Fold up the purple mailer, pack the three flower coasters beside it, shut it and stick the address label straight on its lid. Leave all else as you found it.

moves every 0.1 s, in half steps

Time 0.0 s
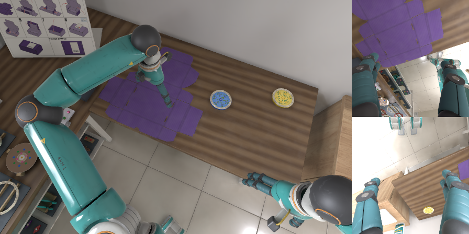C568 R564645253500600500431500573126t500425646i512574647m488574647e616599201 L486656341500600500568500426126t500575645i512426647m488426647e424611300

hold
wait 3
Re500504500 Le502508501
R500498500 L500498500
Le502514504
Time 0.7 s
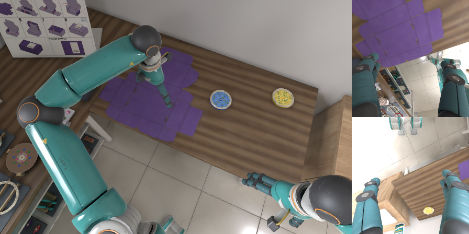C568 R564645253500600500431500573126t500425646i512574647m488574647e617600201 L486656341500600500568500426126t500575645i512426647m488426647e424612300

hold
Re502512504 Le501514503
Re500514504 Le503516502
hold
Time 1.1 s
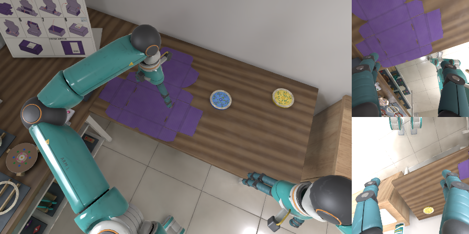C568 R564645253500600500431500573126t500425646i512574647m488574647e617602201 L486655341501600500568500426126t500575645i512426647m488426647e425615301

Re499508502 Le502518504
Re498510503 Le504520505
Le504524505
Re498510503 Le504520505
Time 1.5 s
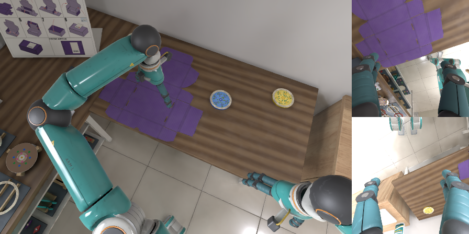C568 R564645253500600500431500573126t500425646i512574647m488574647e616604202 L486656341500600500568500426126t500575645i512426647m488426647e425619302

Re498510503 Le505518503
Re498512503 Le505518503
Re498512503 Le506520506
Re498512503 Le506520506
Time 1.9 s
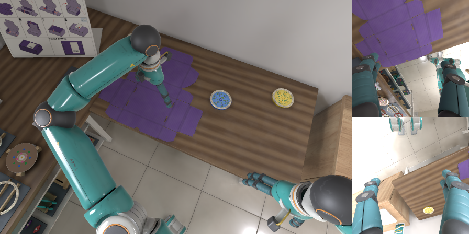C568 R564645253500600500431500573126t500425646i512574647m488574647e616606203 L486655341501600500568500426126t500575645i512426647m488426647e426624303

Re498512503 Le507518504
Re498512503 Le507518504
Re496510502 L500500500e507518504
Re496510502 Le507518504
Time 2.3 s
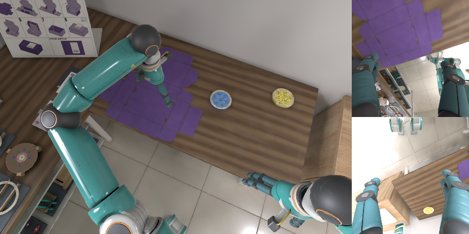C568 R564645253500600500431500573126t500425646i512574647m488574647e616609203 L486655341501600500567500426126t500575645i512426647m488426647e428628304

Re498510503 Le507518504
Re498510503 Le507514504
Re498510503 Le503510502
Re497510501 Le503506499
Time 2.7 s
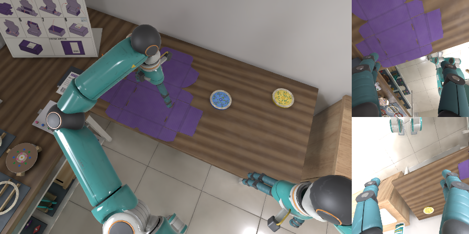C568 R564645253500600500431500573126t500425646i512574647m488574647e615611204 L486655341501600500567500426126t500575645i512426647m488426647e429631305

hold
Re497508501 Le502500497
R500500500
Re499508502 Le501500498
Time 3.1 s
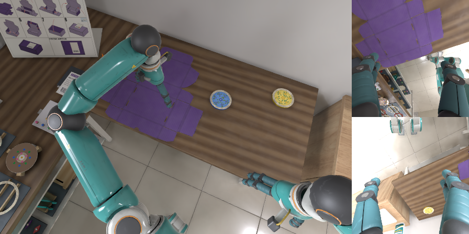C568 R564645253500600500431500573126t500425646i512574647m488574647e615613204 L486656341500600499568499426126t500575645i512426647m488426647e430631304

hold
Re499508502 Le501500498
hold
R500502500
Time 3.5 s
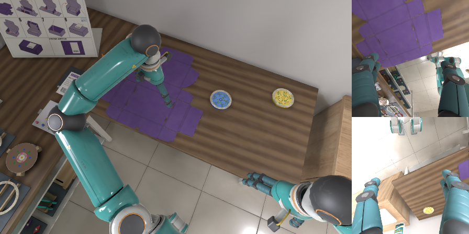C568 R564645253500600500431500573126t500425646i512574647m488574647e614614204 L486656341501600499567499426126t500575645i512426647m488426647e430631304

hold
hold
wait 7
B500501501
B498504503
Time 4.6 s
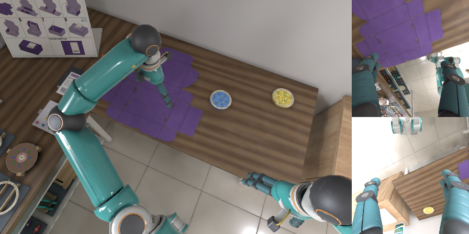C568 R564645253500600500431500572126t500425646i512574647m488574647e614614205 L486656341501600500568499426126t500575645i512426647m488426647e430631304

B496508507
B495513511
B493517515
B491521518
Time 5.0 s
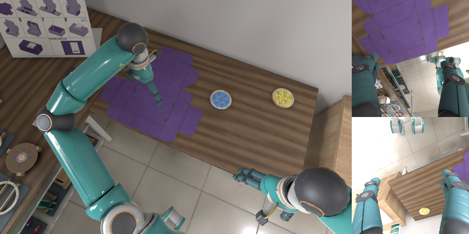C568 R557645258500600500429500570126t500425646i512574647m488574647e608614210 L476656343501600500570499428126t500575645i512426647m488426647e421631304

B489525521
B487528524
B486531527
B485533528
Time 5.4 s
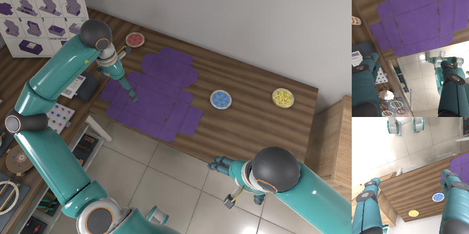C568 R539645266500600500424500565126t500425646i512574647m488574647e594614223 L452656346501600500575499434126t500575645i512426647m488426647e400631302

B485535530
B484536531
B484536532
B483536532
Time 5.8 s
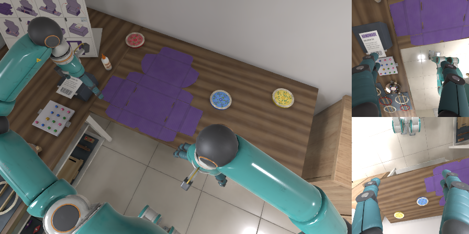C568 R515645276500600500418500558126t500425646i512574647m488574647e574614238 L421656347501600500581499441126t500575645i512426647m488426647e374631299

B484536531
B484536530
B485534529
B486531527
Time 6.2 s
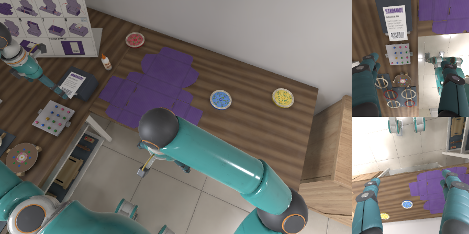C568 R491645283500600500413500550126t500425646i512574647m488574647e553614250 L390656345501600500586499449126t500575645i512426647m488426647e348631293

B487529525
B489526522
B490522519
B492518516
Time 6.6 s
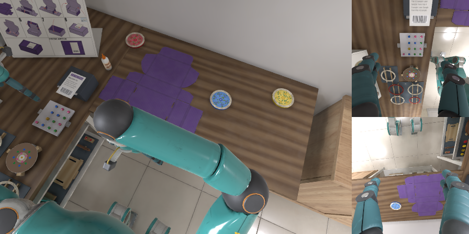C568 R472645287500600500410500544126t500425646i512574647m488574647e537614259 L368656342501600500589499455126t500575645i512426647m488426647e329631286

R503500499 B494514513
B496510509
B498506504
hold
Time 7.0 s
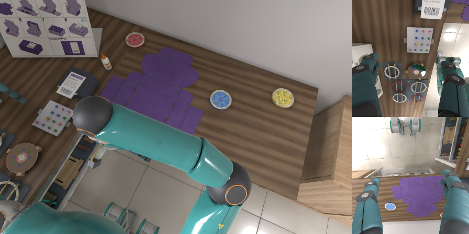C568 R465645288500600500409500541126t500425646i512574647m488574647e530614262 L359656340501600500590499457126t500575645i512426647m488426647e321631284

hold
hold
hold
hold
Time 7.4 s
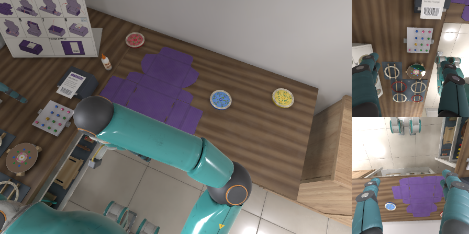C568 R465645288500600500409500541126t500425646i512574647m488574647e530614262 L359656340501600500590499457126t500575645i512426647m488426647e322631284

hold
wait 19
L499500502501498498500
L499500502501496498500
L499500502501494498500
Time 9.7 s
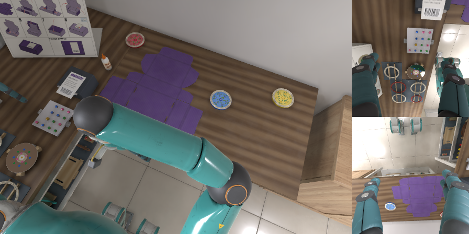C568 R465645288500600500409500541126t500425646i512574647m488574647e530614262 L359656340502600500591499459126t500575645i512426647m488426647e321631283

L498500503502492497500
L498500503503492495500
L500500504503490495500e495510497
L497500505503488495500
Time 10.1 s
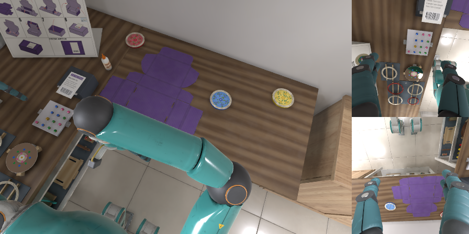C568 R465645288500600500409500541126t500425646i512574647m488574647e530614262 L359656341504600502593497463126t500575645i512426647m488426647e321631283

L496500507504486493500
L496500507503484492500
L496500510504484490500e495510497
L495502511504482490500e494516499
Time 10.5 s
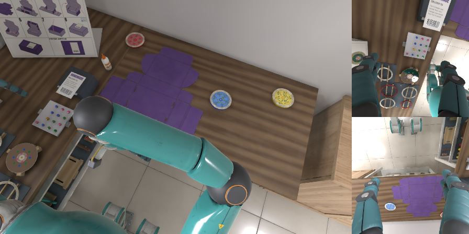C568 R465645288500600500409500541126t500425646i512574647m488574647e530614262 L358656343510599505597492475126t500575645i512426647m488426647e319633281

L495502511505480489500e492516495
L495504511503480488500e491514492
L495504511503478488500e493512493
L496504514504476486500e491516492
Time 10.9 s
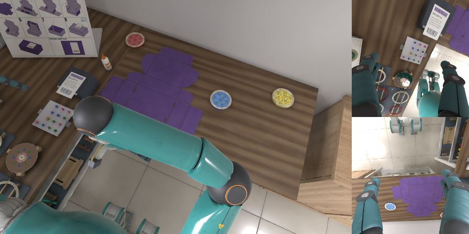C568 R465645288500600500409500541126t500425646i512574647m488574647e530614262 L357656345517598510598483491126t500575645i512426647m488426647e318636280

L496506514502476485500e492518495
L497506517502476482500e492520497
L498508518500474481500e494520499
L500508519501474479500e492524497
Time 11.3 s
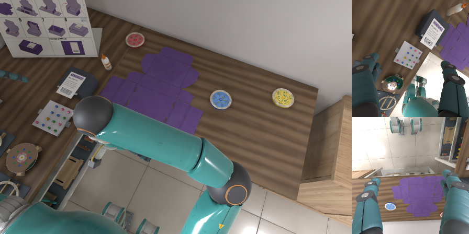C568 R465645288500600500409500541126t500425646i512574647m488574647e530614262 L357657349528595516595471509126t500575645i512426647m488426647e316640280

L499510521501474479500e492526497
L502510523499472478500e494526501
L504512524496472476500e497530505
L507512526497472475500e497530505
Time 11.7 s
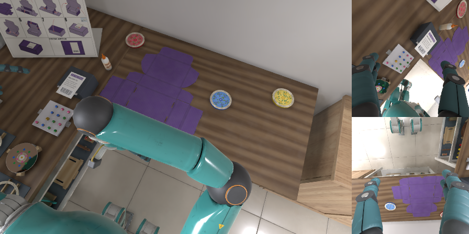C568 R465645288500600500409500541126t500425646i512574647m488574647e530614262 L358659354539589521585456528126t500575645i512426647m488426647e315646280

L511514528495472473500e499532509
L514514530494474472500e501534510
L518514532492474471500e503534514
L522512533492474471500e506536518
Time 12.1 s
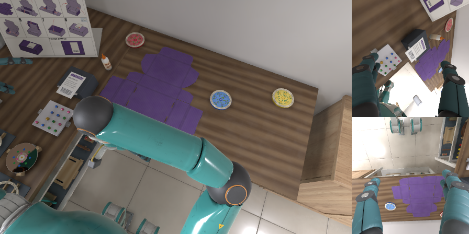C568 R465645288500600500409500541126t500425646i512574647m488574647e530614262 L361662361552581527567442547126t500575645i512426647m488426647e315653282

L525514535490476470500e507538519
L532512536488476471500e510534522
Re500498500 L538510538486478470500e513532525
L544510539486480470500e518532528
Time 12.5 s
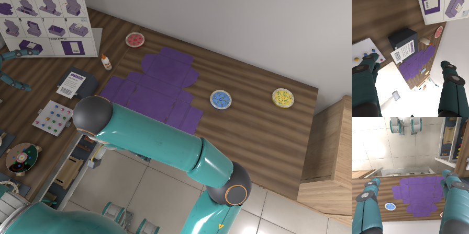C568 R465645288500600500409500541126t500425646i512574647m488574647e530614262 L368664369564571530543435563126t500575645i512426647m488426647e318660287

L549508538484480469500e520532532
L557504538484482469500e521528530
L561502538483484471500e527528536
L565496539480486471500e532524539
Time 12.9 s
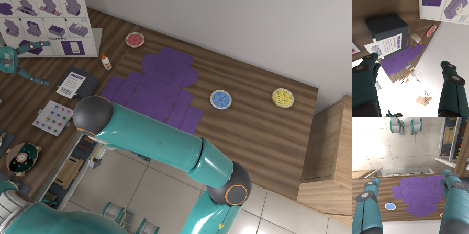C568 R465645288500600500409500541126t500425646i512574647m488574647e530614262 L380665377575559531518437575126t500575645i512426647m488426647e323666294

L569494536480486471500e532520539
L575488535482488472500e536516541
L581484532481490474500e538512541
L585476530480492476500
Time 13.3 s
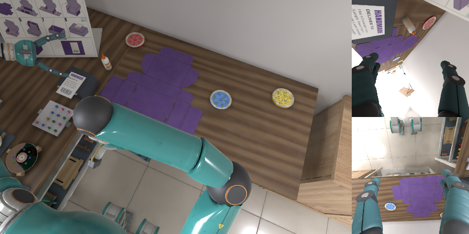C568 R465645288500600500409500541126t500425646i512574647m488574647e530614262 L396662385583547530499448585126t500575645i512426647m488426647e331670303

L587474526479492477500
L589468523479494477500
L592464520481496478500e545490538
L592466515478496482500e544484535
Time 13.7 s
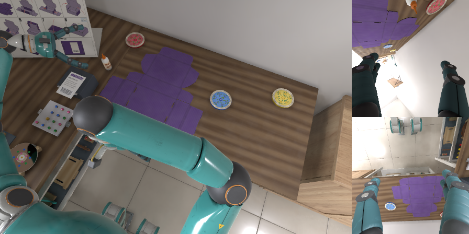C568 R465645288500600500409500541126t500425646i512574647m488574647e530614262 L416655390589537527488464592126t500575645i512426647m488426647e341668312

L587498505470502488500e547490534
L584538494460508496500e550494534
L582556485456512503500e552496530
L578552481455512507500e556490531
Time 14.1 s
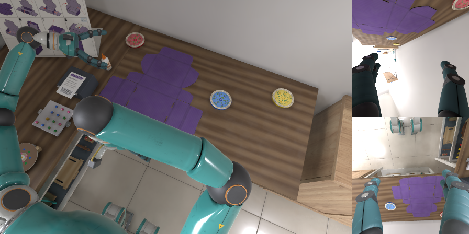C568 R465645288500600500409500541126t500425646i512574647m488574647e530614262 L435660389591539512491492599126t500575645i512426647m488426647e352667320

L574546476458512511500e557484529
L571538474461512513500e558482524
L566534473465510514500e554478522
L560528472467508515500e551470520
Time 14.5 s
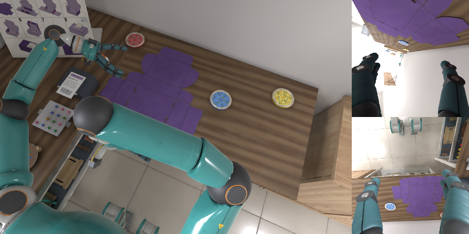C568 R465645288500600500409500541126t500425646i512574647m488574647e530614262 L448669384588546493498518598126t500575645i512426647m488426647e365663326

L553522472469506519500e550472515
L546516475473504521500e551470513
L543510477476504520500e554466512
L537506478480502521500e547468508
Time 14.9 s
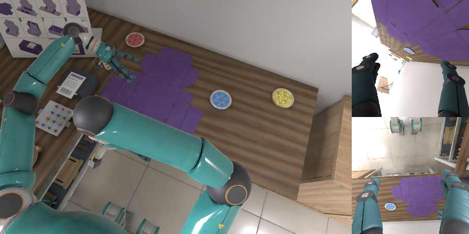C568 R465645288500600500409500541126t500425646i512574647m488574647e530614262 L461673377580556477498542591126t500575645i512426647m488426647e376656329

L532502480482500522500e545464507
L520498491488496523500e538462503
L501496510497490527500e529456499
Re501496498 L485496524504486528500e524456496
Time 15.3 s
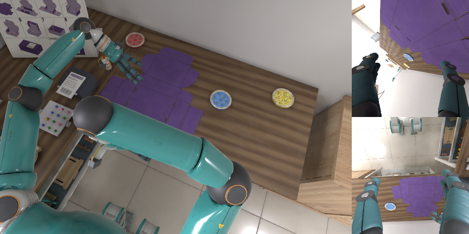C568 R465645288500600500409500541126t500425646i512574647m488574647e530614262 L465674376570567474486548586126t500575645i512426647m488426647e384647329

L479492529507484530500e522460495
L476488530508482529500e518460494
L474482531508482524500e513456491
L470480529508482521500
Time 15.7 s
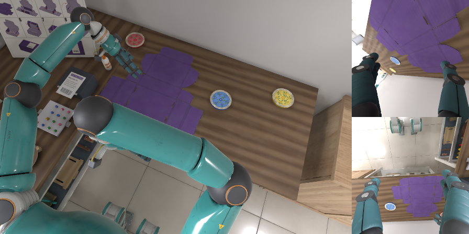C568 R465645288500600500409500541126t500425646i512574647m488574647e530614262 L459672382557581486466539585126t500575645i512426647m488426647e388638328

L473478524506482520500
L480480513503482521500
L485480505501482522500
L488478500499482521500e518468490
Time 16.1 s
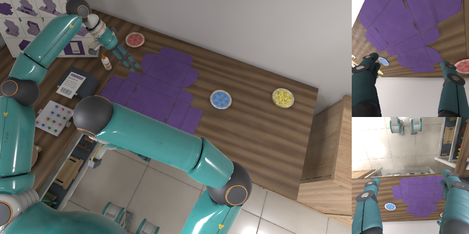C568 R465645288500600500409500541126t500425646i512574647m488574647e530613262 L454667386545589495449531580126t500575645i512426647m488426647e391632327

L488480500498482518500e516470489
L487480501500484514500e511474490
L490484501501486513500
L491486499501490510500
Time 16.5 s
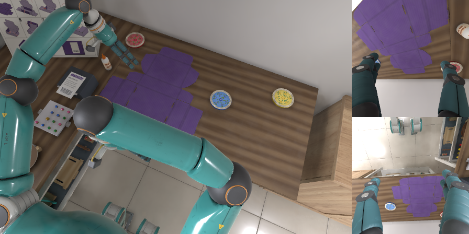C568 R465645288500600500409500541126t500425646i512574647m488574647e530614262 L451663386535594500436524573126t500575645i512426647m488426647e394626325

L493490500500492507500
L494490501501494506500
L497494501500496504500
hold
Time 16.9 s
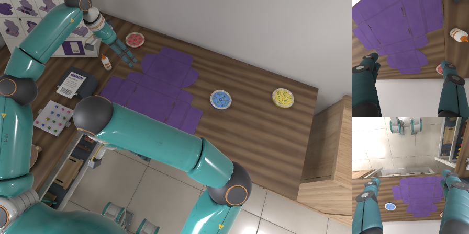C568 R465645288500600500409500541126t500425646i512574647m488574647e530614262 L450661386531595501432521570126t500575645i512426647m488426647e395625324

hold
R529516540505494503500t500505500i500495500m500495500e521502489 L500516500t500495500i500505500m500505500
R559530579508488505500t500512500i500488500m500488500e540520489 L498530499t500488500i500512500m500512500
R574536593510486506500t500511500i500489500m500489500e539536498 L500536500t500488500i500512500m500512500
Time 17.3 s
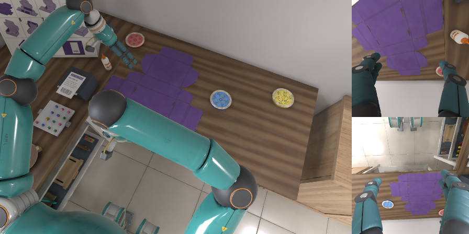C568 R469647294498600503408498538125t500428646i512570647m488570647e534615260 L450663386530595501432521570125t500572646i512429647m488429647e393626324

R571536594511486505500t500510499i500490499m500490499e534542502 L502534501t500490500i500511500m500511500
R569536593511486505500t500507499i500489499m500489499e528542504 L500534500t500493500i500511500m500511500
R569536593511486505500t500506500i500489500m500489500e524540503 L497532501t500495500i500511500m500511500
R571536594513486506500t500506500i500488500m500488500e517538506 L500534500t500495500i500511500m500511500
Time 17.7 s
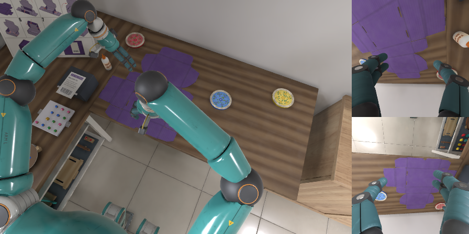C568 R486656317492599510404490526095t500442645i512554646m488554646e540624261 L450672386530595501432521570095t500558646i512446647m488446647e390629325

R569536593513486506500t500506500i500494500m500494500e513536506 L500534500t500494500i500510500m500510500
R570536591511486505500t500508500i500495500m500495500e503534511 L500534500t500492500i500504500m500504500
R569536593511486505500t500508500i500496500m500496500e492532516 L500534500501500498500t500492500i500504500m500504500
R569538593513486506500t500499500e486528519 L500536500t500499500i500501500m500501500
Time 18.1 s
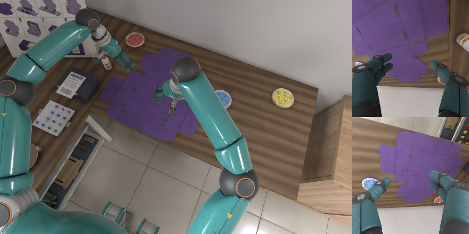C568 R502664338486598517402484515079t500450646i512546647m488546647e541632264 L450679386531595501432521570079t500550646i512454647m488454647e388632326

R566540591513488506500t500509500i500489499m500489499e474530526 L500534500t500496500i500508500m500508500
R556558577511490505500t500503500i500499500m500499500e474542531 L500534500t500499500i500501500m500501500
R541580559508490503500t500504500 L499534502t500495500
R523600535t500508499i500496500m500496500 L500534500t500490499i500506499m500506499
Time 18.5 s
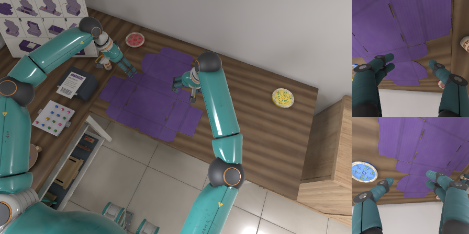C568 R514677355481596523402479505071t500455646i512542646m488542646e535640270 L450687386531595502432521570073t500548646i512457647m488457647e386634327

R506602513t500501500i500502500m500502500 L499534497t500498500i500499500m500499500
R499564502t500499500 L500518500t500494500i500504500m500504500
R500520500502500501500 Lt500503500i500496500m500496500
hold
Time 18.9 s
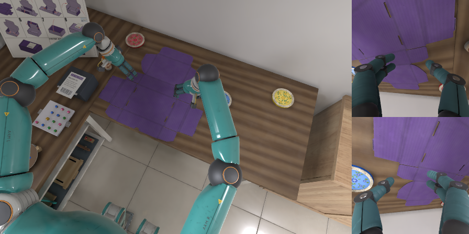C568 R515691357481595523402479505069t500456646i512543646m488543646e537649270 L450691386531595501432521570065t500542646i512460647m488460647e385636327

hold
R494540501 L492542502
R492580502 L485580505
R493580500e510536495 L488578504
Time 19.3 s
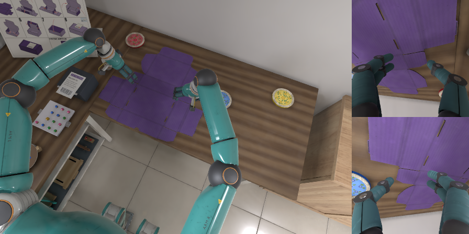C568 R514700357480595523402479504071t500455645i512544646m488544646e538654270 L448700387531595501432521570071t500545646i512457646m488457646e384640328

R496552500 L497552501
R499524497 L501526498
L501510498
hold
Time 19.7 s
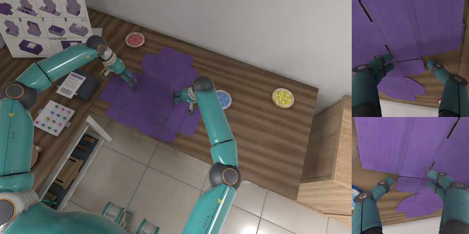C568 R514706357481595524402479504071t500456645i512544646m488544646e539656269 L448706387531595502431520570071t500545645i512457646m488457646e383643328

Rt500499500
R498504499 L502508497
R485504493 L505504484
R476504485 L507502469
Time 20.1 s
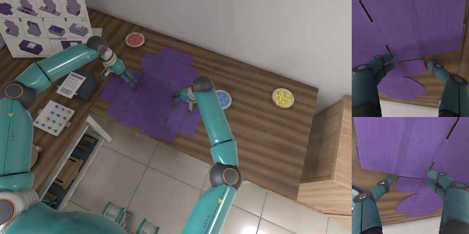C568 R513706356481595524402479504072t500454645i512544646m488544646e540656269 L448706386530595503431520570072t500546645i512457646m488457646e382642328

R483504475 L508502460
R498506466 L508502460
R507506455 L510504454
R511506445 L511504448
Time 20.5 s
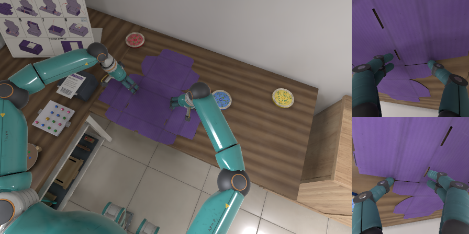C568 R511706349481595524402479504071t500456645i512544646m488544646e547657264 L450706377531595502431520570072t500546645i512457646m488457646e377639327

R512506444 L512504446t500498500
R512506444 L512504446
R512506444 L512504446
R512506444 L511504445t500498500
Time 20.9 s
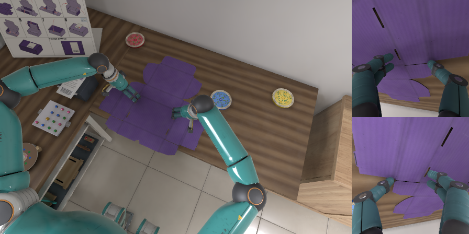C568 R513706337481595524402479504071t500456645i512544646m488544646e556657255 L453706366531595502432520570072t500546645i512457646m488457646e373637326

R512506444t500498501 L512504444t500498500
R511506448 L510504447
R509506459 L509504459t500498500
R506506471t500497500 L506504471
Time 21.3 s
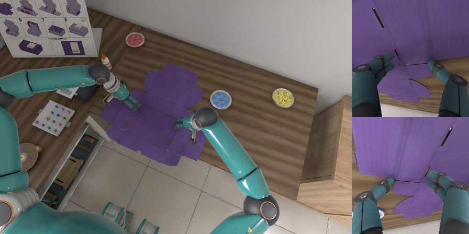C568 R516706327481595525402479504071t500456646i512544646m488544646e563657247 L455706356531595502432520570071t500545645i512457646m488457646e371635325

R503506483
hold
L501504498t500498501
hold
Rt500497500
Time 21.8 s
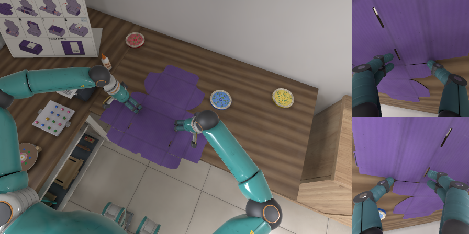C568 R516706325481595524402479504071t500455646i512544646m488544646e564657246 L455706354531595502432521570071t500545646i512457646m488457646e371635324

R506506499 L506504499 B499501500
R513506499 L511506497 B498504500
R520506498 L517506499t500498500 B497507500
R523506500 L522506499 B496510500
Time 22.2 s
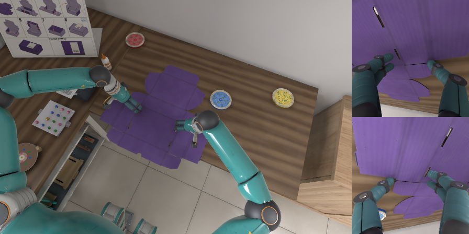C568 R516706325481595524402479504071t500456645i512544646m488544646e563657245 L455706354530595502431520570071t500545646i512457646m488457646e371635325

R526506500 L527506498 B495511500
R529506499t500496500 L531504500 B494512500
R531506500 L531504500 B494512501
R529506499 L529506499 B494512501
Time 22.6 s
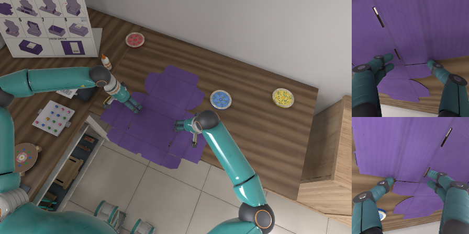C568 R516706325481595524402479504072t500455645i512544646m488544646e558657243 L455706354530595502431521570071t500545646i512457646m488457646e370635326

R526506500 L524506499 B495510500
R521506501 L520506498t500499500 B496508500
R514506500 L513506499 B497506500
R508506498 Lt500499500
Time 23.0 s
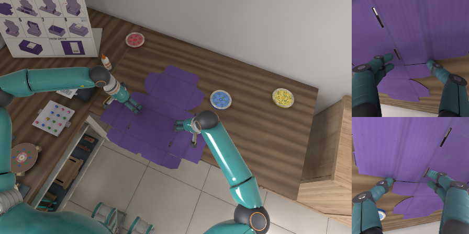C568 R516706325481595524402479504073t500454645i512544646m488544646e555657242 L455706354531595502432521570070t500544645i512457646m488457646e370635326

Rt500498501 L501504498
Rt500499501 Lt500501500
hold
hold
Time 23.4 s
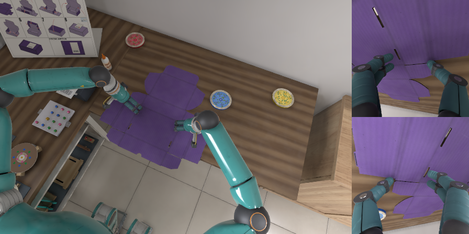C568 R516706325481595524402479504072t500455646i512544646m488544646e555657241 L455706354531595502431521570071t500545645i512457646m488457646e370636326

R495476497498504499500t500495500i500503500m500503500 L498478511499500497500t500498497i500502497m500502497
R485454490495508497500t500488500i500509500m500509500 L494458525497502493500t500493492i500510486m500510486
R454456479487516494500t500491499i500509500m500509500 L488460549491504480500t500490487i500511485m500511485
R426476463480524490500t500496499 L483480572485506467500t500490491i500501500m500501500
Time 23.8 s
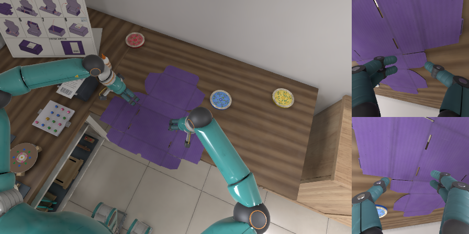C568 R509699321486597519402484514090t500445646i512551647m488551647e554654244 L454699361540592497436530570051t500536636i512467634m488467634e367636326

R415486459477528488500 L487494584482508461500t500490497i500503502m500503502
R416488457477530488500t500501500e460472548 L498500579484506462500t500502501i500502496m500502496
R414492456479528489500 L515508563486504465500t500504499i500502494m500502494
R417500460480524490500 L526514549489504469500t500503495i500500494m500500494
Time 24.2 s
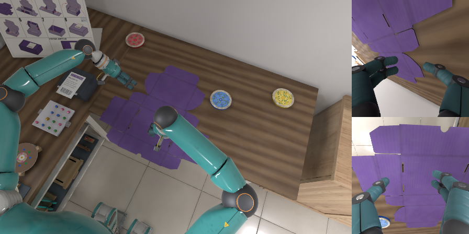C568 R493697312497600506406495534090t500446645i512553646m488553646e545648254 L454699375561578486449552568048t500534634i512469633m488469633e369649329

R425522469487516494500 L532518543490502475500t500494497i500503500m500503500
R437538480494508499500 L529518540490500478500t500500499i500500498m500500498
R456544487497504501500 L521512523495500485500t500499500i500501499m500501499
R472538492 Lt500495499i500505497m500505497
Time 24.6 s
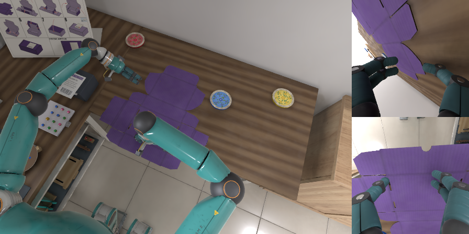C568 R479705307500600500409500542090t500446645i512553646m488553646e539651261 L461702383573566480460564565045t500532631i512469631m488469631e381658330

R486530496 L499498502t500501499i500500499m500500499
R497526498 Lt500502499i500498500m500498500
R500516500 Lt500504499
hold
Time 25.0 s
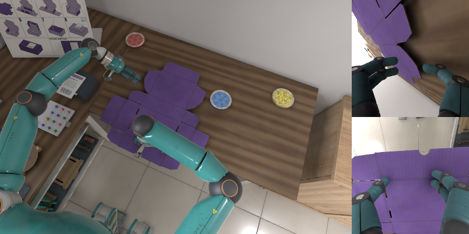C568 R478708306499600500409499542090t500446645i512553646m488553646e538654261 L460701383573566481459564565047t500533630i512469630m488469630e381658330

hold
hold
hold
R502506501m500501501
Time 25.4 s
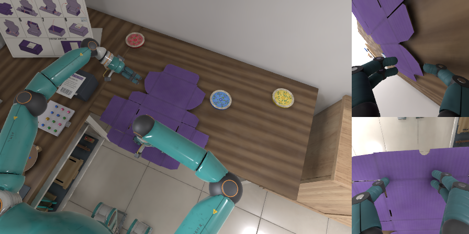C568 R478708306499600501409499542090t500446645i512553646m488552646e538654261 L460701383573566481459564565047t500533630i512469631m488469631e381658330

R502510501
Rm500502501
hold
hold
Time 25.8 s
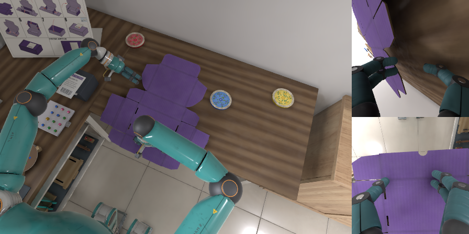C568 R478709306499600500409499541090t500446645i512553646m488552647e538655261 L460701383572566481459564565047t500533630i512469631m488469631e381658330

hold
Rm500502500 L524494492
L548488483
L560490476
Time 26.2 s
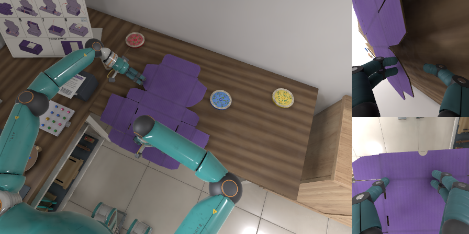C568 R478709306499600500409499541090t500446645i512553646m488553647e538655261 L467700380572566481459564565047t500533630i512469631m488469631e383658330

L558496475
L556498474
L554500475
L533500485
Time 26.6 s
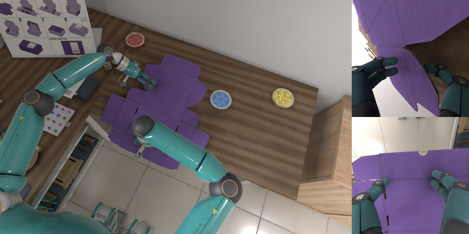C568 R478709306499600500409499541090t500446645i512553646m488553647e538655261 L479700375572566480459564565047t500533630i512469631m488469631e389657329

R502498501 L512500496
R506478506m500502499
R513460517
R531470545m500500499 L500500500
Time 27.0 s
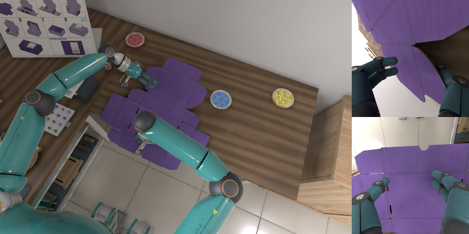C568 R480704309500600500409500541091t500446645i512553646m488554646e538653261 L479699375573566481459564565048t500533630i512469631m488469631e389657329

R545492571m500499500e485490512
R545510568
R530520550
R516528524
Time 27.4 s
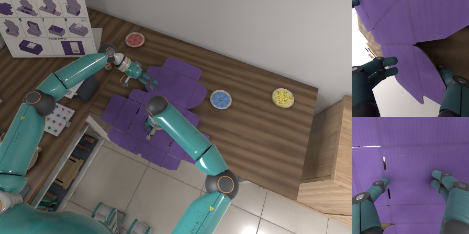C568 R488706322499600500409500541091t500446645i512553646m488554646e535653264 L479700375573566481459564565048t500534630i512469631m488469631e389657329

R505528508
R502524501m500499501
Lt500498499
hold
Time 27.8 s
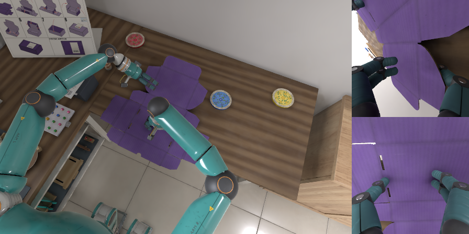C568 R488708322499600501409499541091t500445645i512553646m488553646e535654264 L479700375573566480459564565049t500535630i512469631m488469631e389657329

hold
R503516499m500499501 Lt500497499
R503520499
R503522499i500501501 Lt500497498
Rt500501501
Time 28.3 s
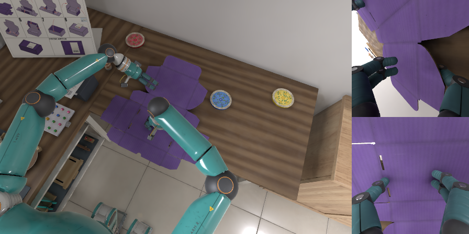C568 R488708322499600501409498541091t500445645i512553646m488553646e536654263 L479700375573566480459564565048t500534630i512469631m488469631e389657329

Rm500499501 Lt500497499
hold
Lt500498500
R501524498 L500494496504506500500
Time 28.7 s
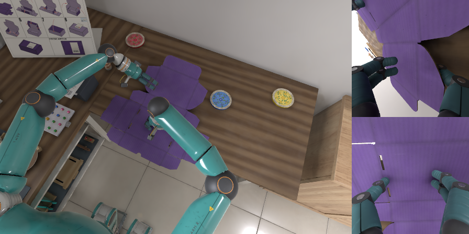C568 R488708322499600501409499541091t500446646i512553647m488553647e536654264 L479700375573566480460564565047t500533630i512469631m488469631e389657329

R501526498t500501500 L502484485514516497500t500498500
L500474474518522494500t500498500
R503526499 L492468467516524493500
L485468460513524494500t500497500
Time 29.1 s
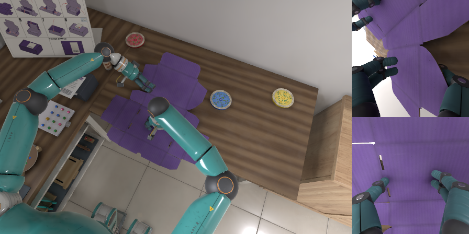C568 R488708323498600501409498541091t500445645i512552647m488553647e536654263 L477693369572566478473556578049t500535631i512469631m488469631e384654330

Ri500502501 L481474455511526493500
Rt500502501 L479482451511526493500
L477492450510528492500t500495500
Ri500503500 L477504450511528490500
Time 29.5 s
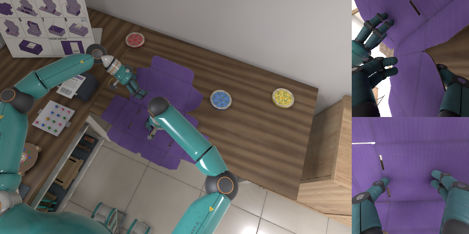C568 R488708322499600501409498542090t500445646i512552647m488553647e536654263 L472689359572564471492549587048t500534631i512469631m488469631e374653329

Rt500503500 L474516451509526489500e455510496
L472526454512526489500e462510497
L475534461515528488500
L476538464515530488500t500498500
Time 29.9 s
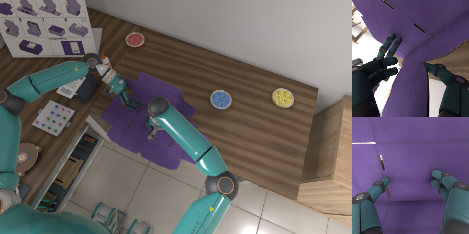C568 R488708322499600501409498541091t500446645i512553647m488554647e536654263 L466694350571561464514539591047t500532631i512469631m488469631e366655328

L475540465516532489500
Rt500502501 L476536466515530491500
L477532469512526496500t500498500
L481530474508520503500
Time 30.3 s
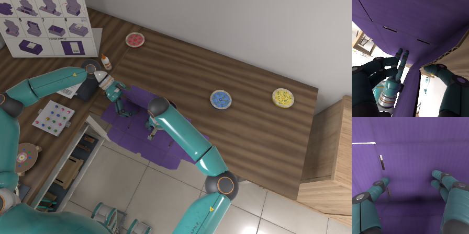C568 R488708322499600501409498541091t500446645i512553647m488554647e536654263 L462698343567561457534526590049t500535632i512469631m488469631e361659328

L489526484
L499516506495494508500
Rm500498500 L509508531490478515500
L510510551488468519500
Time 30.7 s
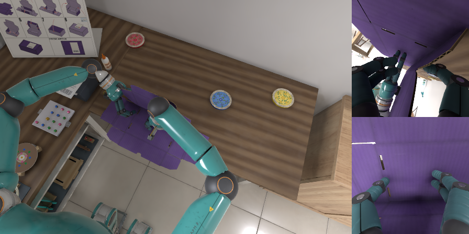C568 R488708322499600501409499541091t500446646i512553646m488553646e536654264 L462699347565565461525530592047t500533632i512469631m488469631e362658328

L507516561490468520500
L498524563490470520500
Rm500498501 L492530559490474520500
L489528545490480515500t500500499
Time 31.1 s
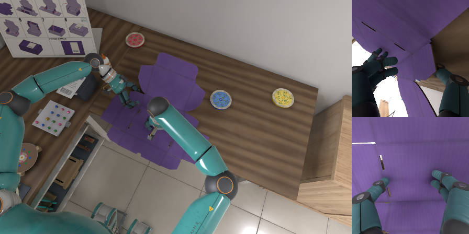C568 R488708322499600501409499541091t500446646i512553646m488553646e535654264 L461705359563571469502539592045t500531632i512469631m488469631e368657329

Ri500503501 L495512523495490508500t500502498
hold
hold
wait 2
L501504503
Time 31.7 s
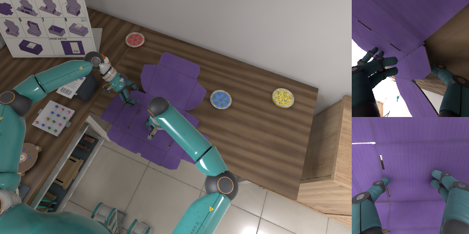C568 R488708322499600501409498541091t500446646i512553647m488553647e536654264 L461705360562572470498540592047t500533630i512469631m488469631e369657329

L501504506
Rm500497500
Rt500503500 L502504504
hold
hold
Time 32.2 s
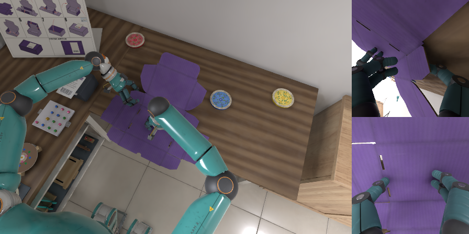C568 R488708322499600501409498541090t500446645i512553647m488553646e536654263 L461706361562572470498540592047t500533630i512469631m488469631e370657329

Ri500503500 L490492478500496504500
L483482456496490510500
L491478454484478514500
L508480460471464520500
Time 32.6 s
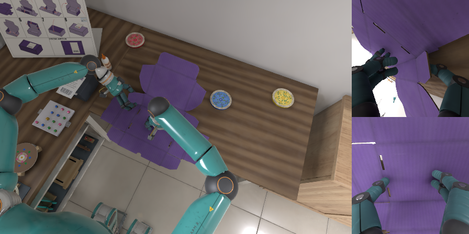C568 R488708322499600501409498541090t500446645i512553646m488553646e536654263 L459702354560574472488544589048t500534630i512469631m488469631e363653328

Rm500498501 L525480468465456523500
Rt500503501 L538482474462450523500
L550486480462448523500t500499499
L557492484464452520500t500498499e549474505
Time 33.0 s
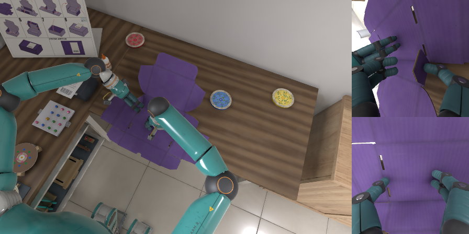C568 R488708322499600501409498541090t500446645i512553646m488553646e536654263 L466698347558577472451560563049t500534630i512469631m488469631e368647328

Ri500503501 L561504493469458516500
L561514500474466512500
L554524508478476505500
L539524513483484497500
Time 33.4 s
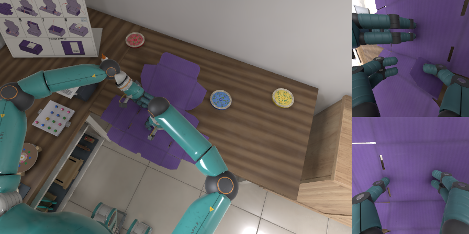C568 R488708322499600501409498541090t500446646i512553647m488553647e536654263 L479700346559576471433565535047t500532629i512469631m488469631e380646329

L497502505502502497500
L453478496517520499500t500500501
L432476507521524497500
L427488523519522493500t500501501
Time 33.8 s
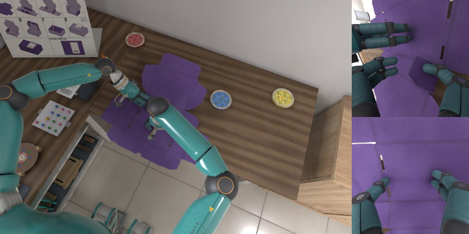C568 R488708322499600501409498541090t500446646i512553647m488553647e536654263 L472698347558577472438564545047t500532629i512469631m488469631e373645329

Rt500502501 L422490527518524494500
L417488519521528497500
L429490496528538496500
Ri500503500 L447494472536550494500
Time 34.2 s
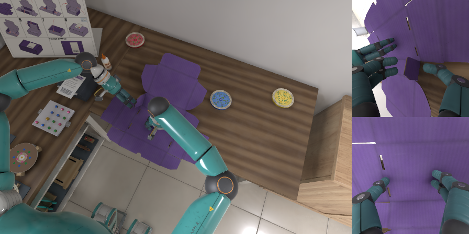C568 R488708322499600501409499541090t500446646i512553647m488553647e536654264 L455695349555579473453556568047t500533630i512469631m488469631e360644326

L468500457541556495500
L483504452541556495500
L489504450541556495500
L489504450541556495500
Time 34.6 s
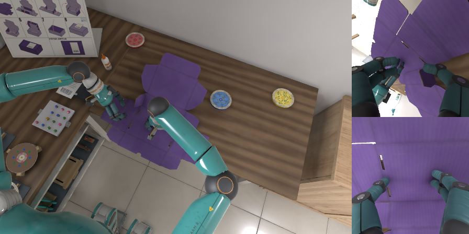C568 R488708322499600501409499541090t500446646i512553647m488553647e535654264 L450695340549584477485534593047t500533630i512469631m488469631e353641324

Rt500502500 L490506449539556494500e480488490
L490506449539556494500e479486489
L489506450541556495500e485488490
L487506449541556495500
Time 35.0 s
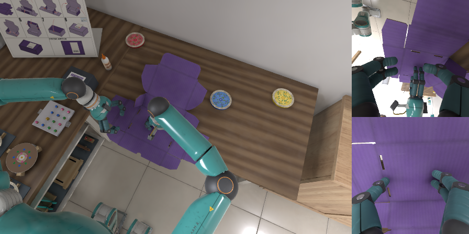C568 R488708322499600501409498541090t500446646i512553647m488553647e536654264 L447696328544589485527503596047t500533630i512469631m488469631e349639322

L488508448539556494500
L491512447539556494500
L500528448540552492500
L509546451539544491500
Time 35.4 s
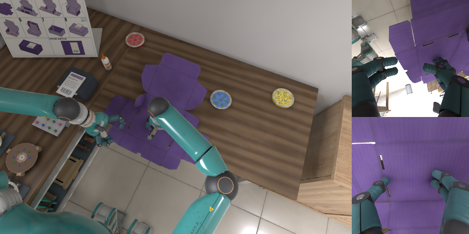C568 R488708322499600501409498541090t500446645i512553647m488553647e536654264 L445699315544590497566470569047t500533630i512469631m488469631e345639320

L523562460530530490500
Rm500499501 L533568474520514491500e538532522
L536560494513506491500
L538538514508504495500
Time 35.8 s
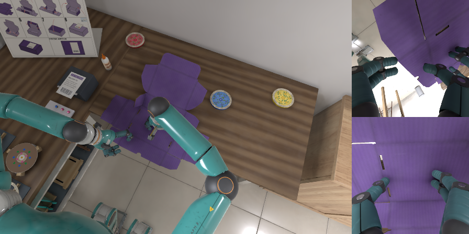C568 R488708322499600501409498541090t500446645i512553647m488553647e536654263 L451713309550586505573455551047t500533630i512469631m488469631e352645324

Rt500502500i500503500 L532508525497498501500
L522480528489494507500
L514460530479486515500
L510450532471478520500
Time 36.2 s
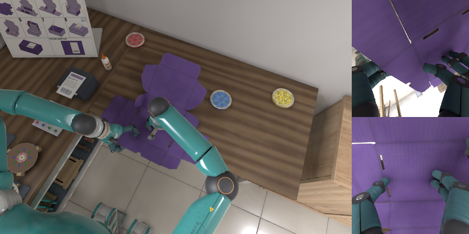C568 R488708322499600501409498541090t500446645i512553647m488553647e536654263 L456710314545589501572463558049t500533630i512468631m488466631e357644326

L512452541469474519500
Rm500498500 L519460549472474515500m500504499
Rt500502501 L523472557474478512500
L525486558476482511500i500505498m500505499e541496507
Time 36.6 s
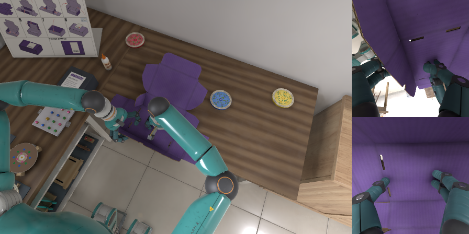C568 R488708323499600501409498542090t500446645i512554646m488554646e536654263 L459702323536593489563485576051t500533630i512463632m488466631e364642327

L523500554484486507500i500507497e536502506
Rt500501501 L520506548492490505500i500508497m500504499
L511506531i500510497
Ri500501501m500498501 L504502512501500498500i500511496m500502499
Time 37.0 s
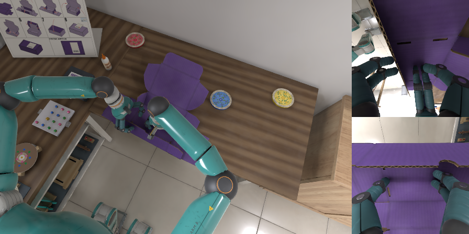C568 R488708323499600501410499543091t500446646i512555646m488553646e535654264 L462703331533593483558494581050t500533630i512462632m488469631e370643328

Ri500500501 L485498490504510490500i500512496m500500499
L464498475503520483500i500512496m500499500
R499528494 L445506475503526476500i500510497m500498501
Ri500499501 L437514484502528471500
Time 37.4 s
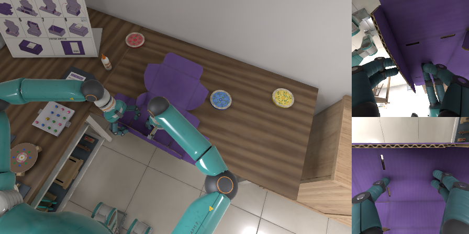C568 R488708323499600501410499543091t500446646i512555647m488553647e535654264 L456702327541589481566485573046t500533630i512472628m488469630e359644326

L433518494501528468500i500503500
Rt500501500 L438518501501526468500
Ri500499500 L463512503499516478500i500498501
Ri500498500 L487506501i500495502
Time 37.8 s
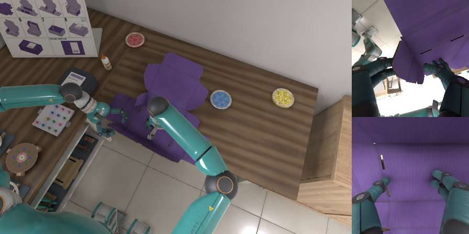C568 R488708323499600502410498543091t500446645i512554647m488552647e536655264 L444705326556579474573469561045t500533630i512474628m488468631e341649320

Li500494502
hold
L501500506502504501500i500497501
Ri500498501m500499501 L511492524510518499500
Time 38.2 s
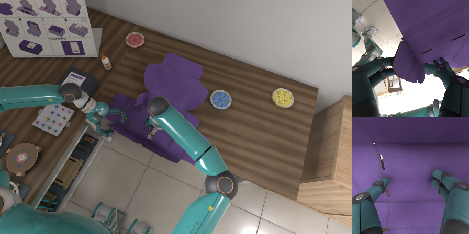C568 R488708323499600502410498543091t500446645i512554646m488552646e535655264 L444705326555579473574469560047t500533630i512469630m488468631e341649320

L524484541521536497500
Ri500497501 L531484538529546492500
Rm500500501 L532484525531548489500e537500516
L534486510533550488500
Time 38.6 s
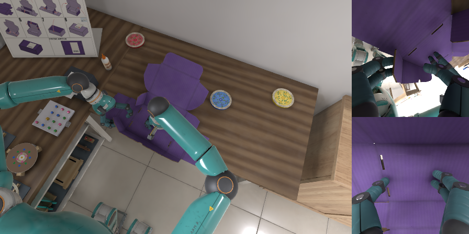C568 R488708323499600502410498543091t500446645i512554646m488552647e536655264 L449701332551581472585456528049t500533630i512467631m488468631e350650324

L536488499535554486500
Rt500502501 L532490490534554483500
Ri500496501 L529492483534554483500i500502500
L529496476534554483500i500502500
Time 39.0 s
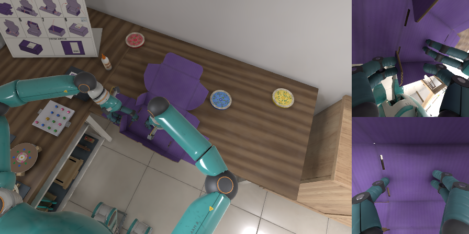C568 R488708323499600502410498543091t500446645i512554647m488552647e536655264 L456699330549583474581445479049t500533630i512467631m488468631e356652326

L530500471532554482500i500502499
L529504464531552484500
Rm500501501 L529510457529548483500i500499500e518506504
Ri500496501 L526514455518534483500i500499500e506508501
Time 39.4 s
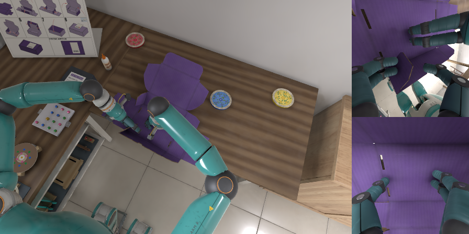C568 R488708323499600502410498543091t500446646i512554647m488552647e536654264 L462699322549583475558447438048t500533630i512469630m488467631e360654327

Ri500495501 L516514463504518486500
Rm500501500 L497502501497500498500
L482490540493484512500
Ri500495500 L473488554484466518500
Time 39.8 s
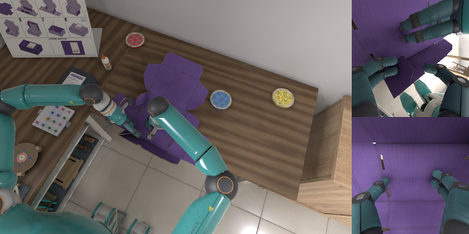C568 R488708323499600502409498543091t500446646i512554647m488552647e535654264 L462699322550582474555446436048t500533630i512468630m488468631e359654327

R501524494m500502500 L470494545474454519500
R501504494i500494500 L463496533471448517500
R500484496 L462496523472452515500
R499480497i500496501 L474498512482470510500
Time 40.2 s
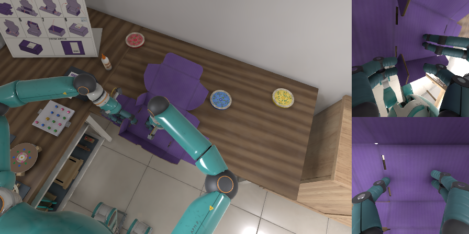C568 R488708323499600500409499542088t500447646i512551646m488554647e535654264 L455698329549583474577445468048t500533630i512468630m488468631e354651326

Rt500499499i500502500m500499500
Ri500504500
hold
R498500499t500499500
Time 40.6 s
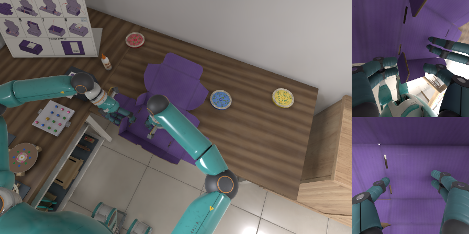C568 R488705322500600500409500542089t500447645i512552647m488554647e535653264 L453698330549583474581445477048t500533630i512468630m488468631e353651325

hold
hold
L499500497
hold
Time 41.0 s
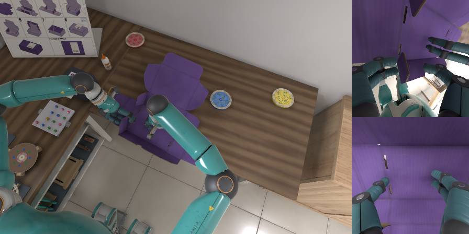C568 R488705322500600500409500542090t500446645i512552647m488554647e535653264 L453698329549583474581446477048t500533630i512468630m488468631e353651325

hold
hold
R527484472503514514500t500509500i500492500m500492500 L497460517497478517500
R553466446509528527500t500513495i500488496m500488497 L498424529493458533500e538438503
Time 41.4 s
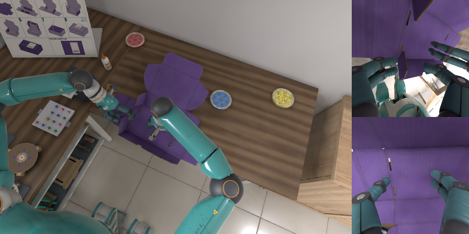C568 R491703319493600502412493548082t500450645i512549647m488550647e539653261 L452692332545587477587452487048t500533630i512468630m488468631e354649325

R567458434512534533500i500488494m500488495 L526430519497450543500
R563460433509534534500t500506495i500487486m500487487 L554460503504448547500
R559470433507536538500t500506493i500494491m500490486e576498375 L574484495508448547500
R552478431507538542500t500505493i500497493m500496493e564494363 L582500490510450544500
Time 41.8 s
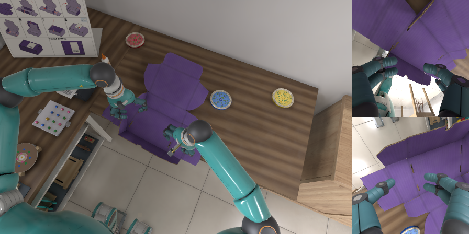C568 R504695304469594515434468567055t500462638i512534635m488533633e558652235 L464685333519598491596484523048t500533630i512468630m488468631e376636327

R537494433505538545500i500498496m500498496 L568534489510458537500
R522512438503538549500 L545568493509468527500
R508536441497540546500t500501498 L521598497506478518500
R496542450494536536500t500502497i500500499 L510598499505488508500
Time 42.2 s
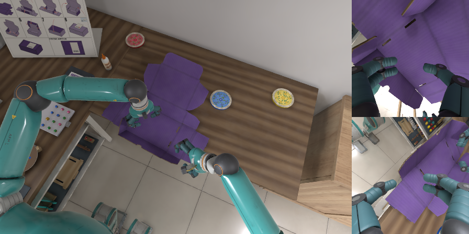C568 R508699291446579528471451582051t500464633i512532631m488532631e566652207 L472701332501600499590500543048t500533630i512468630m488468631e397637325

R473542476492522514500t500503498i500499499m500499499 L503582499502494504500
R455536505492508495500t500505501i500496498m500496498 L501560498501496503500
R444522522494500491500t500501499i500500499m500501500 L502544501
R448508526t500500498i500501500m500501500 L500534500
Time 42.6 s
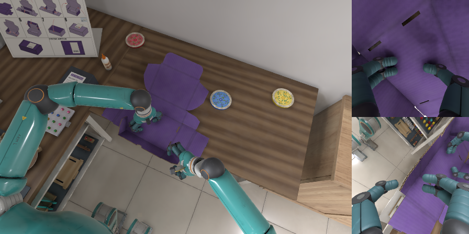C568 R498705292447581527476455586046t500468631i512530630m488531630e566655209 L473712332499600500589501545048t500532629i512468630m488468630e400644326

R468502518499500497500i500502501m500502501 L498520499
Li500500501
hold
R502500501
Li500500502m500500502
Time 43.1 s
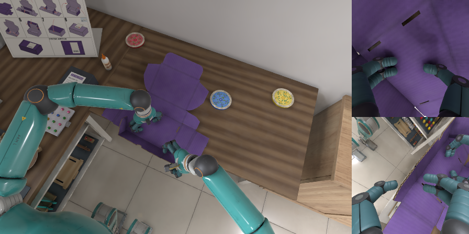C568 R495705293448581527475455586048t500467630i512532631m488532631e565657214 L473712332500600500589500545048t500533629i512468630m488468629e400644326

hold
Lt500501502
R502500504
Li500499502m500500502
Lm500500503
Li500499503
hold
L500520500500500500500t500501503
L500522500m500500503
L500524500t500501502
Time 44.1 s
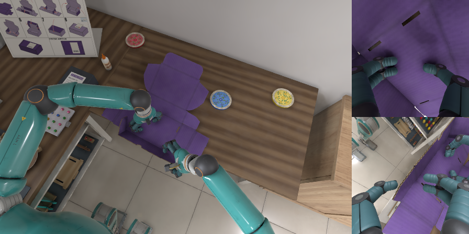C568 R495705293448581528475455586048t500467630i512532631m488532631e565657214 L473712332500600500589500545047t500532630i512468631m488468630e400644326

hold
hold
R515496526510496511500e501502494 Lt500502502
R524490548519490519500
R517482556522478507500
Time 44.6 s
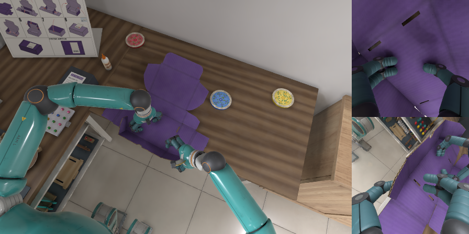C568 R498703300441574531474446580048t500467630i512532631m488532631e565658213 L473712332500600500589500545047t500532630i512468631m488468631e400645326

R500476552527466486500
R480476544534456476500
R465482533538448474500 Lt500503501
R457490523538446474500
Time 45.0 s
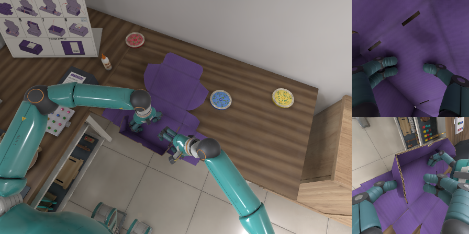C568 R493698308443576530441436549049t500466630i512532631m488532631e563662224 L473712332500600500589500545048t500533629i512468631m488468630e400645326

R453496515538446477500e488508535 Li500498502
R446506507539448479500e488508530 Lt500503502i500498502
R443516500534454483500
R448526493526468493500t500501500 Lt500502502
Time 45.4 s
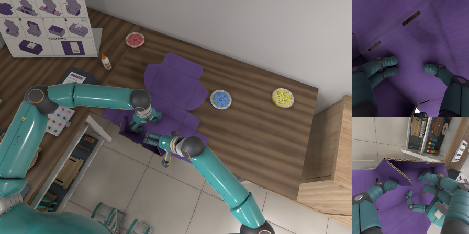C568 R481700308443576530421438506049t500467629i512532631m488532631e560664231 L473712332499600500589501545048t500533629i512468630m488468630e400645326

R461524490516484501500
R504502498499502502500t500501500
R546478510485518502500
R566476508471534508500
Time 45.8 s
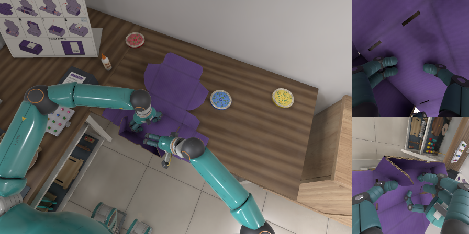C568 R484699308443576531423437513048t500467629i512532631m488532631e560665230 L473712332500600500589501545048t500533629i512468630m488468630e400645326

R569486499464544515500 Lt500501502
R573490489473534514500 Li500497502
R580488486t500499500e516478451
R587488500510486495500
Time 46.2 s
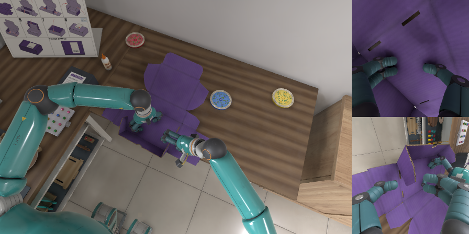C568 R500696306443577530432436535048t500467629i512532631m488532631e564660221 L473712332500600500589500545048t500532629i512468631m488467630e400645326

R592490520527462486500
R584502539534450479500 Lt500501502
R574512551536446476500
R568518557536444476500
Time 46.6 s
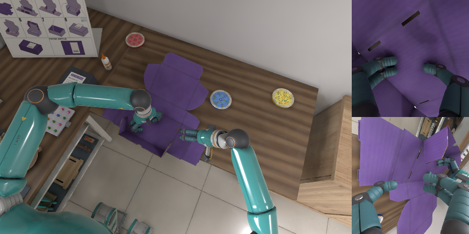C568 R518696314444578529418444490048t500467629i512532631m488532631e563663223 L473712332500600500589500545047t500532630i512468631m488467630e400645326

R565522557536446476500
R554538557534452476500e479516553
R535550557525458478500 Li500498502
R496546552515474483500
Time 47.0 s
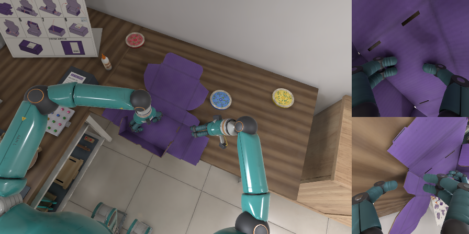C568 R527704326447580527420463452048t500467629i512532631m488532631e558667235 L473712332500600500589500545047t500532630i512468631m488467630e400644326

R463532540507488493500
R450514523509492501500
R451502507514492508500
R460490485509500513500 Lt500501502
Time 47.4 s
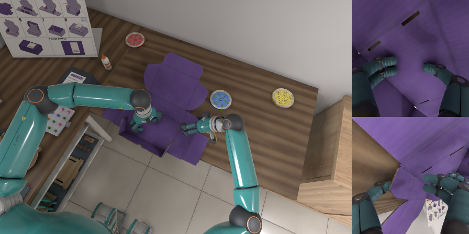C568 R517707330443577530424466445049t500467629i512532631m488532631e555671239 L473712332500600500589500545047t500532630i512468631m488467630e400644326

R468480468498512515500
R468472473480528516500e517482473 Lm500501502
R462472488466542517500t500501500
R459476505459550517500 Lm500502502
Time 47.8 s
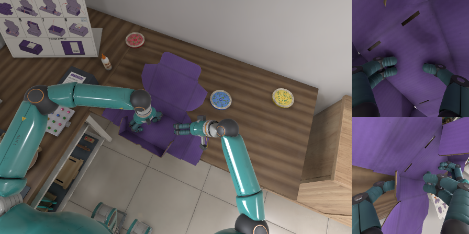C568 R509700325442575531419449472049t500466630i512532631m488532631e558669234 L473712332500600500589500545047t500532630i512468631m488467630e400645326

R459480517458552518500t500502500
R456486529460552519500
R455494538462550519500
R458504545469542516500t500502499
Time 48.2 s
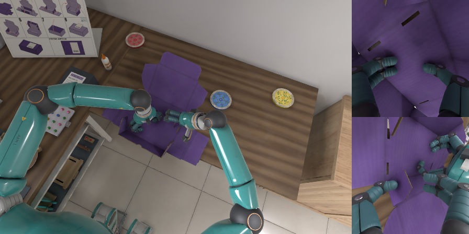C568 R499698331443577530425437518049t500467630i512532631m488532631e554666241 L473712332500600500589500545047t500532630i512468631m488467630e400644326

R462514549474534515500e470498545
R474524550483524515500
R489524540493514515500 Li500499502
R504502500503500499500
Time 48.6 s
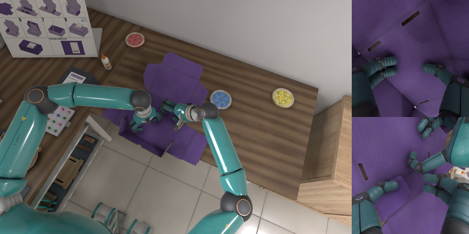C568 R495701340440574531435433536047t500468629i512532631m488532631e548668250 L473712332500600500589500545047t500532630i512468631m488467630e400644326

R519480462511484486500
R536478450515476483500t500499501 Lm500503502
R551488456516476489500
R566494473512482496500
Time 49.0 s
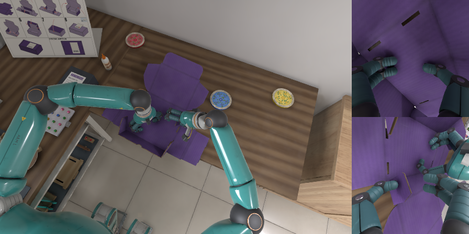C568 R503697330443576531424437517048t500467630i512532631m488532631e554665241 L473712332500600500589500545047t500532630i512468631m488467630e400644326

R580498489508488498500e516494475
R588500496511488497500e513494480
R589500504515484498500e507500485
R578508530521486497500
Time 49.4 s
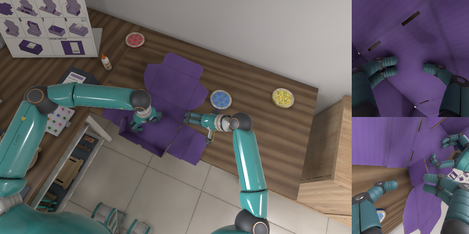C568 R522697330441574533422437503048t500467630i512532631m488532631e557665237 L473712332500600500589500545047t500532630i512468631m488467630e400644326

R561516557528490494500
R551522572530492493500
R544522573529492492500
R525514546518496494500
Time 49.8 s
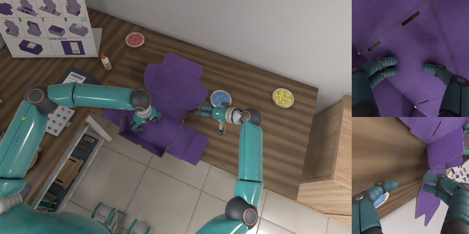C568 R532700344442569544420442485048t500467630i512532631m488532631e552669245 L473712332500600500589500545047t500532630i512468631m488467630e400644326

R507506519
hold
R501502503
R497502505
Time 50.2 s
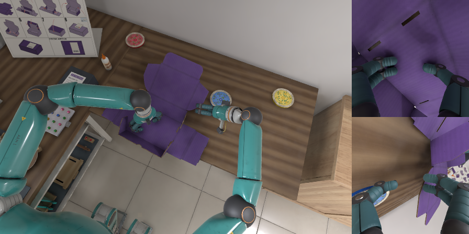C568 R532700345443569545419443485048t500467630i512532631m488532631e551669246 L473712332500600500589500545047t500532630i512468631m488467630e400644326

R474498519501500503500 Lm500503502
R448494531502498504500
R439488530503496502500
R441482519506494501500e493494512
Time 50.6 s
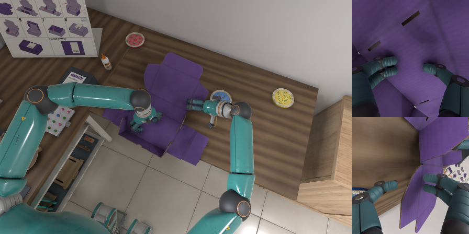C568 R521698350441567545421442482048t500467630i512532631m488532631e548670250 L473712332500600500589500545047t500532630i512468631m488467631e400644326

R455470496510486499500
R467460470513478494500
R468468457516472493500
R462484451518468494500 Lm500504502
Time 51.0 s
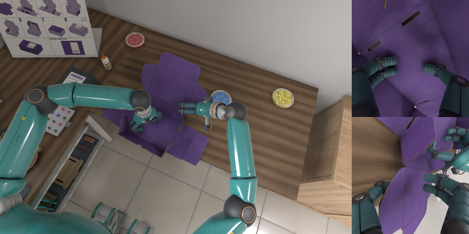C568 R513691343436565541423448462048t500467630i512532631m488532631e551668246 L473712332500600500589500545047t500532630i512468631m488467631e400644326

R461502450519468496500
R462516451517472496500
R467532463511486493500e518518464
R474542477509502489500t500500499e520508465
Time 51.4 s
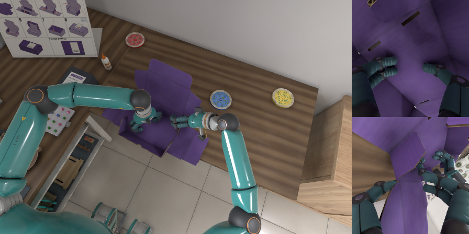C568 R505695333434564539427458446048t500467630i512532631m488532631e555673239 L473712332500600500589500545047t500532630i512468631m488468631e400644326

R480542494510526480500e522496462
R484538507514546471500e521484463
R485534505519538462500
R489536503521520452500 Lm500503502
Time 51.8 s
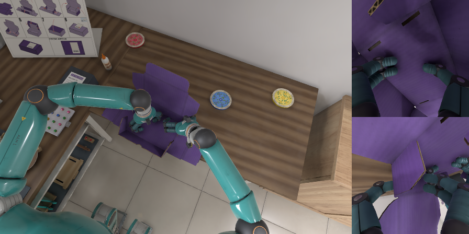C568 R502703334462570561409483462049t500466629i512532631m488532631e559670232 L473712332500600500589500545047t500532630i512468631m488468631e400644326

R494536501516510451500t500502500
R497532501509504459500
R500530500504500474500
R500530500500500488500
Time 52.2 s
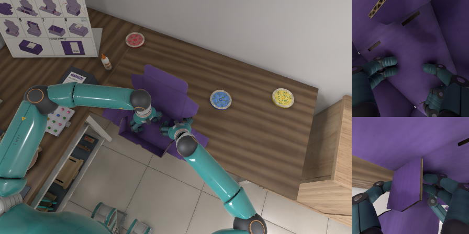C568 R501708334481572567407510463050t500465630i512531630m488532631e557670235 L473712332500600500589500545047t500532630i512468631m488468631e400644326

R502524501500502496500t500503500
hold
R506522499i500502502
Rt500504499i500502503 Lm500502502
Rt500503501i500500503m500498500
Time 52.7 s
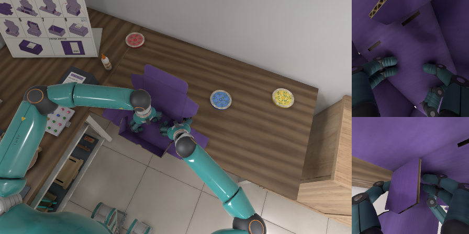C568 R501709334482572567407510464049t500465630i512531629m488532631e557671235 L473712332500600500589500545047t500532630i512468631m488468631e400644326

R506524499t500504500i500500502
R506528499t500511497i500494500m500493498
R507532500t500518493i500489497m500488495
R507532500t500520492i500487497m500487495 Li500498502
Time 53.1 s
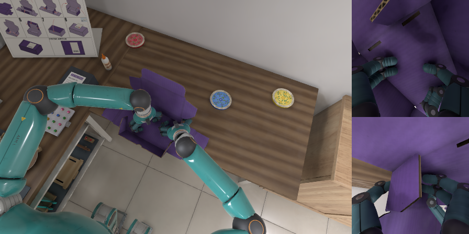C568 R501709334482572567407510464041t500469630i512528627m488525629e557671235 L473712332500600500589500545047t500532630i512468631m488468631e400644326

R506532499t500519491i500486498m500489496
R500532496t500515494i500492501m500494499
R498532492t500508498i500499504m500501502
R498534492t500504499i500503504m500505503
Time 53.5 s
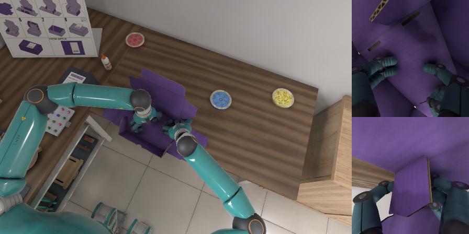C568 R502710335482572568407511464025t500475628i512518625m488516626e557671235 L473712332500600500589500545047t500532630i512468631m488468631e400644326

R497536493496502500500t500502499i500505504m500507503 Lm500502502
Rt500501499i500507505m500506502
R500536493t500501500i500508506m500505502
Rt500501500i500509506
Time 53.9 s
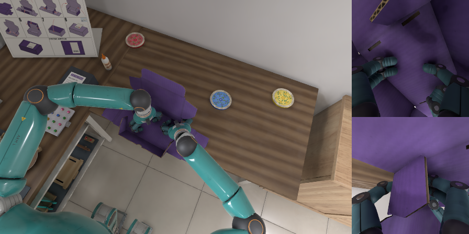C568 R501710334482572567407510464030t500472629i512516624m488523629e557671235 L473712332500600500589500545047t500532630i512468631m488468631e400644326

Rt500501500i500510506m500503501
Rt500501500i500511506
hold
Rt500501500
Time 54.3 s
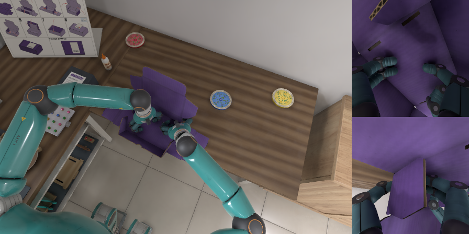C568 R501710334482572567407510464033t500471630i512515624m488526630e557671235 L473712332500600500589500545047t500532630i512468631m488468631e400644326

R501536494m500501500 Li500498501m500501501
hold
hold
L498500499
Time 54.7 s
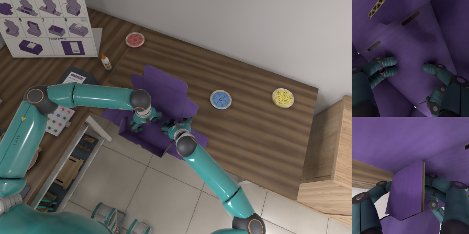C568 R501710334482572567407510464034t500470630i512515624m488526630e557671235 L473712332500600500589500545047t500532630i512468630m488468630e400644326

L497470501499498502500
Ri500512507 L499430502498490496500i500500501
L498400503495480492500t500500499i500501500m500500499
Rt500501499 L491394504494472491500t500500498i500502499m500499499
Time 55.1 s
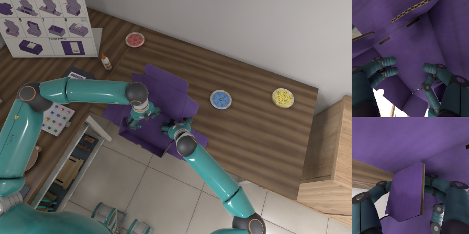C568 R501710334481572567407510464034t500470630i512515624m488527630e557671235 L472699332502600498585499552048t500533631i512467632m488469631e397638326

L481404504492464490500
L458440507487450490500e435470502
Rt500503499i500511507 L437474510484436488500e410484505
Rt500507498i500508506m500497499 L427494511482430487500e396498504
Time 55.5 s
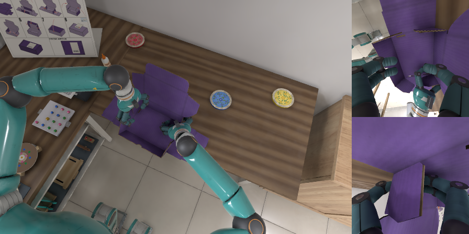C568 R501710334481572567407510464035t500470630i512515624m488527630e557671235 L464684333513599493561498580048t500533630i512468631m488468631e383632326

Rt500511496i500505505m500493498 L425502510482430487500e393502497
Rt500512496i500504505m500493498 L426502508482430487500
Rt500507497i500506505m500497499 L426502508482430487500
Rt500507498i500504506m500498500 L426504508481430488500
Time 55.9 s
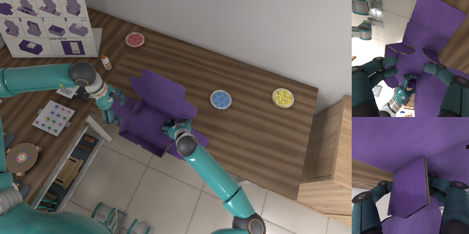C568 R501710334481572567407509464028t500473629i512516624m488521629e557671235 L450684334526596491518504598048t500533630i512468631m488468631e359632324

Rt500505499i500505506m500500501 L426504508481430488500
Ri500506506m500501501 L425514507481432486500
Rt500504499m500502501 L424530504479434485500
Rt500503499i500507506 L426556498476440482500
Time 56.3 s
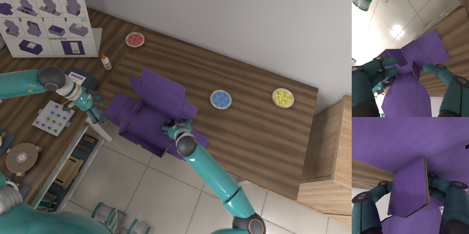C568 R501710334481572567407509464028t500473630i512515624m488521629e557671235 L431687335542591495463522590048t500533630i512468631m488468631e337635314

Rm500502501 L433576494474448481500
Rt500503499 L448586493478460482500
Rt500503499 L465586492486472484500
L490580494493486489500
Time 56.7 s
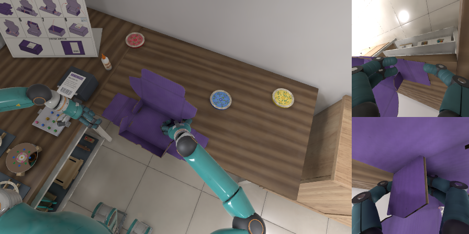C568 R501710334481572567407510464030t500472630i512515624m488523630e557671235 L420704334555583497441541570048t500533630i512468631m488468631e323639304

Ri500508506 L509568496498496492500
Rt500503499 L532542494500500496500e523506524
Rm500501500 L544512490e528502527
L537480490503508502500e522496518
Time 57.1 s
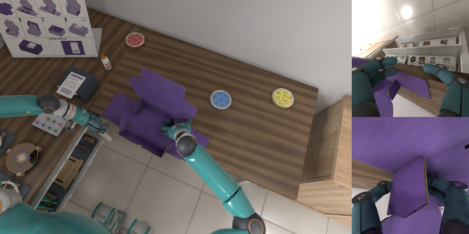C568 R501710334481572567407510464030t500472630i512515624m488523630e557671235 L425714332559581498442544568048t500533630i512468631m488468631e326641308

L519464493503516502500
L507470497503512502500
L503490499
hold
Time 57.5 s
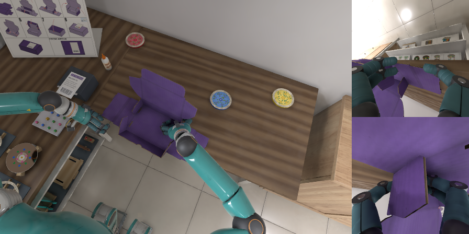C568 R501710334481572567407510464030t500472630i512515624m488524630e557671235 L428708331557582496446541573048t500533630i512468631m488468631e328640309

hold
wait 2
L501502503
L501502506
L502502504
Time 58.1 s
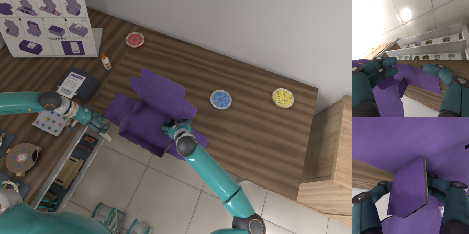C568 R501710334481572567407510464030t500472630i512515624m488524630e557671235 L428708331557582495446541573048t500533630i512468631m488468631e328640309

hold
hold
hold
L501476487520522506500t500503506i500493510m500493510
L505452473543542510500t500507509i500493509
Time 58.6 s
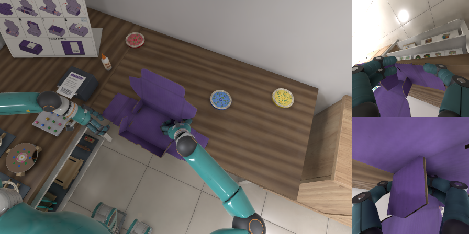C568 R501710334481572567407510464030t500472630i512515624m488524630e557671235 L428705329555584498454532583054t500535633i512464636m488464636e328639309

L515456469552548516500t500506508m500495507
L521476473552546523500
L528488485547544530500t500502502
L528492496542544535500t500501500
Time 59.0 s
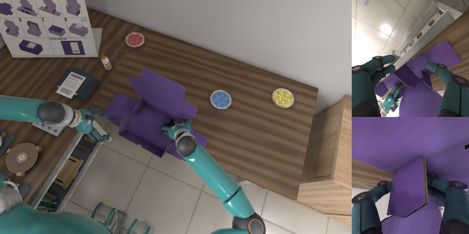C568 R501710334481572567407510464030t500472630i512515624m488524630e557671235 L432700324540591514485491598062t500540640i512461640m488461640e334636313

L527496505536544541500e587480545
L526500511532542546500t500499499
L528500513533538545500
L529500506536532537500
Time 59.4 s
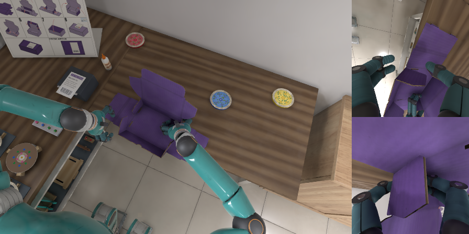C568 R501710334481572567407509464030t500472630i512515624m488524630e557671235 L438699326516594530521467592062t500540639i512461640m488461640e354632322

L537500490538516519500
L543498480536504499500
L540494499524506492500e542492505
L532490525510512495500
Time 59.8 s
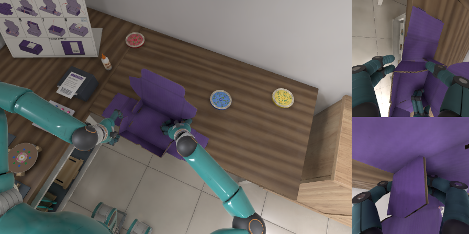C568 R501710334481572567407509464030t500472630i512515624m488524630e557672235 L446698326517586549528448581062t500540639i512461640m488460640e369630325

L526488538503514499500
L524492536500518500500
L524496522500540500500m500502500
L522500507498560499500m500503500
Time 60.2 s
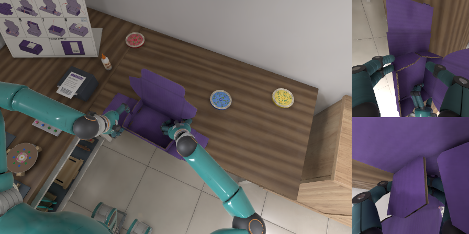C568 R501710334481572567407510464030t500472630i512515624m488524630e557672235 L451696331528586544547448572063t500540639i512461640m488459640e366631325

L521506501491566506500e464504494
L521510501482562517500m500504500e492496497
L521516504473548532500m500504500
L518524504465534549500
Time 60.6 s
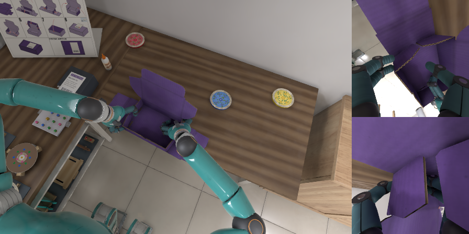C568 R501710334481572567407510464030t500472630i512515624m488524630e557671235 L455698331525595517579470553062t500540639i512461640m488459640e365631325

L517530503463520559500m500505500
L513534501466510559500
L507524500479504537500
L503510499492502514500
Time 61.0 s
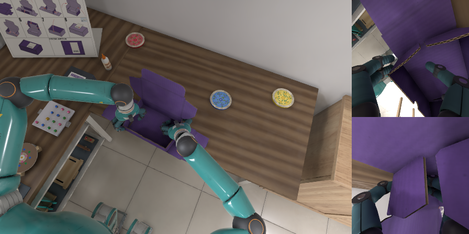C568 R501710334481572567407509464030t500472630i512515624m488524630e557671235 L456703330494600496587507548062t500540639i512461640m488459640e387634326

Lm500506500
hold
L499502502503500499500t500498498i500505494m500503500
L487500499511504486500t500495493i500505493m500501500
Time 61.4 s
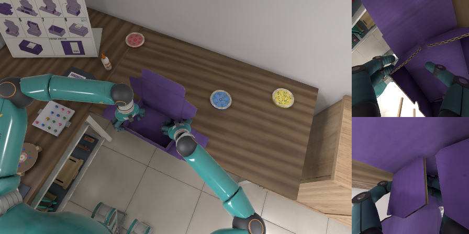C568 R501710334481572567407509464030t500472630i512515624m488524630e557671235 L456703330495600498588506547059t500538637i512464637m488460640e387634326

L477500495521514473500t500496494i500505493
L475508499524532477500i500504496
L482516506524548489500t500499498i500505498
L496516521530558497500e478498498
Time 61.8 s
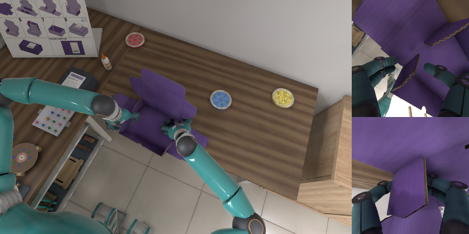C568 R501710334481572567407509464030t500472630i512515624m488524630e557671235 L452705331511598515597486521052t500535632i512470631m488461640e373633326

L507512535535564501500t500498498i500503499
L517506544539564506500t500498498i500506499
L523502550540558508500t500497499
L526498549536550511500i500505500
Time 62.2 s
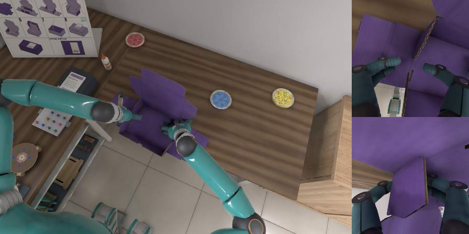C568 R501710334481572567407509464030t500472630i512515624m488524630e557671235 L455706341518591536596492472047t500532630i512475630m488461640e373633326

L528498546529542511500t500498500i500505500
L523500538520528510500i500505500
L520504529511516509500t500499500i500505500e523498500
L514508518506506506500t500503502i500505500e522496499
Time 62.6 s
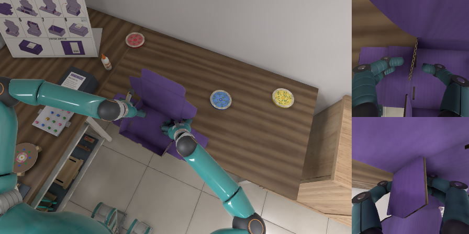C568 R501710334481572567407510464030t500472630i512515624m488524630e557671235 L460706349519588544589503454043t500531630i512481630m488461640e377634327

L511510512505500503500t500504502i500505500
L508512505i500505500
L506514501i500505500
L504516500i500505500
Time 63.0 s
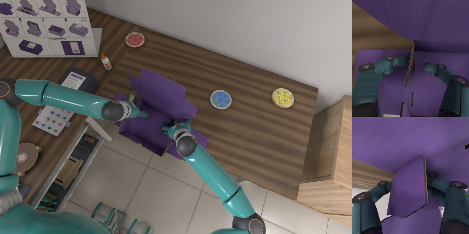C568 R501710334481572567407509464030t500472630i512515624m488524630e557671235 L462708350518587546589505454043t500534631i512486630m488461640e380634327

L504514500i500505500
L506514499i500505500
L503516499i500505500
Li500505500m500502501
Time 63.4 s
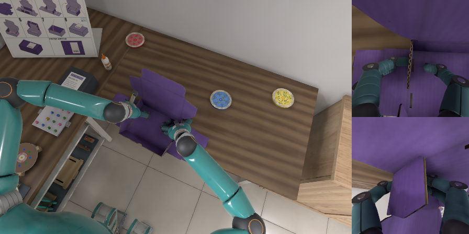C568 R501710334481572567407510464030t500472630i512515624m488524630e557672235 L462709349518587547589506454042t500534631i512492631m488459639e382635327

Lt500499499i500500499m500504500
Lt500494498i500502498m500508500
Lt500487494i500507495m500516497
L503512499497500498500t500482492i500511493m500522495
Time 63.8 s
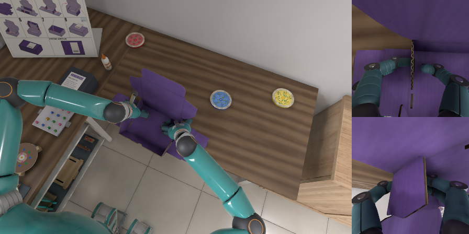C568 R501710334481572567407510464030t500472630i512515624m488524630e557672235 L462709350517587547589507454029t500525628i512496628m488463637e382635327

Lt500484492i500513493m500524491
Lt500489496i500510496m500517491
Lt500489497i500515495m500511491
Lt500489498i500516494
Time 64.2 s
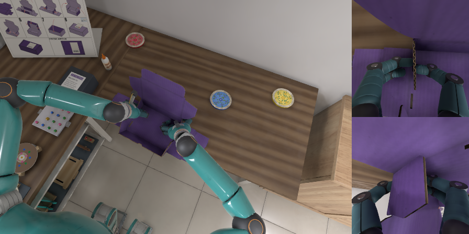C568 R501710334481572567407510464030t500472630i512515624m488524630e557672235 L462709350518587546589505455007t500515625i512498629m488485626e381635327

Lt500490497i500517492m500504498
Lt500489496i500517490m500504500
Lt500489495i500518488m500504500
hold
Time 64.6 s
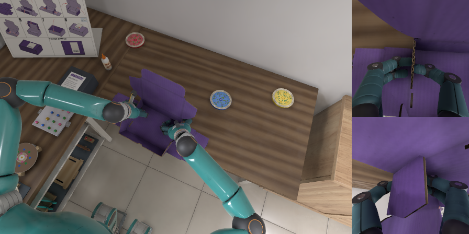C568 R501710334481572567407510464030t500472630i512515624m488524630e557672235 L461709349518587546589505455002t500512626i512497630m488490625e381635327

Li500519487
hold
Lt500491495i500520486
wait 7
Lt500491496i500520485
hold
hold
L506512501508504498500t500495498i500517488m500498501
L506512501517504492500t500498501i500515490m500496503
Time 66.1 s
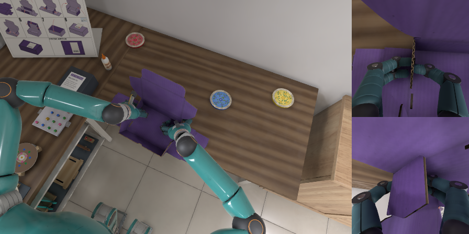C568 R501710334481572567407510464030t500472630i512515624m488524630e557672235 L462709350520584550589505455002t500512626i512497630m488490625e381635327

L506512501520502491500t500500502i500514491m500494503
L506512501518502490500t500501502i500513491m500494502
L509512501517502492500t500501501i500511493m500496501
L508512503517502492500t500500501i500510494m500497501
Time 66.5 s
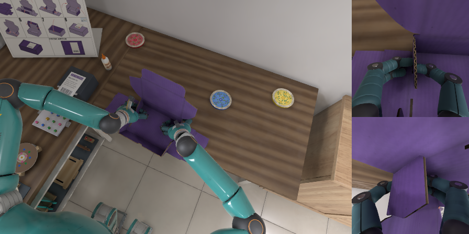C568 R501710334481572567407510464030t500472630i512515624m488524630e557672235 L462710350526575561589505455008t500516629i512498629m488484628e380638328

L506512501517502492500i500509495m500498501
L505512503514502492500i500508496
L507512504514502492500m500497503
L507514504514502492500e511514502
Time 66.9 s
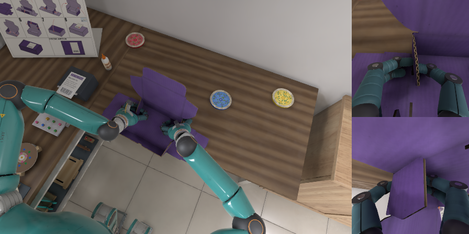C568 R501710334482572567407510464031t500472630i512515624m488524630e557672235 L463710351531566569589504455009t500516629i512498630m488483627e379641328

L505514503510502495500t500498499i500508496
Lt500497498i500505499m500498502
R503538495
hold
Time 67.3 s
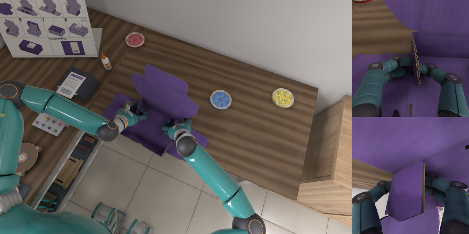C568 R501710334481572567407509464031t500471631i512515624m488524630e557671235 L463710351532564569589504455009t500516629i512498631m488483628e380640328

hold
L502516501508500498500t500498499i500506497
L503516502510500495500
L503518502513500494500
L502518501514500492500
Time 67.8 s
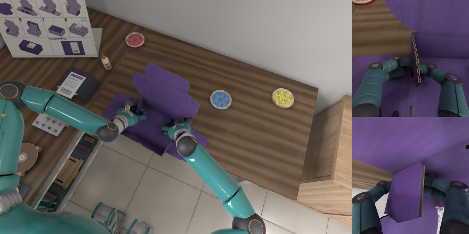C568 R501710334481572567407509464032t500471631i512515624m488524630e557671235 L463709351533562571589505454009t500516629i512497631m488482629e380641328

Rm500499500
Rt500508497i500506506m500497499 L501520498
Rt500511496i500504506m500495499
Rt500512495i500503505m500495498 L501520498512498496500
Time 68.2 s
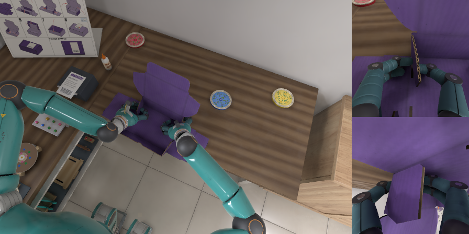C568 R501710334481572567407509464031t500471631i512515624m488522630e557671235 L463709351534562571589504454009t500516629i512497631m488481630e379641328

Rt500511496m500497499
Rt500508497i500505506m500501500
Rt500507497i500506506
Rt500505497m500503501
Ri500507506m500503501 L501520498514498492500
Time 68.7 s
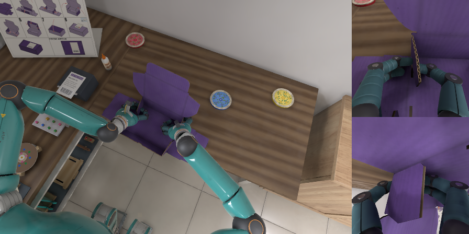C568 R501710334481572567407509464030t500472631i512516624m488520629e557671235 L463709351534562571589504454010t500516629i512497632m488481630e379641328

Rt500505498i500507507 L501520498517498492500
L501522498519498493500
Rt500508497i500505506m500499500 L499522497519498493500
Rt500511495i500503505m500496499 L499524497i500506497
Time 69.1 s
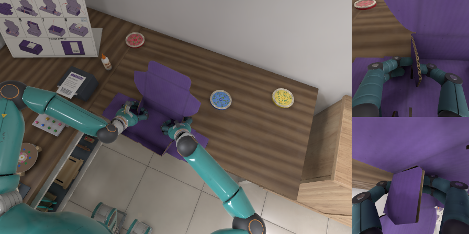C568 R501710334481572567407509464031t500470631i512515624m488522630e557671235 L464708352535559573589504454010t500516629i512497632m488481630e379642328

Rt500512494
Rt500512495
Rt500511495
Rt500508496i500505506m500502500 L498524499512498496500
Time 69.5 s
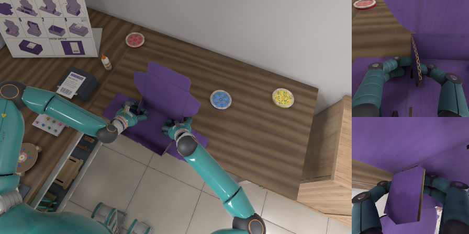C568 R501710334481572567407509463029t500471631i512516624m488519629e557671235 L464709351535559572589504454010t500516629i512497632m488481630e379642328

Rt500507497i500506506m500503501 L497522498493496507500
Rt500506498 L495518497470494521500
Rt500504499i500507507m500502501 L497510498455496526500
Rm500502501 L498504496451498526500
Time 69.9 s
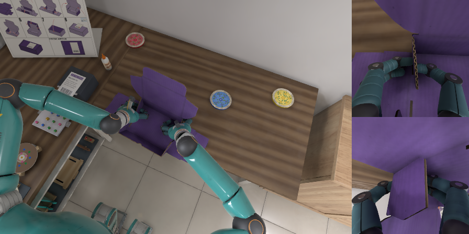C568 R501710334481572567407509464029t500473630i512515624m488521630e557671235 L462710350524579557589506454009t500516629i512498631m488482629e380637327

Ri500508507 L500500496469498516500e515482495
Rt500503499 L502500497490500505500t500497498i500504498
Rm500501500
hold
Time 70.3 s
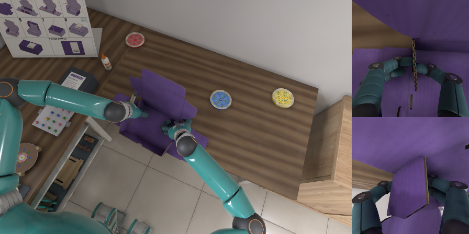C568 R501710334481572567407509464029t500473630i512515624m488523631e557671235 L462710350518588545589506454009t500516629i512498631m488481630e382635327

hold
Rt500502499 Lt500496498i500506497m500501500
Lt500491494i500510494m500505497
Lt500485490i500514490m500510495
Li500515489
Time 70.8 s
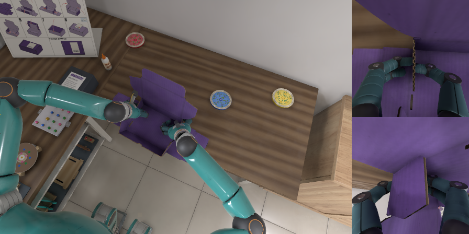C568 R501710334481572567407509464030t500472630i512515624m488523630e557671235 L462710350518587545589506454004t500513628i512498631m488486627e382635327

Lt500487491i500516489m500507497
Lt500487492m500504499
hold
Li500517488
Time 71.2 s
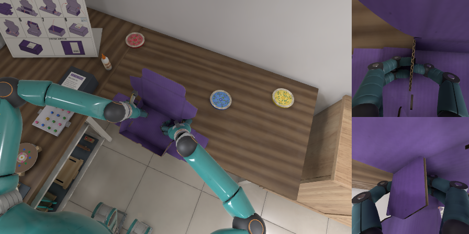C568 R501710334481572567407509464030t500472630i512515624m488523630e557671235 L462710350518587545589505455000t500511628i512497632m488493625e382635327

Lt500487491m500501500
L504502498501502498500t500489492i500516489m500500501
L507502497510502495500t500492495i500514492m500498502
L508500498517502492500t500495497i500512493m500496503
L508500498519504488500t500496498i500511494m500495503
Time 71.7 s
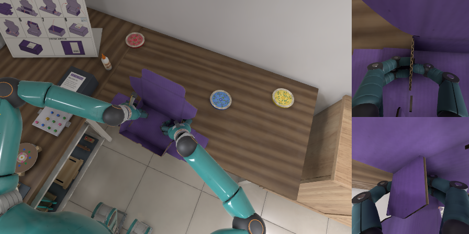C568 R501710334481572567407509464030t500472630i512515624m488523630e557671235 L462710350521584551589505455000t500511628i512496632m488491626e381635327

L508502498519504488500t500497498i500510494m500495502
L507504500518502490500t500498498
L508504503518502490500t500499499i500510494
L508504503518502490500m500498501e503510502
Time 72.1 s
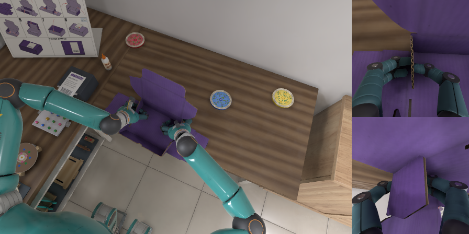C568 R501710334481572567407509464030t500472630i512515624m488523630e557671235 L463710350527574561589505454003t500512628i512495633m488488627e380638328

L508506503518502490500i500509494m500497502e506506501
L507508504517502492500t500499500m500497503e502514504
L507508504515502491500m500497504e502518504
Lm500498503
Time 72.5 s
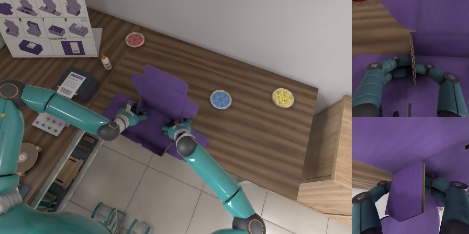C568 R501710334481572567407509464031t500471631i512515624m488523630e557671235 L463710351531566568589505454004t500512628i512495633m488487628e381639328

L504512500
Rt500505498 Lm500499501
Rt500507497i500507506m500498499 L504512500507500497500
Rt500509497i500505506m500496499
Rt500508497i500506506m500498499
Rt500506497i500507506
Rt500505498i500507507m500502501
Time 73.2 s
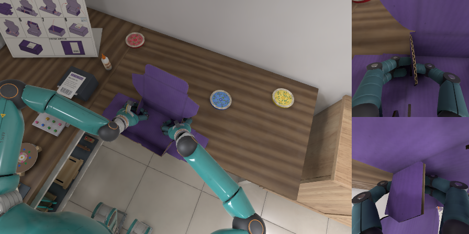C568 R501710334481572567407509464029t500472631i512515624m488521629e557671235 L464710351532565569589505454005t500513629i512495633m488486628e381639328

Ri500508507m500502501 L504512500509500494500
Rt500504498 L504512500511500493500
Rm500501500 L504512500514500492500
Rm500501500 L504514500517500492500
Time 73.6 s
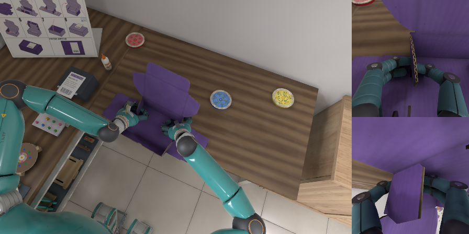C568 R501710334481572567407509464031t500471631i512515624m488522630e557671235 L464709351533562571589505454006t500513629i512495633m488486629e381640328

Li500508495m500499500
Rt500508496i500506506m500498499
Rt500510496i500504506m500496499
Rt500512495m500496498
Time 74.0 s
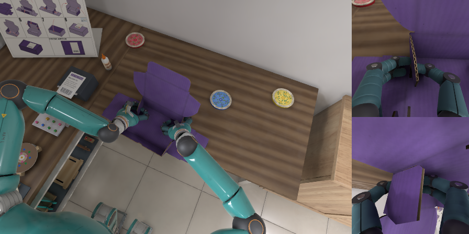C568 R501710334481572567407509463030t500471631i512515624m488520630e557671235 L464709351534562571589505454006t500513629i512494633m488485629e381640328

Rt500511495m500497499 L501516498511500493500
Rt500509496i500505506m500499500 L501516498514500492500
Rt500507497m500501501 L501516498517500492500
Rt500506497i500506506m500503501 L501518498518500490500
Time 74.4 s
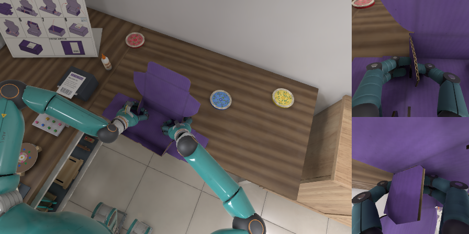C568 R501710334481572567407509463029t500471631i512515624m488519629e557671235 L464709351535560572588504453007t500513629i512494634m488485629e380640328

Ri500507507 L501518498518498490500
L501520498517498492500
Rt500509496i500505506m500499500
Rt500511495i500504506m500498499
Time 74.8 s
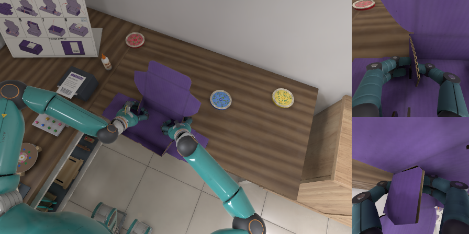C568 R501710334481572567407509463031t500471631i512515623m488521630e557671235 L464708351536559572588504453007t500513629i512494634m488485629e380641328

Rm500497499
L498522499512498496500
Rt500510495m500499500 L497518498493498507500
Rt500509496m500501500 L497512498468496520500
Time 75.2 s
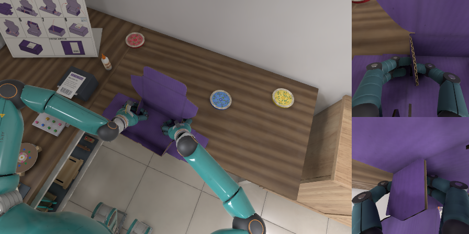C568 R501710334481572567407509464027t500473630i512515623m488519629e557671235 L463710350531568566588505453006t500514630i512495632m488485629e380639328

Rt500506497i500506506 L498502499455496526500t500497497i500508496
Rt500504498m500503501 L501496498454500525500
Ri500507507 L505494496470502514500e513480494
Rt500503499m500503501
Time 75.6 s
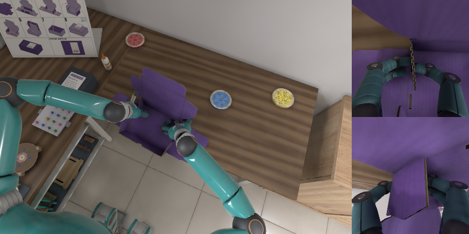C568 R501710334481572567407509464028t500473630i512515623m488521630e557671235 L463709349519587545588505453006t500514629i512496632m488485629e382634327

Ri500508507
Rt500503499
L503500499500500500500t500495497i500508496
Rt500503499 Lt500493496i500510495m500503499
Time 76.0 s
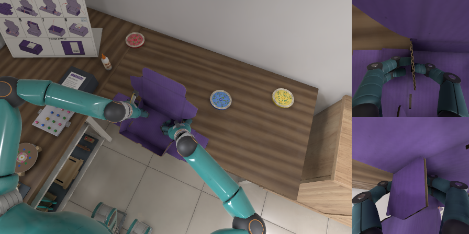C568 R501710334481572567407509464030t500472630i512515623m488523630e557671235 L463709349519587545588505453006t500513629i512496632m488485629e382633326

Lt500492495i500511494
R502538497498498496500 L500500496500498500500m500503499
R502536497498496496500t500503499 L501500491500496500500
R502536497499496494500 L500500488500496500500t500494496i500512493
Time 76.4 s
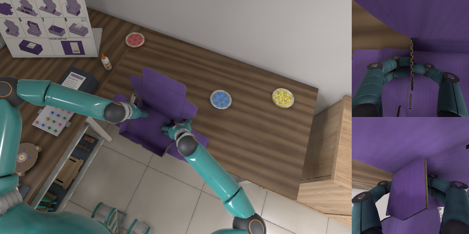C568 R501710334479572566408509461030t500472630i512515623m488523630e557671235 L462709349518587546589505455003t500512628i512496633m488488628e383633326

R502536497500496496500 L500500488500496500500
R502536497499496497500 L499500490500496500500
R503538499499496497500 L502500489500496500500
R503536499499494494500 L502500489500496500500
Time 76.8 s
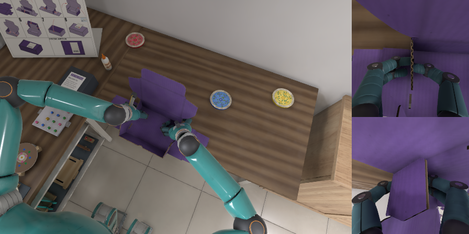C568 R501710334477572565410509458030t500472630i512515623m488523630e558671234 L461709347516587546591505459003t500512629i512496633m488488628e383633326

R503536499499494494500 L502500489500496500500
L503500492
Rt500502499 L503500495
hold
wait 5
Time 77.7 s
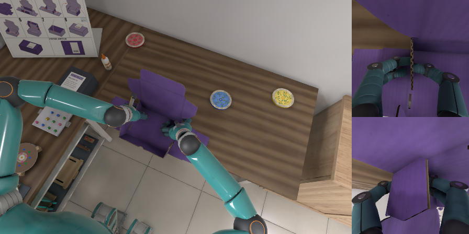C568 R500710334475572564411509456029t500473630i512515623m488523630e558670234 L461709346515587547592505461003t500512629i512496633m488488628e384633326

L502502501500500500500
hold
hold
hold
L502502501500500500500
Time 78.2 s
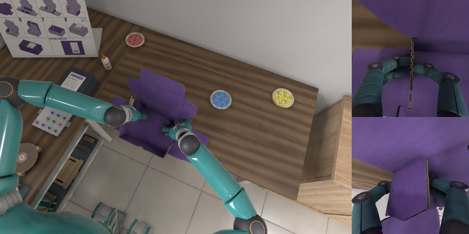C568 R500710334475572564411509456029t500473630i512515623m488523630e558671234 L461709346515587547592505461002t500511628i512496632m488488628e384633326

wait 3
Lt500496498i500508496
Lt500499499i500503499
Lt500501500i500499500m500499500
Lt500502500i500498500m500497500
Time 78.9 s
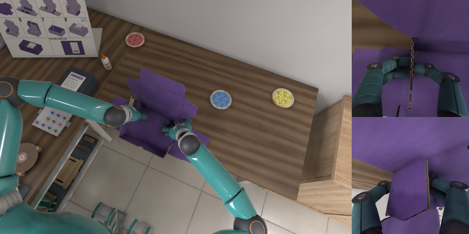C568 R500710334475572564411509456029t500473630i512515623m488523630e558671234 L461709346515587547592505461004t500513629i512495633m488488628e384633326

Lt500503499i500497499m500496500
Lt500505500i500495499m500495500
Lt500505500i500486498m500495501
Lt500503501i500490499m500498502
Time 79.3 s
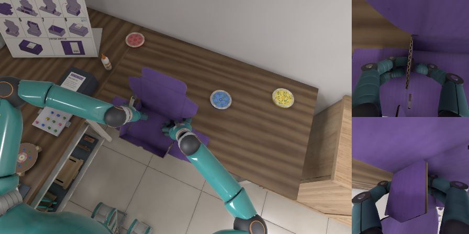C568 R500710334475572564411509456030t500472630i512515623m488523630e558671234 L461710346515587547592505461014t500517628i512489632m488483628e384633326

Lm500501502
Lm500501502
hold
hold
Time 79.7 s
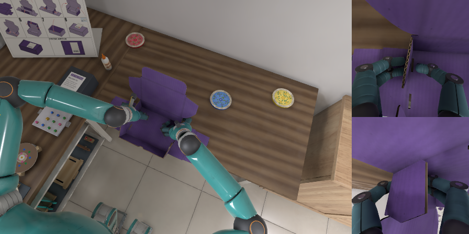C568 R500710334475572564411509456030t500472630i512515623m488523630e558671234 L461709346515587547592505461018t500518629i512482631m488483631e384633326

L501496503t500501500m500499500
L499470494497504501500t500509501i500491500m500491500
L495440485493502500500t500515501i500486500m500485500
L487422483483486494500
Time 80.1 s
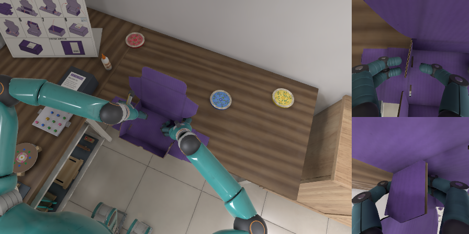C568 R500710334475572564411509456030t500472630i512515623m488523630e558670234 L460700344515589544592503461038t500528630i512473631m488473631e381629325

L479418485474468486500
L475428487469454478500e454472487
L471444489468444475500e455480489
L469460493469438478500e459488491
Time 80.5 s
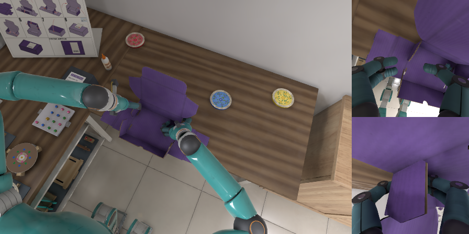C568 R500710334475572564411509456030t500472630i512515623m488523630e558670234 L454686340518594529598482498048t500533630i512469631m488468631e371624323

L469476497471438479500e460494492
L469484500472436480500
L468488499472436480500
L468492499471436482500
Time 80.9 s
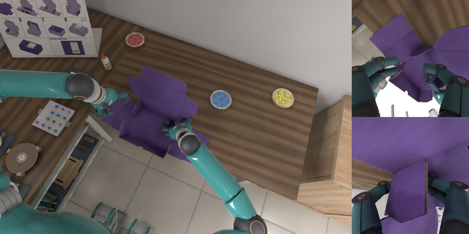C568 R500710334475572564411509456030t500472630i512515623m488523630e558670234 L447682339522596517583473548048t500533630i512469631m488468631e362623321

L469494497471436482500
L472498496473436483500
L473500495472436485500e461502487
L474504493471436486500e462500486
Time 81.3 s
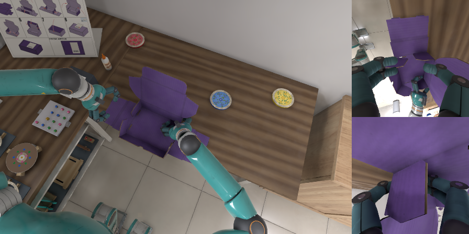C568 R500710334475572564411509456030t500472630i512515623m488523630e558670234 L441681337528596508546479586048t500533630i512469631m488468631e353624319

L475506491472436487500
L478508491471434489500
L478510491470434488500
L478512491470436488500
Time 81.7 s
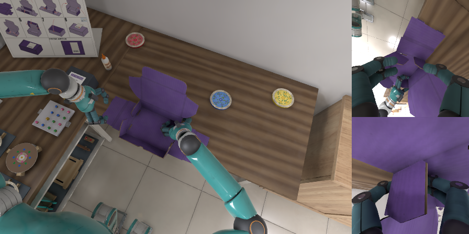C568 R500710334475572564411509456030t500472630i512515623m488523630e558670234 L435682334534594503498498600048t500533630i512469631m488468631e345626316

L474518489470436488500
L473526490468436487500
L468536494469438485500e449516473
L460558501470442484500e443520467
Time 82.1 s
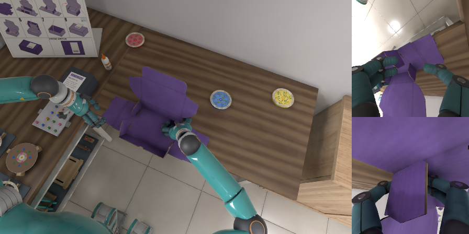C568 R500710334475572564411509456030t500472630i512515623m488523630e558671234 L429689332544590499454523586048t500533630i512469631m488468631e335629311

L455578505472448480500
L462588507478458479500
L475586506486472482500
L494578501494486487500
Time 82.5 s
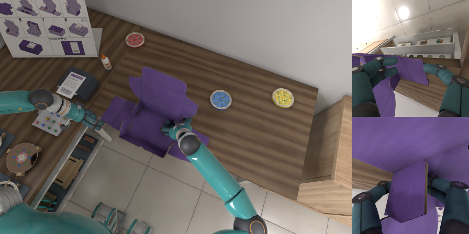C568 R500710334475572564411509456030t500472630i512515623m488523630e558670234 L422707333556583501437542565048t500533630i512469631m488468631e325636305

L513568499500496493500
L534542495500500496500
L545510495
L536480494503508502500
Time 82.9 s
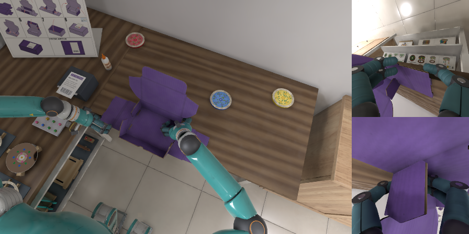C568 R500710334475572564411509456030t500472630i512515623m488523630e558670234 L428713332558581501438544565048t500533630i512469631m488468631e329638310

L519462496505516503500
L507472497503512502500
L503490502t500500499
hold
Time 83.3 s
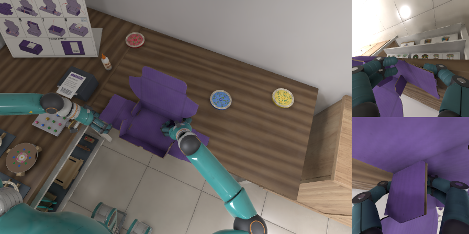C568 R500710334475572564411509456030t500472631i512515623m488523630e558670234 L430708331557582499442541571048t500534630i512469631m488468631e330637310

hold
L503476488521522508500t500501503i500495506m500496506
L506454475540542515500t500506510i500495507m500496507e505474496
L515458472548546521500t500507510i500494507m500495507e520470506
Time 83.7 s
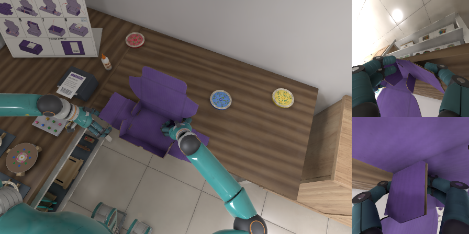C568 R500710334475572564411509456030t500472631i512515623m488523630e558670234 L431702327551586505456522587058t500539636i512464637m488464637e330634310

L523476474549544524500t500504505m500497504e538474519
L526488481543544529500t500499500i500498502
L525492490536544537500t500498498m500499501
L524496496529544544500t500495496
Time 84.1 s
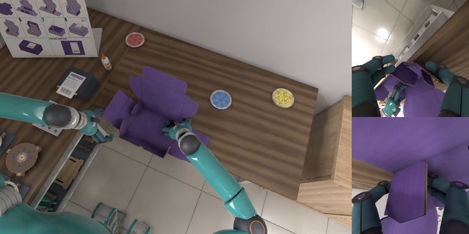C568 R500710334475572564411509456030t500472631i512515623m488523630e558670234 L435699323533593518487486598062t500540638i512461640m488461639e342628315

L522498502526544549500t500495496
L521500504524544548500t500497497e604464523
L523500500525538544500t500500499
L532500490532520525500t500501501
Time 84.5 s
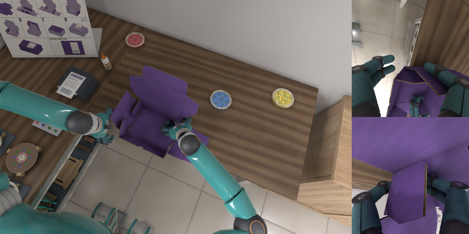C568 R500710334475572564411509456030t500472631i512515623m488523630e558671235 L440698323509595531522468592059t500537635i512461640m488461640e363621320

L542502482536506503500t500501502
L541498495530506493500t500501502
L534492517523512493500
L528492531512514496500t500500501
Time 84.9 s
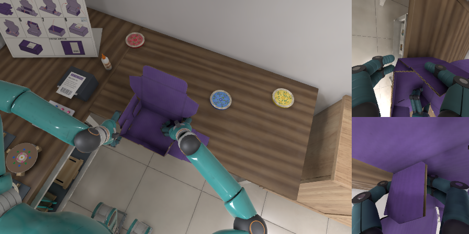C568 R500710334475572564411509456030t500472631i512515623m488523630e558671235 L447697324515586549527449582060t500537637i512461640m488459640e375619321

L524494536506518499500e490500501
L522498525503538499500m500502500e469504500
L521502511500560500500t500501501m500503501e449510499
L522506502490568508500m500504501
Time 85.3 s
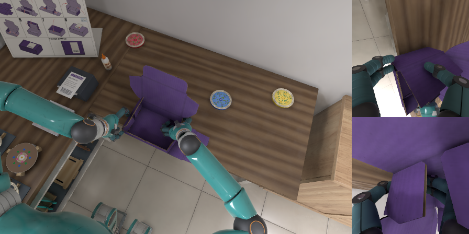C568 R500710334475573564411509456030t500472631i512515623m488523630e558670234 L451696328529586542551449569060t500537637i512461640m488459640e368620321

L526510500479566518500
L527518503470550533500t500502501m500505500
L523526505461534547500
L520534506456520555500m500506499
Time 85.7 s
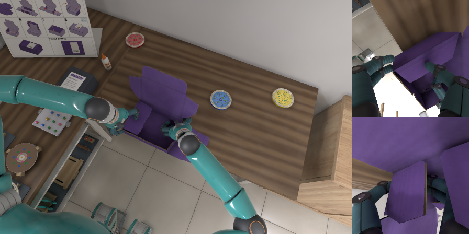C568 R500710334475572564411509456030t500472631i512515623m488523630e558671234 L455698327519597517579475556062t500538637i512461640m488458640e373621322

L515540502458510556500t500501501m500507499
L510530499475504536500m500507499
L503516499489502514500t500500501m500508499
hold
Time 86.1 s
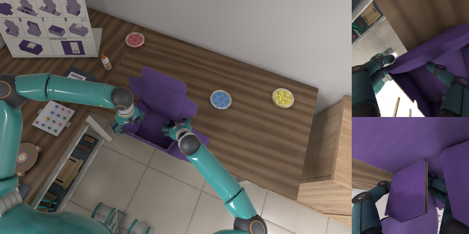C568 R500710334475572564411509456030t500472630i512515623m488523630e558671235 L456703327493600497585507553063t500541638i512461640m488459640e389626323

Lm500508500
hold
L498504503501500498500t500497498i500505494m500505500
L488504500511504486500t500494494m500502500
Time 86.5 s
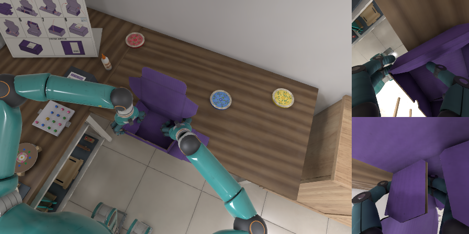C568 R500710334475572564411509456030t500472630i512515623m488523630e558671234 L456703326495600499585505552061t500540638i512464637m488460640e388626323

L476504497520514475500i500505494m500501500
L472510499523532479500t500496495i500504495e434486496
L480518506525548490500t500497499i500504497e457492497
L491520522529558499500t500501505i500504498e479500499
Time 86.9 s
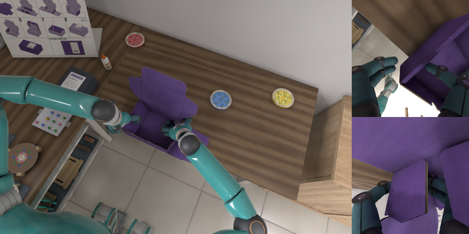C568 R500710334475572564411509456030t500472630i512515623m488523630e558671234 L452704327511598517596485525055t500538633i512469631m488461640e377623323

L499516535535562505500t500501505i500504499e493502500
L511510547538562507500i500505500e504500500
L519504552539560510500i500505500
L523502554534552514500i500505500
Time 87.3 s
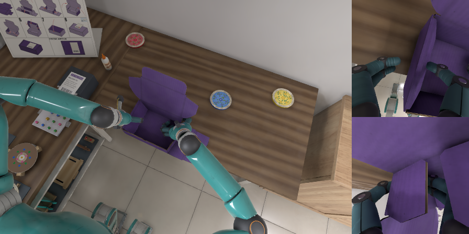C568 R500710334475572564411509456030t500472630i512515623m488523630e558670234 L455705336517592535598489481056t500541638i512474631m488461640e377623323

L523500550526540514500t500499500i500505500
L521502542519526512500i500505500
L517506529513514510500i500505500
L513510520507506507500i500505500
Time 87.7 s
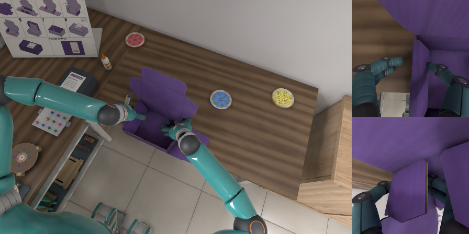C568 R500710334475572564411509456030t500472630i512515623m488523630e558670234 L459705345517587546591504459053t500541638i512480631m488461640e381624323

L510512514i500505500
L506514509i500505500
L506516506i500505500
L506518501i500505500
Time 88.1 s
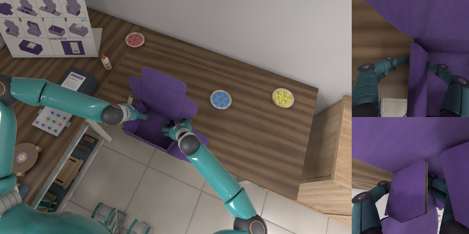C568 R500710334475572564411509456030t500472630i512515623m488523630e558670234 L461708347517587547591504459050t500541637i512486631m488461640e384625324

L504516500i500505500
L504512500i500505500
L503510502i500505500e511498497
L502510501499500502500t500493498i500502499m500503500
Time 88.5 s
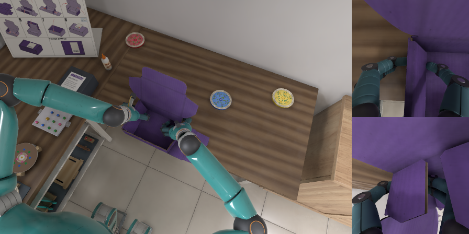C568 R500710334475572564411509456030t500472630i512515623m488523630e558671234 L461709346517587547591504459048t500540637i512490631m488461640e385626324

Lt500483491i500507495m500511498
Lt500475488i500512492m500519496
Lt500479489i500513491m500521495
Li500516491m500514496
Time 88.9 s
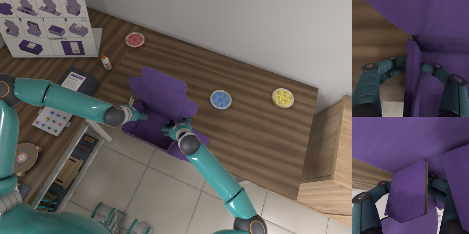C568 R500710334475572564411509456030t500472630i512515623m488523630e558671234 L461710347516587547591505459024t500526631i512491629m488479636e386626324

Lt500484490i500520490m500506492
Lt500483492i500524490m500508489
Lt500485494m500507491
Lt500488496m500505496
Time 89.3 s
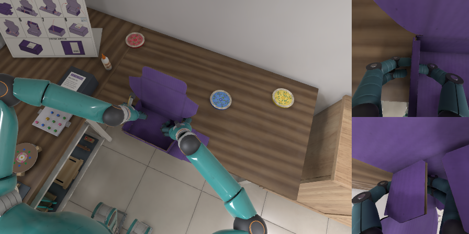C568 R500710334475573564411509455030t500472630i512515623m488523630e558671234 L460710347516587547592505460009t500517628i512496629m488487626e385626324

Li500521487
hold
Li500522485m500500501
hold
Lt500491495i500522484
Lt500491496
hold
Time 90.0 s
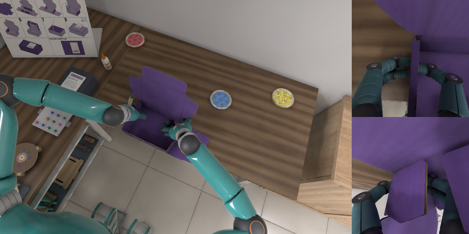C568 R500710334475572564411509456030t500472630i512515623m488523630e558671234 L460709347516587547592505460007t500516629i512495630m488489626e385626324

Li500523482
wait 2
L511508497509504496500t500495499i500519486m500498501
L511508497519504493500t500498500i500518487m500495502
L511508497520504491500t500499500i500516489m500494502
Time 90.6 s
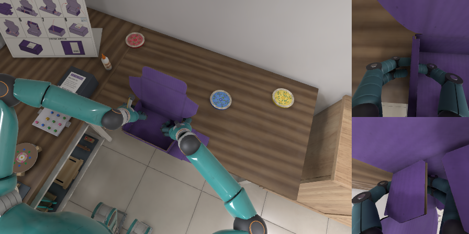C568 R500710334475572564411509456030t500472630i512515623m488523630e558671234 L460709347518583553592505460008t500517629i512496630m488487627e385626324

L510510499520504491500t500501500i500514491m500494502
L512510500520504491500i500513492
L513510499517504492500i500512494m500497501
L513508499516504493500i500511495m500498501
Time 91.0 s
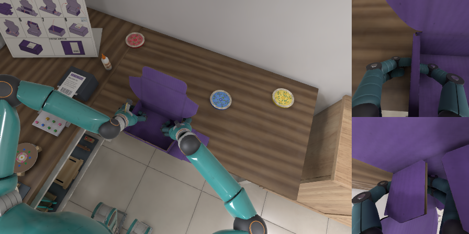C568 R500710334475572564411509456030t500472630i512515623m488523630e558671234 L460710348524573564592505461013t500519629i512496630m488481628e385628325

L513510499516504493500t500498498i500508498m500498501
L513514499520502491500
L511518497521502492500e528522504
L509522496518502494500m500499500
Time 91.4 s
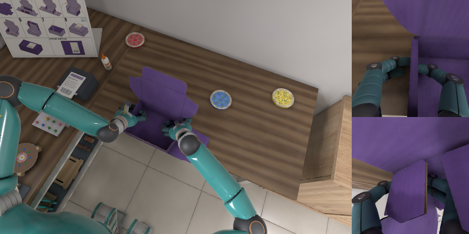C568 R500710334475572564411509456030t500472630i512515623m488523630e558671234 L461708348528567569592503460013t500517628i512494633m488480629e385629325

hold
hold
Ri500507505m500501501 L507518497509500501500i500507496
Rt500501499i500508506m500502501 L507512497504500505500i500503499
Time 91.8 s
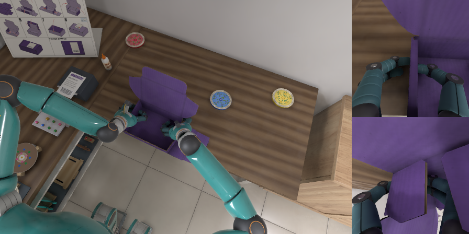C568 R500710334475572564411509456030t500472630i512515623m488523630e558671234 L461709348528569567591502459014t500517628i512494633m488479629e385629325

Rt500499499i500510505m500504500 L507504500501500506500t500501500i500499500
R507532500498502499500t500498499i500511505m500505500 L507492497497500505500t500503500i500498500m500498500
R519520496489506510500i500512506 L503472495491500499500t500504500i500497500m500496500
R534504491479508522500i500514508m500503500 L498452492484500495500t500505500i500497499m500495500
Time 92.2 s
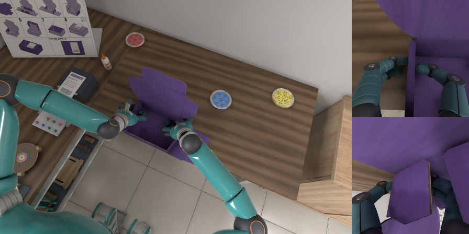C568 R502710333473574562410504457036t500471630i512519623m488527631e558670234 L462706347526573563591502459019t500520628i512490634m488477629e384626324

R539484487476512530500i500514508 L491444480471492501500t500511502i500482497m500488506
R535464482474516533500i500514508 L491446469455480507500t500515506i500473503m500481517e489454479
R523436467466524535500i500504503 L499452464445470508500t500518514i500472513m500475516
R514420452459534536500i500498500 L511460464445460505500t500516515i500482512m500483509
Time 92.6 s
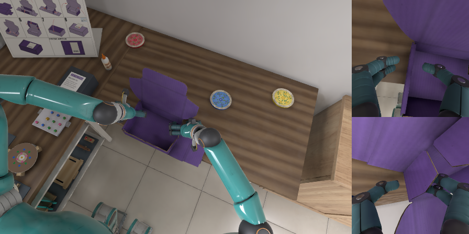C568 R508703328461578549408473471045t500470629i512534633m488529631e560666231 L460695341518590541596494472056t500535635i512467638m488457644e380618320

R511430445458550533500i500495498 L524474465450450501500m500494502
R515448446458562530500e513452468 L536486468456444499500i500495503m500502500
R518462448460570527500i500498499 L543494473459440498500m500505500
R518470448459574524500 L541502476463440498500
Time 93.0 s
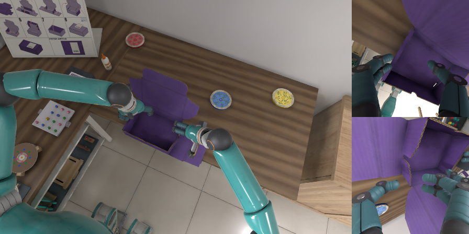C568 R511690316462583541416450523042t500470629i512530631m488529631e563655224 L467691334508599512598490515074t500545646i512456646m488452646e390619320

R517474450457578523500 L531538484475446506500t500501500
R519474451459578524500 L519574493485454512500
R517480450461578525500 L512594496493468512500m500504502e547540504
R518488452461578528500e504472463 L508602505500482507500m500515505e532540506
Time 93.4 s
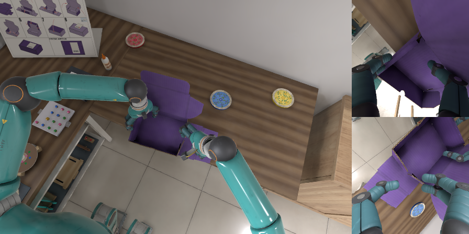C568 R515685304469588535455454577042t500470629i512529631m488529631e564649217 L471698330498600498588503548080t500546646i512454646m488442643e402625320

R501508517508484495500 L500478507502504497500t500496500i500504500m500511503
Lt500492500i500506500m500505501
Li500506500m500503500
Lt500494499i500505500m500505500
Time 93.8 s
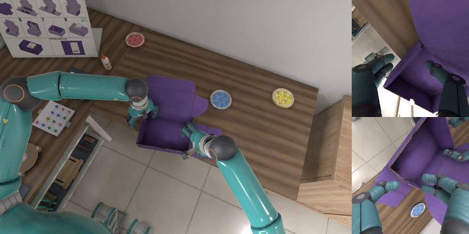C568 R515685306469588536449452572042t500470629i512529631m488529631e564649218 L471695331499600498589502546065t500540646i512459646m488455647e400623320

R502502501 L502502501t500496499i500504500m500505500
L500496500t500508500i500495500m500498500
L498480499
L500466500
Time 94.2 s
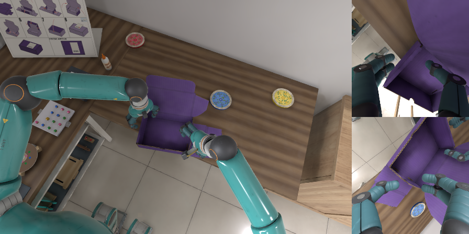C568 R515685306469588536449452572042t500470629i512529631m488529631e564649218 L472694331499600499589501546069t500543645i512458646m488456647e400622320

L502460501i500497500
L504462498500498500500
L516476486500488500500
L530490474501478498500
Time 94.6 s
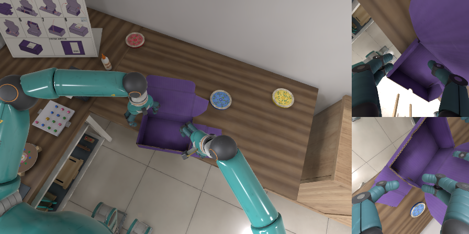C568 R515685306469588536449452572042t500470629i512529631m488529631e564649218 L473686330500600499587501550074t500546645i512455646m488455647e401619318

L538496469502474497500
L538498469501472498500
L542508474499470502500
L543522480498472503500
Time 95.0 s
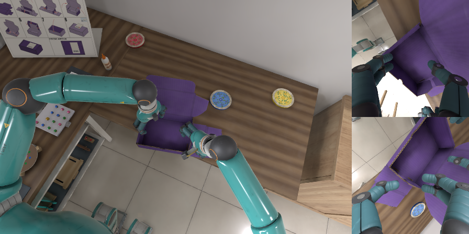C568 R515685306469588536449452572042t500470629i512529631m488529631e564649218 L482686323500600499574500567074t500546645i512455646m488455647e409619315

L528552489498484503500
L509576496498494503500
L499586502e513534510
L497582501
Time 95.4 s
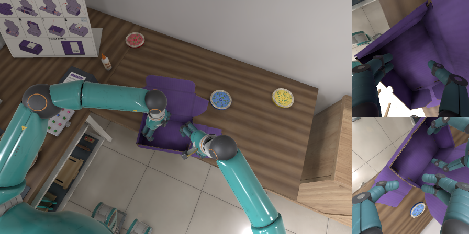C568 R515685306469588536449452572042t500470629i512529631m488529631e564649218 L485698322498600498569503572074t500546645i512455646m488455647e415626315

L498562499
L501540498
L500518500
hold
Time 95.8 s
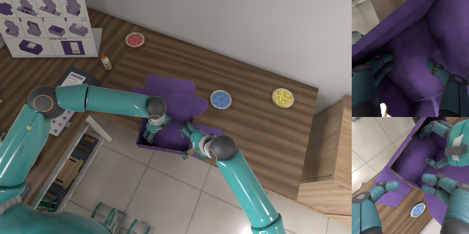C568 R515685306469588536449452572042t500470629i512529631m488529631e564649218 L485708322499600499569501573072t500545645i512455646m488455647e415629316

L498516499498502503500t500502501
hold
R502500497498506503500 Lt500503501
R506492480490532513500 L494516501498506503500
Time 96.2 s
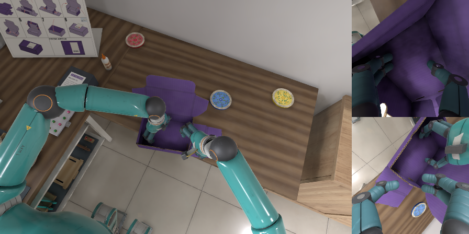C568 R515685305468588536454453575042t500470629i512529631m488529631e564649218 L485708322500600499569501573072t500545645i512455646m488455646e415629316

R509486463483558523500 L489516507498510503500
R509486456480570528500 L481516512498512503500t500504501
R508488453479572529500 L475516517497514505500
R507494455477570533500 L472516522497514505500
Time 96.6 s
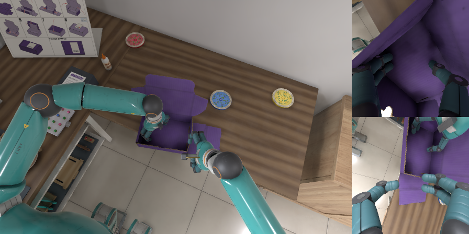C568 R517682295470587539508461592042t500470629i512529631m488529631e565644206 L483708324500600499575501566076t500548646i512455646m488455647e413629318

R507502455476568535500 L471516520497514505500
R508510453475568536500 L471516520497516505500t500500501
R506514452475566536500 L471516520497516505500
R506516452474566538500 L471516520497516505500t500499500i500499500
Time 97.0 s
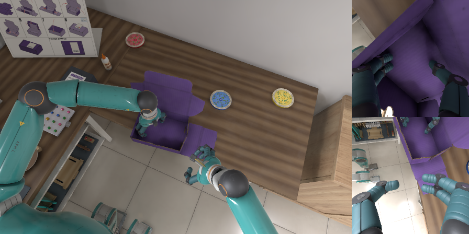C568 R518684284466585539560487579042t500470629i512529631m488529631e564640193 L478708328500600499582501557076t500548646i512456647m488455647e408629320

R505516458476558535500 L471516520497514505500t500498500
R503510476486534519500 L476516516497512505500
L480516513498508503500t500497500
R501502503499502502500 Lt500497501i500498500
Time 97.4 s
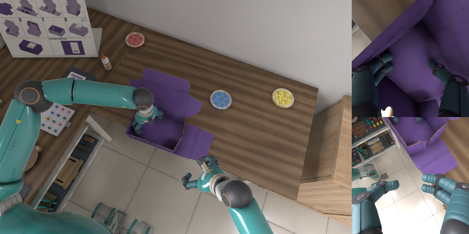C568 R519686279464584539576503565042t500470629i512529631m488529631e562636185 L475708330500600499586501551076t500548645i512455646m488455646e405629321

Lt500496501
hold
L491516504497502505500
Lt500496500
Lt500495500
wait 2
R499500502
Lt500494500m500501500
hold
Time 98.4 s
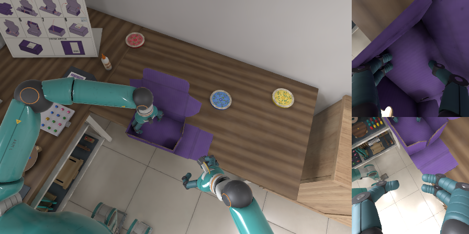C568 R519686280463584540576503565042t500470629i512529631m488529631e562636185 L475708331500600499586501551076t500548645i512454647m488454647e405629321

Li500500501
Lt500493501
L492516502
L491518504500502504500
L491520504500504504500i500501500
L490522505497508505500t500493500
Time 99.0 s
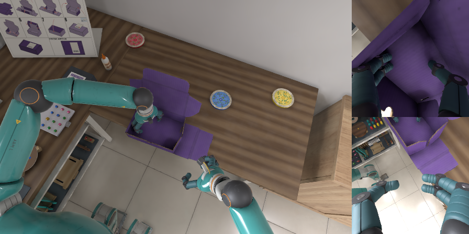C568 R519686279463584540576503565042t500470629i512529631m488529631e562636185 L475708331499600500587500550075t500547646i512454647m488455647e405629321

L490522508497512505500t500493500
L489522507497514505500
L490522508497516505500
L490522508497512505500i500503499
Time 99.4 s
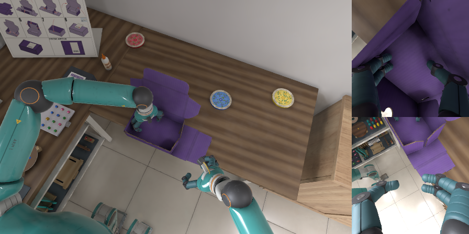C568 R519686279463584540576503565042t500470629i512529631m488529631e562636185 L475708332499600500591501542072t500544645i512453647m488455646e404630321

L490522505497508505500
Lt500497501
Lt500498501i500501500
Lt500499501
R507516504493516507500 L492510502i500500501
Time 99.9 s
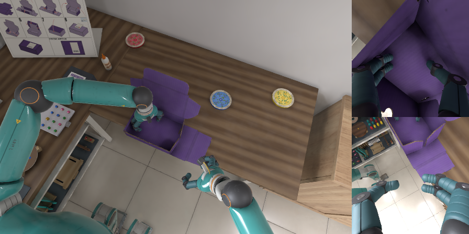C568 R519686279463584540576503565042t500470629i512529631m488529631e562636185 L475708332500600500591500541071t500543645i512456646m488455646e404630321

R517540506482540522500 L492496502t500500501i500499501
R524554508476556530500 L496490495498492503500
R527556505475562532500 L503492483499474502500t500501500
R527556503475562532500 L504502482499474502500t500502500i500499500e510488492
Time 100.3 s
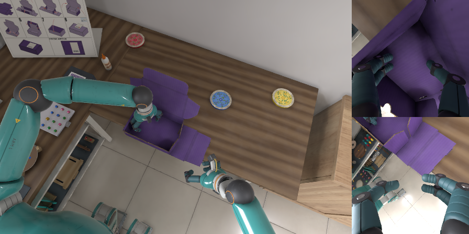C568 R523696281461583540591528530042t500470629i512529631m488529631e563638185 L474706331498600499587502549071t500544646i512456647m488455647e404629321

R526558504475562532500 L501514491499486502500t500502499
R518542504483546523500 L501518498
R511518502492520509500 L500524500t500502500
L498526499
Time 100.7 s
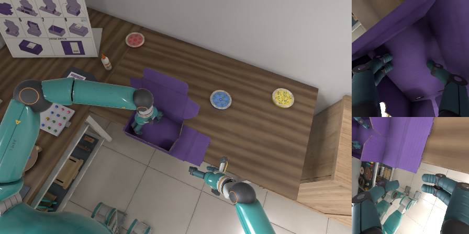C568 R527704282461582542589545496042t500470629i512529631m488529631e563639185 L475708330499600500584501554071t500543645i512455647m488455646e405628320

R501502503500500500500 Lt500504501
R501502503 Lt500505501
hold
Lt500506501
Lt500507501
Lm500499500
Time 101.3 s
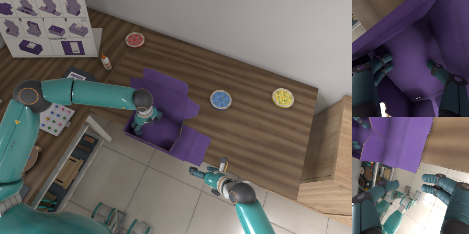C568 R527704281461582542589545496042t500470629i512529631m488529631e563639185 L475708330499600500584501554071t500543645i512455647m488455646e405628321

Lt500508501
L498526499m500499501
Lt500509501i500499500
hold
Lt500510501
hold
Lt500510501
R503502502 Lt500511501
L500526500497502505500m500498500
Lm500497500
Lt500512500
hold
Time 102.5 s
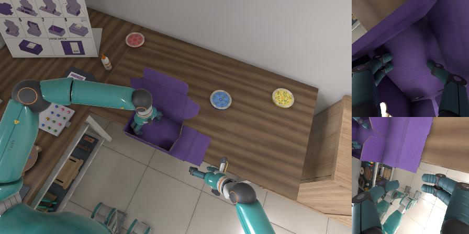C568 R527704281461582542589545496042t500470629i512529631m488529631e563639185 L475708329500600500584500554072t500544646i512455647m488456646e405628321

R501508503t500505500i500495500m500495500
R494534506501502506500 Lt500513500
R485558509504502509500i500495500m500495500
R475556517504500509500t500499500i500499500m500499500 Lt500513500m500496501
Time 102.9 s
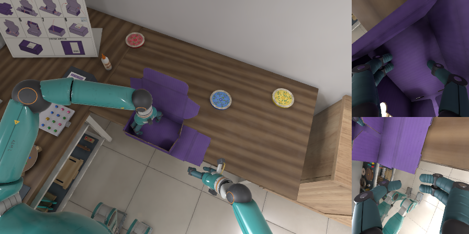C568 R525712283458579544587549496033t500475629i512524631m488524631e564642187 L475708329500600500584500554072t500545645i512455647m488456646e405628321

R471536524504500505500t500503498i500496498m500496498
R471508527503498499500t500502500i500499500m500499500e505514529 Lt500513500
R472482522501490491500t500504499i500496499m500496499 Li500501500
R479462515502476478500t500508497i500492498m500492498
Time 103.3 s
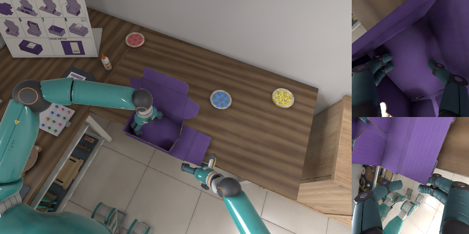C568 R518712287458580543589545502028t500477629i512522630m488521630e566646193 L475708329500600500584501554075t500547646i512455647m488456647e405628321

R483454508505462465500t500499501i500500501m500501501 Lt500510499
R481456507507454455500 Lm500496500
R473464509509450451500i500504501 Lt500507500
R468472513510448450500i500502500 Lt500505500
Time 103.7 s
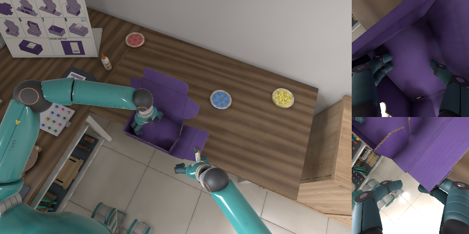C568 R514704288471588537593517532030t500476630i512524631m488522631e566646200 L475708329499600499584501554078t500551645i512455646m488455646e405628321

R467478515508448449500 Lt500504500
R466480517507448448500 Lt500503501m500496501
R465482518505450447500e485500588 Lt500502501
R473486516499452445500i500498500e476496596 Lt500501501
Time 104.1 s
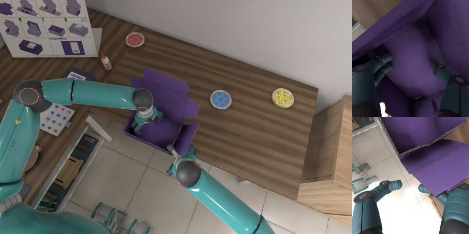C568 R507698291497593536570476567032t500476630i512525631m488523631e564647217 L475708330499600499584501554078t500550645i512455646m488454646e405628321

R480488513495454445500e472492591 Lt500501501
R486492515495448455500i500497499e476492565 Lt500500501
R490496515499442468500e490496527 Lt500499501
R494498517503434483500e504500490
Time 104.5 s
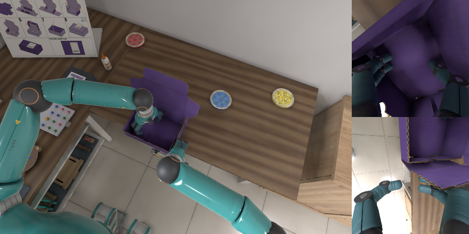C568 R504696294511592538528461588031t500475630i512523630m488523631e560646230 L475708330500600499584501554077t500549646i512455646m488454647e405628321

R497500520506430494500e513500464 Lt500498501
R502500520510428499500
R502502520511426502500i500499500
R500502523512426503500 Lt500497500m500499500
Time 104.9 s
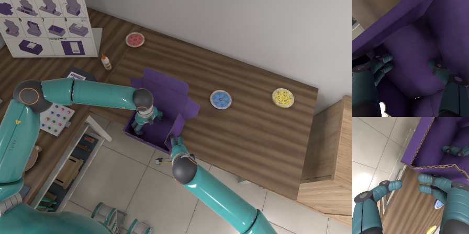C568 R504696299489589544479454586030t500476630i512522630m488523631e563646221 L475708330500600500584500554077t500548646i512455646m488453647e405628321

R495502527511426505500
R491502530511428505500
R484504533507430504500i500502501 Lt500496501m500500501
R475508532496436495500i500504502e486514557
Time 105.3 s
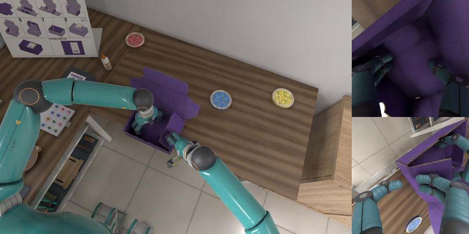C568 R502696304464586537441448562027t500476630i512517627m488523631e564650219 L475708330499600500584501554077t500548645i512455646m488453646e405629321

R468514532486444482500i500506503 Lm500501501
R474522526473456464500i500509505 Lt500495501
R486534519464466449500i500509505
R499540516463476442500 Lm500502501
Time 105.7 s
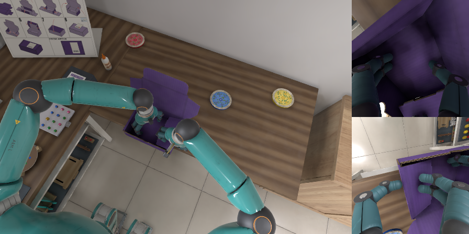C568 R497701309482598510414480546031t500476630i512525632m488522630e555650240 L475708330500600500584500554077t500548646i512455646m488453647e405628320

R506546513470482446500i500502501 Lt500494500i500499500
R510550511482490465500i500498499m500501502 L494526499
R511546509492496483500i500497498e479506527 Lt500493500m500503501
R510530506
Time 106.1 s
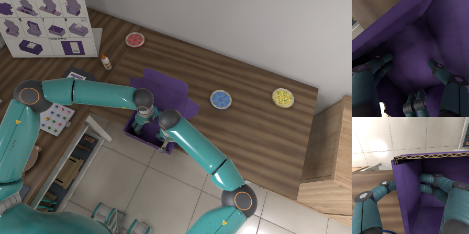C568 R499710311503600498409503541032t500475630i512524631m488524631e546650254 L475708330500600499584501554077t500548645i512455646m488453647e405628321

Lt500493501
R502502501500500500500 Lt500492501m500504501
R502502501i500498500
Rt500505500i500499500 Lm500505500
R503500502m500499499 Lt500491500
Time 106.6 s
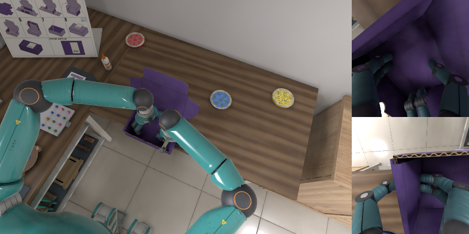C568 R500710311503600498409503541030t500478630i512524631m488524632e546650254 L475708330500600499584500554077t500548646i512455646m488453647e405628321

R506500501
R508498503t500500499 Lm500506501
R508498503t500504497i500493497m500493497
R505498503t500510494i500488495m500488495 Lt500490500i500501500
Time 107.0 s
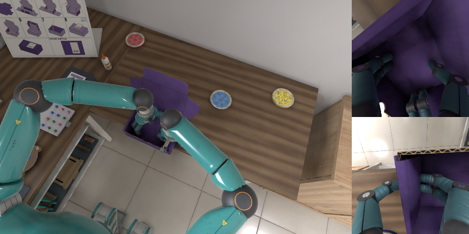C568 R501709311503600498409503541025t500481628i512523631m488523630e546650253 L475708330500600499584501554077t500548645i512455646m488453647e405628321

R506498501t500514492i500484493m500484493 Lm500507500
R508498503 Lm500508500
R510496504t500512493i500486493m500485493
Rt500512493i500487494m500487494 Lt500489500
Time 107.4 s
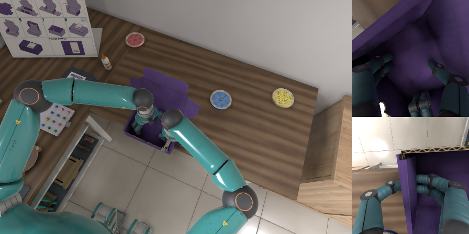C568 R502710311503600498409504541011t500487627i512515628m488515628e546650253 L475708330500600499584500554076t500547645i512455646m488454646e405628321

Rt500512494i500489496m500489496 Lm500509501
R501496503t500512493i500491497m500490497 Li500500501
Rt500512493i500492498m500491498
Rt500513492i500491497m500490497
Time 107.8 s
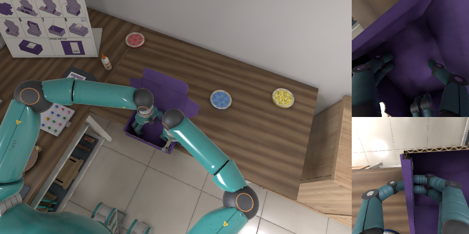C568 R502709311503600498409504541005t500490627i512511628m488512629e546650253 L475708330499600499584501554074t500546645i512455647m488455647e405628321

Ri500490496m500489496
Rt500514490i500489495m500488495
Rt500515489
Rt500513491i500490496m500489495 L492526497
Rt500511493i500492497m500492496 Li500499500
Rt500509494i500494498m500493497 Lt500490501
R500504504t500508495i500496499m500495498
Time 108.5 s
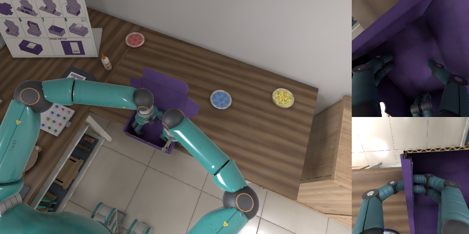C568 R502709311503600498409503541005t500490628i512511630m488511630e547650253 L475708330499600499584501554074t500546645i512455647m488455647e405629321

R498508503t500507496 Lm500507500
R498510503t500506496i500497499m500496499
R498512503m500497499
Rt500505497i500498500 Lt500489500
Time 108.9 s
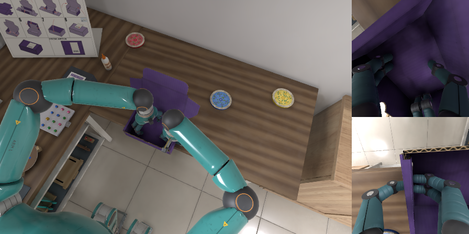C568 R502709311503600499409503541005t500489628i512511630m488511630e547650253 L475708330500600500584500554074t500546646i512455647m488455647e405628321

hold
Rt500505498
Ri500499500m500498500
Li500498500
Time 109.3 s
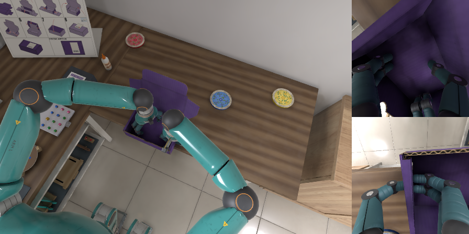C568 R502709311503600499409503541005t500489628i512511630m488511630e547650253 L475708330500600500584500554074t500546646i512455647m488455647e405628321

R501502503 Lm500506500
hold
R501504503500500500500
hold
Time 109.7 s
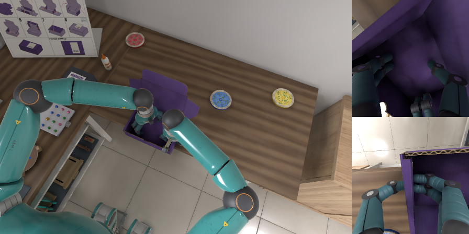C568 R502709311503600499409503541006t500489628i512512630m488512630e547650253 L475708330500600500584500554074t500546646i512455647m488455647e405628321

R501502503
hold
Lt500490499
hold
R501502503
hold
Lt500492500m500505500
hold
Lt500493501m500505501
Rt500502498m500498499 Lm500504501
Rt500500499i500499500m500499500
Rt500498500i500502500m500501500 Lt500494501
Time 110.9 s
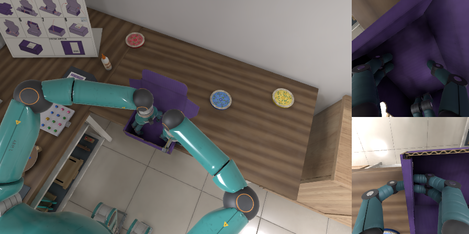C568 R502709311503600499409503541007t500488628i512512631m488512631e547650253 L475708330500600499584501554072t500545645i512455647m488456647e405628321

Rt500497500i500503500m500503500
Rt500497500i500505500m500505500
Rt500492501i500508500m500509500
Rt500490501i500508500m500509500 Lt500495500m500503500
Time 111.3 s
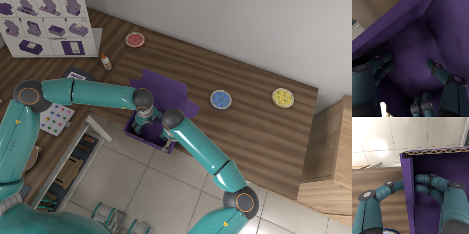C568 R502709311503600499409503541019t500482629i512518631m488519631e547650253 L475708330500600499584500554072t500545646i512454647m488456647e405628321

Rt500492501i500506500m500506500
Lm500502500
Lt500496500i500500501m500502501
Rt500499500 Li500501500
hold
Lt500496501m500501501
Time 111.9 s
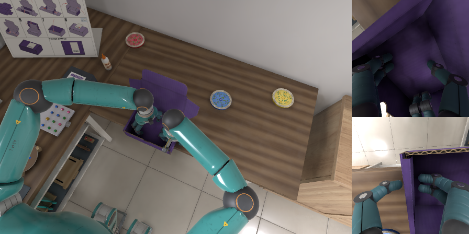C568 R502709311503600499409503541030t500476629i512523631m488523631e547650253 L475708330499600499584501554072t500545645i512454647m488456647e405628321

Lt500497501
R499494502
R498482503500500504500
R500464504502500508500 Lm500500501
R503442507505500510500 Lt500497501
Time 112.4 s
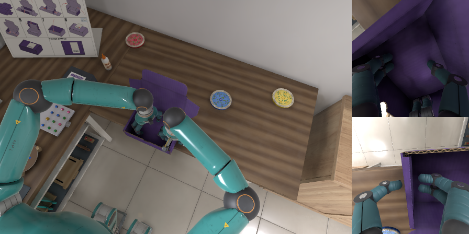C568 R502705311500600499409500541030t500476629i512523631m488523631e547649252 L475708330500600499584501554072t500545646i512455647m488456647e405628321

R505426508505500510500 Lt500498501m500499501
R505418508505500510500
R499438513506500513500 Lm500499500
R483478523507500516500
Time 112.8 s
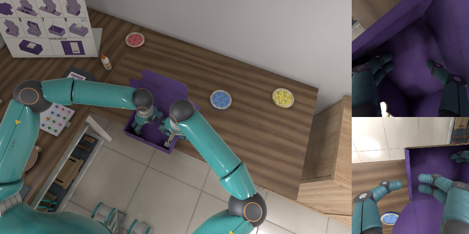C568 R502689313492600504409491541030t500476629i512523631m488523631e548643249 L475708330500600499584500554072t500545646i512455647m488457647e405628321

R472508530507500519500e499508506 Lt500499500m500498500
R471514531509500520500
R478520524507500516500
R490536513 Lm500497501
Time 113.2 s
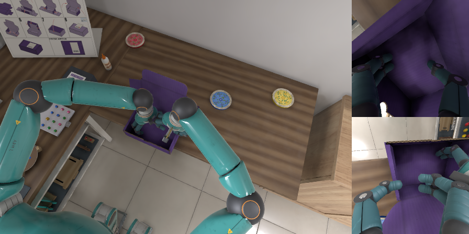C568 R496691319479597509411477540030t500476629i512523631m488523631e548646251 L475708330500600500584500554072t500545645i512455646m488456646e405629321

R500544504
R502538501 Lt500500501
R502530501
Rt500498503 Lm500496501
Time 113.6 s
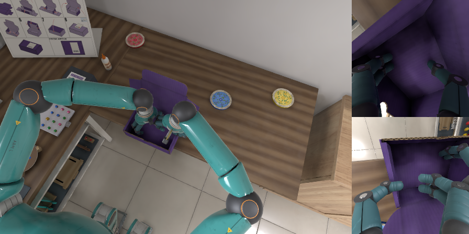C568 R496696319479597510411476540028t500478626i512523631m488523631e548649250 L475708330500600500584501554072t500546645i512455646m488457646e405629321

Rt500497504 L496528500
Rt500496505 Lm500495501
Rt500495506 Lt500500501
R498512503 Lm500494501
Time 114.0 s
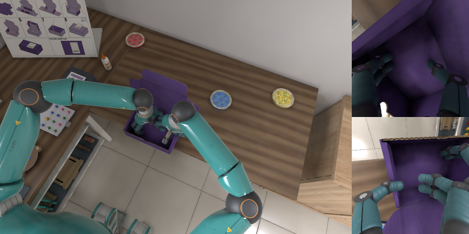C568 R496696319480597510411477540028t500478626i512523631m488523631e548649251 L475708330500600500584500554072t500545646i512455646m488457646e405629321

R499490502t500494507
R509470496505490503500 Lm500494501
R525456487513472501500t500497502 Lm500494501
R534452479518456497500t500502498 Lt500502500
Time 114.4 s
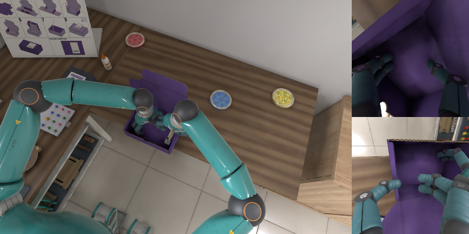C568 R498690317478597512408475530033t500473633i512523631m488523631e550647248 L475708330500600499584500554072t500545646i512455646m488456647e405629321

R539456475521450497500t500503497e531482451
R543460473524448496500t500503497 L492526497m500493500
R543460473524446496500 Lt500502501
R533470481517458496500 L494528499t500502501
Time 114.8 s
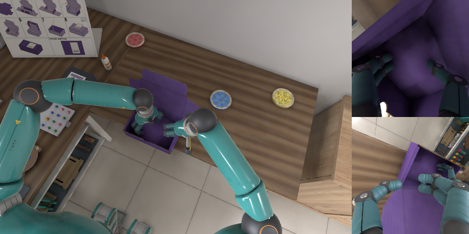C568 R507680311475595520403477488030t500476630i512523631m488523631e557644237 L475708330500600499584501554073t500545645i512455646m488456646e405628321

R517486492508480498500 Lt500502501
Lm500493501
hold
Lt500503501
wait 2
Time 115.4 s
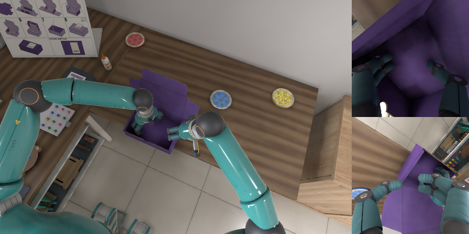C568 R509678310474594521405479479030t500476630i512523631m488523631e558644234 L475708330500600499584500554073t500545646i512455646m488455647e405628321

R497502501 L490528496 B501499500
R495502497 L488528493 B504498500
R491502492 L484528488 B507498500
R489502488 L482528484 B510497501
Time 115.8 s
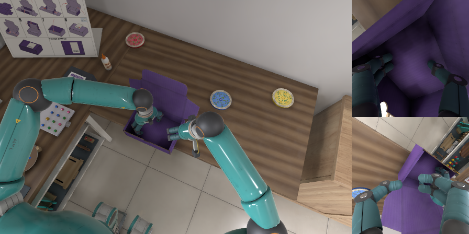C568 R508678310474594521405479479030t500476630i512523631m488523631e559644235 L475708329500600499584500554073t500546646i512455646m488456647e405628322

R485502486 L478528482t500503500 B511496501
R483502485 L475528480 B512495500
R483502482 L472528480 B513495500
R483502482 L475528480m500492500 B513495501
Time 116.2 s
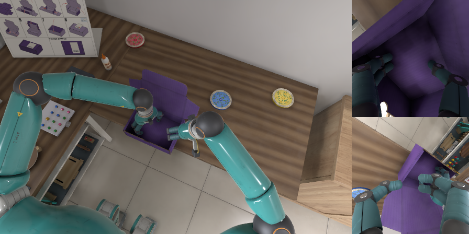C568 R508678310474594521405479479030t500476630i512523631m488523631e564644238 L475708329500600499584501554074t500546645i512455646m488456647e405626326

R482502484 L477528481 B513495501
R483502485 L476526482 B511495500
R487502490 L480526487t500504501 B509496500
R491500492 L483526489 B507498501
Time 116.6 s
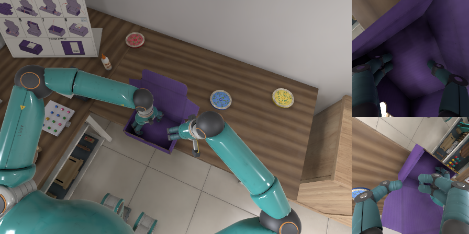C568 R509678310474594521405479479030t500476630i512523631m488523631e568644241 L475708330500600499584501554074t500545645i512454646m488454646e406624330

R495500497 L488526493 B504499501
R497502501
R500502500
L492526502
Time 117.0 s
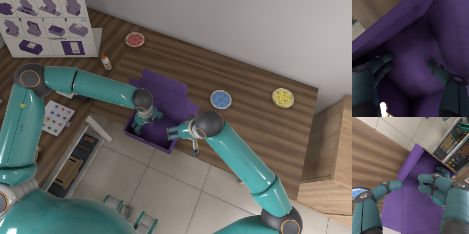C568 R508678310474594521405479479030t500476630i512523631m488523631e569644242 L475708329500600499584500554074t500546645i512455646m488454646e406624331

Lt500504501m500495501
Li500500501
hold
Lm500496501
hold
Li500499500
Lm500496500
Li500498500
L492526502
Lm500497500
hold
L494524501
Li500497500
Lt500502500m500497500
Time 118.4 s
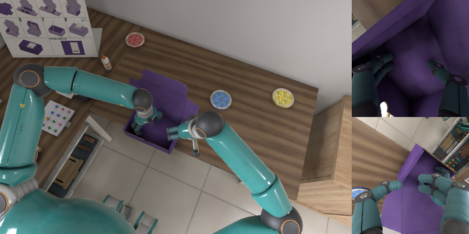C568 R508678310474594521405479479030t500476630i512523631m488523631e569644242 L475708329500600499584501554074t500547646i512456647m488454647e406624331

R504496509501494498500
R514472535507474488500 Li500497500
R524448560515452479500 Lm500498500
R528438569519444474500 L492524502i500497500
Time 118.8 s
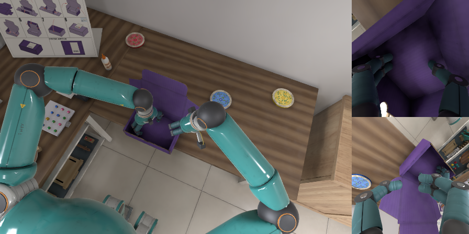C568 R511672317478595522409488460030t500476630i512523631m488523631e566642247 L475708329500600499584501554075t500547645i512456646m488454646e406624331

R528438569520442472500 Lt500502501
R528436569520442472500
R525438570519444474500e464468539 Li500496501m500499501
R515446571518446476500e461470539
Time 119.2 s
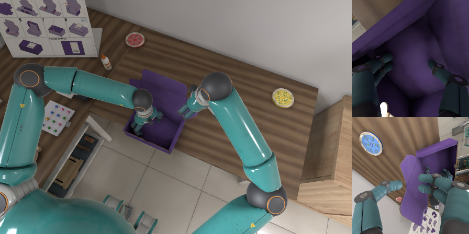C568 R517658332486595528435512425030t500476630i512523631m488523631e558636257 L475708329500600499584501554075t500547645i512455646m488454646e406624331

R499458566517454477500e459472538
R471480550511472483500 Lt500501501
R448502538504488490500
R438512532499494494500 L493526503
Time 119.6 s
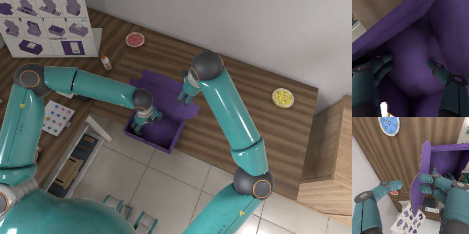C568 R512653343490594532456525414030t500476630i512523631m488523631e549632266 L475708329500600499584501554075t500547646i512455647m488454647e406624331

R443512528499498494500 Lm500499500
R466508517 Li500497500
hold
Lt500501500
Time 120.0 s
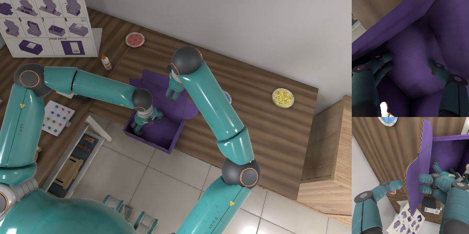C568 R504654346493595532457526413030t500476630i512523631m488523631e543632270 L475708329500600499584501554075t500547646i512455647m488454647e406624331

hold
Rt500504500i500495500m500495500 Lm500501500
Lt500500501
Rt500504500i500495500m500495500
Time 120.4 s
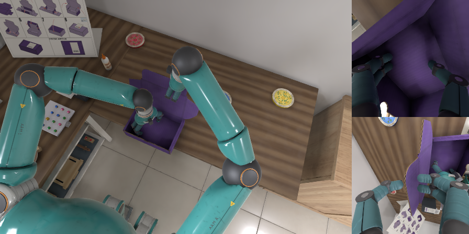C568 R504654346492595532457526413024t500479630i512520631m488520631e544632270 L475708329500600499584501554075t500547645i512455647m488454646e406624331

Rt500503500i500495500m500495500
Rt500503500i500495500m500495500
Rt500503500i500495500m500495500
Rt500504500i500495500m500495500 Li500498500m500502501
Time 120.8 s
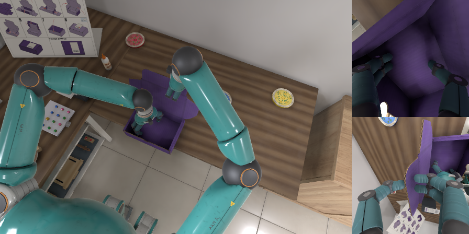C568 R504654346492594532457526413015t500482630i512514631m488514631e544632270 L475708329500600499584501554075t500547646i512454647m488454646e406624331

Rt500504500i500495500m500495500
Rt500504500i500495500m500495500
Rt500504500i500495500m500495500
Rt500505500i500499500m500495500
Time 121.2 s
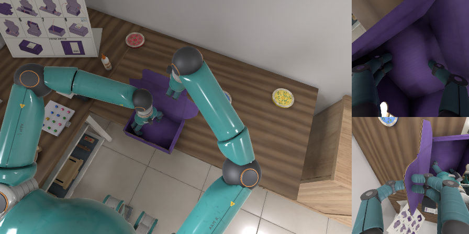C568 R504654346492595532457526413006t500486630i512510631m488509631e544632270 L475708329500600499584501554076t500547646i512454647m488454647e406624331

Rt500501498i500498498m500499499 Lt500499500
Rt500504496i500495497m500497497 Li500500501m500502500
Rt500507494i500493496m500494496 Li500501500
Rt500508494i500493496m500494496 Lt500498501m500503500
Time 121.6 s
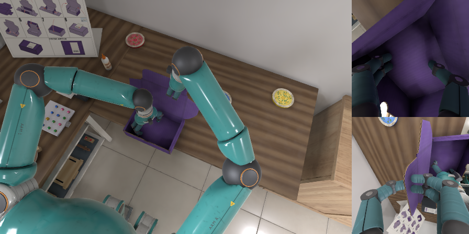C568 R504654346492595532457526413004t500487629i512509630m488507630e544632270 L475708329500600499584501554076t500547645i512453647m488454646e406624331

Rt500509495i500492496m500493497
hold
hold
Li500502500m500503501
Lt500497501
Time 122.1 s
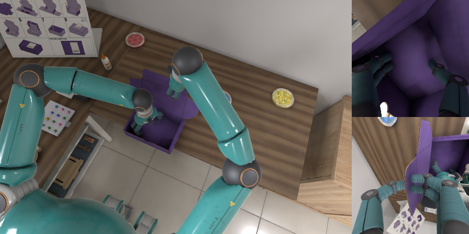C568 R504654346492595531457525413003t500488629i512508631m488507630e544632270 L475708329500600499584501554076t500547645i512454646m488454646e405624331

R500502500506500499500
R494502487522502490500 Li500502501
R486504473539504482500 Lt500497501
R489512476550506477500
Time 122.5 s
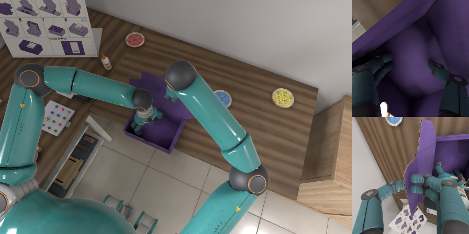C568 R502654343499589546458542419003t500488629i512508630m488507630e549632266 L475708329500600499584501554075t500547646i512455647m488454647e405624331

R498524492556506474500
R505538510554506475500e534524472
R513554525546504479500i500494498m500496499 Lm500504500
R517564534533504485500i500497500m500498501 Lt500496500i500501500
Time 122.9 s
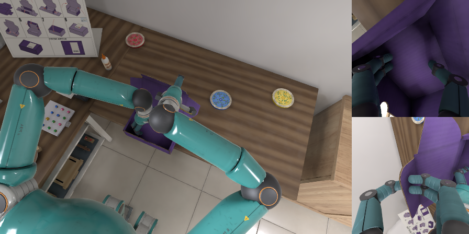C568 R503657344515562577466576445002t500485630i512504628m488504627e556637260 L475708329500600499584501554075t500547646i512455647m488455647e406624331

R517568534520502491500t500512493i500499500
R517566534513502494500t500510494
R517566534508502495500m500496498 Lt500496501
R517566534 Lt500495501
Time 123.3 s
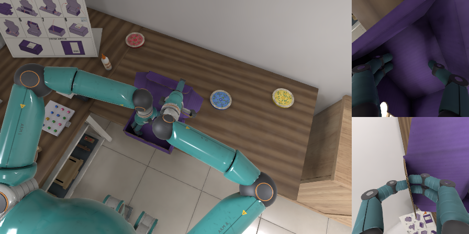C568 R506669351519551584469584456000t500488629i512504629m488506630e557646261 L475708329500600499584501554075t500547645i512455647m488455647e406624331

R516566531
R513562525494500501500i500498499m500494497
R512556519490500505500
R506532509m500494496
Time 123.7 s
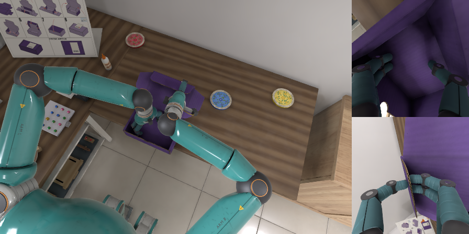C568 R508679357518553583469583454001t500488629i512505630m488507631e557651262 L475708329500600499584501554075t500547645i512455647m488454646e406624331

R500500496497502501500 Lt500495501
R497480489501502498500
R497472489504502498500
R498482492i500498499
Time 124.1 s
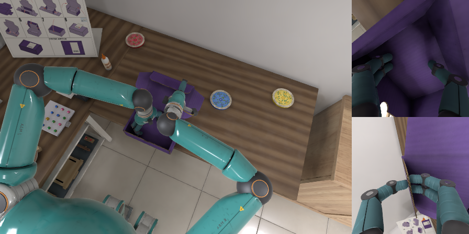C568 R507675355518551584469584455000t500488629i512504629m488506630e557649262 L475708329500600499584500554075t500547646i512455647m488454646e405624331

R501496498m500494496 Lm500505501
hold
hold
R501504498
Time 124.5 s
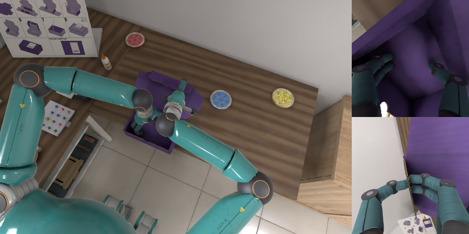C568 R507674354519551584470584456000t500489629i512504629m488506630e557649262 L475708329500600499584501554075t500547646i512455647m488454647e405624331

R497480489491500504500t500504498i500499500m500497499 Lt500494500
R498454477483500508500t500499500i500501500m500500501
R519450469484496514500t500498500i500502500m500502500
R547462463486494519500t500497500i500503500m500503500e543474435
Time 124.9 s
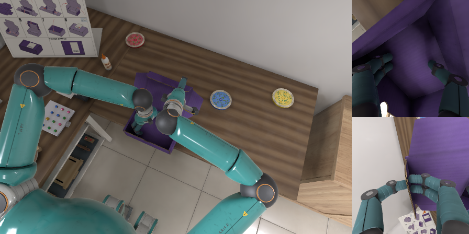C568 R508666350514558580466579449002t500487629i512505629m488507631e559643258 L475708329500600499584501554075t500546645i512455647m488454647e406624331

R573480458489490526500t500496500i500504500m500504499e555484409 Lm500506500
R585492461487486532500t500492500i500511500m500510500e557502397
R575510471476484539500t500485501i500518501m500518501e538510425
R554524485464484546500t500482504i500524506m500524505e516508463
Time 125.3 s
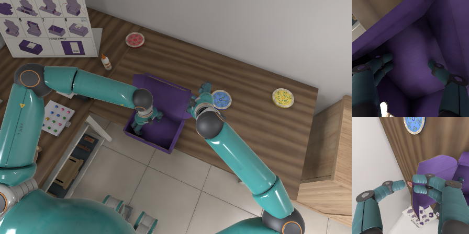C568 R523664341493569572455562436020t500479629i512515630m488517630e569642240 L475708329500600499584501554074t500546645i512455647m488455647e406624331

R539532494457484551500t500482510i500520510m500519509e503516499
R533532497454482551500t500486509i500513507
R530532497455480550500t500492506i500510506m500509506 Lt500494501
R528536496455482550500 L493524500
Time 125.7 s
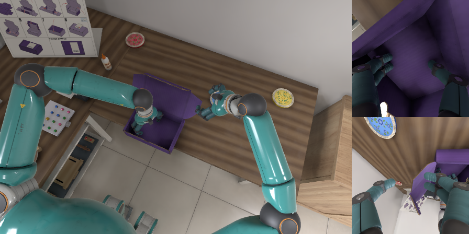C568 R530670339457579543450519416060t500459639i512536639m488537639e568647243 L475708329500600499584501554074t500546645i512455647m488455646e406624331

R527532498457484546500
R526532500462484542500
R519522500472490530500
R509512501487496513500
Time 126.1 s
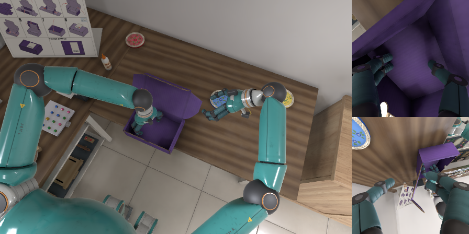C568 R535676337430570516460480411064t500459640i512540641m488540641e561653257 L475708329500600499584501554074t500546646i512455647m488455646e406624331

hold
hold
hold
hold
R497540524514502508500t500503497i500495493m500495493
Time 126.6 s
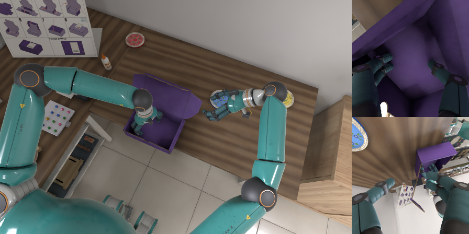C568 R535676337429569515460479411064t500459640i512540641m488540641e561653257 L475708329500600499584501554074t500546646i512455647m488455646e406624331

R489572545527504517500t500505493e505556492
R470568540524504518500i500496493m500496493 Lm500504501
R453536522515502510500i500499497m500499497 Lt500493501
R455504493507502504500t500501498
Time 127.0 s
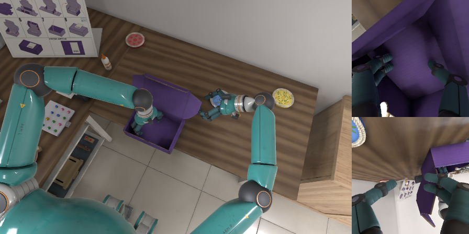C568 R529688344423558527460489409053t500464633i512534634m488534633e562663256 L475708329500600499584501554073t500546646i512455647m488455647e405624331

R462482469t500501503i500498499m500498500 L493526500t500494500
R472470459t500505503i500495499m500495499 Lt500495500i500500501
R470468465497500501500t500509500i500492498m500493498e520480468 Li500499500
R461476487487500506500t500499497i500502500m500504501
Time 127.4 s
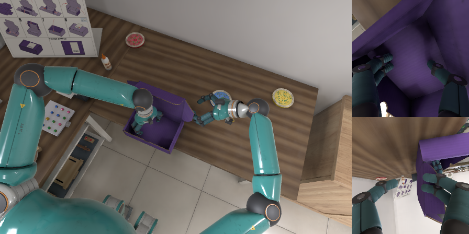C568 R522683337423557527460489409043t500469635i512530632m488527631e567662247 L475708330500600499584501554073t500545646i512455647m488455647e406624331

R450486511474500512500t500496497i500504501m500508502 Lm500504500
R446498525468500513500m500510503 Lt500496500
R450504528474500512500m500508502
R464504520484500507500
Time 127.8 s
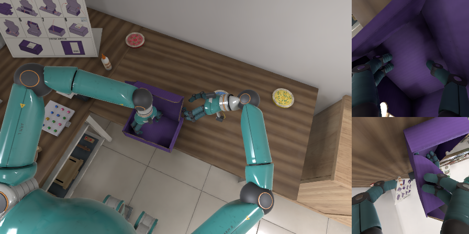C568 R512681339418555516462469413050t500465632i512533633m488530631e561662256 L474708330499600499584501555069t500542645i512454647m488456646e405624331

R479502511493500503500m500510504 Lt500500501
Rm500511504 Lt500503501i500501500
Rm500512504 L497524498t500504502m500502501
Rm500512504 Lt500506502m500501501
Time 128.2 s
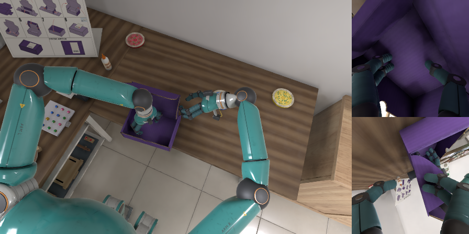C568 R510681340417554515462466414051t500465632i512533633m488531632e560662258 L474708330499600499584501554067t500540645i512454646m488457646e405624331

Rm500512504 Lt500507502
Lt500508501
Lt500509501m500501500
Rm500511503 Lt500510501
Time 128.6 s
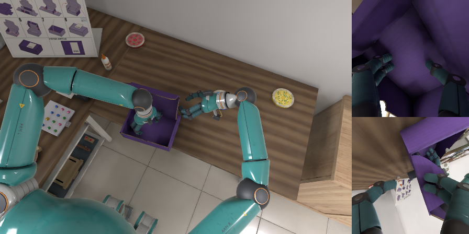C568 R510681340417554515462466414052t500465632i512533633m488533633e560662258 L474708329500600499584501554068t500541645i512455647m488457647e405624331

R496502500507498497500 Lt500510501m500500501
R500502493520492491500 Lt500511501m500499501
R503502488529486488500e517494477 L497524501497502505500t500512501
R508504486535486486500 Lt500513500m500498500
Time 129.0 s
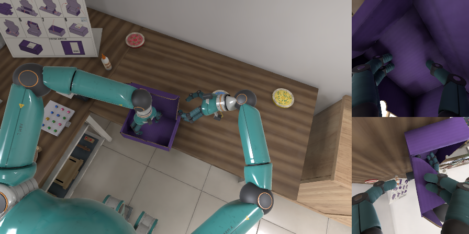C568 R511681338419556518467482407055t500465632i512533633m488539635e562662255 L474708329500600499584501554069t500542646i512455647m488458647e405624331

R503504488528488489500 Lm500497500
R487504490513494494500m500502501 Lt500513500m500496500
R473502495m500500501 Lt500513500
R468502501m500499500 Lt500513500m500495500
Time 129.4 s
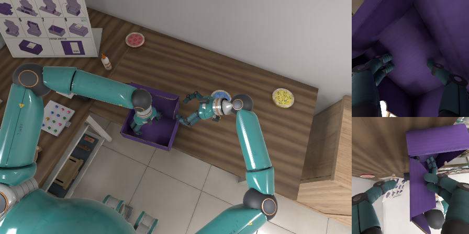C568 R508681336421557520470493405055t500465632i512533633m488541635e565663251 L474708329500600499584501554071t500544645i512455646m488458646e405624331

R469502509m500498500
R470502514494500501500m500497499 Lm500494500
R476504516492500502500m500496499 Lm500494501
Rm500496499 Lt500510501
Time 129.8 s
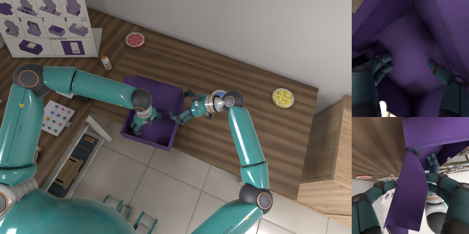C568 R501681338420557518470489405054t500465632i512534633m488537634e562663255 L474708329500600499584501554076t500548645i512455646m488455646e405624331

R500502504m500497499 Lt500509501
Rm500498499 Lt500508501
hold
Lt500507500
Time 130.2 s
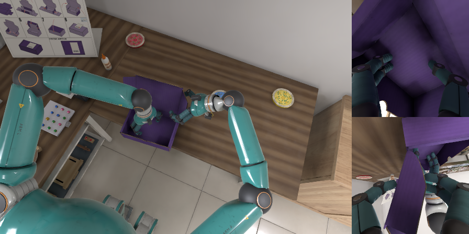C568 R501681338420557518470489405053t500465632i512534633m488535633e562663255 L474708329500600499584500554075t500547646i512455646m488455647e405624331

R512496500
R531480496
R547470492e510478487 L499524502t500507500
R555470492497502501500e510476487 Lt500506500
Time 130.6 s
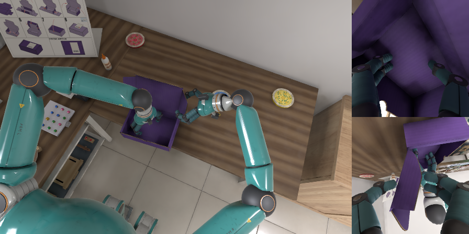C568 R509676336420557518470489405053t500465632i512534633m488535633e563661254 L474708329500600499584501554075t500547645i512455646m488454647e405624331

R556480493491502504500e504486493
R557500500481500507500e490494515 Lt500506501
R550520515479500508500
R534532533 Lt500505501
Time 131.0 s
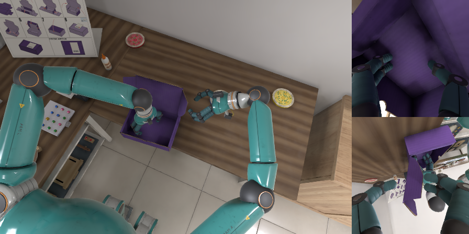C568 R520677337418556512470476408053t500465632i512534633m488535633e562659256 L474708329500600499584501554075t500546646i512455646m488454647e405624331

R517530537496500500500
R508518521 Lm500498500
hold
hold
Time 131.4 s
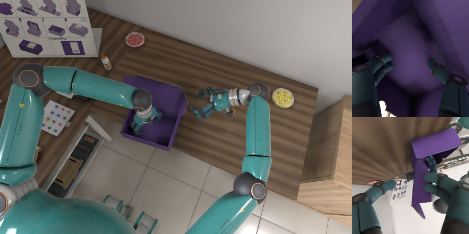C568 R521680341418556512470476408053t500465632i512534633m488535633e557660262 L474708329500600499584500554074t500546646i512455646m488454646e405624331

hold
R486504508t500505497i500495497m500494497
R470506510 Lt500505500
R464506506500498500500t500504498i500496498m500495498 Lm500499501
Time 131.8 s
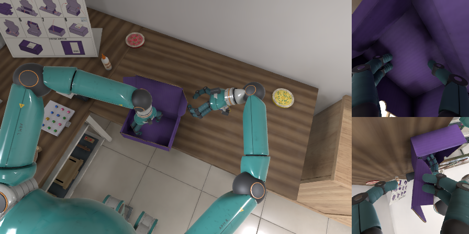C568 R517680342418556512470476408044t500469629i512530631m488530631e557660262 L474708329500600499584500554074t500546645i512455646m488454646e405624331

R464502497t500502500i500497500m500497500
R468500492i500498500m500498500
R471502489t500503500i500500499m500501500e512500484 Lt500504501m500500501
R483502494t500502500i500499500m500499500
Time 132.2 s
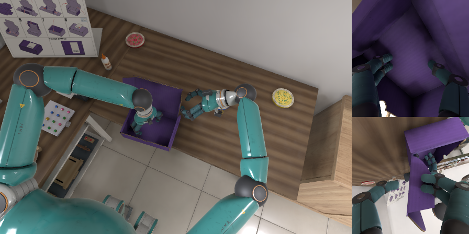C568 R510680340418556511471476407040t500471630i512528630m488528630e559661260 L474708329500600499584501554074t500546645i512455646m488454647e405624331

hold
hold
hold
R483502504496500502500
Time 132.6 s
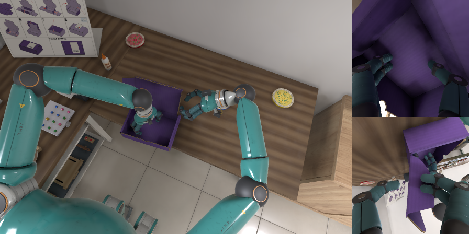C568 R510680339418556511471476407039t500471630i512527631m488527630e559661260 L474708329500600499584501554074t500546645i512455646m488454647e405624331

R468504506493502503500 Lm500501500
R463508510492502502500m500501501
R467508512493500503500
R479506511m500502502
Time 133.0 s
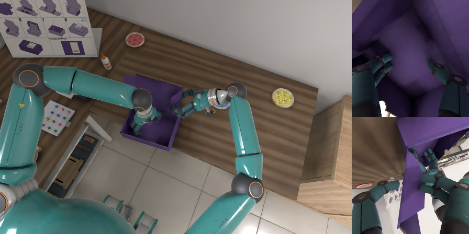C568 R502681341417555509471470409038t500472630i512527631m488526630e557662262 L474708329500600499584500554074t500546645i512455646m488454646e405624331

hold
Lm500502500
R501502503498500499500m500501501 Lt500503501m500502501
hold
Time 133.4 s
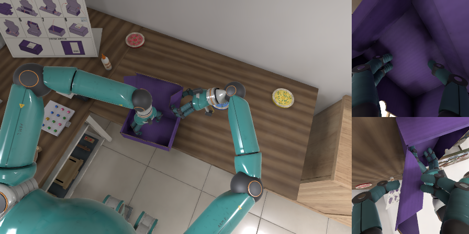C568 R502681341417555508471470409039t500472630i512527631m488527631e556662263 L474708329500600499584500554074t500546646i512455646m488454646e405624331

hold
R497504505t500504500i500496500
R493506507497500501500t500505500i500495500m500499500 Lt500503500m500503500
R493506507i500495500
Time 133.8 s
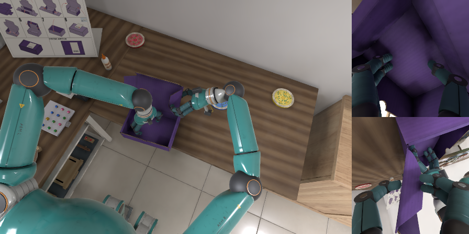C568 R501682342417555508471469409033t500475629i512524631m488527631e555662264 L474708329500600499584501554074t500546645i512455646m488454647e405624331

R493504507497500501500t500503500i500495500
R495504508t500502500i500495500 Lm500503501
R495504508497500501500t500502500i500495500
R493504507t500502500i500495500
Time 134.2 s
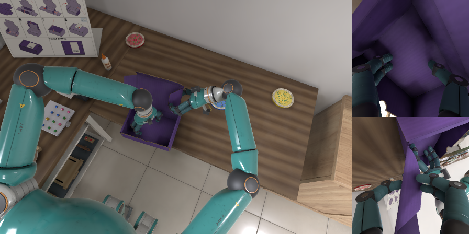C568 R500682343416555507472467410028t500478630i512518631m488527631e554663265 L474708329499600499584501554074t500546645i512455646m488454647e405624331

R493504507497502501500t500503500i500495500
R493504507497502501500t500501499i500498499m500497499 Lt500502501m500504501
R493504507497500501500
R494504506t500502499i500498500m500496499
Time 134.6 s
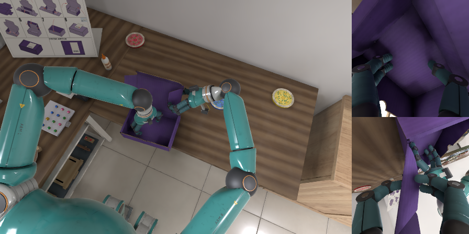C568 R498682343416554506471466411024t500479629i512516630m488525630e553663266 L474708329499600499584501554074t500546645i512455646m488454647e405624331

Ri500498500
hold
Rt500502499i500497499m500498499 Lt500502501m500504500
Rt500503499m500497499
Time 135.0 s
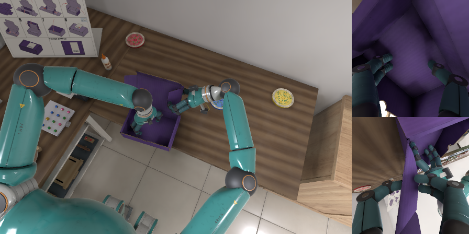C568 R498682344416554506471466411021t500481628i512515630m488522630e553663267 L474708329500600499584501554074t500546645i512455646m488454647e405624331

Rt500503499i500496499 Lm500505500
Rt500504499i500495499m500497500
Rt500504499
Rt500504499i500494498m500497500
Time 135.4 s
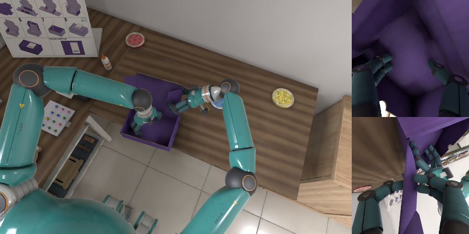C568 R498682344416554506471466411017t500483628i512514630m488519629e553663267 L474708329500600499584501554074t500546645i512455646m488454646e405624331

Rt500505498i500493497m500497499 Lt500501501
Rt500505498i500493497m500496499
Rt500505498i500493497m500496499
Rt500505499i500493497
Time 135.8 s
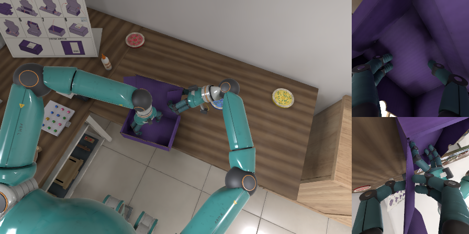C568 R498682344416554506471466411009t500487627i512510629m488515628e553663267 L474708329500600499584501554074t500546646i512455646m488454646e405624331

Ri500493497m500497499
Rt500504499i500493497
Rt500504499i500493498m500497500 Lm500506501
Rt500505499 Li500499501
Ri500492497m500498500
Rt500506497i500491495m500497499
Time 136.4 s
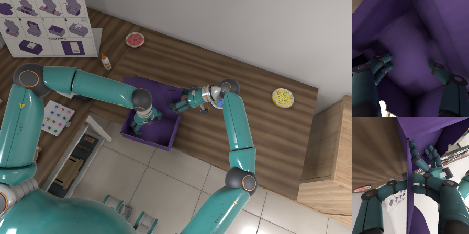C568 R498682344416554506471466411004t500489628i512509630m488511628e553663267 L474708329500600499584501554074t500546646i512455647m488454647e405624331

Rt500508496i500489494m500496499 Lm500506500
Rt500509495i500488493m500496498
Ri500487493m500496498 Li500499500m500506500
Rt500510495i500486493m500495498
Rt500506497i500491496m500497499 Lt500503501i500498500m500502500
R502504504t500502499i500498499m500499500 Li500497500
R502504504503500499500t500499500i500501500m500501500 Lt500504501m500501500
R502504504t500497500i500503500m500503500
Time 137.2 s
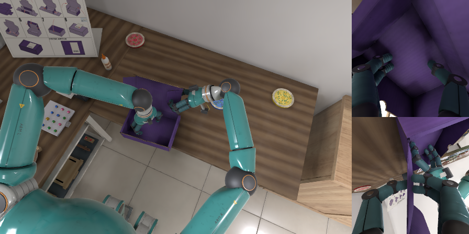C568 R498682344416554506472466410004t500489629i512509631m488510628e553663267 L474708329500600499584500554073t500546646i512455647m488456647e405624331

R502504504503500499500t500496500i500504500m500504500 Lm500500501
R503504502t500495499i500507499m500506500 Lt500505500m500499500
R503502502503500499500t500485501i500516499m500516501 Li500496499
R503502502t500476502i500523503m500527508
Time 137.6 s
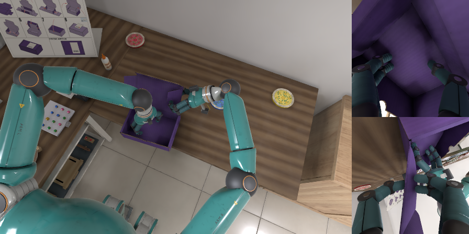C568 R498683344417555507471468410020t500481629i512517630m488518629e553663266 L474708329500600499584500554074t500546646i512454647m488456646e405624331

R502502504503500499500t500478508i500520508m500532513 Lt500506500m500498500
R502502504t500487508m500527511e503494495 Li500501500
R510502499504500498500t500496506i500506505m500514506 Lm500497501
R530500490512500496500t500500502i500503502m500494499 Lm500496501
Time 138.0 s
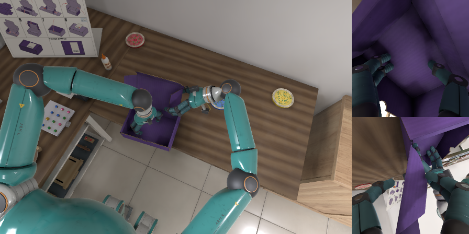C568 R499683344417556508471471409068t500460637i512538638m488552642e554662265 L474708329500600499584500554075t500546645i512452646m488456646e405624331

R547498485519500496500m500487497 Lt500506501
R557496481520502494500 Lm500495501
R552496474514506490500i500499500m500493498 L497518501t500507501m500494501
R535500456495516485500m500495499e544476438 L497500501
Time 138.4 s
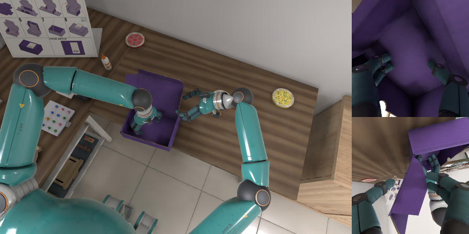C568 R510682339421558518468485407062t500461638i512539639m488540639e562662255 L474708329500600499584501554075t500546646i512453646m488455647e405624331

R515504439478528479500e543460430 L494474501498498503500t500507500
R500504429467534477500m500499500e535452437 L491444499501488498500t500503500m500499500
R495504426463536477500e525452445 L485422493506480494500t500497499m500502499
R493506425460538477500m500501500e515454457 L478414491507474493500t500495499e479470489
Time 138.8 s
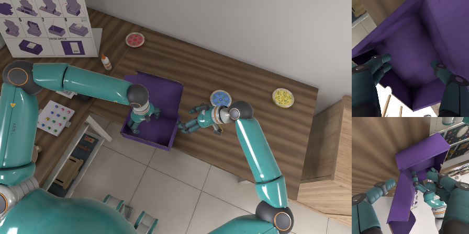C568 R512683324437575521444474422060t500461637i512538639m488537639e570653241 L472697329501600501579499561083t500552646i512453646m488452647e401618329

R494504437465534480500e509460470 L481422493505474492500t500496500e455454481
R498504466480518487500 L488458497504484493500
R499502490 L496488500501496498500
hold
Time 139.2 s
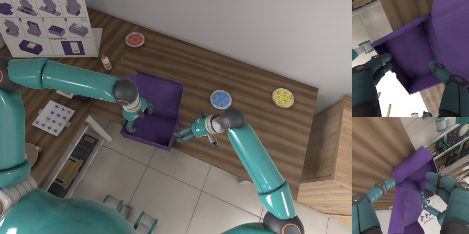C568 R511684316448583517429469437061t500461637i512538639m488538639e571647237 L470687328505600504571493570078t500548646i512453646m488453646e394612326

R501500503499500502500 L502502501
R500500500
hold
L499500497
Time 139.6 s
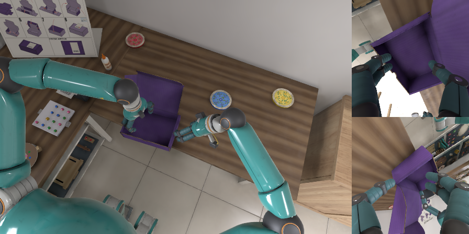C568 R511684316447583517430468437061t500461637i512538639m488538639e571647238 L470687328505600504571494570078t500548646i512453646m488453646e395612327

R500500500
hold
hold
R469502509489520488500t500500501i500502502m500502502 L463492514490492482500i500502500m500502500
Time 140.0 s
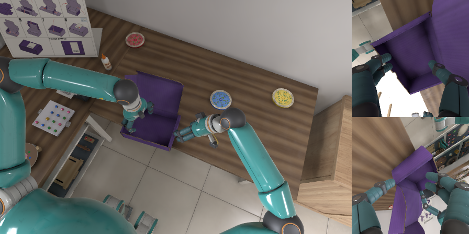C568 R511684316448584517428468439061t500461637i512538639m488538639e571647238 L469687327506600503571494570078t500548646i512453646m488453646e395612326

R437502517477540476500t500492508i500506506m500510508 L425484529481484467500t500493494i500511490m500511490
R420500523475546472500t500487508i500512507m500511507 L404482537478480460500t500490490i500513487m500513487
R425502522475546472500m500509505e441458586 L407484536475480461500t500490488i500513486m500512486e340544477
R431504520473548471500 L418484541472480461500t500489489i500510492m500509492
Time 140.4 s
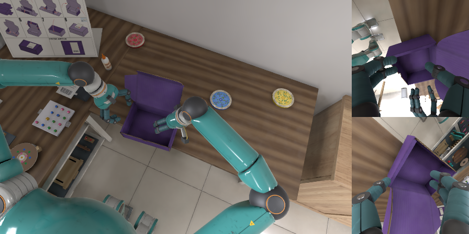C568 R495685320472595513407476472085t500448645i512550646m488550646e562640253 L450682335536593489557488581051t500537635i512468633m488468633e361620326

R430502522473548471500i500502501 L430486551472478461500t500491492i500504496m500503496
R427504523475548472500 L461496570470478465500t500494496i500503499m500503499
R431510523476544473500 L494504586467482470500t500497500i500501500m500501500
R460538519481530481500e425494557 L511510592468482473500t500501506i500505499m500505499
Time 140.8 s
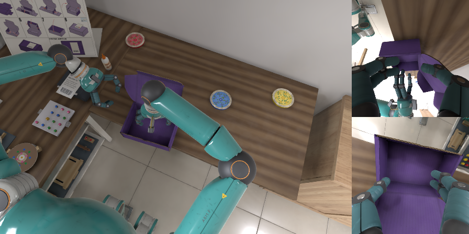C568 R481687325494600500400495508087t500447646i512551647m488551647e542634272 L444681351560576477541495591040t500529630i512472631m488472631e347630323

R485566517487516490500 L515510592469482474500t500507505i500501500m500502500
R499584513493506496500 L517510591468482475500t500497498i500501500
R501586510495502497500 L516510583470484476500t500497496i500499501
R500568504 L510506551482490484500m500499500
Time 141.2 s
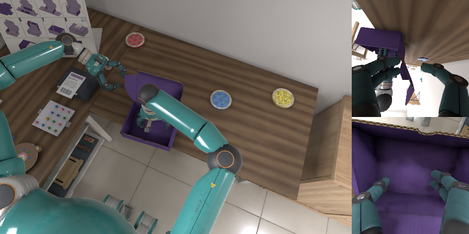C568 R480705327498600494401499513087t500447646i512551647m488551647e536641278 L447683369576558470530510595038t500529630i512473631m488474631e356638330

R500546500 L503502518
R501534498
R500528500e498510503 L501500498500498500500
R501528498m500501501 L500502500e499490497
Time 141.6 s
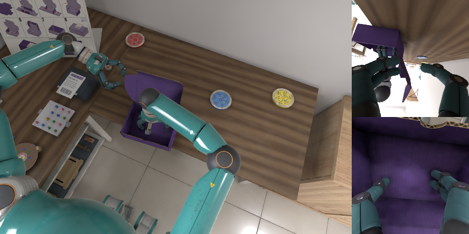C568 R480708327498600496401498513087t500447645i512551647m488550646e536644279 L448682370577557470530510595038t500528630i512473631m488473631e357639331

R503528499t500501500 Le501490498
hold
R503528499497500498500t500502501m500502502
hold
Rt500503501m500503502
L501502506
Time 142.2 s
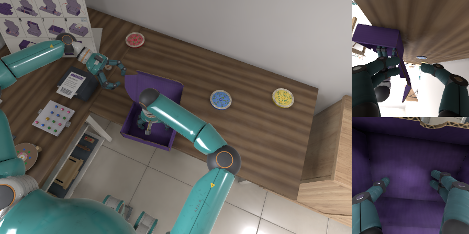C568 R480708327498600496401498513087t500446645i512551647m488550646e536643279 L448683370577557470529510595038t500528630i512473631m488473631e357638330

L502504508
Rt500503501
Rm500504502
Rt500504501
hold
R503528499
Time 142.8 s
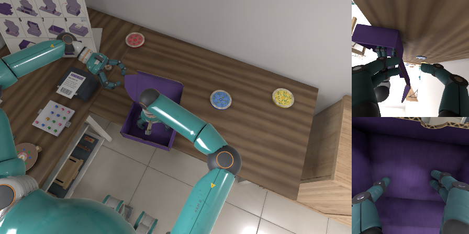C568 R480708327498600497401498513087t500447646i512551647m488550646e536643279 L448683370577557470529510595038t500528630i512473631m488473631e357638331

R503526499m500504501
Rm500504501
Rm500504501
R500526500
Rt500503500m500504501
hold
R500524500 L511510509
L535530520
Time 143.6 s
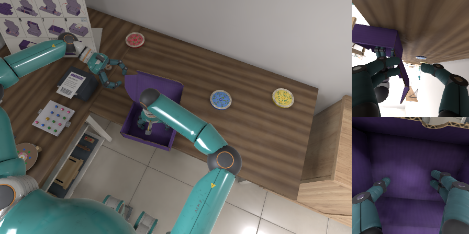C568 R480708327498600496401498513086t500448645i512551647m488551647e536643279 L449684371577557470529510595038t500528630i512473631m488473631e358639331

L549536512500502500500
Rm500505501 L543520487
L529498464
L516488451
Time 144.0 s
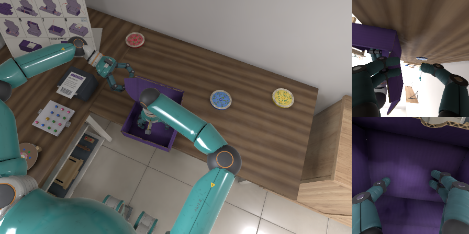C568 R480708328497600497401498514085t500448645i512551647m488548647e536643279 L455687368577557469531510595038t500528630i512473631m488474629e362641333

Rm500508501 L506482449m500498503
Rm500509501 L501480453
L499478457m500499502
Rm500509501 L503480462
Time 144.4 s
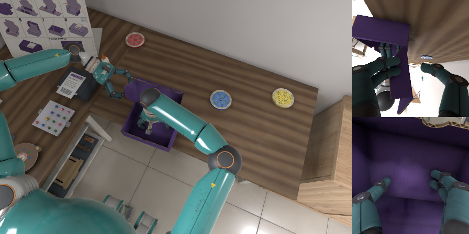C568 R480708328497600497401498513084t500449645i512551647m488549647e536643278 L456682358577557470530510595038t500528630i512473631m488474631e356637330

Rm500509500 L511482467
Rm500510500 L517484473
Rt500501501 L516488482
Rm500510500 L510496492m500498501
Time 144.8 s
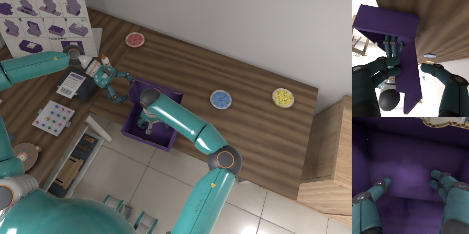C568 R481708328498600497401498513084t500449646i512551647m488549647e536643278 L459679353577557470530510595037t500528630i512473631m488474631e354635328

hold
Rm500511500
Rt500499500 Lm500497500
L506502501496508502500t500501500i500499500m500496500
Rm500512500 L517502503486524508500m500496500
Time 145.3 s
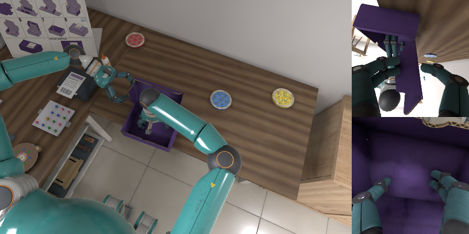C568 R480708328498600497401498514084t500449646i512551647m488549647e536643279 L459679353575557467532511594038t500528630i512473631m488473631e356635329

L527502503480532509500
Rt500499500m500513499 L533502500487526506500m500497500
L534504498493508503500e546498513
Rt500498500m500513499 L535504501497488501500e513492501
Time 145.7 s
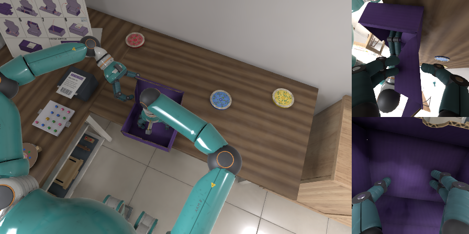C568 R480708328498600497401498513085t500449645i512551647m488551646e536643279 L465680352566556450546522586041t500529630i512472631m488470630e370637335

L527504503500482500500m500500501
L515504502500488500500
Rt500498500m500511500 Lm500501501
Lm500502501
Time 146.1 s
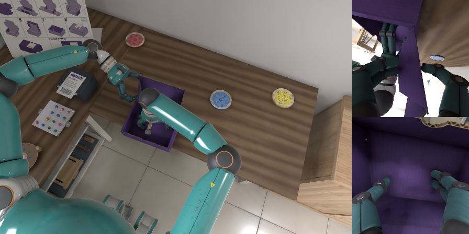C568 R480708328498600497401499513086t500449645i512551647m488552646e536643279 L469680352570556456539522589041t500529630i512472631m488470631e370636334

Rm500510500
L501504503499500502500t500495500i500505500m500499500
L506504506496498502500m500499500
Rt500497501m500509500 L510506506493496503500t500498500i500505500
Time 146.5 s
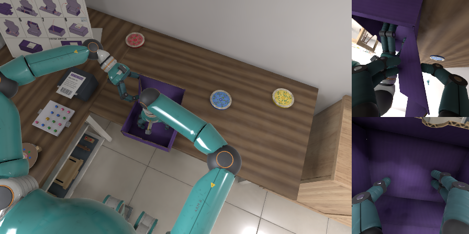C568 R480708328498600497401498513086t500449645i512551647m488552646e536643279 L469680353570556455538523589037t500526630i512475631m488470631e370636335

L511506505493496503500t500502500i500505500
L510506506493496503500i500505500
Rm500508500 L510506506493496503500i500505500
L510506506494496501500t500498499i500502499m500502499
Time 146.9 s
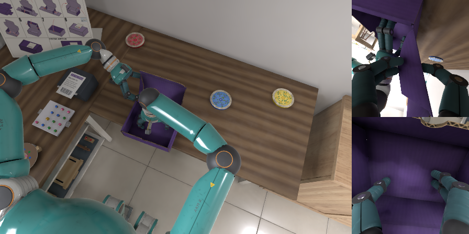C568 R480708328498600496401499513087t500448646i512551647m488553646e536643279 L471681353570555455535529589036t500528630i512480631m488470631e373637335

L512506507494498501500t500496499i500502499m500503499
Rm500507501 L512506507493498503500i500502499m500504499
L512504507493496503500t500497499i500503499
Rm500506501 L508504505496496502500t500498499
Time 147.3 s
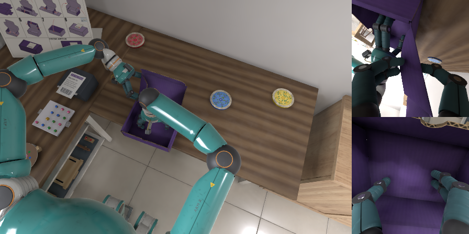C568 R480708328498600497401499513087t500448646i512551647m488553647e536643279 L473682355570554454533533588030t500525629i512481630m488473630e376638336

Rt500498500
Rt500501500i500498500m500501500 Lt500498500i500503500m500501500
Rt500506500i500495500m500496500 Lm500502500
Rt500511500i500492500m500492500
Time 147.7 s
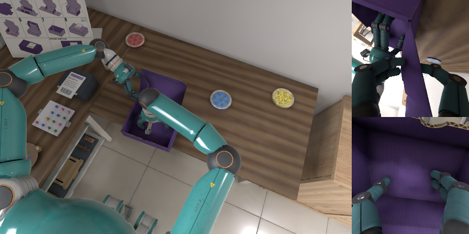C568 R480708328498600497401499513086t500448646i512549647m488553646e536643279 L474682355570554454532534589028t500523629i512482630m488474630e376638336

Lt500497499i500504499m500502499
Rt500508500i500497500m500493501 Li500505499m500502500
Rt500505500i500500501m500494501 Lt500496499i500505498m500503499
Rt500503500i500501500m500495501 Lt500496499i500506498
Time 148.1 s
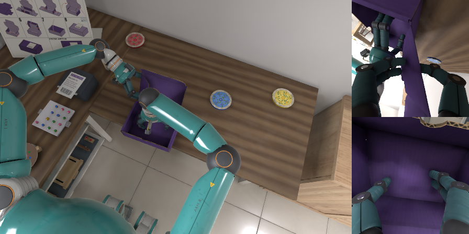C568 R480708328498600496401499513084t500449645i512547647m488552646e536643279 L474682355570554454532534589024t500522628i512484630m488477629e376638336

Rt500502500i500502500m500496501 Lt500496499i500506498m500503499
Rm500497501 Lt500496499i500506498m500503500
R503524495t500501501i500503500 Lt500495499i500506498m500503500
Lt500495499i500506498m500503500
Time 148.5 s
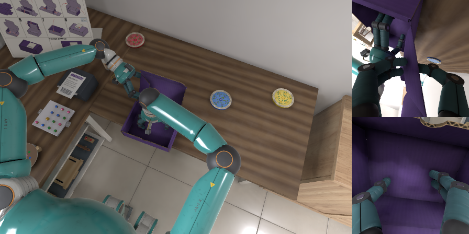C568 R480708328498600496401498513084t500449645i512547646m488552646e536643279 L474682355570554454532534589018t500518628i512487630m488480629e376638336

Rt500500501 Lt500495498i500507497m500504499
Rm500498501 Lt500495498i500507497m500504499
Ri500502500 L501502503t500495498i500507497
Lt500495499i500507498m500503500
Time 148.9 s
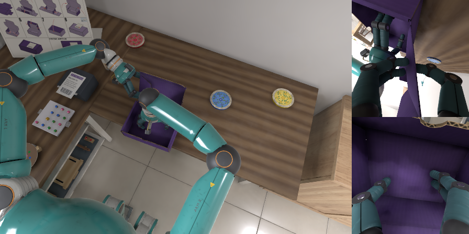C568 R480708328498600496401499513084t500449645i512548646m488552646e536643279 L474682355570554454532534589010t500515627i512490629m488484628e376638336

Lm500503500
Lt500496499i500507498m500503500
Lt500495499i500507497m500503500
Lt500493498i500509496m500504499
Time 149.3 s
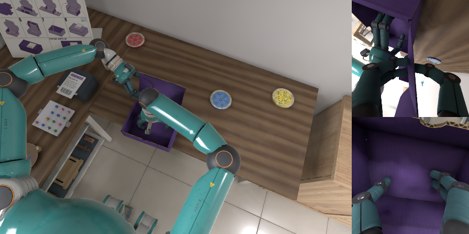C568 R480708328498600496401499513085t500449645i512549646m488552646e536643279 L474682355570554454532534589006t500513628i512492630m488487628e376638336

Lt500492496i500510494m500504498
Li500511494
Ri500502500 Lt500490495i500514492m500505498
Lm500504499
Lt500490495i500515492m500504499
Lt500489494i500516491m500505498
Lt500488493i500517490m500506497
R502518497
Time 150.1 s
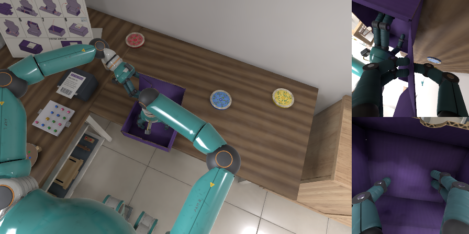C568 R480708328498600497401499513085t500449645i512550646m488552646e536643279 L474681355570554454532534588003t500511628i512491631m488491627e376638336

R502512497 L503504502
R507508507496500500500 L510504514500502500500t500487492i500518489m500507497
R516508524497504501500 L519504531500504500500
R520508536498506499500 L526504542500504500500t500486491i500519488m500508496
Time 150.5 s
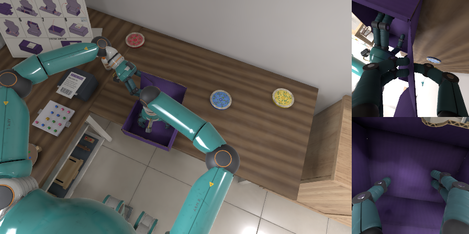C568 R481708330498600495401499515086t500449646i512550646m488553646e535644279 L475681357569554452533535588002t500511629i512491631m488491628e380640337

R521510539498504499500 L526504545501504498500
R521510539498504499500 L525504544501504498500
R521510539498506499500 L525504544502504501500
R517514529 L519504533
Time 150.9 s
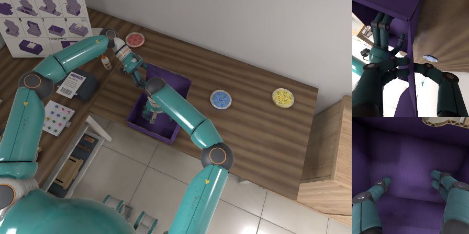C568 R485708338498600495402499518086t500449646i512550646m488553646e532645281 L480681366567554449537535586002t500511629i512491631m488491628e395644338

R509518513 L509504515501500498500
R505520503 L501504506501500498500
L502504504
hold
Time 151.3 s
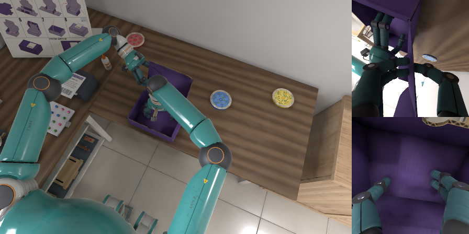C568 R486708340498600496402499519086t500449646i512550646m488552646e531646282 L481681367567554449538535586002t500511629i512491631m488491628e399646338

Lt500486491i500520487m500508495
Lt500487492i500517488
L503504507t500494497i500509495m500504498
L502504508503500499500t500501500i500500501m500499500
Lt500502500i500498500m500498500
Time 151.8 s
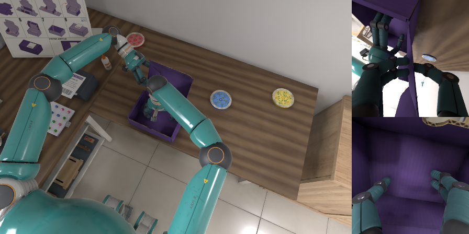C568 R486708340498600496402499519086t500449646i512550646m488552646e531646282 L481682368567554449538534586004t500512630i512491632m488491628e399646338

L501504506503500499500t500503500i500497500m500497500
L501504506t500504499i500496499m500496500
L500502507501500498500t500509500i500489499m500489501
L503502507501500498500t500518500i500480499m500478502
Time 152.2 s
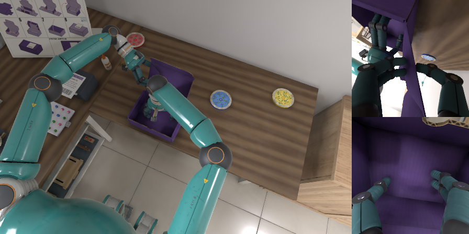C568 R486708340498600496402499519086t500449646i512550646m488552646e531646282 L481682369568554450538532587019t500519629i512483631m488483628e399646338

L503502507t500516501i500483499m500477502
L501502506503502499500t500510501i500490500m500479501
L500504507t500503501i500497500m500486500
L484500511508500495500
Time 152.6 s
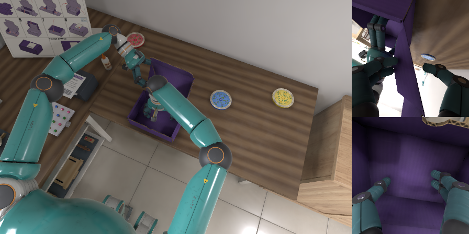C568 R486708340498600496402499519086t500449646i512550646m488552646e531646282 L481682370568555451539530587051t500532631i512469631m488459630e400646338

L458498518517500492500t500499499i500501500m500504501
R503520502 L439494526524500489500m500510501
L439494526526500488500m500511501e425478496
L458496518517500492500m500507500
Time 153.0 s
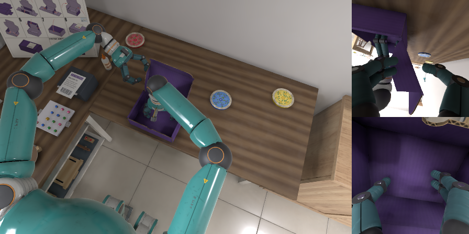C568 R486708340498600496402499519086t500448646i512550646m488552646e531646282 L469680375572557461540511591045t500531630i512470631m488468631e385643338

L482498510507500497500
L500504504
hold
hold
hold
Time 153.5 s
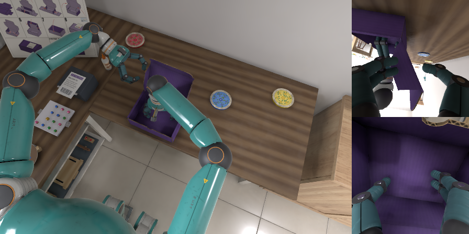C568 R486708340498600496402499519086t500448646i512550646m488552646e531646282 L468680375573557461540510591045t500531629i512470631m488469631e383642338

R503484499 L451494510
R500446496 L403484512
R493412489t500499500m500499500 L383476498508504505500
R490406478e499446490 L392474473520510510500
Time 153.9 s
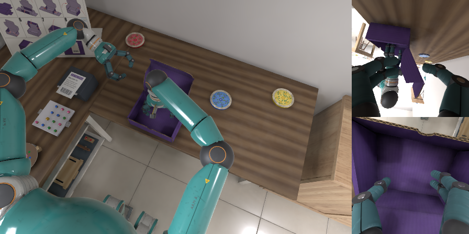C568 R485698339498600495402499519085t500449646i512550646m488551647e531641281 L451677376571559462541509591045t500531629i512470631m488469631e370639335

R507414469e513446480 L407472444532516517500e402446453
R531426462e535458467 L421472422541522521500
R564452450e562476454 L429470411546526524500
R592480440e581486438 L429472406547526527500
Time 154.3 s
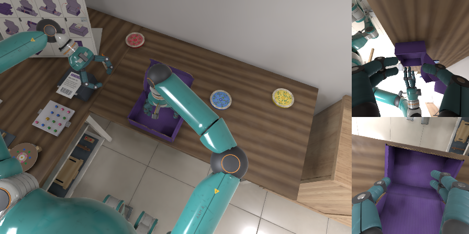C568 R492683330499600495402500519086t500448646i512550646m488551646e539632274 L433672361557578473554490584045t500531629i512470631m488469631e349629323

R606492436 L431472407548524525500
R602490434502498501500 L431472407548524525500
R590482424506488501500 L429474406545526526500
R578474412512476503500 L434476414542524524500
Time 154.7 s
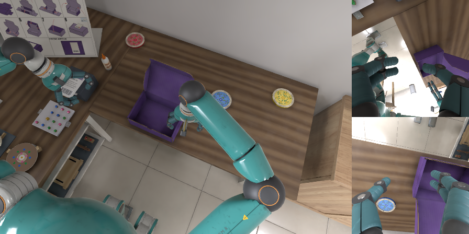C568 R514680315498600498401498515086t500448646i512550646m488551646e558631255 L417666341538593496571474565045t500531629i512470631m488469631e331629309

R565468404518464504500e568490373 L458486446525514516500
R554464399521458504500 L486496482
R550462397524456503500 L498500499501502503500
R552462398523454505500
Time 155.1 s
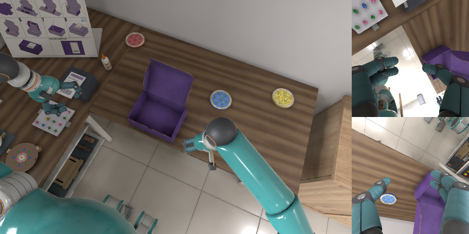C568 R525673297494599511401496489086t500448646i512550646m488551646e571630225 L411664334531595505576471558045t500531629i512470631m488469631e327631304

R551460395523454505500
R547462402523458505500
R530478441515474502500
hold
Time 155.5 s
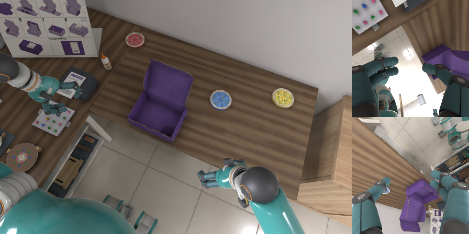C568 R536665275485595526410498457086t500448646i512550646m488551646e571632194 L411664334531595506577471557045t500531629i512470631m488469631e327630304

R502500501
hold
hold
hold
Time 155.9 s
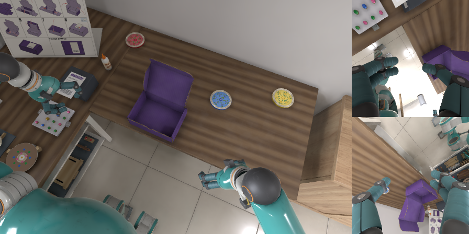C568 R536665275485595526410498457086t500448646i512550646m488551646e571632194 L411664334531595505577472557045t500531629i512470631m488469631e327630305

L501500498
R501500498 L500498496
hold
hold
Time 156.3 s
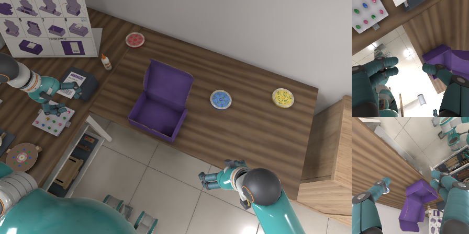C568 R536665275485596526410498457086t500448646i512550646m488551646e571632193 L411664333531595505577472557045t500531629i512470631m488469631e327630304

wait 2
Lt500502503i500497503m500498503
Lt500510511i500486512m500487512
Lt500529517i500470516m500471516
Lt500537513i500463512m500463512
Lt500527505i500476505m500475505
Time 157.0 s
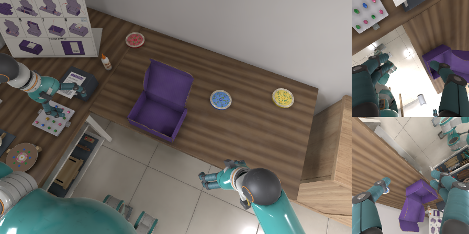C568 R536665275485596526410498457086t500448646i512550646m488551646e571632193 L411664333531595505577472557100t500558647i512441647m488441647e327630304

Lt500517499i500488500
Li500494499m500494499
Li500496499
hold
Rt500498500i500503500m500502500
Rt500491501i500509501m500509501
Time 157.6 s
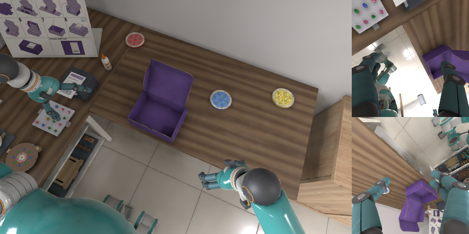C568 R536665275485596526410498457086t500448646i512551646m488551646e571632193 L411664333531595505577472557126t500575646i512426647m488426647e327630304

Rt500487501i500516501m500517501
Rt500484500i500518500m500518500
Rt500486499m500513500
Rt500490499i500508499m500508499
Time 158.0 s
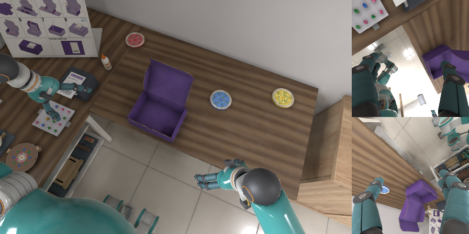C568 R536665275485596526410498457124t500430646i512570647m488571647e571632193 L411664333531595505577472557126t500575646i512426647m488426647e327630304

Rt500494499
Rt500498500
hold
B501498501
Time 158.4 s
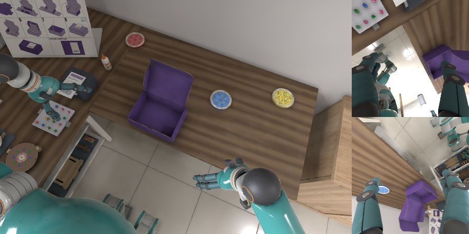C568 R536665275485596526410498457126t500425646i512574646m488574647e571632193 L411664333531595505577472557126t500575646i512426647m488426647e327630304

B505494505
B510488510
B514482514
B518477518
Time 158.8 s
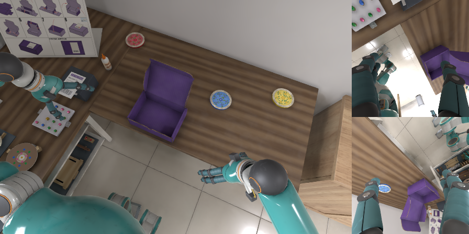C568 R541665280485596525411498454126t500425646i512574646m488574647e577632198 L415664335531595506575472560126t500575646i512426647m488426647e331630303

B522474522
B525471525
B527468526
B528466528
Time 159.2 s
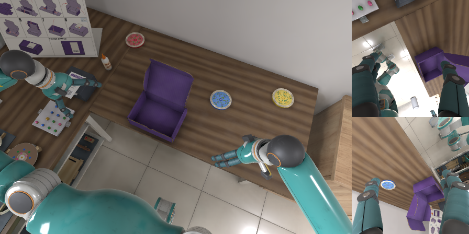C568 R552665293483596524415498447126t500425646i512574646m488574647e593632214 L422664338530595509570472565126t500575646i512426647m488426647e340630300

B529465529
B529465529
B528466527
B526468526
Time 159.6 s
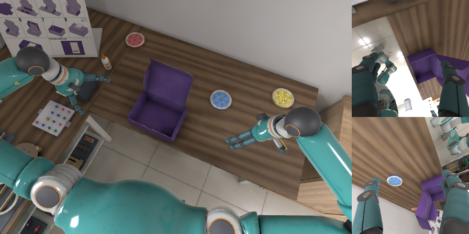C568 R564665309481596522420498440126t500425646i512574646m488574647e611632233 L430664342529595511564472571126t500575646i512426647m488426647e352630297

B524471524
B521475521
B517480517
B513485513
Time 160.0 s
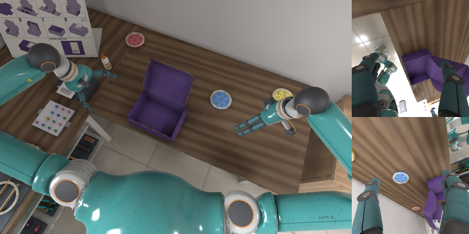C568 R571665321479596521424498435126t500425646i512574646m488574647e624632249 L435664346528595513560472575126t500575646i512426647m488426647e360630296

R497498498 B508489509
B504494504
hold
hold
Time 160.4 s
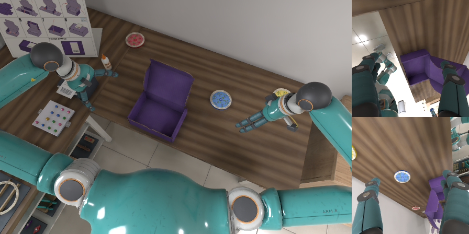C568 R572665323479596521425498434126t500425646i512574646m488574647e627632253 L436664346528595513559472576126t500575646i512426647m488426647e363630296

hold
hold
hold
hold
hold
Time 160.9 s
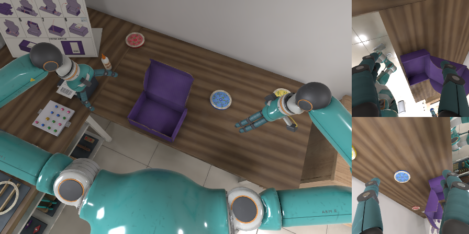C568 R572665322479596521425498434126t500425646i512574646m488574647e627632253 L436664346528595513559472576126t500575646i512426647m488426647e363630296

R483514534492524497500t500506500i500494500m500494500 Lt500494500i500505500m500505500
R468530570483550494500t500510500m500490500 Lt500490500
R460538586479558492500i500495500m500495500 Lt500496500i500505500m500505500
R461538584481558493500t500502499i500495500m500496500 Lt500497500i500504500m500504500
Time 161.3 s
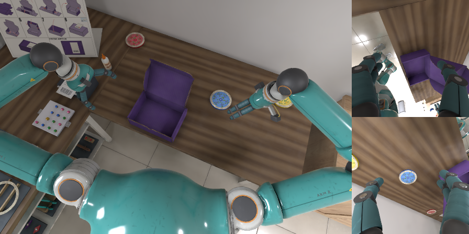C568 R566670334488598516409495459117t500434646i512568647m488566647e623632272 L436664346528595513559472576118t500567646i512432647m488431647e363630296

R462538587482558491500t500501499e449502619 Li500504500m500505500
R461540589482558491500t500499500i500498500e438504614 Lt500498500i500503500
R459540592484558492500t500511503i500491502m500490502e428504608 Lt500498501i500502501
R462538587485552493500t500503501i500497500m500498500 Lt500488502i500510502m500509502
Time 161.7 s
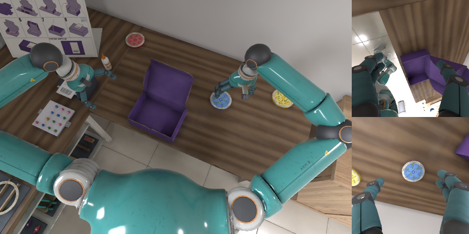C568 R558679354498600504400498502111t500436646i512563647m488563647e610633298 L436664346528595513559472576113t500566646i512436647m488436647e363630296

R477522552490532496500t500511501i500491501m500492501 Lt500498500i500502500m500502500
R492508516t500495498i500504499m500504499 Lt500491501i500508501m500508501
Lt500506498i500495499m500495499
Li500495499m500495499
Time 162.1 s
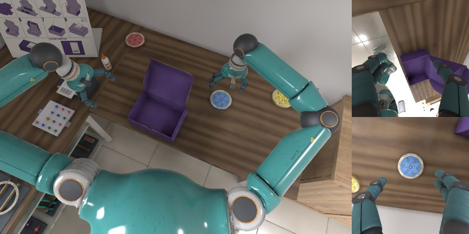C568 R555681360500600499401500517107t500437646i512561647m488561647e604634305 L436664346528595513559472576100t500559647i512442648m488442648e363630296

Lt500506498
hold
hold
R499498502 L499500502
hold
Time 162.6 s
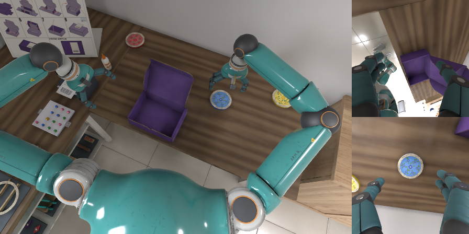C568 R555681360500600500401500516112t500435645i512563647m488563647e604634305 L436664346528595513559472576111t500565645i512436647m488437647e363630296

hold
hold
R500536500t500504500i500497500m500497500
R501572503t500509501i500496501m500496501
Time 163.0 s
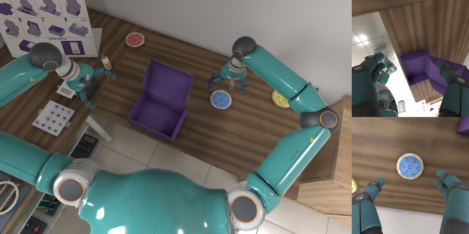C568 R555686361500600500401500516108t500437646i512562647m488562647e604635305 L436664346528595513559472576111t500565645i512436647m488437647e363630296

R501586506t500503500i500498500m500498500
R500580504t500507501i500495501m500496501e504530505
R499568502t500515501i500488501m500489501e503522502
R500552500t500501500i500498500m500499500
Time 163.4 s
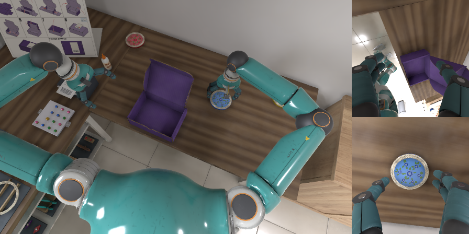C568 R554701362500600500401500516094t500446647i512556648m488557648e605642306 L436664346528595513559472576111t500565645i512436647m488437647e363630296

R500546500t500493499i500504499m500504499
R500540500 L500500500
R500526500
Rm500501499
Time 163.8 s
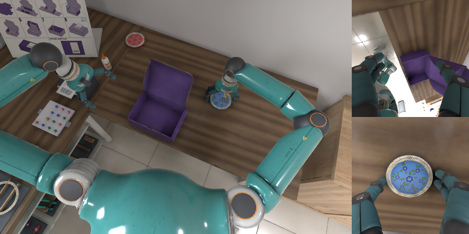C568 R554709362499600500401499516104t500439646i512560647m488560647e606645307 L436664346528595513559472576111t500565645i512436647m488437647e363631296

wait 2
R501504498m500501500
R501506498
Rm500501500
R500506500
Ri500501500
hold
Rt500504500i500496500m500496500
Rt500505500i500495500m500495500
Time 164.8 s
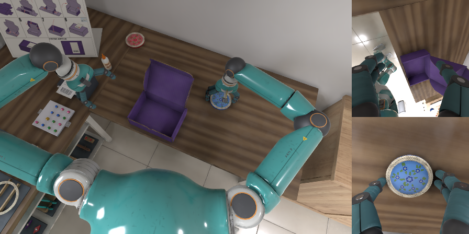C568 R554709362499600500401499516104t500439645i512560646m488560646e606646306 L436664346528595513559472576111t500565645i512436647m488437647e363631296

Rm500494500
Ri500494500m500494500
Rt500504500i500494500m500494500
Ri500494500m500493500
Rt500499501i500493501m500493501
Rt500498500i500493501m500493501
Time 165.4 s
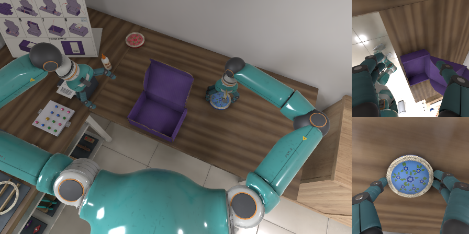C568 R554709362499600500401499516096t500442645i512555646m488554646e606646307 L436664346528595513559472576111t500565645i512436647m488437647e363631296

Ri500493501m500498501
hold
R506506499499500497500
Ri500494500
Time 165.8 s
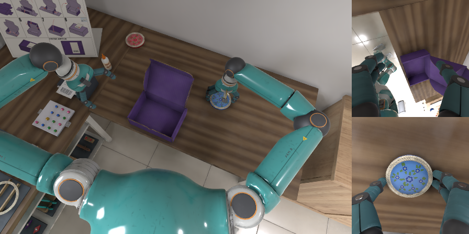C568 R554709362499600501401499516097t500440645i512554646m488554646e606646306 L436664346528595513559472576111t500565645i512436647m488437647e363631296

hold
Rt500509501i500494501m500494501
Rt500517501i500490501m500488501
Rt500523501i500485501m500483501
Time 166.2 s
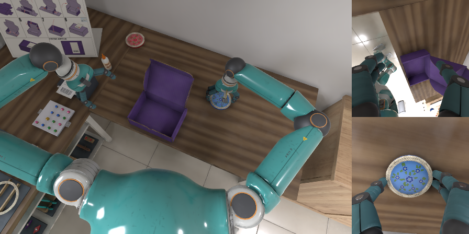C568 R554709362499600501401499516093t500443645i512553646m488554646e606646306 L436664346528595513559472576111t500565645i512436647m488437647e363631296

Rt500520500i500484500m500483500
Rt500520500i500482500m500483500
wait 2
R503498499
R501486498
R500466500
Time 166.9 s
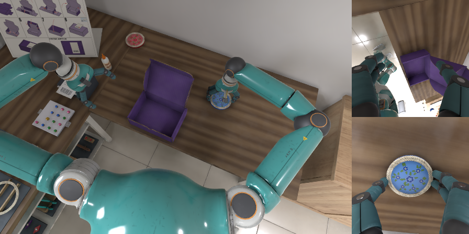C568 R555709361500600500401500516091t500444646i512552646m488552646e606645306 L436664346528595513559472576111t500565645i512436647m488437647e363631296

R499452497
R495442478
R489440450e516464475
R482444420
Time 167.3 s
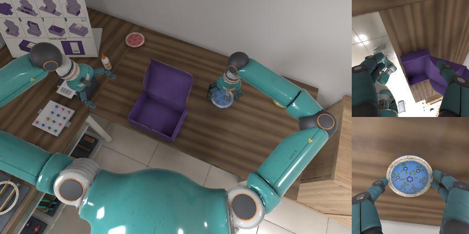C568 R553696356500600500401500516091t500444646i512552646m488552647e607639304 L436664346528595513559472576111t500565645i512436647m488437647e363630296

R473452400
R460462395
R445468399e501472487
R430476412
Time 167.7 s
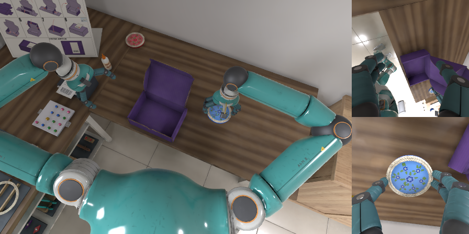C568 R545687334500600501401500516091t500444646i512552646m488552647e610633298 L436664346528595513559472576111t500565645i512436647m488437647e362630296

R418484423
R409492431
R404498442
R399500470e420480561
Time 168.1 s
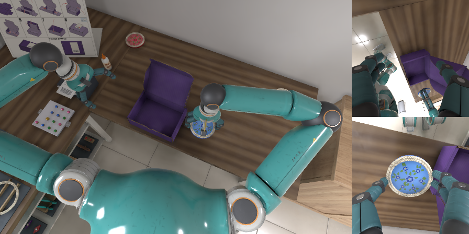C568 R529685320501600500401501516091t500444646i512552646m488552647e600629307 L436664346528595513559472576111t500565645i512436647m488437647e363630296

R397502502e408484560
R402504528e407494555
R408506546e409502547
R411506553e412506539
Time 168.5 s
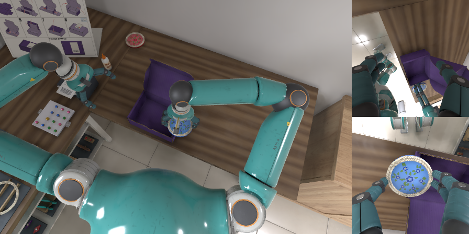C568 R505686323501600499401501516091t500444646i512552646m488552647e579627319 L436664346528595513559472576111t500565645i512436647m488437647e363630296

R409506554e411510534
R409506554e410508526
R417506550
R449504529
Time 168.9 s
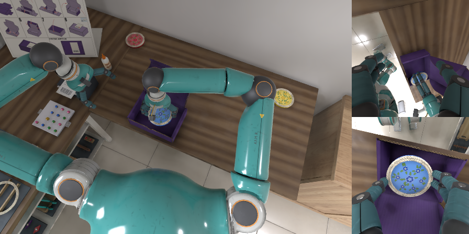C568 R485687334501600499401501516091t500444646i512552646m488552647e559629325 L436664346528595513559472576111t500565645i512436647m488437647e363630296

R484500511
R501498503502502501500
hold
R501500498502500501500
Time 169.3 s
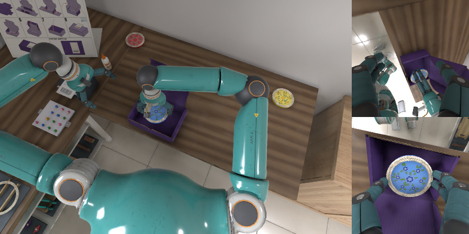C568 R483687336500600500401500517091t500444646i512552646m488552647e557629325 L436664346528595513559472576111t500565645i512436647m488437647e363630296

hold
R500500500
R499506502
R501536506
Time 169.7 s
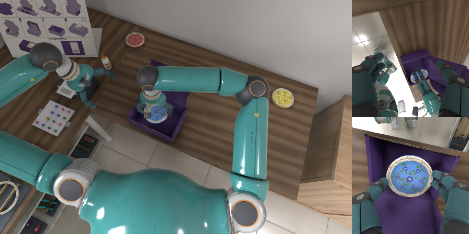C568 R483688336500600500401500517091t500444646i512552646m488552647e557629325 L436664346528595513559472576111t500565645i512436647m488437647e363630296

R504568509500498500500
R505576508
R502570504e500530507
R502554501
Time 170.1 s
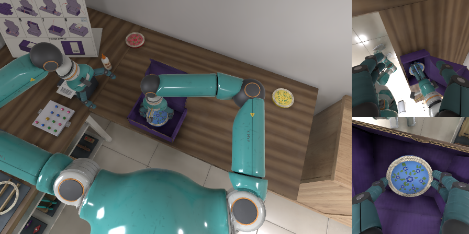C568 R483703337500600500401500516091t500444646i512552646m488552647e558637328 L436664346528595513559472576111t500565645i512436647m488437647e363630296

R502538501
R500520500
R500506500
hold
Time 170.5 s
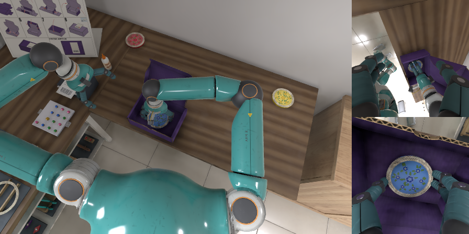C568 R484708337500600500401500516091t500444646i512552646m488552647e558640328 L436664346528595513559472576111t500565645i512436647m488437647e363631296

hold
Rt500510500i500491500m500492500
Rt500499500i500500501m500500501
Rt500499500i500502500m500502500
Rt500498500i500503500m500503500
Rt500497500i500503500m500504500
Rt500493500i500508500m500508500
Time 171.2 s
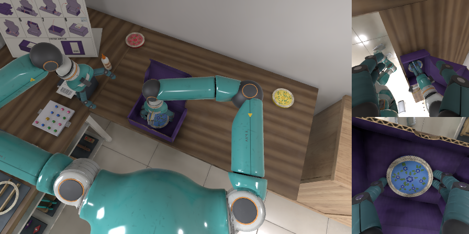C568 R484708337500600500401500516098t500441645i512555647m488555647e558640328 L436664346528595513559472576111t500565645i512436647m488437647e363631296

Rt500493500i500509500m500509500
Rt500496500
hold
hold
hold
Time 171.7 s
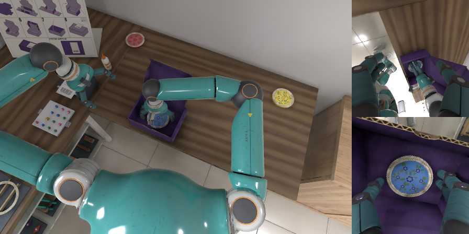C568 R484708337500600500401500516112t500434645i512564647m488563647e558640328 L436664346528595513559472576111t500565645i512436647m488437647e363631296

hold
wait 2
R498462499
R498422496
R497404493
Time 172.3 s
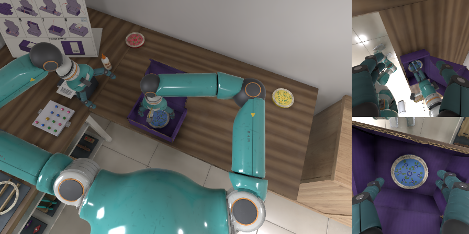C568 R483697337500600500401500516112t500434645i512564647m488563647e558636327 L436664346528595513559472576111t500565645i512436647m488437647e363631296

R503408488
R531424472e531454481
R565446456e567462476
R592468444e592478470
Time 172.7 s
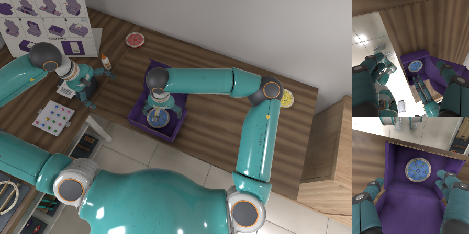C568 R493682330500600501401500516112t500434645i512564647m488564647e565626323 L436664346528595513559472576111t500565645i512436647m488437647e363630296

R605484438e608492464
R613492443e612496452
R616492454e612500442
R616492488e606510436
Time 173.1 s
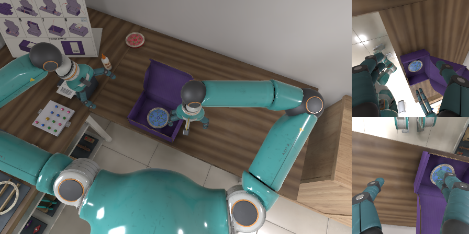C568 R517680319500600501401499516112t500434645i512564647m488564647e589625313 L436664346529595513559472576111t500565645i512436647m488437647e362630296

R617490521e596516433
R617490540497500498500e585518433
R613488545e572518434
R613490545e558516437
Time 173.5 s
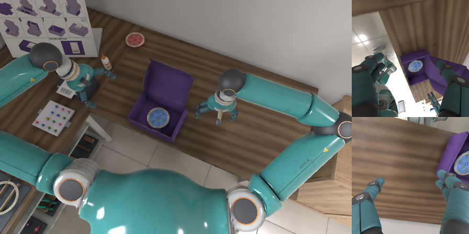C568 R543678328500600500401500516112t500434645i512564647m488564647e608629298 L436664346528595513559472576111t500565645i512436647m488437647e362630296

R613490545e550514439
R614490548500500500500e538510446
R614492548
R613496545
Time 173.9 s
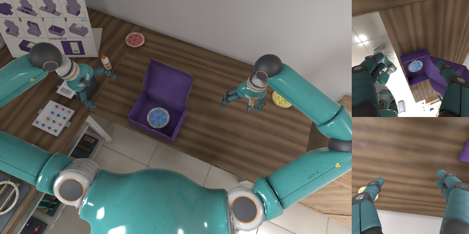C568 R568676338499600500401499516112t500434645i512564647m488564647e618632286 L436664346528595513559472576111t500565645i512436647m488437647e363630296

R613502545
R613506545
R613510545
R612512547
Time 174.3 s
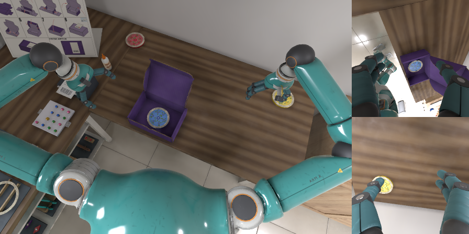C568 R593677348499600500401499516112t500434645i512564647m488564647e621635281 L436664346528595513559472576111t500565645i512436647m488437647e363631296

R612514547e499504506
R612514547
R612512547
R612514547
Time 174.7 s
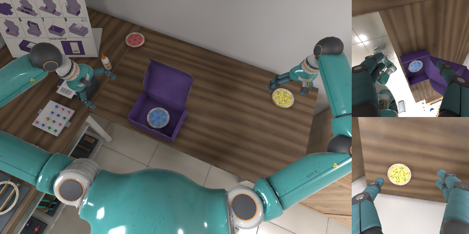C568 R615679357499600499401499516112t500434645i512564647m488564647e620637284 L436664346528595513559472576111t500565645i512436647m488437647e363631296

R605514544
R560508528
R519504512
hold
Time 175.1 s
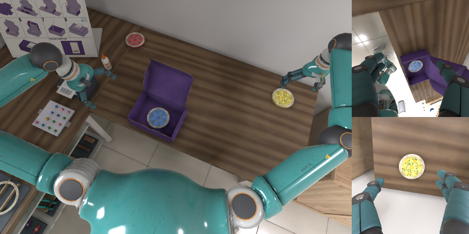C568 R629682363499600500401499516112t500434645i512564647m488564647e617639291 L436664346528595513559472576111t500565645i512436647m488437647e363631296

hold
hold
hold
R497534505t500505500i500498500m500499500
R496568507t500514502i500492502m500492502
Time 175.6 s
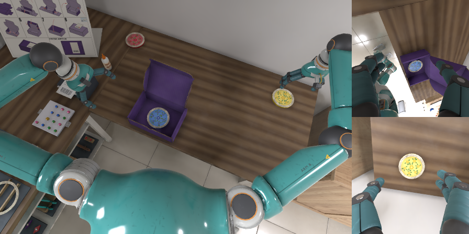C568 R629684363500600500401500516111t500435645i512563647m488563647e617640291 L436664346528595513559472576111t500565645i512436647m488437647e363631296

R495584508t500504500i500498500m500498500e507524497
R496580507t500511501i500492501m500492501e506522499
R495566504t500495499i500501499m500501499e504520500
R497552501t500504500i500496500m500496500
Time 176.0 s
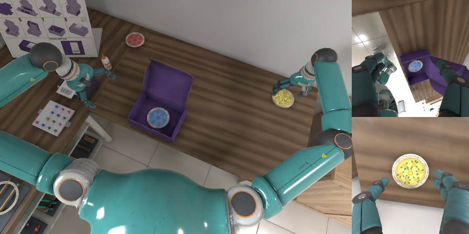C568 R628701365500600500401500516095t500445647i512557648m488557648e618645290 L436664346528595513559472576111t500565645i512436647m488437647e363630296

R500546500t500493499i500504499m500503499
R500542500i500503499
R499524502
R500508500
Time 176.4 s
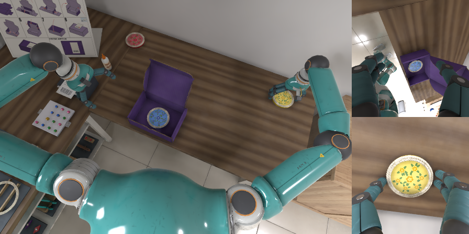C568 R628709365500600500401500516104t500439646i512560647m488559647e619648290 L436664346528595513559472576111t500565645i512436647m488437647e363630296

hold
Rm500502500
hold
R499504502
R499506502m500502500
hold
Rm500503500
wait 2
Rt500506500i500494500m500496500
hold
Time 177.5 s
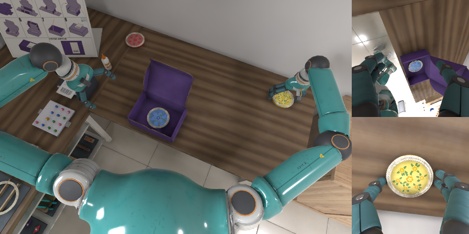C568 R628709365499600501401499516104t500438645i512559646m488560647e619648290 L436664346528595513559472576111t500565645i512436647m488437647e363630296

Ri500494500m500495500
Ri500494500m500494500
Ri500494500m500494500
Rt500500501i500493501m500494501
Rt500499501i500498501m500493501
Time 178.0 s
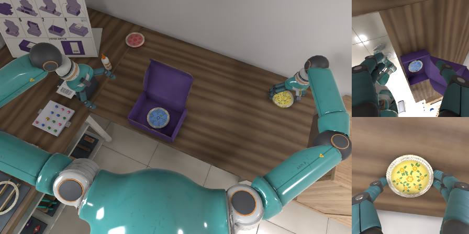C568 R627709365499600500401499516097t500441646i512554646m488556646e619648290 L436664346528595513559472576111t500565645i512436647m488437647e362630296

Rt500499500
hold
Rm500494500
hold
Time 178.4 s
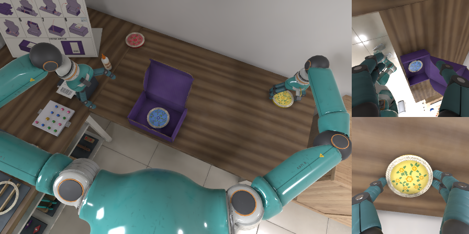C568 R627709365499600501401499516097t500440645i512554646m488553646e619648290 L436664346528595513559472576111t500565645i512436647m488437647e363630296

Rt500503500m500499500
Rt500511501i500493501m500496501
Rt500518501i500487501m500490501
Rt500522500i500482500m500485500
Rt500520500m500484500
Rt500520500i500482500m500482500
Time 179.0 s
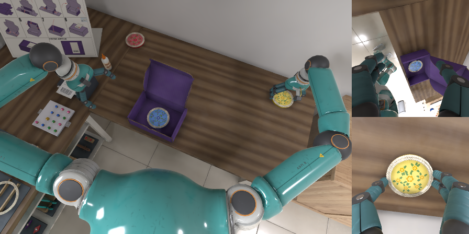C568 R627709365499600500401499516092t500444645i512553646m488553646e619648290 L436664346528595513559472576111t500565645i512436647m488437647e363630296

Rm500483500
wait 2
R503496499
R503486499
R500466500
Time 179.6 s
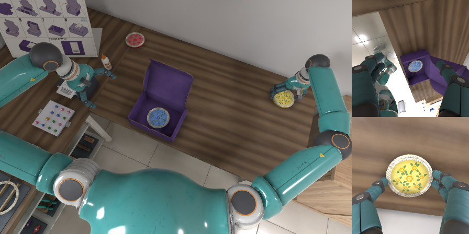C568 R628707365500600500401500516091t500444645i512552647m488552646e619648290 L436664346528595513559472576111t500565645i512436647m488437647e363630296

R495450497
R471446486
R443450474
R416460461
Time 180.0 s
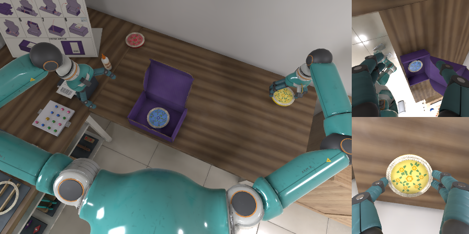C568 R619696361500600500401500516091t500444645i512552647m488552646e620643287 L436664346528595513559472576111t500565645i512436647m488437647e363630296

R398470452e513474464
R388476449
R388476449
R388476449
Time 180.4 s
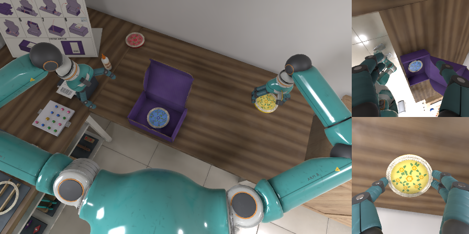C568 R595690350501600501401500516091t500444645i512552647m488552646e622639280 L436664346528595513559472576111t500565645i512436647m488437647e362630296

R388476449
R388480449499502502500
R388484449e486482519
R387488451
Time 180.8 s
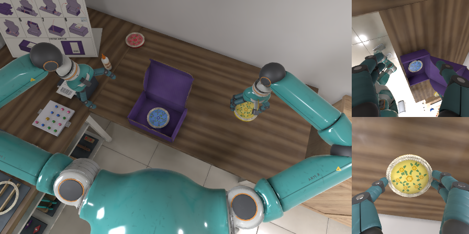C568 R571686338501600501401501517091t500444645i512552647m488552646e621636282 L436664346528595513559472576111t500565645i512436647m488437647e363630296

R391492451
R393496452
R393498452
R395498453
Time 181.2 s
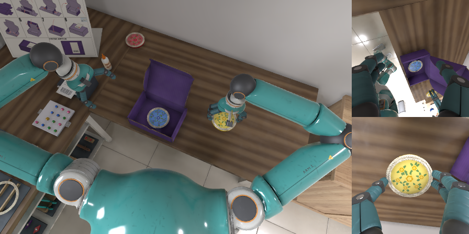C568 R547686327500600500401500517091t500444645i512552647m488552646e615634291 L436664346528595513559472576111t500565645i512436647m488437647e363631296

R395498453e446482563
R393498452e438478565
R393498457e423482570
R394500476e409484570
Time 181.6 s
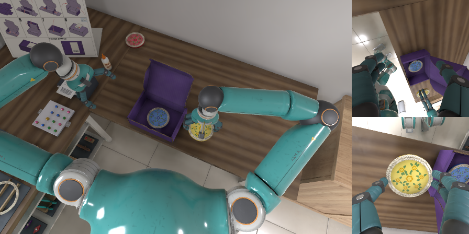C568 R524685317500600500401500517091t500444645i512552647m488552646e601630306 L436664346528595513559472576111t500565645i512436647m488437647e363630296

R395502503
R399506529
R405506547500500500500
R408506556
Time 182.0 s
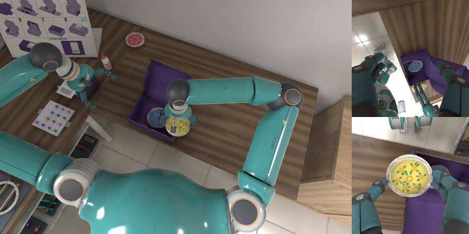C568 R502686324501600499401501517091t500444645i512552647m488552646e579629320 L436664346528595513559472576111t500565645i512436647m488437647e363630296

R408506556e407502532
R409506554e410500524
R414504550
R448504531
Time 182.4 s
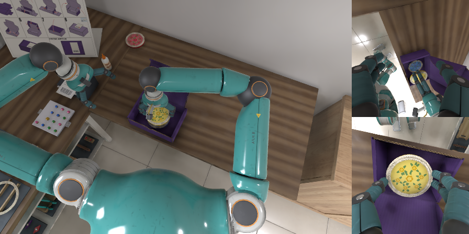C568 R483688335501600499401501517091t500444645i512552647m488552646e559630326 L436664346528595513559472576111t500565645i512436647m488437647e363630296

R484502511
hold
hold
R503532507
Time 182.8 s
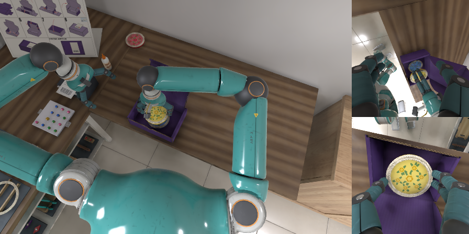C568 R483688336500600500401500517091t500444645i512552647m488552646e557631326 L436664346528595513559472576111t500565645i512436647m488437647e363630296

R504562512502498501500
R505570508
R502558504
R502546501e502520504
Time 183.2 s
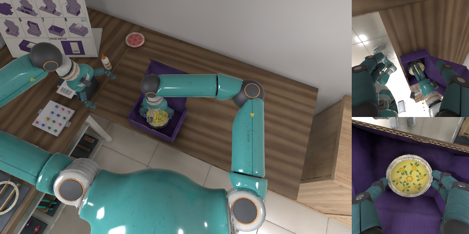C568 R483702337500600500401500516091t500444645i512552647m488552646e558639328 L436664346528595513559472576111t500565645i512436647m488437647e363630296

R502534501e501514503
R500516500e502506501
R500504500
hold
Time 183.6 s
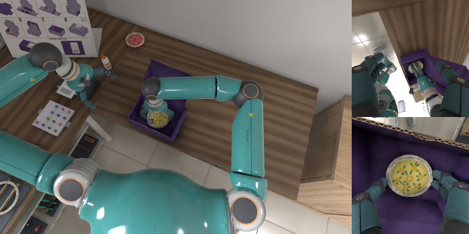C568 R484705337500600500401500516091t500444645i512552647m488552646e558640328 L436664346528595513559472576111t500565645i512436647m488437647e363630296

hold
Rt500516500i500488500m500488500
Rt500505500i500496500m500496500
Rt500499500i500501500m500501500
Rt500498500i500502500m500502500
Rt500497500i500503500m500503500
Rt500497500i500504500m500504500
Rt500492500i500510500m500510500
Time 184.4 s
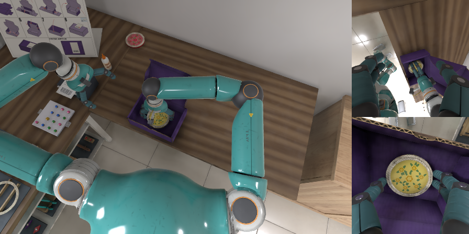C568 R484705337500600500401500516099t500440645i512555647m488555646e558640328 L436664346528595513559472576111t500565645i512436647m488437647e363630296

Rt500494500
Rt500497500
hold
hold
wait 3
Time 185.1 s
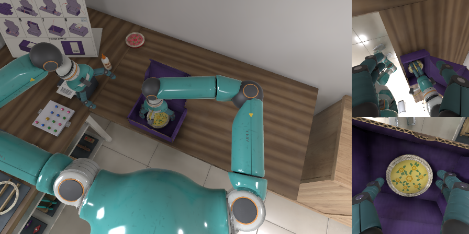C568 R484705337500600500401500516112t500434645i512563647m488564646e558640328 L436664346528595513559472576111t500565645i512436647m488437647e363630296

R498462499t500501500 L494470468
R498424496 L488440436
R499406490 L485430422
R508412484e507450485 L486436428
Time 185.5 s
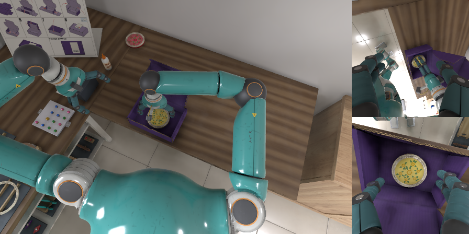C568 R483692336500600501401500516112t500435645i512563647m488564646e558634327 L434654335528595514559471576111t500565645i512436647m488436647e361631292

R542434467e540456481 L491460454497500501500
R580460448e580470474
R602478439
R609488439
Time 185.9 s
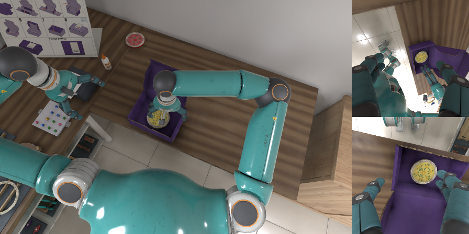C568 R498682327500600501401499516112t500435645i512563647m488564646e573627321 L433649329528595513559472576111t500565645i512436647m488436647e360631291

R612490445500494500500
R615486456502484501500
R617478479508468503500e620502417
R618470500513454506500
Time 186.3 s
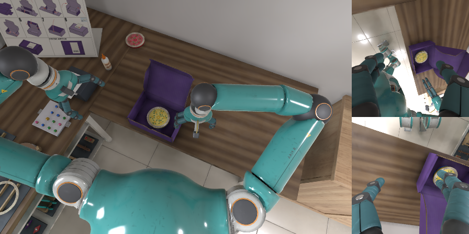C568 R523678318498600505400497503112t500435645i512563647m488564646e599627307 L433649329528595513559472576111t500565645i512436647m488436647e360631291

R619468510517448506500
R619468513517446506500
R618468515517446506500
R618466515517446506500
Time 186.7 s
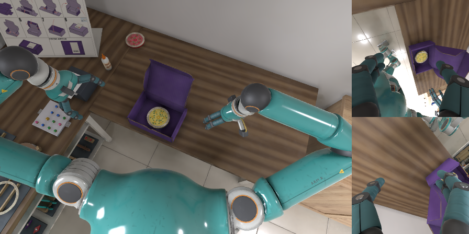C568 R545672321489598514405494468112t500435645i512563647m488564646e621632279 L433649329528595513559472576111t500565645i512436647m488436647e360631291

R618466515519446507500
R609470514517450506500
R570482509512468503500
hold
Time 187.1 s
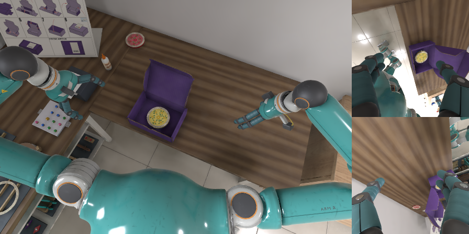C568 R570665324477595521424496435112t500435645i512563647m488564646e627632255 L433649329528595513559472576111t500565645i512436647m488436647e360631291

R502500501
hold
B500500499
B500503493
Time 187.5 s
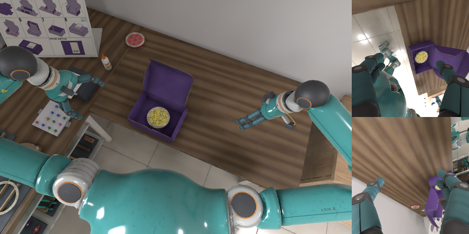C568 R570665324477595521425496434112t500435645i512563647m488564646e627632255 L433649329528595513559472576111t500565645i512436647m488436647e360631291

B499508482
B499514468
R496498500 B499519456
B500523445
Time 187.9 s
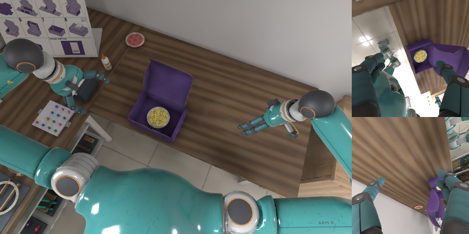C568 R573665317479595523419496441112t500435645i512563647m488564646e623632243 L436649334529595510566472570111t500565645i512436647m488436647e361631302

R499500502 B500527437
B500529431
B500531427
B500531425
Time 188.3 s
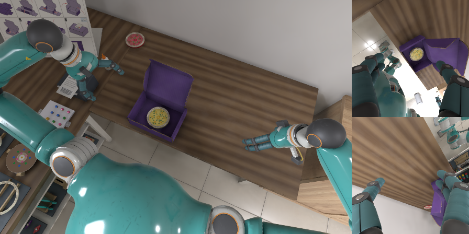C568 R576665300484595527409497459112t500435645i512563647m488564646e610632218 L446649345531595504579472555111t500565645i512436647m488436647e365631330

B500530426
B500529430
B499527437
B499523445
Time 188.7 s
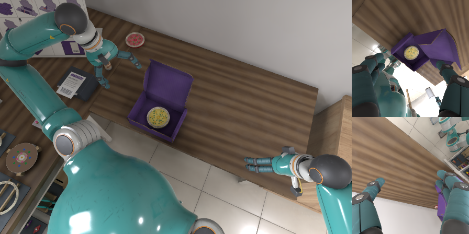C568 R575665283490595530402497479112t500435645i512563647m488564646e591632194 L458649354531595497589473537111t500565645i512436647m488436647e376631356

B500518456
B500514467
B500509480
hold
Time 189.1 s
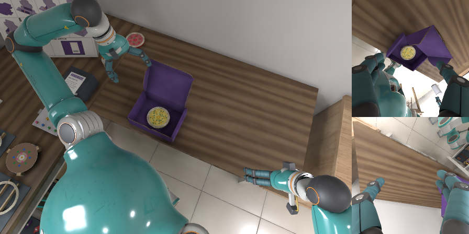C568 R574665274494595531401497490112t500435645i512563647m488564646e580632185 L465649358530595494592473528111t500565645i512436647m488436647e384631368

hold
hold
hold
hold
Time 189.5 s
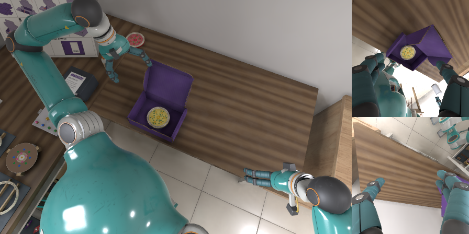C568 R574665274494595531401496490112t500435645i512563647m488564646e580632185 L465649358530595494592472528111t500565645i512436647m488436647e384631368

Rt500505500i500495500m500495500 L486470538503506511500
Rt500512500i500488500m500488500 L473444570504510519500
Ri500488500m500488500 L477456563504508517500
Rt500509500i500488500m500488500 L487482544504506509500
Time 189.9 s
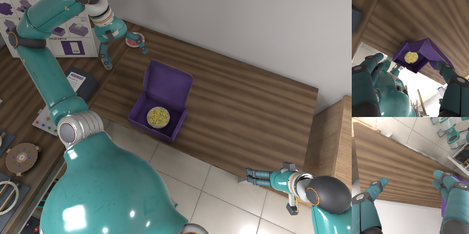C568 R574665274494595530401497490093t500445645i512554647m488554646e580632185 L461642368521598494596481522111t500565645i512436647m488436647e388628370

Rt500505500i500488500m500488500 L492494532503504507500
Rt500504500i500488500m500488500 L491496530503502507500
Rt500506500i500488500m500488500 L493496531503502507500
Rt500508500i500488500m500488500 L493496531501504506500
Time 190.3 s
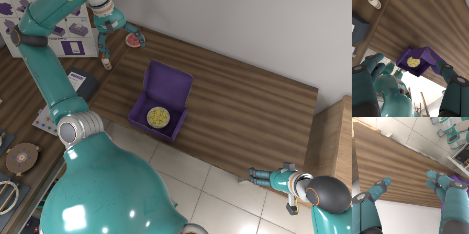C568 R574665274494595530401497490073t500451645i512540647m488540646e580632185 L458640375516599496597485519111t500565645i512436647m488436647e390627371

Rt500509500i500495500m500495500 L494496532502502504500e503494499
Rt500509500i500495500m500495500 L492510551503502507500e501494498
Rt500511500i500496500m500496500 L490532581503504507500e502506504
Rt500503500 L490552600502504508500e506514509
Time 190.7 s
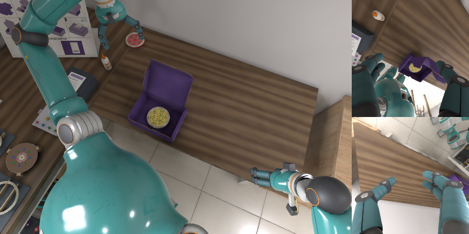C568 R574665274494595531401497490054t500462645i512533647m488533647e580632185 L457643387512599497598489517111t500565645i512436647m488436647e391627371

Rt500513498i500487498m500487498 L491564605503504507500e509518513
Rt500502500i500498500m500498500 L493564602502504504500e511514512
Rt500513497i500492498m500492498 L491564601501504506500e519506512
Rt500499501i500505501m500505501 L494564600503504507500
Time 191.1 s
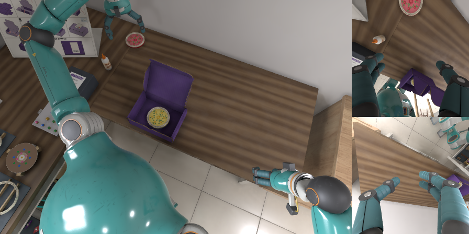C568 R574665274494595530401497490039t500470644i512526646m488526646e580632185 L454657410507600497599493514111t500565645i512436647m488436647e394629374

Rt500498501i500505501m500505501 L496564601504502505500
L495566603504502505500
L493566602504504505500
L495566603504504505500
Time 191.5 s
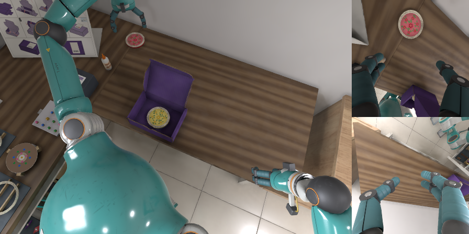C568 R574665274494595530401497490045t500468645i512530647m488530647e580633185 L452671432503600498599497511111t500565645i512436647m488436647e404630379

L496566601504502505500e577510527
L497548573502502504500
L500520533
hold
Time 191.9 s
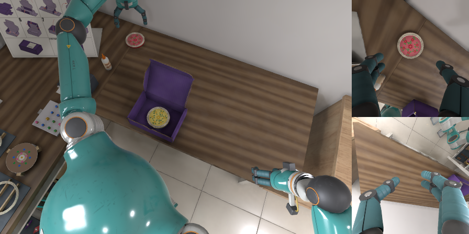C568 R574665274494595530401496490045t500468645i512531647m488531647e580632185 L451681447500600499600500510111t500565645i512436647m488436647e417633383

hold
hold
hold
hold
L502498501
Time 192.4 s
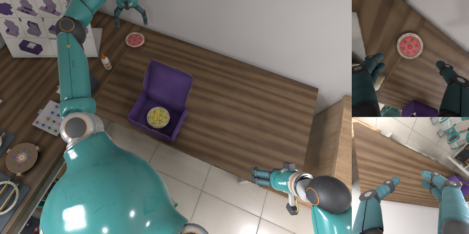C568 R574665274494595530401497490045t500468645i512531647m488531647e580632185 L451681447500600500600500510111t500565645i512436647m488436647e416633383

hold
hold
L500506500t500499500m500501500
L498536503t500496500i500501500
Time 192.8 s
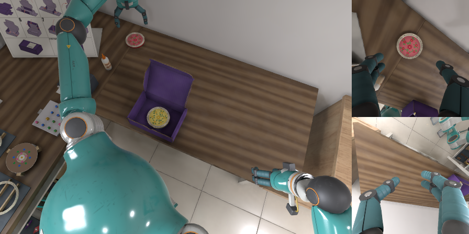C568 R574665274494595530401497490045t500468645i512531647m488531647e580632185 L452681447500600500600500510111t500564645i512436647m488437647e416633383

L497568508t500487502i500508502m500508502
L497584508t500498501i500501500m500501500
L496582507t500490501i500508501m500509501
L497568505t500482500i500514501m500515501
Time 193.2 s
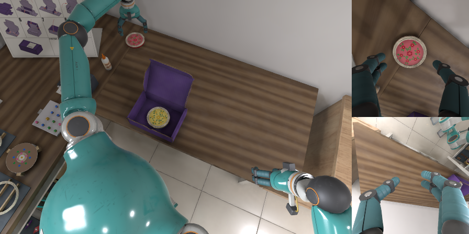C568 R574665274494595530401497490045t500468645i512531647m488531647e580632185 L451697449500600500599500510099t500557647i512440648m488441648e415638384

L499554502t500503499i500499499m500499499
L500546500t500511498
L500542500m500490498
L500526500m500495499
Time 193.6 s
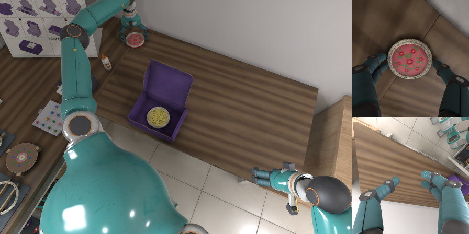C568 R574665274494595530401497490045t500468645i512531647m488531647e580632185 L451708449500600500599500510101t500560646i512441647m488442647e415642385

Lt500502500
hold
hold
Lt500493500i500504500m500505500
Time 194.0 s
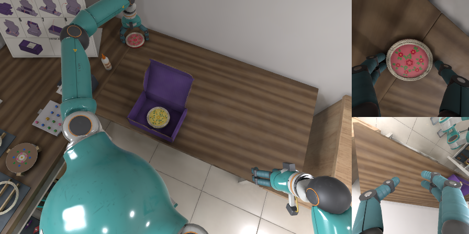C568 R574665274494595531401497490045t500468645i512531647m488531647e580632185 L451709449500600500599500510104t500561645i512440647m488440646e415642385

Lt500494500
Li500505500m500505500
Li500505500m500506500
Li500505500m500506500
Lt500496500i500506500m500506500
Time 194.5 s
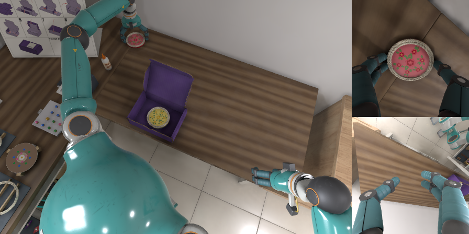C568 R574665274494595530401497490045t500468645i512531647m488531647e580632185 L451709449500600500599500510096t500558645i512444646m488446646e415642385

Lt500501500i500506500m500501500
Li500506501m500500501
Li500502501
Lt500491501i500506501m500507501
Lt500483501i500511500m500513500
Lt500477501i500516500m500517500
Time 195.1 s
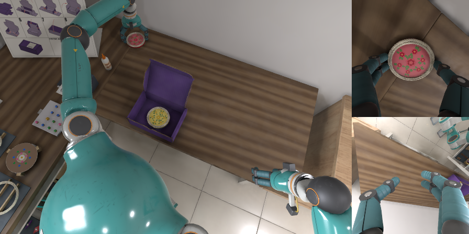C568 R574665274494595531401497490045t500468645i512531647m488531647e580632185 L451709449500600500599500510093t500557645i512447646m488448646e415642385

Lm500516500
Lt500478500i500516500m500517500
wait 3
L500496500
L500484500
L500464500
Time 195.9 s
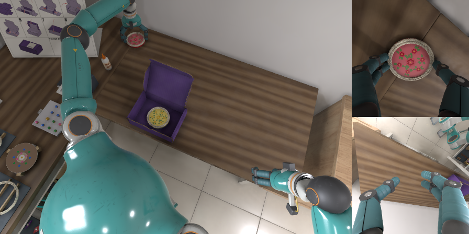C568 R574665274494595530401497490045t500468645i512531647m488531647e580632185 L451707449500600500599500510091t500556645i512448646m488448646e415642385

L498446496
L488434481500504500500
L478426460500508500500
L465422438500510500500
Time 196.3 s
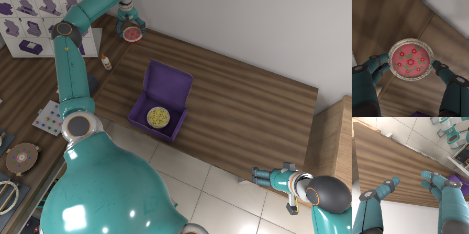C568 R574665274494595530401496490045t500468645i512531647m488531647e580632185 L449694445500600500600500507091t500556645i512448646m488448646e409637382

L458422424500512500500
L455422418500512500500
L457422414498514499500
L466426411497514501500
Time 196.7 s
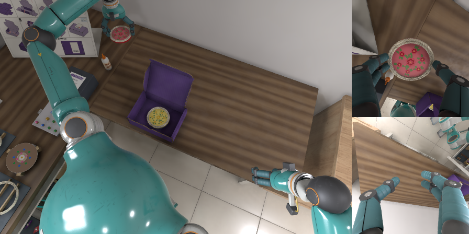C568 R574665274494595530401496490045t500468645i512531647m488531647e580632185 L439677427500600501600500497091t500556645i512448646m488448646e390634373

L479430405497512501500
L500438398497512501500
L521448395497512501500
L541458393497510501500
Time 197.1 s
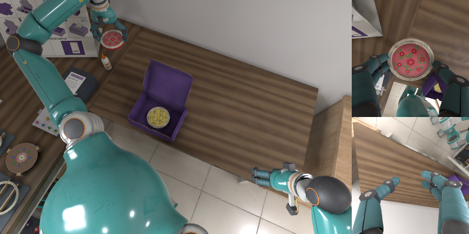C568 R574665274494595530401497490045t500468645i512531647m488531647e580632185 L439663405500600501599500488091t500556645i512448646m488448646e382634367

L554466395498508499500
L559468395498508499500
L560470393497510501500
L560470396497510501500
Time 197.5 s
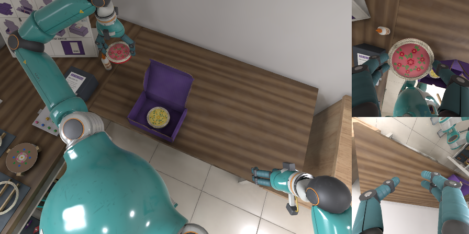C568 R574665274494595530401497490045t500468645i512531647m488531647e580632185 L450656382500600501598500482091t500556645i512448646m488448646e385631369

L560470396497508501500e551468520
L561470394498508499500e558458517
L558470400498508499500e567460518
L536484438
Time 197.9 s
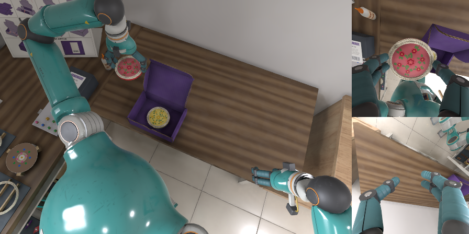C568 R574665274494595530401497490045t500468645i512531647m488531647e580632185 L463650360500600502597500476091t500556645i512448646m488448646e398624374

L514496478
hold
hold
B500499501
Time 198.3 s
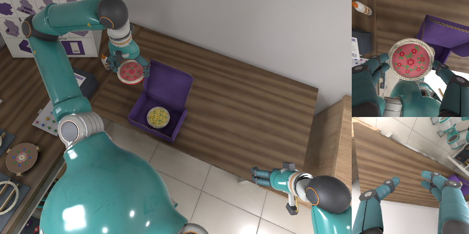C568 R574665274494595530401497490045t500468645i512531647m488531647e580632185 L464649358500600500597500475091t500556645i512448646m488448646e400623374

B499496509
B497490524
B495483541
B493478555
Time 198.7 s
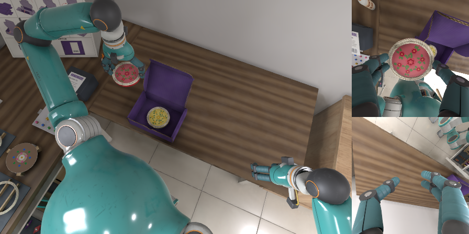C568 R574665278492595530401497485045t500468645i512531647m488531647e586632190 L460649356500600500598500480091t500556645i512448646m488448646e393623366

B493475563
B493473566
B493474563
B493477556
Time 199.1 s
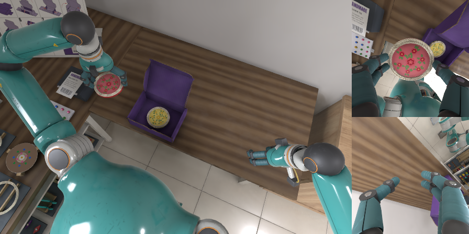C568 R572665291486595528407496464045t500468645i512531647m488531647e601632207 L444649343500600500600500501091t500556645i512448646m488448646e378623342

B495483544
B497489529
B499495512
hold
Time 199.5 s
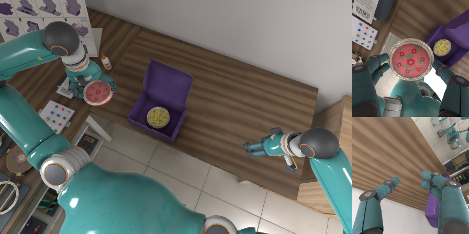C568 R570665297483595526410496456045t500468645i512531647m488531647e607632216 L438649337500600500599500511091t500556645i512448646m488448646e372623330

hold
hold
hold
hold
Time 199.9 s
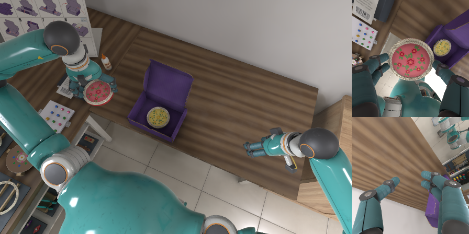C568 R570665297483595526410497456045t500468645i512531647m488531647e607632216 L438649337500600500599500511091t500556645i512448646m488448646e372623330

L507542516
L515584533500502500500
L515600540
L516598538500504500500
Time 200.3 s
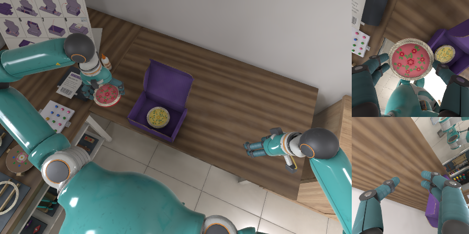C568 R570665297483595526410497456045t500468645i512531647m488531647e607632216 L441666344500600500600500510091t500556645i512448646m488448646e371627331

L520598536
L528592531
L549568512501502498500e535502531
L575544490e558492543
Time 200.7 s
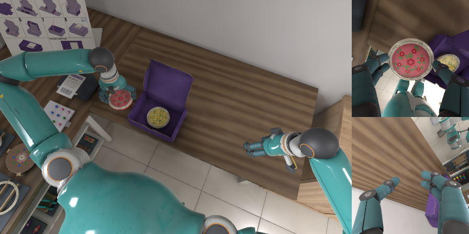C568 R570664297483595526410497456045t500468645i512531647m488531647e607632216 L450684349500600500600500508091t500556645i512448646m488448646e375630336

L589522475e575490549
L591510467e586488547
L592504466e592486541
L592504466e594486535
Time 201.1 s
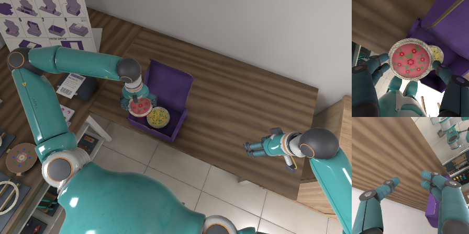C568 R570665297483595526410497456045t500468645i512531647m488531647e607632216 L470686342500600500600500508091t500556645i512448646m488448646e394627347

L592506466e597490530
L586506469e592494522
L552504481e557496510
L516500493
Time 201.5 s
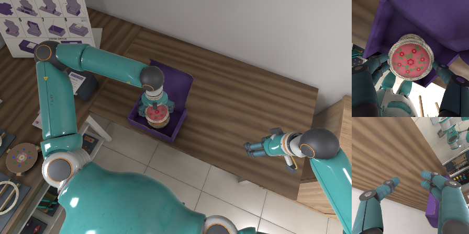C568 R570665297483595526410496456045t500468645i512531647m488531647e607632216 L485687337499600500600501508091t500556645i512448646m488448646e412625351

hold
hold
hold
hold
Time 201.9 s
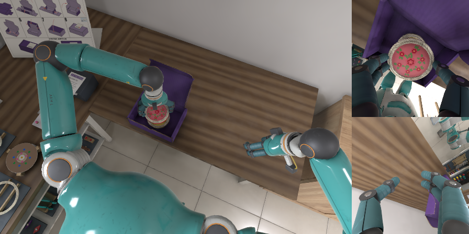C568 R570665297483595526410497456045t500468645i512531647m488531647e607633216 L484687336500600500600500508091t500556645i512448646m488448646e412625351

L501528506
L504556512
L504560509
L502546504
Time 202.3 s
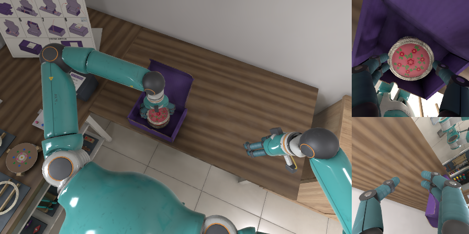C568 R570665297483595526410497456045t500468645i512531647m488531647e607633216 L485698338500600500600500508091t500556645i512448646m488448646e413630353

L500536500
L500528500
L500516500
hold
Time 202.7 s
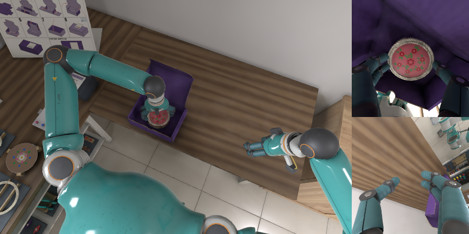C568 R570665297483595526410497456045t500468645i512531647m488531647e607633216 L485703338500600500600500508091t500556645i512448646m488448646e414633354

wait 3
Lt500485500i500512500m500513500
Lt500495500i500504500m500504500
Lt500501500i500499500m500499500
Lt500502500i500498500m500498500
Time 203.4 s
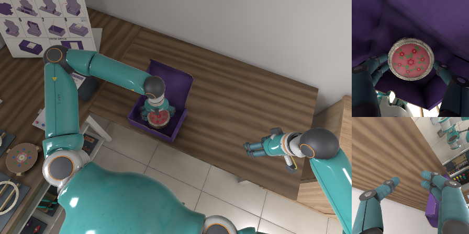C568 R570665297483595526410497456045t500468645i512531647m488531647e607633216 L485702338500600500600500508093t500557645i512447646m488447646e414633354

Lt500503500i500497500m500497500
Lt500503500i500496500m500496500
Lt500508500i500490500m500490500
Lt500506500
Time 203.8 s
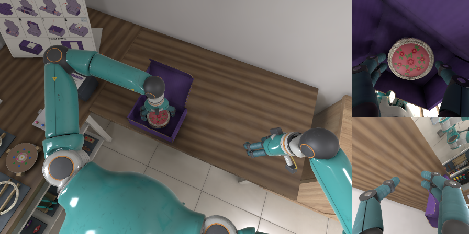C568 R570665297483595526410497456045t500468645i512531647m488531647e607633216 L485702338500600500600500508107t500564645i512440646m488439647e414633354

hold
Li500498500m500498500
Lt500499500
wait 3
L498460499t500497501i500503501m500503501e495478492
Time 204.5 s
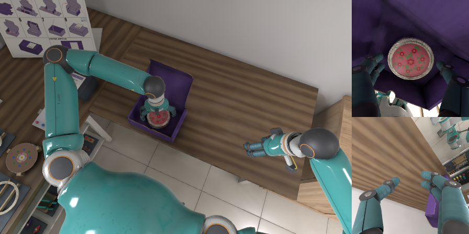C568 R570665297483595526410497456045t500468645i512531647m488531647e607633216 L485702338500600500600500508112t500565645i512436646m488436646e414633354

L495420497t500492502i500507502m500507502e486456484
L481406500t500497501i500503501m500503501
L459418505t500492501i500506501m500506501
L423446521t500488501i500509501m500509501
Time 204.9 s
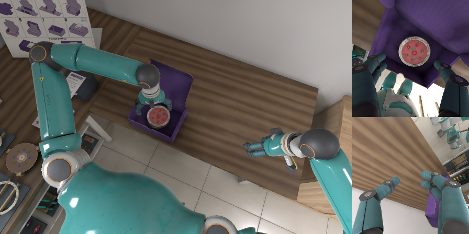C568 R570665297483595526410496456045t500468645i512531647m488531647e607632216 L481685338500600500600500508102t500559647i512441648m488440648e407625350

L392476536t500488501i500509501m500509501
L377492546t500508498i500494498m500495498
R492496505500498500500 L377494550497502501500t500513498i500491498m500491498e382518443
R458484526505484503500 L390504566490510496500e401520443
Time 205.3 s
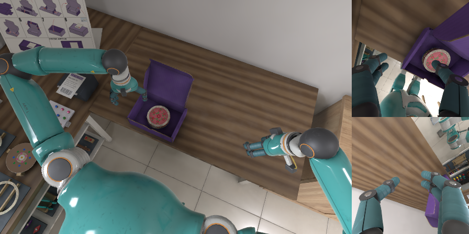C568 R569664297483595526411496455045t500468645i512531647m488531647e607632216 L455681348501600499600499507100t500559646i512442647m488442647e381628340

R422472550511472509500 L406516585484520492500
R404466563513466510500 L437528604475532491500
R400464565513464510500 L470534611468544492500
R405466561513466510500 L514536598466552498500
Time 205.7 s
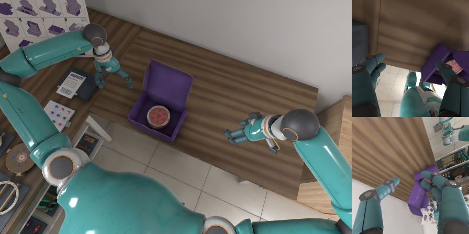C568 R550657309470591528424496435046t500468645i512531647m488531647e608633237 L441686368506598480599491486108t500563645i512438647m488438647e376633339

R413468556513468510500e482498593 L550534583466556502500e628520582
R413468556513468510500e474492590 L578532560467554503500
R406464559514466511500 L597532542472550504500
R408468568513468513500 L605534506482534503500
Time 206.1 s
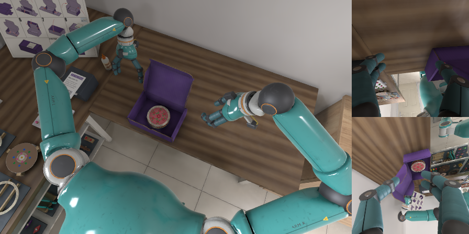C568 R529649322457586527443497418046t500468645i512531647m488531647e603633259 L454693382492590457586484452108t500563645i512438647m488438647e407639355

R416474575510472514500 L602528469492516502500
R436488583506482513500e454508582 L570516464
R461502593500492514500e459514566 L529506483
R478512599498498515500e457518561
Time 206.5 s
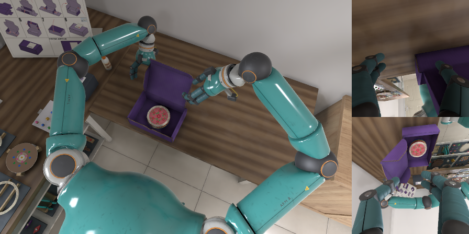C568 R515646340444580523456495410046t500468645i512531647m488531647e592635278 L469697377488588454583483447108t500563645i512438647m488438647e419642357

R484516601498502515500
R485516599496502514500
R483514598496502514500
R482516600496502514500
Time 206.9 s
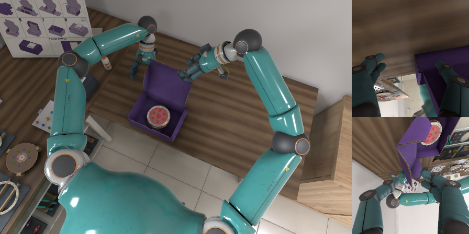C568 R511649362436574520457487410046t500468645i512531647m488531647e581639291 L469696377489588455583483447108t500563645i512438647m488438647e419643357

R484514601496502514500e423506556
R489510571499502509500e443498535 Le501492498
R496506528
hold
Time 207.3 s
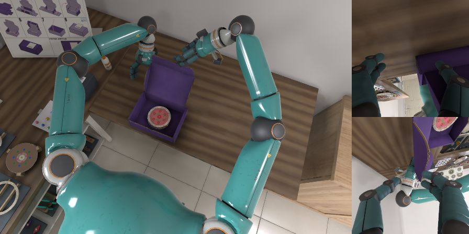C568 R508652377431570519458482411046t500468645i512532647m488531647e569640299 L469697377488588454583483447108t500563645i512438647m488438647e419642357

R502498501502502501500
Ri500498499 L501498498
hold
hold
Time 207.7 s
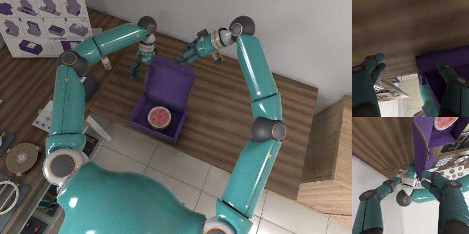C568 R508652377431569520458483411046t500468645i512532647m488531647e569640299 L469697377489588454583483447108t500563645i512438647m488438647e419642357

hold
R500498500
R500488500i500498500
R501476503 L500500500
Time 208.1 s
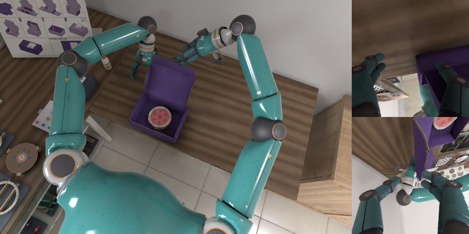C568 R508650377431569520457483411046t500468645i512531646m488531647e569640299 L469697377489588454583483447108t500563645i512438647m488438647e419642357

R504474509
R508482517i500500501
R506492513i500501500
R501498506i500501500
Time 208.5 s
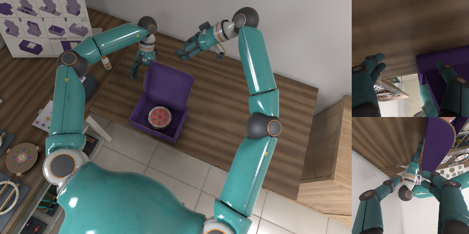C568 R509647379431569520458483411046t500468645i512530647m488531647e565637301 L469697377489588454583483447108t500563645i512438647m488438647e419642357

hold
hold
R491522492500494500500 Lt500495500i500504500m500504500
R481542481498488499500 Lt500487500i500512500m500512500
R477538462497492501500 Li500512500m500512500
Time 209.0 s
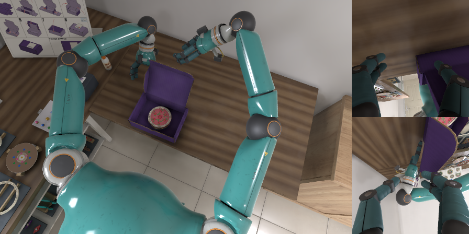C568 R507651377430570516461483409046t500468645i512531646m488531647e566640301 L469697377489588454583483447098t500558646i512443647m488443647e419642357

R476520445496498502500 L505502496t500492500i500512500m500512500
R474508436492498505500e545512476 L532506480504498498500t500496500i500505500m500505500
R472502435488498504500 L560512464508496495500t500496500i500505500m500505500
R474502436487500506500 L573514456508494495500t500495500m500504500
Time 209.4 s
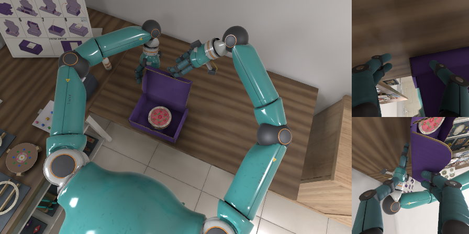C568 R501654364429569512463477410046t500468645i512531646m488531647e575643296 L476698373490590457583483447079t500549646i512453647m488453647e420642357

R474508439487500506500 L575516452508494495500t500497500i500508500m500507500
R476520440484500507500 L575518452506494494500t500501500i500502500m500502500
R475530442484500507500e523522486 L568516455506494494500t500498500i500503500m500503500
R476536445484498507500i500501501e525526483 L547512459505496496500t500485499i500510499m500510499
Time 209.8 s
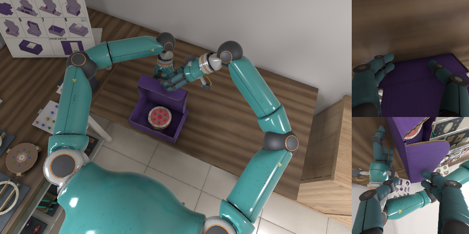C568 R496658351425566505464465413046t500468645i512531646m488531647e581648293 L492702363495592461585483450073t500547646i512458647m488457647e426643357

R478536444487498506500e521524485 L524506461t500498500i500498500m500499500e503494499
R477540446504500498500e529518476 L508504476501498498500m500496500
R478540448522500490500e532506471
R478548448532498487500e530502471 L498502499
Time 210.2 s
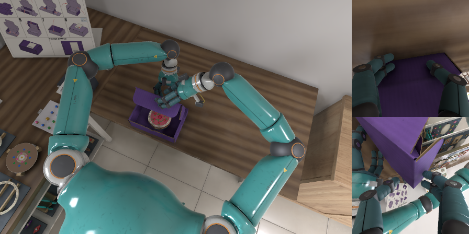C568 R491666339426567506463468413047t500468645i512533647m488531647e587651288 L495703358497593462586483451070t500544646i512457647m488457646e427643357

R480548452536498485500i500497499
R485552460538500484500
R488554471538500484500i500496499
R495534485524500489500i500495500
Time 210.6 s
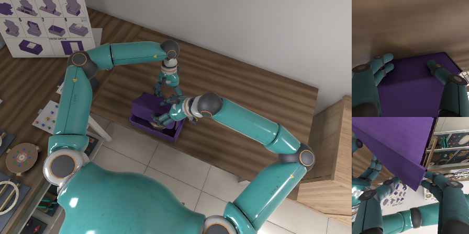C568 R487677330434571526462498408047t500468645i512534647m488531647e592651282 L495703358497593462586483451072t500545646i512456647m488456646e427643357

R499512497i500494500
hold
Ri500494499
Ri500494499
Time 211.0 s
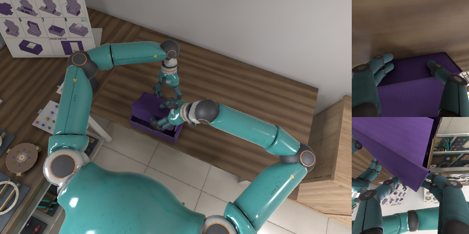C568 R487678329435571528462501408047t500468645i512533647m488531647e592651282 L495703358497593462586483451072t500545646i512456647m488456646e427643357

Ri500493499
hold
Ri500493499 L497502501
hold
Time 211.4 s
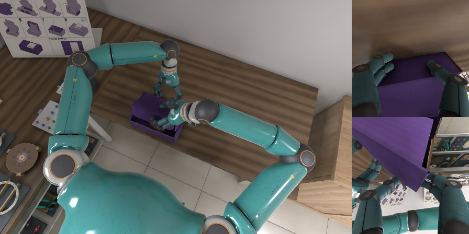C568 R487678329435571528462501408046t500468645i512532647m488531647e592651282 L495703358497593462586483451072t500545646i512456647m488456646e426643357

L500502500
hold
Lt500499500
R501508503506500499500
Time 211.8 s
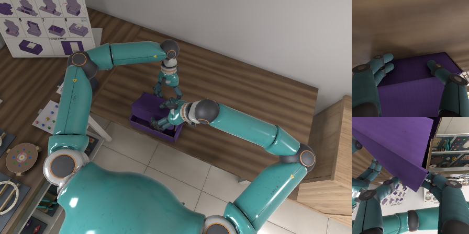C568 R487678329435571528462502408046t500468645i512531646m488531647e592651282 L495703358497593462586483451072t500545646i512456647m488456646e426643357

R498524499512498496500i500493499
R497536493516498493500
R496538491517500492500
R496536491514500492500
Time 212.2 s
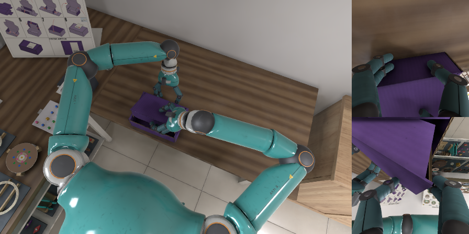C568 R486685327438570536463515408045t500468645i512530646m488531647e593653282 L495703358497593462586483451072t500545646i512456647m488456646e426643357

R496532491i500495500
R497524493
R499514497
Ri500494499
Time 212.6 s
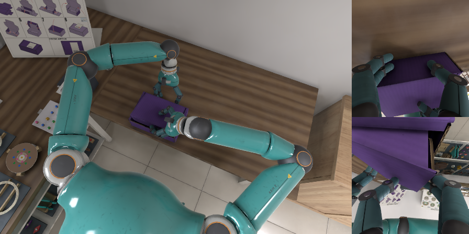C568 R485688325438569537464517408048t500466645i512532647m488531647e593656282 L495703358497593462586483451072t500545645i512456647m488456646e426643357

hold
Rt500502500
R500506500489502503500i500493498
R499510494473502509500t500503500
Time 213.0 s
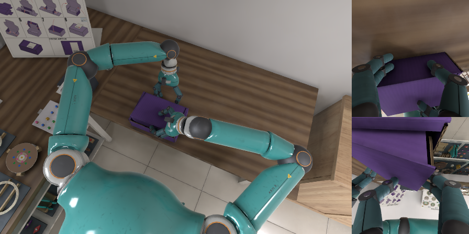C568 R485689325438570536463515408049t500466646i512531647m488531647e593656282 L495703358497593462586483451072t500545645i512456647m488456646e426643357

R497512493459500517500
R500512496451500519500t500505500 L500500500
R500510500452500520500t500505499i500496499m500497499e495522504
R499512502462500516500t500508498i500498500m500494499
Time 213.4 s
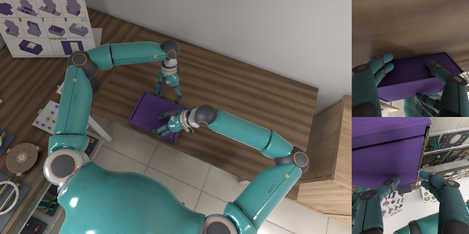C568 R485691324428569512464478410042t500469645i512526646m488530646e593660282 L495703358497593462586483451071t500545646i512456647m488456646e426643357

R499510502475500510500t500500499i500505501m500501500
Rt500498501m500502501
R499508497493500500500t500496502
Rt500496502m500501500
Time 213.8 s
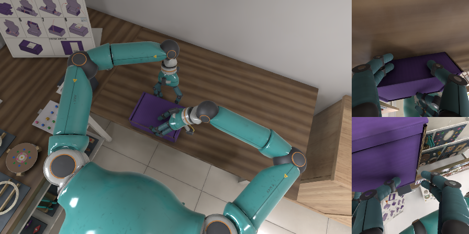C568 R485691324426567508464470411043t500471645i512530646m488530647e592662282 L495703358497593462586483451071t500545646i512456647m488456646e426643357

Rt500495501
R502494497t500495501 L498478511t500492500i500508500m500509500
R510466495t500494501 L497440527t500488500i500512500m500512500
R526434493t500496501 L489414536504506500500t500488500i500512500m500512500
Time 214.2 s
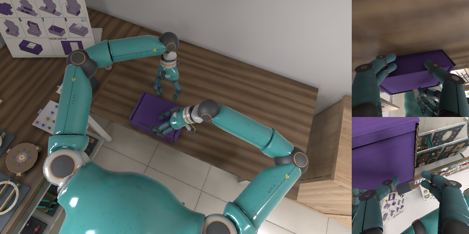C568 R486688323427568506464469412047t500466646i512531647m488530647e593661282 L494697361497593462586483451059t500539646i512462647m488463646e427641357

R547418489500500500500t500501500e527456468 L476408530514516497500t500488500i500512500m500512500
R573428493504504498500 L456414517528528494500t500497500i500502500m500502500e459442486
R600450506508510495500 L438428501539540491500t500488497i500510498m500509498e426440479
R619470513510512492500 L429440493544546490500t500495500i500505500m500505500e406456477
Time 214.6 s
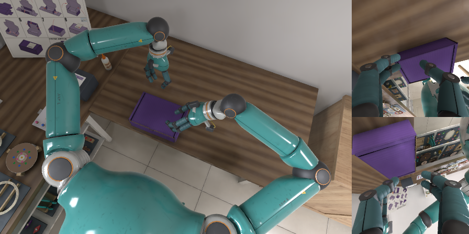C568 R505673323429569513459474413047t500467646i512531647m488531647e600652271 L483677365496599486570493429035t500526645i512473646m488473646e418629353

R626480517508512491500 L425444491547548489500t500497500e398468471
R626482517511512490500t500501500 L425444491547550489500t500495499i500504500m500504500e396474463
R626484517511514490500 L424446490544550490500t500484495i500512497m500512497
R626484517511514490500 L422446489544550490500t500501500i500500501m500500501
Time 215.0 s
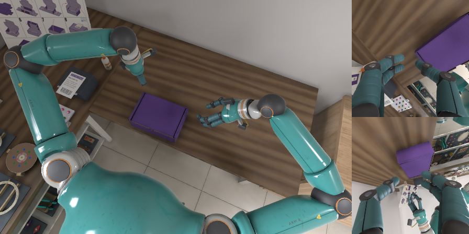C568 R533669327436572526449484416046t500468646i512531647m488531647e608649253 L467665364506597521540517410017t500516642i512481645m488482645e394624346

R625482519511514490500 L424446490545550488500t500506502i500497501m500497501
R625484519509514489500e510484447 L440460493536538492500
R625484519509514489500e506484457 L472482496517518499500
R625484519511512490500e504490467
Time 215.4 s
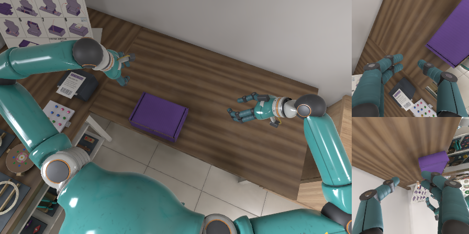C568 R561665332444574538440495421046t500468646i512531647m488531647e610646242 L457658363517590539520536409030t500524645i512477647m488477646e376626335

R627484520511514490500e503492473 Lt500501500
R625484519511514490500e501490484
R624484516511514490500 L498500499
R595486514507512493500
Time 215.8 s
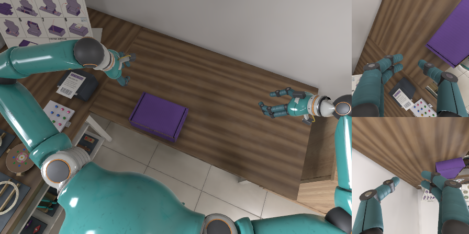C568 R588662336453574548432505427046t500468646i512531647m488531647e610645237 L457658363517591539520535409031t500525645i512476647m488476646e376625335

R545494507503506495500
hold
hold
R500500500
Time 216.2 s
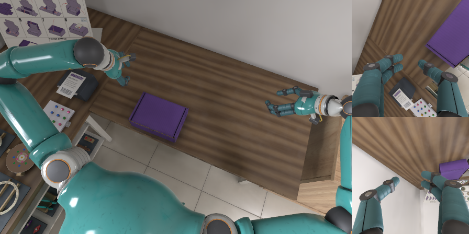C568 R591661336455574550431506428046t500468646i512531647m488531647e610645238 L457658363517591539521535409031t500525645i512476647m488476646e376625335

hold
hold
B497501504
B486503516
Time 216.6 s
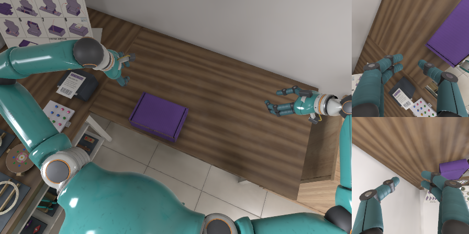C568 R590661337454574549432506427046t500468646i512531647m488531647e610645238 L456658362516591539521535409031t500525645i512476647m488476646e376625335

B471505532
B458506547
L495496492501500498500 B448507558
B443507564
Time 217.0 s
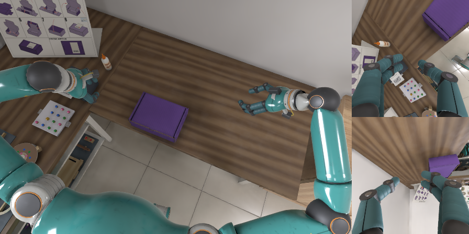C568 R562661337448574542444506418046t500468646i512531647m488531647e599645242 L426658342511591541535535413031t500525645i512476647m488476646e354625308

B443507564
B448507559
B457506549
B469504536
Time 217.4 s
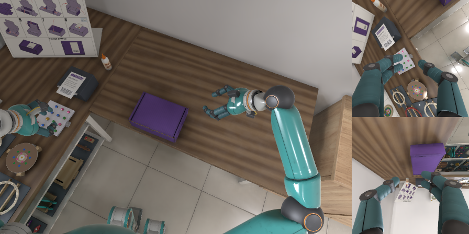C568 R534661333442574533457507410046t500468646i512531647m488531647e583645246 L399658316505590543548535420031t500525645i512476647m488476646e330625266

B484502519
hold
hold
hold
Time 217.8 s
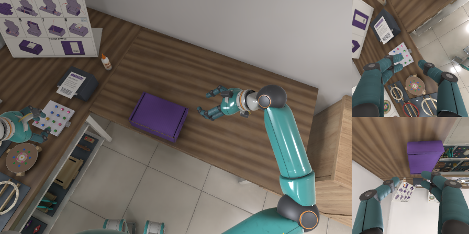C568 R529661333441574531460506409046t500468646i512531647m488531647e581645246 L395658312503591542550535421031t500525645i512476647m488476646e327625258

hold
hold
hold
hold
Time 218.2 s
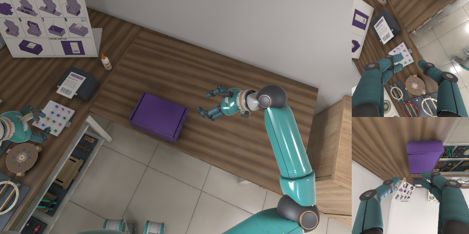C568 R529661332441574531460506409046t500468646i512531647m488531647e581645246 L394658311503591542550535421031t500525645i512476647m488476646e327625258

hold
hold
L483516527515524507500
L465532556531550515500
L456538567536558518500
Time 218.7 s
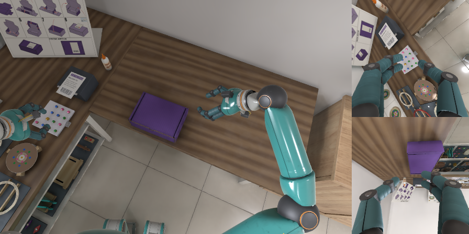C568 R529661332441574531460506409046t500468646i512531647m488531647e581645246 L391661318507586551534546418031t500525645i512476647m488476647e323629253

L457538565536558518500
L459538566536558518500
L460540567536558518500
L466548569534552514500
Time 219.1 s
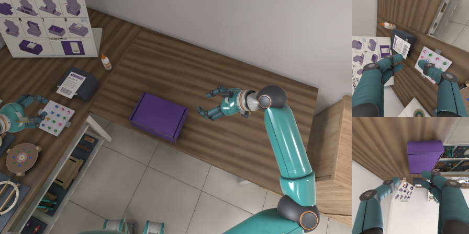C568 R529661332441574531460506409046t500468646i512531647m488531647e581645246 L382669332522571567492569428031t500525645i512476647m488476647e317634241

L475558570532542508500
L496564563527524503500
L511564550518508497500
L514542527509502496500
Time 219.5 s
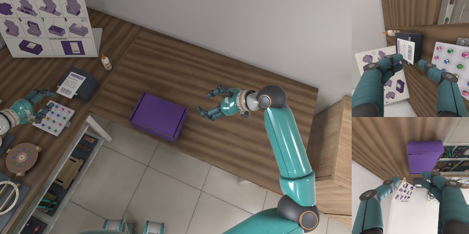C568 R529661332441574531460506409046t500468646i512531647m488531647e581645246 L380681345533560573476580445031t500525645i512476647m488476647e317636244

hold
hold
L500500500
L499502502503500499500t500497500i500503500m500503500
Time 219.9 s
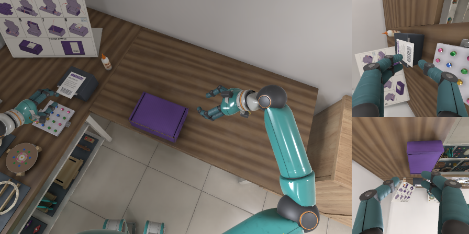C568 R529661332441574531460506409046t500468646i512531647m488531647e581645246 L381684347534557575476582448031t500525645i512476647m488476647e318637245

L500510504509498496500t500494499i500505499m500505499
L500518507514498492500t500498500i500502500m500502500
L502522508517498492500t500493498i500506499m500506499
L502524508519498493500t500501501i500499501m500499501
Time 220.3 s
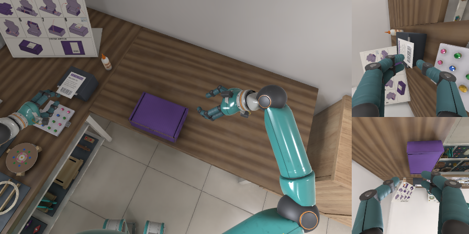C568 R529661332441574531460506409046t500468646i512531647m488531647e581645246 L381687349535549580481587455023t500521645i512480646m488480646e317638245

L505520508516500493500
L507514507510500495500i500498500e496522507
L506508509508500495500i500499500m500499500e497528508
L502508508507498497500e495534504
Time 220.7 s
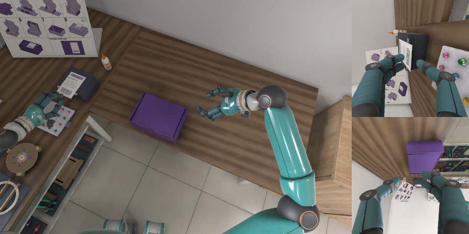C568 R529661332441574531460506409046t500468646i512531647m488531647e581645246 L383690350537540584484592463025t500522646i512479647m488479647e317643247

L504508509507500497500e495540504
L504508509507500497500e493544500
L499506509505498496500e494544499
L498504515504498498500e496548502
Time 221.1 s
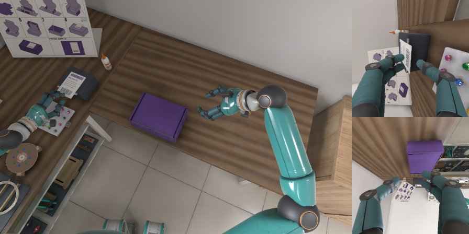C568 R529661332441574531460506409046t500468646i512531647m488531647e581644246 L383692352537536586486593467025t500522646i512479647m488479647e316651247

L506504525504498498500e501548513
L508504521503500499500e505536515
Le501512506
hold
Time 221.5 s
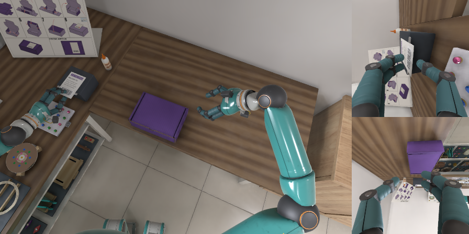C568 R529661332441574531460506409046t500468646i512531647m488531647e581645246 L384692356537534586487594469025t500522646i512479647m488479647e316658249

hold
hold
hold
Lt500494500i500505500m500505500
hold
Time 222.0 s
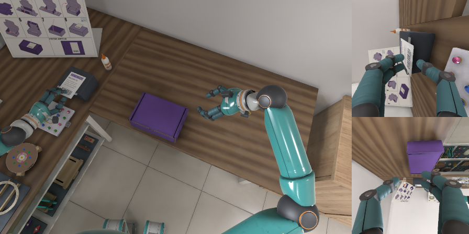C568 R529661332441574531460506409046t500468646i512531647m488531647e581645246 L384692356537534586486594469024t500521646i512480647m488480647e316658249

Lt500494500i500505500m500505500
Lt500494500i500505500m500505500
Lt500494500i500505500m500505500
Lt500494500i500505500m500505500
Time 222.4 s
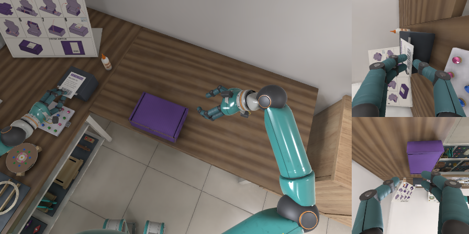C568 R529661332441574531460506409046t500468646i512531647m488531647e581645246 L384692356537534586486594469009t500513646i512486647m488486647e316658249

Lt500494500i500506500m500506500
Lt500494500i500506500m500506500
Li500506500m500506500
Lt500498499i500502499m500502499
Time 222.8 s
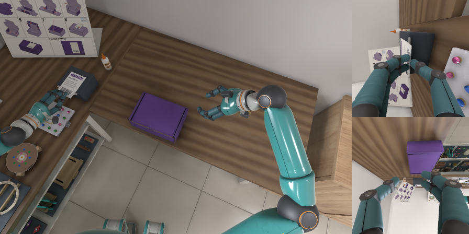C568 R529661332441574531460506409046t500468646i512531647m488531647e581645246 L384692356537534586486594469000t500507646i512492647m488492647e316658249

Lt500494496i500504497m500504497
Lt500489494i500507496m500507496
Lt500488494i500509496m500509496
L502496501497500501500
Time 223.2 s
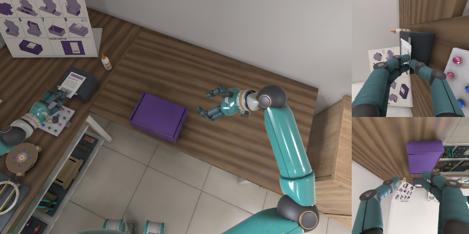C568 R529661332441574531460506409046t500468646i512531647m488531647e581645246 L384692356537534586486594469000t500506645i512492646m488492646e316658249

L503480507493500503500
L505466510487500506500t500490495
L507462516483500508500
L507460519480500509500
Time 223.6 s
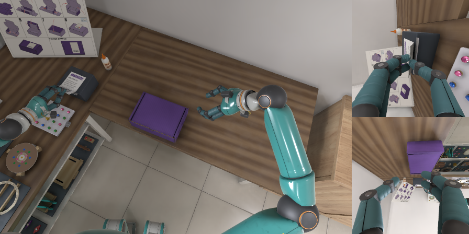C568 R529661332441574531460506409046t500468646i512531647m488531647e581645246 L385687358535542583483591461000t500505645i512492646m488492646e318652252

L508456521480500509500
L511454524481500507500
L512450522484500507500
L511446521487500506500
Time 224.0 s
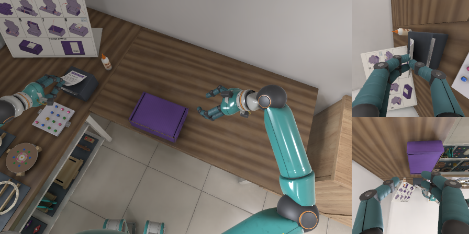C568 R529661332441574531460506409046t500468646i512531647m488531647e581645246 L387678362533554577479584450000t500505644i512492646m488492646e322650260

L507444511
L502450504497500501500
L498470499
L500492500
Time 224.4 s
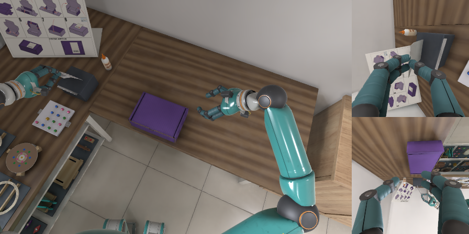C568 R529661332441574531460506409046t500468646i512531647m488531647e581645246 L388667364532559575477581446000t500505644i512492646m488492646e324648263

hold
L500500500500500500500
R498510503 L515498495
R492540514 L557494481503500499500
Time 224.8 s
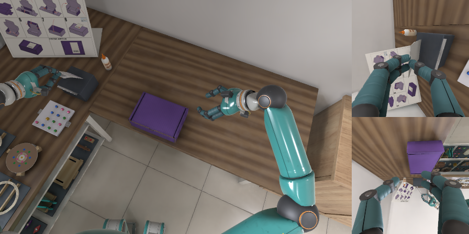C568 R529661332441574531460506409046t500468646i512531647m488531647e581645246 L388667364532559574477581446000t500505644i512492646m488492646e324648264

R486570522 L595492470
R484582525 L609490465504498498500
R485570521 L610488463504498498500
R491540511 L612490461506500499500e551510558
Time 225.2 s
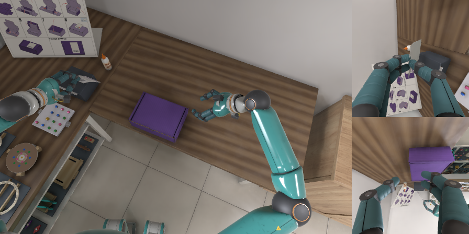C568 R525677337441574531460506409046t500468646i512531647m488531647e580651249 L411665356532556576479583448000t500505644i512492646m488492646e332651273

Re503496499 L610494463e563504561
L610500463504500498500
L611502466t500492496i500509496m500509496
L611510466503500499500
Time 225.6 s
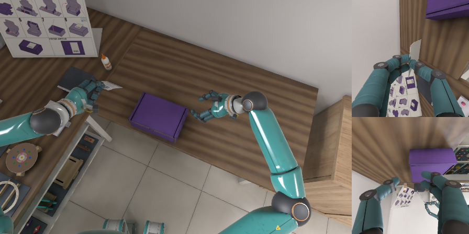C568 R525679338441574531460506409046t500468646i512531647m488531647e580651249 L435664349533554578479584450000t500505644i512492646m488492646e347653287

L610512467503500499500
L611514466504500498500
L610512467
L613512467
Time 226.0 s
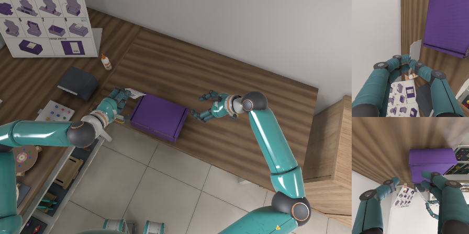C568 R525679338441574531460506409046t500468646i512531647m488531647e580651249 L460667341533552579480586452000t500505644i512492646m488492646e369656297

L613514467503500499500
L611514466504500498500
L596512471
L553506483
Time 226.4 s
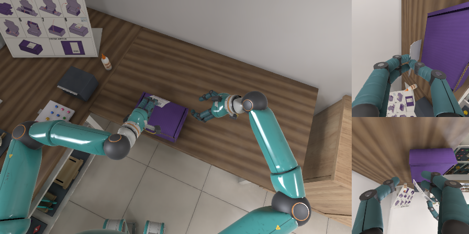C568 R525679338441574531460506409046t500468646i512531647m488531647e580651249 L483670335533550580481586454000t500505644i512492646m488492646e393656301

L514502497
hold
L498500499
L498506499
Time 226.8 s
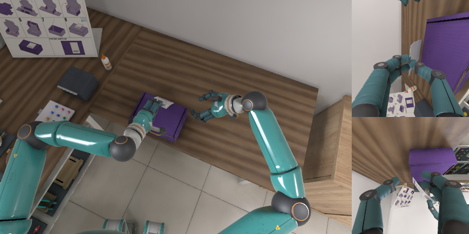C568 R525679338441574531460506409046t500468646i512531647m488531647e580651249 L485670334533550580481587454000t500505644i512492646m488492646e394656300

L498522499
R490502505 L495536497
R457512523 L493536489
R425520540 L492532483
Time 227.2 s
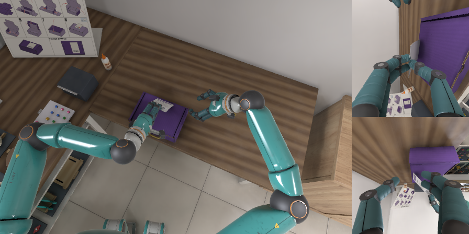C568 R521680340441574531460506409046t500468646i512531647m488531647e579652252 L484676333533550580481587454000t500505644i512492646m488492646e393659300

R412522546 L490536478500498500500
R413522545 L490540475
R418524541e455512557 L490542475
R427524537 L491538480
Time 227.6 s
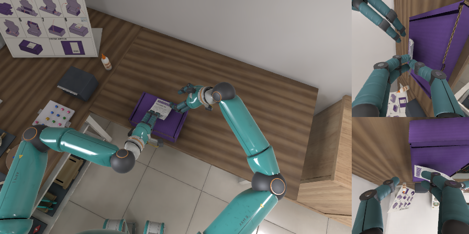C568 R502685349441574531460506409046t500468646i512531647m488531647e569657265 L482685328532550580481587454000t500505644i512492646m488492646e392664300

R452522524 L496522491
R474520512
R484522507
R484522507 L500500500
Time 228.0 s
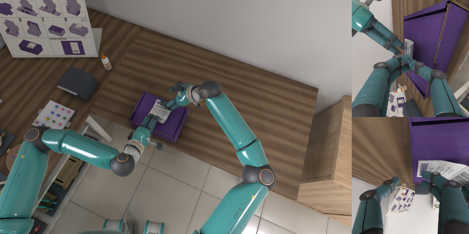C568 R494689353441574531460506409046t500468646i512531647m488531647e565659270 L482688326532550580481587454000t500505644i512492646m488492646e392666300

R483522508
R486526508
hold
R496524502i500504503
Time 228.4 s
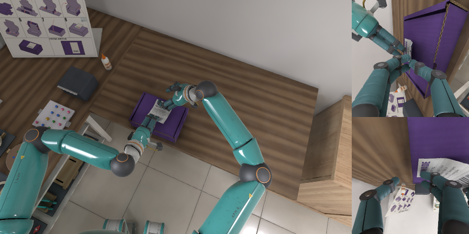C568 R492690354440574531460506409044t500468646i512528644m488531647e563660271 L482687326532550580481587454000t500505645i512492646m488492646e392666300

hold
Ri500506504
Ri500507504
Ri500508505 Lt500493497m500510496
L501500503
Ri500509505 L500500504
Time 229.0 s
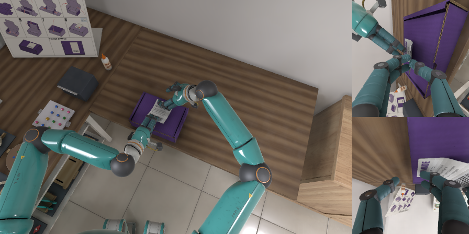C568 R492690354440574531460506409044t500468646i512527645m488531647e563660271 L482687326532550580481587454000t500505645i512493646m488493646e392666300

Ri500510504
Ri500511504 L500502504
Ri500511503
R499526502
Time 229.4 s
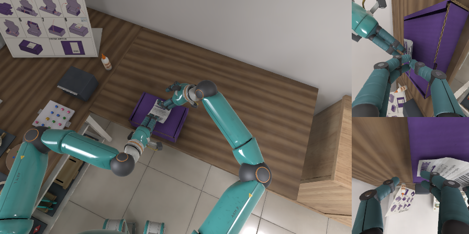C568 R492690354440573531460506409045t500468646i512529647m488531647e563660272 L482687326532550580481587454000t500506645i512493646m488493646e392666300

R502516501i500511503 L501502503497500501500
R507502497501498494500i500512503 L501502506492500502500
R506498483i500512502 L503502507488500504500
R502502466 L501502506490500505500
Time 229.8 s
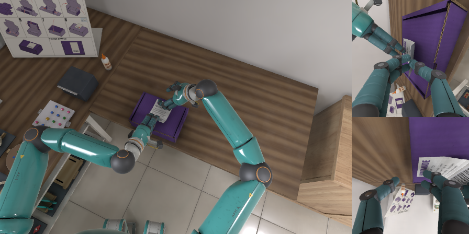C568 R492689353441575531460507408048t500468646i512536649m488531647e564659271 L482688327532555577480584449000t500506645i512493646m488493646e392665300

R500510469i500504500 L502500504490500505500
R500518486i500502499 L501500506488500504500
R500526496i500501499 L502502504491500504500
R504534498i500501499e502508497 L501502503
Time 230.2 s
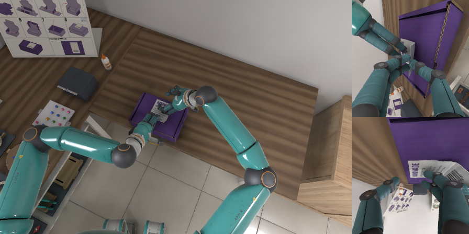C568 R492690349440574532460507409048t500468646i512535647m488531647e566660268 L482688327530561573477579443000t500506645i512493646m488493646e393664300

R504536498i500501500e503504495 Le498506499
Ri500501501
Ri500501502
hold
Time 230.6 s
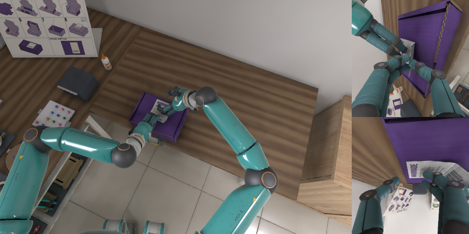C568 R492690349440573531460506408047t500468646i512533645m488531647e566659268 L482688327530562573477579443000t500506645i512493646m488493646e393664300

Ri500501503 Li500508496m500509496
Ri500501503 Lt500497498i500504498m500504498
R508532503i500501503 Lt500501500i500499500m500499500
Ri500501503 Lt500502500i500498500m500498500
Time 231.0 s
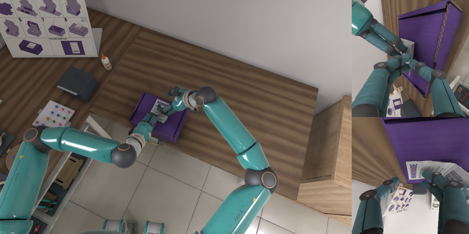C568 R492690348440573531460506408047t500468646i512532646m488531647e566659268 L482688327530562573477579443000t500506645i512493646m488492646e393664300

Ri500500503 Lt500503500i500497500m500497500
Lt500504500i500496500m500496500
Lt500508500i500494500m500494500
Lt500509500
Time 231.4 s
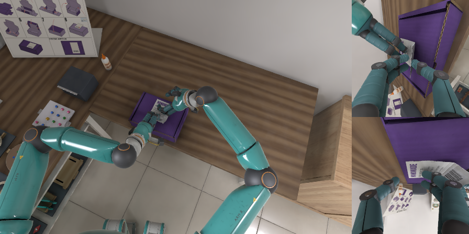C568 R492690348439573531460506408046t500468646i512532646m488531647e566659268 L482688327529562573477579443006t500511645i512488646m488488646e393664300

Lt500508500
Lt500506500
Ri500500503 Lt500504501
L501504506490500505500t500502501
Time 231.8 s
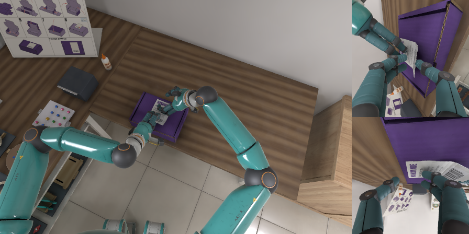C568 R492690348439573531460506408046t500468646i512532647m488531647e566659268 L482688327530562573477579443017t500519645i512485646m488485646e393664300

Ri500500502 L504506509476500511500t500500501
L504508512468500513500t500499501
L504510512465500514500t500499501
L504508512475500510500t500499501
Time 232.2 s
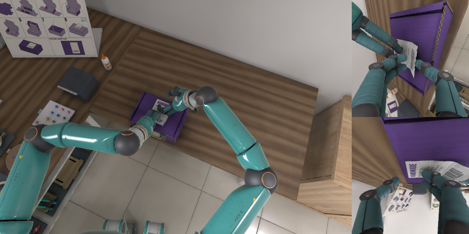C568 R492690348440574531460506408046t500468646i512531647m488531647e566659268 L482689328524578559471563428015t500518645i512485646m488485646e397661300

hold
L502508508497500501500
Lt500500501
hold
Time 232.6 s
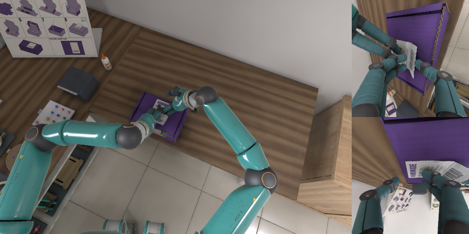C568 R492690348440574531460506408046t500468646i512531647m488531647e566659268 L482689328522581555469559425014t500516645i512485646m488485646e398660300

L501506506
L501506503
L499506502
Ri500500501 L497504501
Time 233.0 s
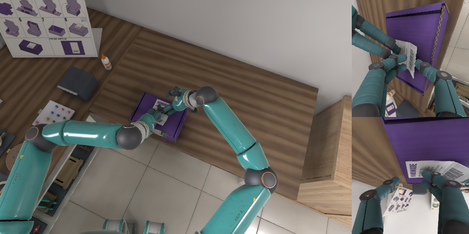C568 R492690348439573531460506408046t500468646i512531647m488531647e566659268 L482689328522581555469559425014t500517646i512485646m488485646e398660300

L498504499
L498502499
L498502499
L498502499t500499499
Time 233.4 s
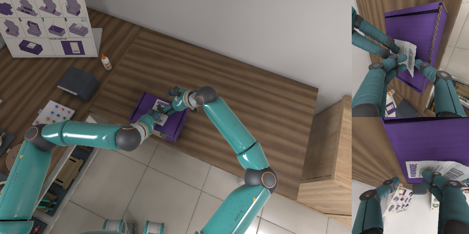C568 R492690348440574531460506408046t500468646i512532646m488531647e566659268 L482689327522581555470559425014t500517646i512485646m488485646e397660300

L499502497
L501502498
L501502498
L499502497
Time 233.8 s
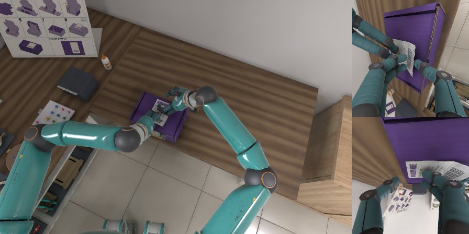C568 R492690348440573531460506408046t500468646i512532646m488531647e566659268 L481689326522581555470559425013t500516645i512485646m488485646e397660300

Ri500499502
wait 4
L502504504
Ri500499503
hold
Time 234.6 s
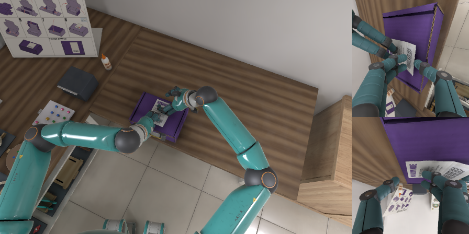C568 R492690348440573531460506408046t500468646i512531647m488531647e566659268 L481689325522581555470559425013t500516645i512485646m488485646e397661300

hold
Ri500499502
hold
L496500491
L488494471501500498500
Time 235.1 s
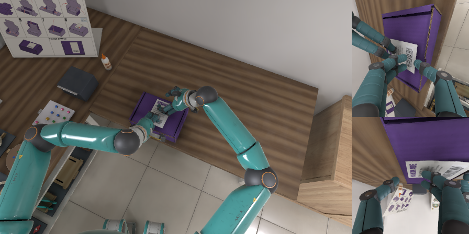C568 R492690348439573531460505408046t500468646i512531647m488531647e566659268 L481689323522581555470559425013t500516645i512485646m488485646e397660300

L482496461516500493500
L482504461535500486500
L482508461547500482500e476496501
Ri500499501 L484510462549500479500e488478500
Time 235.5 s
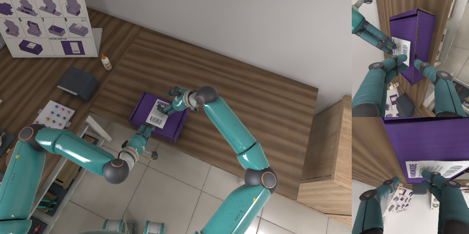C568 R492690348439574530460505408046t500468646i512531647m488531647e566659268 L477689314530560575477580445013t500516645i512485646m488485646e392661300

L490508475534500483500e494480501
L498504492513500494500
hold
hold
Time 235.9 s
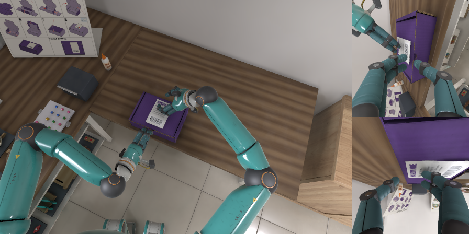C568 R492690348439574531460505408046t500468646i512531646m488531647e566659268 L476689312533549580481587454013t500516645i512485646m488485646e392658301

L501528506t500498500i500501500m500501500e503492499
L502554508t500495500i500504500m500505500e499496502
L501560513e497518501
L503554514t500495500i500504500m500505500
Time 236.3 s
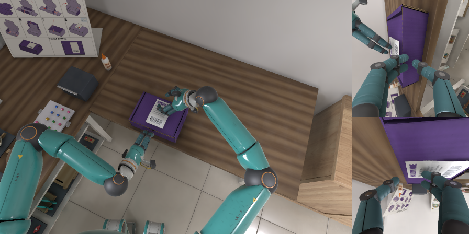C568 R492690348439573531460505408046t500468646i512531646m488531647e566659268 L476698313533550580481587454007t500512645i512488646m488488647e392659300

L506540518500502500500t500495500i500504500m500505500
R506534501 L508526521t500495500i500504500m500505500
R501534494 L505514515t500496500i500504500m500505500
R496532483 Li500504500
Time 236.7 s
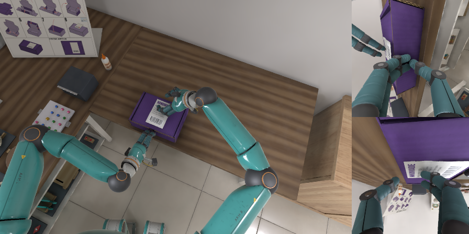C568 R491690347440574531460506408044t500468646i512527646m488531647e567659268 L477704316533549580481587454000t500506645i512493646m488494647e391663300

R492532476 Lt500497499i500502500m500502499
R489530472i500506503 Lt500488495i500508497m500509496
R489528472i500512504 Lt500479488i500515492m500517491
R488524471i500519506 Lt500477486i500517491m500518490
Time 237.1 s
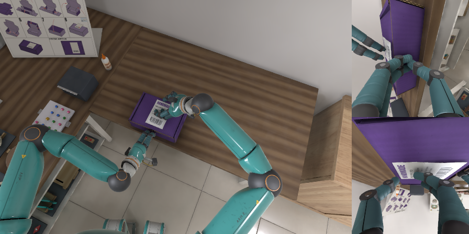C568 R489691343441574532460508409037t500468646i512514642m488531647e569659266 L477704316533550580481587454000t500502644i512496646m488497646e391663300

R487522468i500525507 Lt500488493i500509496m500511495
R483520466i500531507 Lt500493496i500505498m500506497
R482522468i500534507 Lt500500499i500501500m500501500
R483522471i500537506 Lt500502500i500498500m500499500
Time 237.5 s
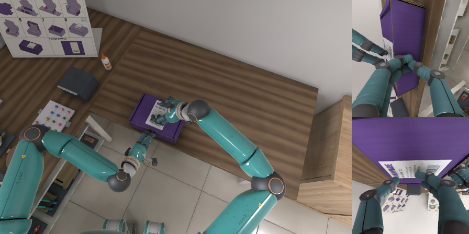C568 R486691337441574533460508409040t500468646i512519644m488531647e571658264 L477704316533550580481587454000t500503644i512496645m488497646e391663300

R484522469i500537504 Li500498501
R484522469i500537503
R489522479i500535502
Ri500532501
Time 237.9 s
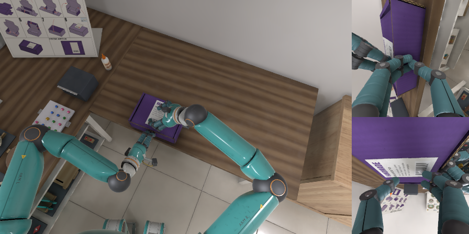C568 R483691333441574532460508409047t500468646i512534647m488531647e571658263 L477704316533550580481587454000t500504644i512496645m488496645e391663300

hold
Ri500524501
R500520493i500521501 L498496503m500499501
R506496490i500519501e508486491 L478472501494500501500t500506500i500493501m500493501
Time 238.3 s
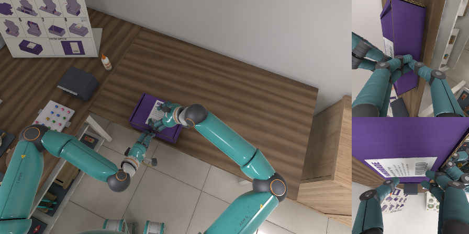C568 R483690332440574531460506408052t500468646i512543648m488531647e571658263 L476703316533550580481586454000t500504644i512495646m488496646e391663300

R520466484i500516501 L454448502491500504500t500518502i500482502m500482502
R542442470i500498500 L436440512487500506500t500523501i500478501m500481501
R565440453i500481499 L427442525483500508500t500520500i500482500m500481500
R574446445i500479499 L424448531483500508500t500511500
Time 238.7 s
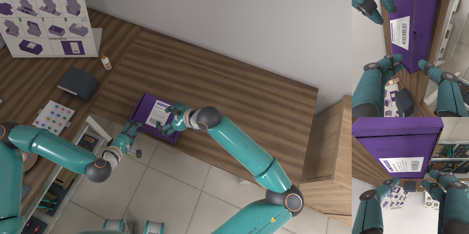C568 R494680325441575531460507408052t500468646i512543648m488531647e577651254 L462690320531560574477580445035t500527645i512474647m488476647e376652299

R575446443i500484499 L423450532481500507500
R575448443i500492499 L424448535481500507500
R571452447 L430452532483500508500
R543470468 L458470518490500505500m500501500
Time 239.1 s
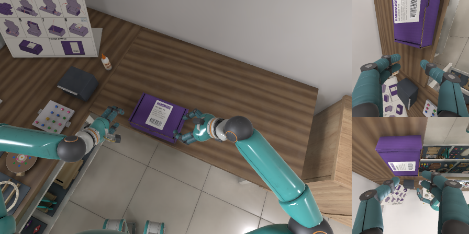C568 R510669313442575532460508409046t500468646i512531647m488531647e585642235 L446680326528570566473571435041t500530645i512472647m488471647e357642291

L486490508t500499500m500501500
L498502503
hold
hold
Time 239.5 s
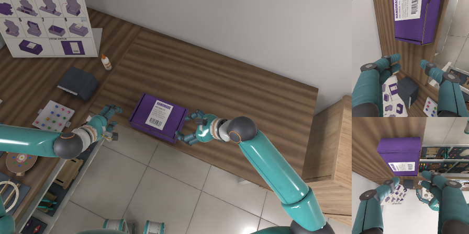C568 R510669313441575531461507408046t500468646i512531647m488531647e585641234 L446679326528571565473571435040t500529645i512472647m488472647e355641290

hold
R500500500
L499502497
hold
hold
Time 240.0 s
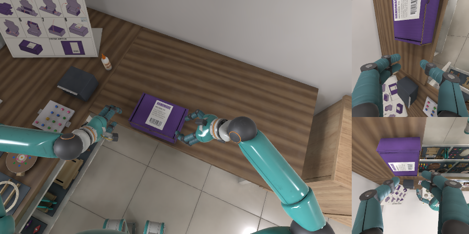C568 R510668313441575531461507408046t500468646i512531647m488531647e585641234 L446679326527571565473571435040t500529645i512472647m488472647e355641290

hold
hold
hold
hold
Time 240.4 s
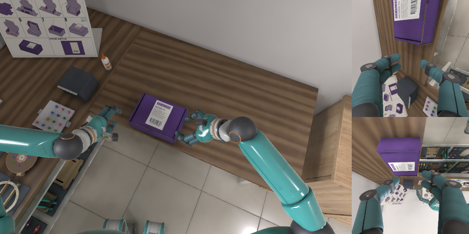C568 R510668313442575531461507408046t500468646i512531647m488531647e585641234 L446679326527571565473571435040t500529645i512472647m488472647e355641290

hold
hold
hold
hold
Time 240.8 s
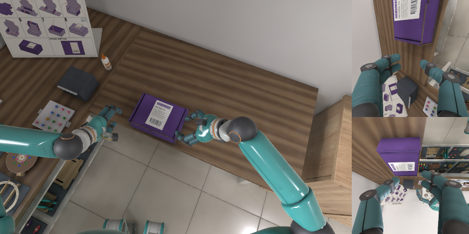C568 R510668313442575531461507408046t500468646i512531647m488531647e585641234 L446679326527571565473571435040t500529645i512472647m488472647e355641290

done
